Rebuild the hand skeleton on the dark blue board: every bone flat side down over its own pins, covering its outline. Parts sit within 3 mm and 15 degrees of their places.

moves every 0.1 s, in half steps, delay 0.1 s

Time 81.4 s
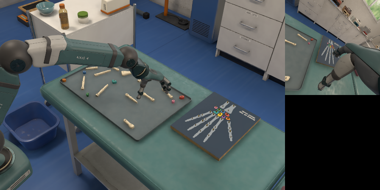C541 R515707493500600500591500540096t515488623i521606624m504606625e411633443

hold
Rt507504501i500503499m500501500
Rt537527501i501509496m500509499
Rt558557487i503525486m500522495
Rt552583467i505531479m500539482
Rt513590452i505531475m500536479
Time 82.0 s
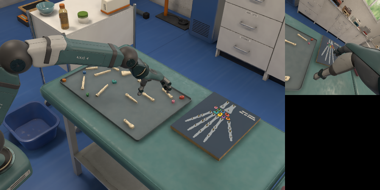C541 R515707493500600500591500541090t549509624i522614621m504616624e411633443

Rt487565462
Ri501505495m500508493
Rt488512493i500497502m501500500
Ri498478515m501488509
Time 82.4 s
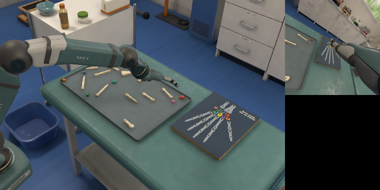C541 R515707493500600500591500540034t564598578i527644597m504651604e411633443

Rt501498502i497456514m501464515
Rt502496503i497447504m500446509
Rt503496503i498459494m500451500
Rt504497501m500467492
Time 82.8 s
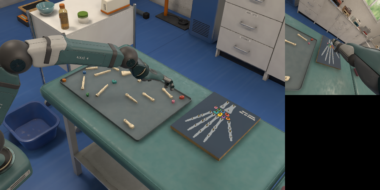C541 R515707493500600500591500541000t560599578i524601614m505617619e411633443

hold
Rt502498501i500498498
Rt501499501i500499499
B500500495
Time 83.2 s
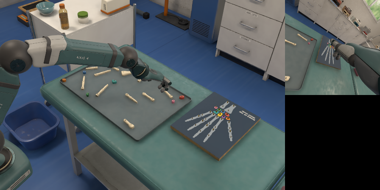C541 R515707493500600500591500541000t564596579i523581605m505584611e411633443

B500500482
R502500499 B500500464
B500500449
R500500497 B500500439
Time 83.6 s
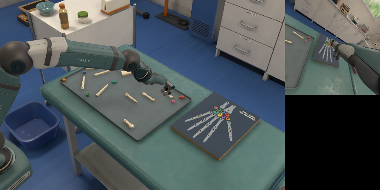C541 R519707485500600500593500536000t564596580i523580605m505584611e413633441

B500500434
B500500434
B500500439
B500500450
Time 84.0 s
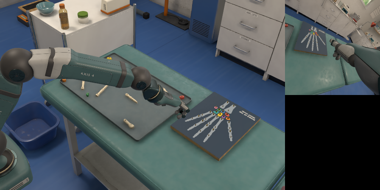C541 R530707455500600500599500517000t564596580i523580605m505584611e417633431

B500500465
R501500502 B500500483
R500500503 B505500495
B515500501
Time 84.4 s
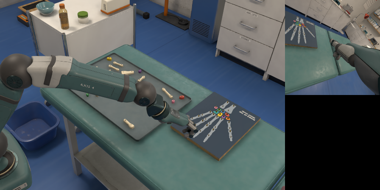C541 R533707436500600500600500506000t564596580i523580605m505584611e419633426

B529500501
B542500501
B552500501
B558500501
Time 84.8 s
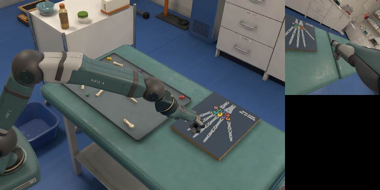C541 R542707444500600500600500506000t564596580i523580605m505584611e428633433

B561500501
B562500501
B559500501
B552500500
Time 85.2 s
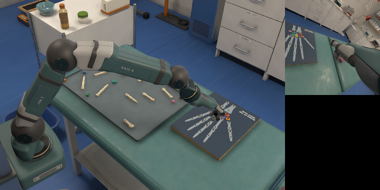C541 R562707460500600500600500507000t564596580i523580605m505584611e448633449

B542500500
B530500500
B517500500
hold
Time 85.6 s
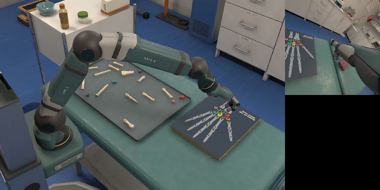C541 R577707472500600500600500507000t564596580i523580605m505584611e463633460

hold
hold
hold
R503516513500498503500
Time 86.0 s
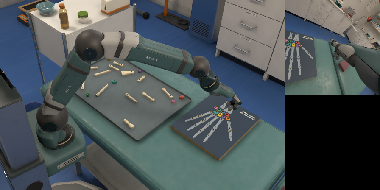C541 R578707473500600500600500507000t564596580i523580605m505584611e464633461

R504534528499494506500
R507560548499492508500
R506578561499490511500
R502588572498488514500
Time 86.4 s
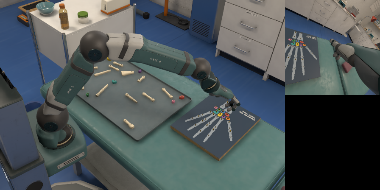C541 R579714478496600500599504510000t564596580i523580605m505584611e468636463

R499592574498486514500
R493592573498488514500
R490586569498488514500
R489566554497490510500
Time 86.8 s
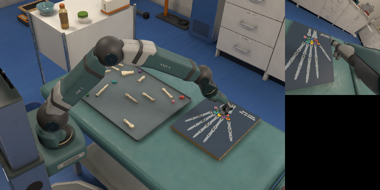C541 R578734493485599497597515519000t564596580i523580605m505584611e478644469

R491544537499494506500
R495522519500498503500
hold
hold
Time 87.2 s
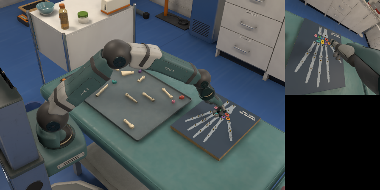C541 R576744501480598495595521524000t564596580i523580605m505584611e483649474

hold
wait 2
R500506500
R500512500e500512500
R500512500e498516501
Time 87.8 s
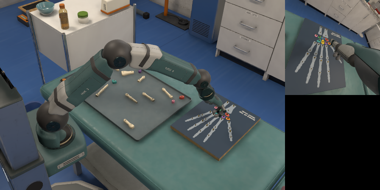C541 R576745501480598495595521524000t564596580i523580605m505584611e483649474

hold
hold
R500500500
hold
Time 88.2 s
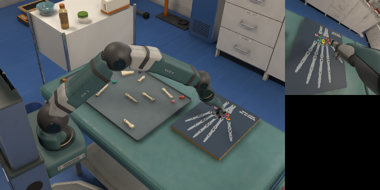C541 R576746501480598495595521524000t564596580i523580605m505584611e482651474

hold
R500504500
R500514500e500514500
R500526500e500526500
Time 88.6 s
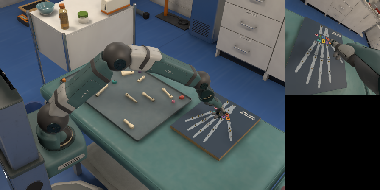C541 R576747501480598495595521524000t564596580i523580605m505584611e483651474

R500530500e500532500
R500520500e500522500
hold
hold
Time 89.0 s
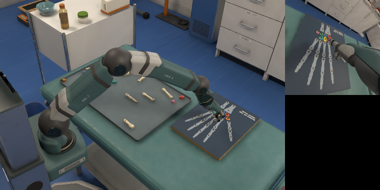C541 R576752501480598495595521524000t564596580i523580605m505584611e483657474

hold
hold
hold
R516504511501496494500
R537508525500494490500
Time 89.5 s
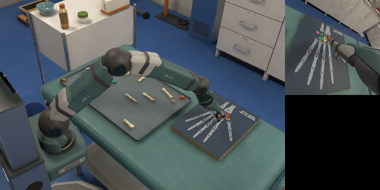C541 R576752502480598495595520524000t564596580i523580605m505584611e483657474

R560516542502490483500
R578520556502486476500
R587524567502484470500
R588526576503482468500
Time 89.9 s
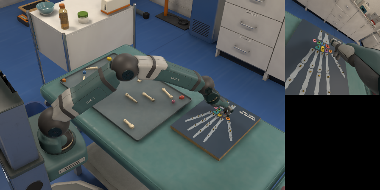C541 R591756511494600495594507533000t564596580i523580605m505584611e489665477

R586528583503482465500
R581526586502482463500
R575522591502480460500
R568518594504480459500
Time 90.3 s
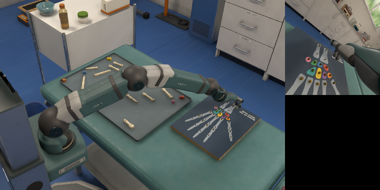C541 R610761529519598497588484545000t564596580i523580605m505584611e497682485

R551526582505484464500
R532536561502488470500
R516542533502494483500
R505542514502498493500
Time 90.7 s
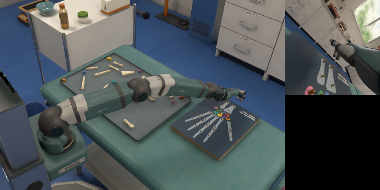C541 R620767544541591502577465554000t564596580i523580605m505584611e500702491

R501538504
R498532501
R500522500
R500510500
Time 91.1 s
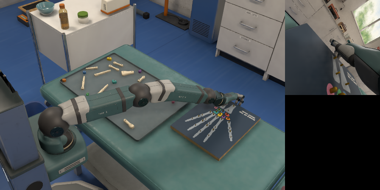C541 R620775545542591502576463554000t564596580i523580605m505584611e501709492

hold
hold
R491502492500500500500
R480502480
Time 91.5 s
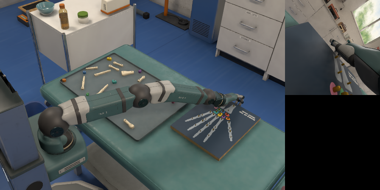C541 R620775545542590503576463553000t564596580i523580605m505585611e501710492

R469502466500502500500
R459502456500504500500
R449502446
R444502440500504503500i499492498m500492499
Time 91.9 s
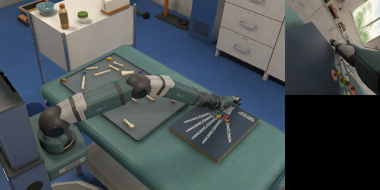C541 R613776539543590502576462553000t564596580i524587606m505591612e500697490

R441500439501506502500i499491498m499490498
R441502437501506502500i499489498m499489498
R440502435500506500500i499489497m499488497
R442502438500506500500i499489497m499488497
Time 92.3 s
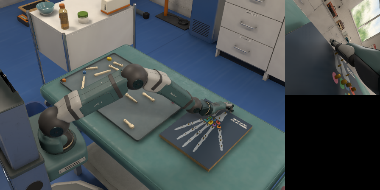C541 R602775527543590500578463550000t564596580i524584606m505589612e496682486

R441502439501506502500i499490497m499489497
R441502439501508502500m500489497
R440502438i499492498
R442502438500508500500i499493498m500490497
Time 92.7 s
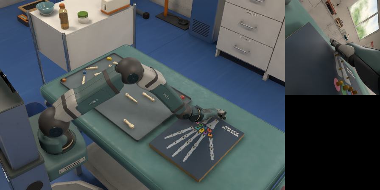C541 R591775515543590498580463547000t564596580i523580605m505585611e492672482

R445504441
R450504448501508502500
R459502456i500495499m499492498
R469502466i500496499
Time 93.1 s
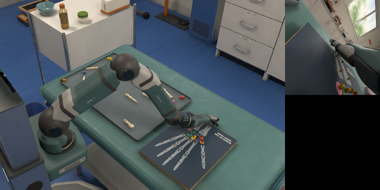C541 R581775505542590497582463544000t564596580i523578604m505584611e489665478

R489502486
R505500504i499498499
R513492510502500499500
R513478510i500502501m500496499
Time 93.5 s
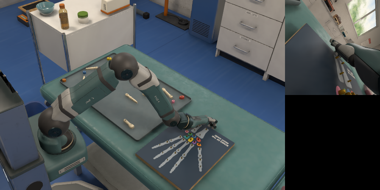C541 R579775504542591496582464543000t564596580i523575603m504579610e488664476

R509456508i501504501m500499500
R505446504500500500500i501504501m500505502
R501462502m500507502
Ri500502501
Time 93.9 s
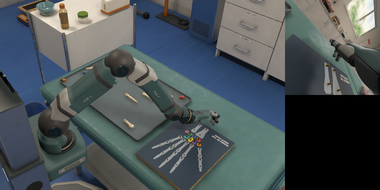C541 R581766505543590497582463543000t564596580i523579604m504579610e485660476

R500498500m501504501
hold
hold
hold
R499480506
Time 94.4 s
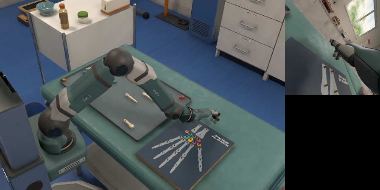C541 R581766505542590497582463543000t564596580i523581605m505584611e484659476

R498458517500498503500
R490440546496492508500
R479432574495486514500
R470442596493482518500
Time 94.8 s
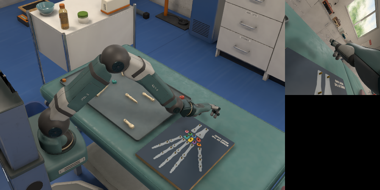C541 R580758510540592497582466546000t564596580i523581605m505584611e479655476

R460458609493480520500
R452478615493480520500
R444488614492478519500
R435498613490478520500
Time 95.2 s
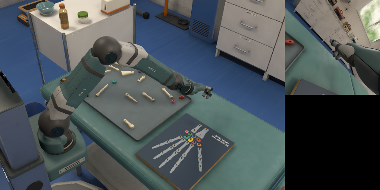C541 R571749532528596497578479559000t564596580i523581605m505584611e473651482

R430500612490478520500
R424502608487478520500
R420502602487478520500
R413502597486478518500
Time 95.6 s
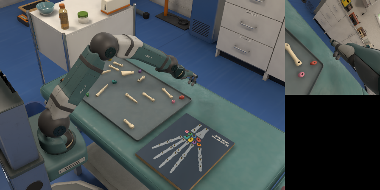C541 R556749554514599492569496572000t564596580i523581605m505584611e469652491

R408502593486478518500
R401502588485478517500
R398502584485478517500
R393502577484478515500
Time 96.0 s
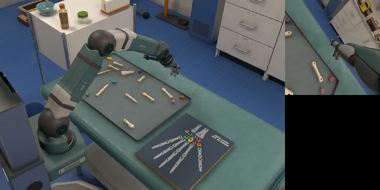C541 R537749573503598482555513582000t564596580i523581605m505584611e465655501

R391504571484478515500
R386502565483478513500
R384502559481478515500
R379504553480478513500
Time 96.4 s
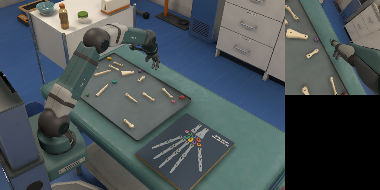C541 R513750588497595470538529588000t564596580i523581605m505584611e459658510

R377504547480478513500
R375506538479478511500
R375508531480478510500
R377510524479478509500
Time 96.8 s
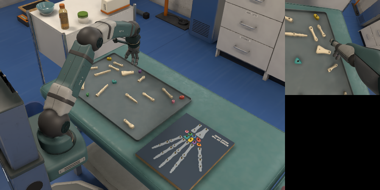C541 R487750597495589455520545587000t564596580i523581605m505584611e452662519

R385512518479480509500
R410516511484484505500
R440514504488488504500
R470508500
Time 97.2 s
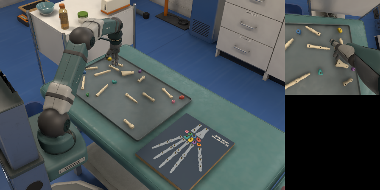C541 R464753600498582442504558581000t564596580i523581605m505584611e443667525

hold
hold
hold
hold
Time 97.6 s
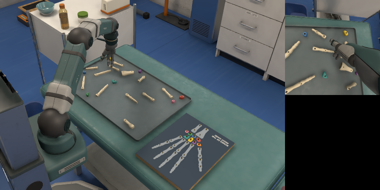C541 R460754600499580440502560580000t564596580i523581605m505584611e441668527

hold
R500492500e500492500
R500476500e500476500
R500460500e500462500
R500450500e499456498
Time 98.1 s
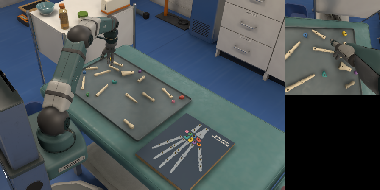C541 R460750600499580440502560580000t564596580i523581605m505584611e441666527

R500448500e499456498
R500454500e500458500
R502458499e500458500
R502460499e500458500
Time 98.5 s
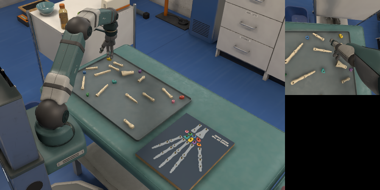C541 R460740600499580440502560580000t564596580i523581605m505584611e441656526

R500460500e500458500
R500460500e500458500
R500466500e501460502
R500480500e501472502
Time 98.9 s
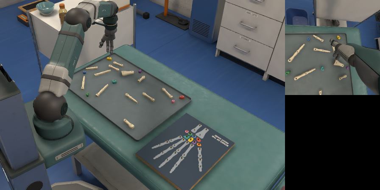C541 R460731600499580440502560580000t564596580i523581605m505584611e441647526

hold
hold
hold
hold
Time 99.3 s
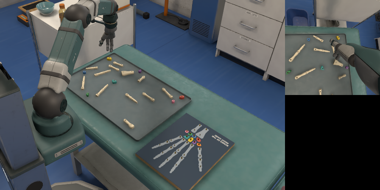C541 R460730600499580440502560580000t564596580i523581605m505584611e441644527

hold
Rt504492505i500494504m498493504
Ri501494504
Rt505492505i501494503m499488496
Rt506492503i500494503m501488495
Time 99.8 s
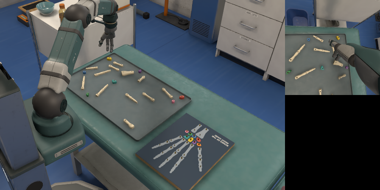C541 R460730600499580440502560580000t567591584i523577608m504580615e441644527

Rt507491502i499494503m501488495
Rt506492502i499494503m501489494
Rt507491502i499493502m500489493
Rt508490501i499493502m500490493
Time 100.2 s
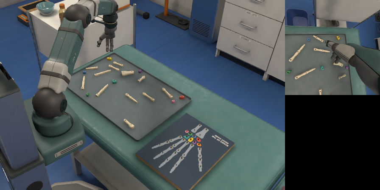C541 R460729600499580440502560580000t574581587i523570612m505565608e441644527

Rt508490501i499493502m500491492
Rt508489501i499493502m500492492
Rt508488501i500493501m501492492
Rt507488501i500493501m500493491
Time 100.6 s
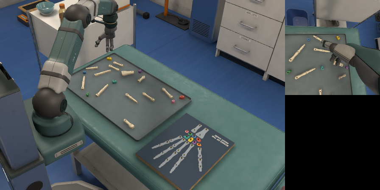C541 R460729600499580440502560580000t582570588i522562615m505553598e441644527

R500498500500498500500t507488501i499493501m499494491
R495498504500488500500t506488500i499493500m500494491
R490500507500476500500t506488500i499493500m500495491
R484500512500458500500i499493500m501496491
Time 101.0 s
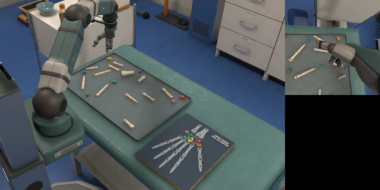C541 R460729601501580440499560580000t591556589i521553616m505545587e441644527

R478500514500444500500i499493500m501497491
R474498515500436500500i499493499m500497491
R473500514500432500500i500494500m500498491
R473500514500432500500t500499500i500497501m500499491
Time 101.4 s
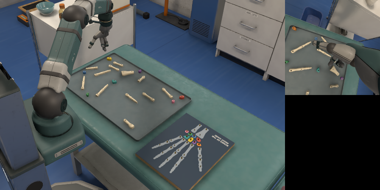C541 R456729604523580445469560574000t595548589i520545616m505541576e438646529

R471500512500432500500i500500502m500499491
R472506509500432500500m500501494
R473514508500430500500
R472528506500430500500t500499500
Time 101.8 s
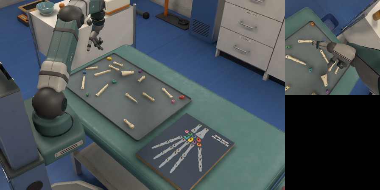C541 R451730607548580464437560549000t595547589i520543617m505539565e434647530

R474544505500432500500m500500499
R474570502500434500500t501499500
R478592501500440500500
R483606501500452500500t501499500
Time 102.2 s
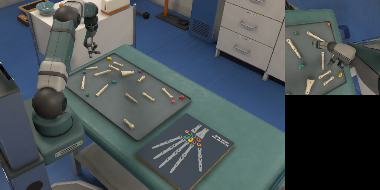C541 R446740609560580492421560511000t595546589i520543617m505540564e430648532

R487604500500468500500t501499500
R494582499500484500500t501498500
R499556498500494500500
R500528500
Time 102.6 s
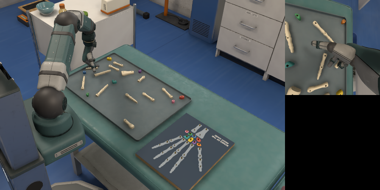C541 R443761610560580507421560490000t596545589i520543617m505540564e429657536

R500510500
Rt500500501
hold
Rt499501501
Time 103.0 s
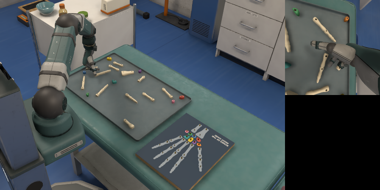C541 R443765610560580507421560490000t597544589i520543617m505540564e429659537

Rt499500501
Rt496499503
Rt495499504
Rt495500504
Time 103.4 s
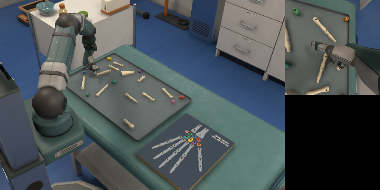C541 R443765610560580507421560490000t595544591i520543617m505540564e429659537

Rt497502503
Rt497501503
Rt493500506
Rt491497508
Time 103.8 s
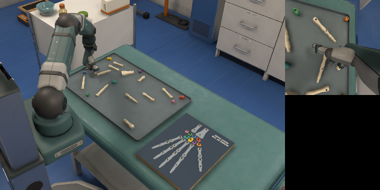C541 R443765610560580507421560490000t590545596i520543617m505540564e429659537

Rt490497508
Rt490497508
Rt489497508
Rt489498507
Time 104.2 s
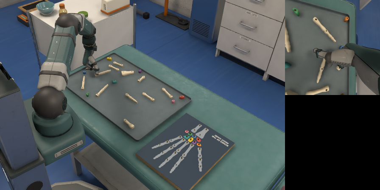C541 R443765610560580507421560490000t579542605i520543617m505540564e429659537

Rt489498506
Rt488498506
Rt489488506
Rt487487507
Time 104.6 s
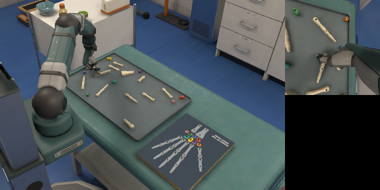C541 R443765610560580507421560490000t565539614i520543617m505540564e429659537

Rt489500504
Rt492506502
hold
Rt499503500
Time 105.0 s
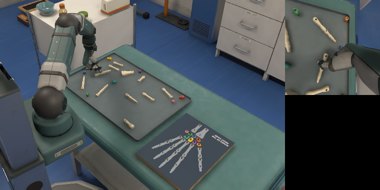C541 R443765610560580507421560490000t551534620i520543617m505540564e429659537

hold
Rt500499500
Rt500498501
hold
hold
Rt500501500
Rt500501500
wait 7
R502510499500498500500t500501500
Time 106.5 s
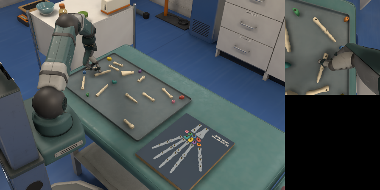C541 R443765610560580507421560490000t550536621i520543617m505540564e429659537

R503520500
R503524500
R502520499
R500510500t500499500
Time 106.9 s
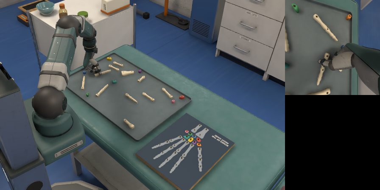C541 R443769610560580508421560489000t550537621i520543617m505540564e429661538

hold
R500500500
hold
Rt500501500
R500504500
R500506500
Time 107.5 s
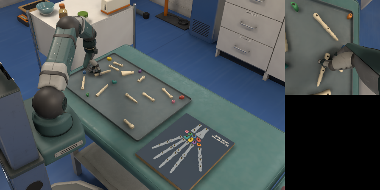C541 R443769610560580508421560489000t550536621i520543617m505540564e429662538

hold
R502504499t500499500i500502501
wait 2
R503500498
R504496495
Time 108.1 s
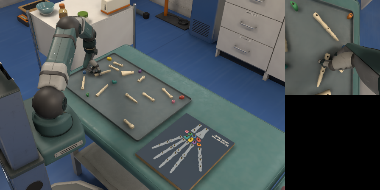C541 R443770610560580508421560489000t550536621i520542617m505540564e429662538

R502496496i500503502
hold
Ri500500501
Ri500499499
Rt496500501
Rt496501501i500500499
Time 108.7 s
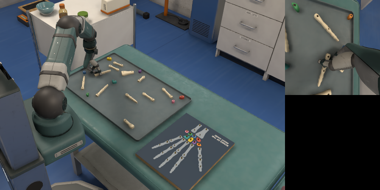C541 R443769609560580508421560489000t550536621i520543618m505540564e429661538

Rt496500501i501500500
Rt496500501i500500501
Rt496500501
Rt496500501
Rt496500501
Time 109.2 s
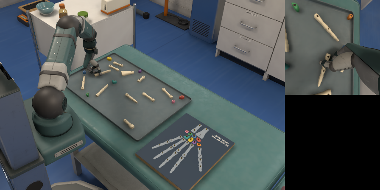C541 R443769609560580508421560489000t544536622i520543618m505540564e429661538

Rt496500501
Rt496500501i500501500
hold
hold
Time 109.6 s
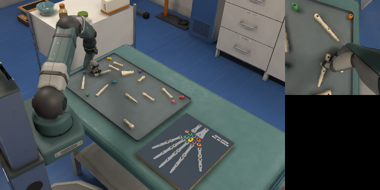C541 R443769609560580508421560489000t541535623i520543619m505540564e429661538

R502496499t498500500
R502494499t498499500
R500488500i500499499
R500482500t499501500i500498499
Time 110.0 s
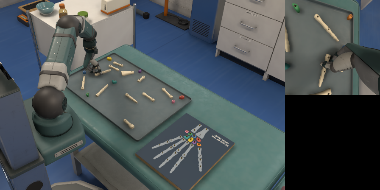C541 R444769609560580508421560489000t540534624i520545619m505540564e429661538

R500478500
R500478500
R500486500
R500494500
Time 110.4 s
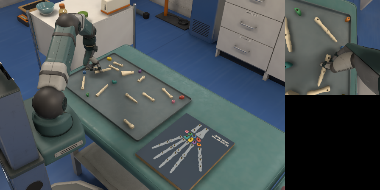C541 R444764609560580508421560489000t540534624i520544618m505540564e429658537

hold
hold
R507484490500504500500
R519470475500510500500
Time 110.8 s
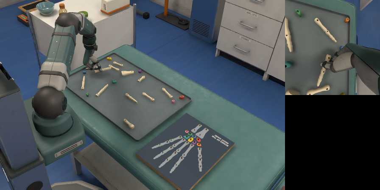C541 R444763609560580508421560489000t540534624i520544618m505540564e429658537

R541470448500522500500
R557478423500532500500
R568488408500540500500
R571494402500542500500
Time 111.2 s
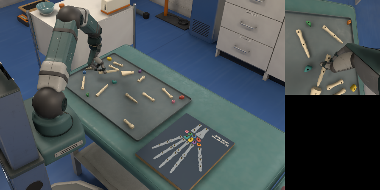C541 R453758596560580497420560504000t540534624i520544618m505540564e433647531

R576498402500544500500
R576500402498546501500
R576500402498548501500
R577500400500548500500
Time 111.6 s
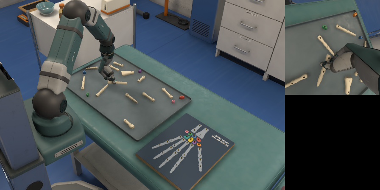C541 R469758574556580477426560531000t540534624i520544618m505540564e442637521

R576498399500550500500
R576498399498552501500
R578500397498554501500
R579500396500556500500
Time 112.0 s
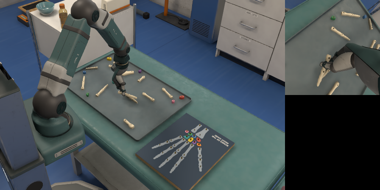C541 R486758551543580458443560556000t540534624i520544618m505540564e452631511

R578500395500558500500
R578500395500558500500
R578500395500558500500
R578498392500560500500
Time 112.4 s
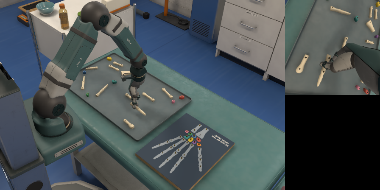C541 R502758528521580444472560575000t540534624i520544618m505540564e462629500

R579498389500560500500
R579500389500560500500
R579500389500560500500
R577498387500560500500
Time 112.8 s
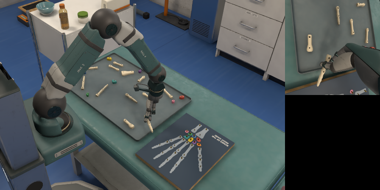C541 R517758504494580440508560580000t540534624i520544618m505540564e473629488

R573500386500560500500
R573500386500558500500
R572500387500556500500
R572500387500554500500
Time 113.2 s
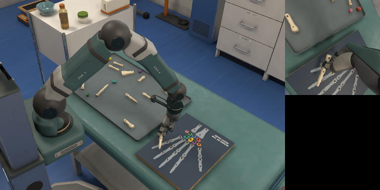C541 R532758479469580448541560568000t540534624i520544618m505540564e482632474

R569500389500552500500
R564502396499546498500
R547510421500534497500
R531516451499522498500
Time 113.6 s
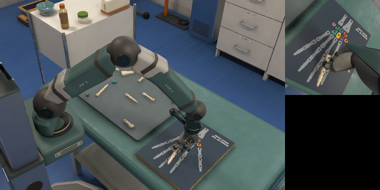C541 R545758457452580463563560549000t540534624i520544618m505540564e489638460

R516512478500510500500
hold
hold
hold
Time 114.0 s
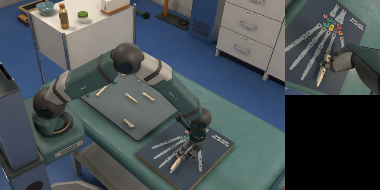C541 R548760452449580467566560544000t540534624i520544618m505540564e492641456

hold
hold
R501500502
hold
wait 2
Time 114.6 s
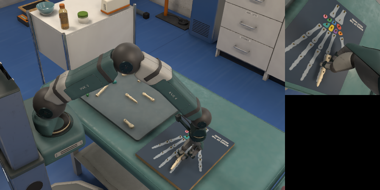C541 R548760453450580467566560544000t540534624i520544618m505540564e492641456

R497506500
R497514500499498498500
R497516500
R498512501500498500500
R500508500
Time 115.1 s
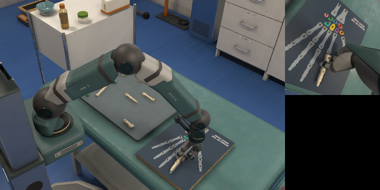C541 R548762453450580466566560545000t540534624i520544618m505540564e492642456

R500508500
R500506500
R500506500
hold
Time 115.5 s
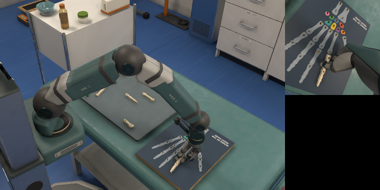C541 R548764453450580466566560545000t540534624i520544618m505540564e493643456

hold
hold
Rt500503499
Rt500504499
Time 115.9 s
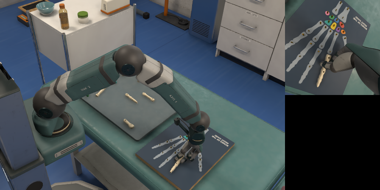C541 R548765453450580466566560545000t540534624i520544618m505540564e493644456

hold
Rt500504499
Rt500503499
hold
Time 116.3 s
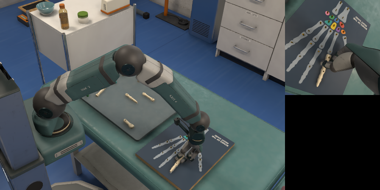C541 R548765453450580466566560545000t541537623i520544618m505540564e493643456

Rt500501500
hold
hold
Rt501497500
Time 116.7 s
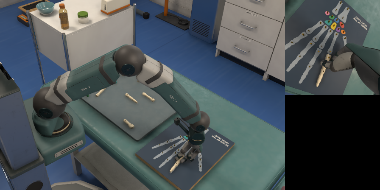C541 R548765453450580466566560545000t541537623i520543618m505540564e493643456

Rt501495501i501499499
R502496499t501494501
R502492499t502499500
R502484499t505502499i500501500
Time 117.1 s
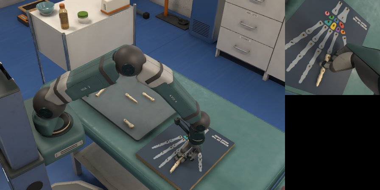C541 R548764453451580466566560545000t542533624i521542617m505540564e493643456

R498476504500498500500t505503498
R488472527500492500500t506502498
R473476556500484500500
R459486587500474500500
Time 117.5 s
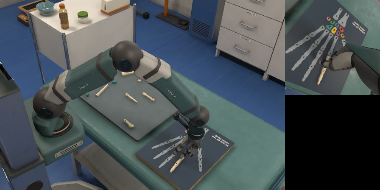C541 R546759456452580464564560548000t548535622i521543617m505540564e491640458

R449496607500466500500
R443500617500462500500
R441500616500460500500
R439500618500458500500
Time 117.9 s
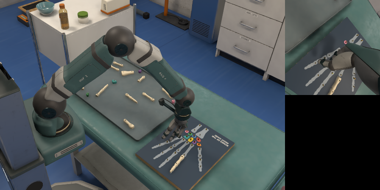C541 R535758479463580453550560563000t550535621i521543617m505540564e485634469

R439500618498458501500
R439500618498458501500
R439500618500458500500
R437500619500458500500
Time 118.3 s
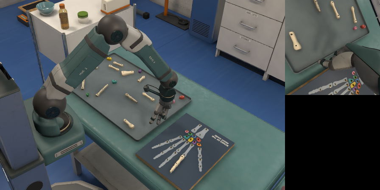C541 R523758504480580444528560575000t550535621i521543617m505540564e478632483

R439500618500456500500
R438502616500456500500
R435502616500458500500
R436500617500460500500
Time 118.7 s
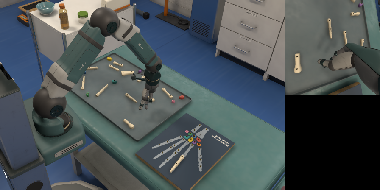C541 R510758529499580440502560580000t550535621i521543617m505540564e470632497

R438502616500462500500
R438508610500464500500
R444516601500466500500
R459528572500476500500
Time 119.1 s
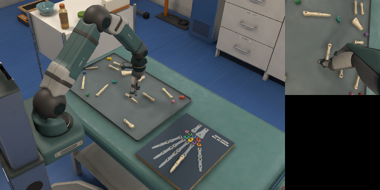C541 R497759553516580442479560577000t550535621i521543617m505540564e462636510

R477532543500486500500
R492522519
R496508505502498499500
hold
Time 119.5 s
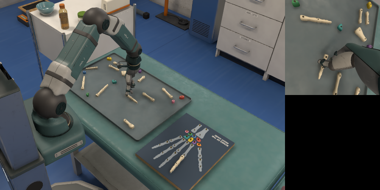C541 R493764561521580443472560575000t550535621i521543617m505540564e460642517

hold
R503510500i500499500
R503520500
R501522502
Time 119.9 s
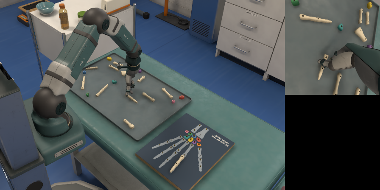C541 R493766561521580444472560575000t550535621i521543617m505540564e460643518

R500518500
R499512498i500501500
R498506497
hold
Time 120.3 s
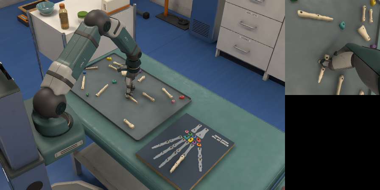C541 R493769561521580444472560575000t550535621i521543617m505540564e461645519

hold
R500500500i500499500
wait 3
Rt496500501i500501500
hold
hold
Rt496500501
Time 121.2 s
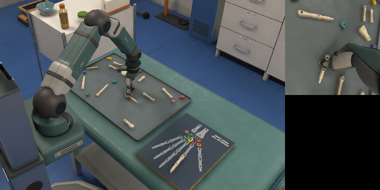C541 R493769561521580444472560575000t547535622i521543617m505540564e461645519

Rt496501501i500499500
hold
Rt496500501
Rt496500501
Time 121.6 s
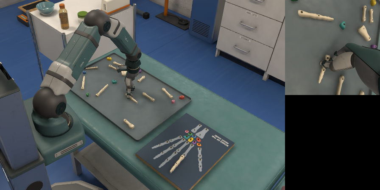C541 R493769561521580444472560575000t543536623i521543617m505540564e461645519

Rt496499501
Ri500501501
Rt498499500
Ri500502501
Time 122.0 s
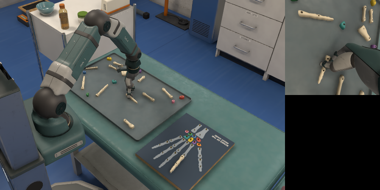C541 R493769561521580444472560575000t541535624i521542617m505540564e461645519

hold
hold
hold
R499502498
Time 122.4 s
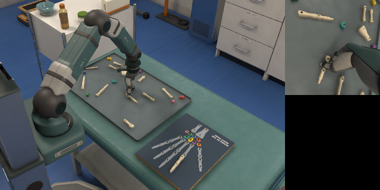C541 R493769561521580444472560575000t541534623i520543617m505540564e461645519

hold
hold
hold
R502496499
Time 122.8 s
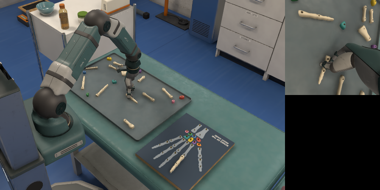C541 R492769561521580444472560575000t541534623i521544618m505540564e461645519

R502492499
R500488500t498503500i500499500
R500484500
R500480500t498503500
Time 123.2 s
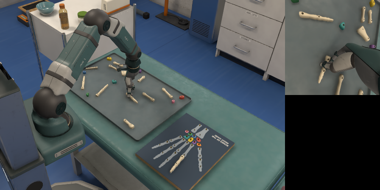C541 R492767561521580444472560575000t541534623i521544618m505540564e461644518

R499478498t498503500i500498499
R499484498
R500494500498502501500t498504500
hold
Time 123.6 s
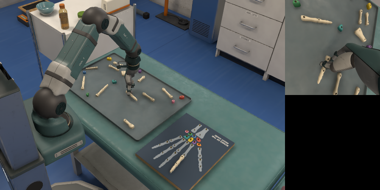C541 R492764561521580444472560575000t541535624i521544619m505540564e460641517

hold
R506484488500506500500
R516468472500514500500
R535470440500532500500
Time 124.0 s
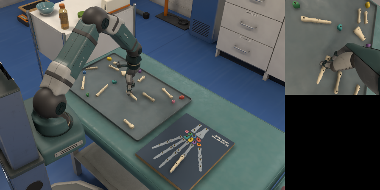C541 R493762559519580443475560576000t541536624i521544619m505540564e460641516

R552480410500550500500
R559490396500560500500
R560496394500562500500
R557500393500562500500
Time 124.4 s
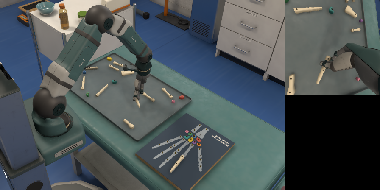C541 R503758540497580440505560580000t541536624i521544619m505540564e465634506

R556500392500562500500
R554500393500562500500
R552500394500562500500
R550500394500562500500
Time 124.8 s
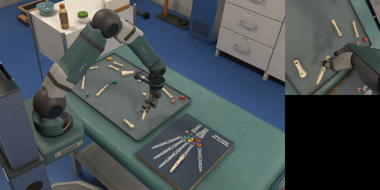C541 R514758517470580448540560569000t541536624i521544619m505540564e473631493

R550500394500562500500
R547500393500562500500
R547500393500562500500
R545500395500562500500
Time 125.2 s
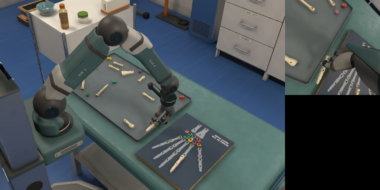C541 R524758495449580468567560543000t541536624i521544619m505540564e479631480

R540504401500556500500
R530512424500544500500
R521518451500528500500
R512514476500514500500
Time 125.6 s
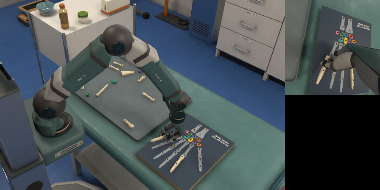C541 R531760477441580489578560515000t541536624i521544619m505540564e483632468

hold
hold
hold
hold
R500500500500494500500
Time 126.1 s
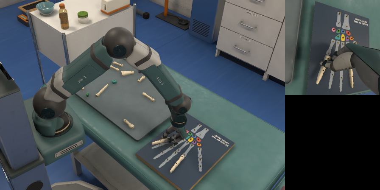C541 R532761475440580491579560512000t541536624i521544619m505540564e485633466

R501502502499490498500
R501504502499492498500
R500506500
R500508500500500500500
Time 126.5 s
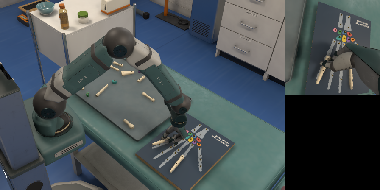C541 R532762475441580488578560516000t541536624i521544619m505540564e485634466

R500510500
R500510500
R500508500
hold
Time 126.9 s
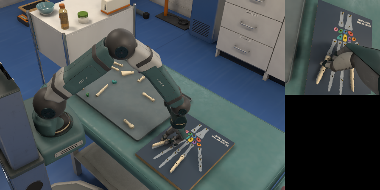C541 R532764475441580488578560516000t541536624i521544619m505540564e486635466

hold
hold
Rt502499499i500499499
hold
Rt502499499
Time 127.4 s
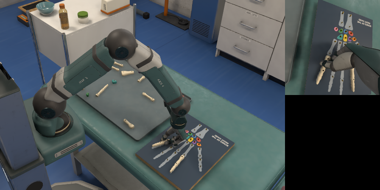C541 R532764475441580488578560516000t542536623i521543618m505540564e486635466

Rt502499500
Rt501500500
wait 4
Rt506501498
hold
R502498499
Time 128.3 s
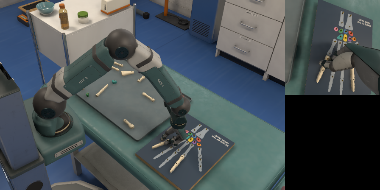C541 R532764475441580488578560516000t545535622i521543618m505540564e486635466

R502494499
R500486497
R497480502
R482476526500502500500
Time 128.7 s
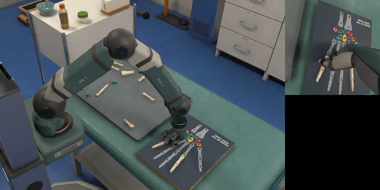C541 R532762475441580488578560516000t550536621i521543618m505540564e486634466

R463478554500504500500
R444486581500506500500
R432494598500508500500
R426500607500508500500
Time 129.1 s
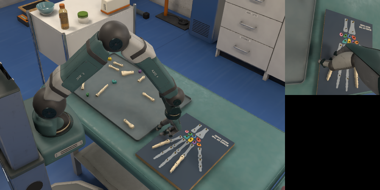C541 R525758486441580490579560514000t550536621i521543618m505540564e480629471

R424500608500506500500
R424500608498506501500
R426500607
R427500609500504500500
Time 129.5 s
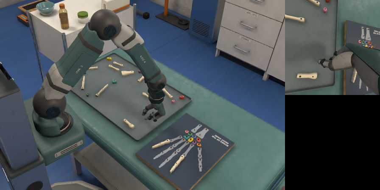C541 R509758509441580492579560510000t550536621i521543618m505540564e472626483

R426500610500504500500
R426500610500504500500
R426500610500504500500
R426500607500506500500
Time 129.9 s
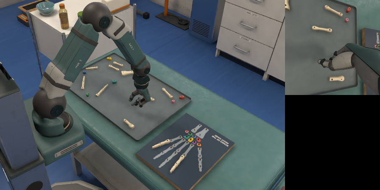C541 R493758532440580494579560509000t550536621i521543618m505540564e464626495

R426500607500506500500
R426500610500506500500
R426500610500508500500
R424500608500510500500
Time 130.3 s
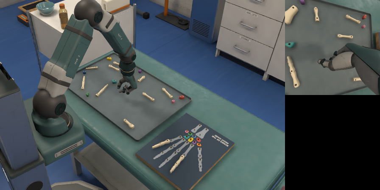C541 R476758556440580496580560505000t550536621i521543618m505540564e455629507

R424500608502512499500
R424500608502514499500
R424500608500514500500
R426500607500514500500
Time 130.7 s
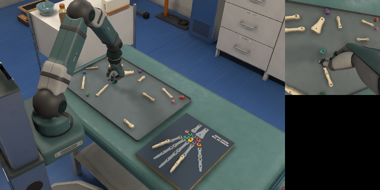C541 R460758579440580501580560499000t550536621i521543618m505540564e446635518

R426500607502516499500
R426506604502518499500
R430514596502518499500
R450526569502514499500
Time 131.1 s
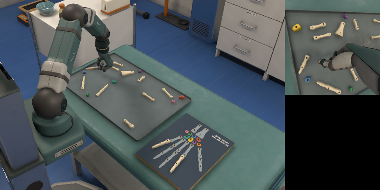C541 R444759602440580507579560489000t550536621i521543618m505540564e437646529

R470532540
R489522519
R499508506500502500500
R502500499
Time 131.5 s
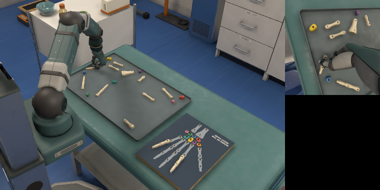C541 R436764613441580511578560484000t550536621i521543618m505540564e433655535

hold
hold
hold
R502510499503500500500t500501500
R504520499
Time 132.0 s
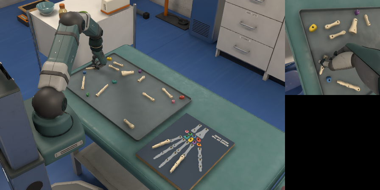C541 R436764613441580511578560484000t550536621i521543618m505540564e433655535

R504524499
R500520500
R500512503
R499506506
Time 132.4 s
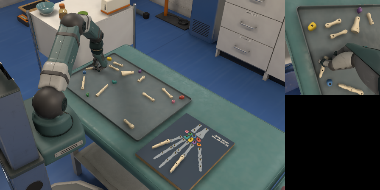C541 R436769613441580512578560484000t550537621i521543618m505540564e434658536

hold
hold
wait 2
Rt496499501
hold
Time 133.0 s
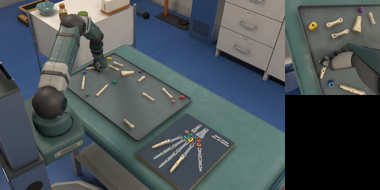C541 R436769614441580512578560484000t550537621i521543618m505540564e434659537

hold
Rt496501501
Rt496501501
hold
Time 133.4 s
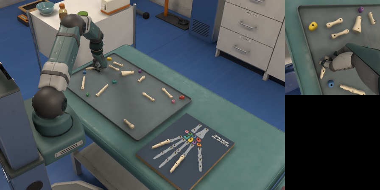C541 R436769614441580512578560484000t545536622i521543618m505540564e434659537

Rt496499501
Rt496499501
Rt496498501
hold
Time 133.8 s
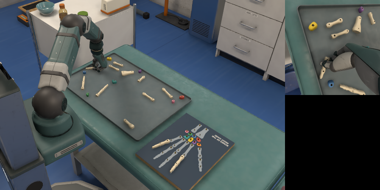C541 R436769614441580512578560484000t541536623i521543617m505540564e434659537

hold
R500498500t499500500
R500494500t499501500
R500488500t499502500
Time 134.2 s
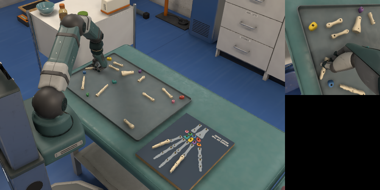C541 R436769614441580512578560484000t540534623i521543617m505540564e434659537

R499482498
R499478498t498501500
R500478500
R501484502
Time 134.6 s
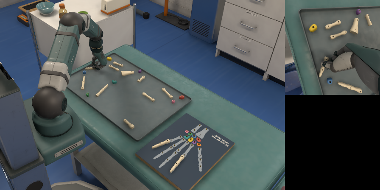C541 R436765614441580512578560484000t539536623i521543617m505540564e434656536

hold
hold
hold
R496502495500508500500t497500501
R493504490500514500500
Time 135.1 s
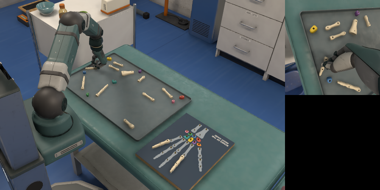C541 R436764614441580512578560484000t538536623i521543617m505540564e434655535

hold
R498500497498504501500
Rt499500500
R500500500500500500500
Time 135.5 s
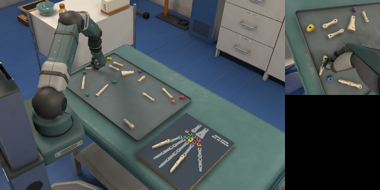C541 R435764613442580516577560479000t535536624i521543617m505540564e433654535

Rt501500500i499500500
Rt506500499
hold
Rt506500499
Rt505500499
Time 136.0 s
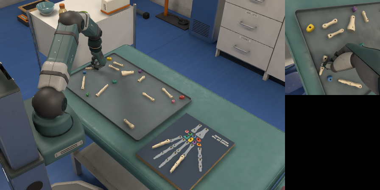C541 R435764613442580516577560479000t539536624i520543617m505540564e433654535

Rt505500499
Rt506500499
Rt506500498
Rt505500498
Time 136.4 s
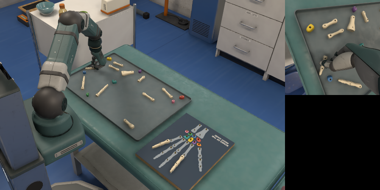C541 R435764613442580516577560479000t545536623i520543617m505540564e433654535

hold
hold
R500510500
R500520500
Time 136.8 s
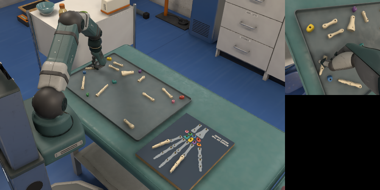C541 R435764613442580516577560479000t550536621i520543617m505540564e433654535

R500522500
R500518500t500501500
R500512503
R501506504
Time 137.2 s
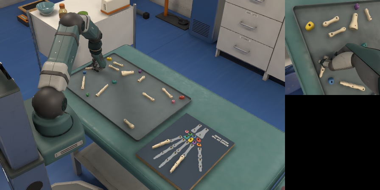C541 R435768613442580516577560479000t550536621i520543617m505540564e433657536

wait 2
R500500500
hold
Rt496500501
hold
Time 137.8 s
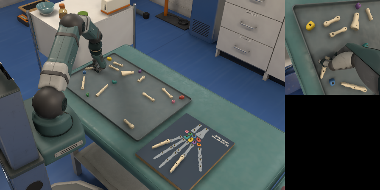C541 R435769614442580516577560479000t550537621i520543617m505540564e433658536

hold
Rt496500501
Rt496500501
hold
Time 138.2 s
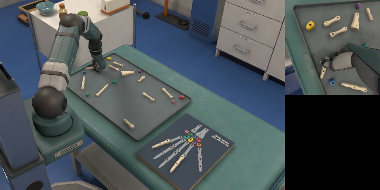C541 R435769614442580516577560479000t545537622i520543617m505540564e433658536

Rt496499501
Rt496499501
hold
Rt496499501i500501501
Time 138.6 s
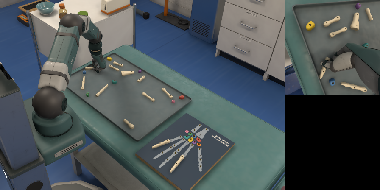C541 R435769614442580516577560479000t541536623i520543617m505540564e433658536

Rt496498501
hold
hold
R500498500t498501501
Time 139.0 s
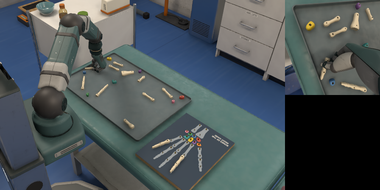C541 R435769614442580516577560479000t539534624i520544618m505540564e433658536

R500494500t499502500
R500488500
R500482500
R500478500
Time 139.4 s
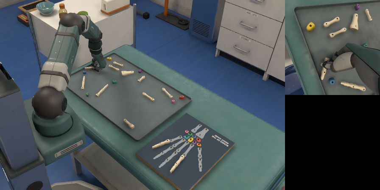C541 R435768614442580516577560479000t539535624i520544619m505540564e433657536

R500478500
R500486500
hold
R500498500
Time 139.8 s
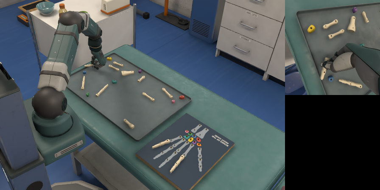C541 R435764614442580516577560479000t539535624i520544619m505540564e433655535

hold
hold
hold
R509484488500496500500
R520470474500490500500
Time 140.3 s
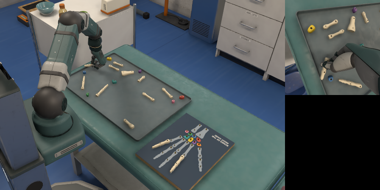C541 R435764614442580516577560479000t539535624i520544619m505540564e433655535

R545470450500484500500
R567482426500480500500
R579490409498476501500
R581496405498474501500
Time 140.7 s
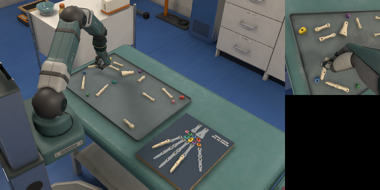C541 R444759603441580510579560487000t539535624i520544619m505540564e438646529

R581500405500476500500
R581500405500476500500
R581500405498478501500
R581500405498478501500
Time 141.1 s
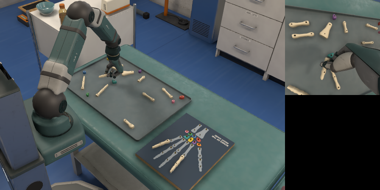C541 R462758582440580499580560502000t539535624i520544619m505540564e447637519

R581500408500480500500
R579500406500480500500
R581500405500480500500
R581500405500482500500
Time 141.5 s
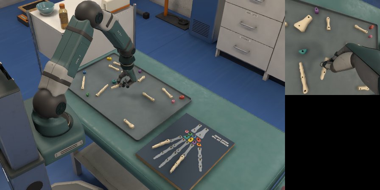C541 R480758562441580490579560514000t539535624i520544619m505540564e456632510

R579500406500482500500
R579500406500482500500
R578500405500482500500
R578500405500482500500
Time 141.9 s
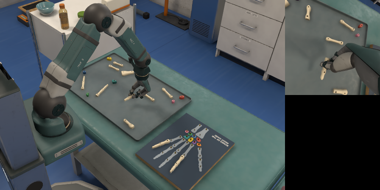C541 R497758541443580482576560525000t539535624i520544619m505540564e466631500

R579500406500482500500
R581500408500482500500
R579500406500480500500
R579500406500480500500
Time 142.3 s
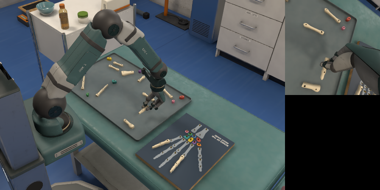C541 R514758520446580474572560534000t539535624i520544619m505540564e474631490

R579500406500480500500
R579500406500478500500
R578500407500476500500
R578500407500476500500
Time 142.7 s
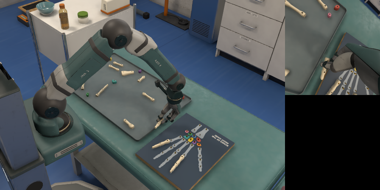C541 R532758499450580466566560545000t539535624i520544619m505540564e483635480

R579500409500476500500
R578500407500474500500
R578500407500472500500
R576500409499472498500
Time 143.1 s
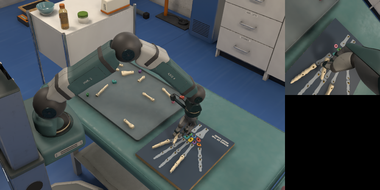C541 R549758479457580458556560556000t539535624i520544619m505540564e491642471

R576500412500472497500
R571504418499474498500
R552512437500480500500
R532520460500486500500
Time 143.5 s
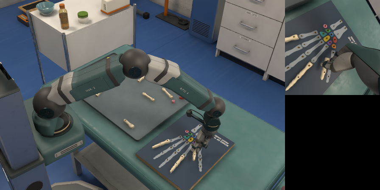C541 R566758460467580450544560567000t539535624i520544619m505540564e498652462

R514514482
hold
R500500500
hold
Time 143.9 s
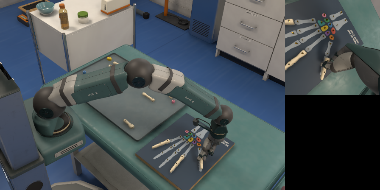C541 R570761454470580448540560569000t539535624i520544619m505540564e501657459

hold
R498504504500498500500
R499508506
R501510504
R501510502
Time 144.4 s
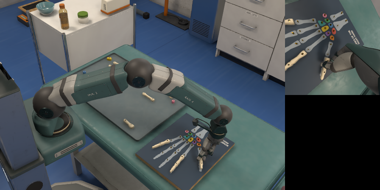C541 R570762455471580448539560570000t539535624i520544619m505540564e501658459

R500508500
R500506500
R500506500
R500506500
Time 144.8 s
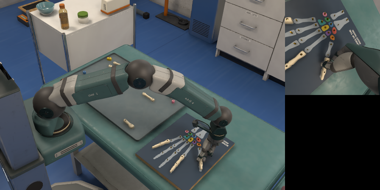C541 R570764455470580448539560570000t539535624i520544619m505540564e502659459

Rt498501500i500499499
Rt498502500
Ri500499499
Ri500498499
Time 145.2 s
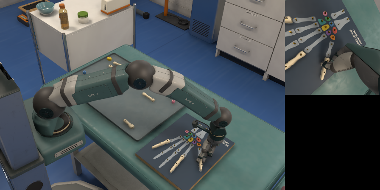C541 R570765455470580448539560570000t539535624i520544618m505540564e502659459

Rt501499499
hold
hold
Rt500499500
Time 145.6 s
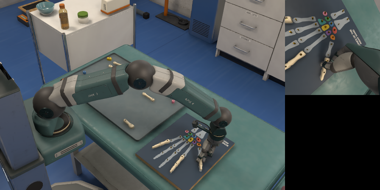C541 R570765455471580448539560570000t540534623i520543618m505540564e502659459

Rt501500500
Rt501501500i500501500
hold
hold
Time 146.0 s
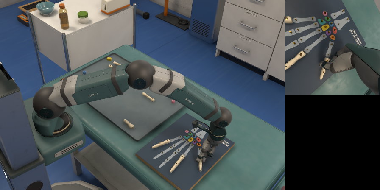C541 R570765455471580448539560570000t541533623i520542617m505540564e502659459

hold
Rt501501500
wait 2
Rt506501499
hold
R502496499t506501499
R502492499t504500499
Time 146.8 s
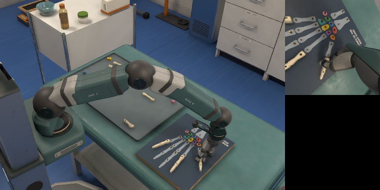C541 R570765455470580448539560570000t546535622i520543617m505540564e502659459

R502484499
R499476506
R495472529500496500500
R488474557500490500500
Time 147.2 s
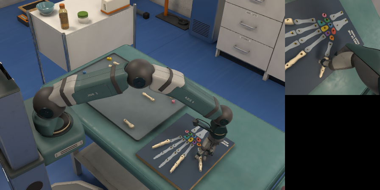C541 R570761455471580448539560570000t550536621i520543617m505540564e501657460

R481484587500484500500
R477494611500480500500
R475498622500478500500
R473500622500478500500
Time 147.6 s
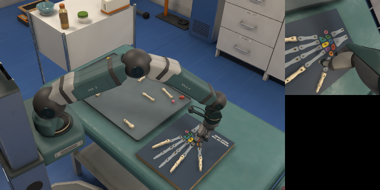C541 R567758473477580445532560573000t550536621i520543617m505540564e498653469

R474500621500478500500
R474500621500478500500
R473500622500478500500
R473500622500478500500
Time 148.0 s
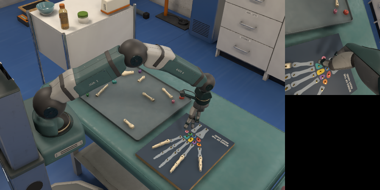C541 R562758499486580442519560578000t550536621i520543617m505540564e495653482

R473502622500480500500
R474500621500480500500
R473500619500480500500
R473502619500480500500
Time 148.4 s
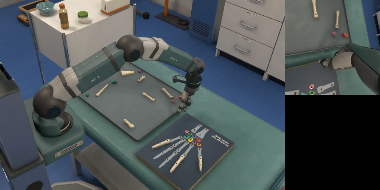C541 R556758525496580440506560580000t550536621i520543617m505540564e491657496

R473510616500482500500
R478518605500484500500
R484526575502488499500
R490530543502494499500
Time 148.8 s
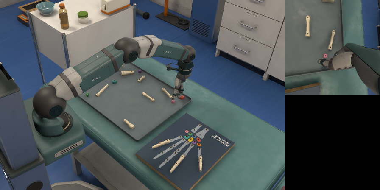C541 R551760550504580440495560580000t550536621i520543617m505540564e488669508

R496520518
hold
hold
hold
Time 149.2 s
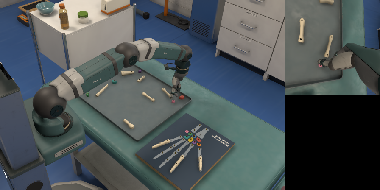C541 R550764556506580440493560580000t550536621i520543618m505540564e488675512

Rt503514494i500502502
hold
hold
Rt503505497
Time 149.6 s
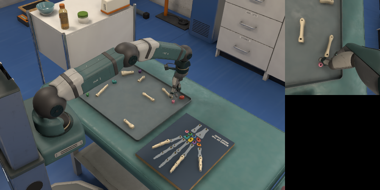C541 R550764556506580440493560580000t552545618i520545619m505540564e488675511

hold
Rt503501499
Rt502500499
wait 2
R500502480t500499500
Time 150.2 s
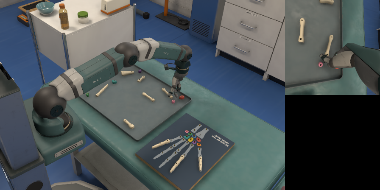C541 R550764556506580440493560580000t556550614i520545620m505540564e488674511

R502504463498500501500
R501510472
R501516492t500499500
R500518500t500499500
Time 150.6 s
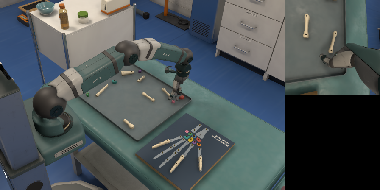C541 R550765551505580440493560579000t556549614i520545620m505540564e488671509

R500514500
R497510500t500499500
R494506499
R496504501
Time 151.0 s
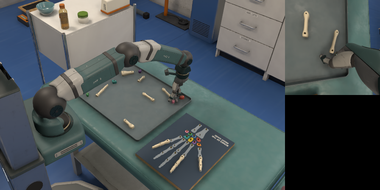C541 R550768551505580440493560579000t556548614i520545620m505540564e489673510

hold
R500500500
hold
Rt497500501
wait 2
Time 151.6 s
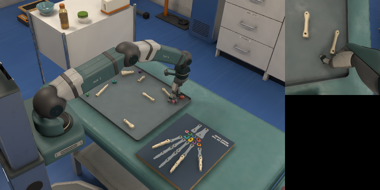C541 R549768551505580440493560579000t556548614i520545620m505540564e488673510

Rt497500501
hold
Rt497500501
Rt497500501
hold
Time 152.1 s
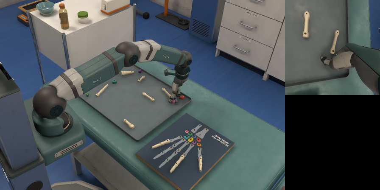C541 R549768551505580440493560579000t551548616i520545620m505540564e488673510

Rt497500501
Rt497499501
Ri500499500
Rt498499501
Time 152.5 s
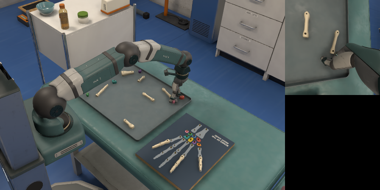C541 R549768551505580440493560579000t549547617i520545620m505540564e488673510

hold
hold
R500496500
R500494500
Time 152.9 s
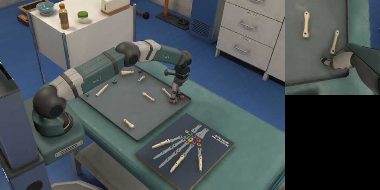C541 R549768551505580440493560579000t548546617i520545620m505540564e488673510

R500488500
R500482500
R500478500
R500478500
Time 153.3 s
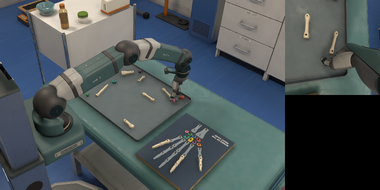C541 R549765551505580440493560579000t548546617i520545620m505540564e488671510

R500486500
hold
hold
hold
R500482490500492500500
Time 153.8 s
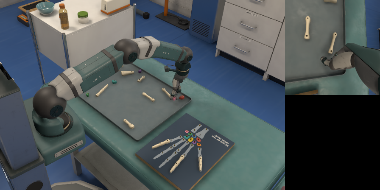C541 R549763551505580440493560579000t548546617i520545620m505540564e488669509

R502468476500482500500
R504468456500464500500
R509482440500448500500
R511492429500440500500
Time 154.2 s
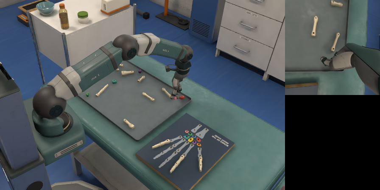C541 R550758546514580442481560578000t548546617i520545620m505540564e487662507

R507496424500438500500
R506498420498436501500
R508500418498436501500
R508500415500436500500
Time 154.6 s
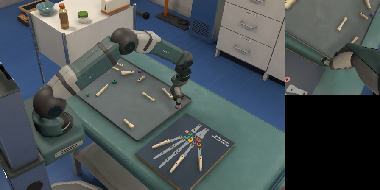C541 R553757530539580454449560561000t548546617i520545620m505540564e486651499

R506500412500436500500
R507500411498438501500
R507502414498442501500
R506510432498456501500
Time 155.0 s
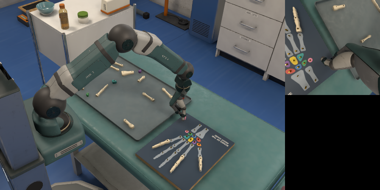C541 R555757512556580477426560531000t548546617i520545620m505540564e486643489

R503516455500470500500
R503514478
R501504494500496500500
R500500500
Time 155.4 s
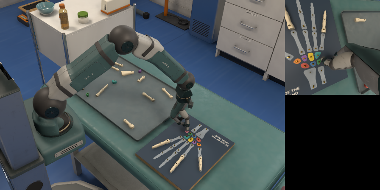C541 R556760502560580491421560512000t548546617i520545620m505540564e487641483

hold
hold
R500506500
R500512500
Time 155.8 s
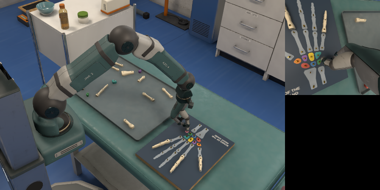C541 R556760502560580491421560512000t548546617i520545620m505540564e487641483

R501514502
R500510500
R500506500
R500506500
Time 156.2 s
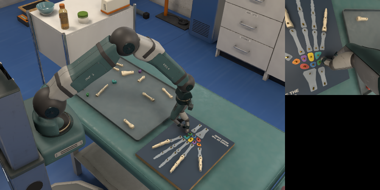C541 R556762502560580491421560512000t548546617i520545620m505540564e488643484

R500506500
R500506500
hold
hold
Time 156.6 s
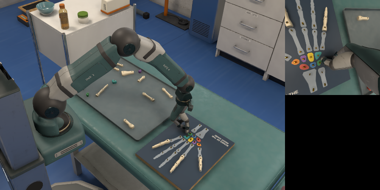C541 R557764502560580491421560512000t548546617i520545620m505540564e489643484

hold
Rt502496501i500501500
hold
Rt502496501
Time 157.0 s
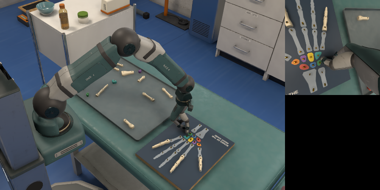C541 R557764502560580491421560512000t549544618i520545620m505540564e489644484

Rt502497501
Rt502499500
Ri500499500
Rt500501500
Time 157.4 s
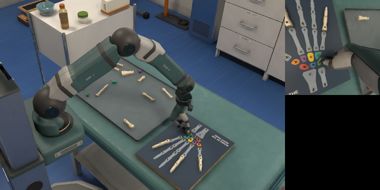C541 R557764502560580491421560512000t552541618i520546620m505540564e489644484

Rt500501500
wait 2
Rt505500499
hold
R501498502
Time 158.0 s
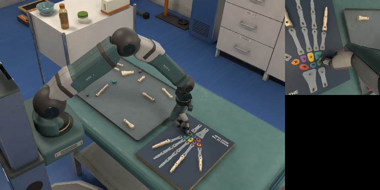C541 R557764502560580491421560512000t553542618i520545620m505540564e489644484

R500494503t503500499
R500486503
R496478505500502500500
R486478528500518500500
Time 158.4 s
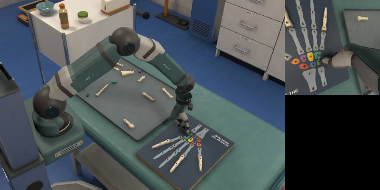C541 R557762503560580491421560512000t558542617i520545620m505540564e488643484

R475480557498536501500
R465488582498554501500
R456496597500568500500
R451502601500574500500
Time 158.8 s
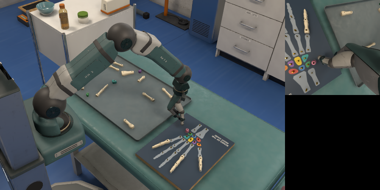C541 R551758513555580476426560531000t558542617i520545620m505540564e485642490

R453500599500574500500
R455500593500574500500
R457500589502574499500
R456502587502574499500
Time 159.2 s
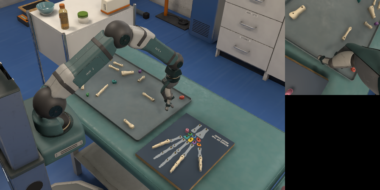C541 R540758533534580451453560565000t558542617i520545620m505540564e481646501

R455500583500574500500
R454500578500574500500
R453500577502574499500
R450502576502574499500
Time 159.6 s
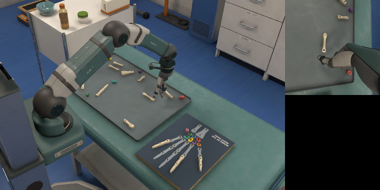C541 R529758551504580440495561579000t558542617i520545620m505540564e478651509

R449500575502574499500
R446500574500574500500
R443500574500574500500
R442500575502574499500
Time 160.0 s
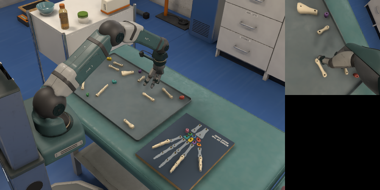C541 R517758567472580447537560570000t558542617i520545620m505540564e473654516

R439500575502574499500
R434500576500574500500
R431500578500574500500
R431506578502572499500
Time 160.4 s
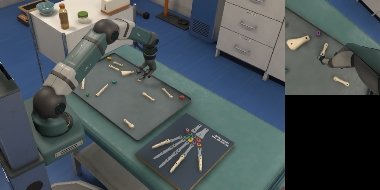C541 R502758585448580470569560540000t558542617i520545620m505540564e467656522

R434512576502568499500
R453524557500550500500
R472534532500530500500
R488524514
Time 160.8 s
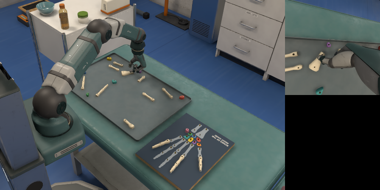C541 R489761601440580496580560505000t558542617i520545620m505540564e460660528

R498508504
hold
hold
R500500500500502500500t497498502i500498498
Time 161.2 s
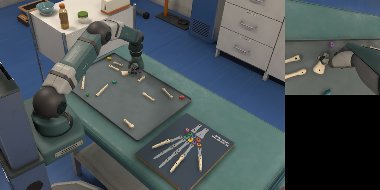C541 R487764603440580500580560500000t558542617i520545620m505540564e460662530

Rt502497500
R499500498500500500500t502497500
Rt502498500
Rt501499500
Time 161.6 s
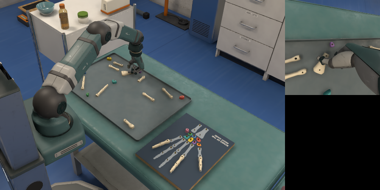C541 R487764603440580500580560500000t559539617i520543618m505540564e460662530

Rt501500499
Rt502500499
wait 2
R503508500500498500500t500499500
R504518499t500499500
R503522498
R502518499t500499500
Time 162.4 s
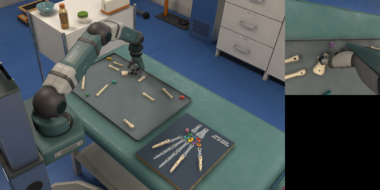C541 R487766603440580500580560501000t561538616i520543618m505540564e460664530

R500512503t500499500
R499506506t500499500
R498502504t500499500
hold
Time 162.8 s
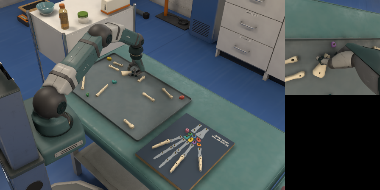C541 R488769603440580500580560501000t561537616i520543618m505540564e460666531

R500500500
hold
Rt497500501
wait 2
Rt497500501
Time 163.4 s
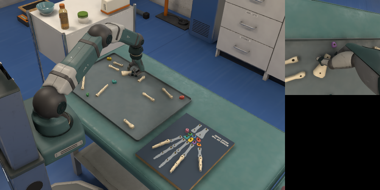C541 R487769603440580500580560501000t559537617i520543618m505540564e460666531

Rt497500501
hold
Rt497500501
Rt497500501
hold
Rt497500501
Rt497500501
hold
Rt497500501
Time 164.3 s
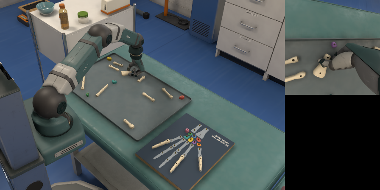C541 R487769603440580500580560501000t552537620i520543618m505540564e460666531

Ri500501500
hold
R500498500500498500500
R500498500500488500500
R501500502500476500500
R501500502500466500500i500499500
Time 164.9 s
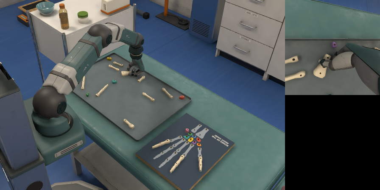C541 R487769603440580498580560504000t551537620i520544618m505540564e460666531

R501500504500460500500
R499502506500456500500
R498502504500454500500
R498500504500454500500
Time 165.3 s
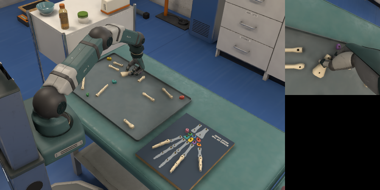C541 R488769603443580481576560526000t550537620i520542617m505540564e461670532

R496500505500456500500
R496500508500456500500
R495502506500456500500
R495500506500454500500
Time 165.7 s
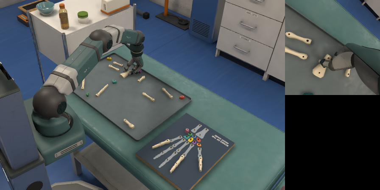C541 R488769604453580463563560550000t550537620i520542617m505540564e460674533

R495500506500454500500
R493502508500456500500
R492500506500456500500
R491500505500456500500
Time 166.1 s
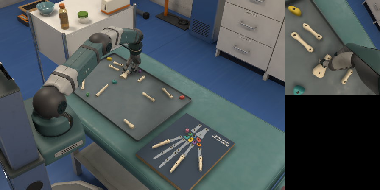C541 R487769605468580449542560568000t550537620i520542617m505540564e459678535

R490500507500456500500
R490502507500456500500
R489502506500456500500i500501501
R490500503500462500500
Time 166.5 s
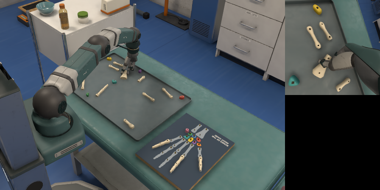C541 R486769606487580442518560578000t550536620i520542617m505540564e457682536

R491500502500472500500
R494502502500484500500i500501500
R498502501
hold
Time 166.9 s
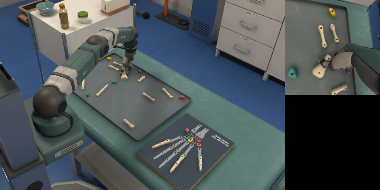C541 R484769607500580440500560580000t550536620i520542617m505540564e456682537

hold
Rt500503499i500499500
hold
hold
Rt500503499
Rt500503499i500501500
Rt500503499
Rt500503499
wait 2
Rt501501500
Rt500503499i500501501
R503496500i500502501
R503492500t500500499
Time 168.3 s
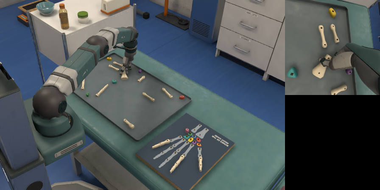C541 R485769607500580440500560580000t552540618i520541617m505540564e456683537

R503482500i500501500
R501472502502498499500t501498501
R502466509511494494500
R502466519523488490500t501499501
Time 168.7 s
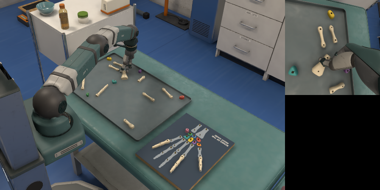C541 R485766607501580441500559580000t552541618i520543617m505540564e456680536

R499476521535482483500t501499501
R494488515543478477500t501499500
R488494501548476473500t501499500
R483496488546476472500t502499500
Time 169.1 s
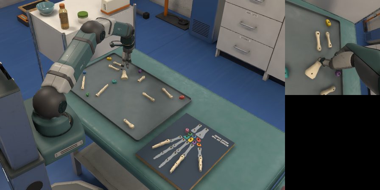C541 R485761612516591462495539592000t554539619i520543617m505540564e453661532

R475494471545478470500
R471494459542480473500
R474494460533486477500t502500499
R481496469522490483500t502500499
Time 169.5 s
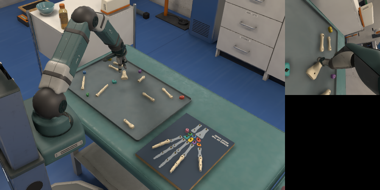C541 R482760608539592498484509598000t556538619i520543617m505540564e448643524

R491498482511494491500
hold
Rt501500499
Rt502500499
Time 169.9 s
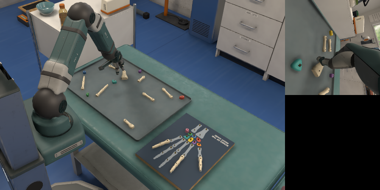C541 R479759604546588510479500598000t557538618i520543617m505540564e446640522

Rt489499504i501507504
Rt481489506i501513506
Rt481483507i500514506
Rt481480505i500515505
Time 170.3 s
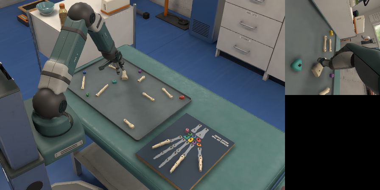C541 R480759604546588509480500598000t549536621i520549621m505540564e446640522

Rt480480503i500514504
Rt483481501i500513503
Rt489481499i500512501
Ri500511500
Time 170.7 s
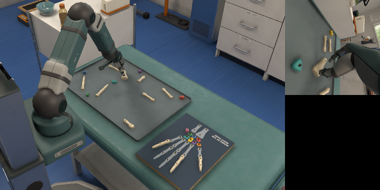C541 R479759604546588509480500598026t525512626i521567626m505540564e446640522

Ri500511500
Ri500512500
Ri500512499
Ri501510499
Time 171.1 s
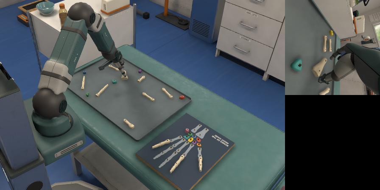C541 R480759604546588509480500598046t521500625i521580627m505540564e446640522

hold
R500502500500504503500
R505510504498518517500
R509518508498530530500
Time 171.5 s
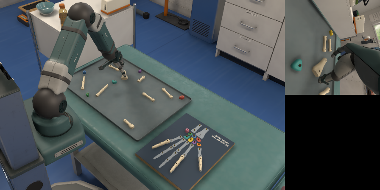C541 R479759604545589509481500598051t521499625i521590626m505540564e446640522

R508520507499524521500
R501520502
R499518498
R500516500500500500500
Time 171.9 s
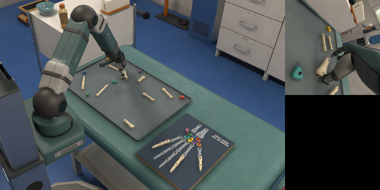C541 R480763605533594502496500600051t521499625i521590626m505540564e448643524

R500512497
R499506496
hold
hold
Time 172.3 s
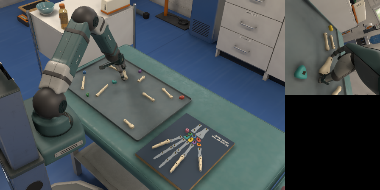C541 R480766604533594502496500600051t521499625i521590626m505540564e449645525

hold
Rt499506500
Rt498508501
Rt499508501
R502500499t500507501
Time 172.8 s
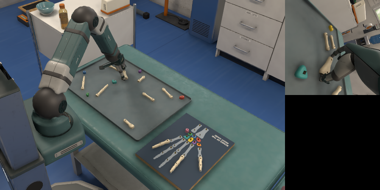C541 R480766604533594502496500600046t520504625i521590626m505540564e449645525

Rt500506500
Rt500505500
Rt500504500
Rt501505500i499501499
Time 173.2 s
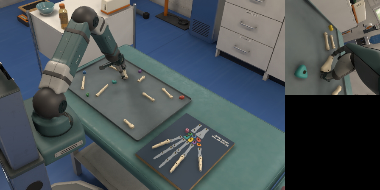C541 R480766604533594502496500600041t520510626i521591626m505540564e449645525

hold
hold
R497500500501490492500t501503500i499498500
R496498498501482484500i500498501
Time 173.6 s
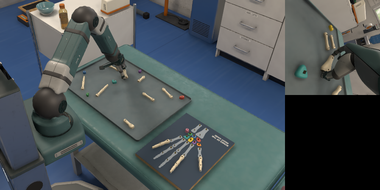C541 R480766604534594502495500600039t520512626i521593625m505540564e449645525

R496496498500486487500
R500492500
R500484500
R502478499
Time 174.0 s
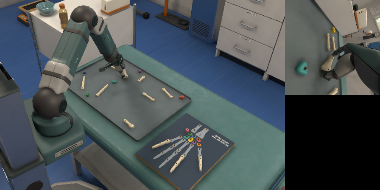C541 R480765604540591505487500599039t521513626i521593625m505540564e448644525

R502476499
R500476500
R500484500
hold
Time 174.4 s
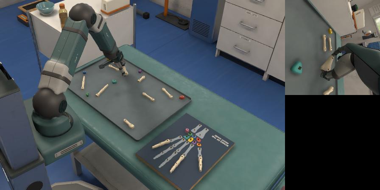C541 R480760604540591505487500599039t521513626i521593625m505540564e447641523

hold
hold
R517484492500504500500
R537470482500508500500
R564470468500512500500
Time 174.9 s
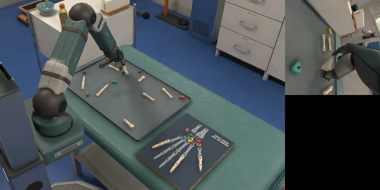C541 R481759603540591505488500599039t521513626i521593625m505540564e447640522

R590476456500516497500
R602484449500518497500
R603492441499520498500
R602496436499520498500
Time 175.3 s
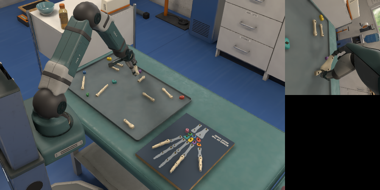C541 R498753595542591501499500600039t521513626i521593625m505540564e454636516

R600498430500520497500
R598500427500520497500
R596500424500520497500
R592500419499520498500
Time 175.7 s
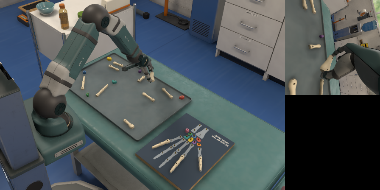C541 R519753581542590494514500599039t521513626i521593625m505540564e462636510

R587498416499522498500
R584498413500522497500
R582500409500520497500
R576500406499520498500
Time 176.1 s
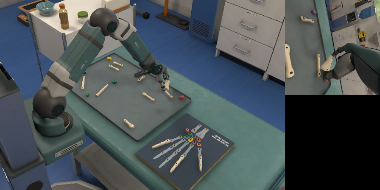C541 R538753563542590488529499596039t521513626i521593625m505540564e470636503

R574500403499520498500
R569498399499520498500
R565500397499520498500
R561500395499520498500
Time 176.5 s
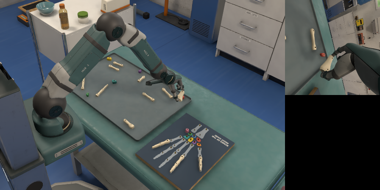C541 R553753543540590481543499590039t521513626i521593625m505540564e476636494

R556500392499520498500
R552500390499520498500
R547502388499520498500
R542508387499520498500
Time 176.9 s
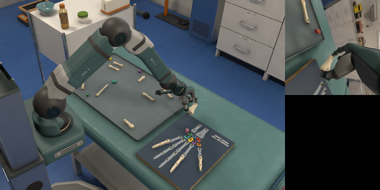C541 R565753521538589475557499582039t521513626i521593625m505540564e481636485

R536514392499518498500
R526518412499514498500
R518520438499510498500
R509514465
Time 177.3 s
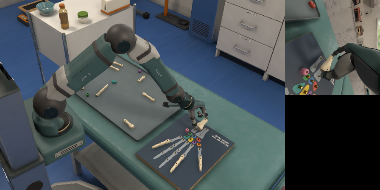C541 R572756499535589469567499574039t521513626i521593625m505540564e486637477

hold
R500498497500500500500
hold
hold
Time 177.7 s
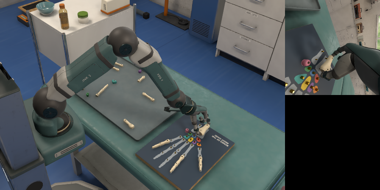C541 R573757495534588468569500573039t521513626i521593625m505540564e487638475

R500498500500500503500
R500498500499502506500
R502504499
R502510499
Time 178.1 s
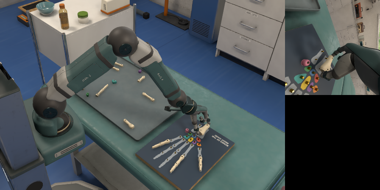C541 R573757495532589468569501572039t521513626i521593625m505540564e487638475

R501512502
R500510503
R498510501
R500510500
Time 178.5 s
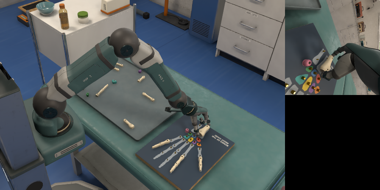C541 R573759495532589468569501572039t521513626i521593625m505540564e488640476

R500508500
R500504500
hold
hold
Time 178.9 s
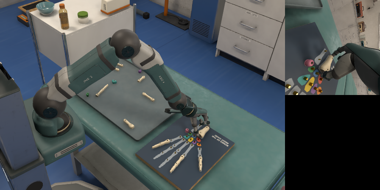C541 R573761495532589468569501572039t521513626i521593625m505540564e489641476

Rt503496500i501497500
hold
Rt503496500i501496500
R500500500500500500500t503498500i501496500
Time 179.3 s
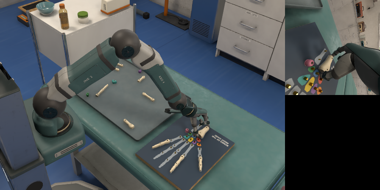C541 R573761495532589468569501572041t523510626i521592625m505540564e489641476

Rt501500500i500496500
hold
Ri498498501
Rt500501500
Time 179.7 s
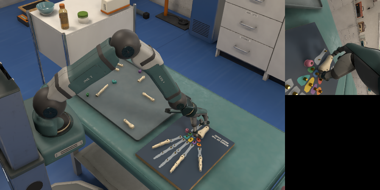C541 R574761495532589468569501572042t525509626i522591625m505540564e489641476

hold
hold
Rt497495499i500499500
Ri501500500
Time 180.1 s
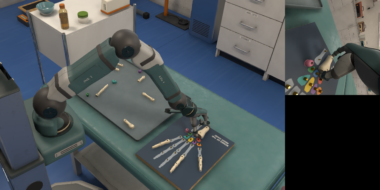C541 R574761495532589468569501572042t525509626i520592626m505540564e489641476

Rt497495499i501501500
Rt499494499i502501499
Rt499495499i502501499
hold
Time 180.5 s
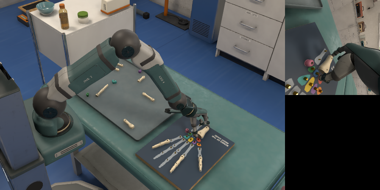C541 R573761495532589468569501572048t522504625i521593626m505540564e489641476

Ri499498500
Rt500499500
hold
Ri499498501
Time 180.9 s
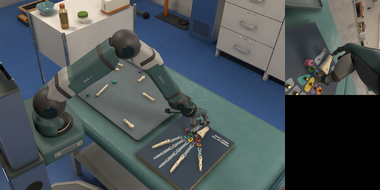C541 R573761495532589468569501572051t521500624i522593625m505540564e489641476

Ri499498501
Ri499498501
Ri499497500
Ri499495500
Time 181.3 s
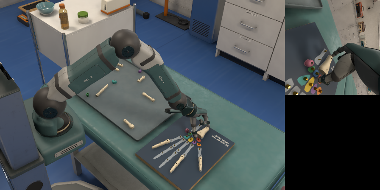C541 R573761495532589468569501572052t521500624i521592626m505540564e489641476

R500498500i500495500
R500494500i501494499
R500488500
R500478500i502495500
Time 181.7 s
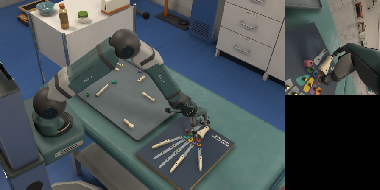C541 R574760495532589468569501572050t521500624i521590625m505540564e489640476

R500468500i502497501
R500464500i501499502
R500462500t499500500i500502501
R500474500i499504500
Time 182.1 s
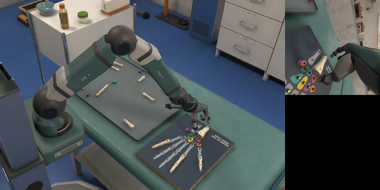C541 R574753495532589468569501572049t522500624i523587626m505540564e486637475

hold
Ri499502499
hold
Rt503504500i499498500
Rt512518500i500485500
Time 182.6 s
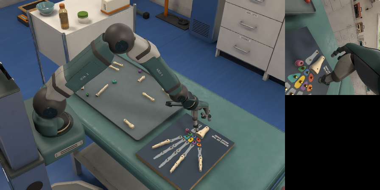C541 R574751495532589468569501572051t521500624i521590625m505540564e484635475

Rt512522501i502492502
Rt510520501i502486500
Rt508518499i501487499
Rt507518498i500485498
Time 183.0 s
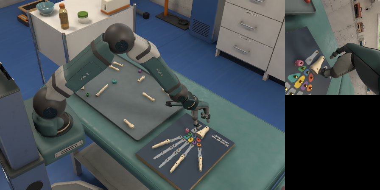C541 R574751495532589468569501572026t532519625i523580627m505540564e484635475

Rt506513498i499488498
Rt506507499i499489498
Rt506502499i499489498
Rt506501499i499490498
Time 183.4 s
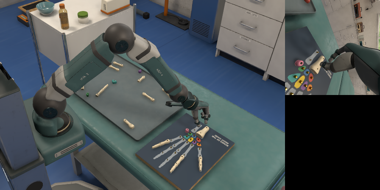C541 R574751495532589468569501572002t540535623i522563624m505540564e484635475

Rt506501498i499490498
Rt506501498i499490497
Rt506500498i499492497
Rt506500498
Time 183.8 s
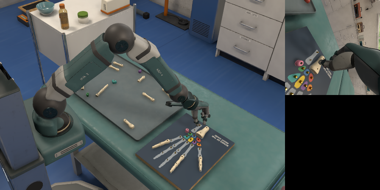C541 R574751495532589468569501572000t548536622i521550622m505540564e484635475

R495500516501500502500t506500498
R488502537505500506500t505500498
R477504565509502511500t505500498
R465508592512502516500t505500498
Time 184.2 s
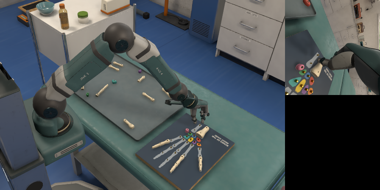C541 R572751499530590469569502572000t555536619i520546619m505540564e484635476

R454510608515504519500t505501498
R447510614514504522500t505501498
R441510614513504520500
R435510613511504521500
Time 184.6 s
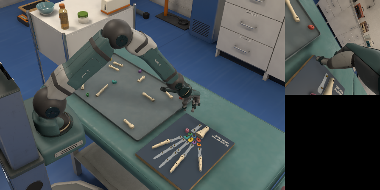C541 R563753521517596478570504571000t561537617i520546619m505540564e482636485

R431508611510506523500
R426510607509506521500
R421510604509506521500
R416510600506508521500
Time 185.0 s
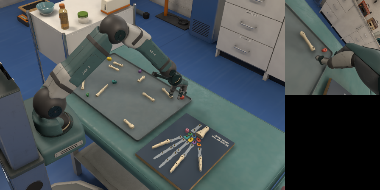C541 R548756544501599485572510569000t563537616i520546619m505540564e478638495

R412508598504508522500
R406506595501508522500
R401504588500508520500
R398504584500508520500
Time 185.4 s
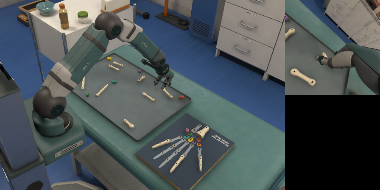C541 R529758564484598488573520565000t563537616i520546619m505540564e472640505

R397502579497510520500
R393502574497510520500
R388502571496510518500
R383502565493510518500
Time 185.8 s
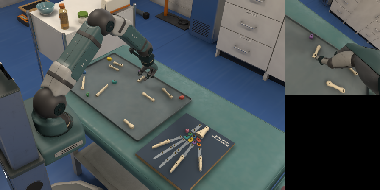C541 R507758581469594488574532559000t563537616i520546619m505540564e464641514

R384502559491510517500
R380500554491510515500
R378500548490512513500
R375500541489512511500
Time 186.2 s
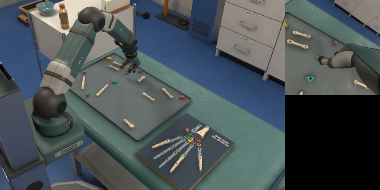C541 R481758594457589486573544552000t563537616i520546619m505540564e454643522

R374502536489512511500
R372504530487512510500
R374508523486512508500
R378514515485512507500
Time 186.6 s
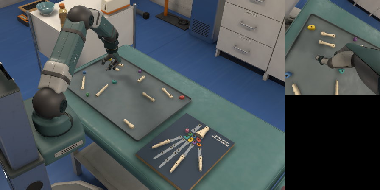C541 R454759601448584482574554540000t563537616i520546619m505540564e442645528

R402520510488510504500
R432524504491506502500
R466520501496504501500
R488508501
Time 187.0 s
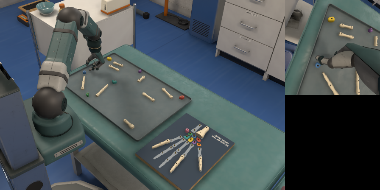C541 R432763603444580478574560530000t563537616i520546619m505540564e432650532

hold
hold
Rt494505501
Rt497511497
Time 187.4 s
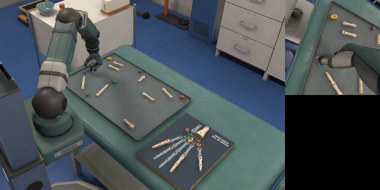C541 R431764603444580479575560529000t562537616i520546619m505540564e432650533

Rt498511497
Rt499508497
Rt499504499
Rt499502499
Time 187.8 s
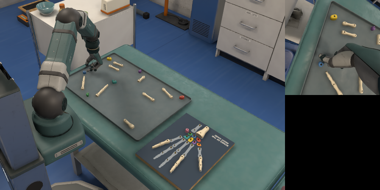C541 R431764603444580479575560529000t559549614i520546619m505540564e432650533

hold
Rt500501500
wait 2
R484502492500496500500t500499500
R470506488498492501500
R477512490
R493516498500498500500t500499500
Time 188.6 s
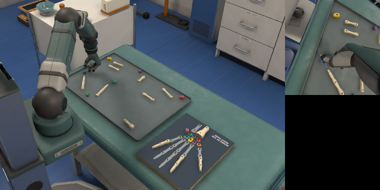C541 R428764602445580477574560531000t558549613i520546619m505540564e430650533

R500516500t500499500
R500512500t500499500
R500506503t500499500
R499504506t500499500
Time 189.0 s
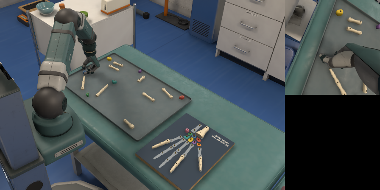C541 R427768602445580476573560531000t558548613i520546619m505540564e430652534

hold
hold
hold
Rt497500501
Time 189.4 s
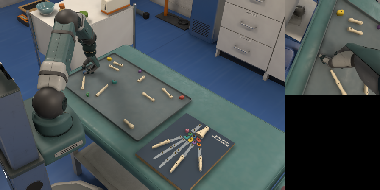C541 R426768602445580476573560531000t558547613i520546619m505540564e430652534

hold
hold
Rt497500501
hold
Rt497500501
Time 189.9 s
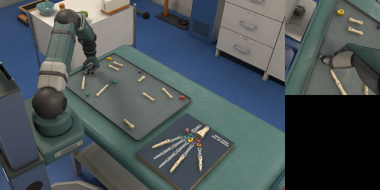C541 R426768602445580476573560531000t555547614i520546619m505540564e430652534

Rt497500501
hold
Rt497499501i500499500
Rt498499501
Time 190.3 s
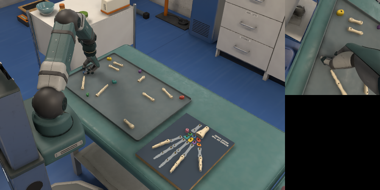C541 R426768602445580476573560531000t552547615i520546619m505540564e430652534

hold
hold
R500496500
R500492500t499501500
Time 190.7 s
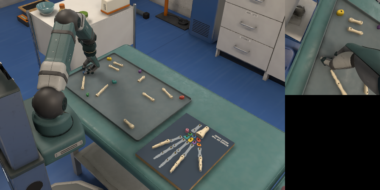C541 R426768602445580476573560531000t552546616i520545620m505540564e430652534

R500488500
R500484500
R500478500
R500476500
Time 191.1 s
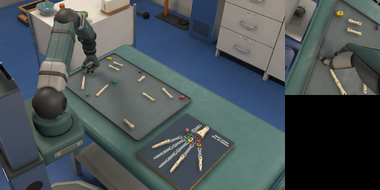C541 R426766602445580476573560531000t552546616i520545620m505540564e430651533

R500486500
R500494500
hold
hold
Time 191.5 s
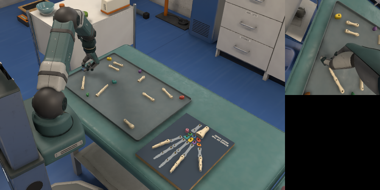C541 R426763602445580476573560531000t552546616i520545620m505540564e429649532

R510484490500504500500
R523470477500512500500
R548470451500528500500
R570482431500542500500
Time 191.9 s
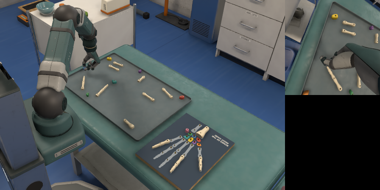C541 R429759600444580479575560529000t552546616i520545620m505540564e430646530

R583490418498550501500
R585496414498552501500
R585500414498554501500
R585502414498556501500
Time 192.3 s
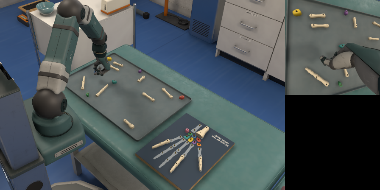C541 R445757585440580499580560501000t552546616i520545620m505540564e438635520

R584500415500556500500
R584500415500556500500
R583500418498558501500
R585502420498558501500
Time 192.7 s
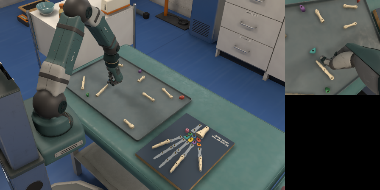C541 R464757567445580524573560469000t552546616i520545620m505540564e447628510

R584502423500558500500
R584500423500560500500
R586500424500560500500
R587500426500560500500
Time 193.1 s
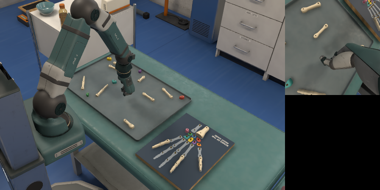C541 R482757551460580545553560440000t552546616i520545620m505540564e455625502

R587502426498560501500
R588502427500560500500
R589500429500558500500
R590500431500558500500
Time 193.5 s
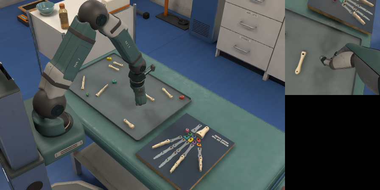C541 R502757536483580558522560423000t552546616i520545620m505540564e463625494

R592500429500558500500
R593500431500558500500
R595502430500556500500
R596502431500556500500
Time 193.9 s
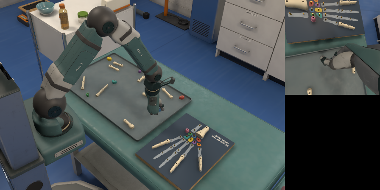C541 R522757521509580559488560421000t552546616i520545620m505540564e471627486

R596500431500554500500
R596500431500552500500
R596502431502552499500
R590504436500548497500
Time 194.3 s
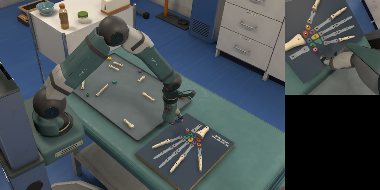C541 R544757505531580551457560432000t552546616i520545620m505540564e480632480

R566510452500534500500
R543518467500522500500
R521514484
hold
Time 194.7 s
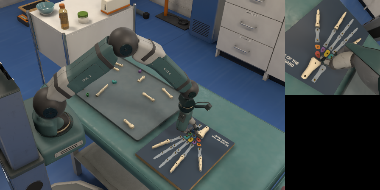C541 R559759494544580541441560446000t552546616i520545620m505540564e488639475

hold
hold
R501500502500502500500
hold
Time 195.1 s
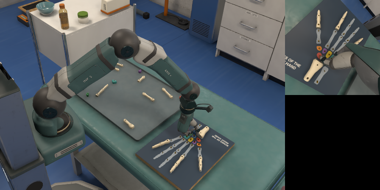C541 R560760494544580540441560446000t552546616i520545620m505540564e489640475

R500504500
R498508501
R500510503
R500510503
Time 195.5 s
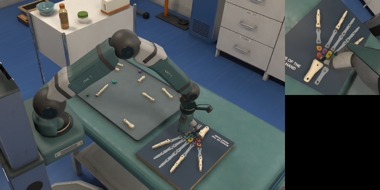C541 R560760494545580540440560447000t552546616i520545620m505540564e489640475

R498508501
R500508500
R500506500
R500504500500502500500
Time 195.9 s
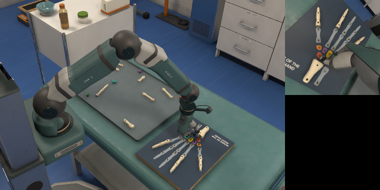C541 R560762494545580540440560447000t552546616i520544619m505540564e490641476

hold
hold
Rt502496501
hold
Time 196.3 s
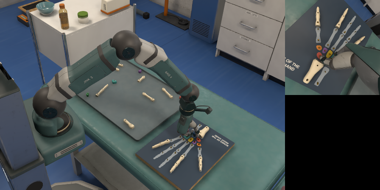C541 R560762494545580540440560448000t552546616i520544619m505540564e490641476

hold
Rt502496501i500501500
Rt502496501
Rt502496500
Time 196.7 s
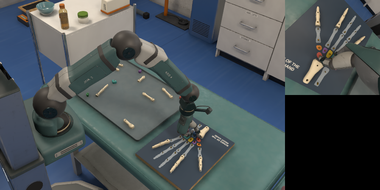C541 R560763494545580539440560447000t554542617i520544619m505540564e490642476

Rt501500500
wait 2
Rt500499500
hold
Rt500503499
hold
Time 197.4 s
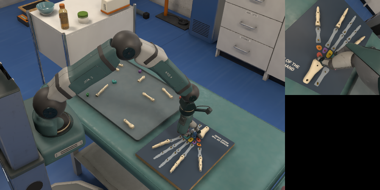C541 R560763494545580540440560447000t556539617i520545619m505540564e490642476

hold
Rt500503499
Rt500503499
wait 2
R500500503
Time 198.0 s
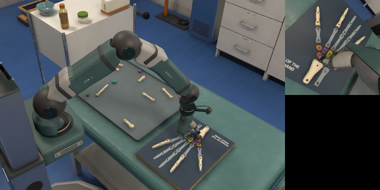C541 R560763494545580540440560447000t556545616i520545619m505540564e490642476

R502500506
R503500508
R504500505
R503500500
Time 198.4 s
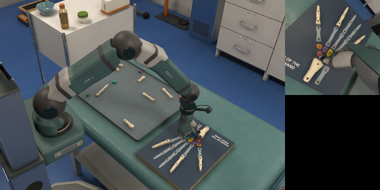C541 R561763495545580539440560447000t556545616i520545619m505540564e490642476

hold
R502500499
hold
hold
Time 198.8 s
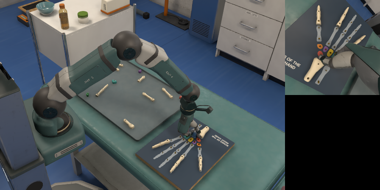C541 R561763495545580539440560447000t556545616i520545619m505540564e490642476

Rt497500501
hold
hold
Rt497500501
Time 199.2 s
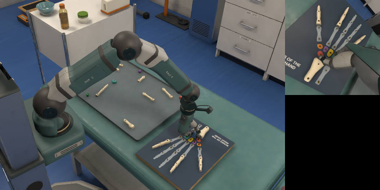C541 R561763495545580539440560447000t554545616i520545619m505540564e490642476

hold
Rt497500501
Rt497499501
hold
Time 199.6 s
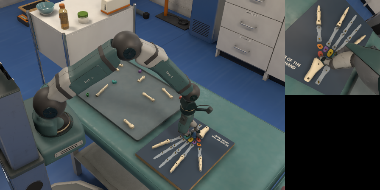C541 R561763495545580540440560448000t552545617i520545619m505540564e490642476

Rt498499501i500499500
hold
Rt498501500
hold
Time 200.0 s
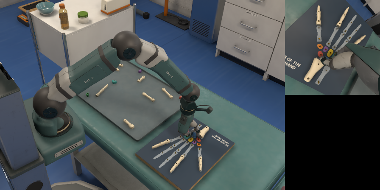C541 R561763495545580539440560448000t551544617i520545619m505540564e490642476

hold
hold
R499498498
R498498497
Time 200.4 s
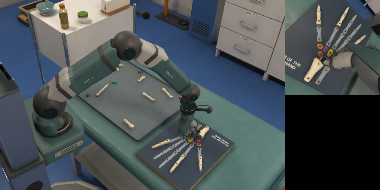C541 R561763495545580539440560447000t551544617i520545619m505540564e490642476

R498498497
R498500497
R496500498
R496500498
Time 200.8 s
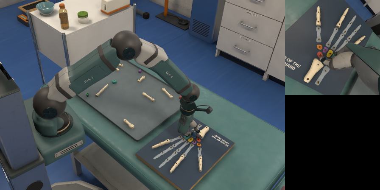C541 R561763494545580540440560447000t551544617i520544619m505540564e490642476

R498502497
hold
hold
hold
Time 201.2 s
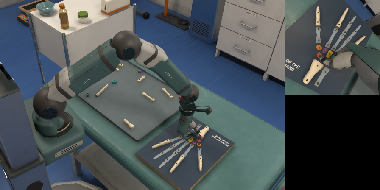C541 R560763494545580540440560447000t551544617i520544619m505540564e490642476

Rt502496501i500501500
hold
Rt502496501
Rt502497500
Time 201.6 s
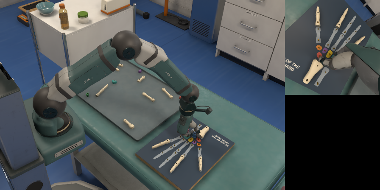C541 R560763494545580540440560447000t553541618i520545619m505540564e490642476

Rt501500500
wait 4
Rt508501497
R498500501
R498496501t508501497
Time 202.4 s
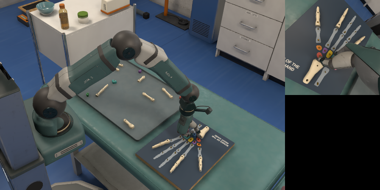C541 R560763494545580539440560447000t555541618i520545619m505540564e490642476

R498492501t505501497
R498488501t502501499
R499484506500496500500t500501500
R504478525500484497500t498501501
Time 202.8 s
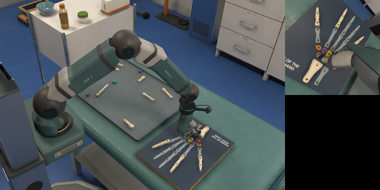C541 R560761494545580539440560447000t564542614i520545619m505540564e489641476

R507474548501470494500
R508478570501456494500
R506484584501446494500
R502490592500442493500
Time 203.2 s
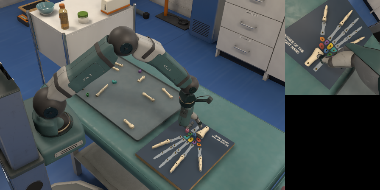C541 R561756504538578549454562437000t562543615i520545619m505540564e487639479

R498492595501440492500
R493494593501440492500
R489496594501442492500
R483498593500442490500
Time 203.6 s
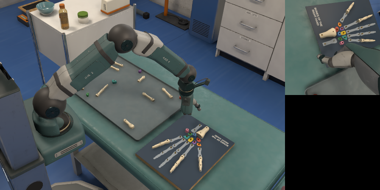C541 R560754525517577561489564424000t562543615i520545619m505540564e486642487

R481500593500442490500
R477500591498442491500
R474502591498442491500
R470500589499442488500
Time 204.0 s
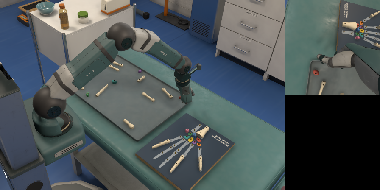C541 R555755545494577564526563427000t562543615i520545619m505540564e484645495

R466500587499442488500
R463498586499442488500
R462500585499442488500
R457500581499442488500
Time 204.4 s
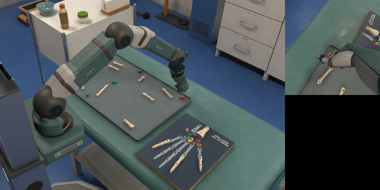C541 R547755563474579555560558445000t562543615i520545619m505540564e481648503

R454500581499442488500
R451498581497442487500
R449500577497442487500
R444498575497444487500
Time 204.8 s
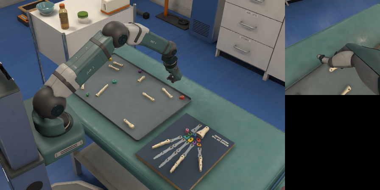C541 R537755580460583539583551476000t562543615i520545619m505540564e477652511

R443498574497444487500
R442498572499442486500
R441498571498442484500
R438498568498444484500
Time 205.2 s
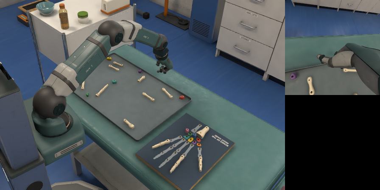C541 R525755595456588518590542514000t562543615i520545619m505540564e472655518

R434498566498444484500
R433496564498444484500
R432498562499444483500
R432498560499444483500
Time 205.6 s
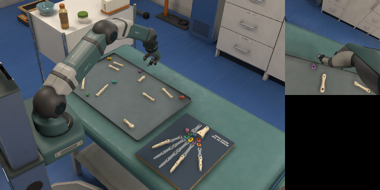C541 R511754608463593498580533550000t562543615i520545619m505540564e466658524

R429496559498444481500
R428498558498444481500
R427498556500446480500
R426498554500446480500
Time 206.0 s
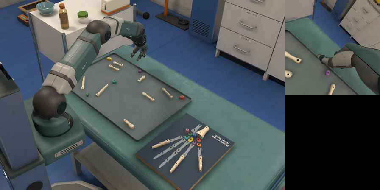C541 R497754620480597485556524579000t562543615i520545619m505540564e458661530

R423498551500444480500
R423500551501444479500
R422500550501446479500
R418506548501446479500
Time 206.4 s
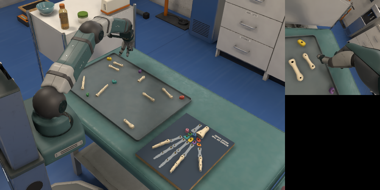C541 R483754631503598481522518596000t562543615i520545619m505540564e450665535

R417508546503446478500
R419512545503448478500
R422518540501450479500
R438522530502462483500
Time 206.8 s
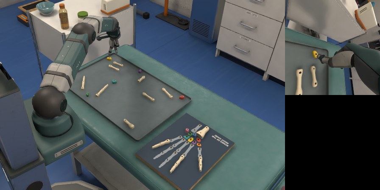C541 R466756641526596488485516597000t562543615i520545619m505540564e442670539

R457524520501474489500
R479516509
R492506503502496499500
hold
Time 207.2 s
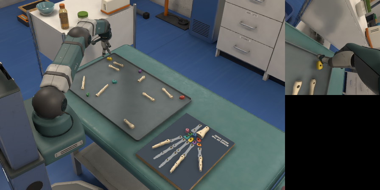C541 R457760646536593495466518592000t562543615i520545619m505540564e437675541

hold
Rt487499505i501509504
Rt483493507i501514505
Ri501513505
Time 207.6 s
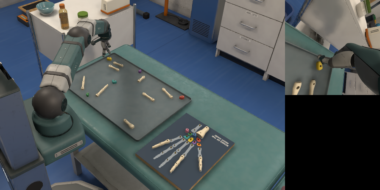C541 R457760646537593496466518592000t556542617i521549621m505540564e437675541

Rt493495503i500511503
hold
hold
Rt500499500
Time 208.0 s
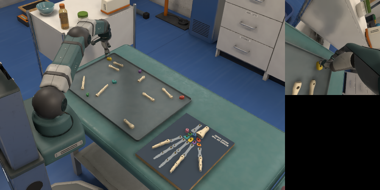C541 R457760646537593496466518592000t545536622i521563625m505540564e437675541

hold
hold
R506506485500502500500
R513512475
R511514481
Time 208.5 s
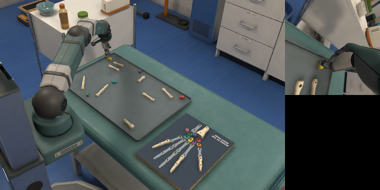C541 R458761644537593495467518593001t545536622i521563626m505540564e437674541

R505516494
R500518500
R500514500
R500510497
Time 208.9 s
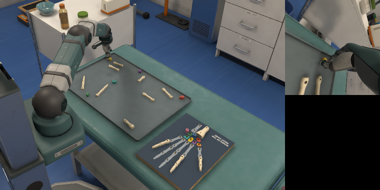C541 R459764643537593495467518593001t545536622i521563626m505540564e438673540

R499506496
hold
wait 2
Rt495500501
hold
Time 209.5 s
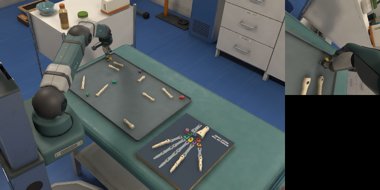C541 R459765642537593495467518593001t545536622i521563626m505540564e438673540

Rt495500501
Rt495500501
Rt495500501
Rt495500501
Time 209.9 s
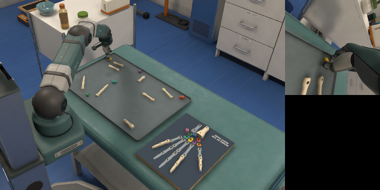C541 R459766642537593495467518593001t539536623i521563626m505540564e438673540

Rt495501501
Rt495501501
Rt495501501
Rt495501500
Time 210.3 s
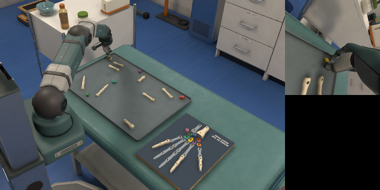C541 R459766642537593495467518593001t533536625i521563626m505540564e438673540

Rt494499500
Rt494498500i501499500
Rt494498500
R502498499t495502500
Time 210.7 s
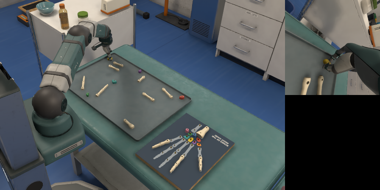C541 R459766642537593495467518593003t527534625i521564626m505540564e438673540

R500496497t495506499
R496496485i499500500
R492498470t498507499i499501500
R490496457t501506499
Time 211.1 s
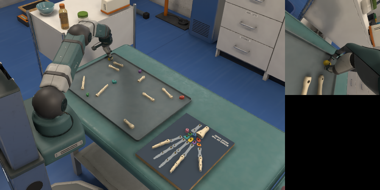C541 R458765641537593495467518593002t521536625i522565626m505540564e438671540

R490498447
R489500443t501501500i499497499
R489500443t500498500i499496499
R487500444
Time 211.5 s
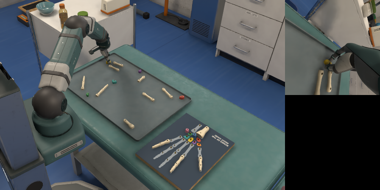C541 R456765630537593496467517593000t521538625i521567626m505540564e437659536

R489500443
R489500443i501497499
R490500445t501502499i501496499
R489500453i501496499
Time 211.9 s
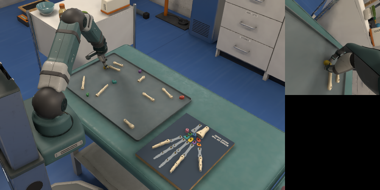C541 R454765618537593496467517593002t521535625i520565626m505540564e436649532

R492500463t501504499
R497502480t501506499
hold
R500502500
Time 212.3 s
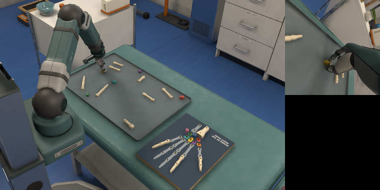C541 R452765610537593496467517593002t522536625i521564625m505540564e435645529

hold
hold
hold
Rt500499500i499498500
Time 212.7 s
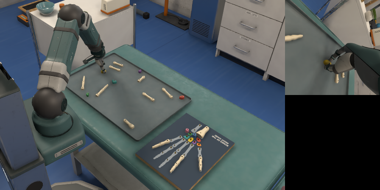C541 R452765610537593495467518593001t522537625i522565626m505540564e435645529

Rt500498500i499497500
Rt500497500
hold
Rt501502499i500499499
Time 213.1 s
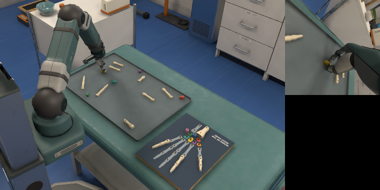C541 R452765610537593495467518593003t522534625i521564626m505540564e435645529

Rt501506499i501501500
Ri501502500
hold
hold
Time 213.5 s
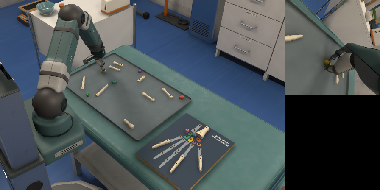C541 R452765610537593495467518593002t523536625i521565626m505540564e435645529

Rt504498499i499496499
Rt504498499
hold
Rt503497500i499496499
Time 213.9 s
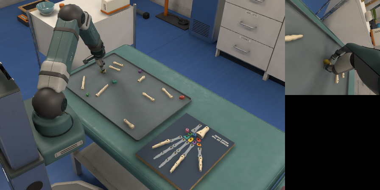C541 R452765610537593495467518593002t526535625i521564626m505540564e435645529

Rt502495500i500497499
Rt501494501
Rt500494501i501500500
Rt501499500i501502501
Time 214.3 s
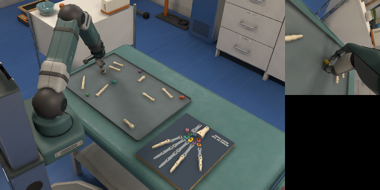C541 R452765610537593495467518593006t528530625i521561625m505540564e435645529

Rt501501500
hold
Rt501502500i500501500
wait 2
R500496500
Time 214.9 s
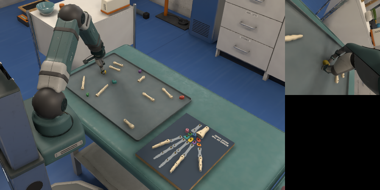C541 R452765610537593495467518593007t529530625i521563625m505540564e435645529

R500492500
R502486499
R502482499
R500480500
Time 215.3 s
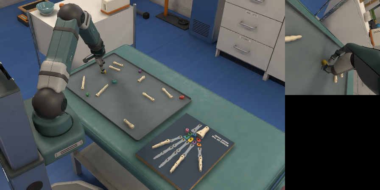C541 R452763610537593496467518593007t530530625i521563625m505540564e435644528

R500484500
R500490500
hold
hold
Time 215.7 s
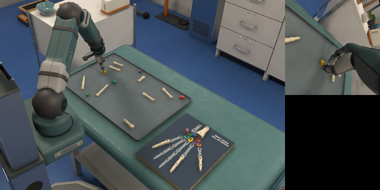C541 R452760610537593495467518593007t530530625i521563625m505540564e435642527

hold
Rt501507498i500496499
hold
Rt501507498i500496499
Rt501506499i500496499
Rt501505499i500496499
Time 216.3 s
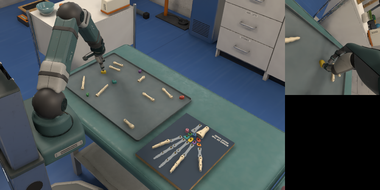C541 R452760610537593495467518593000t530536623i521560624m505540564e435642527

Rt501505499i500496499
Rt501505499i500496499
Rt501505499i500496498
Rt501505499i500496498
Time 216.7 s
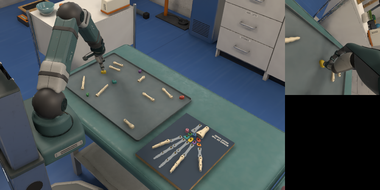C541 R452760610537593495467518593000t531542622i521555623m505540564e435642527

Rt501505498i499496498
Rt501505498
hold
R500500500499498498500t505503498i500493498
R498500501494488495500
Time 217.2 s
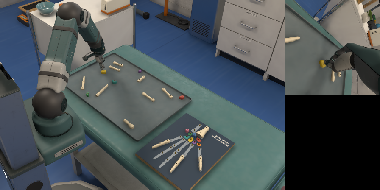C541 R452760610537593495467518593000t533547621i521551622m505540564e435642527

R495502504486476488500t504501499
R492504506477458483500t503500499
R490504507470446480500t503500500
R488506507467438480500t503500500
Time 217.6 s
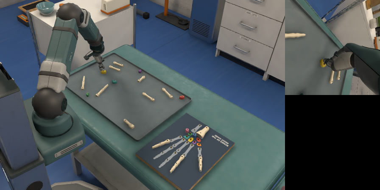C541 R451761611545589494452530583000t538549619i521545620m505540564e434644528

R486506505467434483500t503500500
R486508505466432486500t503500499
R485508504469430489500t503500499
R482508503468430492500t503500499
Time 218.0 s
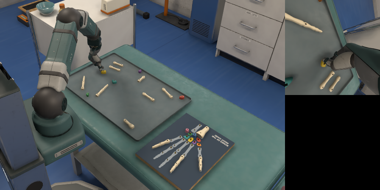C541 R449762612559581498427554542000t542549619i521545620m505540564e432651533

R482508503471434495500t503500499
R487508503476448498500t503500499
R490504500484464499500t503500499
R494502499493482500500t503500499
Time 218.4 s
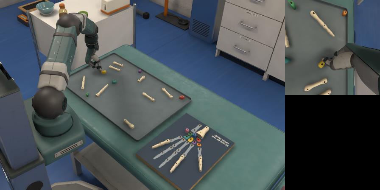C541 R446764614560579510421561493000t545549618i521545620m505540564e430660537

Rt503500499
Rt503500499
Rt503500499
Rt503500500
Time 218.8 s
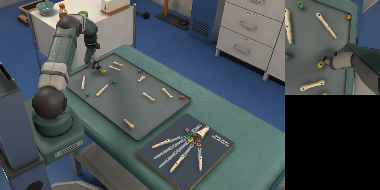C541 R445764614559580512422560484000t549549616i521545620m505540564e429661538

Rt502501500
Rt502501500
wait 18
Rt502490503
Rt503486503
hold
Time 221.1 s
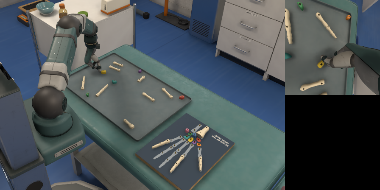C541 R445764614559580512422560485000t553548617i521545620m505540564e430661538

Rt502493501
Rt502497500
Rt502499499
Rt504499498
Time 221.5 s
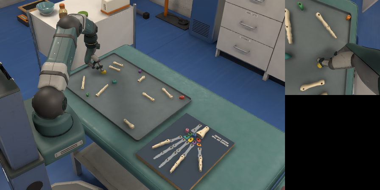C541 R445764614559580512422560485000t556536619i521545620m505540564e430661538

hold
Rt502500499
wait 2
Rt497514497
hold
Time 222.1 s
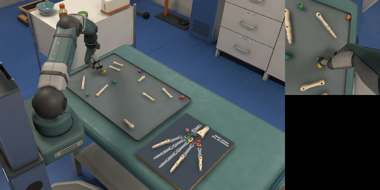C541 R445764614559580512422560485000t560535617i521545620m505540564e430661538

hold
hold
hold
hold
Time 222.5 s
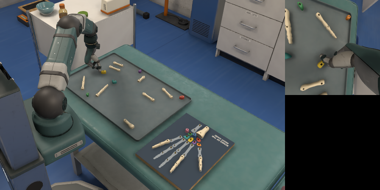C541 R445764614559580512422560485000t557549614i521545620m505540564e430661538

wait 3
R518500504t500499500
R535504509498502501500
R528512506
R508516501t500499500
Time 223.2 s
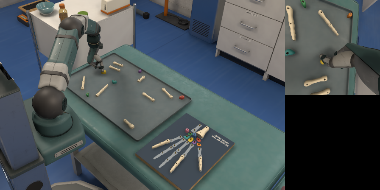C541 R449765615559580511422560485000t557548614i521545620m505540564e431663539

R500514500500500500500t500499500
R500512500t500499500
R502510496t500499500
R501504494
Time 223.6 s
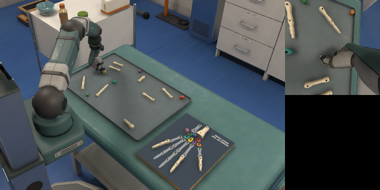C541 R450768615559580511422560485000t557547614i521545620m505540564e432666539

hold
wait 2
Rt497500501
hold
hold
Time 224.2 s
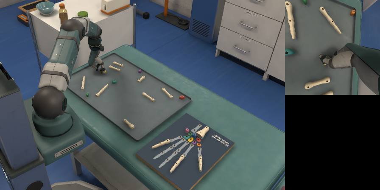C541 R450768614559580511422560485000t556547614i521545620m505540564e432666539

Rt497500501
hold
Rt497500501
Rt497500501
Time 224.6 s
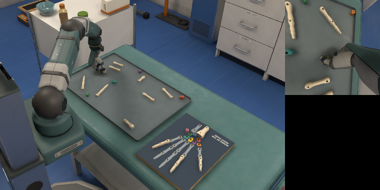C541 R450768614559580511422560485000t552547616i521545620m505540564e432666539

Ri500501500
Rt498499501
hold
hold
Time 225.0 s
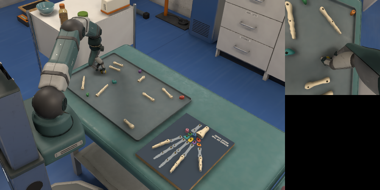C541 R450768614559580511422560485000t551546616i521545620m505540564e432666539

R502498499
R502494499
R500488500
R499482498
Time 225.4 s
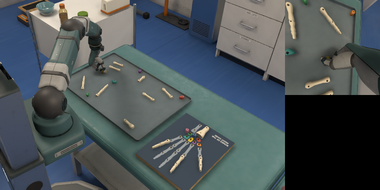C541 R450767614559580511422560485000t550546617i521546620m505540564e432665539

R499478498
R500478500
R500486500
R500494500
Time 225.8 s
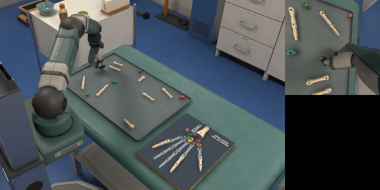C541 R450763614559580511422560485000t550546617i521546620m505540564e432662538

hold
hold
R511484489500506500500
R528470474500514500500
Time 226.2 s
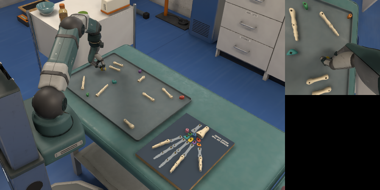C541 R450762614559580510421560485000t550546617i521546620m505540564e432662538

R555470447502528499500
R577482423500540500500
R592490409500548500500
R595496404500552500500
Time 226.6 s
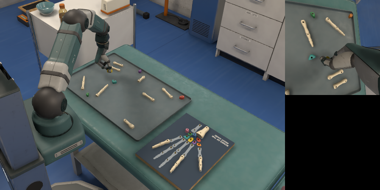C541 R463757600560580497420560504000t550546617i521546620m505540564e438652532

R597498403498554501500
R597500403498556501500
R597500400498558501500
R597500400500558500500
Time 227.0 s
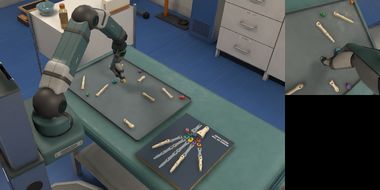C541 R484757578554580473429560536000t550546617i521546620m505540564e449643523

R597498400500560500500
R598498397500560500500
R596500396500562500500
R596500396500562500500
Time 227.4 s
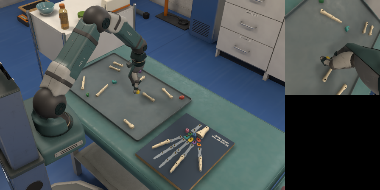C541 R505757555537580452451560563000t550546617i521546620m505540564e461638513

R595500394498562501500
R594500392498562501500
R596500391500562500500
R594498392502562499500
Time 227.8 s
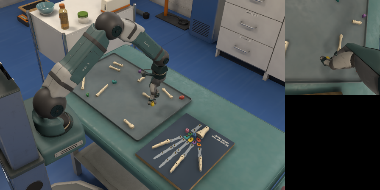C541 R524757532510580440485560578000t550546617i521546620m505540564e474638502

R593498391500562500500
R590500391500562500500
R589500389500560500500
R587500390500558500500
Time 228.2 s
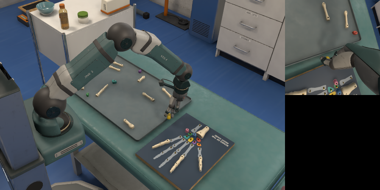C541 R543757508482580442523561576000t550546617i521546620m505540564e485641489

R587500393500556497500
R579504399500552497500
R559512422500540500500
R539518450500524500500
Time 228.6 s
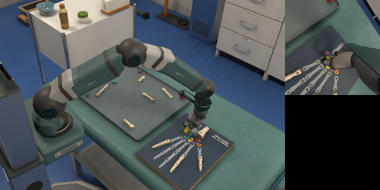C541 R560757486461580454551560561000t550546617i521546620m505540564e495649476

R520512477499510498500
hold
R500500500500500500500
R501500502500500500500
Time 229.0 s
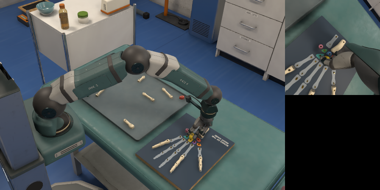C541 R563759482457580457556560557000t550546617i521546620m505540564e498653472

hold
hold
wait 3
R498498501
hold
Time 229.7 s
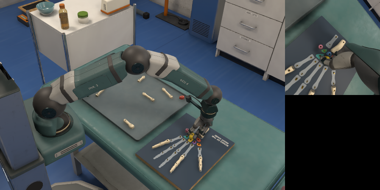C541 R563759482457580457556560557000t550546617i521546620m505540564e498653472

hold
hold
R499504498500508500500
R496506495502516499500
R498508497
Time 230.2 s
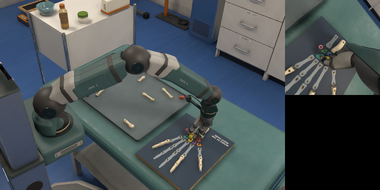C541 R563759482456580458557560555000t550546617i521546620m505540564e498653472

R499508498500504500500
R500510500
R500508500
R500506500
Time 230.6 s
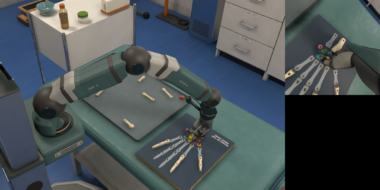C541 R563761481454580460560560552000t550546617i521546620m505540564e498654471

R500506500
hold
hold
hold
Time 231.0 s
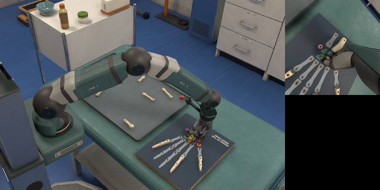C541 R563763481454580460560560552000t550546617i521546620m505540564e499654472

Rt502496501i500499500
hold
Rt502496501
Rt502496501
Rt501497501
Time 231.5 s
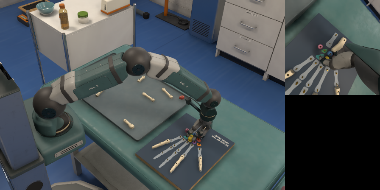C541 R563763481455580460560560552000t552542618i521545620m505540564e499654472

Rt500499500
Rt501500500
Rt500501500
Rt500501500
Rt500501500
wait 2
Rt504501499
hold
R502496499t504501499
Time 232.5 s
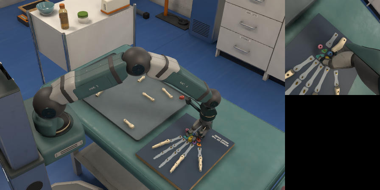C541 R563763481455580460560560552000t554541618i521545620m505540564e499654472

R502492499
R500488497
R497484502500498500500
R481482525500490500500
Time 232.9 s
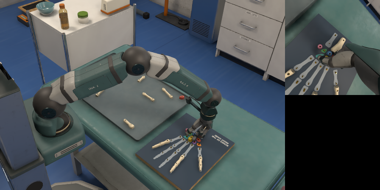C541 R563761481454580460560560552000t558542617i521545620m505540564e498654471

R461484550500480500500
R440490574500470500500
R425496590500462500500
R420498599500458500500
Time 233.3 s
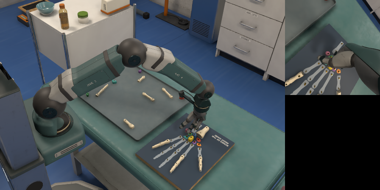C541 R555758491461580455552560560000t558542617i521545620m505540564e494647477

R418500601500456500500
R417500599500456500500
R417500602500454500500
R416500600498454501500
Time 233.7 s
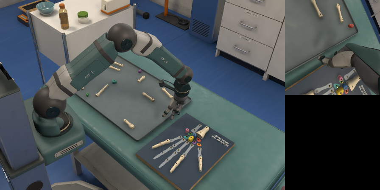C541 R538758512478580444530560574000t558542617i521545620m505540564e484641488

R416500600498454501500
R416500600500452500500
R413500600500452500500
R413500600500452500500
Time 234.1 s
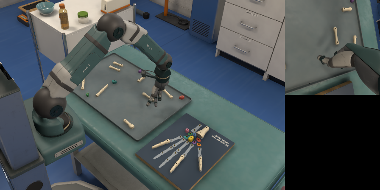C541 R521758533499580440502560580000t558542617i521545620m505540564e474638500

R414500599500452500500
R412500598500454500500
R412500598500454500500
R410500597500454500500
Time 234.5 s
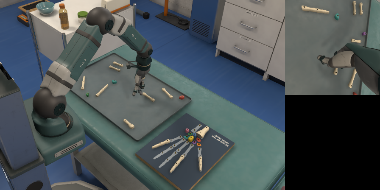C541 R502758555520580443474560575000t558542617i521545620m505540564e463639512

R410500597500454500500
R412500595500456500500
R411502594500458500500
R414508589500460500500
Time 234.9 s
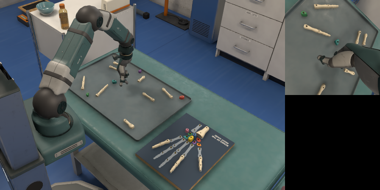C541 R483758576538580453450560562000t558542617i521545620m505540564e452643522

R421516581502464499500
R444528558502474499500
R467532533500484500500
R488522514
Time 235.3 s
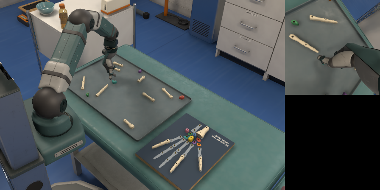C541 R467761593549580465435560547000t558542617i521545620m505540564e443651531

hold
R500500500
hold
Rt495505499
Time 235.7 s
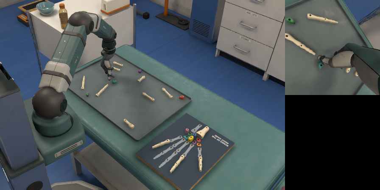C541 R466764595550580466434560545000t558542617i521545620m505540564e442654533

Rt500506497
Rt500505497
Rt500504498
Rt499503499
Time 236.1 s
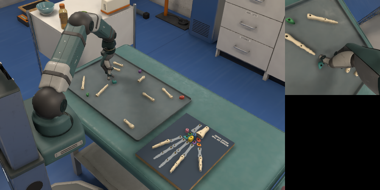C541 R466764595550580466434560545000t557547615i521545620m505540564e442654533

Rt500502499
Rt500501500
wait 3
Rt502488503
Rt503487503
hold
Rt502494501
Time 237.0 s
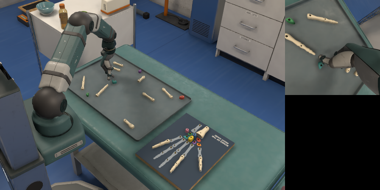C541 R466764595550580466434560545000t558542616i521545620m505540564e442654533

hold
Rt501498500
Rt502499499
hold
Rt502500499
hold
Rt501500499
hold
Rt501487500
Rt503489499
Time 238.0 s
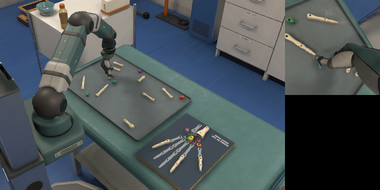C541 R466764595550580466434560545000t563536616i521545620m505540564e442654533

Rt499508499
Rt496522497
hold
hold
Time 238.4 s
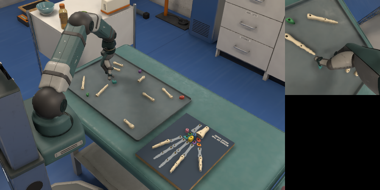C541 R466764595550580466434560545000t563537615i521545620m505540564e442654533

hold
hold
hold
hold
R517500489500498500500t500499500
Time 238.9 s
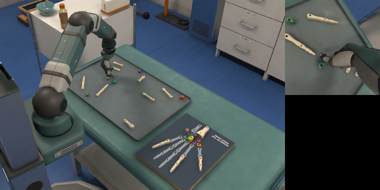C541 R466764595550580466434560545000t560550613i521545620m505540564e442654533

R530502480
R523508485
R506516495t500499500
R500518500t500499500
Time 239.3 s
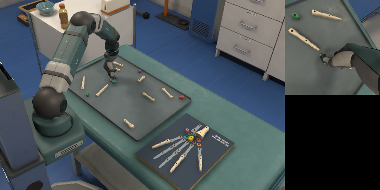C541 R470765592550580466434560544000t560549613i521545620m505540564e445653532

R500512500t500499500
R499506498t500499500
R496504495
hold
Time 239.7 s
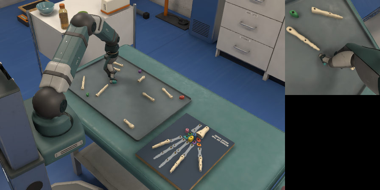C541 R470768592550580466434560544000t560548613i521545620m505540564e445655532

hold
hold
Rt497500501
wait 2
Rt497500501
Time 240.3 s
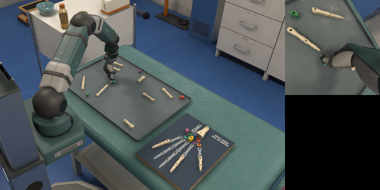C541 R469768592550580466434560544000t558548613i521545620m505540564e445655532

hold
Rt497500501
Rt497500501
hold
Rt497500501
Rt497499501i500501500
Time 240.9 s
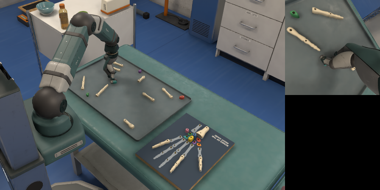C541 R469768592550580466434560544000t553547615i521545620m505540564e445655532

Rt498499501
hold
hold
R500498500
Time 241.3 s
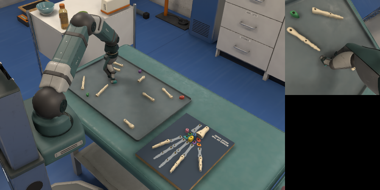C541 R469768592550580466434560544000t552547616i521545619m505540564e445655532

R500494500
R500488500
R500482500
R500478500
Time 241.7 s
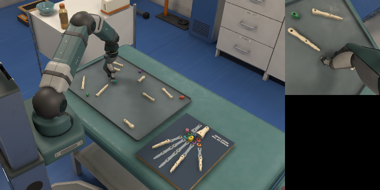C541 R469766592550580466434560544000t552546616i521545620m505540564e445654532

R499478498
R500486500
hold
hold
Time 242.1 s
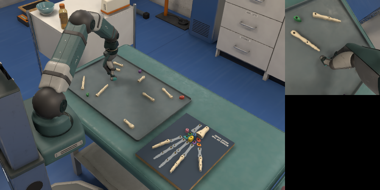C541 R469762592550580467434560544000t552546616i521545620m505540564e444651531

hold
R509482488500498500500
R522468473500494500500
R546470445500490500500
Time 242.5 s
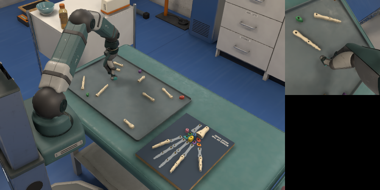C541 R471760590550580467433560544000t552546616i521545620m505540564e444650530

R569482422500488500500
R579490409500486500500
R581496405500486500500
R582500404500488500500
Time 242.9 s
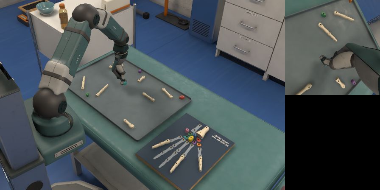C541 R486757574554580473429560537000t552546616i521546620m505540564e450640521

R584500403498490501500
R584500403498490501500
R582500404500490500500
R584500405500492500500
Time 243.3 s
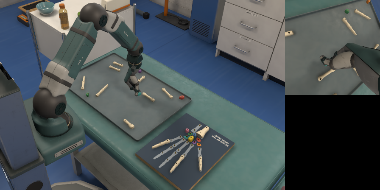C541 R504757553556580477427560531000t552546616i521546620m505540564e459635511

R585498404500492500500
R585500404500492500500
R584500403500492500500
R585500404498492501500
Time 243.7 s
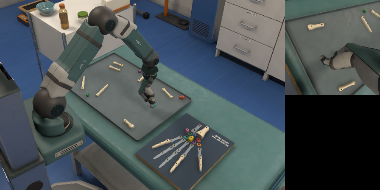C541 R522757532557580480425560527000t552546616i521546620m505540564e468633500

R585500404500494500500
R585500404500494500500
R585500404500492500500
R584502405500490500500
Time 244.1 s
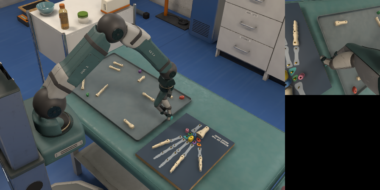C541 R540757512558580483423560522000t552546616i521546620m505540564e477634490

R579502412500490500500
R559510432500494500500
R540516457500496500500
R520514480
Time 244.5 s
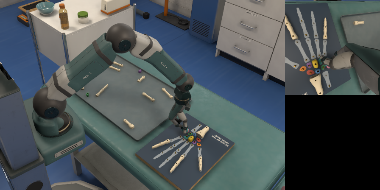C541 R555758495558580487422560517000t552546616i521546620m505540564e485638481

hold
R500500500
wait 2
R501506502500502497500
R500512503500504497500
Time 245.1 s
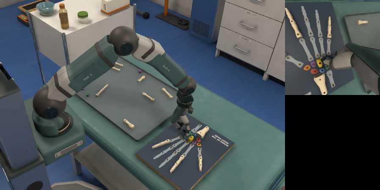C541 R556759494558580487422560517000t552546616i521546620m505540564e487640479

R498512501
R500508500
R500506500
R500506500
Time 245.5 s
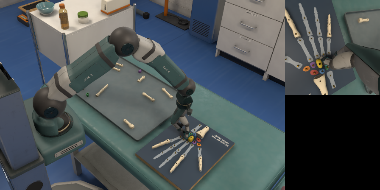C541 R556762494559580486423561518000t552546616i521546620m505540564e488641480

R500504500
R500502500
hold
hold
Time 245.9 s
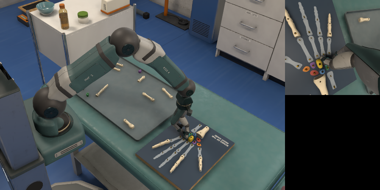C541 R556762494559580486423561518000t552546616i521546620m505540564e488641480

Rt502496501i500499500
hold
Rt502496501
Rt502496501
Rt503496500
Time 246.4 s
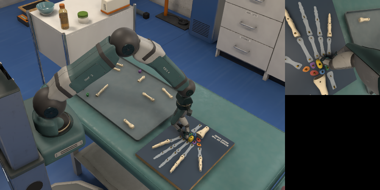C541 R556763494559580486423561518000t554543616i521545620m505540564e488641480

Rt501497501
Rt501497501
Rt500499500
Rt500501500i500501500
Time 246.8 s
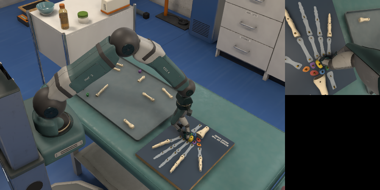C541 R556762494559580486423561518000t556540617i521545619m505540564e488641480

hold
Rt500502500
Rt500501500
hold
Rt501502499
hold
R501498502
R501496502t500502499
R500490503t500501500
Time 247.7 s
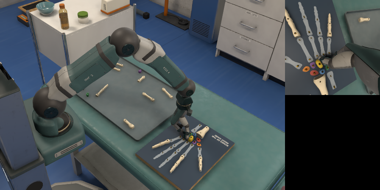C541 R556762494559580486423561518000t557542616i521546620m505540564e488641480

R500484503t501500500
R501482512500512500500t501500500
R505482526500530500500
R510486543500546500500t501500500
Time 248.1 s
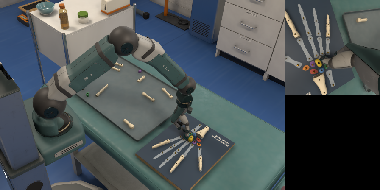C541 R556760495559580484423561521000t558543616i521546620m505540564e487640480

R514494555500560500500
R515500559500568500500
R514500557500570500500
R513500556500570500500t501500500
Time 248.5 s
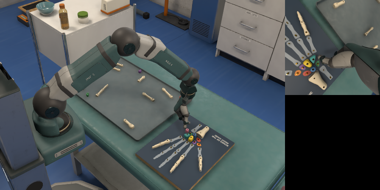C541 R559758505547580462438560551000t558543616i521546620m505540564e489645486

R513500553500570500500
R513500550502570499500
R511500550502570499500
R508500547500570500500t501499500
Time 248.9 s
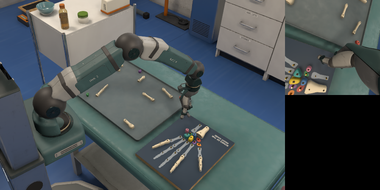C541 R560758516521580444472560575000t559543616i521546620m505540564e492654492

R509502544500570500500
R506502544500570500500
R500500543500570500500t501500499
R495500539502570499500
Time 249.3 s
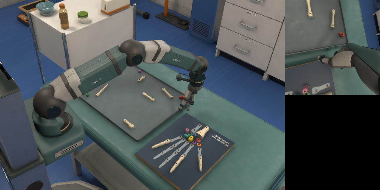C541 R561758526489580441513560579000t560542616i521546620m505540564e494663496

R487500533502570499500
R483500533500570500500
R482500536500570500500
R488500540500570500500
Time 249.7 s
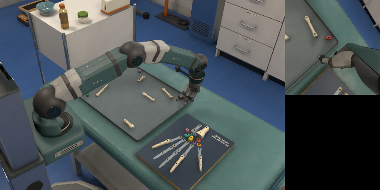C541 R557758534461580454551560561000t561542615i521546620m505540564e494665498

R494500545500570500500
R502504552500568500500
R508512557500566500500
R509522548500556500500
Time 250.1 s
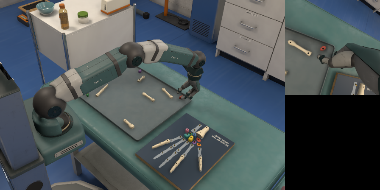C541 R555758545443580479575561527000t561542615i521546620m505540564e493669501

R507532532500538500500
R503526518500520500500
R500514507
hold
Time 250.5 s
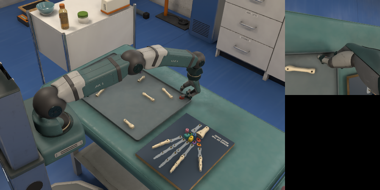C541 R556763554439579497579561504000t561542615i521546620m505540564e494679504

hold
Rt498502500
Rt496507499
Rt496507499
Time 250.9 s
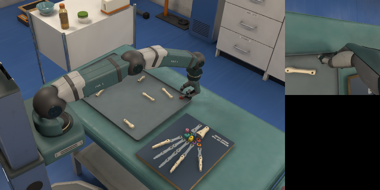C541 R556764554439579497579561503000t560543615i521546620m505540564e494679504

hold
hold
hold
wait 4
R500502497502500499500t500499500
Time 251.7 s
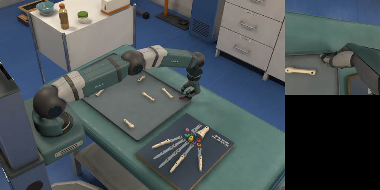C541 R556764554439579497579561503000t557549614i521546620m505540564e494679504

R501504494
R501510494
R500516497t500499500
R500516500t500499500
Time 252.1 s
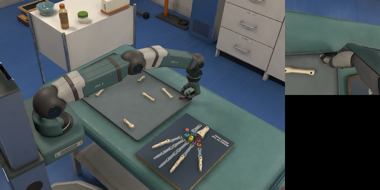C541 R556765553440580497580560504000t557549614i521546620m505540564e494678504

R498510501t500499500
R500506503t500499500
R501502504t500499500
R501502504
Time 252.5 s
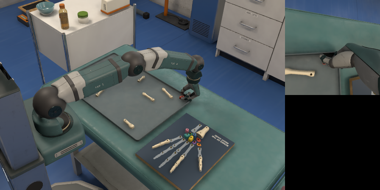C541 R556768553440580497580560504000t557547614i521546620m505540564e494680504

hold
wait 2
Rt497500501
hold
hold
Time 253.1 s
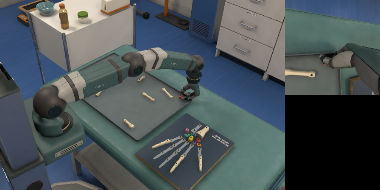C541 R556768554440580497580560504000t556547614i521546620m505540564e494681504

Rt497500501
hold
Rt497500501
Rt497500501
hold
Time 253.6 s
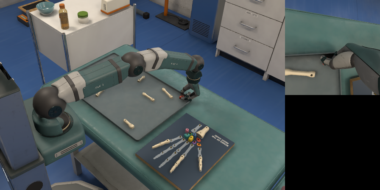C541 R556768554440580497580560504000t551547616i521546620m505540564e494681504

Rt497499501i500499500
hold
hold
R500496500
R500492500
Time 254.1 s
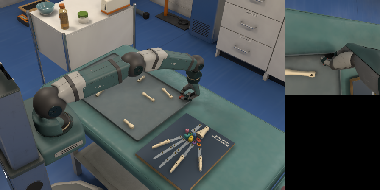C541 R556768554440580497580560504000t550546617i521545620m505540564e494681504

R500488500t498501500i500501500
R500484500
R500478500
R500476500
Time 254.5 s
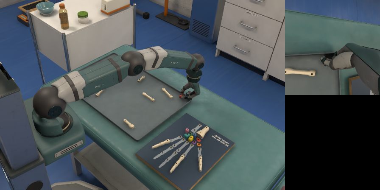C541 R556765554440580497580560504000t549546617i521545619m505540564e494679504

R499484498
R499494498500500500500
hold
hold
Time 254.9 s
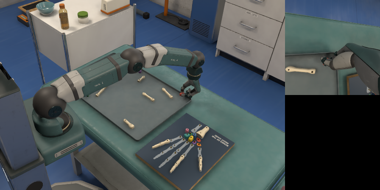C541 R556762554440580497580560504000t549546616i521545619m505540564e493676504

R502482486500508500500
R503468465500520500500
R506470425500538500500
R507482394500554500500
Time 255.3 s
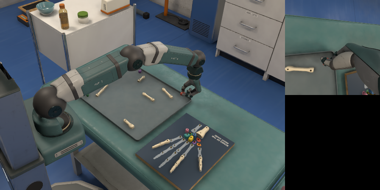C541 R557759550440580502580560498000t549546616i521545619m505540564e493671502

R506492380500564500500
R506498377500566500500
R507500378498568501500
R507500381500568503500
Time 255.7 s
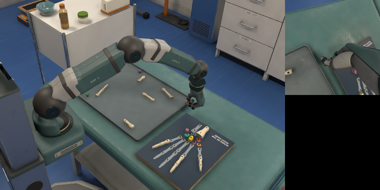C541 R558757527447580528571560464000t549546616i521545619m505540564e493653489

R507500384500566500500
R508500385500566500500
R507500388500566500500
R508502395500562500500
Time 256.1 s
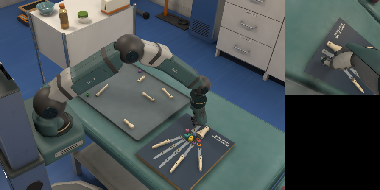C541 R561756502467580550545560434000t549546616i521545619m505540564e492645476

R507510421500546503500
R505520448500530503500
R503516475500516500500
hold
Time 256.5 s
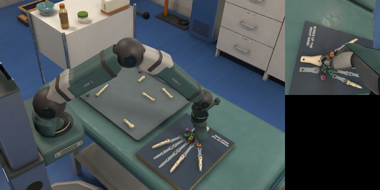C541 R563759485486580559518560422000t549546616i521545619m505540564e493644467

hold
hold
R501506502500498500500
R501512502500496500500
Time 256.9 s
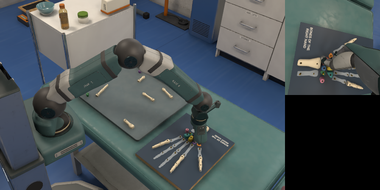C541 R563759484488580559516560422000t549546616i521545619m505540564e493644467

R500512500
R500508500
R500506500
R500506500
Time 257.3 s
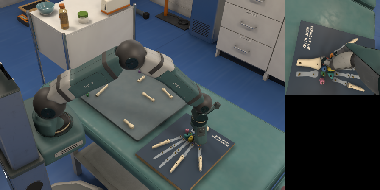C541 R563762484487580559517560422000t549546616i521545619m505540564e494645467

R500504500
hold
hold
Rt502496501
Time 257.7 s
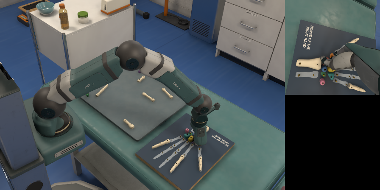C541 R563762484487580559517560422000t549546616i521545619m505540564e494646467

Ri500499500
hold
Rt502496501
hold
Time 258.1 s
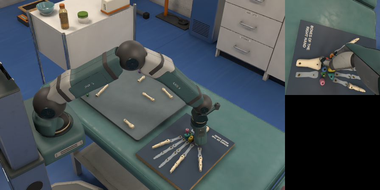C541 R563762484487580559517560422000t551543617i521545620m505540564e494646467

Rt502499500i500501500
hold
hold
Rt500501500
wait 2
Rt503501499
hold
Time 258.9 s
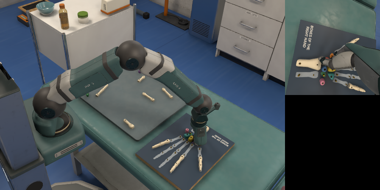C541 R563762484487580559517560422000t553542617i521545619m505540564e494646467

R497498500
R497494500t502500500
R497488500t502500500
R494484502
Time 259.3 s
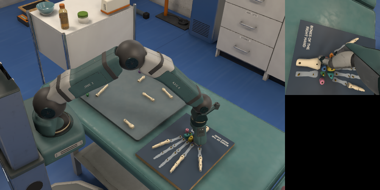C541 R563762484487580559517560422000t557543617i521545619m505540564e494645467

R474482515500494500500
R446484531500488500500
R420488547500482500500
R403496554500478500500
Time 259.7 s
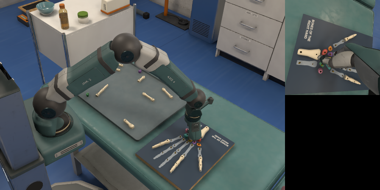C541 R555758489484580558522560423000t558543617i521545619m505540564e490640469

R397500559500474500500
R394500559500474500500
R394500559498472501500
R397500559500470503500
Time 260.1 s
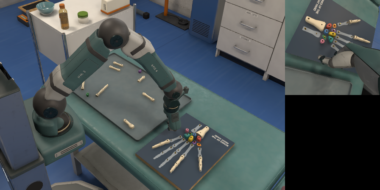C541 R532758501474580554536560429000t558543616i521545619m505540564e480630475

R398500561498468501500
R397500559500466500500
R397498559500464500500
R398498561498464501500
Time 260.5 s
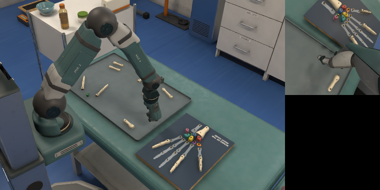C541 R509758514461580546553560440000t558543616i521545619m505540564e470625482

R399500562498462501500
R401500561500460500500
R402500563500458500500
R400500564500456500500
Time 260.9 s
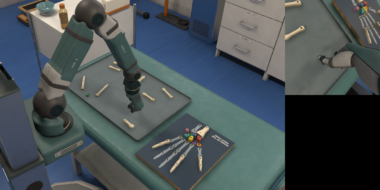C541 R486758526450580533567560457000t558543616i521545619m505540564e460621489

R400500564500456500500
R402500566500456500500
R401500568500456500500
R401500568498456501500
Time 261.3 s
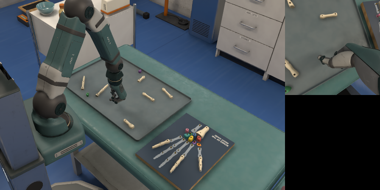C541 R464758539442580515578560481000t558543616i521545619m505540564e450621497

R402506566500456500500
R409514562500460500500
R435526547500472500500
R464532528500484500500
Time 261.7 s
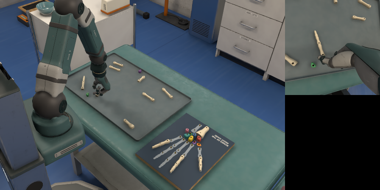C541 R444760552440580496580560505000t558543616i521545619m505540564e440623506

R484522512
hold
hold
hold
Rt499506498
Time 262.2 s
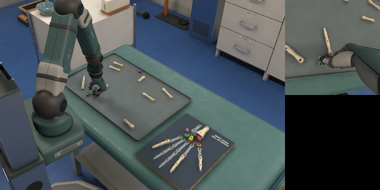C541 R441764554440580493579560509000t558543616i521545619m505540564e438626512

hold
hold
Rt499503499
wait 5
Rt502489503
Rt503487503
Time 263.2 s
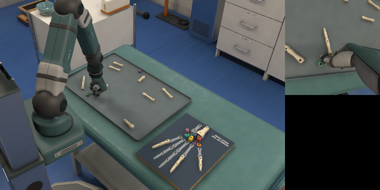C541 R441764554440580493579560509000t557549614i521545619m505540564e438626512

hold
hold
Rt501497500
Rt501499500
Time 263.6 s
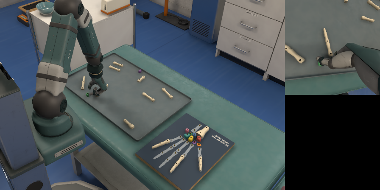C541 R441764554440580493579560509000t560536617i521545619m505540564e438626512

Rt502499499
hold
Rt502500499
hold
Rt502501499
hold
Rt501487500
Rt503490498
Rt499508499
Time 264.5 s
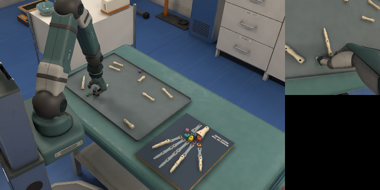C541 R441764554440580493579560509000t564531616i521545619m505540564e438626512

Rt497522496
Rt497522497
Rt498512497
hold
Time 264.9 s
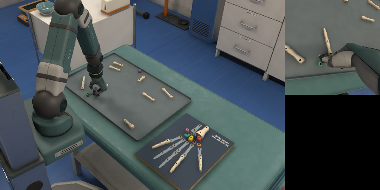C541 R441764554440580493579560509000t562548612i521545619m505540564e438626512

hold
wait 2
R482502499t500499500
R468504497
R476510498
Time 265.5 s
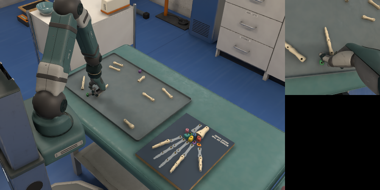C541 R438764554440580493579560509000t561550612i521545619m505540564e437626512

R492516499t500499500
R500516500t500499500
R500512500
R501508502
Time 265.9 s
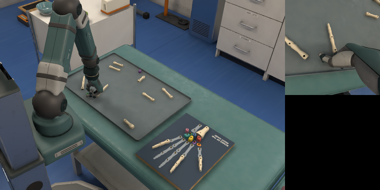C541 R436767554440580493579560509000t561549612i521545619m505540564e436628514

R502504506
R501502504
hold
hold
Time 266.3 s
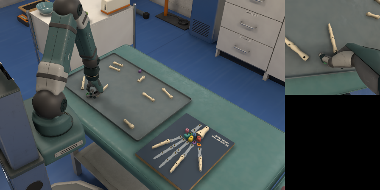C541 R436768554440580493579560509000t561548612i521545619m505540564e436629515

hold
Rt498499501
hold
Rt498500501
Rt497500501
hold
Rt497500501
Rt497500501
hold
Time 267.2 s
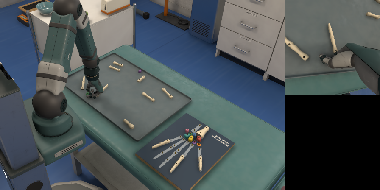C541 R436768554440580493579560509000t557548613i521545619m505540564e436629515

Rt497500501
hold
Rt497500501i500499500
hold
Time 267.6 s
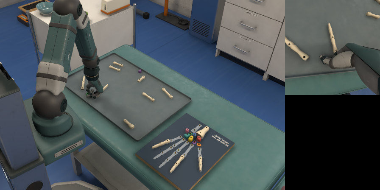C541 R436768554440580493579560509000t555548614i521545619m505540564e436629515

hold
R500496500t499499501
R500494500
R500488500i500501500
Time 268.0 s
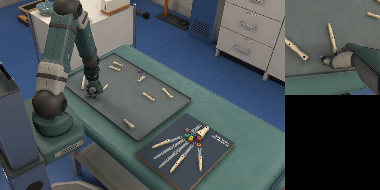C541 R436768554440580493579560509000t554547615i521545620m505540564e436629515

R500482500
R500478500
R500478500
R500486500
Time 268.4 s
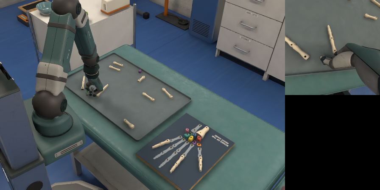C541 R436764554440580493579560509000t554547615i521546620m505540564e436627512

hold
hold
R512482496500498500500
R529468485500494500500
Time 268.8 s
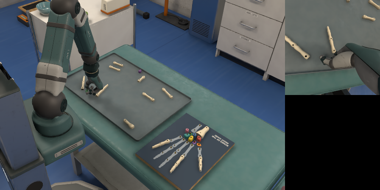C541 R436763554440580493579560509000t554547615i521546620m505540564e435625511

R562470470502486499500
R591482458500476500500
R608492450500472500500
R613498446500470500500
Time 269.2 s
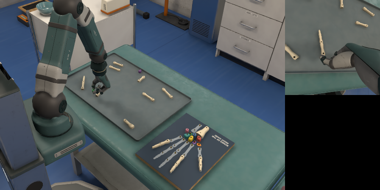C541 R449757548441580487578560517000t554546615i521546620m505540564e441622504

R614500445500468500500
R614500445500466500500
R615500447500464500500
R615500447500462500500
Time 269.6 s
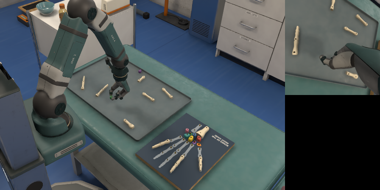C541 R473757536446580474572560535000t554546615i521546620m505540564e453623499

R615500447500462500500
R614502448500460500500
R613502451500456500500
R613500451500454500500
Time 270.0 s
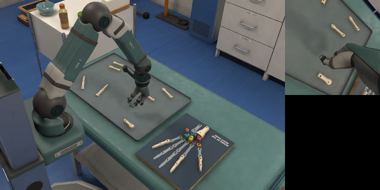C541 R498757524455580460560560553000t554546615i521546620m505540564e466627494

R613500451500454500500
R612500452500452500500
R610500453500450500500
R607500453502448499500
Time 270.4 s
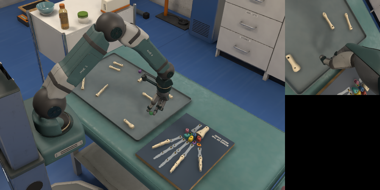C541 R524757513471580447538560570000t554546615i521546620m505540564e477634489

R606500451502448499500
R606500451500446500500
R603502454500446500500
R595504457502450499500
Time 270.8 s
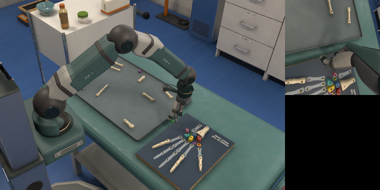C541 R548757503493580440508560579000t554546615i521546620m505540564e488643485

R571510468502462499500
R544518479500474500500
R521514491
hold
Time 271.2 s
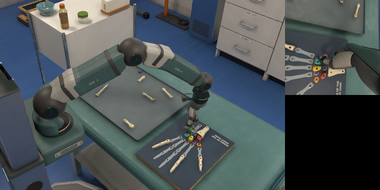C541 R564759496510580441485560578000t554546615i521546620m505540564e495653482

R500500500500500497500
hold
hold
R499500498500512500500
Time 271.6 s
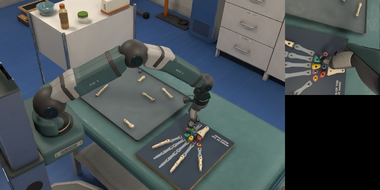C541 R565760495512580441484560578000t554546615i521546620m505540564e496653482

R500502497500524500500
R500506497500518500500
R500508497
R499508498
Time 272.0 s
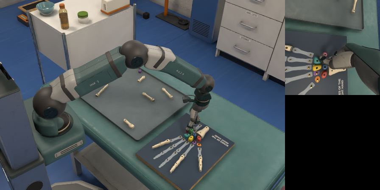C541 R565760495505580440493560580000t554546615i521546620m505540564e496654481

R500508500
R500508500
R500508500
hold
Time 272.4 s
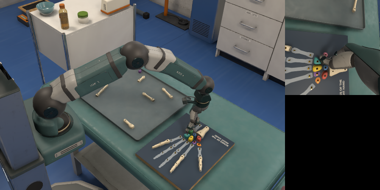C541 R565762495505580440493560580000t554546615i521546620m505540564e496655481

hold
hold
Rt502496501i500499500
hold
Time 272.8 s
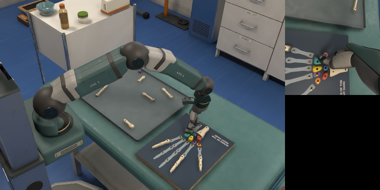C541 R565763495505580440493560580000t554546615i521546620m505540564e497655481

Rt502496501
Rt502496501
Rt503496500
hold
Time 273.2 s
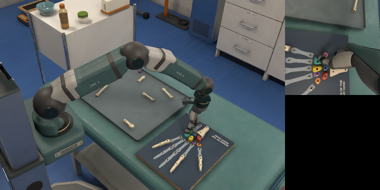C541 R565763495505580440493560580000t556542616i521545620m505540564e497655481

Rt503498499
hold
Rt503500499
hold
Rt503501499
Rt503501499
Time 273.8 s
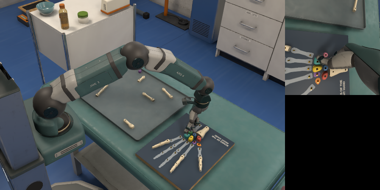C541 R565763495505580440493560580000t561539615i521545620m505540564e497655481

Rt510502494
Rt510502494
Rt510502494
R503498500t505501497
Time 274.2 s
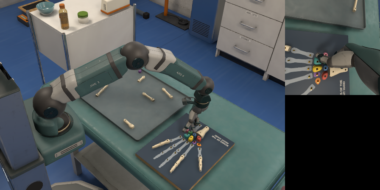C541 R565763495505580440493560580000t570541610i521545620m505540564e497655481

R503494500
R502488499t498500501
R495484504500498500500t494501504
R472482519500488500500t493501505
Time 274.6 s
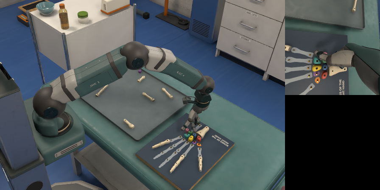C541 R565761495505580440493560580000t575542608i521545620m505540564e496655481

R444484538500476500500t493501504
R414490559500462500500
R395496570500452500500t497500501
R386498575498448501500
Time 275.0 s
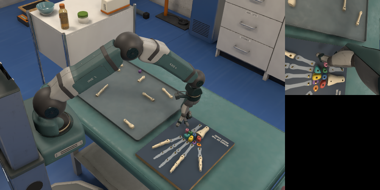C541 R555758502516580442480560577000t566543613i521545620m505540564e490646485

R382500573498446501500
R384500572498444501500
R384500572498442501500
R382500570498440501500
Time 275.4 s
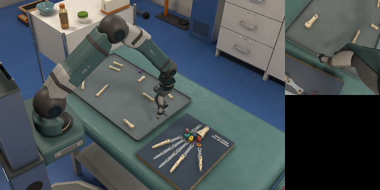C541 R530758519537580453451560563000t565543613i521545620m505540564e476635494

R383500567500440500500
R384500566500440500500
R384500566498438501500
R384500566498436501500
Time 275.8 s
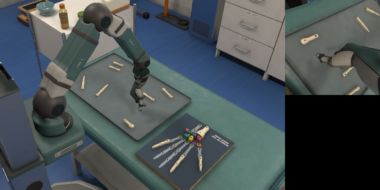C541 R506758534554580474428560535000t565543613i521545620m505540564e462629501

R385500563500436500500
R386500562500438500500t500501500
R386500562500438500500
R388502561500438500500
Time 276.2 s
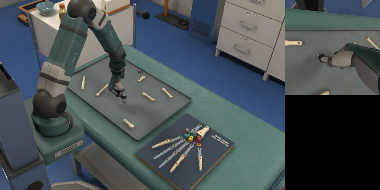C541 R481758549560580501420560498000t565543613i521545620m505540564e449626507

R389502560500438500500
R394506559500440500500
R404514556500446500500t500499500
R430526541500462500500
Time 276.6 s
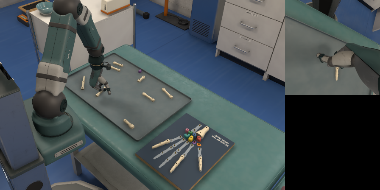C541 R457759562553580527429560463000t565544613i521545620m505540564e436627513

R460534523500478500500
R485524509500490500500
hold
R500500500t500501500
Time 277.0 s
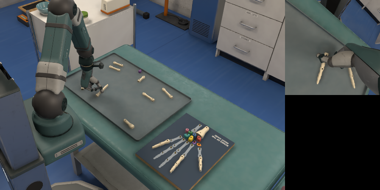C541 R446764568547580537437560450000t565543613i521545620m505540564e431631518

hold
Rt488498506i500498498
Rt485493508
hold
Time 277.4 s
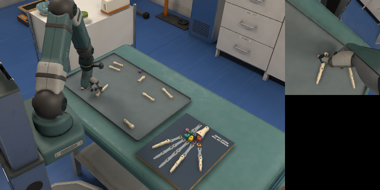C541 R446764568547580537438560450000t560542616i521544619m505540564e431631518

hold
hold
hold
hold
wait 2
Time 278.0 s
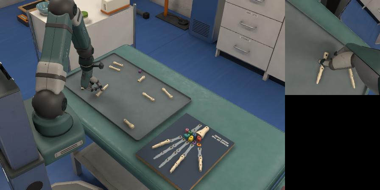C541 R446764568547580537438560450000t550536621i521543618m505540564e431631518

hold
R500510500t500498500
R501520502
R501522502
R502518499t501500500
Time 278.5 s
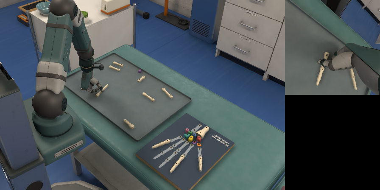C541 R446767569547580537438560450000t550535621i521543618m505540564e431633520

R502512496t500501500
R503506498
Rt501500500
R502500499t500499500
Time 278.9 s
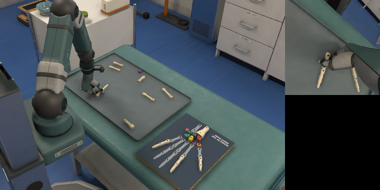C541 R447769568547580537438560450000t550535621i521543618m505540564e431634521

hold
Rt500499500
Rt496500501
hold
hold
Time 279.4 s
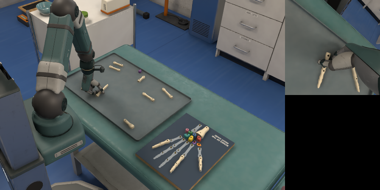C541 R447769568547580537438560450000t549534622i521543618m505540564e432634521

Rt496501501
Rt496501501
hold
Rt496500501
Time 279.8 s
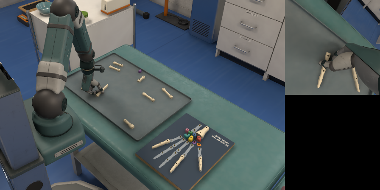C541 R447769568547580537438560450000t544535623i521543618m505540564e432634521

Rt496500500
Rt496499501i500501500
hold
Rt497501500i500501501
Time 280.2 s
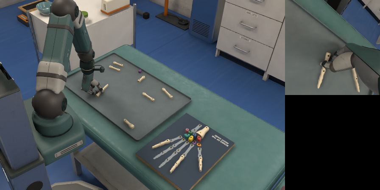C541 R447769568547580537438560450000t542534623i521543617m505540564e432634521

Rt498501500
hold
Rt499502499
R500498500t499503499i500499499
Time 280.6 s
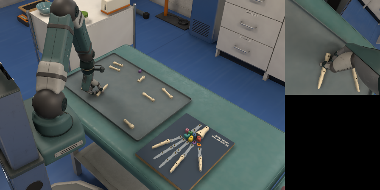C541 R447769568547580537438560450000t541534624i521544618m505540564e432634521

R500496500
R500490500
R500484500
R500480500
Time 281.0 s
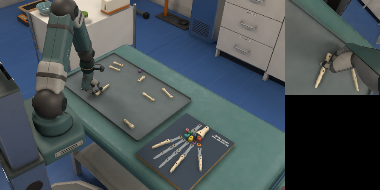C541 R447768568547580537438560450000t541535623i521543618m505540564e431633520

R500478500
R500482500
hold
hold
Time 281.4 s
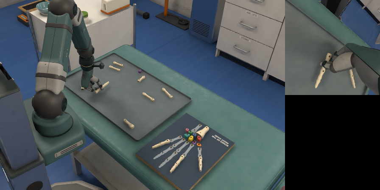C541 R447764568547580537438560450000t541535623i521543618m505540564e431631518

R510484493502506499500
R521470481502518499500
R539470465500536500500
R552482453500552500500
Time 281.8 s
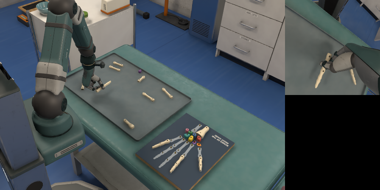C541 R450760565550580533433560456000t541535623i521543618m505540564e432628515

R559492445500560500500
R563496444500562500500
R563500444500562500500
R561500445500562500500
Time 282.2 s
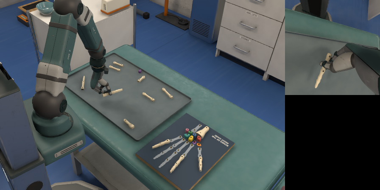C541 R463758553560580508421560490000t541535623i521543618m505540564e438625510

R560500444500564500500
R561498445500564500500
R563500444500562500500
R563500444500562500500
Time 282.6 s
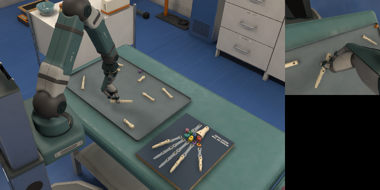C541 R477758540557580480425560527000t541535623i521543618m505540564e446624505

R560500444500562500500
R560500444500562500500
R562500442500562500500
R561498441500562500500
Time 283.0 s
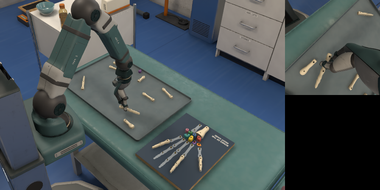C541 R489758526542580457445560558000t541535623i521543618m505540564e455624499

R559498439500562500500
R559500439500562500500
R559500439500562500500
R558500438500562500500
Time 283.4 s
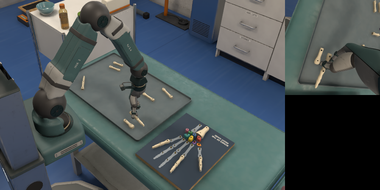C541 R501758513517580442478560577000t541535623i521543618m505540564e464625493

R556500435500562500500
R557500433500562500500
R556500432500562500500
R553498431500562500500
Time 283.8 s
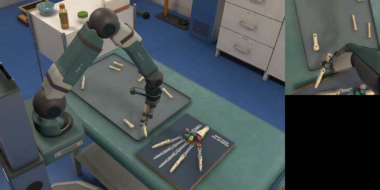C541 R513758498488580441515560578000t541535623i521543618m505540564e472626484

R555498430500562500500
R554500429500562500500
R552500427502562499500
R550500427500562497500
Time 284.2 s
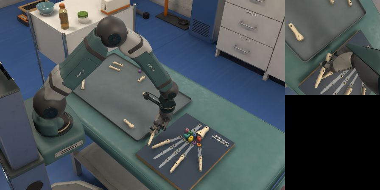C541 R524758484462580453549560563000t541535623i521543618m505540564e478629475

R548502428500560500500
R546504432500556500500
R537512446500542500500
R523518465499528498500
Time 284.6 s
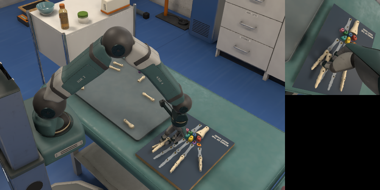C541 R533759469446580473571561536000t541535623i521543618m505540564e484632465

R509514483499514498500
hold
hold
hold
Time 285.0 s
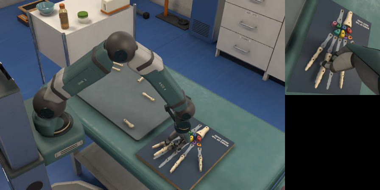C541 R535761466444580478574560529000t541535623i521543618m505540564e487635462

R501506502500498500500
R501510502
R500510500
R500508500
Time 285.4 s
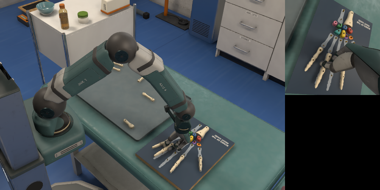C541 R535763466444580478574560530000t541535623i521543618m505540564e487636462

R500508500
R500508500
R500506500
R500504500
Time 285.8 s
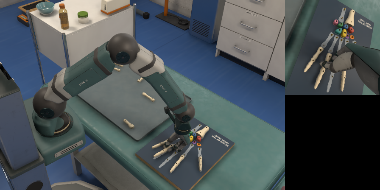C541 R535764466444580478574560530000t541535623i521543618m505540564e488637462

hold
hold
hold
Rt501501500
hold
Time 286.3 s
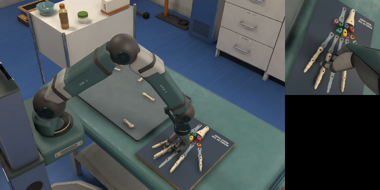C541 R535765466444580478574560530000t541535623i521543618m505540564e488637462

hold
hold
hold
hold
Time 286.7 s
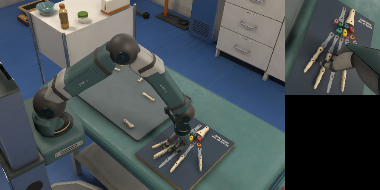C541 R535765466444580478574560530000t543535623i521543618m505540564e488637462

hold
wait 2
Rt506500499
hold
R502498499t506500499
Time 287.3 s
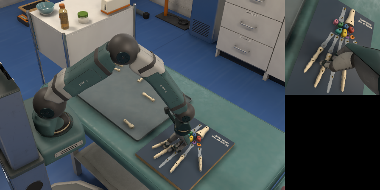C541 R535765466444580478574560530000t545536622i521543618m505540564e488637462

R502494499t503500499
R502484499t502500499
R497476502
R479472521500496500500
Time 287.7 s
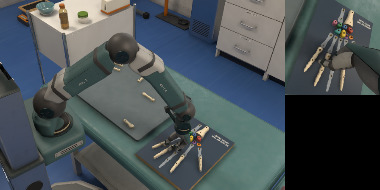C541 R535762466444580478574560530000t550536621i521543618m505540564e488636462

R460476546500492500500
R440486569500490500500
R426494584500486500500
R421498594500484500500
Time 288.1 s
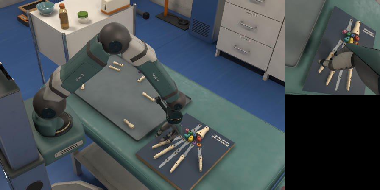C541 R525758477446580474572560534000t550536621i521543618m505540564e481630467

R418500596498482501500
R418502596498478501500
R418500596500478500500
R418500596500476500500
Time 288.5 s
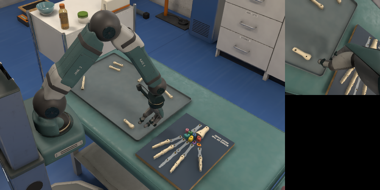C541 R508758497450580466566560545000t550536621i521543618m505540564e473626478

R418500596500474500500
R418500596500474500500
R416500597498474501500
R417500599500474500500
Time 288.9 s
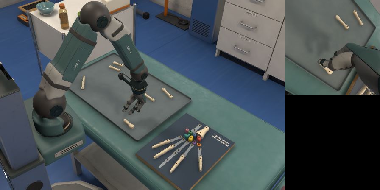C541 R490758518458580457556560557000t550536621i521543618m505540564e464624490

R419500598500474500500
R418500596500476500500
R416502597500476500500
R416500597500476500500
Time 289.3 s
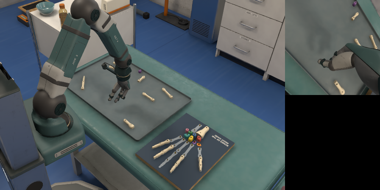C541 R472758538467580450544560566000t550536621i521543618m505540564e454625501

R416500597500478500500
R416500597500482500500
R416500597502482499500
R418500596502484499500
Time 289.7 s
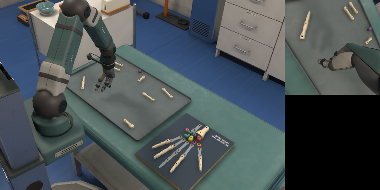C541 R454758559475579445533561572000t550536621i521543618m505540564e444629512

R416502595500486500500
R418508593500488500500
R426516584502490499500
R448526560
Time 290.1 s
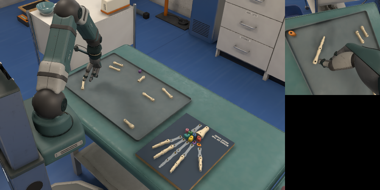C541 R437759578481579442525561575000t550536621i521543618m505540564e434636522

R470532536502498499500
R487522515
R496508505
hold
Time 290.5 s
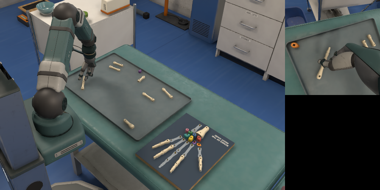C541 R431764585482580442524561576000t550536621i521543618m505540564e430643529

R502500499500500500500
R502502499t500501500
R502510499
R504518499
R503522500
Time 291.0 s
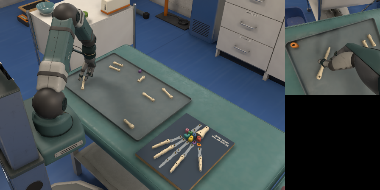C541 R431765585482580442524560576000t550536621i521543618m505540564e430644529

R500518500
R497512500
R496506498
hold
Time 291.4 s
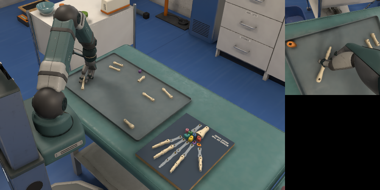C541 R431769585482580442524561576000t550537621i521543618m505540564e431646531

hold
R500500500
hold
Rt496499501
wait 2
Rt496500501
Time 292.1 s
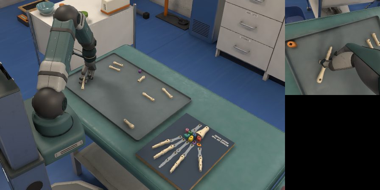C541 R431769585482580442524560576000t547536622i521543618m505540564e430646531

Rt496501501
hold
Rt496501501
Rt496500501i500501501
Rt497499501
Rt497498501
hold
Rt498499500
hold
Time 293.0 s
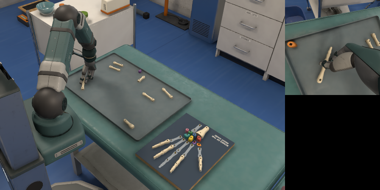C541 R431769585482580442524560576000t543534623i520543618m505540564e430646531

hold
hold
hold
R500502497
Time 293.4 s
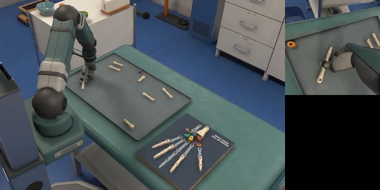C541 R431769585482580442524560576000t543534623i520543618m505540564e430646531

hold
hold
hold
R500498500
R500494500
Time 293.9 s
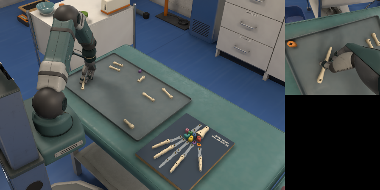C541 R431769585482580442524560576000t543534623i520543618m505540564e430646531

R500488500
R500482500
R500478500
R500476500
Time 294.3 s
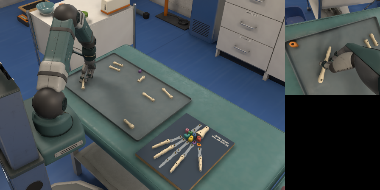C541 R431767584482580442524560576000t543534623i521544619m505540564e430645530

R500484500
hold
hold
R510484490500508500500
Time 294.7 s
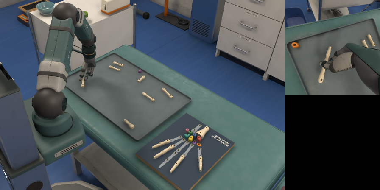C541 R431764585482580442524560576000t543534623i521544619m505540564e430643528

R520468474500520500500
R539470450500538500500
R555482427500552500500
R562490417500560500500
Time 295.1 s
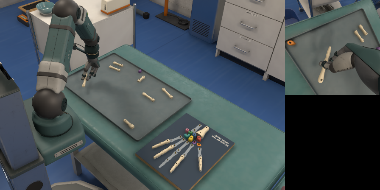C541 R436759577471580447539560570000t543534623i521544619m505540564e433637523

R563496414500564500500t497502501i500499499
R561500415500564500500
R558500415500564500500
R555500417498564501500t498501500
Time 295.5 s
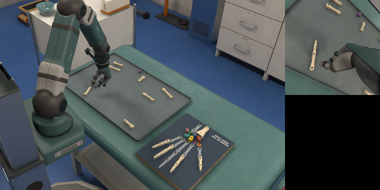C541 R449758559450580467567560545000t540535624i521543618m505540564e440628513

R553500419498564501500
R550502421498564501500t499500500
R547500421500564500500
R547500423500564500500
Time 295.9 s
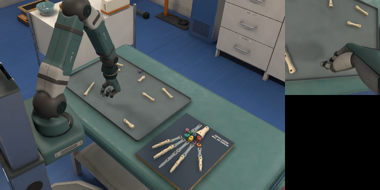C541 R460758543440580494579560508000t539536624i521543618m505540564e446623503

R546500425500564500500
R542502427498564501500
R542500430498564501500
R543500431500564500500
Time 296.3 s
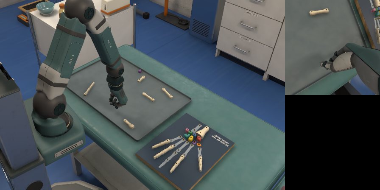C541 R470758528444580522574560470000t539536624i521543618m505540564e451619494

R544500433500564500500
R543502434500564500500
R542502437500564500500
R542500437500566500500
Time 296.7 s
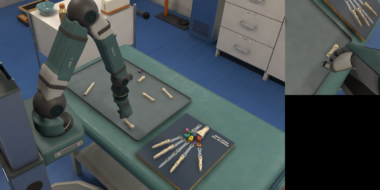C541 R480758514461580546552560439000t539536624i521543618m505540564e455617486

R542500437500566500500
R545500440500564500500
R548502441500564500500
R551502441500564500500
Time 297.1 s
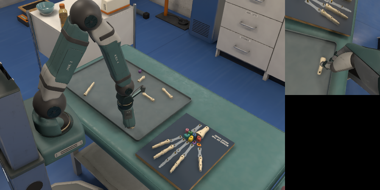C541 R490758501487580559517560422000t539536624i521543618m505540564e459617478

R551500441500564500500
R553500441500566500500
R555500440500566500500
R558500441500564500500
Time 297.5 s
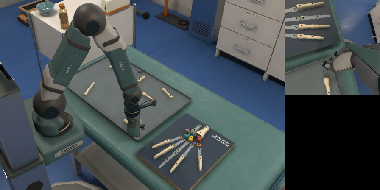C541 R502758488516580558478560423000t539536624i521543618m505540564e463617472

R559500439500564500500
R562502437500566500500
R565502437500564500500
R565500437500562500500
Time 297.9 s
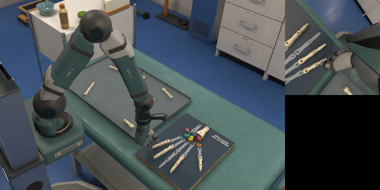C541 R516758474541580544445560442000t539536624i521543618m505540564e468619466

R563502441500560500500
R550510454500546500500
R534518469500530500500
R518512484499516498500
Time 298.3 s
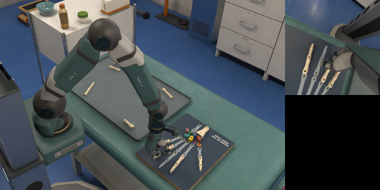C541 R529760462554580525427560467000t539536624i521543618m505540564e474624461

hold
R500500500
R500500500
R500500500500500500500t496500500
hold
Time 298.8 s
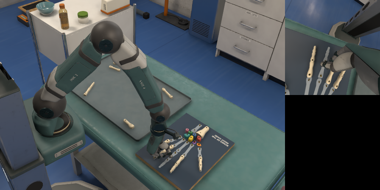C541 R530761461556580522426560470000t539536624i521543618m505540564e476625460

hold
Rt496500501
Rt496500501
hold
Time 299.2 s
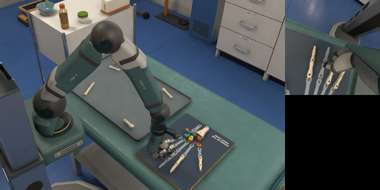C541 R530761461556580522426560470000t534536624i521543618m505540564e476625460

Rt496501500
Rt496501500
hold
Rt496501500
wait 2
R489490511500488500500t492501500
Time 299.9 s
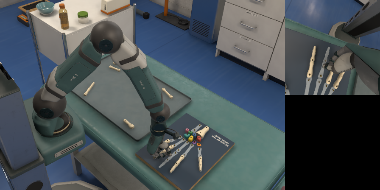C541 R530761461556580522426560470000t529536625i521543618m505540564e476625460

R472482526500474500500
R450486546500458500500
R436494562500442500500
R430498569500432500500
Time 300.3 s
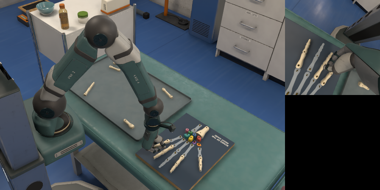C541 R522758469549580535435560454000t525534625i521544618m505540564e472622462

R428500570500428500500
R431500568500428500500
R434500568500428500500
R438500568500428500500
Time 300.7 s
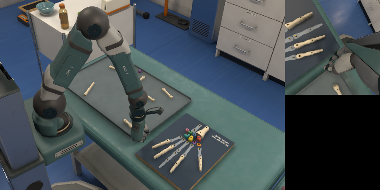C541 R506758485525580555468560427000t524534625i521544618m505540564e465618469

R442500565500428500500
R444500565498428501500
R446500567498428501500
R450500569500428500500
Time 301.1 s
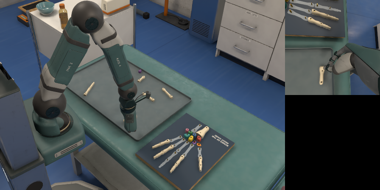C541 R492758499493580560510560421000t524534625i521544618m505540564e461617475

R451500568500428500500
R452500569500428500500
R454500571500428500500
R455498573500430500500
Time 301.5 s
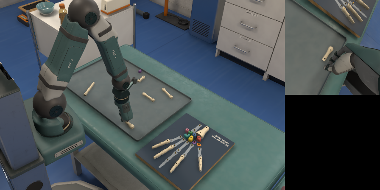C541 R480758514463580547549560437000t524534625i521544618m505540564e456617483

R456498574500430500500
R456500577500428500500
R453500579500428500500
R452500582502428499500
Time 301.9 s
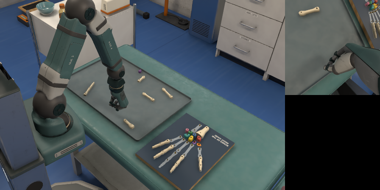C541 R469758529443580521574560471000t524534625i521544618m505540564e452619492

R452500585500428500500
R450500586500430500500
R447500589500430500500
R444498591502428499500
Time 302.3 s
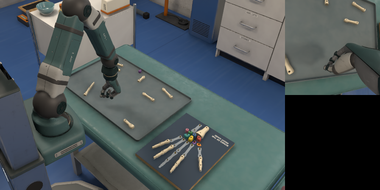C541 R457758545440580489578561513000t524534625i521544618m505540564e447622502

R442500592502430499500
R442506592500432500500
R444514588500436500500
R457526566502452499500
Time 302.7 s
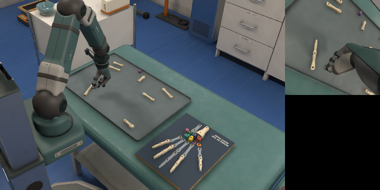C541 R445759564454579460561561551000t524534625i521544618m505540564e440629513

R474532538502472499500
R489522519
R498508507500498500500
hold
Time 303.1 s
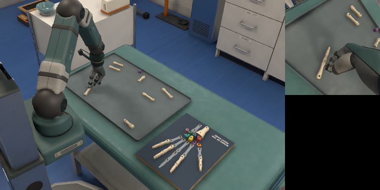C541 R440764571462580453550561562000t524534625i521544618m505540564e437635521

hold
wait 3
R501500502
hold
hold
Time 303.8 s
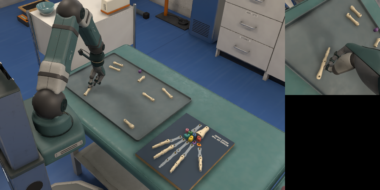C541 R441764571462580453550561562000t524534625i521544618m505540564e437636522

hold
Rt509502499
hold
Rt508502499
Rt507501499
Rt506500499
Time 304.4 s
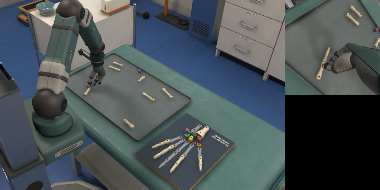C541 R441764571462580453550561562000t532535625i521544618m505540564e437636522

Rt506500499
Rt505500499
Rt505500499
Rt505500499
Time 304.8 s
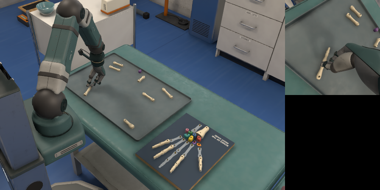C541 R441764571462580453550561562000t539536623i521543618m505540564e437636522

Rt505500499
Rt505500499
Rt505500499
Rt499500500
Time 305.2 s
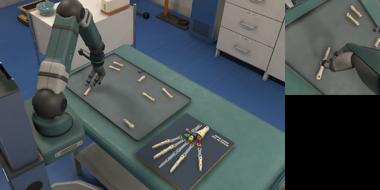C541 R441764571462580453550561562000t545535622i521543618m505540564e437636522

Rt504500499
hold
hold
hold
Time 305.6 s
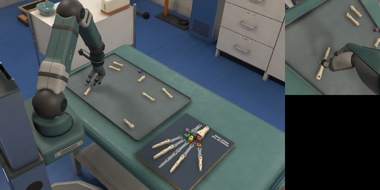C541 R441764571462580453550561562000t549535621i521543618m505540564e437636522

hold
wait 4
R500508497502500499500t500501500
R499518496
R500522497
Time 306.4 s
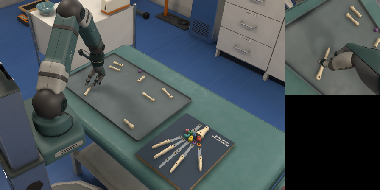C541 R441765571462580453550560562000t550535621i521543618m505540564e437636522

R500520500
R498514501
R496508501t500499500
hold
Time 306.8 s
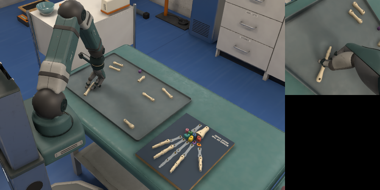C541 R441769571462580453550560562000t550536621i521543618m505540564e437638524

hold
Rt500501500
Rt500501500
Rt496501501
Rt496499501
hold
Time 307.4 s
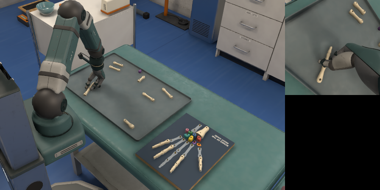C541 R440769571462580453550560562000t549536621i521543618m505540564e437639524

Rt496499501
Rt496501501
Rt496501501
Rt496501501
Rt496500501
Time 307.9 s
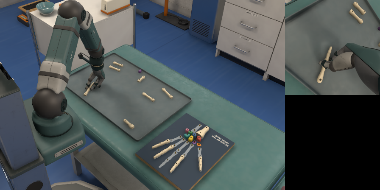C541 R440769571462580453550560562000t544535623i521543618m505540564e437639524

R500500500500500500500
Rt497499501
Rt498499500
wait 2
R500496500
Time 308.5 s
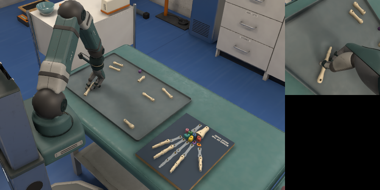C541 R440769571462580454550560562000t543534623i521543617m505540564e437639524

R500492500
R500488500
R500484500
R500478500
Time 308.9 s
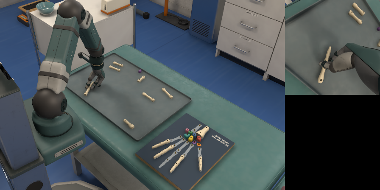C541 R440768571462580454550560562000t543534623i521543618m505540564e437638523

R500478500
R500486500
R500494500
hold
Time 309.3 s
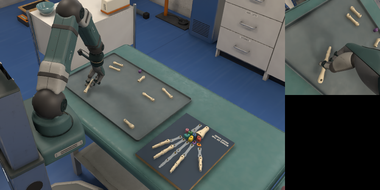C541 R440764571462580454550560562000t543534623i521543618m505540564e437635521

hold
R509486488500508500500
R520472474500520500500
R535470450500536500500
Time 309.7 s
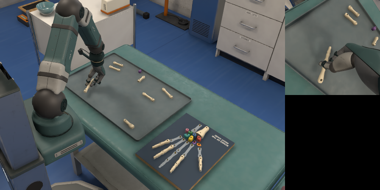C541 R441762569460580455553560560000t543534623i521543618m505540564e437634520

R546480432498550501500
R553490424498558501500
R555498420500560500500
R552500420500562500500
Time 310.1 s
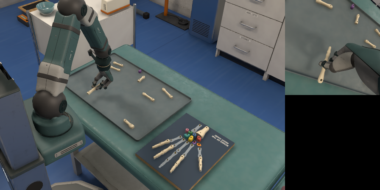C541 R451758556446580473571560536000t543534623i521543618m505540564e441627511

R549500422498562501500
R547500423498562501500
R547502426500562500500
R544502426500562500500
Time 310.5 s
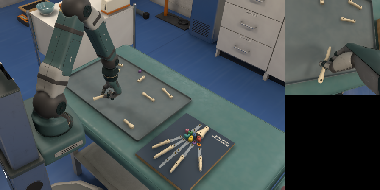C541 R461758540440580500580560500000t543534623i521543618m505540564e447622501

R544500429500562500500
R543500431500562500500
R542500433498562501500
R542500433500562500500
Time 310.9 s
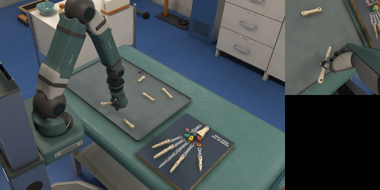C541 R471758526447580527571560464000t543534623i521543618m505540564e452619492

R540500434500562500500
R540502437500562500500
R542502440500562500500
R542500440500562500500
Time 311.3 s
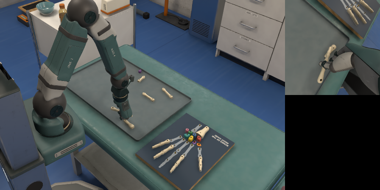C541 R480758513465580549547560436000t543534623i521543618m505540564e455617484

R545500440500564500500
R545500440500564500500
R546502442498562501500
R547502443500562500500
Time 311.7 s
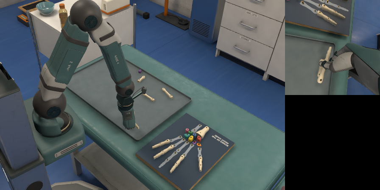C541 R491758500491580559513560421000t543533623i521543618m505540564e459617478

R549500442500562500500
R552500443500562500500
R555500443500564500500
R556500442500564500500
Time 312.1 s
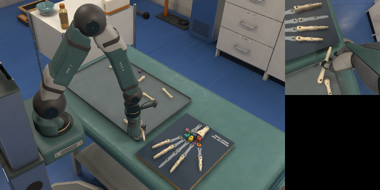C541 R502758488518580557476560424000t543533623i521543618m505540564e463617471

R559500439500562500500
R561502438500562500500
R564500438500562500500
R563500441500560500500
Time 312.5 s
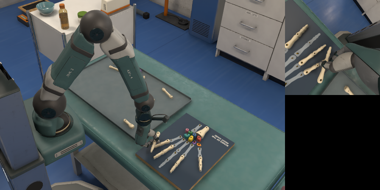C541 R516758474542580543444560443000t543533623i521543618m505540564e468620466

R562502442500556500500
R549512455500544500500
R532518470499530498500
R516512485
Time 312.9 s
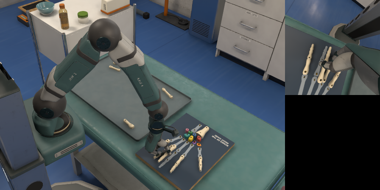C541 R529760462554580525427560467000t543533623i521543618m505540564e475624461

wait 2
R500500500500500500500
hold
R498502501500498500500
R497504502499496498500
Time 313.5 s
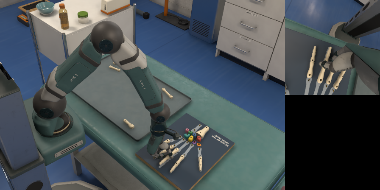C541 R530761461555580523426560470000t543533623i521543618m505540564e477625460

R498506501
R498508501500498500500
R500508500
R500508500
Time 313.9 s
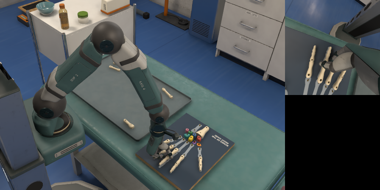C541 R530762461555580524427560469000t543533623i521543618m505540564e477626460

R500508500
R500508500
hold
hold
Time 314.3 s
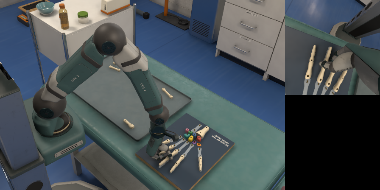C541 R529764461555580524427560468000t543534623i521543618m505540564e479627460

hold
Rt501502500
Rt501501500
Ri500499500
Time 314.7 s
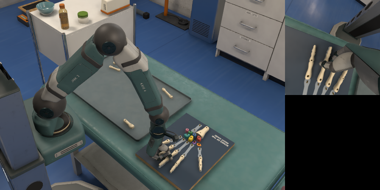C541 R529764461555580524427560468000t543534623i521543618m505540564e479627460

Rt500503500
Rt500503499
hold
Rt500501499
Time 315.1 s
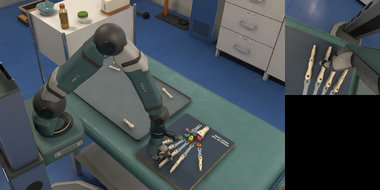C541 R530764461555580524427560468000t544536623i521543618m505540564e479627460

Rt500499500i500501500
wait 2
Rt506499499
hold
R498498501
R498494501
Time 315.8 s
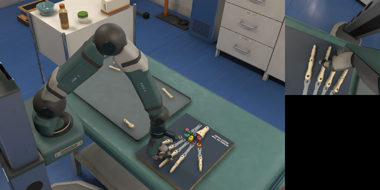C541 R529764461555580524427560468000t548536621i521543618m505540564e479627460

R498486501
R496478505500498500500
R488476527500490500500
R475478552500480500500
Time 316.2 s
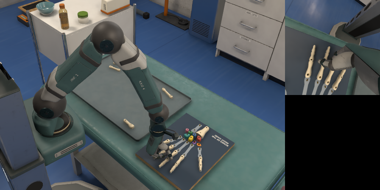C541 R529761462555580524427560468000t550535621i521543618m505540564e476625460

R463486579500470500500
R454494598500462500500
R452500605500456500500
R453500607500454500500
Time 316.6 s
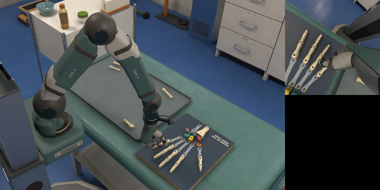C541 R521758478549580535435560454000t550535621i521543618m505540564e471621468

R450500606500454500500
R452500608500454500500
R453500607500454500500
R454500608500456500500
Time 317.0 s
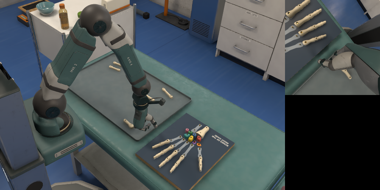C541 R510758501535580549454560435000t550535621i521543618m505540564e465621479

R454500608500456500500
R457500609500456500500
R457500609500456500500
R456500610500458500500
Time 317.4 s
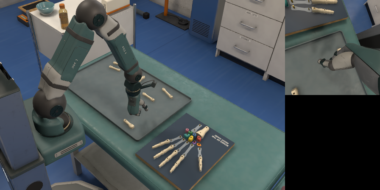C541 R500758525517580558477560423000t550535621i521543618m505540564e461622490

R457500611500460500500
R458500613500462500500
R458500613500462500500
R458500613502464499500
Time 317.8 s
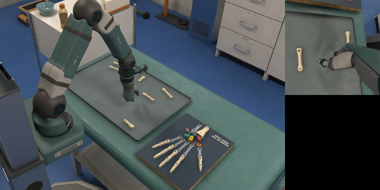C541 R490758549499580560501560420000t550535621i521543618m505540564e456626501

R458500613502466499500
R458500613502468499500
R458500613502468499500
R458500613500470500500
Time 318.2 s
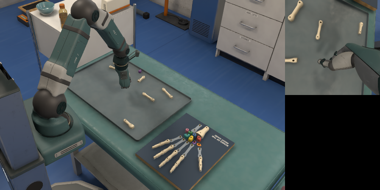C541 R480758573484580558521560423000t550535621i521543618m505540564e451632513

R458500613500472500500
R458502613502472499500
R458508610502474499500
R462516602502478499500
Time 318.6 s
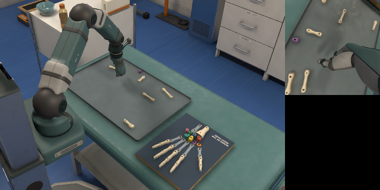C541 R470758597472580553537560429000t550535621i521543618m505540564e447643524

R473526574502484499500
R484530542502492499500
R496520518
R499508506
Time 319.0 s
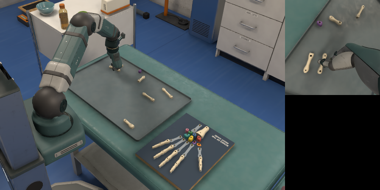C541 R463763613465580549546560434000t550535621i521543618m505540564e444656533

R500500500502500499500
hold
R502502499
R502510499500498500500
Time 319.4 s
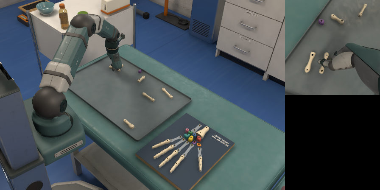C541 R463764614465580549546560435000t550535621i521543618m505540564e444657533

R503518498
R502520499
R502520499
R501512502
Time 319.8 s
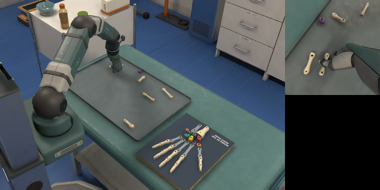C541 R463768614465580549546560435000t550535621i521543618m505540564e445659534

R502506503
hold
hold
R500500500
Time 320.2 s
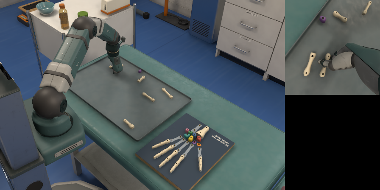C541 R464769614465580549546560435000t550535621i521543618m505540564e445660535

hold
Rt496500501
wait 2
Rt496501501
Rt496501501
Rt496500501
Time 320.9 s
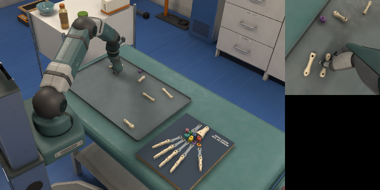C541 R464769614465580549546560435000t546536622i521543618m505540564e445660535

Rt496500501
Rt496500501
Rt496500501
Rt496500500
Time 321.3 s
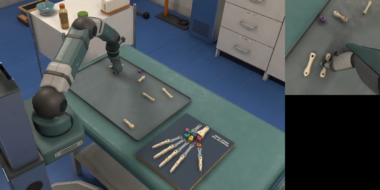C541 R464769614465580549546560435000t541536623i521543618m505540564e445660535

Rt496499500
Rt497499500i500499500
Rt498500500
Rt499501500
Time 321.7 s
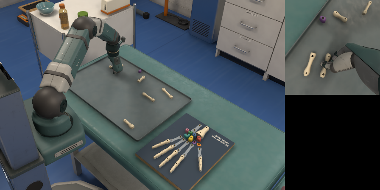C541 R464769614465580549546560435000t540535623i521543618m505540564e445660535

R500498500t499502500
R502496499
R507496490
R512498476
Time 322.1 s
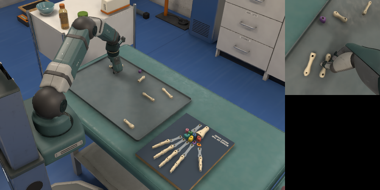C541 R464769614465580549546560435000t540535623i521543618m505540564e445660535

R520498464
R523498457
R521500461
R515500471
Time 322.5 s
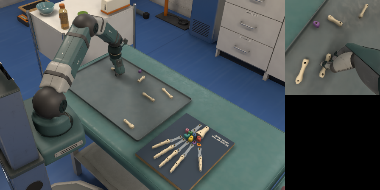C541 R467769607465580549546560435000t540535623i521543618m505540564e447655532

R509502483500500500500
hold
hold
hold
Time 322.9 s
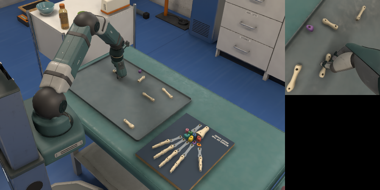C541 R470769603465580549547560435000t540535623i521543618m505540564e449653530

hold
Rt500501500i500501500
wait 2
Rt500501500
hold
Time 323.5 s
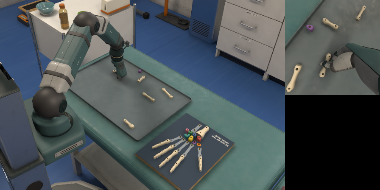C541 R470769603465580549547560435000t541536623i521544618m505540564e449653530

Ri500499500
Ri500498499
hold
Rt500499500
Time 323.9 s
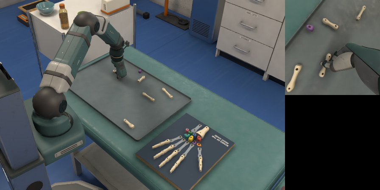C541 R470769603465580549547560435000t541536623i521543618m505540564e449653530

hold
Ri500501500
hold
Rt506500499
hold
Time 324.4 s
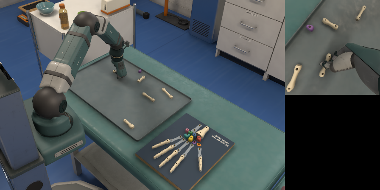C541 R470769603465580549547560435000t541535623i521543617m505540564e448653530

Rt506501499
R499498498t505501498
R498492497t503501499
R499482498
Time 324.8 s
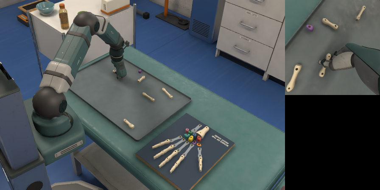C541 R469769603465580549547560435000t549536621i521543617m505540564e448653530

R502474499500496500500
R504478499500480500500
R508488501500460500500
R512496503500444500500
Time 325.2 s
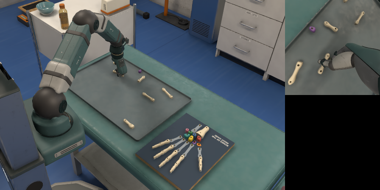C541 R470765603460580545553560440000t550536621i521543617m505540564e448650529

R514500502500432500500
R514500505500426500500
R513500507500426500500
R512500509500426500500
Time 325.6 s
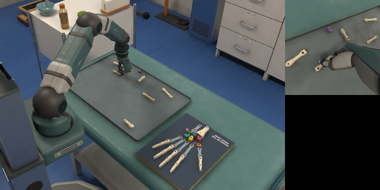C541 R472764603443580520575560474000t550536621i521543617m505540564e451653529

R510500510500426500500
R510500513500426500500
R508500514500426500500
R508500514500426500500
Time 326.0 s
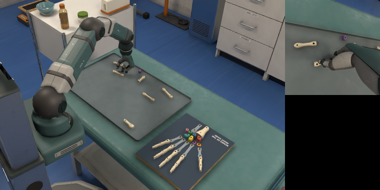C541 R474764604441580486578560517000t550536621i521543617m505540564e453659531

R505500514500426500500
R500500513500426500500
R497500510500426500500
R494500502500426500500
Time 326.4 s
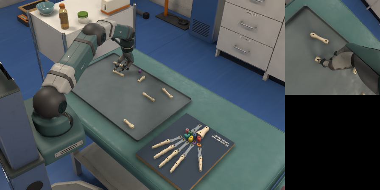C541 R475764606457580457557561556000t550536621i521543617m505540564e454667534

R490500497500426500500
R487498500502426499500
R488498504500426500500
R491500512500426500500
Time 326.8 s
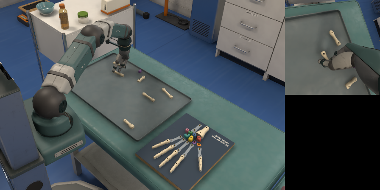C541 R474764605486580441518560578000t550536621i521543617m505540564e452670536

R493502518500428500500
R493500520500428500500
R493500520500432500500
R495500519500446500500
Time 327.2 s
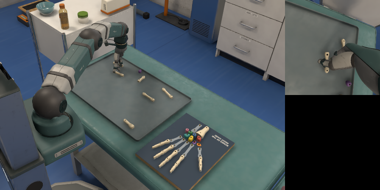C541 R474764609518580443475560576000t550536621i521543617m505540564e449675538

R497500512500462500500
R499500506500480500500
hold
hold
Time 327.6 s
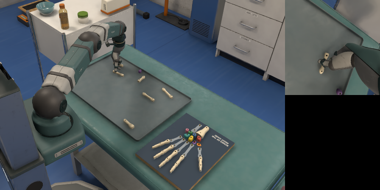C541 R474764612532580449458560568000t550536621i521543617m505540564e448679539

R501510502t500499500
R500520503
R498522501
R499518498
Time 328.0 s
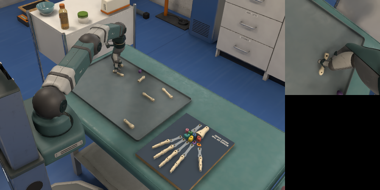C541 R474767612531580448458560568000t550535621i521543617m505540564e448682540

R500512497
R499508496
hold
hold
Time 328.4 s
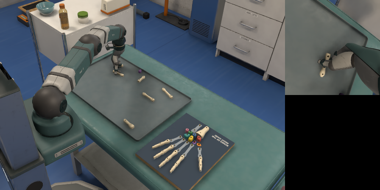C541 R473770611531580449458560568000t550535621i521543617m505540564e448683540

Ri500499500
hold
Rt496500501i500500501
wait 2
Rt496500501
Rt496500501
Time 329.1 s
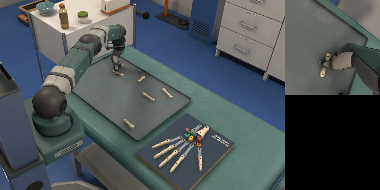C541 R473769611531580449458560568000t546535622i521543618m505540564e448682540

hold
Rt496500501
Rt496501500
Rt496501500
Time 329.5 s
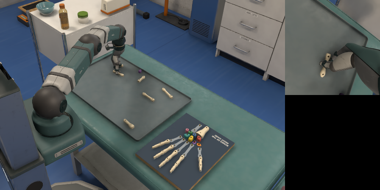C541 R473769611531580449458560568000t542535623i521543618m505540564e448682540

Rt496501500i500501500
hold
Rt497502500
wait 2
R500496500t498502500
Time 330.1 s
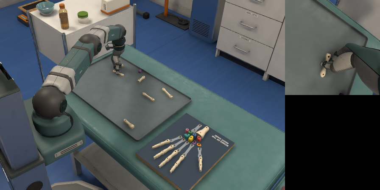C541 R473769611531580449458560568000t540535623i521544618m505540564e448682540

R500494500
R499488498
R499482498
R500478500
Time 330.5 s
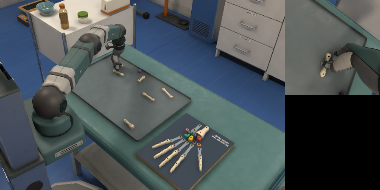C541 R473768611531580449458560568000t540536623i521544618m505540564e448681540

R500478500
R500484500
hold
hold
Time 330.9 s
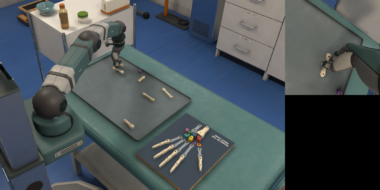C541 R473764611532580449458560568000t540536623i521544618m505540564e447678539

hold
R509484485500504500500
R522470466500510500500
R541470436500522500500
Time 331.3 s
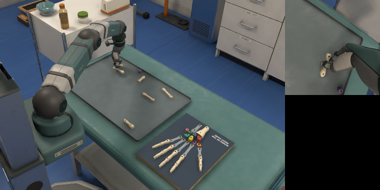C541 R475762609530580448460560569000t540536623i521544618m505540564e448676539

R558482408498532501500
R571490392500538500500
R573496386500540500500
R572498384498542501500
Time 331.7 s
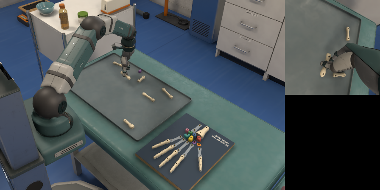C541 R487758589517580442478560577000t540536623i521544618m505540564e454657530

R572500384498542501500
R574500383500544500500
R574498383500546500500
R571498382498546501500
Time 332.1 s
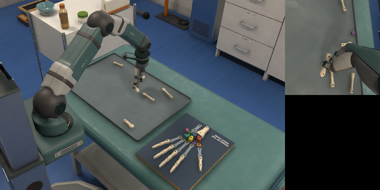C541 R502758563497580440504560580000t540536623i521544618m505540564e464645517

R571500382498548501500
R573500381500548500500
R571500380500548500500
R569500379500550500500
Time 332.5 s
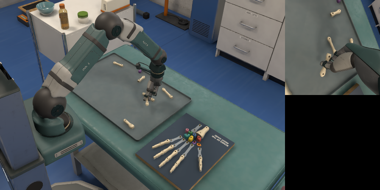C541 R517758538476580445531560573000t540536623i521544618m505540564e473640504

R567500380500550500500
R570498381500550500500
R569500379500550500500
R567500378500550500500
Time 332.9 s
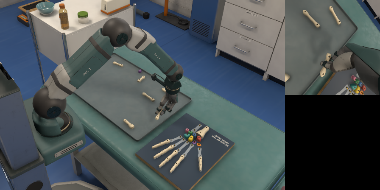C541 R531758512457580457556560556000t540536623i521544618m505540564e481638489

R566500379500550500500
R564500383500548500500
R560502391500544500500
R547512416500532500500
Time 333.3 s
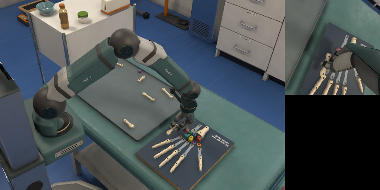C541 R544758487444579476573561532000t540536623i521544618m505540564e488639475

R531518446500520500500
R515514473500510500500
hold
hold
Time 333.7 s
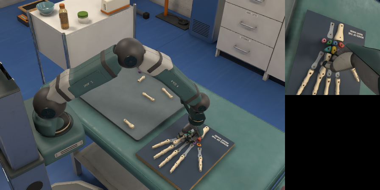C541 R549761477441579484576561521000t540536623i521544618m505540564e493644467

hold
hold
R500506503500496497500
R498512504500494497500
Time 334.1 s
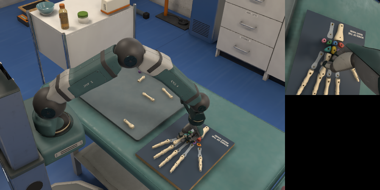C541 R550761477442580483576561522000t540536623i521544618m505540564e493644467

R497512502
R498508501
R500506500
hold
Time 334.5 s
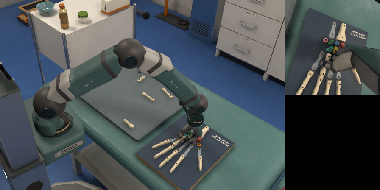C541 R549763478443580482576560524000t540536623i521544618m505540564e493644468

R500502500
R500502500t497499501
hold
hold
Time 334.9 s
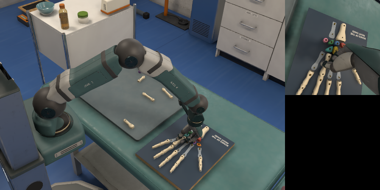C541 R549764478443580482577560524000t540536623i521544618m505540564e493644468

R500502500500496500500
R502502499500494500500
Rt497501500
hold
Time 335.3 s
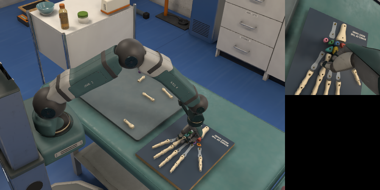C541 R549764478444580481576559526000t540535623i521543618m505540564e493645468

hold
Rt500501500
hold
Rt501502500
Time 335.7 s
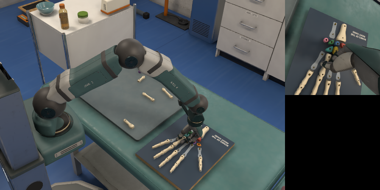C541 R549764478444580481576559526000t540535623i521543618m505540564e493645468

hold
hold
hold
Rt500499500i500501500
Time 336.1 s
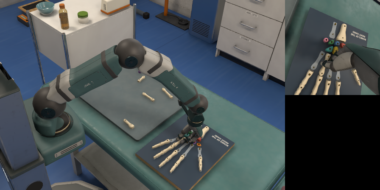C541 R549764478444580481576559526000t541537623i521543618m505540564e493645468

Ri500501500
Ri500501500
Ri500501501
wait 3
Rt506500499
R500500500
R502498499t506500498
R502494499t505500498
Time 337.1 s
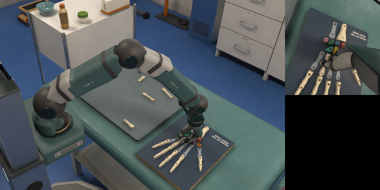C541 R550764478444580481576559526000t545535623i520543618m505540564e493645468

R502488499
R498482504500502500500
R489478521500516500500t501500500
R476478544500532500500
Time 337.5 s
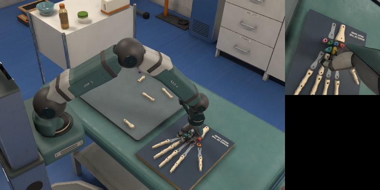C541 R550761478444580481576559525000t550536621i520543618m505540564e493643468

R461484568500548500500
R449494587501560502500
R444500598501564502500
R444500601500564500500
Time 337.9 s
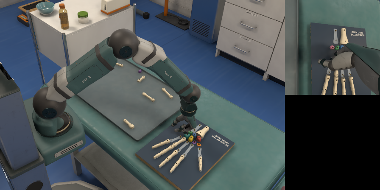C541 R542758492440580501580560499000t550536621i520543618m505540564e487638474

R442500602500562500500
R441500604500562500500
R442500605500562500500
R442500605500560500500
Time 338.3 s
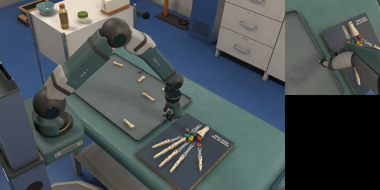C541 R529758515447580528571560463000t550535621i520543618m505540564e480634484

R443500607500558500500
R443500607498556501500
R445506605498554501500
R450516596500550500500
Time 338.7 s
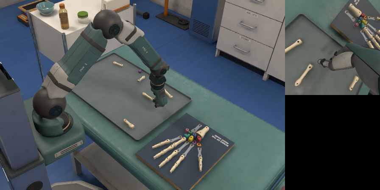C541 R517758539463580548549560437000t550535621i520543618m505540564e472633495

R466526567500536500500
R482530536500520500500
R494522512
hold
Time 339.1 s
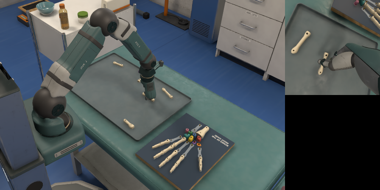C541 R510763555477580555530560426000t550535621i520543618m505540564e469637505

hold
hold
R499510498
R499520498
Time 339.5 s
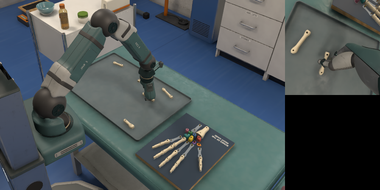C541 R510765555478580556530560426000t550535621i520543618m505540564e469637505

R500522497
R502518499502500499500
R501512502
R502508503
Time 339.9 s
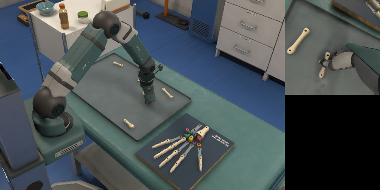C541 R510769555478580556530560426000t550535621i520543618m505540564e471640507

R502502503
R501500502
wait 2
Rt496500501
hold
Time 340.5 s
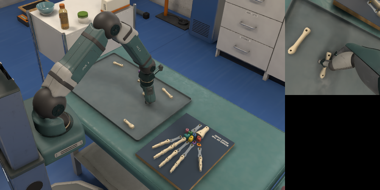C541 R510769555478580556530560426000t550535621i520543618m505540564e471641507

hold
Rt496500501
Rt496500501
hold
Rt496500501
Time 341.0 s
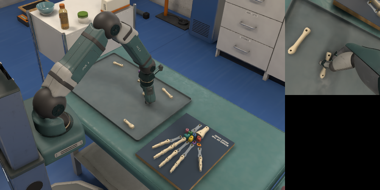C541 R510769555478580556530560426000t544535623i520543618m505540564e471641507

Rt496500501
hold
Rt496501500
Rt496501500
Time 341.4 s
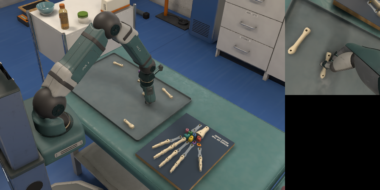C541 R510769555478580556530560426000t540535624i520543618m505540564e471641507

Rt497500500
hold
R500498500t498501500
R500494500t498502500
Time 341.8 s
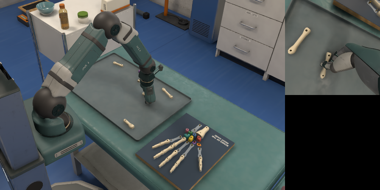C541 R510769555478580556530560426000t540535623i520543618m505540564e471641507

R500488500
R500482500
R500478500
R500478500
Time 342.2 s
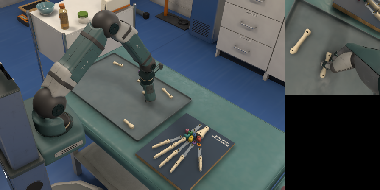C541 R510766555478580556530560426000t540536623i521544618m505540564e470639506

R502486499
R502494499
hold
hold
R506482488498494501500
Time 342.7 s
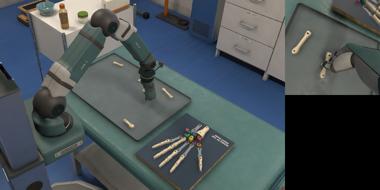C541 R510764555478580556530560426000t540536623i521544618m505540564e469637505

R516466468498484501500
R536470432500466500500
R553484399500450500500
R564494383500442500500
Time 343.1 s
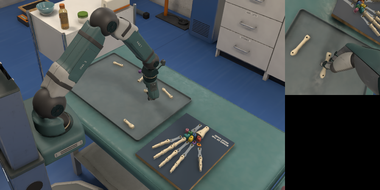C541 R514759548470580552539560430000t540536623i521544618m505540564e470634500

R564498380500438500500
R564500380500436500500
R565500382500436500500
R565500384500434500500
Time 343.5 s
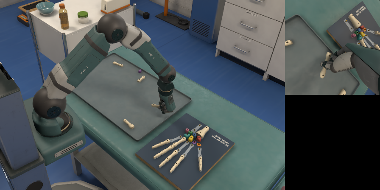C541 R527758521450580534566560455000t540536623i521544618m505540564e479633487

R562500387500432497500
R560502391500432497500
R559500396500432500500
R556500402500434500500
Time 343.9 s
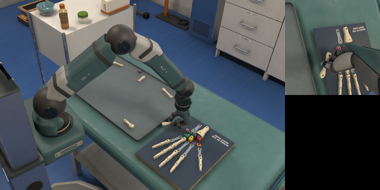C541 R541758496441580507580560491000t540536623i521544618m505540564e486637475

R551502408500438500500
R538512431500452500500
R524520456500468500500
R513514480499484498500
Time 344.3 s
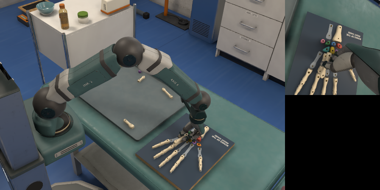C541 R551759475443580481576560526000t540536623i521544618m505540564e493643467

hold
R500500500
R500500500500500500500
R500500500
R500504500500498500500
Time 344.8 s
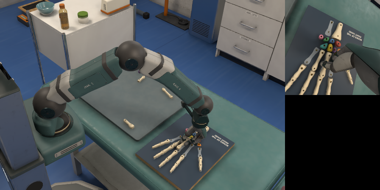C541 R553761473445580477574560531000t540536623i521544618m505540564e494645466

R500510500500496500500
R501512502
R498510501
R498506501
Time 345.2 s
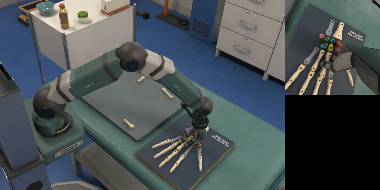C541 R553763473445580476573560532000t540536623i521544618m505540564e495646466

R500504500
hold
hold
R500500500
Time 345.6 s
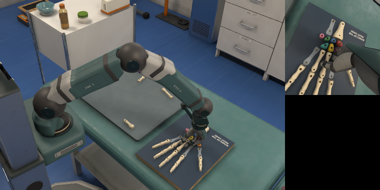C541 R553764473445580476573560532000t540536623i521544618m505540564e495647466

hold
Rt501500500i500499499
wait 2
Rt500501500i500499499
hold
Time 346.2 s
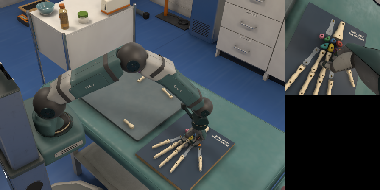C541 R553764473445580476573560532000t541535623i521543618m505540564e495647466

Rt500502500i500499500
hold
Rt500501500
Rt500499500i500501500
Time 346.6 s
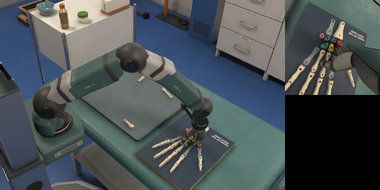C541 R553764473445580476573560532000t541537623i521542617m505540564e495647466

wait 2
Rt506499499
hold
R502498499t506500499
R502494499t505501498
R500486497
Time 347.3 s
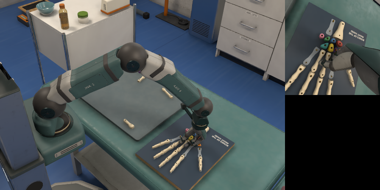C541 R553764473445580476573560532000t547535622i521543617m505540564e495647466

R496480501500498500500t502500499
R476478518500484500500
R451478538500466500500
R424486558498448501500
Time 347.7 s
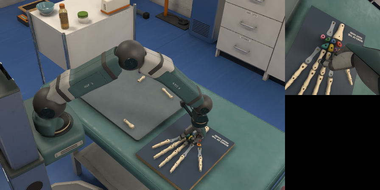C541 R551760474447580473572560536000t550536621i521543617m505540564e493644467

R406494572498434501500
R399500575498428501500
R398500574500428500500
R398500571500428500500
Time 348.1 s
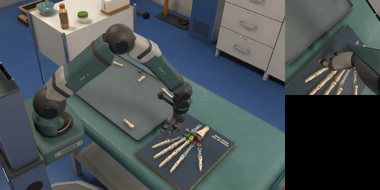C541 R533758487464580452548560564000t550536621i521543617m505540564e483634475

R400500570498428501500
R401500568498428501500
R403502564498430501500
R405508560498430501500
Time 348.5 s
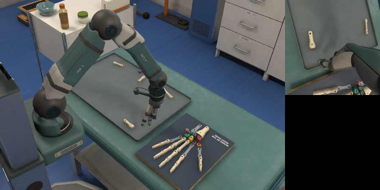C541 R513758502494580440509560580000t550536621i521543617m505540564e472627485

R411516555498434501500
R435526540500452500500
R460532523500470500500
R482522509500486500500
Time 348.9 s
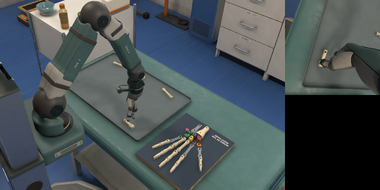C541 R496762513521580444472560575000t550536621i521543617m505540564e463625494

hold
R500500500
hold
Rt500499500
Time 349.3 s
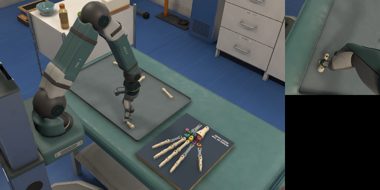C541 R493764514525580445468560573000t550536621i521543617m505540564e463626496

Rt503499499
hold
hold
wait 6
R500510500
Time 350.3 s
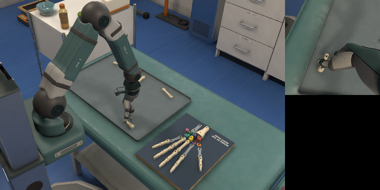C541 R494764514525580445468560573000t553534620i521543617m505540564e464627496

R502522499498500501500
R502524499t500499500
R500520500
R497512500
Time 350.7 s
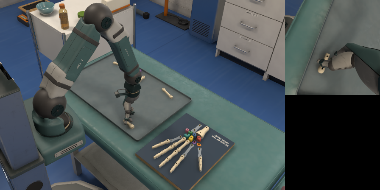C541 R494768514524580445467560573000t553534620i521543617m505540564e466629498

R495506496
hold
Ri500499500
hold
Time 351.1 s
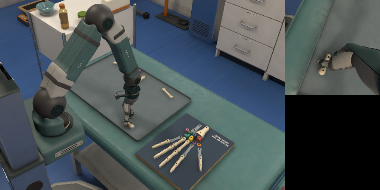C541 R493769514524580445467560573000t553534620i520543617m505540564e466630498

hold
Rt496500501i500501500
hold
Rt496500501
Rt496500501
Rt496500501i500500501
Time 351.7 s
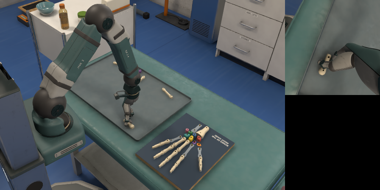C541 R493770514524580445467560573000t549534621i520543617m505540564e466630498

Rt496501501i500499500
Rt496501501
Rt496502501i500500501
Rt496502501i500501501
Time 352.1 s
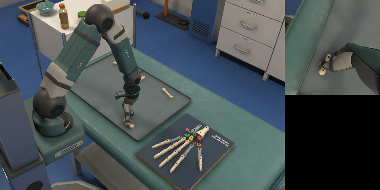C541 R493770514524580445467560573000t544534622i520542617m505540564e466630498

Rt496502501i500502501
hold
Rt497501500
Rt497499500
R502498499
R502494499
R500490500
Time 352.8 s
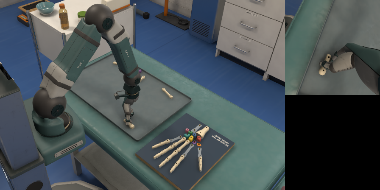C541 R493769514524580445467560573000t542534623i520543618m505540564e466630498

R500484500
R500478500
R500476500
R500486500
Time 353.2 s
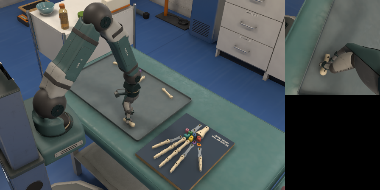C541 R493766514524580445467560573000t542533623i520544619m505540564e464627497

hold
R500500500
hold
R502496499500502500500
R513482497500510500500
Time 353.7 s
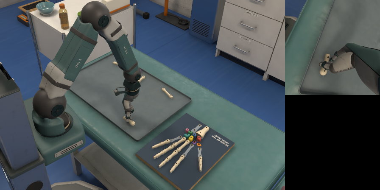C541 R493764514524580445467560573000t542533623i520544619m505540564e463626496

R532468496502522499500
R563472490502540499500
R589482485500554500500
R605492482500562500500
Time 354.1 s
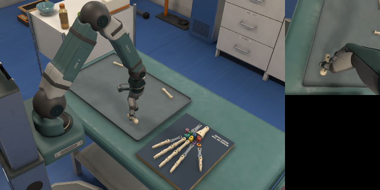C541 R500759512515580442481560578000t542533623i520544619m505540564e465625492

R609498482500564500500
R610500479500566500500
R613500476500566500500
R616500477502566499500
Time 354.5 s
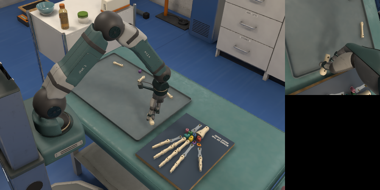C541 R522758508486580441518560578000t542533623i520544619m505540564e477632488

R616500477500564497500
R616500477500564497500
R617500475502564499500
R617500475500564500500
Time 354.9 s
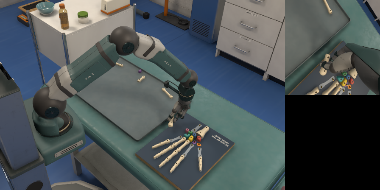C541 R546758504460580455553560559000t542533623i520544619m505540564e489644483

R610504476500560500500
R585512483500546497500
R555518490500530497500
R528512496500516497500
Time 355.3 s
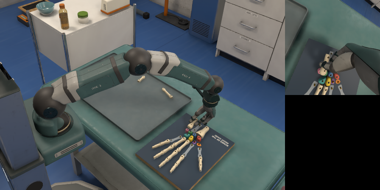C541 R568759500444579476573561532000t542533623i520544619m505540564e500662479

hold
hold
R498500501
R500502500500498500500
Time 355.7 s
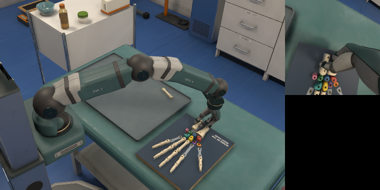C541 R572760499443580480576560526000t542533623i520544619m505540564e502666478

R501504502500494500500
R501506504500492500500
R501506504
R501508502
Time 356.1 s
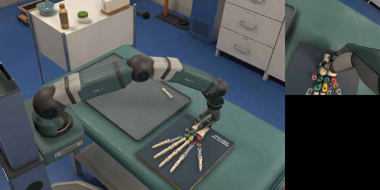C541 R572761500444580478575560529000t542533623i520544619m505540564e502667479

R500510500
R500510500
R499508498
R500506500
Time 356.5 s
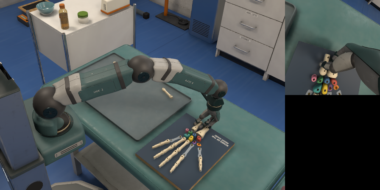C541 R572763500444580478574560529000t542533623i520544619m505540564e502668479

hold
Rt497502501i500498499
Rm500500501
hold
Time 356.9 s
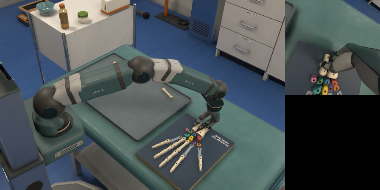C541 R572764500444580478575560529000t541533623i521544619m505540563e502668479

Rt500503499
Rt500504499
Rt500504499
Rt500505499
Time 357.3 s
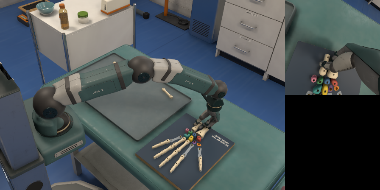C541 R572764500444580478575560529000t542533623i521544618m505540564e502668479

Rt500504499m501501501
Rt500503499
Rt500501499
hold
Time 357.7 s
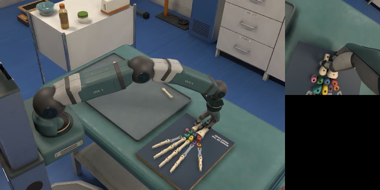C541 R572764500444580478575560529000t543535622i521543618m506540564e502668479

hold
hold
Rt501499501
Rt502498501
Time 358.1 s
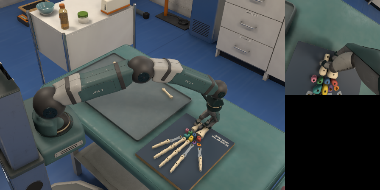C541 R572764500444580478575560529000t544535622i521543618m506540564e502668479

hold
Rt502500500
Rt504501498
Rt505501498
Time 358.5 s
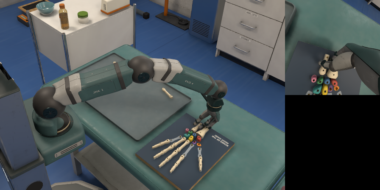C541 R572764500444580478575560529000t546533623i521543618m506540564e502668479

Rt500501499
Rt505501498
Rt505501498
hold
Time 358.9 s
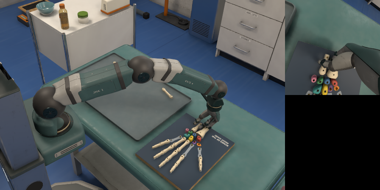C541 R572764500444580478575560529000t550535621i521543618m506540564e502668479

Rt503500499
hold
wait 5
R499500498
R500498497
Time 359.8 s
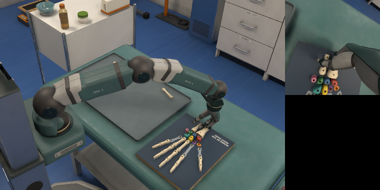C541 R572764500444580478575560529000t555535619i521543618m506540564e502668479

R500494497
R502488499
R498482504500502500500
R480476523500516500500
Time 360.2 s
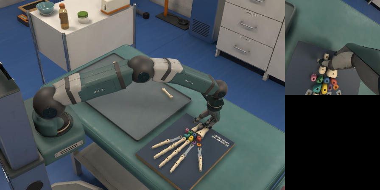C541 R572763499444580478574560529000t555535619i521543618m506541565e502667479

R459474549500534500500
R439482575500550500500
R424494594500562500500
R415498603500566500500
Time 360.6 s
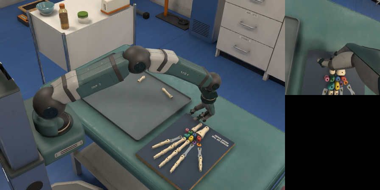C541 R564758510441580491579560512000t555535619i521543618m506541565e497658483

R414498604500566500500
R415500606500564500500
R414500609498562501500
R414500609498562501500
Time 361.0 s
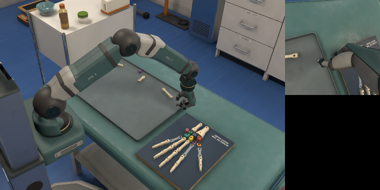C541 R545758533444580520576560474000t555535619i521543618m506541565e488648493

R416500610500562500500
R417500612500560500500
R417498615500558500500
R417500615500558500500
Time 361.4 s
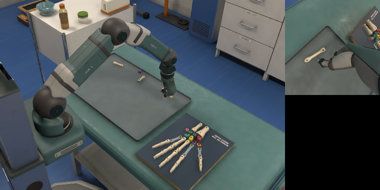C541 R527758558458580543556560443000t555535619i521543618m506541565e477644504

R417500615500558500500
R418500616500560500500
R419500615500560500500
R422504615500558500500
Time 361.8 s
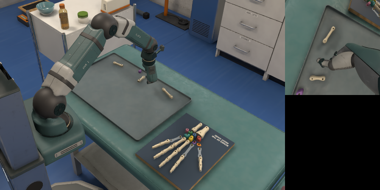C541 R510758584480580557526560425000t555535619i521543618m506541565e466647517

R429512608500556500500
R449526577500542500500
R470534543502524499500
R489524519502510499500
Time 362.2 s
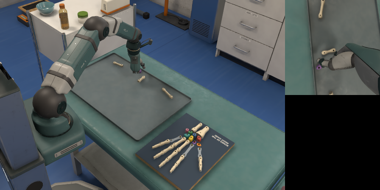C541 R496761606503580559496560420000t555535619i521543618m506541565e458657529

hold
hold
hold
hold
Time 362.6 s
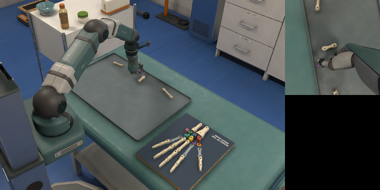C541 R495764608506580560492560420000t555535619i521543618m506541565e457661530

Rt502486500i500503502
Rt504490498
Rt501509498
Rt498523496
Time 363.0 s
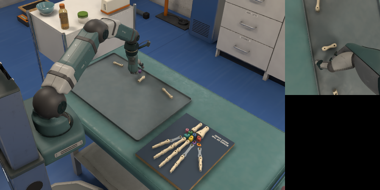C541 R495764608506580560493560420002t557526618i521545619m506541565e457661530

Rt498522496
hold
Rt501505498
hold
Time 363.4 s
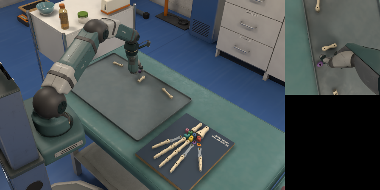C541 R495764608506580560493560420000t556549614i520545620m506541565e457661530

hold
R502502516t500499500
R504504532500502500500
R504512525
R502516509t500499500
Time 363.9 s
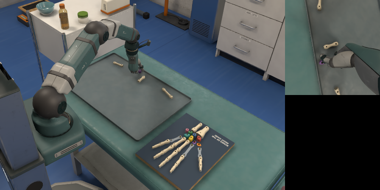C541 R495764611506580560492560420000t556549614i520545620m506541565e457664532

R501516502t500499500
R500514500t500499500
R502512499t500499500
R506506498
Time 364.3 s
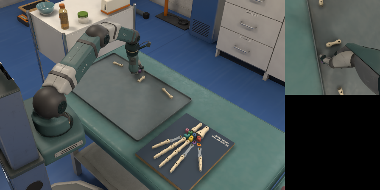C541 R495768613506580560492560420000t556548614i520545620m506541565e457668533

hold
hold
hold
Rt497500501
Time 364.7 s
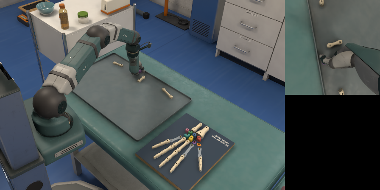C541 R496769612506580560492560420000t556547614i520545620m506541565e458669533

hold
hold
Rt497500501
hold
Rt497500501
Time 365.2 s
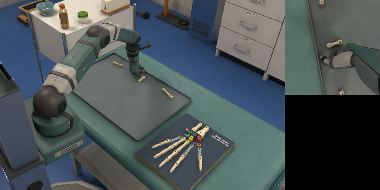C541 R496769612506580560492560421000t553547615i520545620m506541565e458669533

Rt497500501
hold
Rt497499501
Ri500499500
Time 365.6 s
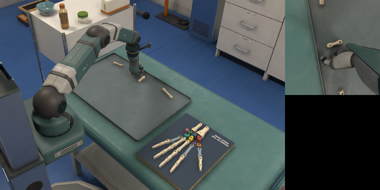C541 R496769612506580560492560421000t550547616i520545620m506541565e458669533

hold
hold
R500498500
R500496500500498500500t499501500i500501500
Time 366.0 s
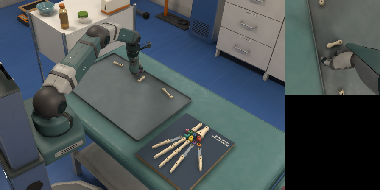C541 R496768612506580560492560421000t549546617i520545620m506541565e458669533

R496496495500488500500
R494498489500476500500
R492500483500466500500
R491500482500458500500
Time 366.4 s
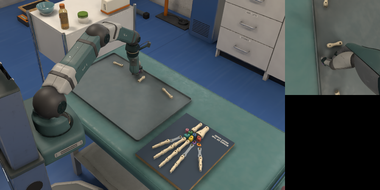C541 R495768611499580560502560420000t550547616i521546620m506541565e458667532

R491498482500456500500
R491498482498456501500
R493500480500456500500
R494500482500454500500
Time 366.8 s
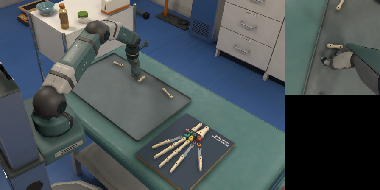C541 R492768607479580556527560425000t550547616i521546620m506541565e458662530

R492500483500454500500
R492500483500456500500
R493500485500456500500
R495500486500456500500
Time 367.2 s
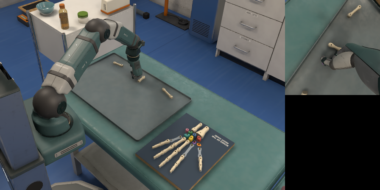C541 R490768603462580546551560438000t550547616i521546620m506541565e459659529

R495500486500454500500
R495500486500454500500
R493500488500456500500
R493500488500456500500
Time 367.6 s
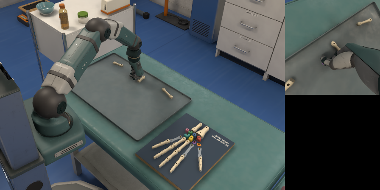C541 R488768599448580531569560459000t550547616i521546620m506541565e459658528

R494498489500456500500
R494498489500456500500
R495500491500462500500
R495500494500470500500
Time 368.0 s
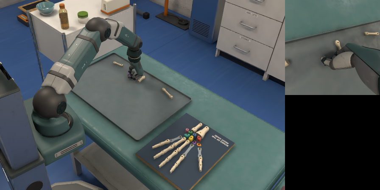C541 R486768596441580512578560484000t550547616i521546620m506541565e460657527

R498502497500484500500
R500504500
hold
hold
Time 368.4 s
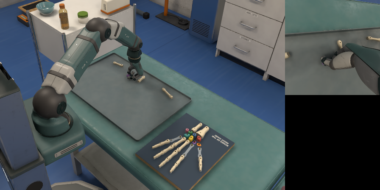C541 R486768596440580506579560492000t550547616i520546620m506541565e460657527

hold
Rt502496501i500499500
hold
hold
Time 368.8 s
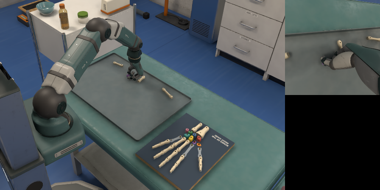C541 R486768596440580506579560492000t551545617i520545620m506541565e460657527

Rt502496501
Rt502496501
hold
Rt501500500
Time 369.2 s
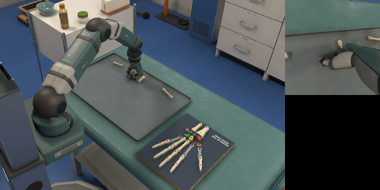C541 R486768596440580506579560492000t553541618i520545620m506541565e460657527

hold
hold
R499500498t504502499
hold
R500496497t504501499
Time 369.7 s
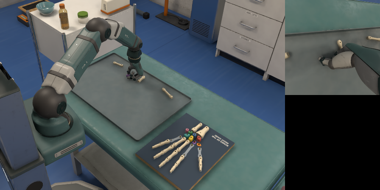C541 R486769595440580506579560492000t555542617i520545620m506541565e460657527

R500490497
R500482497
R500478500500496500500
R504482505500478500500
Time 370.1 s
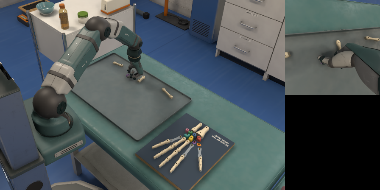C541 R486766595440580506580560492000t558542617i520545620m506541565e460656527

R507490510500458500500
R513496513500440500500
R512498516500428500500
R510500520500424500500
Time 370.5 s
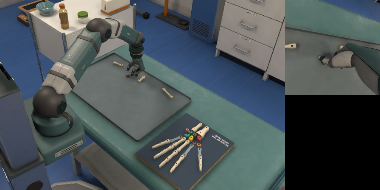C541 R488764596442580485578560520000t558542617i520545620m506541565e460658527

R509500521500424500500
R505500516500424500500
R501500512500424500500
R501500517502424499500
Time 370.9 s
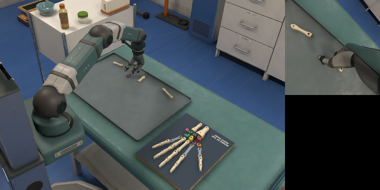C541 R490764599459580456554560558000t558542617i520545620m506541565e461667531

R501500522500424500500
R501500527500424500500
R499500528500428500500
R500500523500444500500
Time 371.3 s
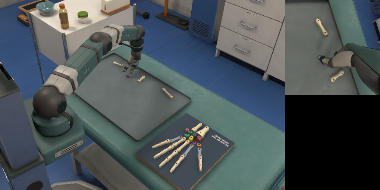C541 R491764604489580441514560579000t558542617i520545620m506541565e460677534

R499502516500460500500
R500500507500478500500
R500500503
hold
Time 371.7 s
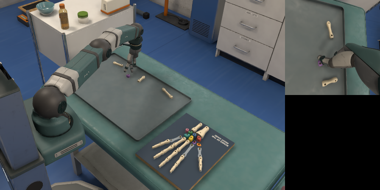C541 R492764606505580440494560580000t558542617i520545620m506541565e458686536

hold
Rt495506499
Rt499506497
Rt499506498
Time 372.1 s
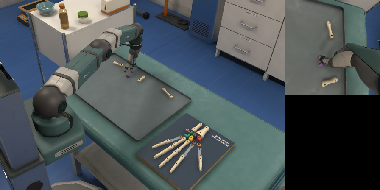C541 R492764607504580440494560580000t556545616i520545620m506541565e458686536

Rt500503499
Rt500502499
hold
Rt500501500
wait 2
Rt502488503
Rt502486503
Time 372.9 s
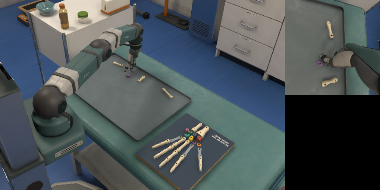C541 R492764607504580440494560580000t556550615i520545620m506541565e458686536

hold
Rt502494501
Rt501498500
Rt501499500
Rt502500499
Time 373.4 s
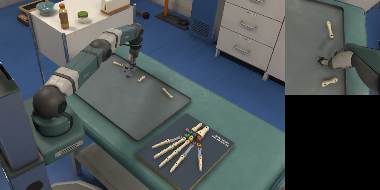C541 R492764607504580440494560580000t559536617i520545620m506541565e458686536

hold
Rt502500499
Rt502500499
Rt502500499
hold
Rt501487500
Rt503490499
Rt499509499
Rt497522497
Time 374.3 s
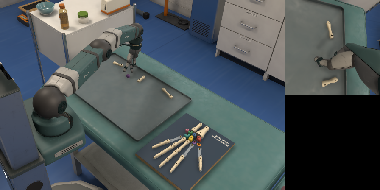C541 R492764607504580440494560580000t563528616i520545620m506541565e458686536

Rt496521497
Rt497512497
Rt498504499
hold
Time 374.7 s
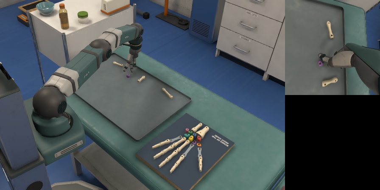C541 R492764607504580440494560580000t560549613i520545620m506541565e458686536

hold
hold
R497502487500482500500t500499500
R496504475500468500500
R495508481500476500500
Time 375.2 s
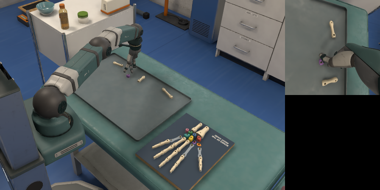C541 R492764605510580441487560579000t559549613i520545620m506541565e458684536

R498514494t500499500
R500516500500498500500t500499500
R500512500t500499500
R497508500t500499500
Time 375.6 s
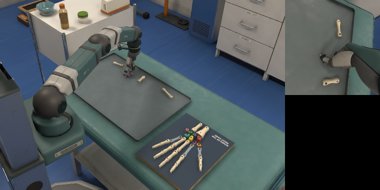C541 R491767603514580442482560578000t559548613i520545620m506541565e458680535

R494504499
R496502498
hold
hold
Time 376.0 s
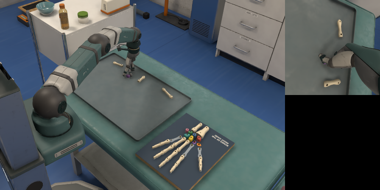C541 R491768603514580442482560578000t559547613i520545620m506541565e458679536

hold
Rt497500501
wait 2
Rt497500501
hold
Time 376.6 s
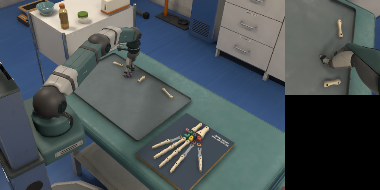C541 R491768603514580442482560578000t556547614i520545620m506541565e458679535

Rt497500501
Ri500501500
Rt498500501
hold
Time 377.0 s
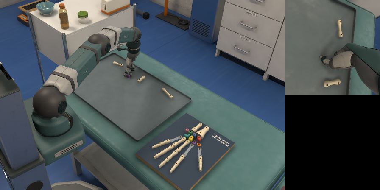C541 R491768603514580442482560578000t554547615i520545620m506541565e458679535

Rt499499501
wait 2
R500498500t499499501
R500494500
R500488500
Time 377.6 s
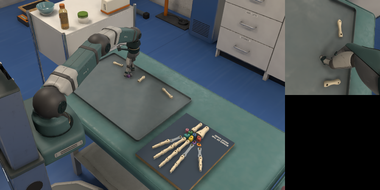C541 R491768603514580442482560578000t554547615i520545620m506541565e458679535

R500482500
R500478500
R500478500
R502484499
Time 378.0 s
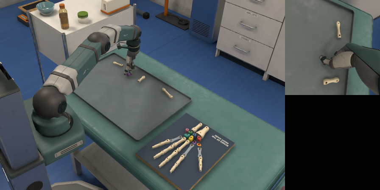C541 R491765603514580442482560578000t554546616i520546620m506541565e458677535

hold
R500500500
hold
hold
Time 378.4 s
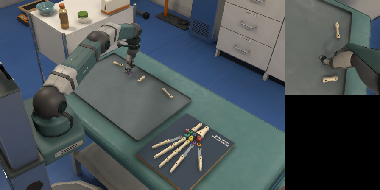C541 R491763603514580442482560578000t554546616i520546620m506541565e458676535

hold
R507484487500504500500
R520470470500512500500
R541468438500524500500
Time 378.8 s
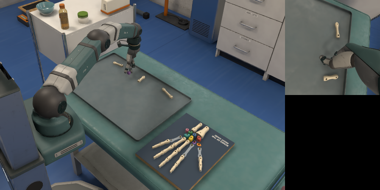C541 R492761601513580441484560578000t554546616i520546620m506541565e458674534

R559480409498534501500
R570490391498542501500
R571496385500546500500
R571498385500546500500
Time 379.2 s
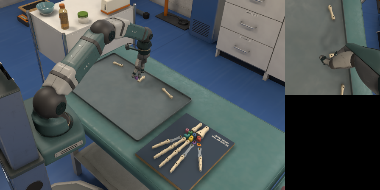C541 R504757581496580440505560580000t554546616i520546620m506541565e464658525

R571498385500546500500
R569500384500548500500
R569500384500548500500
R569500384500548500500
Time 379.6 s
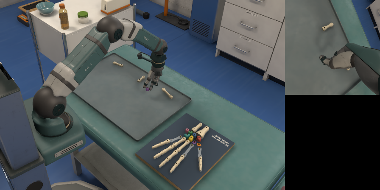C541 R518757556476580445533560573000t554546616i520546620m506541565e473648512

R568500385498548501500
R565500384498550501500
R565498384500550500500
R563498386500550500500
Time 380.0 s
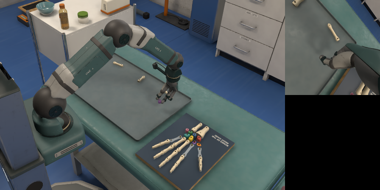C541 R532757532457580458557561556000t554546616i520546620m506541565e481644499

R563500386500550500500
R563500386500548500500
R562500387500548500500
R560500388500548500500
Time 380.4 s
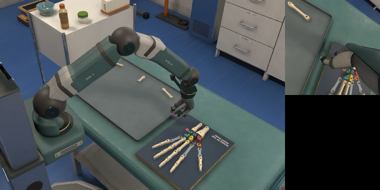C541 R546757508444580477573560531000t554546616i520546620m506541565e488643485

R560500388500546500500
R558502392500544500500
R554504400500542500500
R541512426500532497500
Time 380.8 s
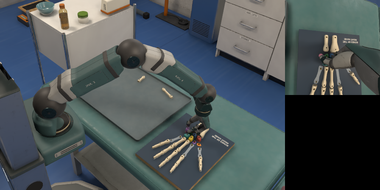C541 R558757485439579497579561504000t554546616i520546620m506541565e494647471

R526518452500520497500
R513512477500508500500
R502504493500502500500
R500500500
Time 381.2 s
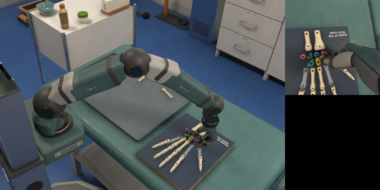C541 R563760476440580505579561493000t554546616i520546620m506541565e498651465

hold
hold
R500506503
R500510503
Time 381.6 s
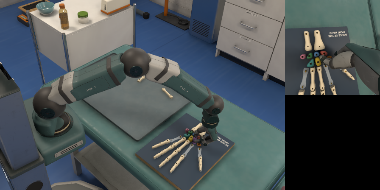C541 R563760476440580505580560493000t554546616i520546620m506541565e498651465

R501512502
R500510500
R500508500
R500508500
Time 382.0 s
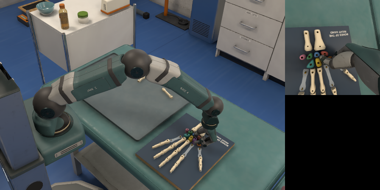C541 R563762476440580505580560493000t554546616i520546620m506541565e498653465

hold
hold
hold
Rt502496501i500499500
hold
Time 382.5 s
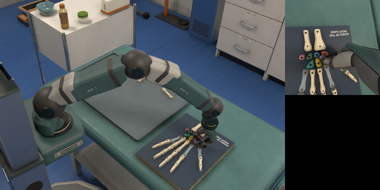C541 R563763476440580505580560493000t554546616i520546620m506541565e499653465

hold
Rt502496501
Rt501498501
hold
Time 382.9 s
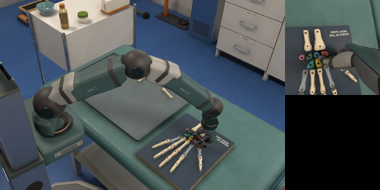C541 R563763476440580505580560493000t556543617i520545620m506541565e499653465

hold
Ri500501500
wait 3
Rt508494498
Rt507490499
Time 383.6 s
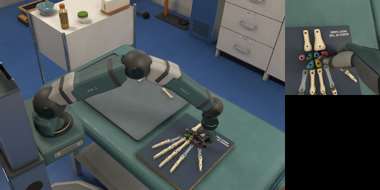C541 R564763476440580505580560493000t556543617i520546620m506541565e499653465

R499498498t506488500
R499494498t504495499
R499488498t502505498
R498484504500502500500t500509498
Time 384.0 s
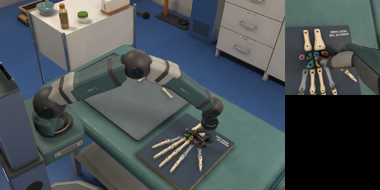C541 R563762476440580505580560493000t564533616i520546620m506541565e499653465

R490482526500514500500t498508500
R480482556500528500500t497505500
R469490584500542500500
R461496603500550500500t499501500
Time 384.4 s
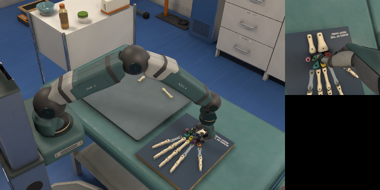C541 R561759482441580511578560485000t563541615i520546620m506541565e496649468

R457500614500554500500
R456498617500554500500
R458500616500554500500t499500500
R456500617500554500500
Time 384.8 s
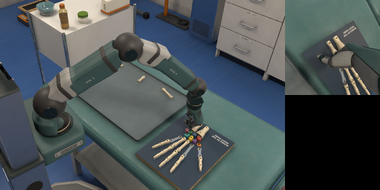C541 R552758507450580533567560456000t562542615i520546620m506541565e491644479

R456500617500552500500
R457500619500552500500t500501500
R459500620500552500500
R457500621500550500500
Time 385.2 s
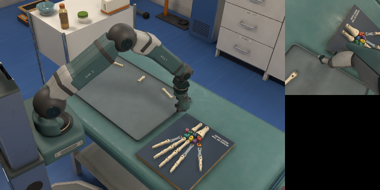C541 R544758533466580550545560434000t561543615i520546620m506541565e485643491

R457506619500550500500
R462514608500546500500
R474524578500532500500
R487532543500518500500t500499500
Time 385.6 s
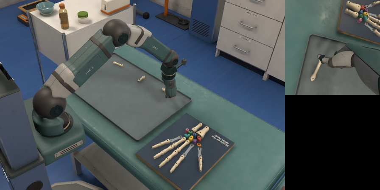C541 R535760558486580559518560422000t561543615i520546620m506541565e479647505

R497522515
R498508504502502499500
hold
hold
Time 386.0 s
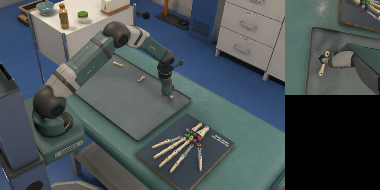C541 R534764564491580560512560421000t561543615i520546620m506541565e479651508

Rt488496506i500498498
Rt489494506
hold
hold
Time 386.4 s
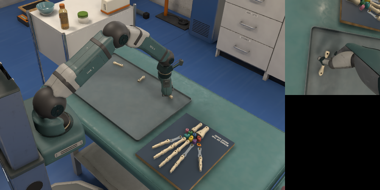C541 R534764564491580560512560421000t553540619i520544618m506541565e479651508

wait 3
Rt500499500
hold
hold
R502510499498502501500t500501500
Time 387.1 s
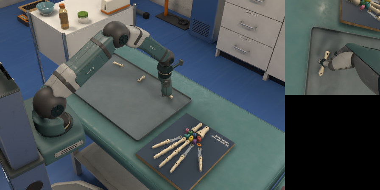C541 R534764564491580560512560421000t550536621i520544618m506541565e479651508

R500520497
R499522498
R500518500t501500500
R503512500t500499500
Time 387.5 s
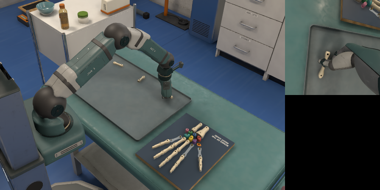C541 R534768564491580559511560421000t550537621i520544618m506541565e480653509

R505508504t500499500
R504502502t500499500
hold
R500500500t500501500i500499500
hold
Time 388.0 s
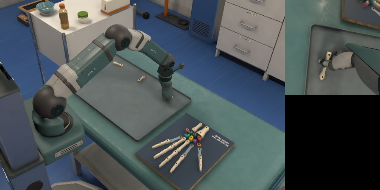C541 R534769564491580559511560421000t551536621i520543618m506541565e480655510

Rt496500501
Ri500501500
Ri500501500
Rt496500501
Rt496500501
hold
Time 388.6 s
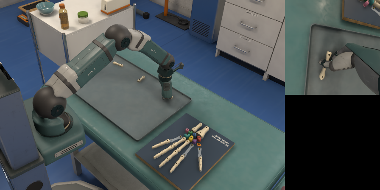C541 R534769564491580559511560421000t546536622i520543617m506541565e480655510

Rt496500501
Rt496499501
hold
Rt496500501
Ri500499500
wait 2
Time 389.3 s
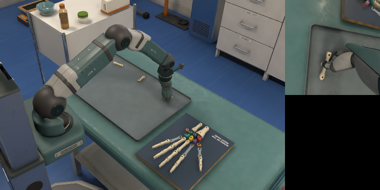C541 R534769564491580559511560421000t540535624i520543618m506541565e480654510

R500498500t497499500
R500494500
R500488500t498500500
R500482500
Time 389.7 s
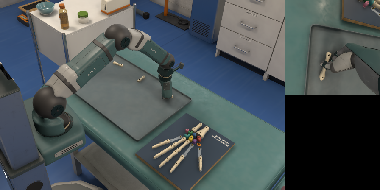C541 R534769564491580559511560421000t540534623i520543618m506541565e480654509

R500478500
R500478500
R500486500
R500494500
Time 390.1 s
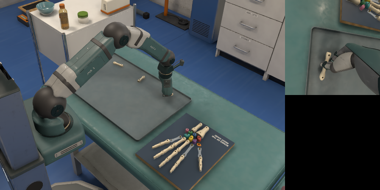C541 R534764564491580559511560421000t540534624i520543618m506541565e479652509

hold
hold
R503482488500494500500
R508468471500484500500
R515470438500466500500
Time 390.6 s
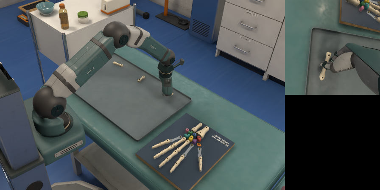C541 R534763563490580559512560421000t540534624i520543618m506541565e479650508

R525482408500450500500
R531492393500442500500
R530498388500440500500
R532500390500440500500
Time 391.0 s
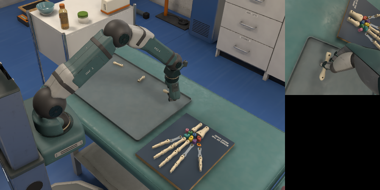C541 R539758545472580553538560430000t540534624i520543618m506541565e482644498

R532500390500440500500
R531500393500438500500
R531500396500438500500
R532500400500438500500
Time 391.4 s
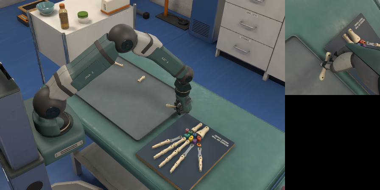C541 R545758521451580535565560453000t540534624i520543618m506541565e487642486

R530500401500438500500
R528500402500438500500
R527500406500438500500
R526500409500438500500
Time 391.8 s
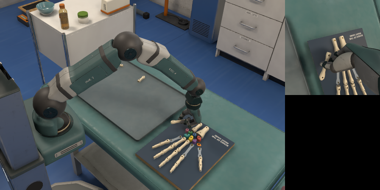C541 R551758498441580510579560487000t540534624i520543618m506541565e491644476

R526500412500438500500
R524500416500440500500
R520502424500444500500
R515512441500458500500
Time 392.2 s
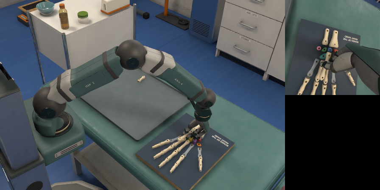C541 R557758478442580483577560523000t540534624i520543618m506541565e495647468

R511518461500472500500
R504516482500486500500
hold
hold
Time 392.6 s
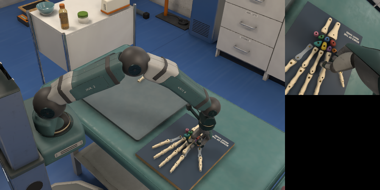C541 R559761469448580470569560540000t540534624i520543618m506541565e497650464

hold
R501504502
R501510502500498500500
R501512502
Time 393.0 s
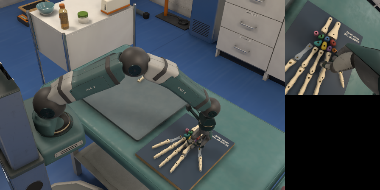C541 R559762469448580470569560540000t540534624i520543618m506541565e497650464

R498510501
R498508501
R500506500
R500504500
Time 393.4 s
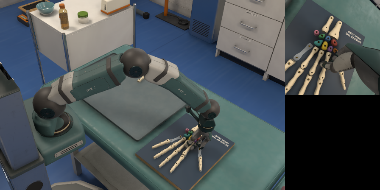C541 R559764469448580470569560540000t540534624i520543618m506541565e498651464

hold
hold
hold
Rt500503499i500501500
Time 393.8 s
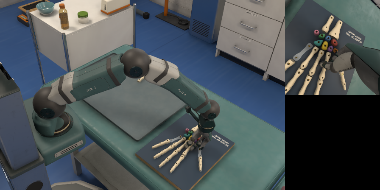C541 R559764469448580470569560540000t540534624i520543618m506541565e498651464

hold
hold
Rt501502500
hold
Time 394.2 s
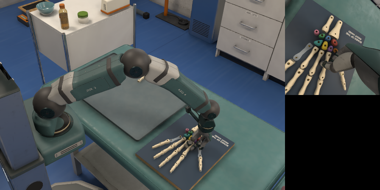C541 R559764469448580470569560540000t540536623i520544618m506541565e498651464

Ri500499500
hold
Rt501500500
Rt500499500
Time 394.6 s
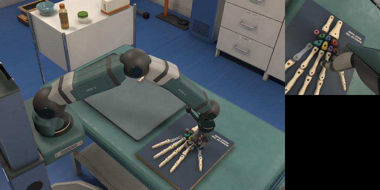C541 R559764469448580470569560540000t541536623i521543618m506541565e498651464

Ri500499499
Rt500499500
hold
Rt506500499i500501501
Ri500501501
R502500499t506500498
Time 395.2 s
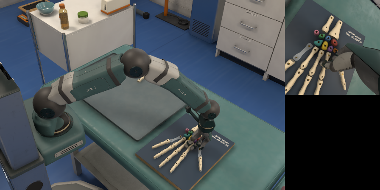C541 R559764469448580470569560540000t543535623i520542617m506541565e498651464

R502498499t504501498
R502494499
R502484499
R498474501t501500500
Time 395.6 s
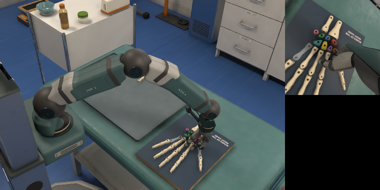C541 R559764469448580470569560540000t549536621i520543618m506541565e498651464

R481462512500506500500
R462452526500514500500
R433460547500524500500
R408478563500532500500
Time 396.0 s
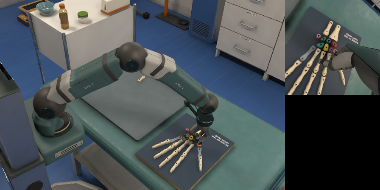C541 R555756471447580472571560537000t550536621i520543618m506541565e493644465

R398492571500534500500
R395496573500534500500
R395500573501532502500
R395500573500532503500
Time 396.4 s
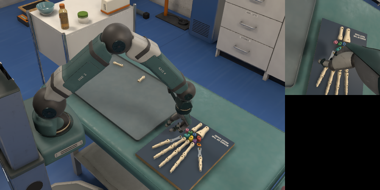C541 R534753487442581486578559519000t550536621i520543618m506541565e482631471

R395500573500530503500
R395500573500526500500
R395500573500524500500
R395500573500522500500
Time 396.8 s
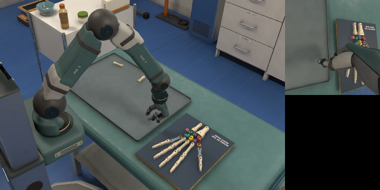C541 R511753503440580499580560502000t550536621i520543618m506541565e470623478

R398500574498518501500
R398500574498516501500
R396500575500516500500
R395500573500514500500
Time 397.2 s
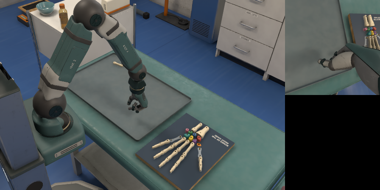C541 R488753519440580508579560490000t550536621i520543618m506541565e459619486

R395498573500512500500
R396500575500512500500
R397500576500512500500
R397500576498510501500
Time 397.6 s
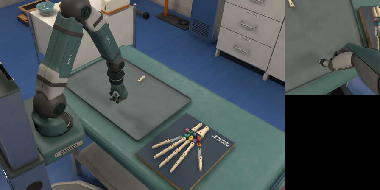C541 R466753535442580514578560483000t550536621i520543618m506541565e447617493

R397498576500510500500
R397498576500512500500
R396500575500514500500
R396500575500516500500
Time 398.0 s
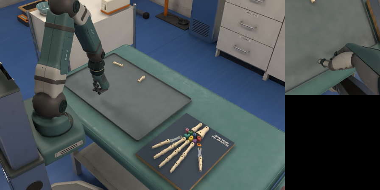C541 R443753551443580518576560476000t550536621i520543618m506541565e436619501

R397500576500518500500
R397500576500518500500
R396500578500520500500
R396498578502524499500
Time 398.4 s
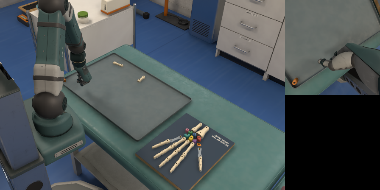C541 R421753567446580525572560465000t550536621i520543618m506541565e425622508

R397502576503526500500
R405506570502524499500
R429516552500518500500
R457524533500512500500
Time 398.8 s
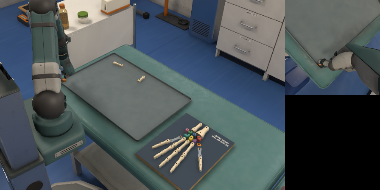C541 R399754583451580534565560453000t550536621i520543618m506541565e413629516

R482518516
hold
R500500500503500500500
hold
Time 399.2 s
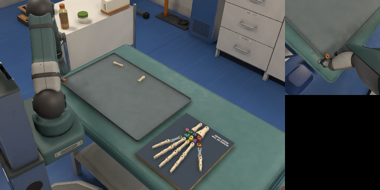C541 R393757587453580537562559449000t550536621i520543618m506541565e410634520

hold
Ri500508505m499499499
Ri500513505
Ri500512505
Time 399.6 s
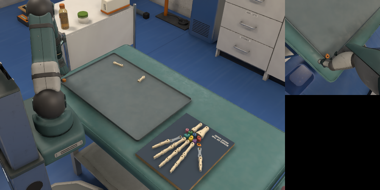C541 R393757587453580538562560450000t550536621i521547621m506540564e410633520

Ri500510502
Ri500511502
Ri501511502
hold
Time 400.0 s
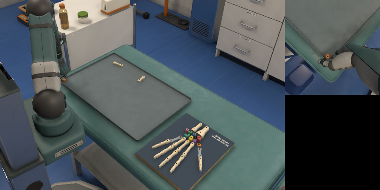C541 R393757587453580538562560450000t550536621i521561624m505540564e410633520

hold
Ri500501500
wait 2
R498510501
R498520501
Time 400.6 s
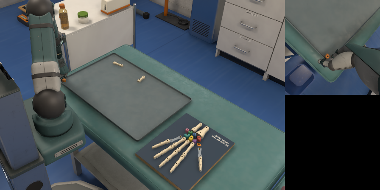C541 R393757587453580538562560450002t550536621i521567625m505540564e410633520

R498520501
R500516500
R500510497
R500506500i500501500
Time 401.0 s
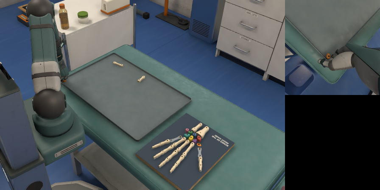C541 R393761587453580538562560450002t550536621i521567625m505540564e409636522

R501504502i500504501
R504504502i500504501
R508504504
R509504505
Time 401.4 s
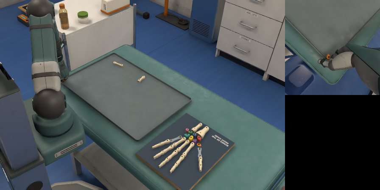C541 R393762587453580538562560450001t550536621i521564625m505540564e410636522

Ri500504501
hold
Ri501504501
hold
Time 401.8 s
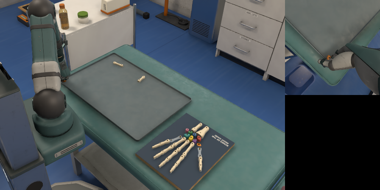C541 R395762588453580538562560450000t550536621i521563624m505540564e410636522

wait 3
Ri500504501
hold
Ri499510502
R496498498i499514502
R493494498i499516502
R494490495i500516502
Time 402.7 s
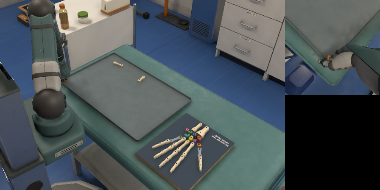C541 R394761588453580538562560450002t550536621i520566625m505540564e410636522

R496486495i501514502
R500484497i502508502
R500484500i502497500
R500488500i500489499
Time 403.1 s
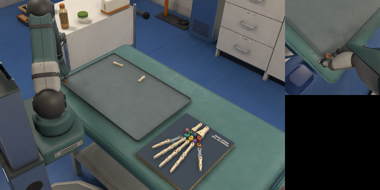C541 R394758587453580538562560450009t550536621i522580627m505540564e410634521

Ri499489498
hold
hold
Rt503513494i500493500
Ri500488498
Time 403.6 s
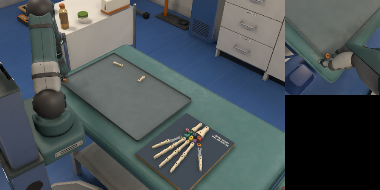C541 R393757587453580538562560450003t550536621i521568625m505540564e410634520

Ri500488497
Ri500487496
Ri499488496
Rt500501500i499490497
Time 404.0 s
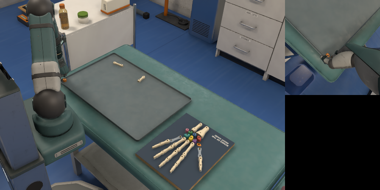C541 R393757587453580538562560450000t553548615i521555623m505540564e410634520

hold
Ri500498499
hold
hold
R511500494500486500500
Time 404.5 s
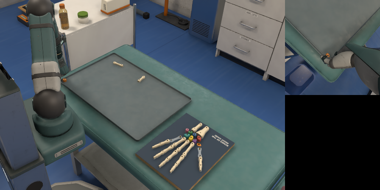C541 R393757587453580538562560450000t553549615i520545619m505540564e410634520

R524500489500470500500
R541504481500452500500
R547512476500440500500
R540528480500450500500
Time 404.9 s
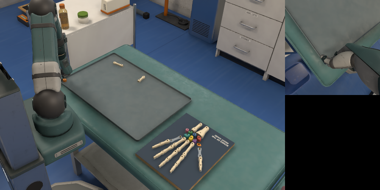C541 R398758585446580527571560464000t553549615i520545619m505540564e413633519

R526538488500470500500
R512528496500486500500
hold
hold
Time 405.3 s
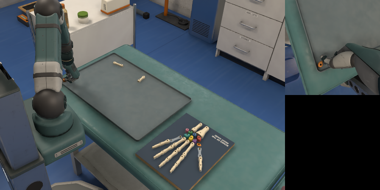C541 R404764582441580512578560484000t553549615i520545619m505540564e417635522

R499500498500500500500
R497500500t500499500
R482500503500506500500
R469504509500510500500
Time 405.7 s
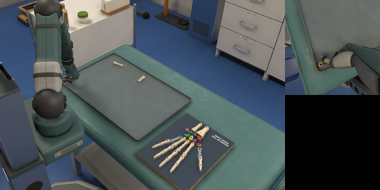C541 R403764582441580512578560484000t553549615i520545619m505540564e417635522

R475510507t500499500
R491516502500502500500t500499500
R500514500t500499500
R500512500
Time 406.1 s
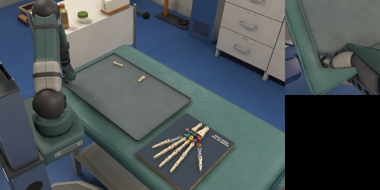C541 R399767583442580514577560480000t553548615i520545619m505540564e414637523

R500508500
R501504502
R501502502
hold
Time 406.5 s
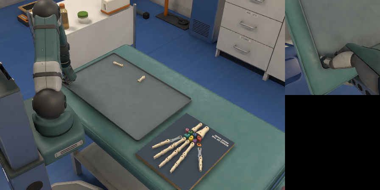C541 R399768583442580515577560480000t553547615i520545619m505540564e414638524

hold
hold
Rt497500501
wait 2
Rt497500501
Rt497499501
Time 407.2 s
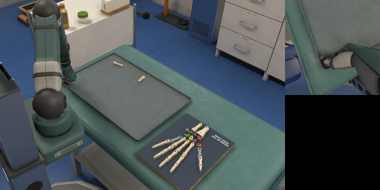C541 R399768583442580515577560480000t551547616i520545619m505540564e414638524

Ri500499500
hold
hold
hold
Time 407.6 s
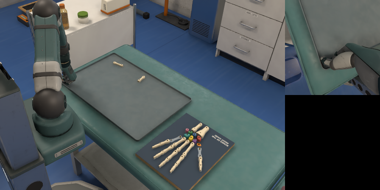C541 R399768583442580515577560480000t549546617i520545620m505540564e414638524

R503496500
R503492500
R503488500
R503484500
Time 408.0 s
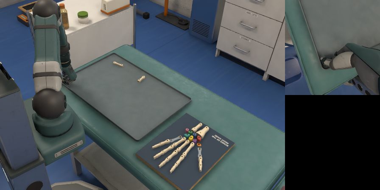C541 R400767583442580515577560480000t549546617i520545620m505540564e414638524

R504480499
R504478499
R502484499
hold
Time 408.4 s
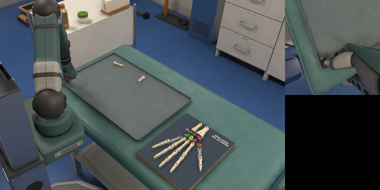C541 R400763583442580515577560480000t549546617i520545620m505540564e415635522

R500500500
hold
R503496500
R512484493500502500500
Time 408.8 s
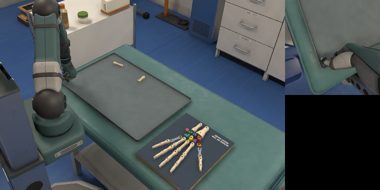C541 R400763583442580515577560480000t549546617i520545620m505540564e415635522

R527470482
R556470465500506500500
R583480444500508500500
R597490433500510500500
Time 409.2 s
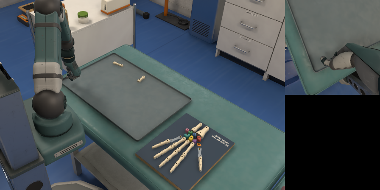C541 R409757578442580517577560478000t549546617i520545620m505540564e418630517

R600496430500514500500
R602500429498516501500
R602500429498516501500
R602500429500518500500
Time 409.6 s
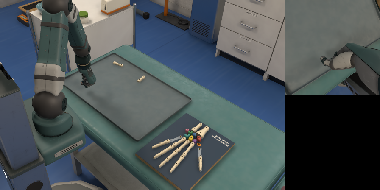C541 R431756563444580523574560470000t549546617i520545620m505540564e429623509

R602500429500520500500
R602500429498522501500
R600502430498524501500
R600502430500524500500
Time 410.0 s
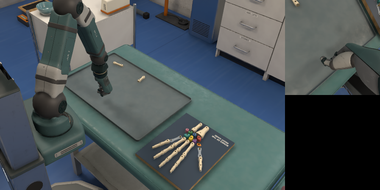C541 R454756548448580531569560459000t549546617i520545620m505540564e440620502

R602500432500524500500
R602500432500524500500
R602500432500526500500
R602502432500524500500
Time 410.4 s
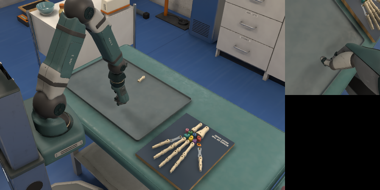C541 R476756533455580539560560447000t549546617i520545620m505540564e451619494

R602502432500524500500
R602500432500522500500
R603500431500520500500
R604500432502520499500
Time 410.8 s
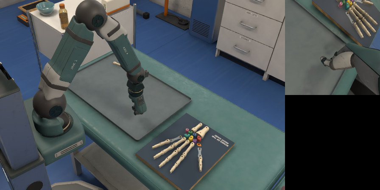C541 R498756519462580546550560438000t549546617i520545620m505540564e461621486

R604502432500518500500
R604500432500516500500
R606500431500514500500
R606500431502512499500
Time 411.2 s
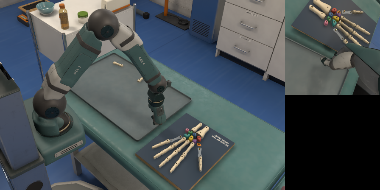C541 R520756504468580551542560432000t549546617i520545620m505540564e472625478

R606502431500510497500
R606502431500508497500
R606500431500506500500
R604500432500504500500
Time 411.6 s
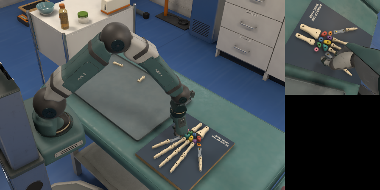C541 R543756489472580553537560429000t549546617i520545620m505540564e482632470

R598502437500504500500
R576500452
R552500465500502497500
R527500482
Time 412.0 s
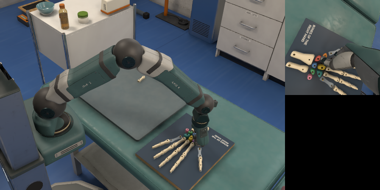C541 R561756477472580554535561429000t549546617i520545620m505540564e492642464

hold
hold
hold
R500502500500502500500
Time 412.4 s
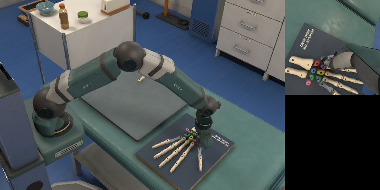C541 R563757476473580554536560428000t549546617i520545620m505540564e493644463

R498506501500504500500
R498520501500504500500
R500530500
R500526500
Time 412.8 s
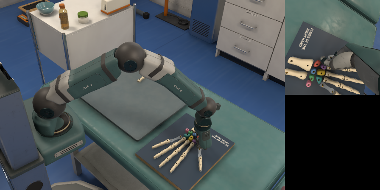C541 R563760476474580554534560428000t549546617i520545620m505540564e494644463

R500514500
R500508500
R500508500
hold
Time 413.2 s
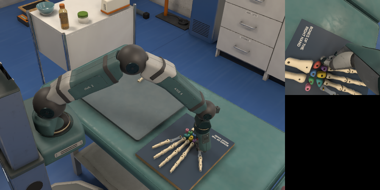C541 R563763476474580554534560428000t549546617i520545620m505540564e495647463

hold
hold
Rt502496501i500501500
hold
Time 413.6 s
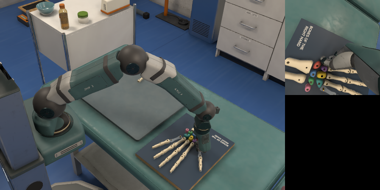C541 R563763476474580555534560428000t549546617i520545620m505540564e495647463

hold
Rt502496501
Rt503497500
Rt503498500
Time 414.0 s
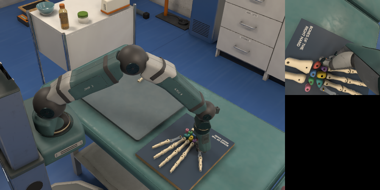C541 R563763476475580555534560428000t552542618i520545620m505540564e495647463

Rt500501500
Rt500502500
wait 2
Rt503501499
hold
R499498498
R497494500t502500499
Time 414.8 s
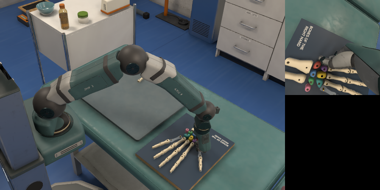C541 R563763476475580554534560428000t556543617i520546620m505540564e495647463

R497488500
R498482504500498500500
R488482527500490500500
R474484555500478500500
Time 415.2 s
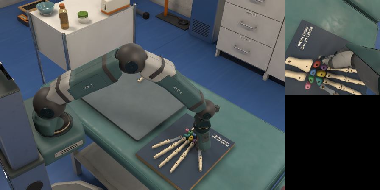C541 R563761476474580554534560428000t558543616i520546620m505540564e494645463

R462488582500466500500
R456496600500460500500
R453500609500456500500
R451500611500454500500
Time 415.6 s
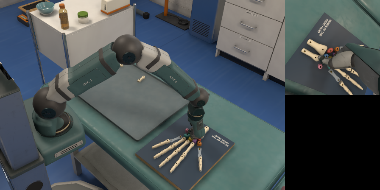C541 R555758492463580547550560437000t558543616i520546620m505540564e491641471

R450500612500454500500
R450500612500454500500
R451498613500454500500
R453498612500454500500
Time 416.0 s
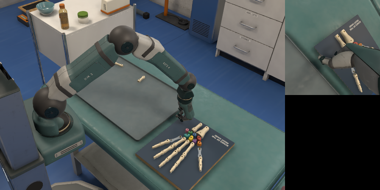C541 R544759516449580532568560458000t558543616i520546620m505540564e487641484

R451500613500452500500
R451500616500452500500
R451500616500454500500
R451500616500454500500
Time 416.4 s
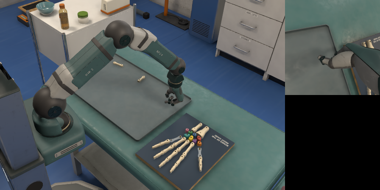C541 R533758539441580512579560485000t558543616i520546620m505540564e482643497

R449500617500456500500
R447500619500456500500
R448500616500456500500
R448502616500456500500
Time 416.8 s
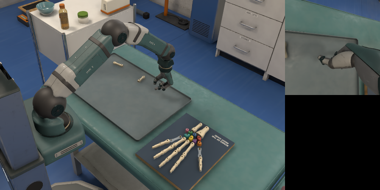C541 R521758564441580491579560512000t558543616i520546620m505540564e477650510

R449508615502458499500
R452516605502464499500
R464526575500474500500
R480532543500486500500
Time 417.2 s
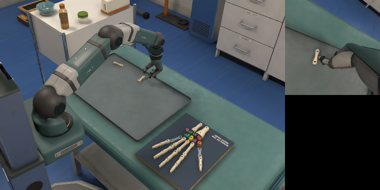C541 R510760588446580473571560536000t558543616i520546620m505540564e471664523

R492522519502494499500
hold
hold
hold
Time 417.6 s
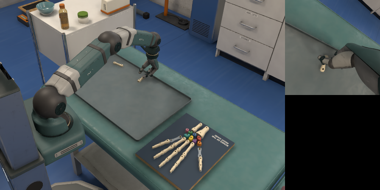C541 R508765594448580469569560541000t558543616i520546620m505540564e470671527

Rt492495505i500498498
hold
Rt493495504
Rt498497501i500499500
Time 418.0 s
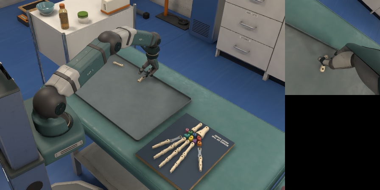C541 R508764593448580470569560541000t552540619i520544618m505540564e470671527

hold
Rt500499500
hold
Rt500499501
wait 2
R502510499t500499500
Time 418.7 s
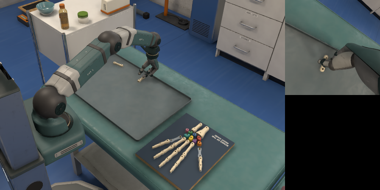C541 R508764593448580470569560541000t550536621i520543618m505540564e470671527

R502520499498500501500t500498500
R502522499t500499500
R500520500t500500499
R498512501
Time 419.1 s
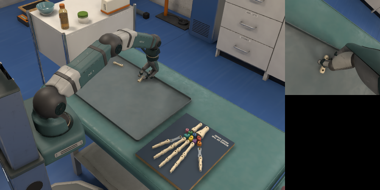C541 R508768593448580469569561540000t550535621i520543618m505540564e470674527

R497506502t500501500
R497502502
hold
hold
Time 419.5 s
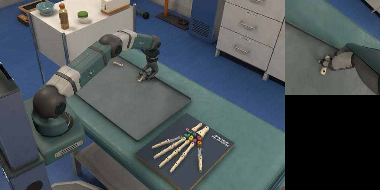C541 R507769594448580469569560541000t550535621i520543618m505540564e470675528

hold
Rt496500501
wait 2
Rt496500501
Rt496500501
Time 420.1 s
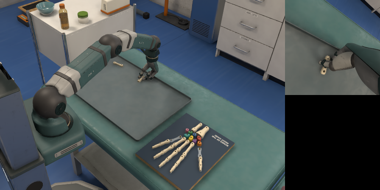C541 R507769594448580469569560541000t546536622i520543618m505540564e470675528

Rt496500501
Rt496500501
Rt496500500
Rt496500500
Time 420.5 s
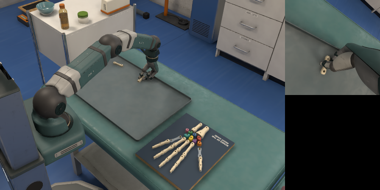C541 R507769594448580469569560541000t541535623i520543618m505540564e470675528

Rt496500500
Ri500501500
Rt497501501
hold
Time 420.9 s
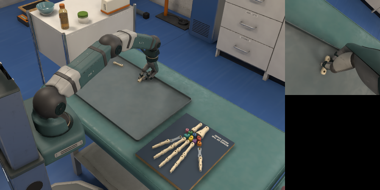C541 R507769594448580469569560541000t539535623i520543618m505540564e470675528

R500498500
R500494500t498502500
R499488498
R499482498
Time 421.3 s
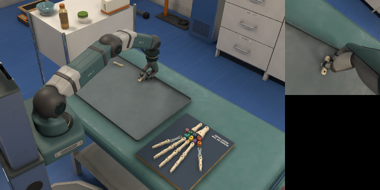C541 R507769594448580469569560541000t539535624i520544618m505540564e470675528

R500478500
R501476502
R500484500
hold
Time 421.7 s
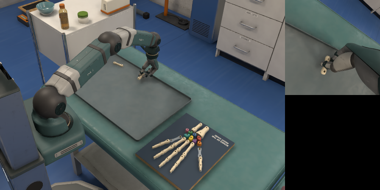C541 R507764594448580469569560541000t539536624i520545618m505540564e470672527

hold
hold
R506484485500508500500
R516468465500518500500
R531470428502536499500
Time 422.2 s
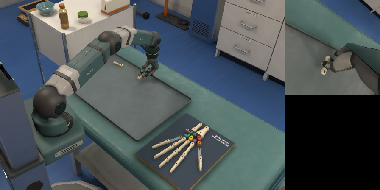C541 R508763593447580470570560539000t539536624i520545618m505540564e470669526

R542482394500554500500
R547490378500564500500
R548496375500566500500
R545500377498564501500
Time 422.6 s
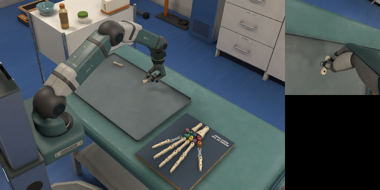C541 R516758573441580491579560512000t539536624i520545618m505540564e474652515

R544500380498564501500
R544500380500566500500
R544500383500566500500
R542500387498564501500
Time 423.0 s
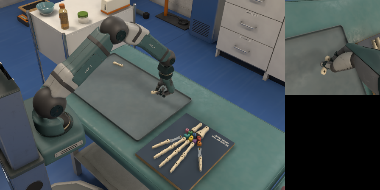C541 R525758548444580521575560473000t539536624i520545618m505540564e478642501

R542502387498566501500
R542502387500566500500
R542500390500566500500
R541500393500564500500
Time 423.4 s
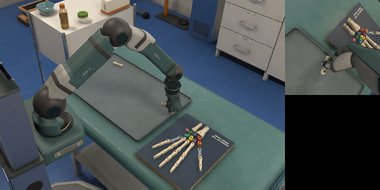C541 R535758525460580545553560441000t539536624i520545618m505540564e481637488

R544500393500564500500
R544500393500566500500
R544500393500566500500
R545500395500566500500
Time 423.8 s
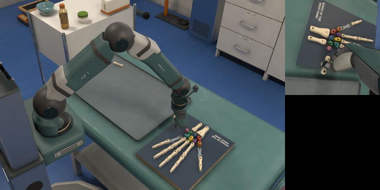C541 R545758502486580559519560422000t539536624i520545618m505540564e484635476

R548502395500566500500
R549502397500564500500
R548502402500560500500
R536510425500546500500
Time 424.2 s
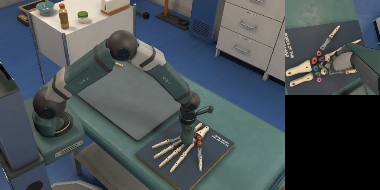C541 R557758479515580558480560423000t539536624i520545618m505540564e488637465

R523520452500528500500
R513514477500514500500
hold
hold
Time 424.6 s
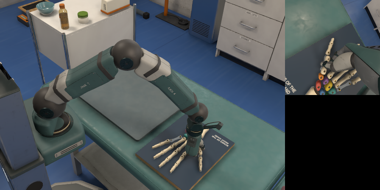C541 R563761467528580553462560430000t539536624i520545618m505540564e491641460

hold
R500506500500498500500
R498510501
R498512501500498500500
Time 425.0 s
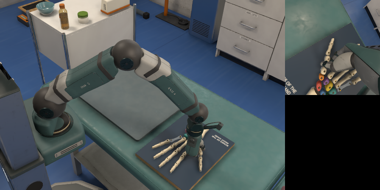C541 R563761467529580553462560430000t539536624i520545618m505540564e492641460

R498510501
R500508500
R500506500
R500506500
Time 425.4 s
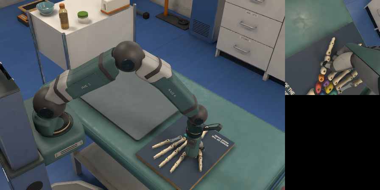C541 R563764467528580553462560429000t539536624i520545618m505540564e492642460

R500506500
hold
hold
hold
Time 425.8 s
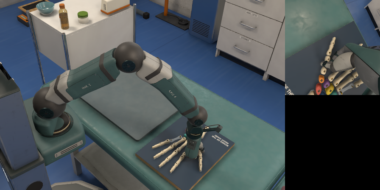C541 R563765467528580553462560429000t539536624i520545618m505540564e493643460

Rt502499499i500498499
hold
Rt502499499
Rt502498500
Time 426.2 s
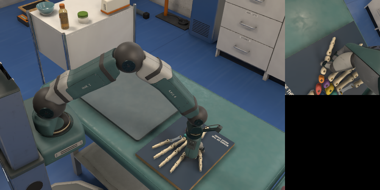C541 R563765467528580553462560429000t541535623i520544618m505540564e493643460

Rt501499500
Rt501500500
hold
Rt501501500
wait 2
Rt506501499
hold
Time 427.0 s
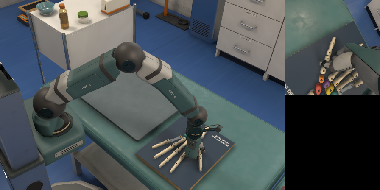C541 R563765467528580553462560429000t543535623i520543617m505540564e493643460

R498498501t506501498
R497492500
R497484500
R496476505
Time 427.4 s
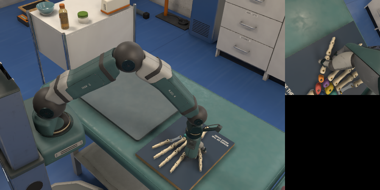C541 R562764467528580553462560429000t550536621i520543617m505540564e492642460

R485474527500496500500
R469478552500490500500
R451486578500484500500
R442494595500480500500
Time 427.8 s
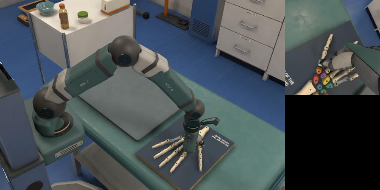C541 R559759473527580554465560428000t550536621i520543617m505540564e489638463

R438498603500478500500
R438500603500476500500
R436500604500476500500
R436500604500476500500
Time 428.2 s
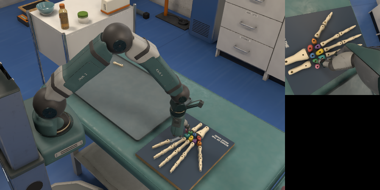C541 R546758495518580558477560424000t550536621i520543617m505540564e483632473

R438500603498474501500
R438500603498474501500
R439500605500474500500
R439500605500474500500
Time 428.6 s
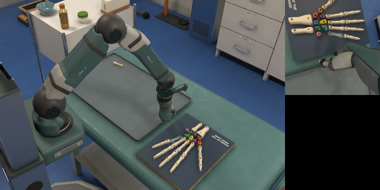C541 R531758517507580560491560421000t550536621i520543617m505540564e476631485

R439500605500474500500
R441500604500474500500
R441498604500474500500
R439500605500476500500
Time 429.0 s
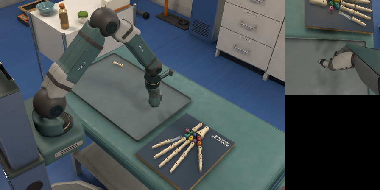C541 R518758540495580560507560420000t550536621i520543617m505540564e470631496

R440500606500476500500
R440500606500476500500
R439500605500476500500
R440498606502478499500
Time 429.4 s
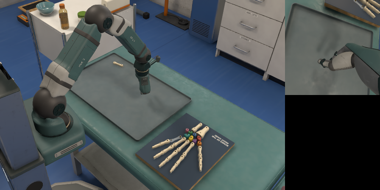C541 R504759563484580558521560423000t550536621i520543617m505540564e464635507

R440500606502480499500
R438500606500480500500
R438500606500482500500
R440500606502482499500
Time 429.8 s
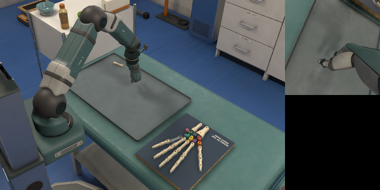C541 R490759586475580554533560427000t550536621i520543617m505540564e457641518

R440500606502482499500
R439500608500484500500
R439506605500486500500
R445516595502488499500
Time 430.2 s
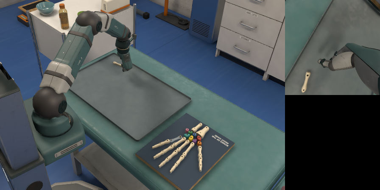C541 R476759609468580551542560432000t550536621i520543617m505540564e450653529

R460526569502492499500
R478530540502496499500
R493520518
R499508506
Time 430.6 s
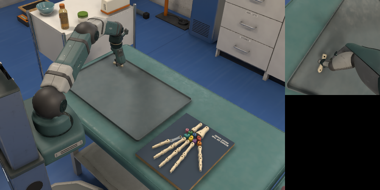C541 R467763624465580548546560434000t550536621i520543617m505540564e446668537

R500500500
hold
R502500499t500501500
R503510498
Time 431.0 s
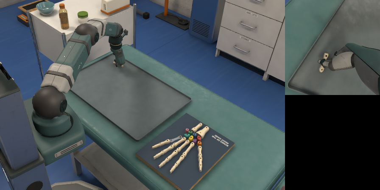C541 R467765625465580549546560435000t550536621i520543617m505540564e446669538

R506518498502498499500
R504520499
R502518499500500500500
R501514502
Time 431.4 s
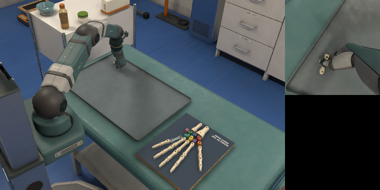C541 R467768624465580549547560436000t550537621i520543617m505540564e446671538

R504506505
R502502503
hold
hold
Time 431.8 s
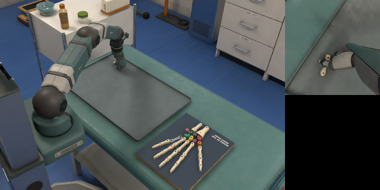C541 R468769625465580549547560435000t550537621i520543617m505540564e447673538

hold
Rt496499501
hold
Rt496500501
Rt496501501
Rt496501501
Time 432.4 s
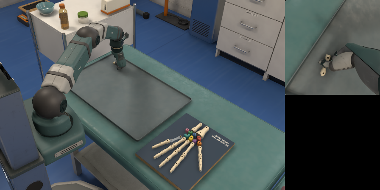C541 R468770625465580549547560436000t546536622i520543617m505540564e447673538

Rt496500501
Rt496499501
Rt496499501
Rt496499501
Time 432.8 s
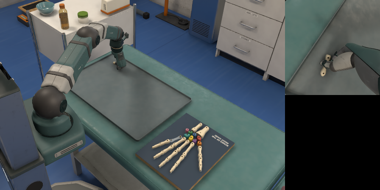C541 R468770625465580549547560436000t542537623i520543617m505540564e447673538

Rt496499501i500501501
hold
hold
R500498500
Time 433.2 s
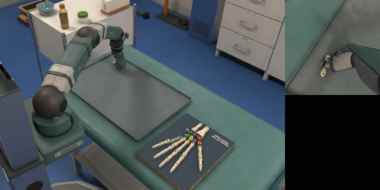C541 R468769625465580549547560436000t540535623i520543618m505540564e447673538

R500496497t498500500i500501500
R502496486
R504498472
R507498460
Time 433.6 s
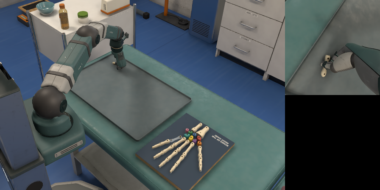C541 R468769624465580549547560435000t539534624i520544618m505540564e447671538

R508498451
R507498447
R506500445
R507500444
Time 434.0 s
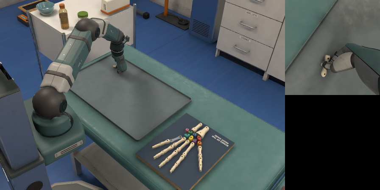C541 R469769614465580549547561436000t539534623i520545618m505540564e448661534

R509500445
R506500455
R504500466
R503502480
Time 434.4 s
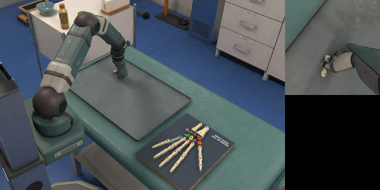C541 R471769603465580549547561436000t539534623i520545618m505540564e449653530

R501502494
R500502500
Rt497502500i500498500
Ri500499500
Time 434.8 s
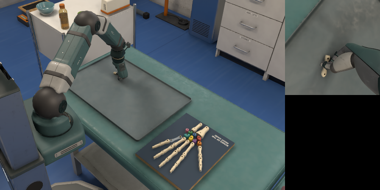C541 R471769600465580549547560436000t539534623i520544618m505540564e449651529

Ri500498500
Rt501502500i500498499
Rt500502500
Ri500499499
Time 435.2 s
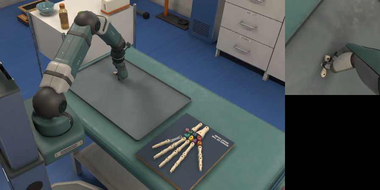C541 R471769600465580549547560435000t540534624i520543618m505540564e450651529

Rt500501500
hold
hold
Rt500499500
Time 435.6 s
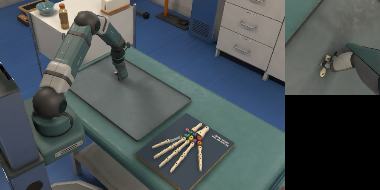C541 R471769600465580549547560435000t541535624i520543618m505540564e450651529

hold
hold
Rt502500500
hold
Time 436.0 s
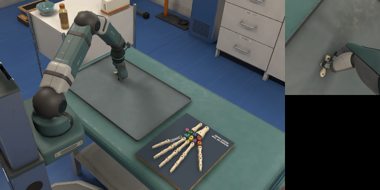C541 R471769600465580549547560435000t541534624i520543618m505540564e450651529

hold
Rt502500499
Rt502500499
Rt502500499
Rt502500500
Rt502500500
hold
Rt502500499
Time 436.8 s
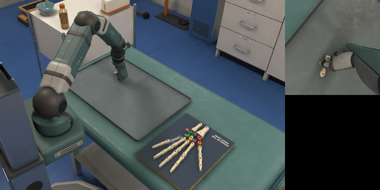C541 R471769600465580549547560435000t546534623i520543618m505540564e450651529

Rt502500499
Rt502500499
hold
Rt502500500
hold
Rt511501496
hold
Rt510501496
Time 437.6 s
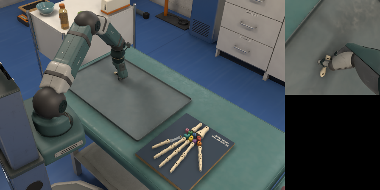C541 R471769600465580549547560435000t554535620i520543618m505540564e450651529

R499496498
R498492497
R499482498
R502476499500498500500
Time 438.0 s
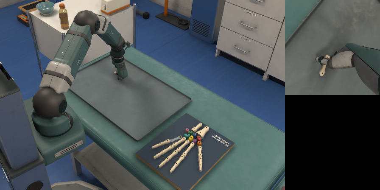C541 R471768600465580549547560436000t561535617i520543618m505540564e449651529

R504480499500480500500
R507488500500460500500
R511496501500442500500
R514498505500430500500
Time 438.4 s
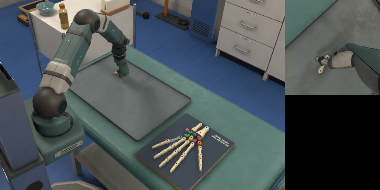C541 R472764600456580541559560446000t561535617i520543618m505540564e450649527

R513500507500426500500
R513500507500424500500
R512500509500424500500
R510500510500424500500
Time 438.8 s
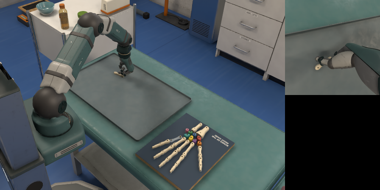C541 R474764600441580511579560486000t561535617i520543618m505540564e453653528

R510500513500424500500
R508500514500426500500
R505500516500426500500
R502500516500424500500
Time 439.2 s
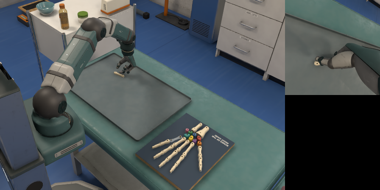C541 R476764602444580477574560530000t561535617i520543618m505540564e455659531

R501500514500424500500
R498500514500426500500
R496500511500426500500
R491500505500424500500
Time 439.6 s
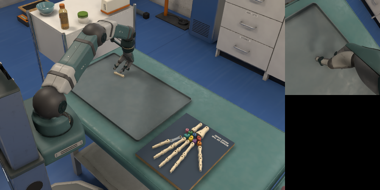C541 R477764604465580451546561565000t561535617i520543618m505540564e454667534

R489500499500424500500
R486498498500426500500
R486498505500426500500
R489500511500424500500
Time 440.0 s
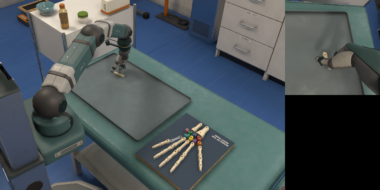C541 R475764604496580440504561579000t561535617i520543618m505540564e452669536

R491500517500426500500
R493500520500430500500
R496500518500444500500
R497502512500462500500
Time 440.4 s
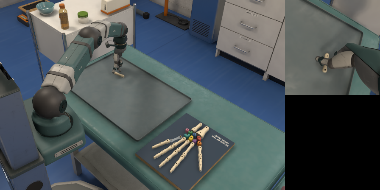C541 R475764608528580446463560571000t561535617i520543618m505540564e449673538

R498500507500480500500
hold
R500500500
hold
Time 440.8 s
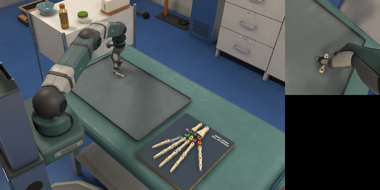C541 R475764609534580450454560565000t561535617i520543618m505540564e448675538

Rt489501504i500501500
hold
hold
hold
Rt499500500
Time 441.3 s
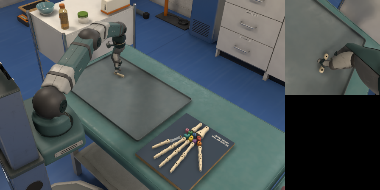C541 R475764609534580450454560565000t551536621i520543618m505540564e448675539

hold
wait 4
R500510500500502500500
R500520500
R501522502
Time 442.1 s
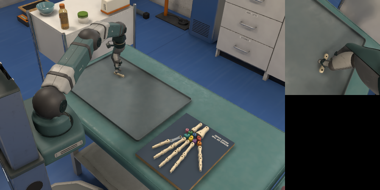C541 R475765609534580450455560566000t550536621i520544618m505540564e448676539

R501518502
R498512497
R496506495
R498502497
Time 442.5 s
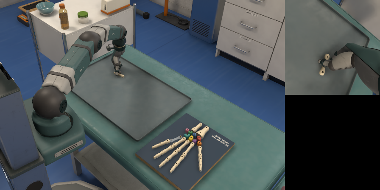C541 R475769609534580450455560566000t550536621i520544618m505540564e448679539

hold
hold
Rt496500501i500499500
hold
hold
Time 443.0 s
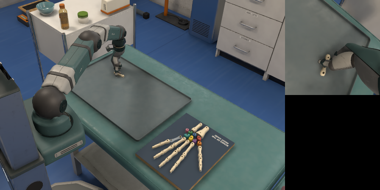C541 R474769609534580450455560566000t548536622i520543618m505540564e448678539

Rt496500501
Rt496500501i500501500
hold
Rt496500501
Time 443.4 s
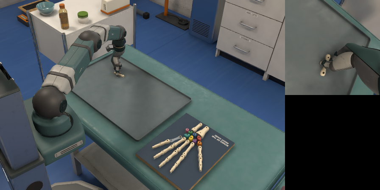C541 R474770609534580450455560566000t543536623i520543618m505540564e448678539

Rt496500501
hold
Rt496500500i500499500
Rt496499500
hold
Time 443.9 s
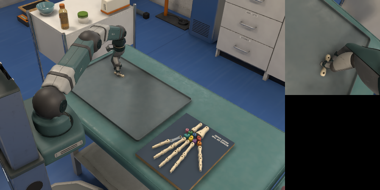C541 R474769609534580450455560566000t540536624i520543617m505540564e448678539

Rt498500500
R500496500t498502500
R500492500t499502500i500501500
R500488500
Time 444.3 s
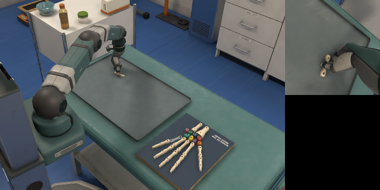C541 R474769609534580450455560566000t540534623i520543618m505540564e448678539

R500484500
R500478500
R500476497
R500484497
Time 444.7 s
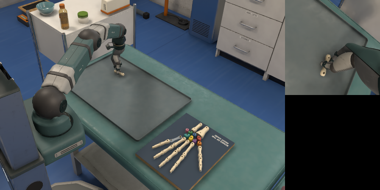C541 R474766609534580450455560566000t540535623i520544618m505540564e448676539

R500494500
hold
hold
R507484490500498500500
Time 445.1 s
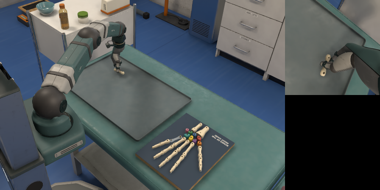C541 R474764609534580450455560566000t540535623i520544618m505540564e448674538

R515470473500492500500
R529470445500480500500
R542480417500470500500
R552488400500466500500
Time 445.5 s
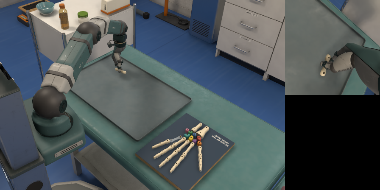C541 R478760603537580453450560562000t540536623i520544618m505540564e449664535

R554494396500466500500
R555500395498466501500
R556500392498466501500
R556500392498468501500
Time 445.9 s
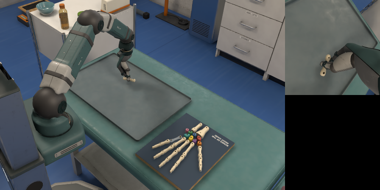C541 R490758581548580464436560548000t540536623i520544618m505540564e454647524

R556500392498470501500
R557500393498470501500
R557498393500472500500
R558498392500474500500
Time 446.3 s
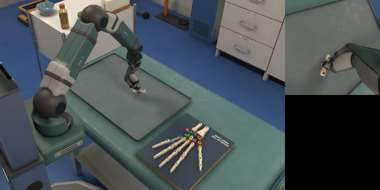C541 R502758558555580476427560531000t540536623i520544618m505540564e460637513

R558500392498476501500
R558500392498476501500
R560500391500478500500
R560500391500480500500
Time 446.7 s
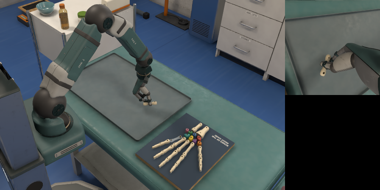C541 R515758535559580487422560517000t540536623i520544618m505540564e466631501

R560500391500480500500
R560500391500480500500
R561500392500480500500
R560502394500482500500
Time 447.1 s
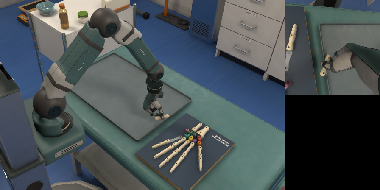C541 R527758512560580497420560504000t540536623i520544618m505540564e473629488

R556504402500484500500
R541512426500488500500
R527518454500492500500
R516514478
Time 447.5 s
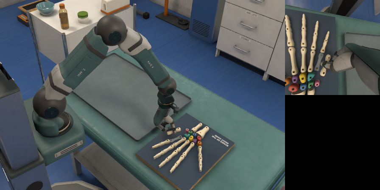C541 R538759492560580504420560494000t540536623i520544618m505540564e479630478

hold
hold
hold
R500506500500498500500
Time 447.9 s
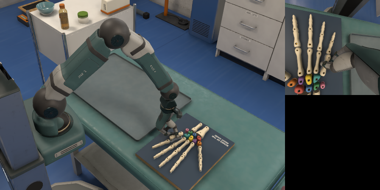C541 R540761489560580505420560493000t540536623i520544618m505540564e480631477

R500512500
R500512500500498500500
R500508500
R500506500
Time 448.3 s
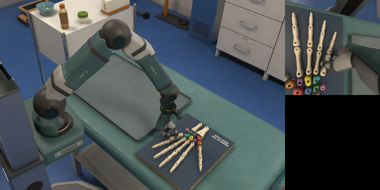C541 R540763490560580506421560492000t540536623i520544618m505540564e481632477

R500506500
hold
hold
hold
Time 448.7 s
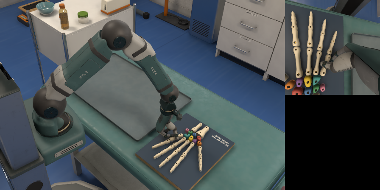C541 R540764490560580506421560492000t540536623i520544618m505540564e482633477

Rt501500500i500499500
Rt501501500
hold
hold
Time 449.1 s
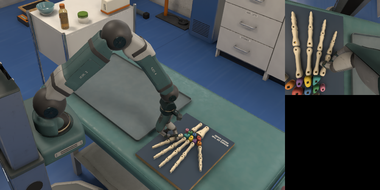C541 R540764490560580506421560492000t541536623i520543618m505540564e482633477

Rt500501500
Ri500499499
hold
Rt500499500
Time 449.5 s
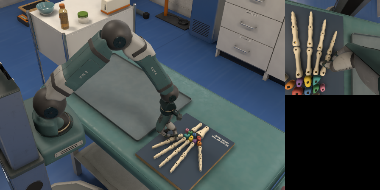C541 R540764490560580506421560492000t541536623i520543618m505540564e482633477

Ri500501500
hold
Ri500501501
hold
Rt506500499
R500498500
R498494501t506501499
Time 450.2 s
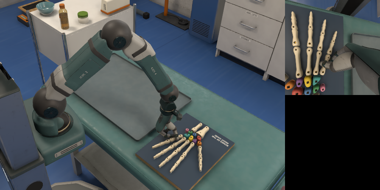C541 R540764490560580506421560492000t542535623i520543618m505540564e482633477

R498486501t505501498
R500478497500502500500
R501458482500514500500t502500499
R498442458500530500500
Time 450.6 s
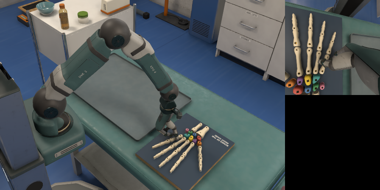C541 R540761489560580506421560492000t550536621i520543618m505540564e480631477

R494442429500548500500
R489454407500564500500
R483470399501572502500
R477482401500574503500
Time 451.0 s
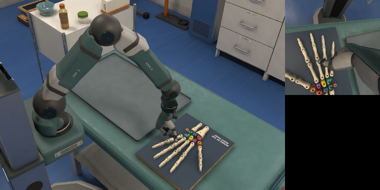C541 R539750475559580486423561519000t550536621i520543618m505540564e474624469

R471492406500574500500
R465498408500574500500
R460500415500574500500
R455500421500574500500
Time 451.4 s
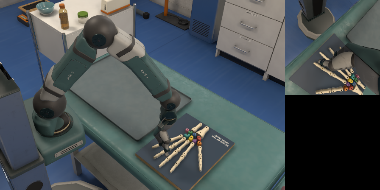C541 R532748453542580457444560557000t550536621i520543618m505540564e471621460

R452500428500572500500
R450500432500572500500
R449500441501574502500
R450500448501574502500
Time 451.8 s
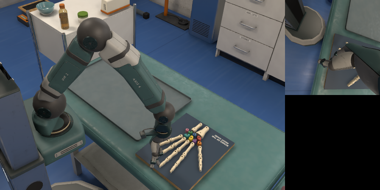C541 R521748436514580441482560578000t550536621i520543618m505540564e468619452

R449500453500572500500
R451498459500572500500
R454500467500572500500
R459500473500568500500
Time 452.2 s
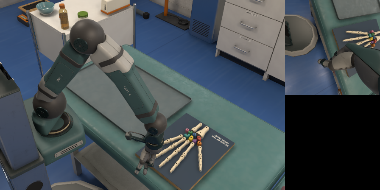C541 R508748426481580443526560576000t550536621i520543618m505540564e464618447

R471500482500552500500
R481500489500536500500
R491502495500518500500
R496502498500506500500
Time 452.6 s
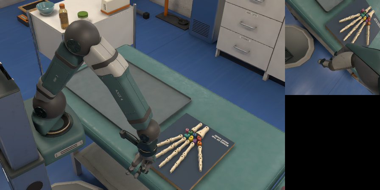C541 R501748422460580455553560559000t550536621i520543618m505540564e461617444

R500500500
hold
Ri500501500
Rt504507498i501510504m500499506
Rt520528483i503549508m500504533
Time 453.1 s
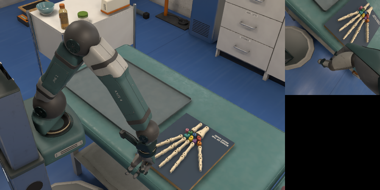C541 R501748421459580456555560558000t550536621i520544618m505540564e461617444

Rt519550466i505579495m499544561
Rt501560457i505583478m499602541
Rt487545467i503554474m499609507
Rt484524482i501523483
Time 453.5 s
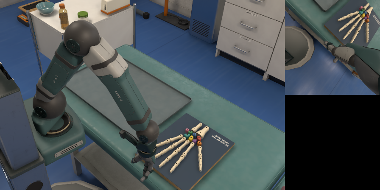C541 R501748421459580456555560558011t570589584i526627612m504603628e461617444

Rt491508495i500506494
Rt496503498i500505494m500508492
R500502500t498501500
R501514502t499500501
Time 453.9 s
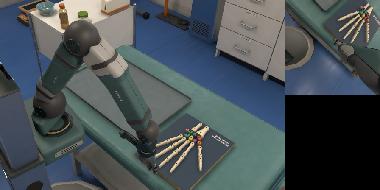C541 R501748421459580456555560558028t556604574i526641599m504652603e461617444

R501526502
R501532502
R501528502
R504520505t501500500
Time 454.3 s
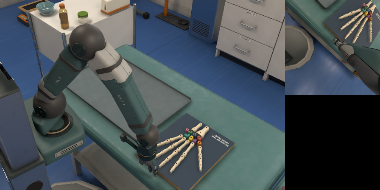C541 R501753422459580456555560558030t556604575i527643597m504653602e465619442

R509512508
R518504517
R525500526t497501500
R531500534
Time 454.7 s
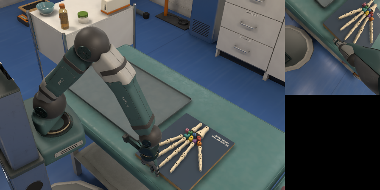C541 R504755425459580456555560558030t558603575i527643597m504653602e468621443

R536500538
R544500544t501500500i501502498m501507493
R555502551t501500500m501515485
R553502553i501507493m501515484
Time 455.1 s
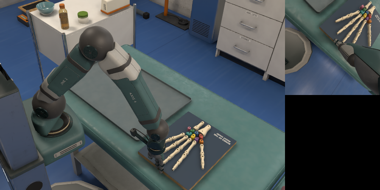C541 R510755432458580457555560558020t555604575i526637604m504641614e471622446

R550502552t501500500i500506494m501516483
R552502551i500507493m500517482
R552500548t502499500i500507492m500516482
R551500549t501500500i500507491m500515481
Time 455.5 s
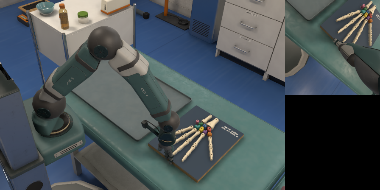C541 R520755442458580457555560558026t557604574i527642599m505648608e476625452

R551498549t499500500i500505494m500513482
R549496548t498501500i500503496m500510485
R551496549i500502498
R551496549t496502500m500506492
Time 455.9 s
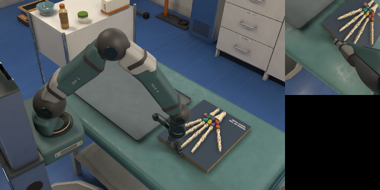C541 R530756452457579456554561558031t556604574i527646593m505653603e481629456

R549496551t498501500m500509486
R548498546t499500500i501502497m500506491
R546498543i501502497m500510484
R538496536t502499500m500510485
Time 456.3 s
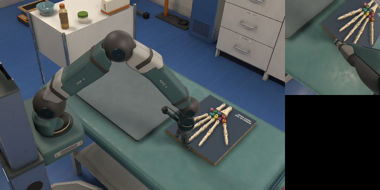C541 R539756461457579456554561558029t554605574i527645595m505652604e485633461

R528498526t502499500i500501498m500511483
R508496507t501500500m500511483
R490490487m500510483
R483476478i500501498m500506488
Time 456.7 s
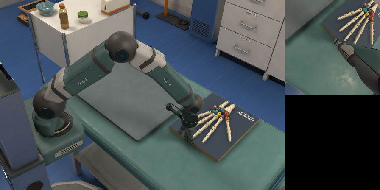C541 R541755464457579456554561558030t556604574i527644597m505655601e487636463

R480462477i500501498m500505489
R480446480t501500500i500501498m500501495
R484440482i500501498m500496506
R491460489m500491514
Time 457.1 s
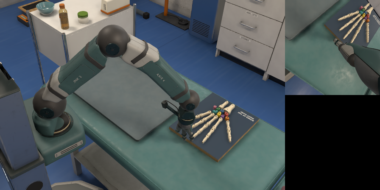C541 R537746460459580456555560558033t556604574i526642599m505661589e481629461

R496486495t498501500m500493512
Rt499500500
hold
R499498498t501500500
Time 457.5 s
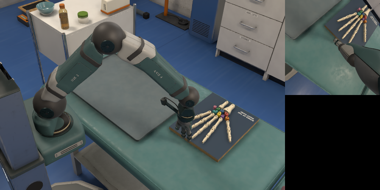C541 R537743459459580456555560558028t555604574i526641600m505653602e477626460

R490486490t501500500
R479470479
R466450466t499500500
R457438454t501500500
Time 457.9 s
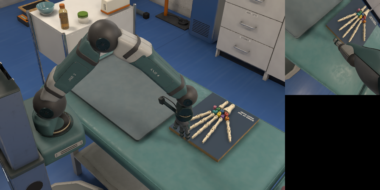C541 R533738456459580456555560558028t556604574i526641600m505653602e474624459

R452432451t499500500
R453434453
R462446461t499500500
R472460471
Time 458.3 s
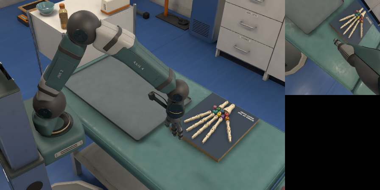C541 R524724446459580456555560558028t555604574i526641600m505653602e461615456

R486478485
R496492495
hold
hold
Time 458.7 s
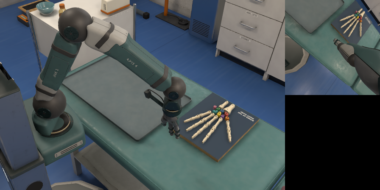C541 R521720443459580456555560558028t555604574i526641600m505653602e455613455

hold
hold
hold
hold
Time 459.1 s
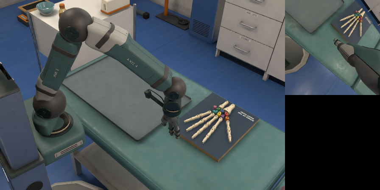C541 R521720443459580456555560558028t555604574i526641600m505653602e456613455

hold
hold
hold
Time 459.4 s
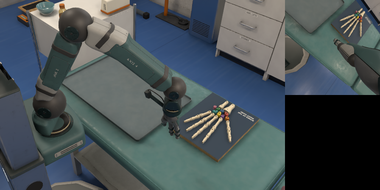C541 R521720443459580456555560558028t555604574i526641600m505653602e456613455

hold
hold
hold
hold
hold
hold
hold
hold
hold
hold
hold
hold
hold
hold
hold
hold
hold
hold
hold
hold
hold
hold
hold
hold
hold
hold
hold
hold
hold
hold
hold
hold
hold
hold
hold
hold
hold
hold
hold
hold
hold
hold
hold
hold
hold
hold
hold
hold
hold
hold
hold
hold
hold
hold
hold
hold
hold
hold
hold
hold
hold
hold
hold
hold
Ri500502497
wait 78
done
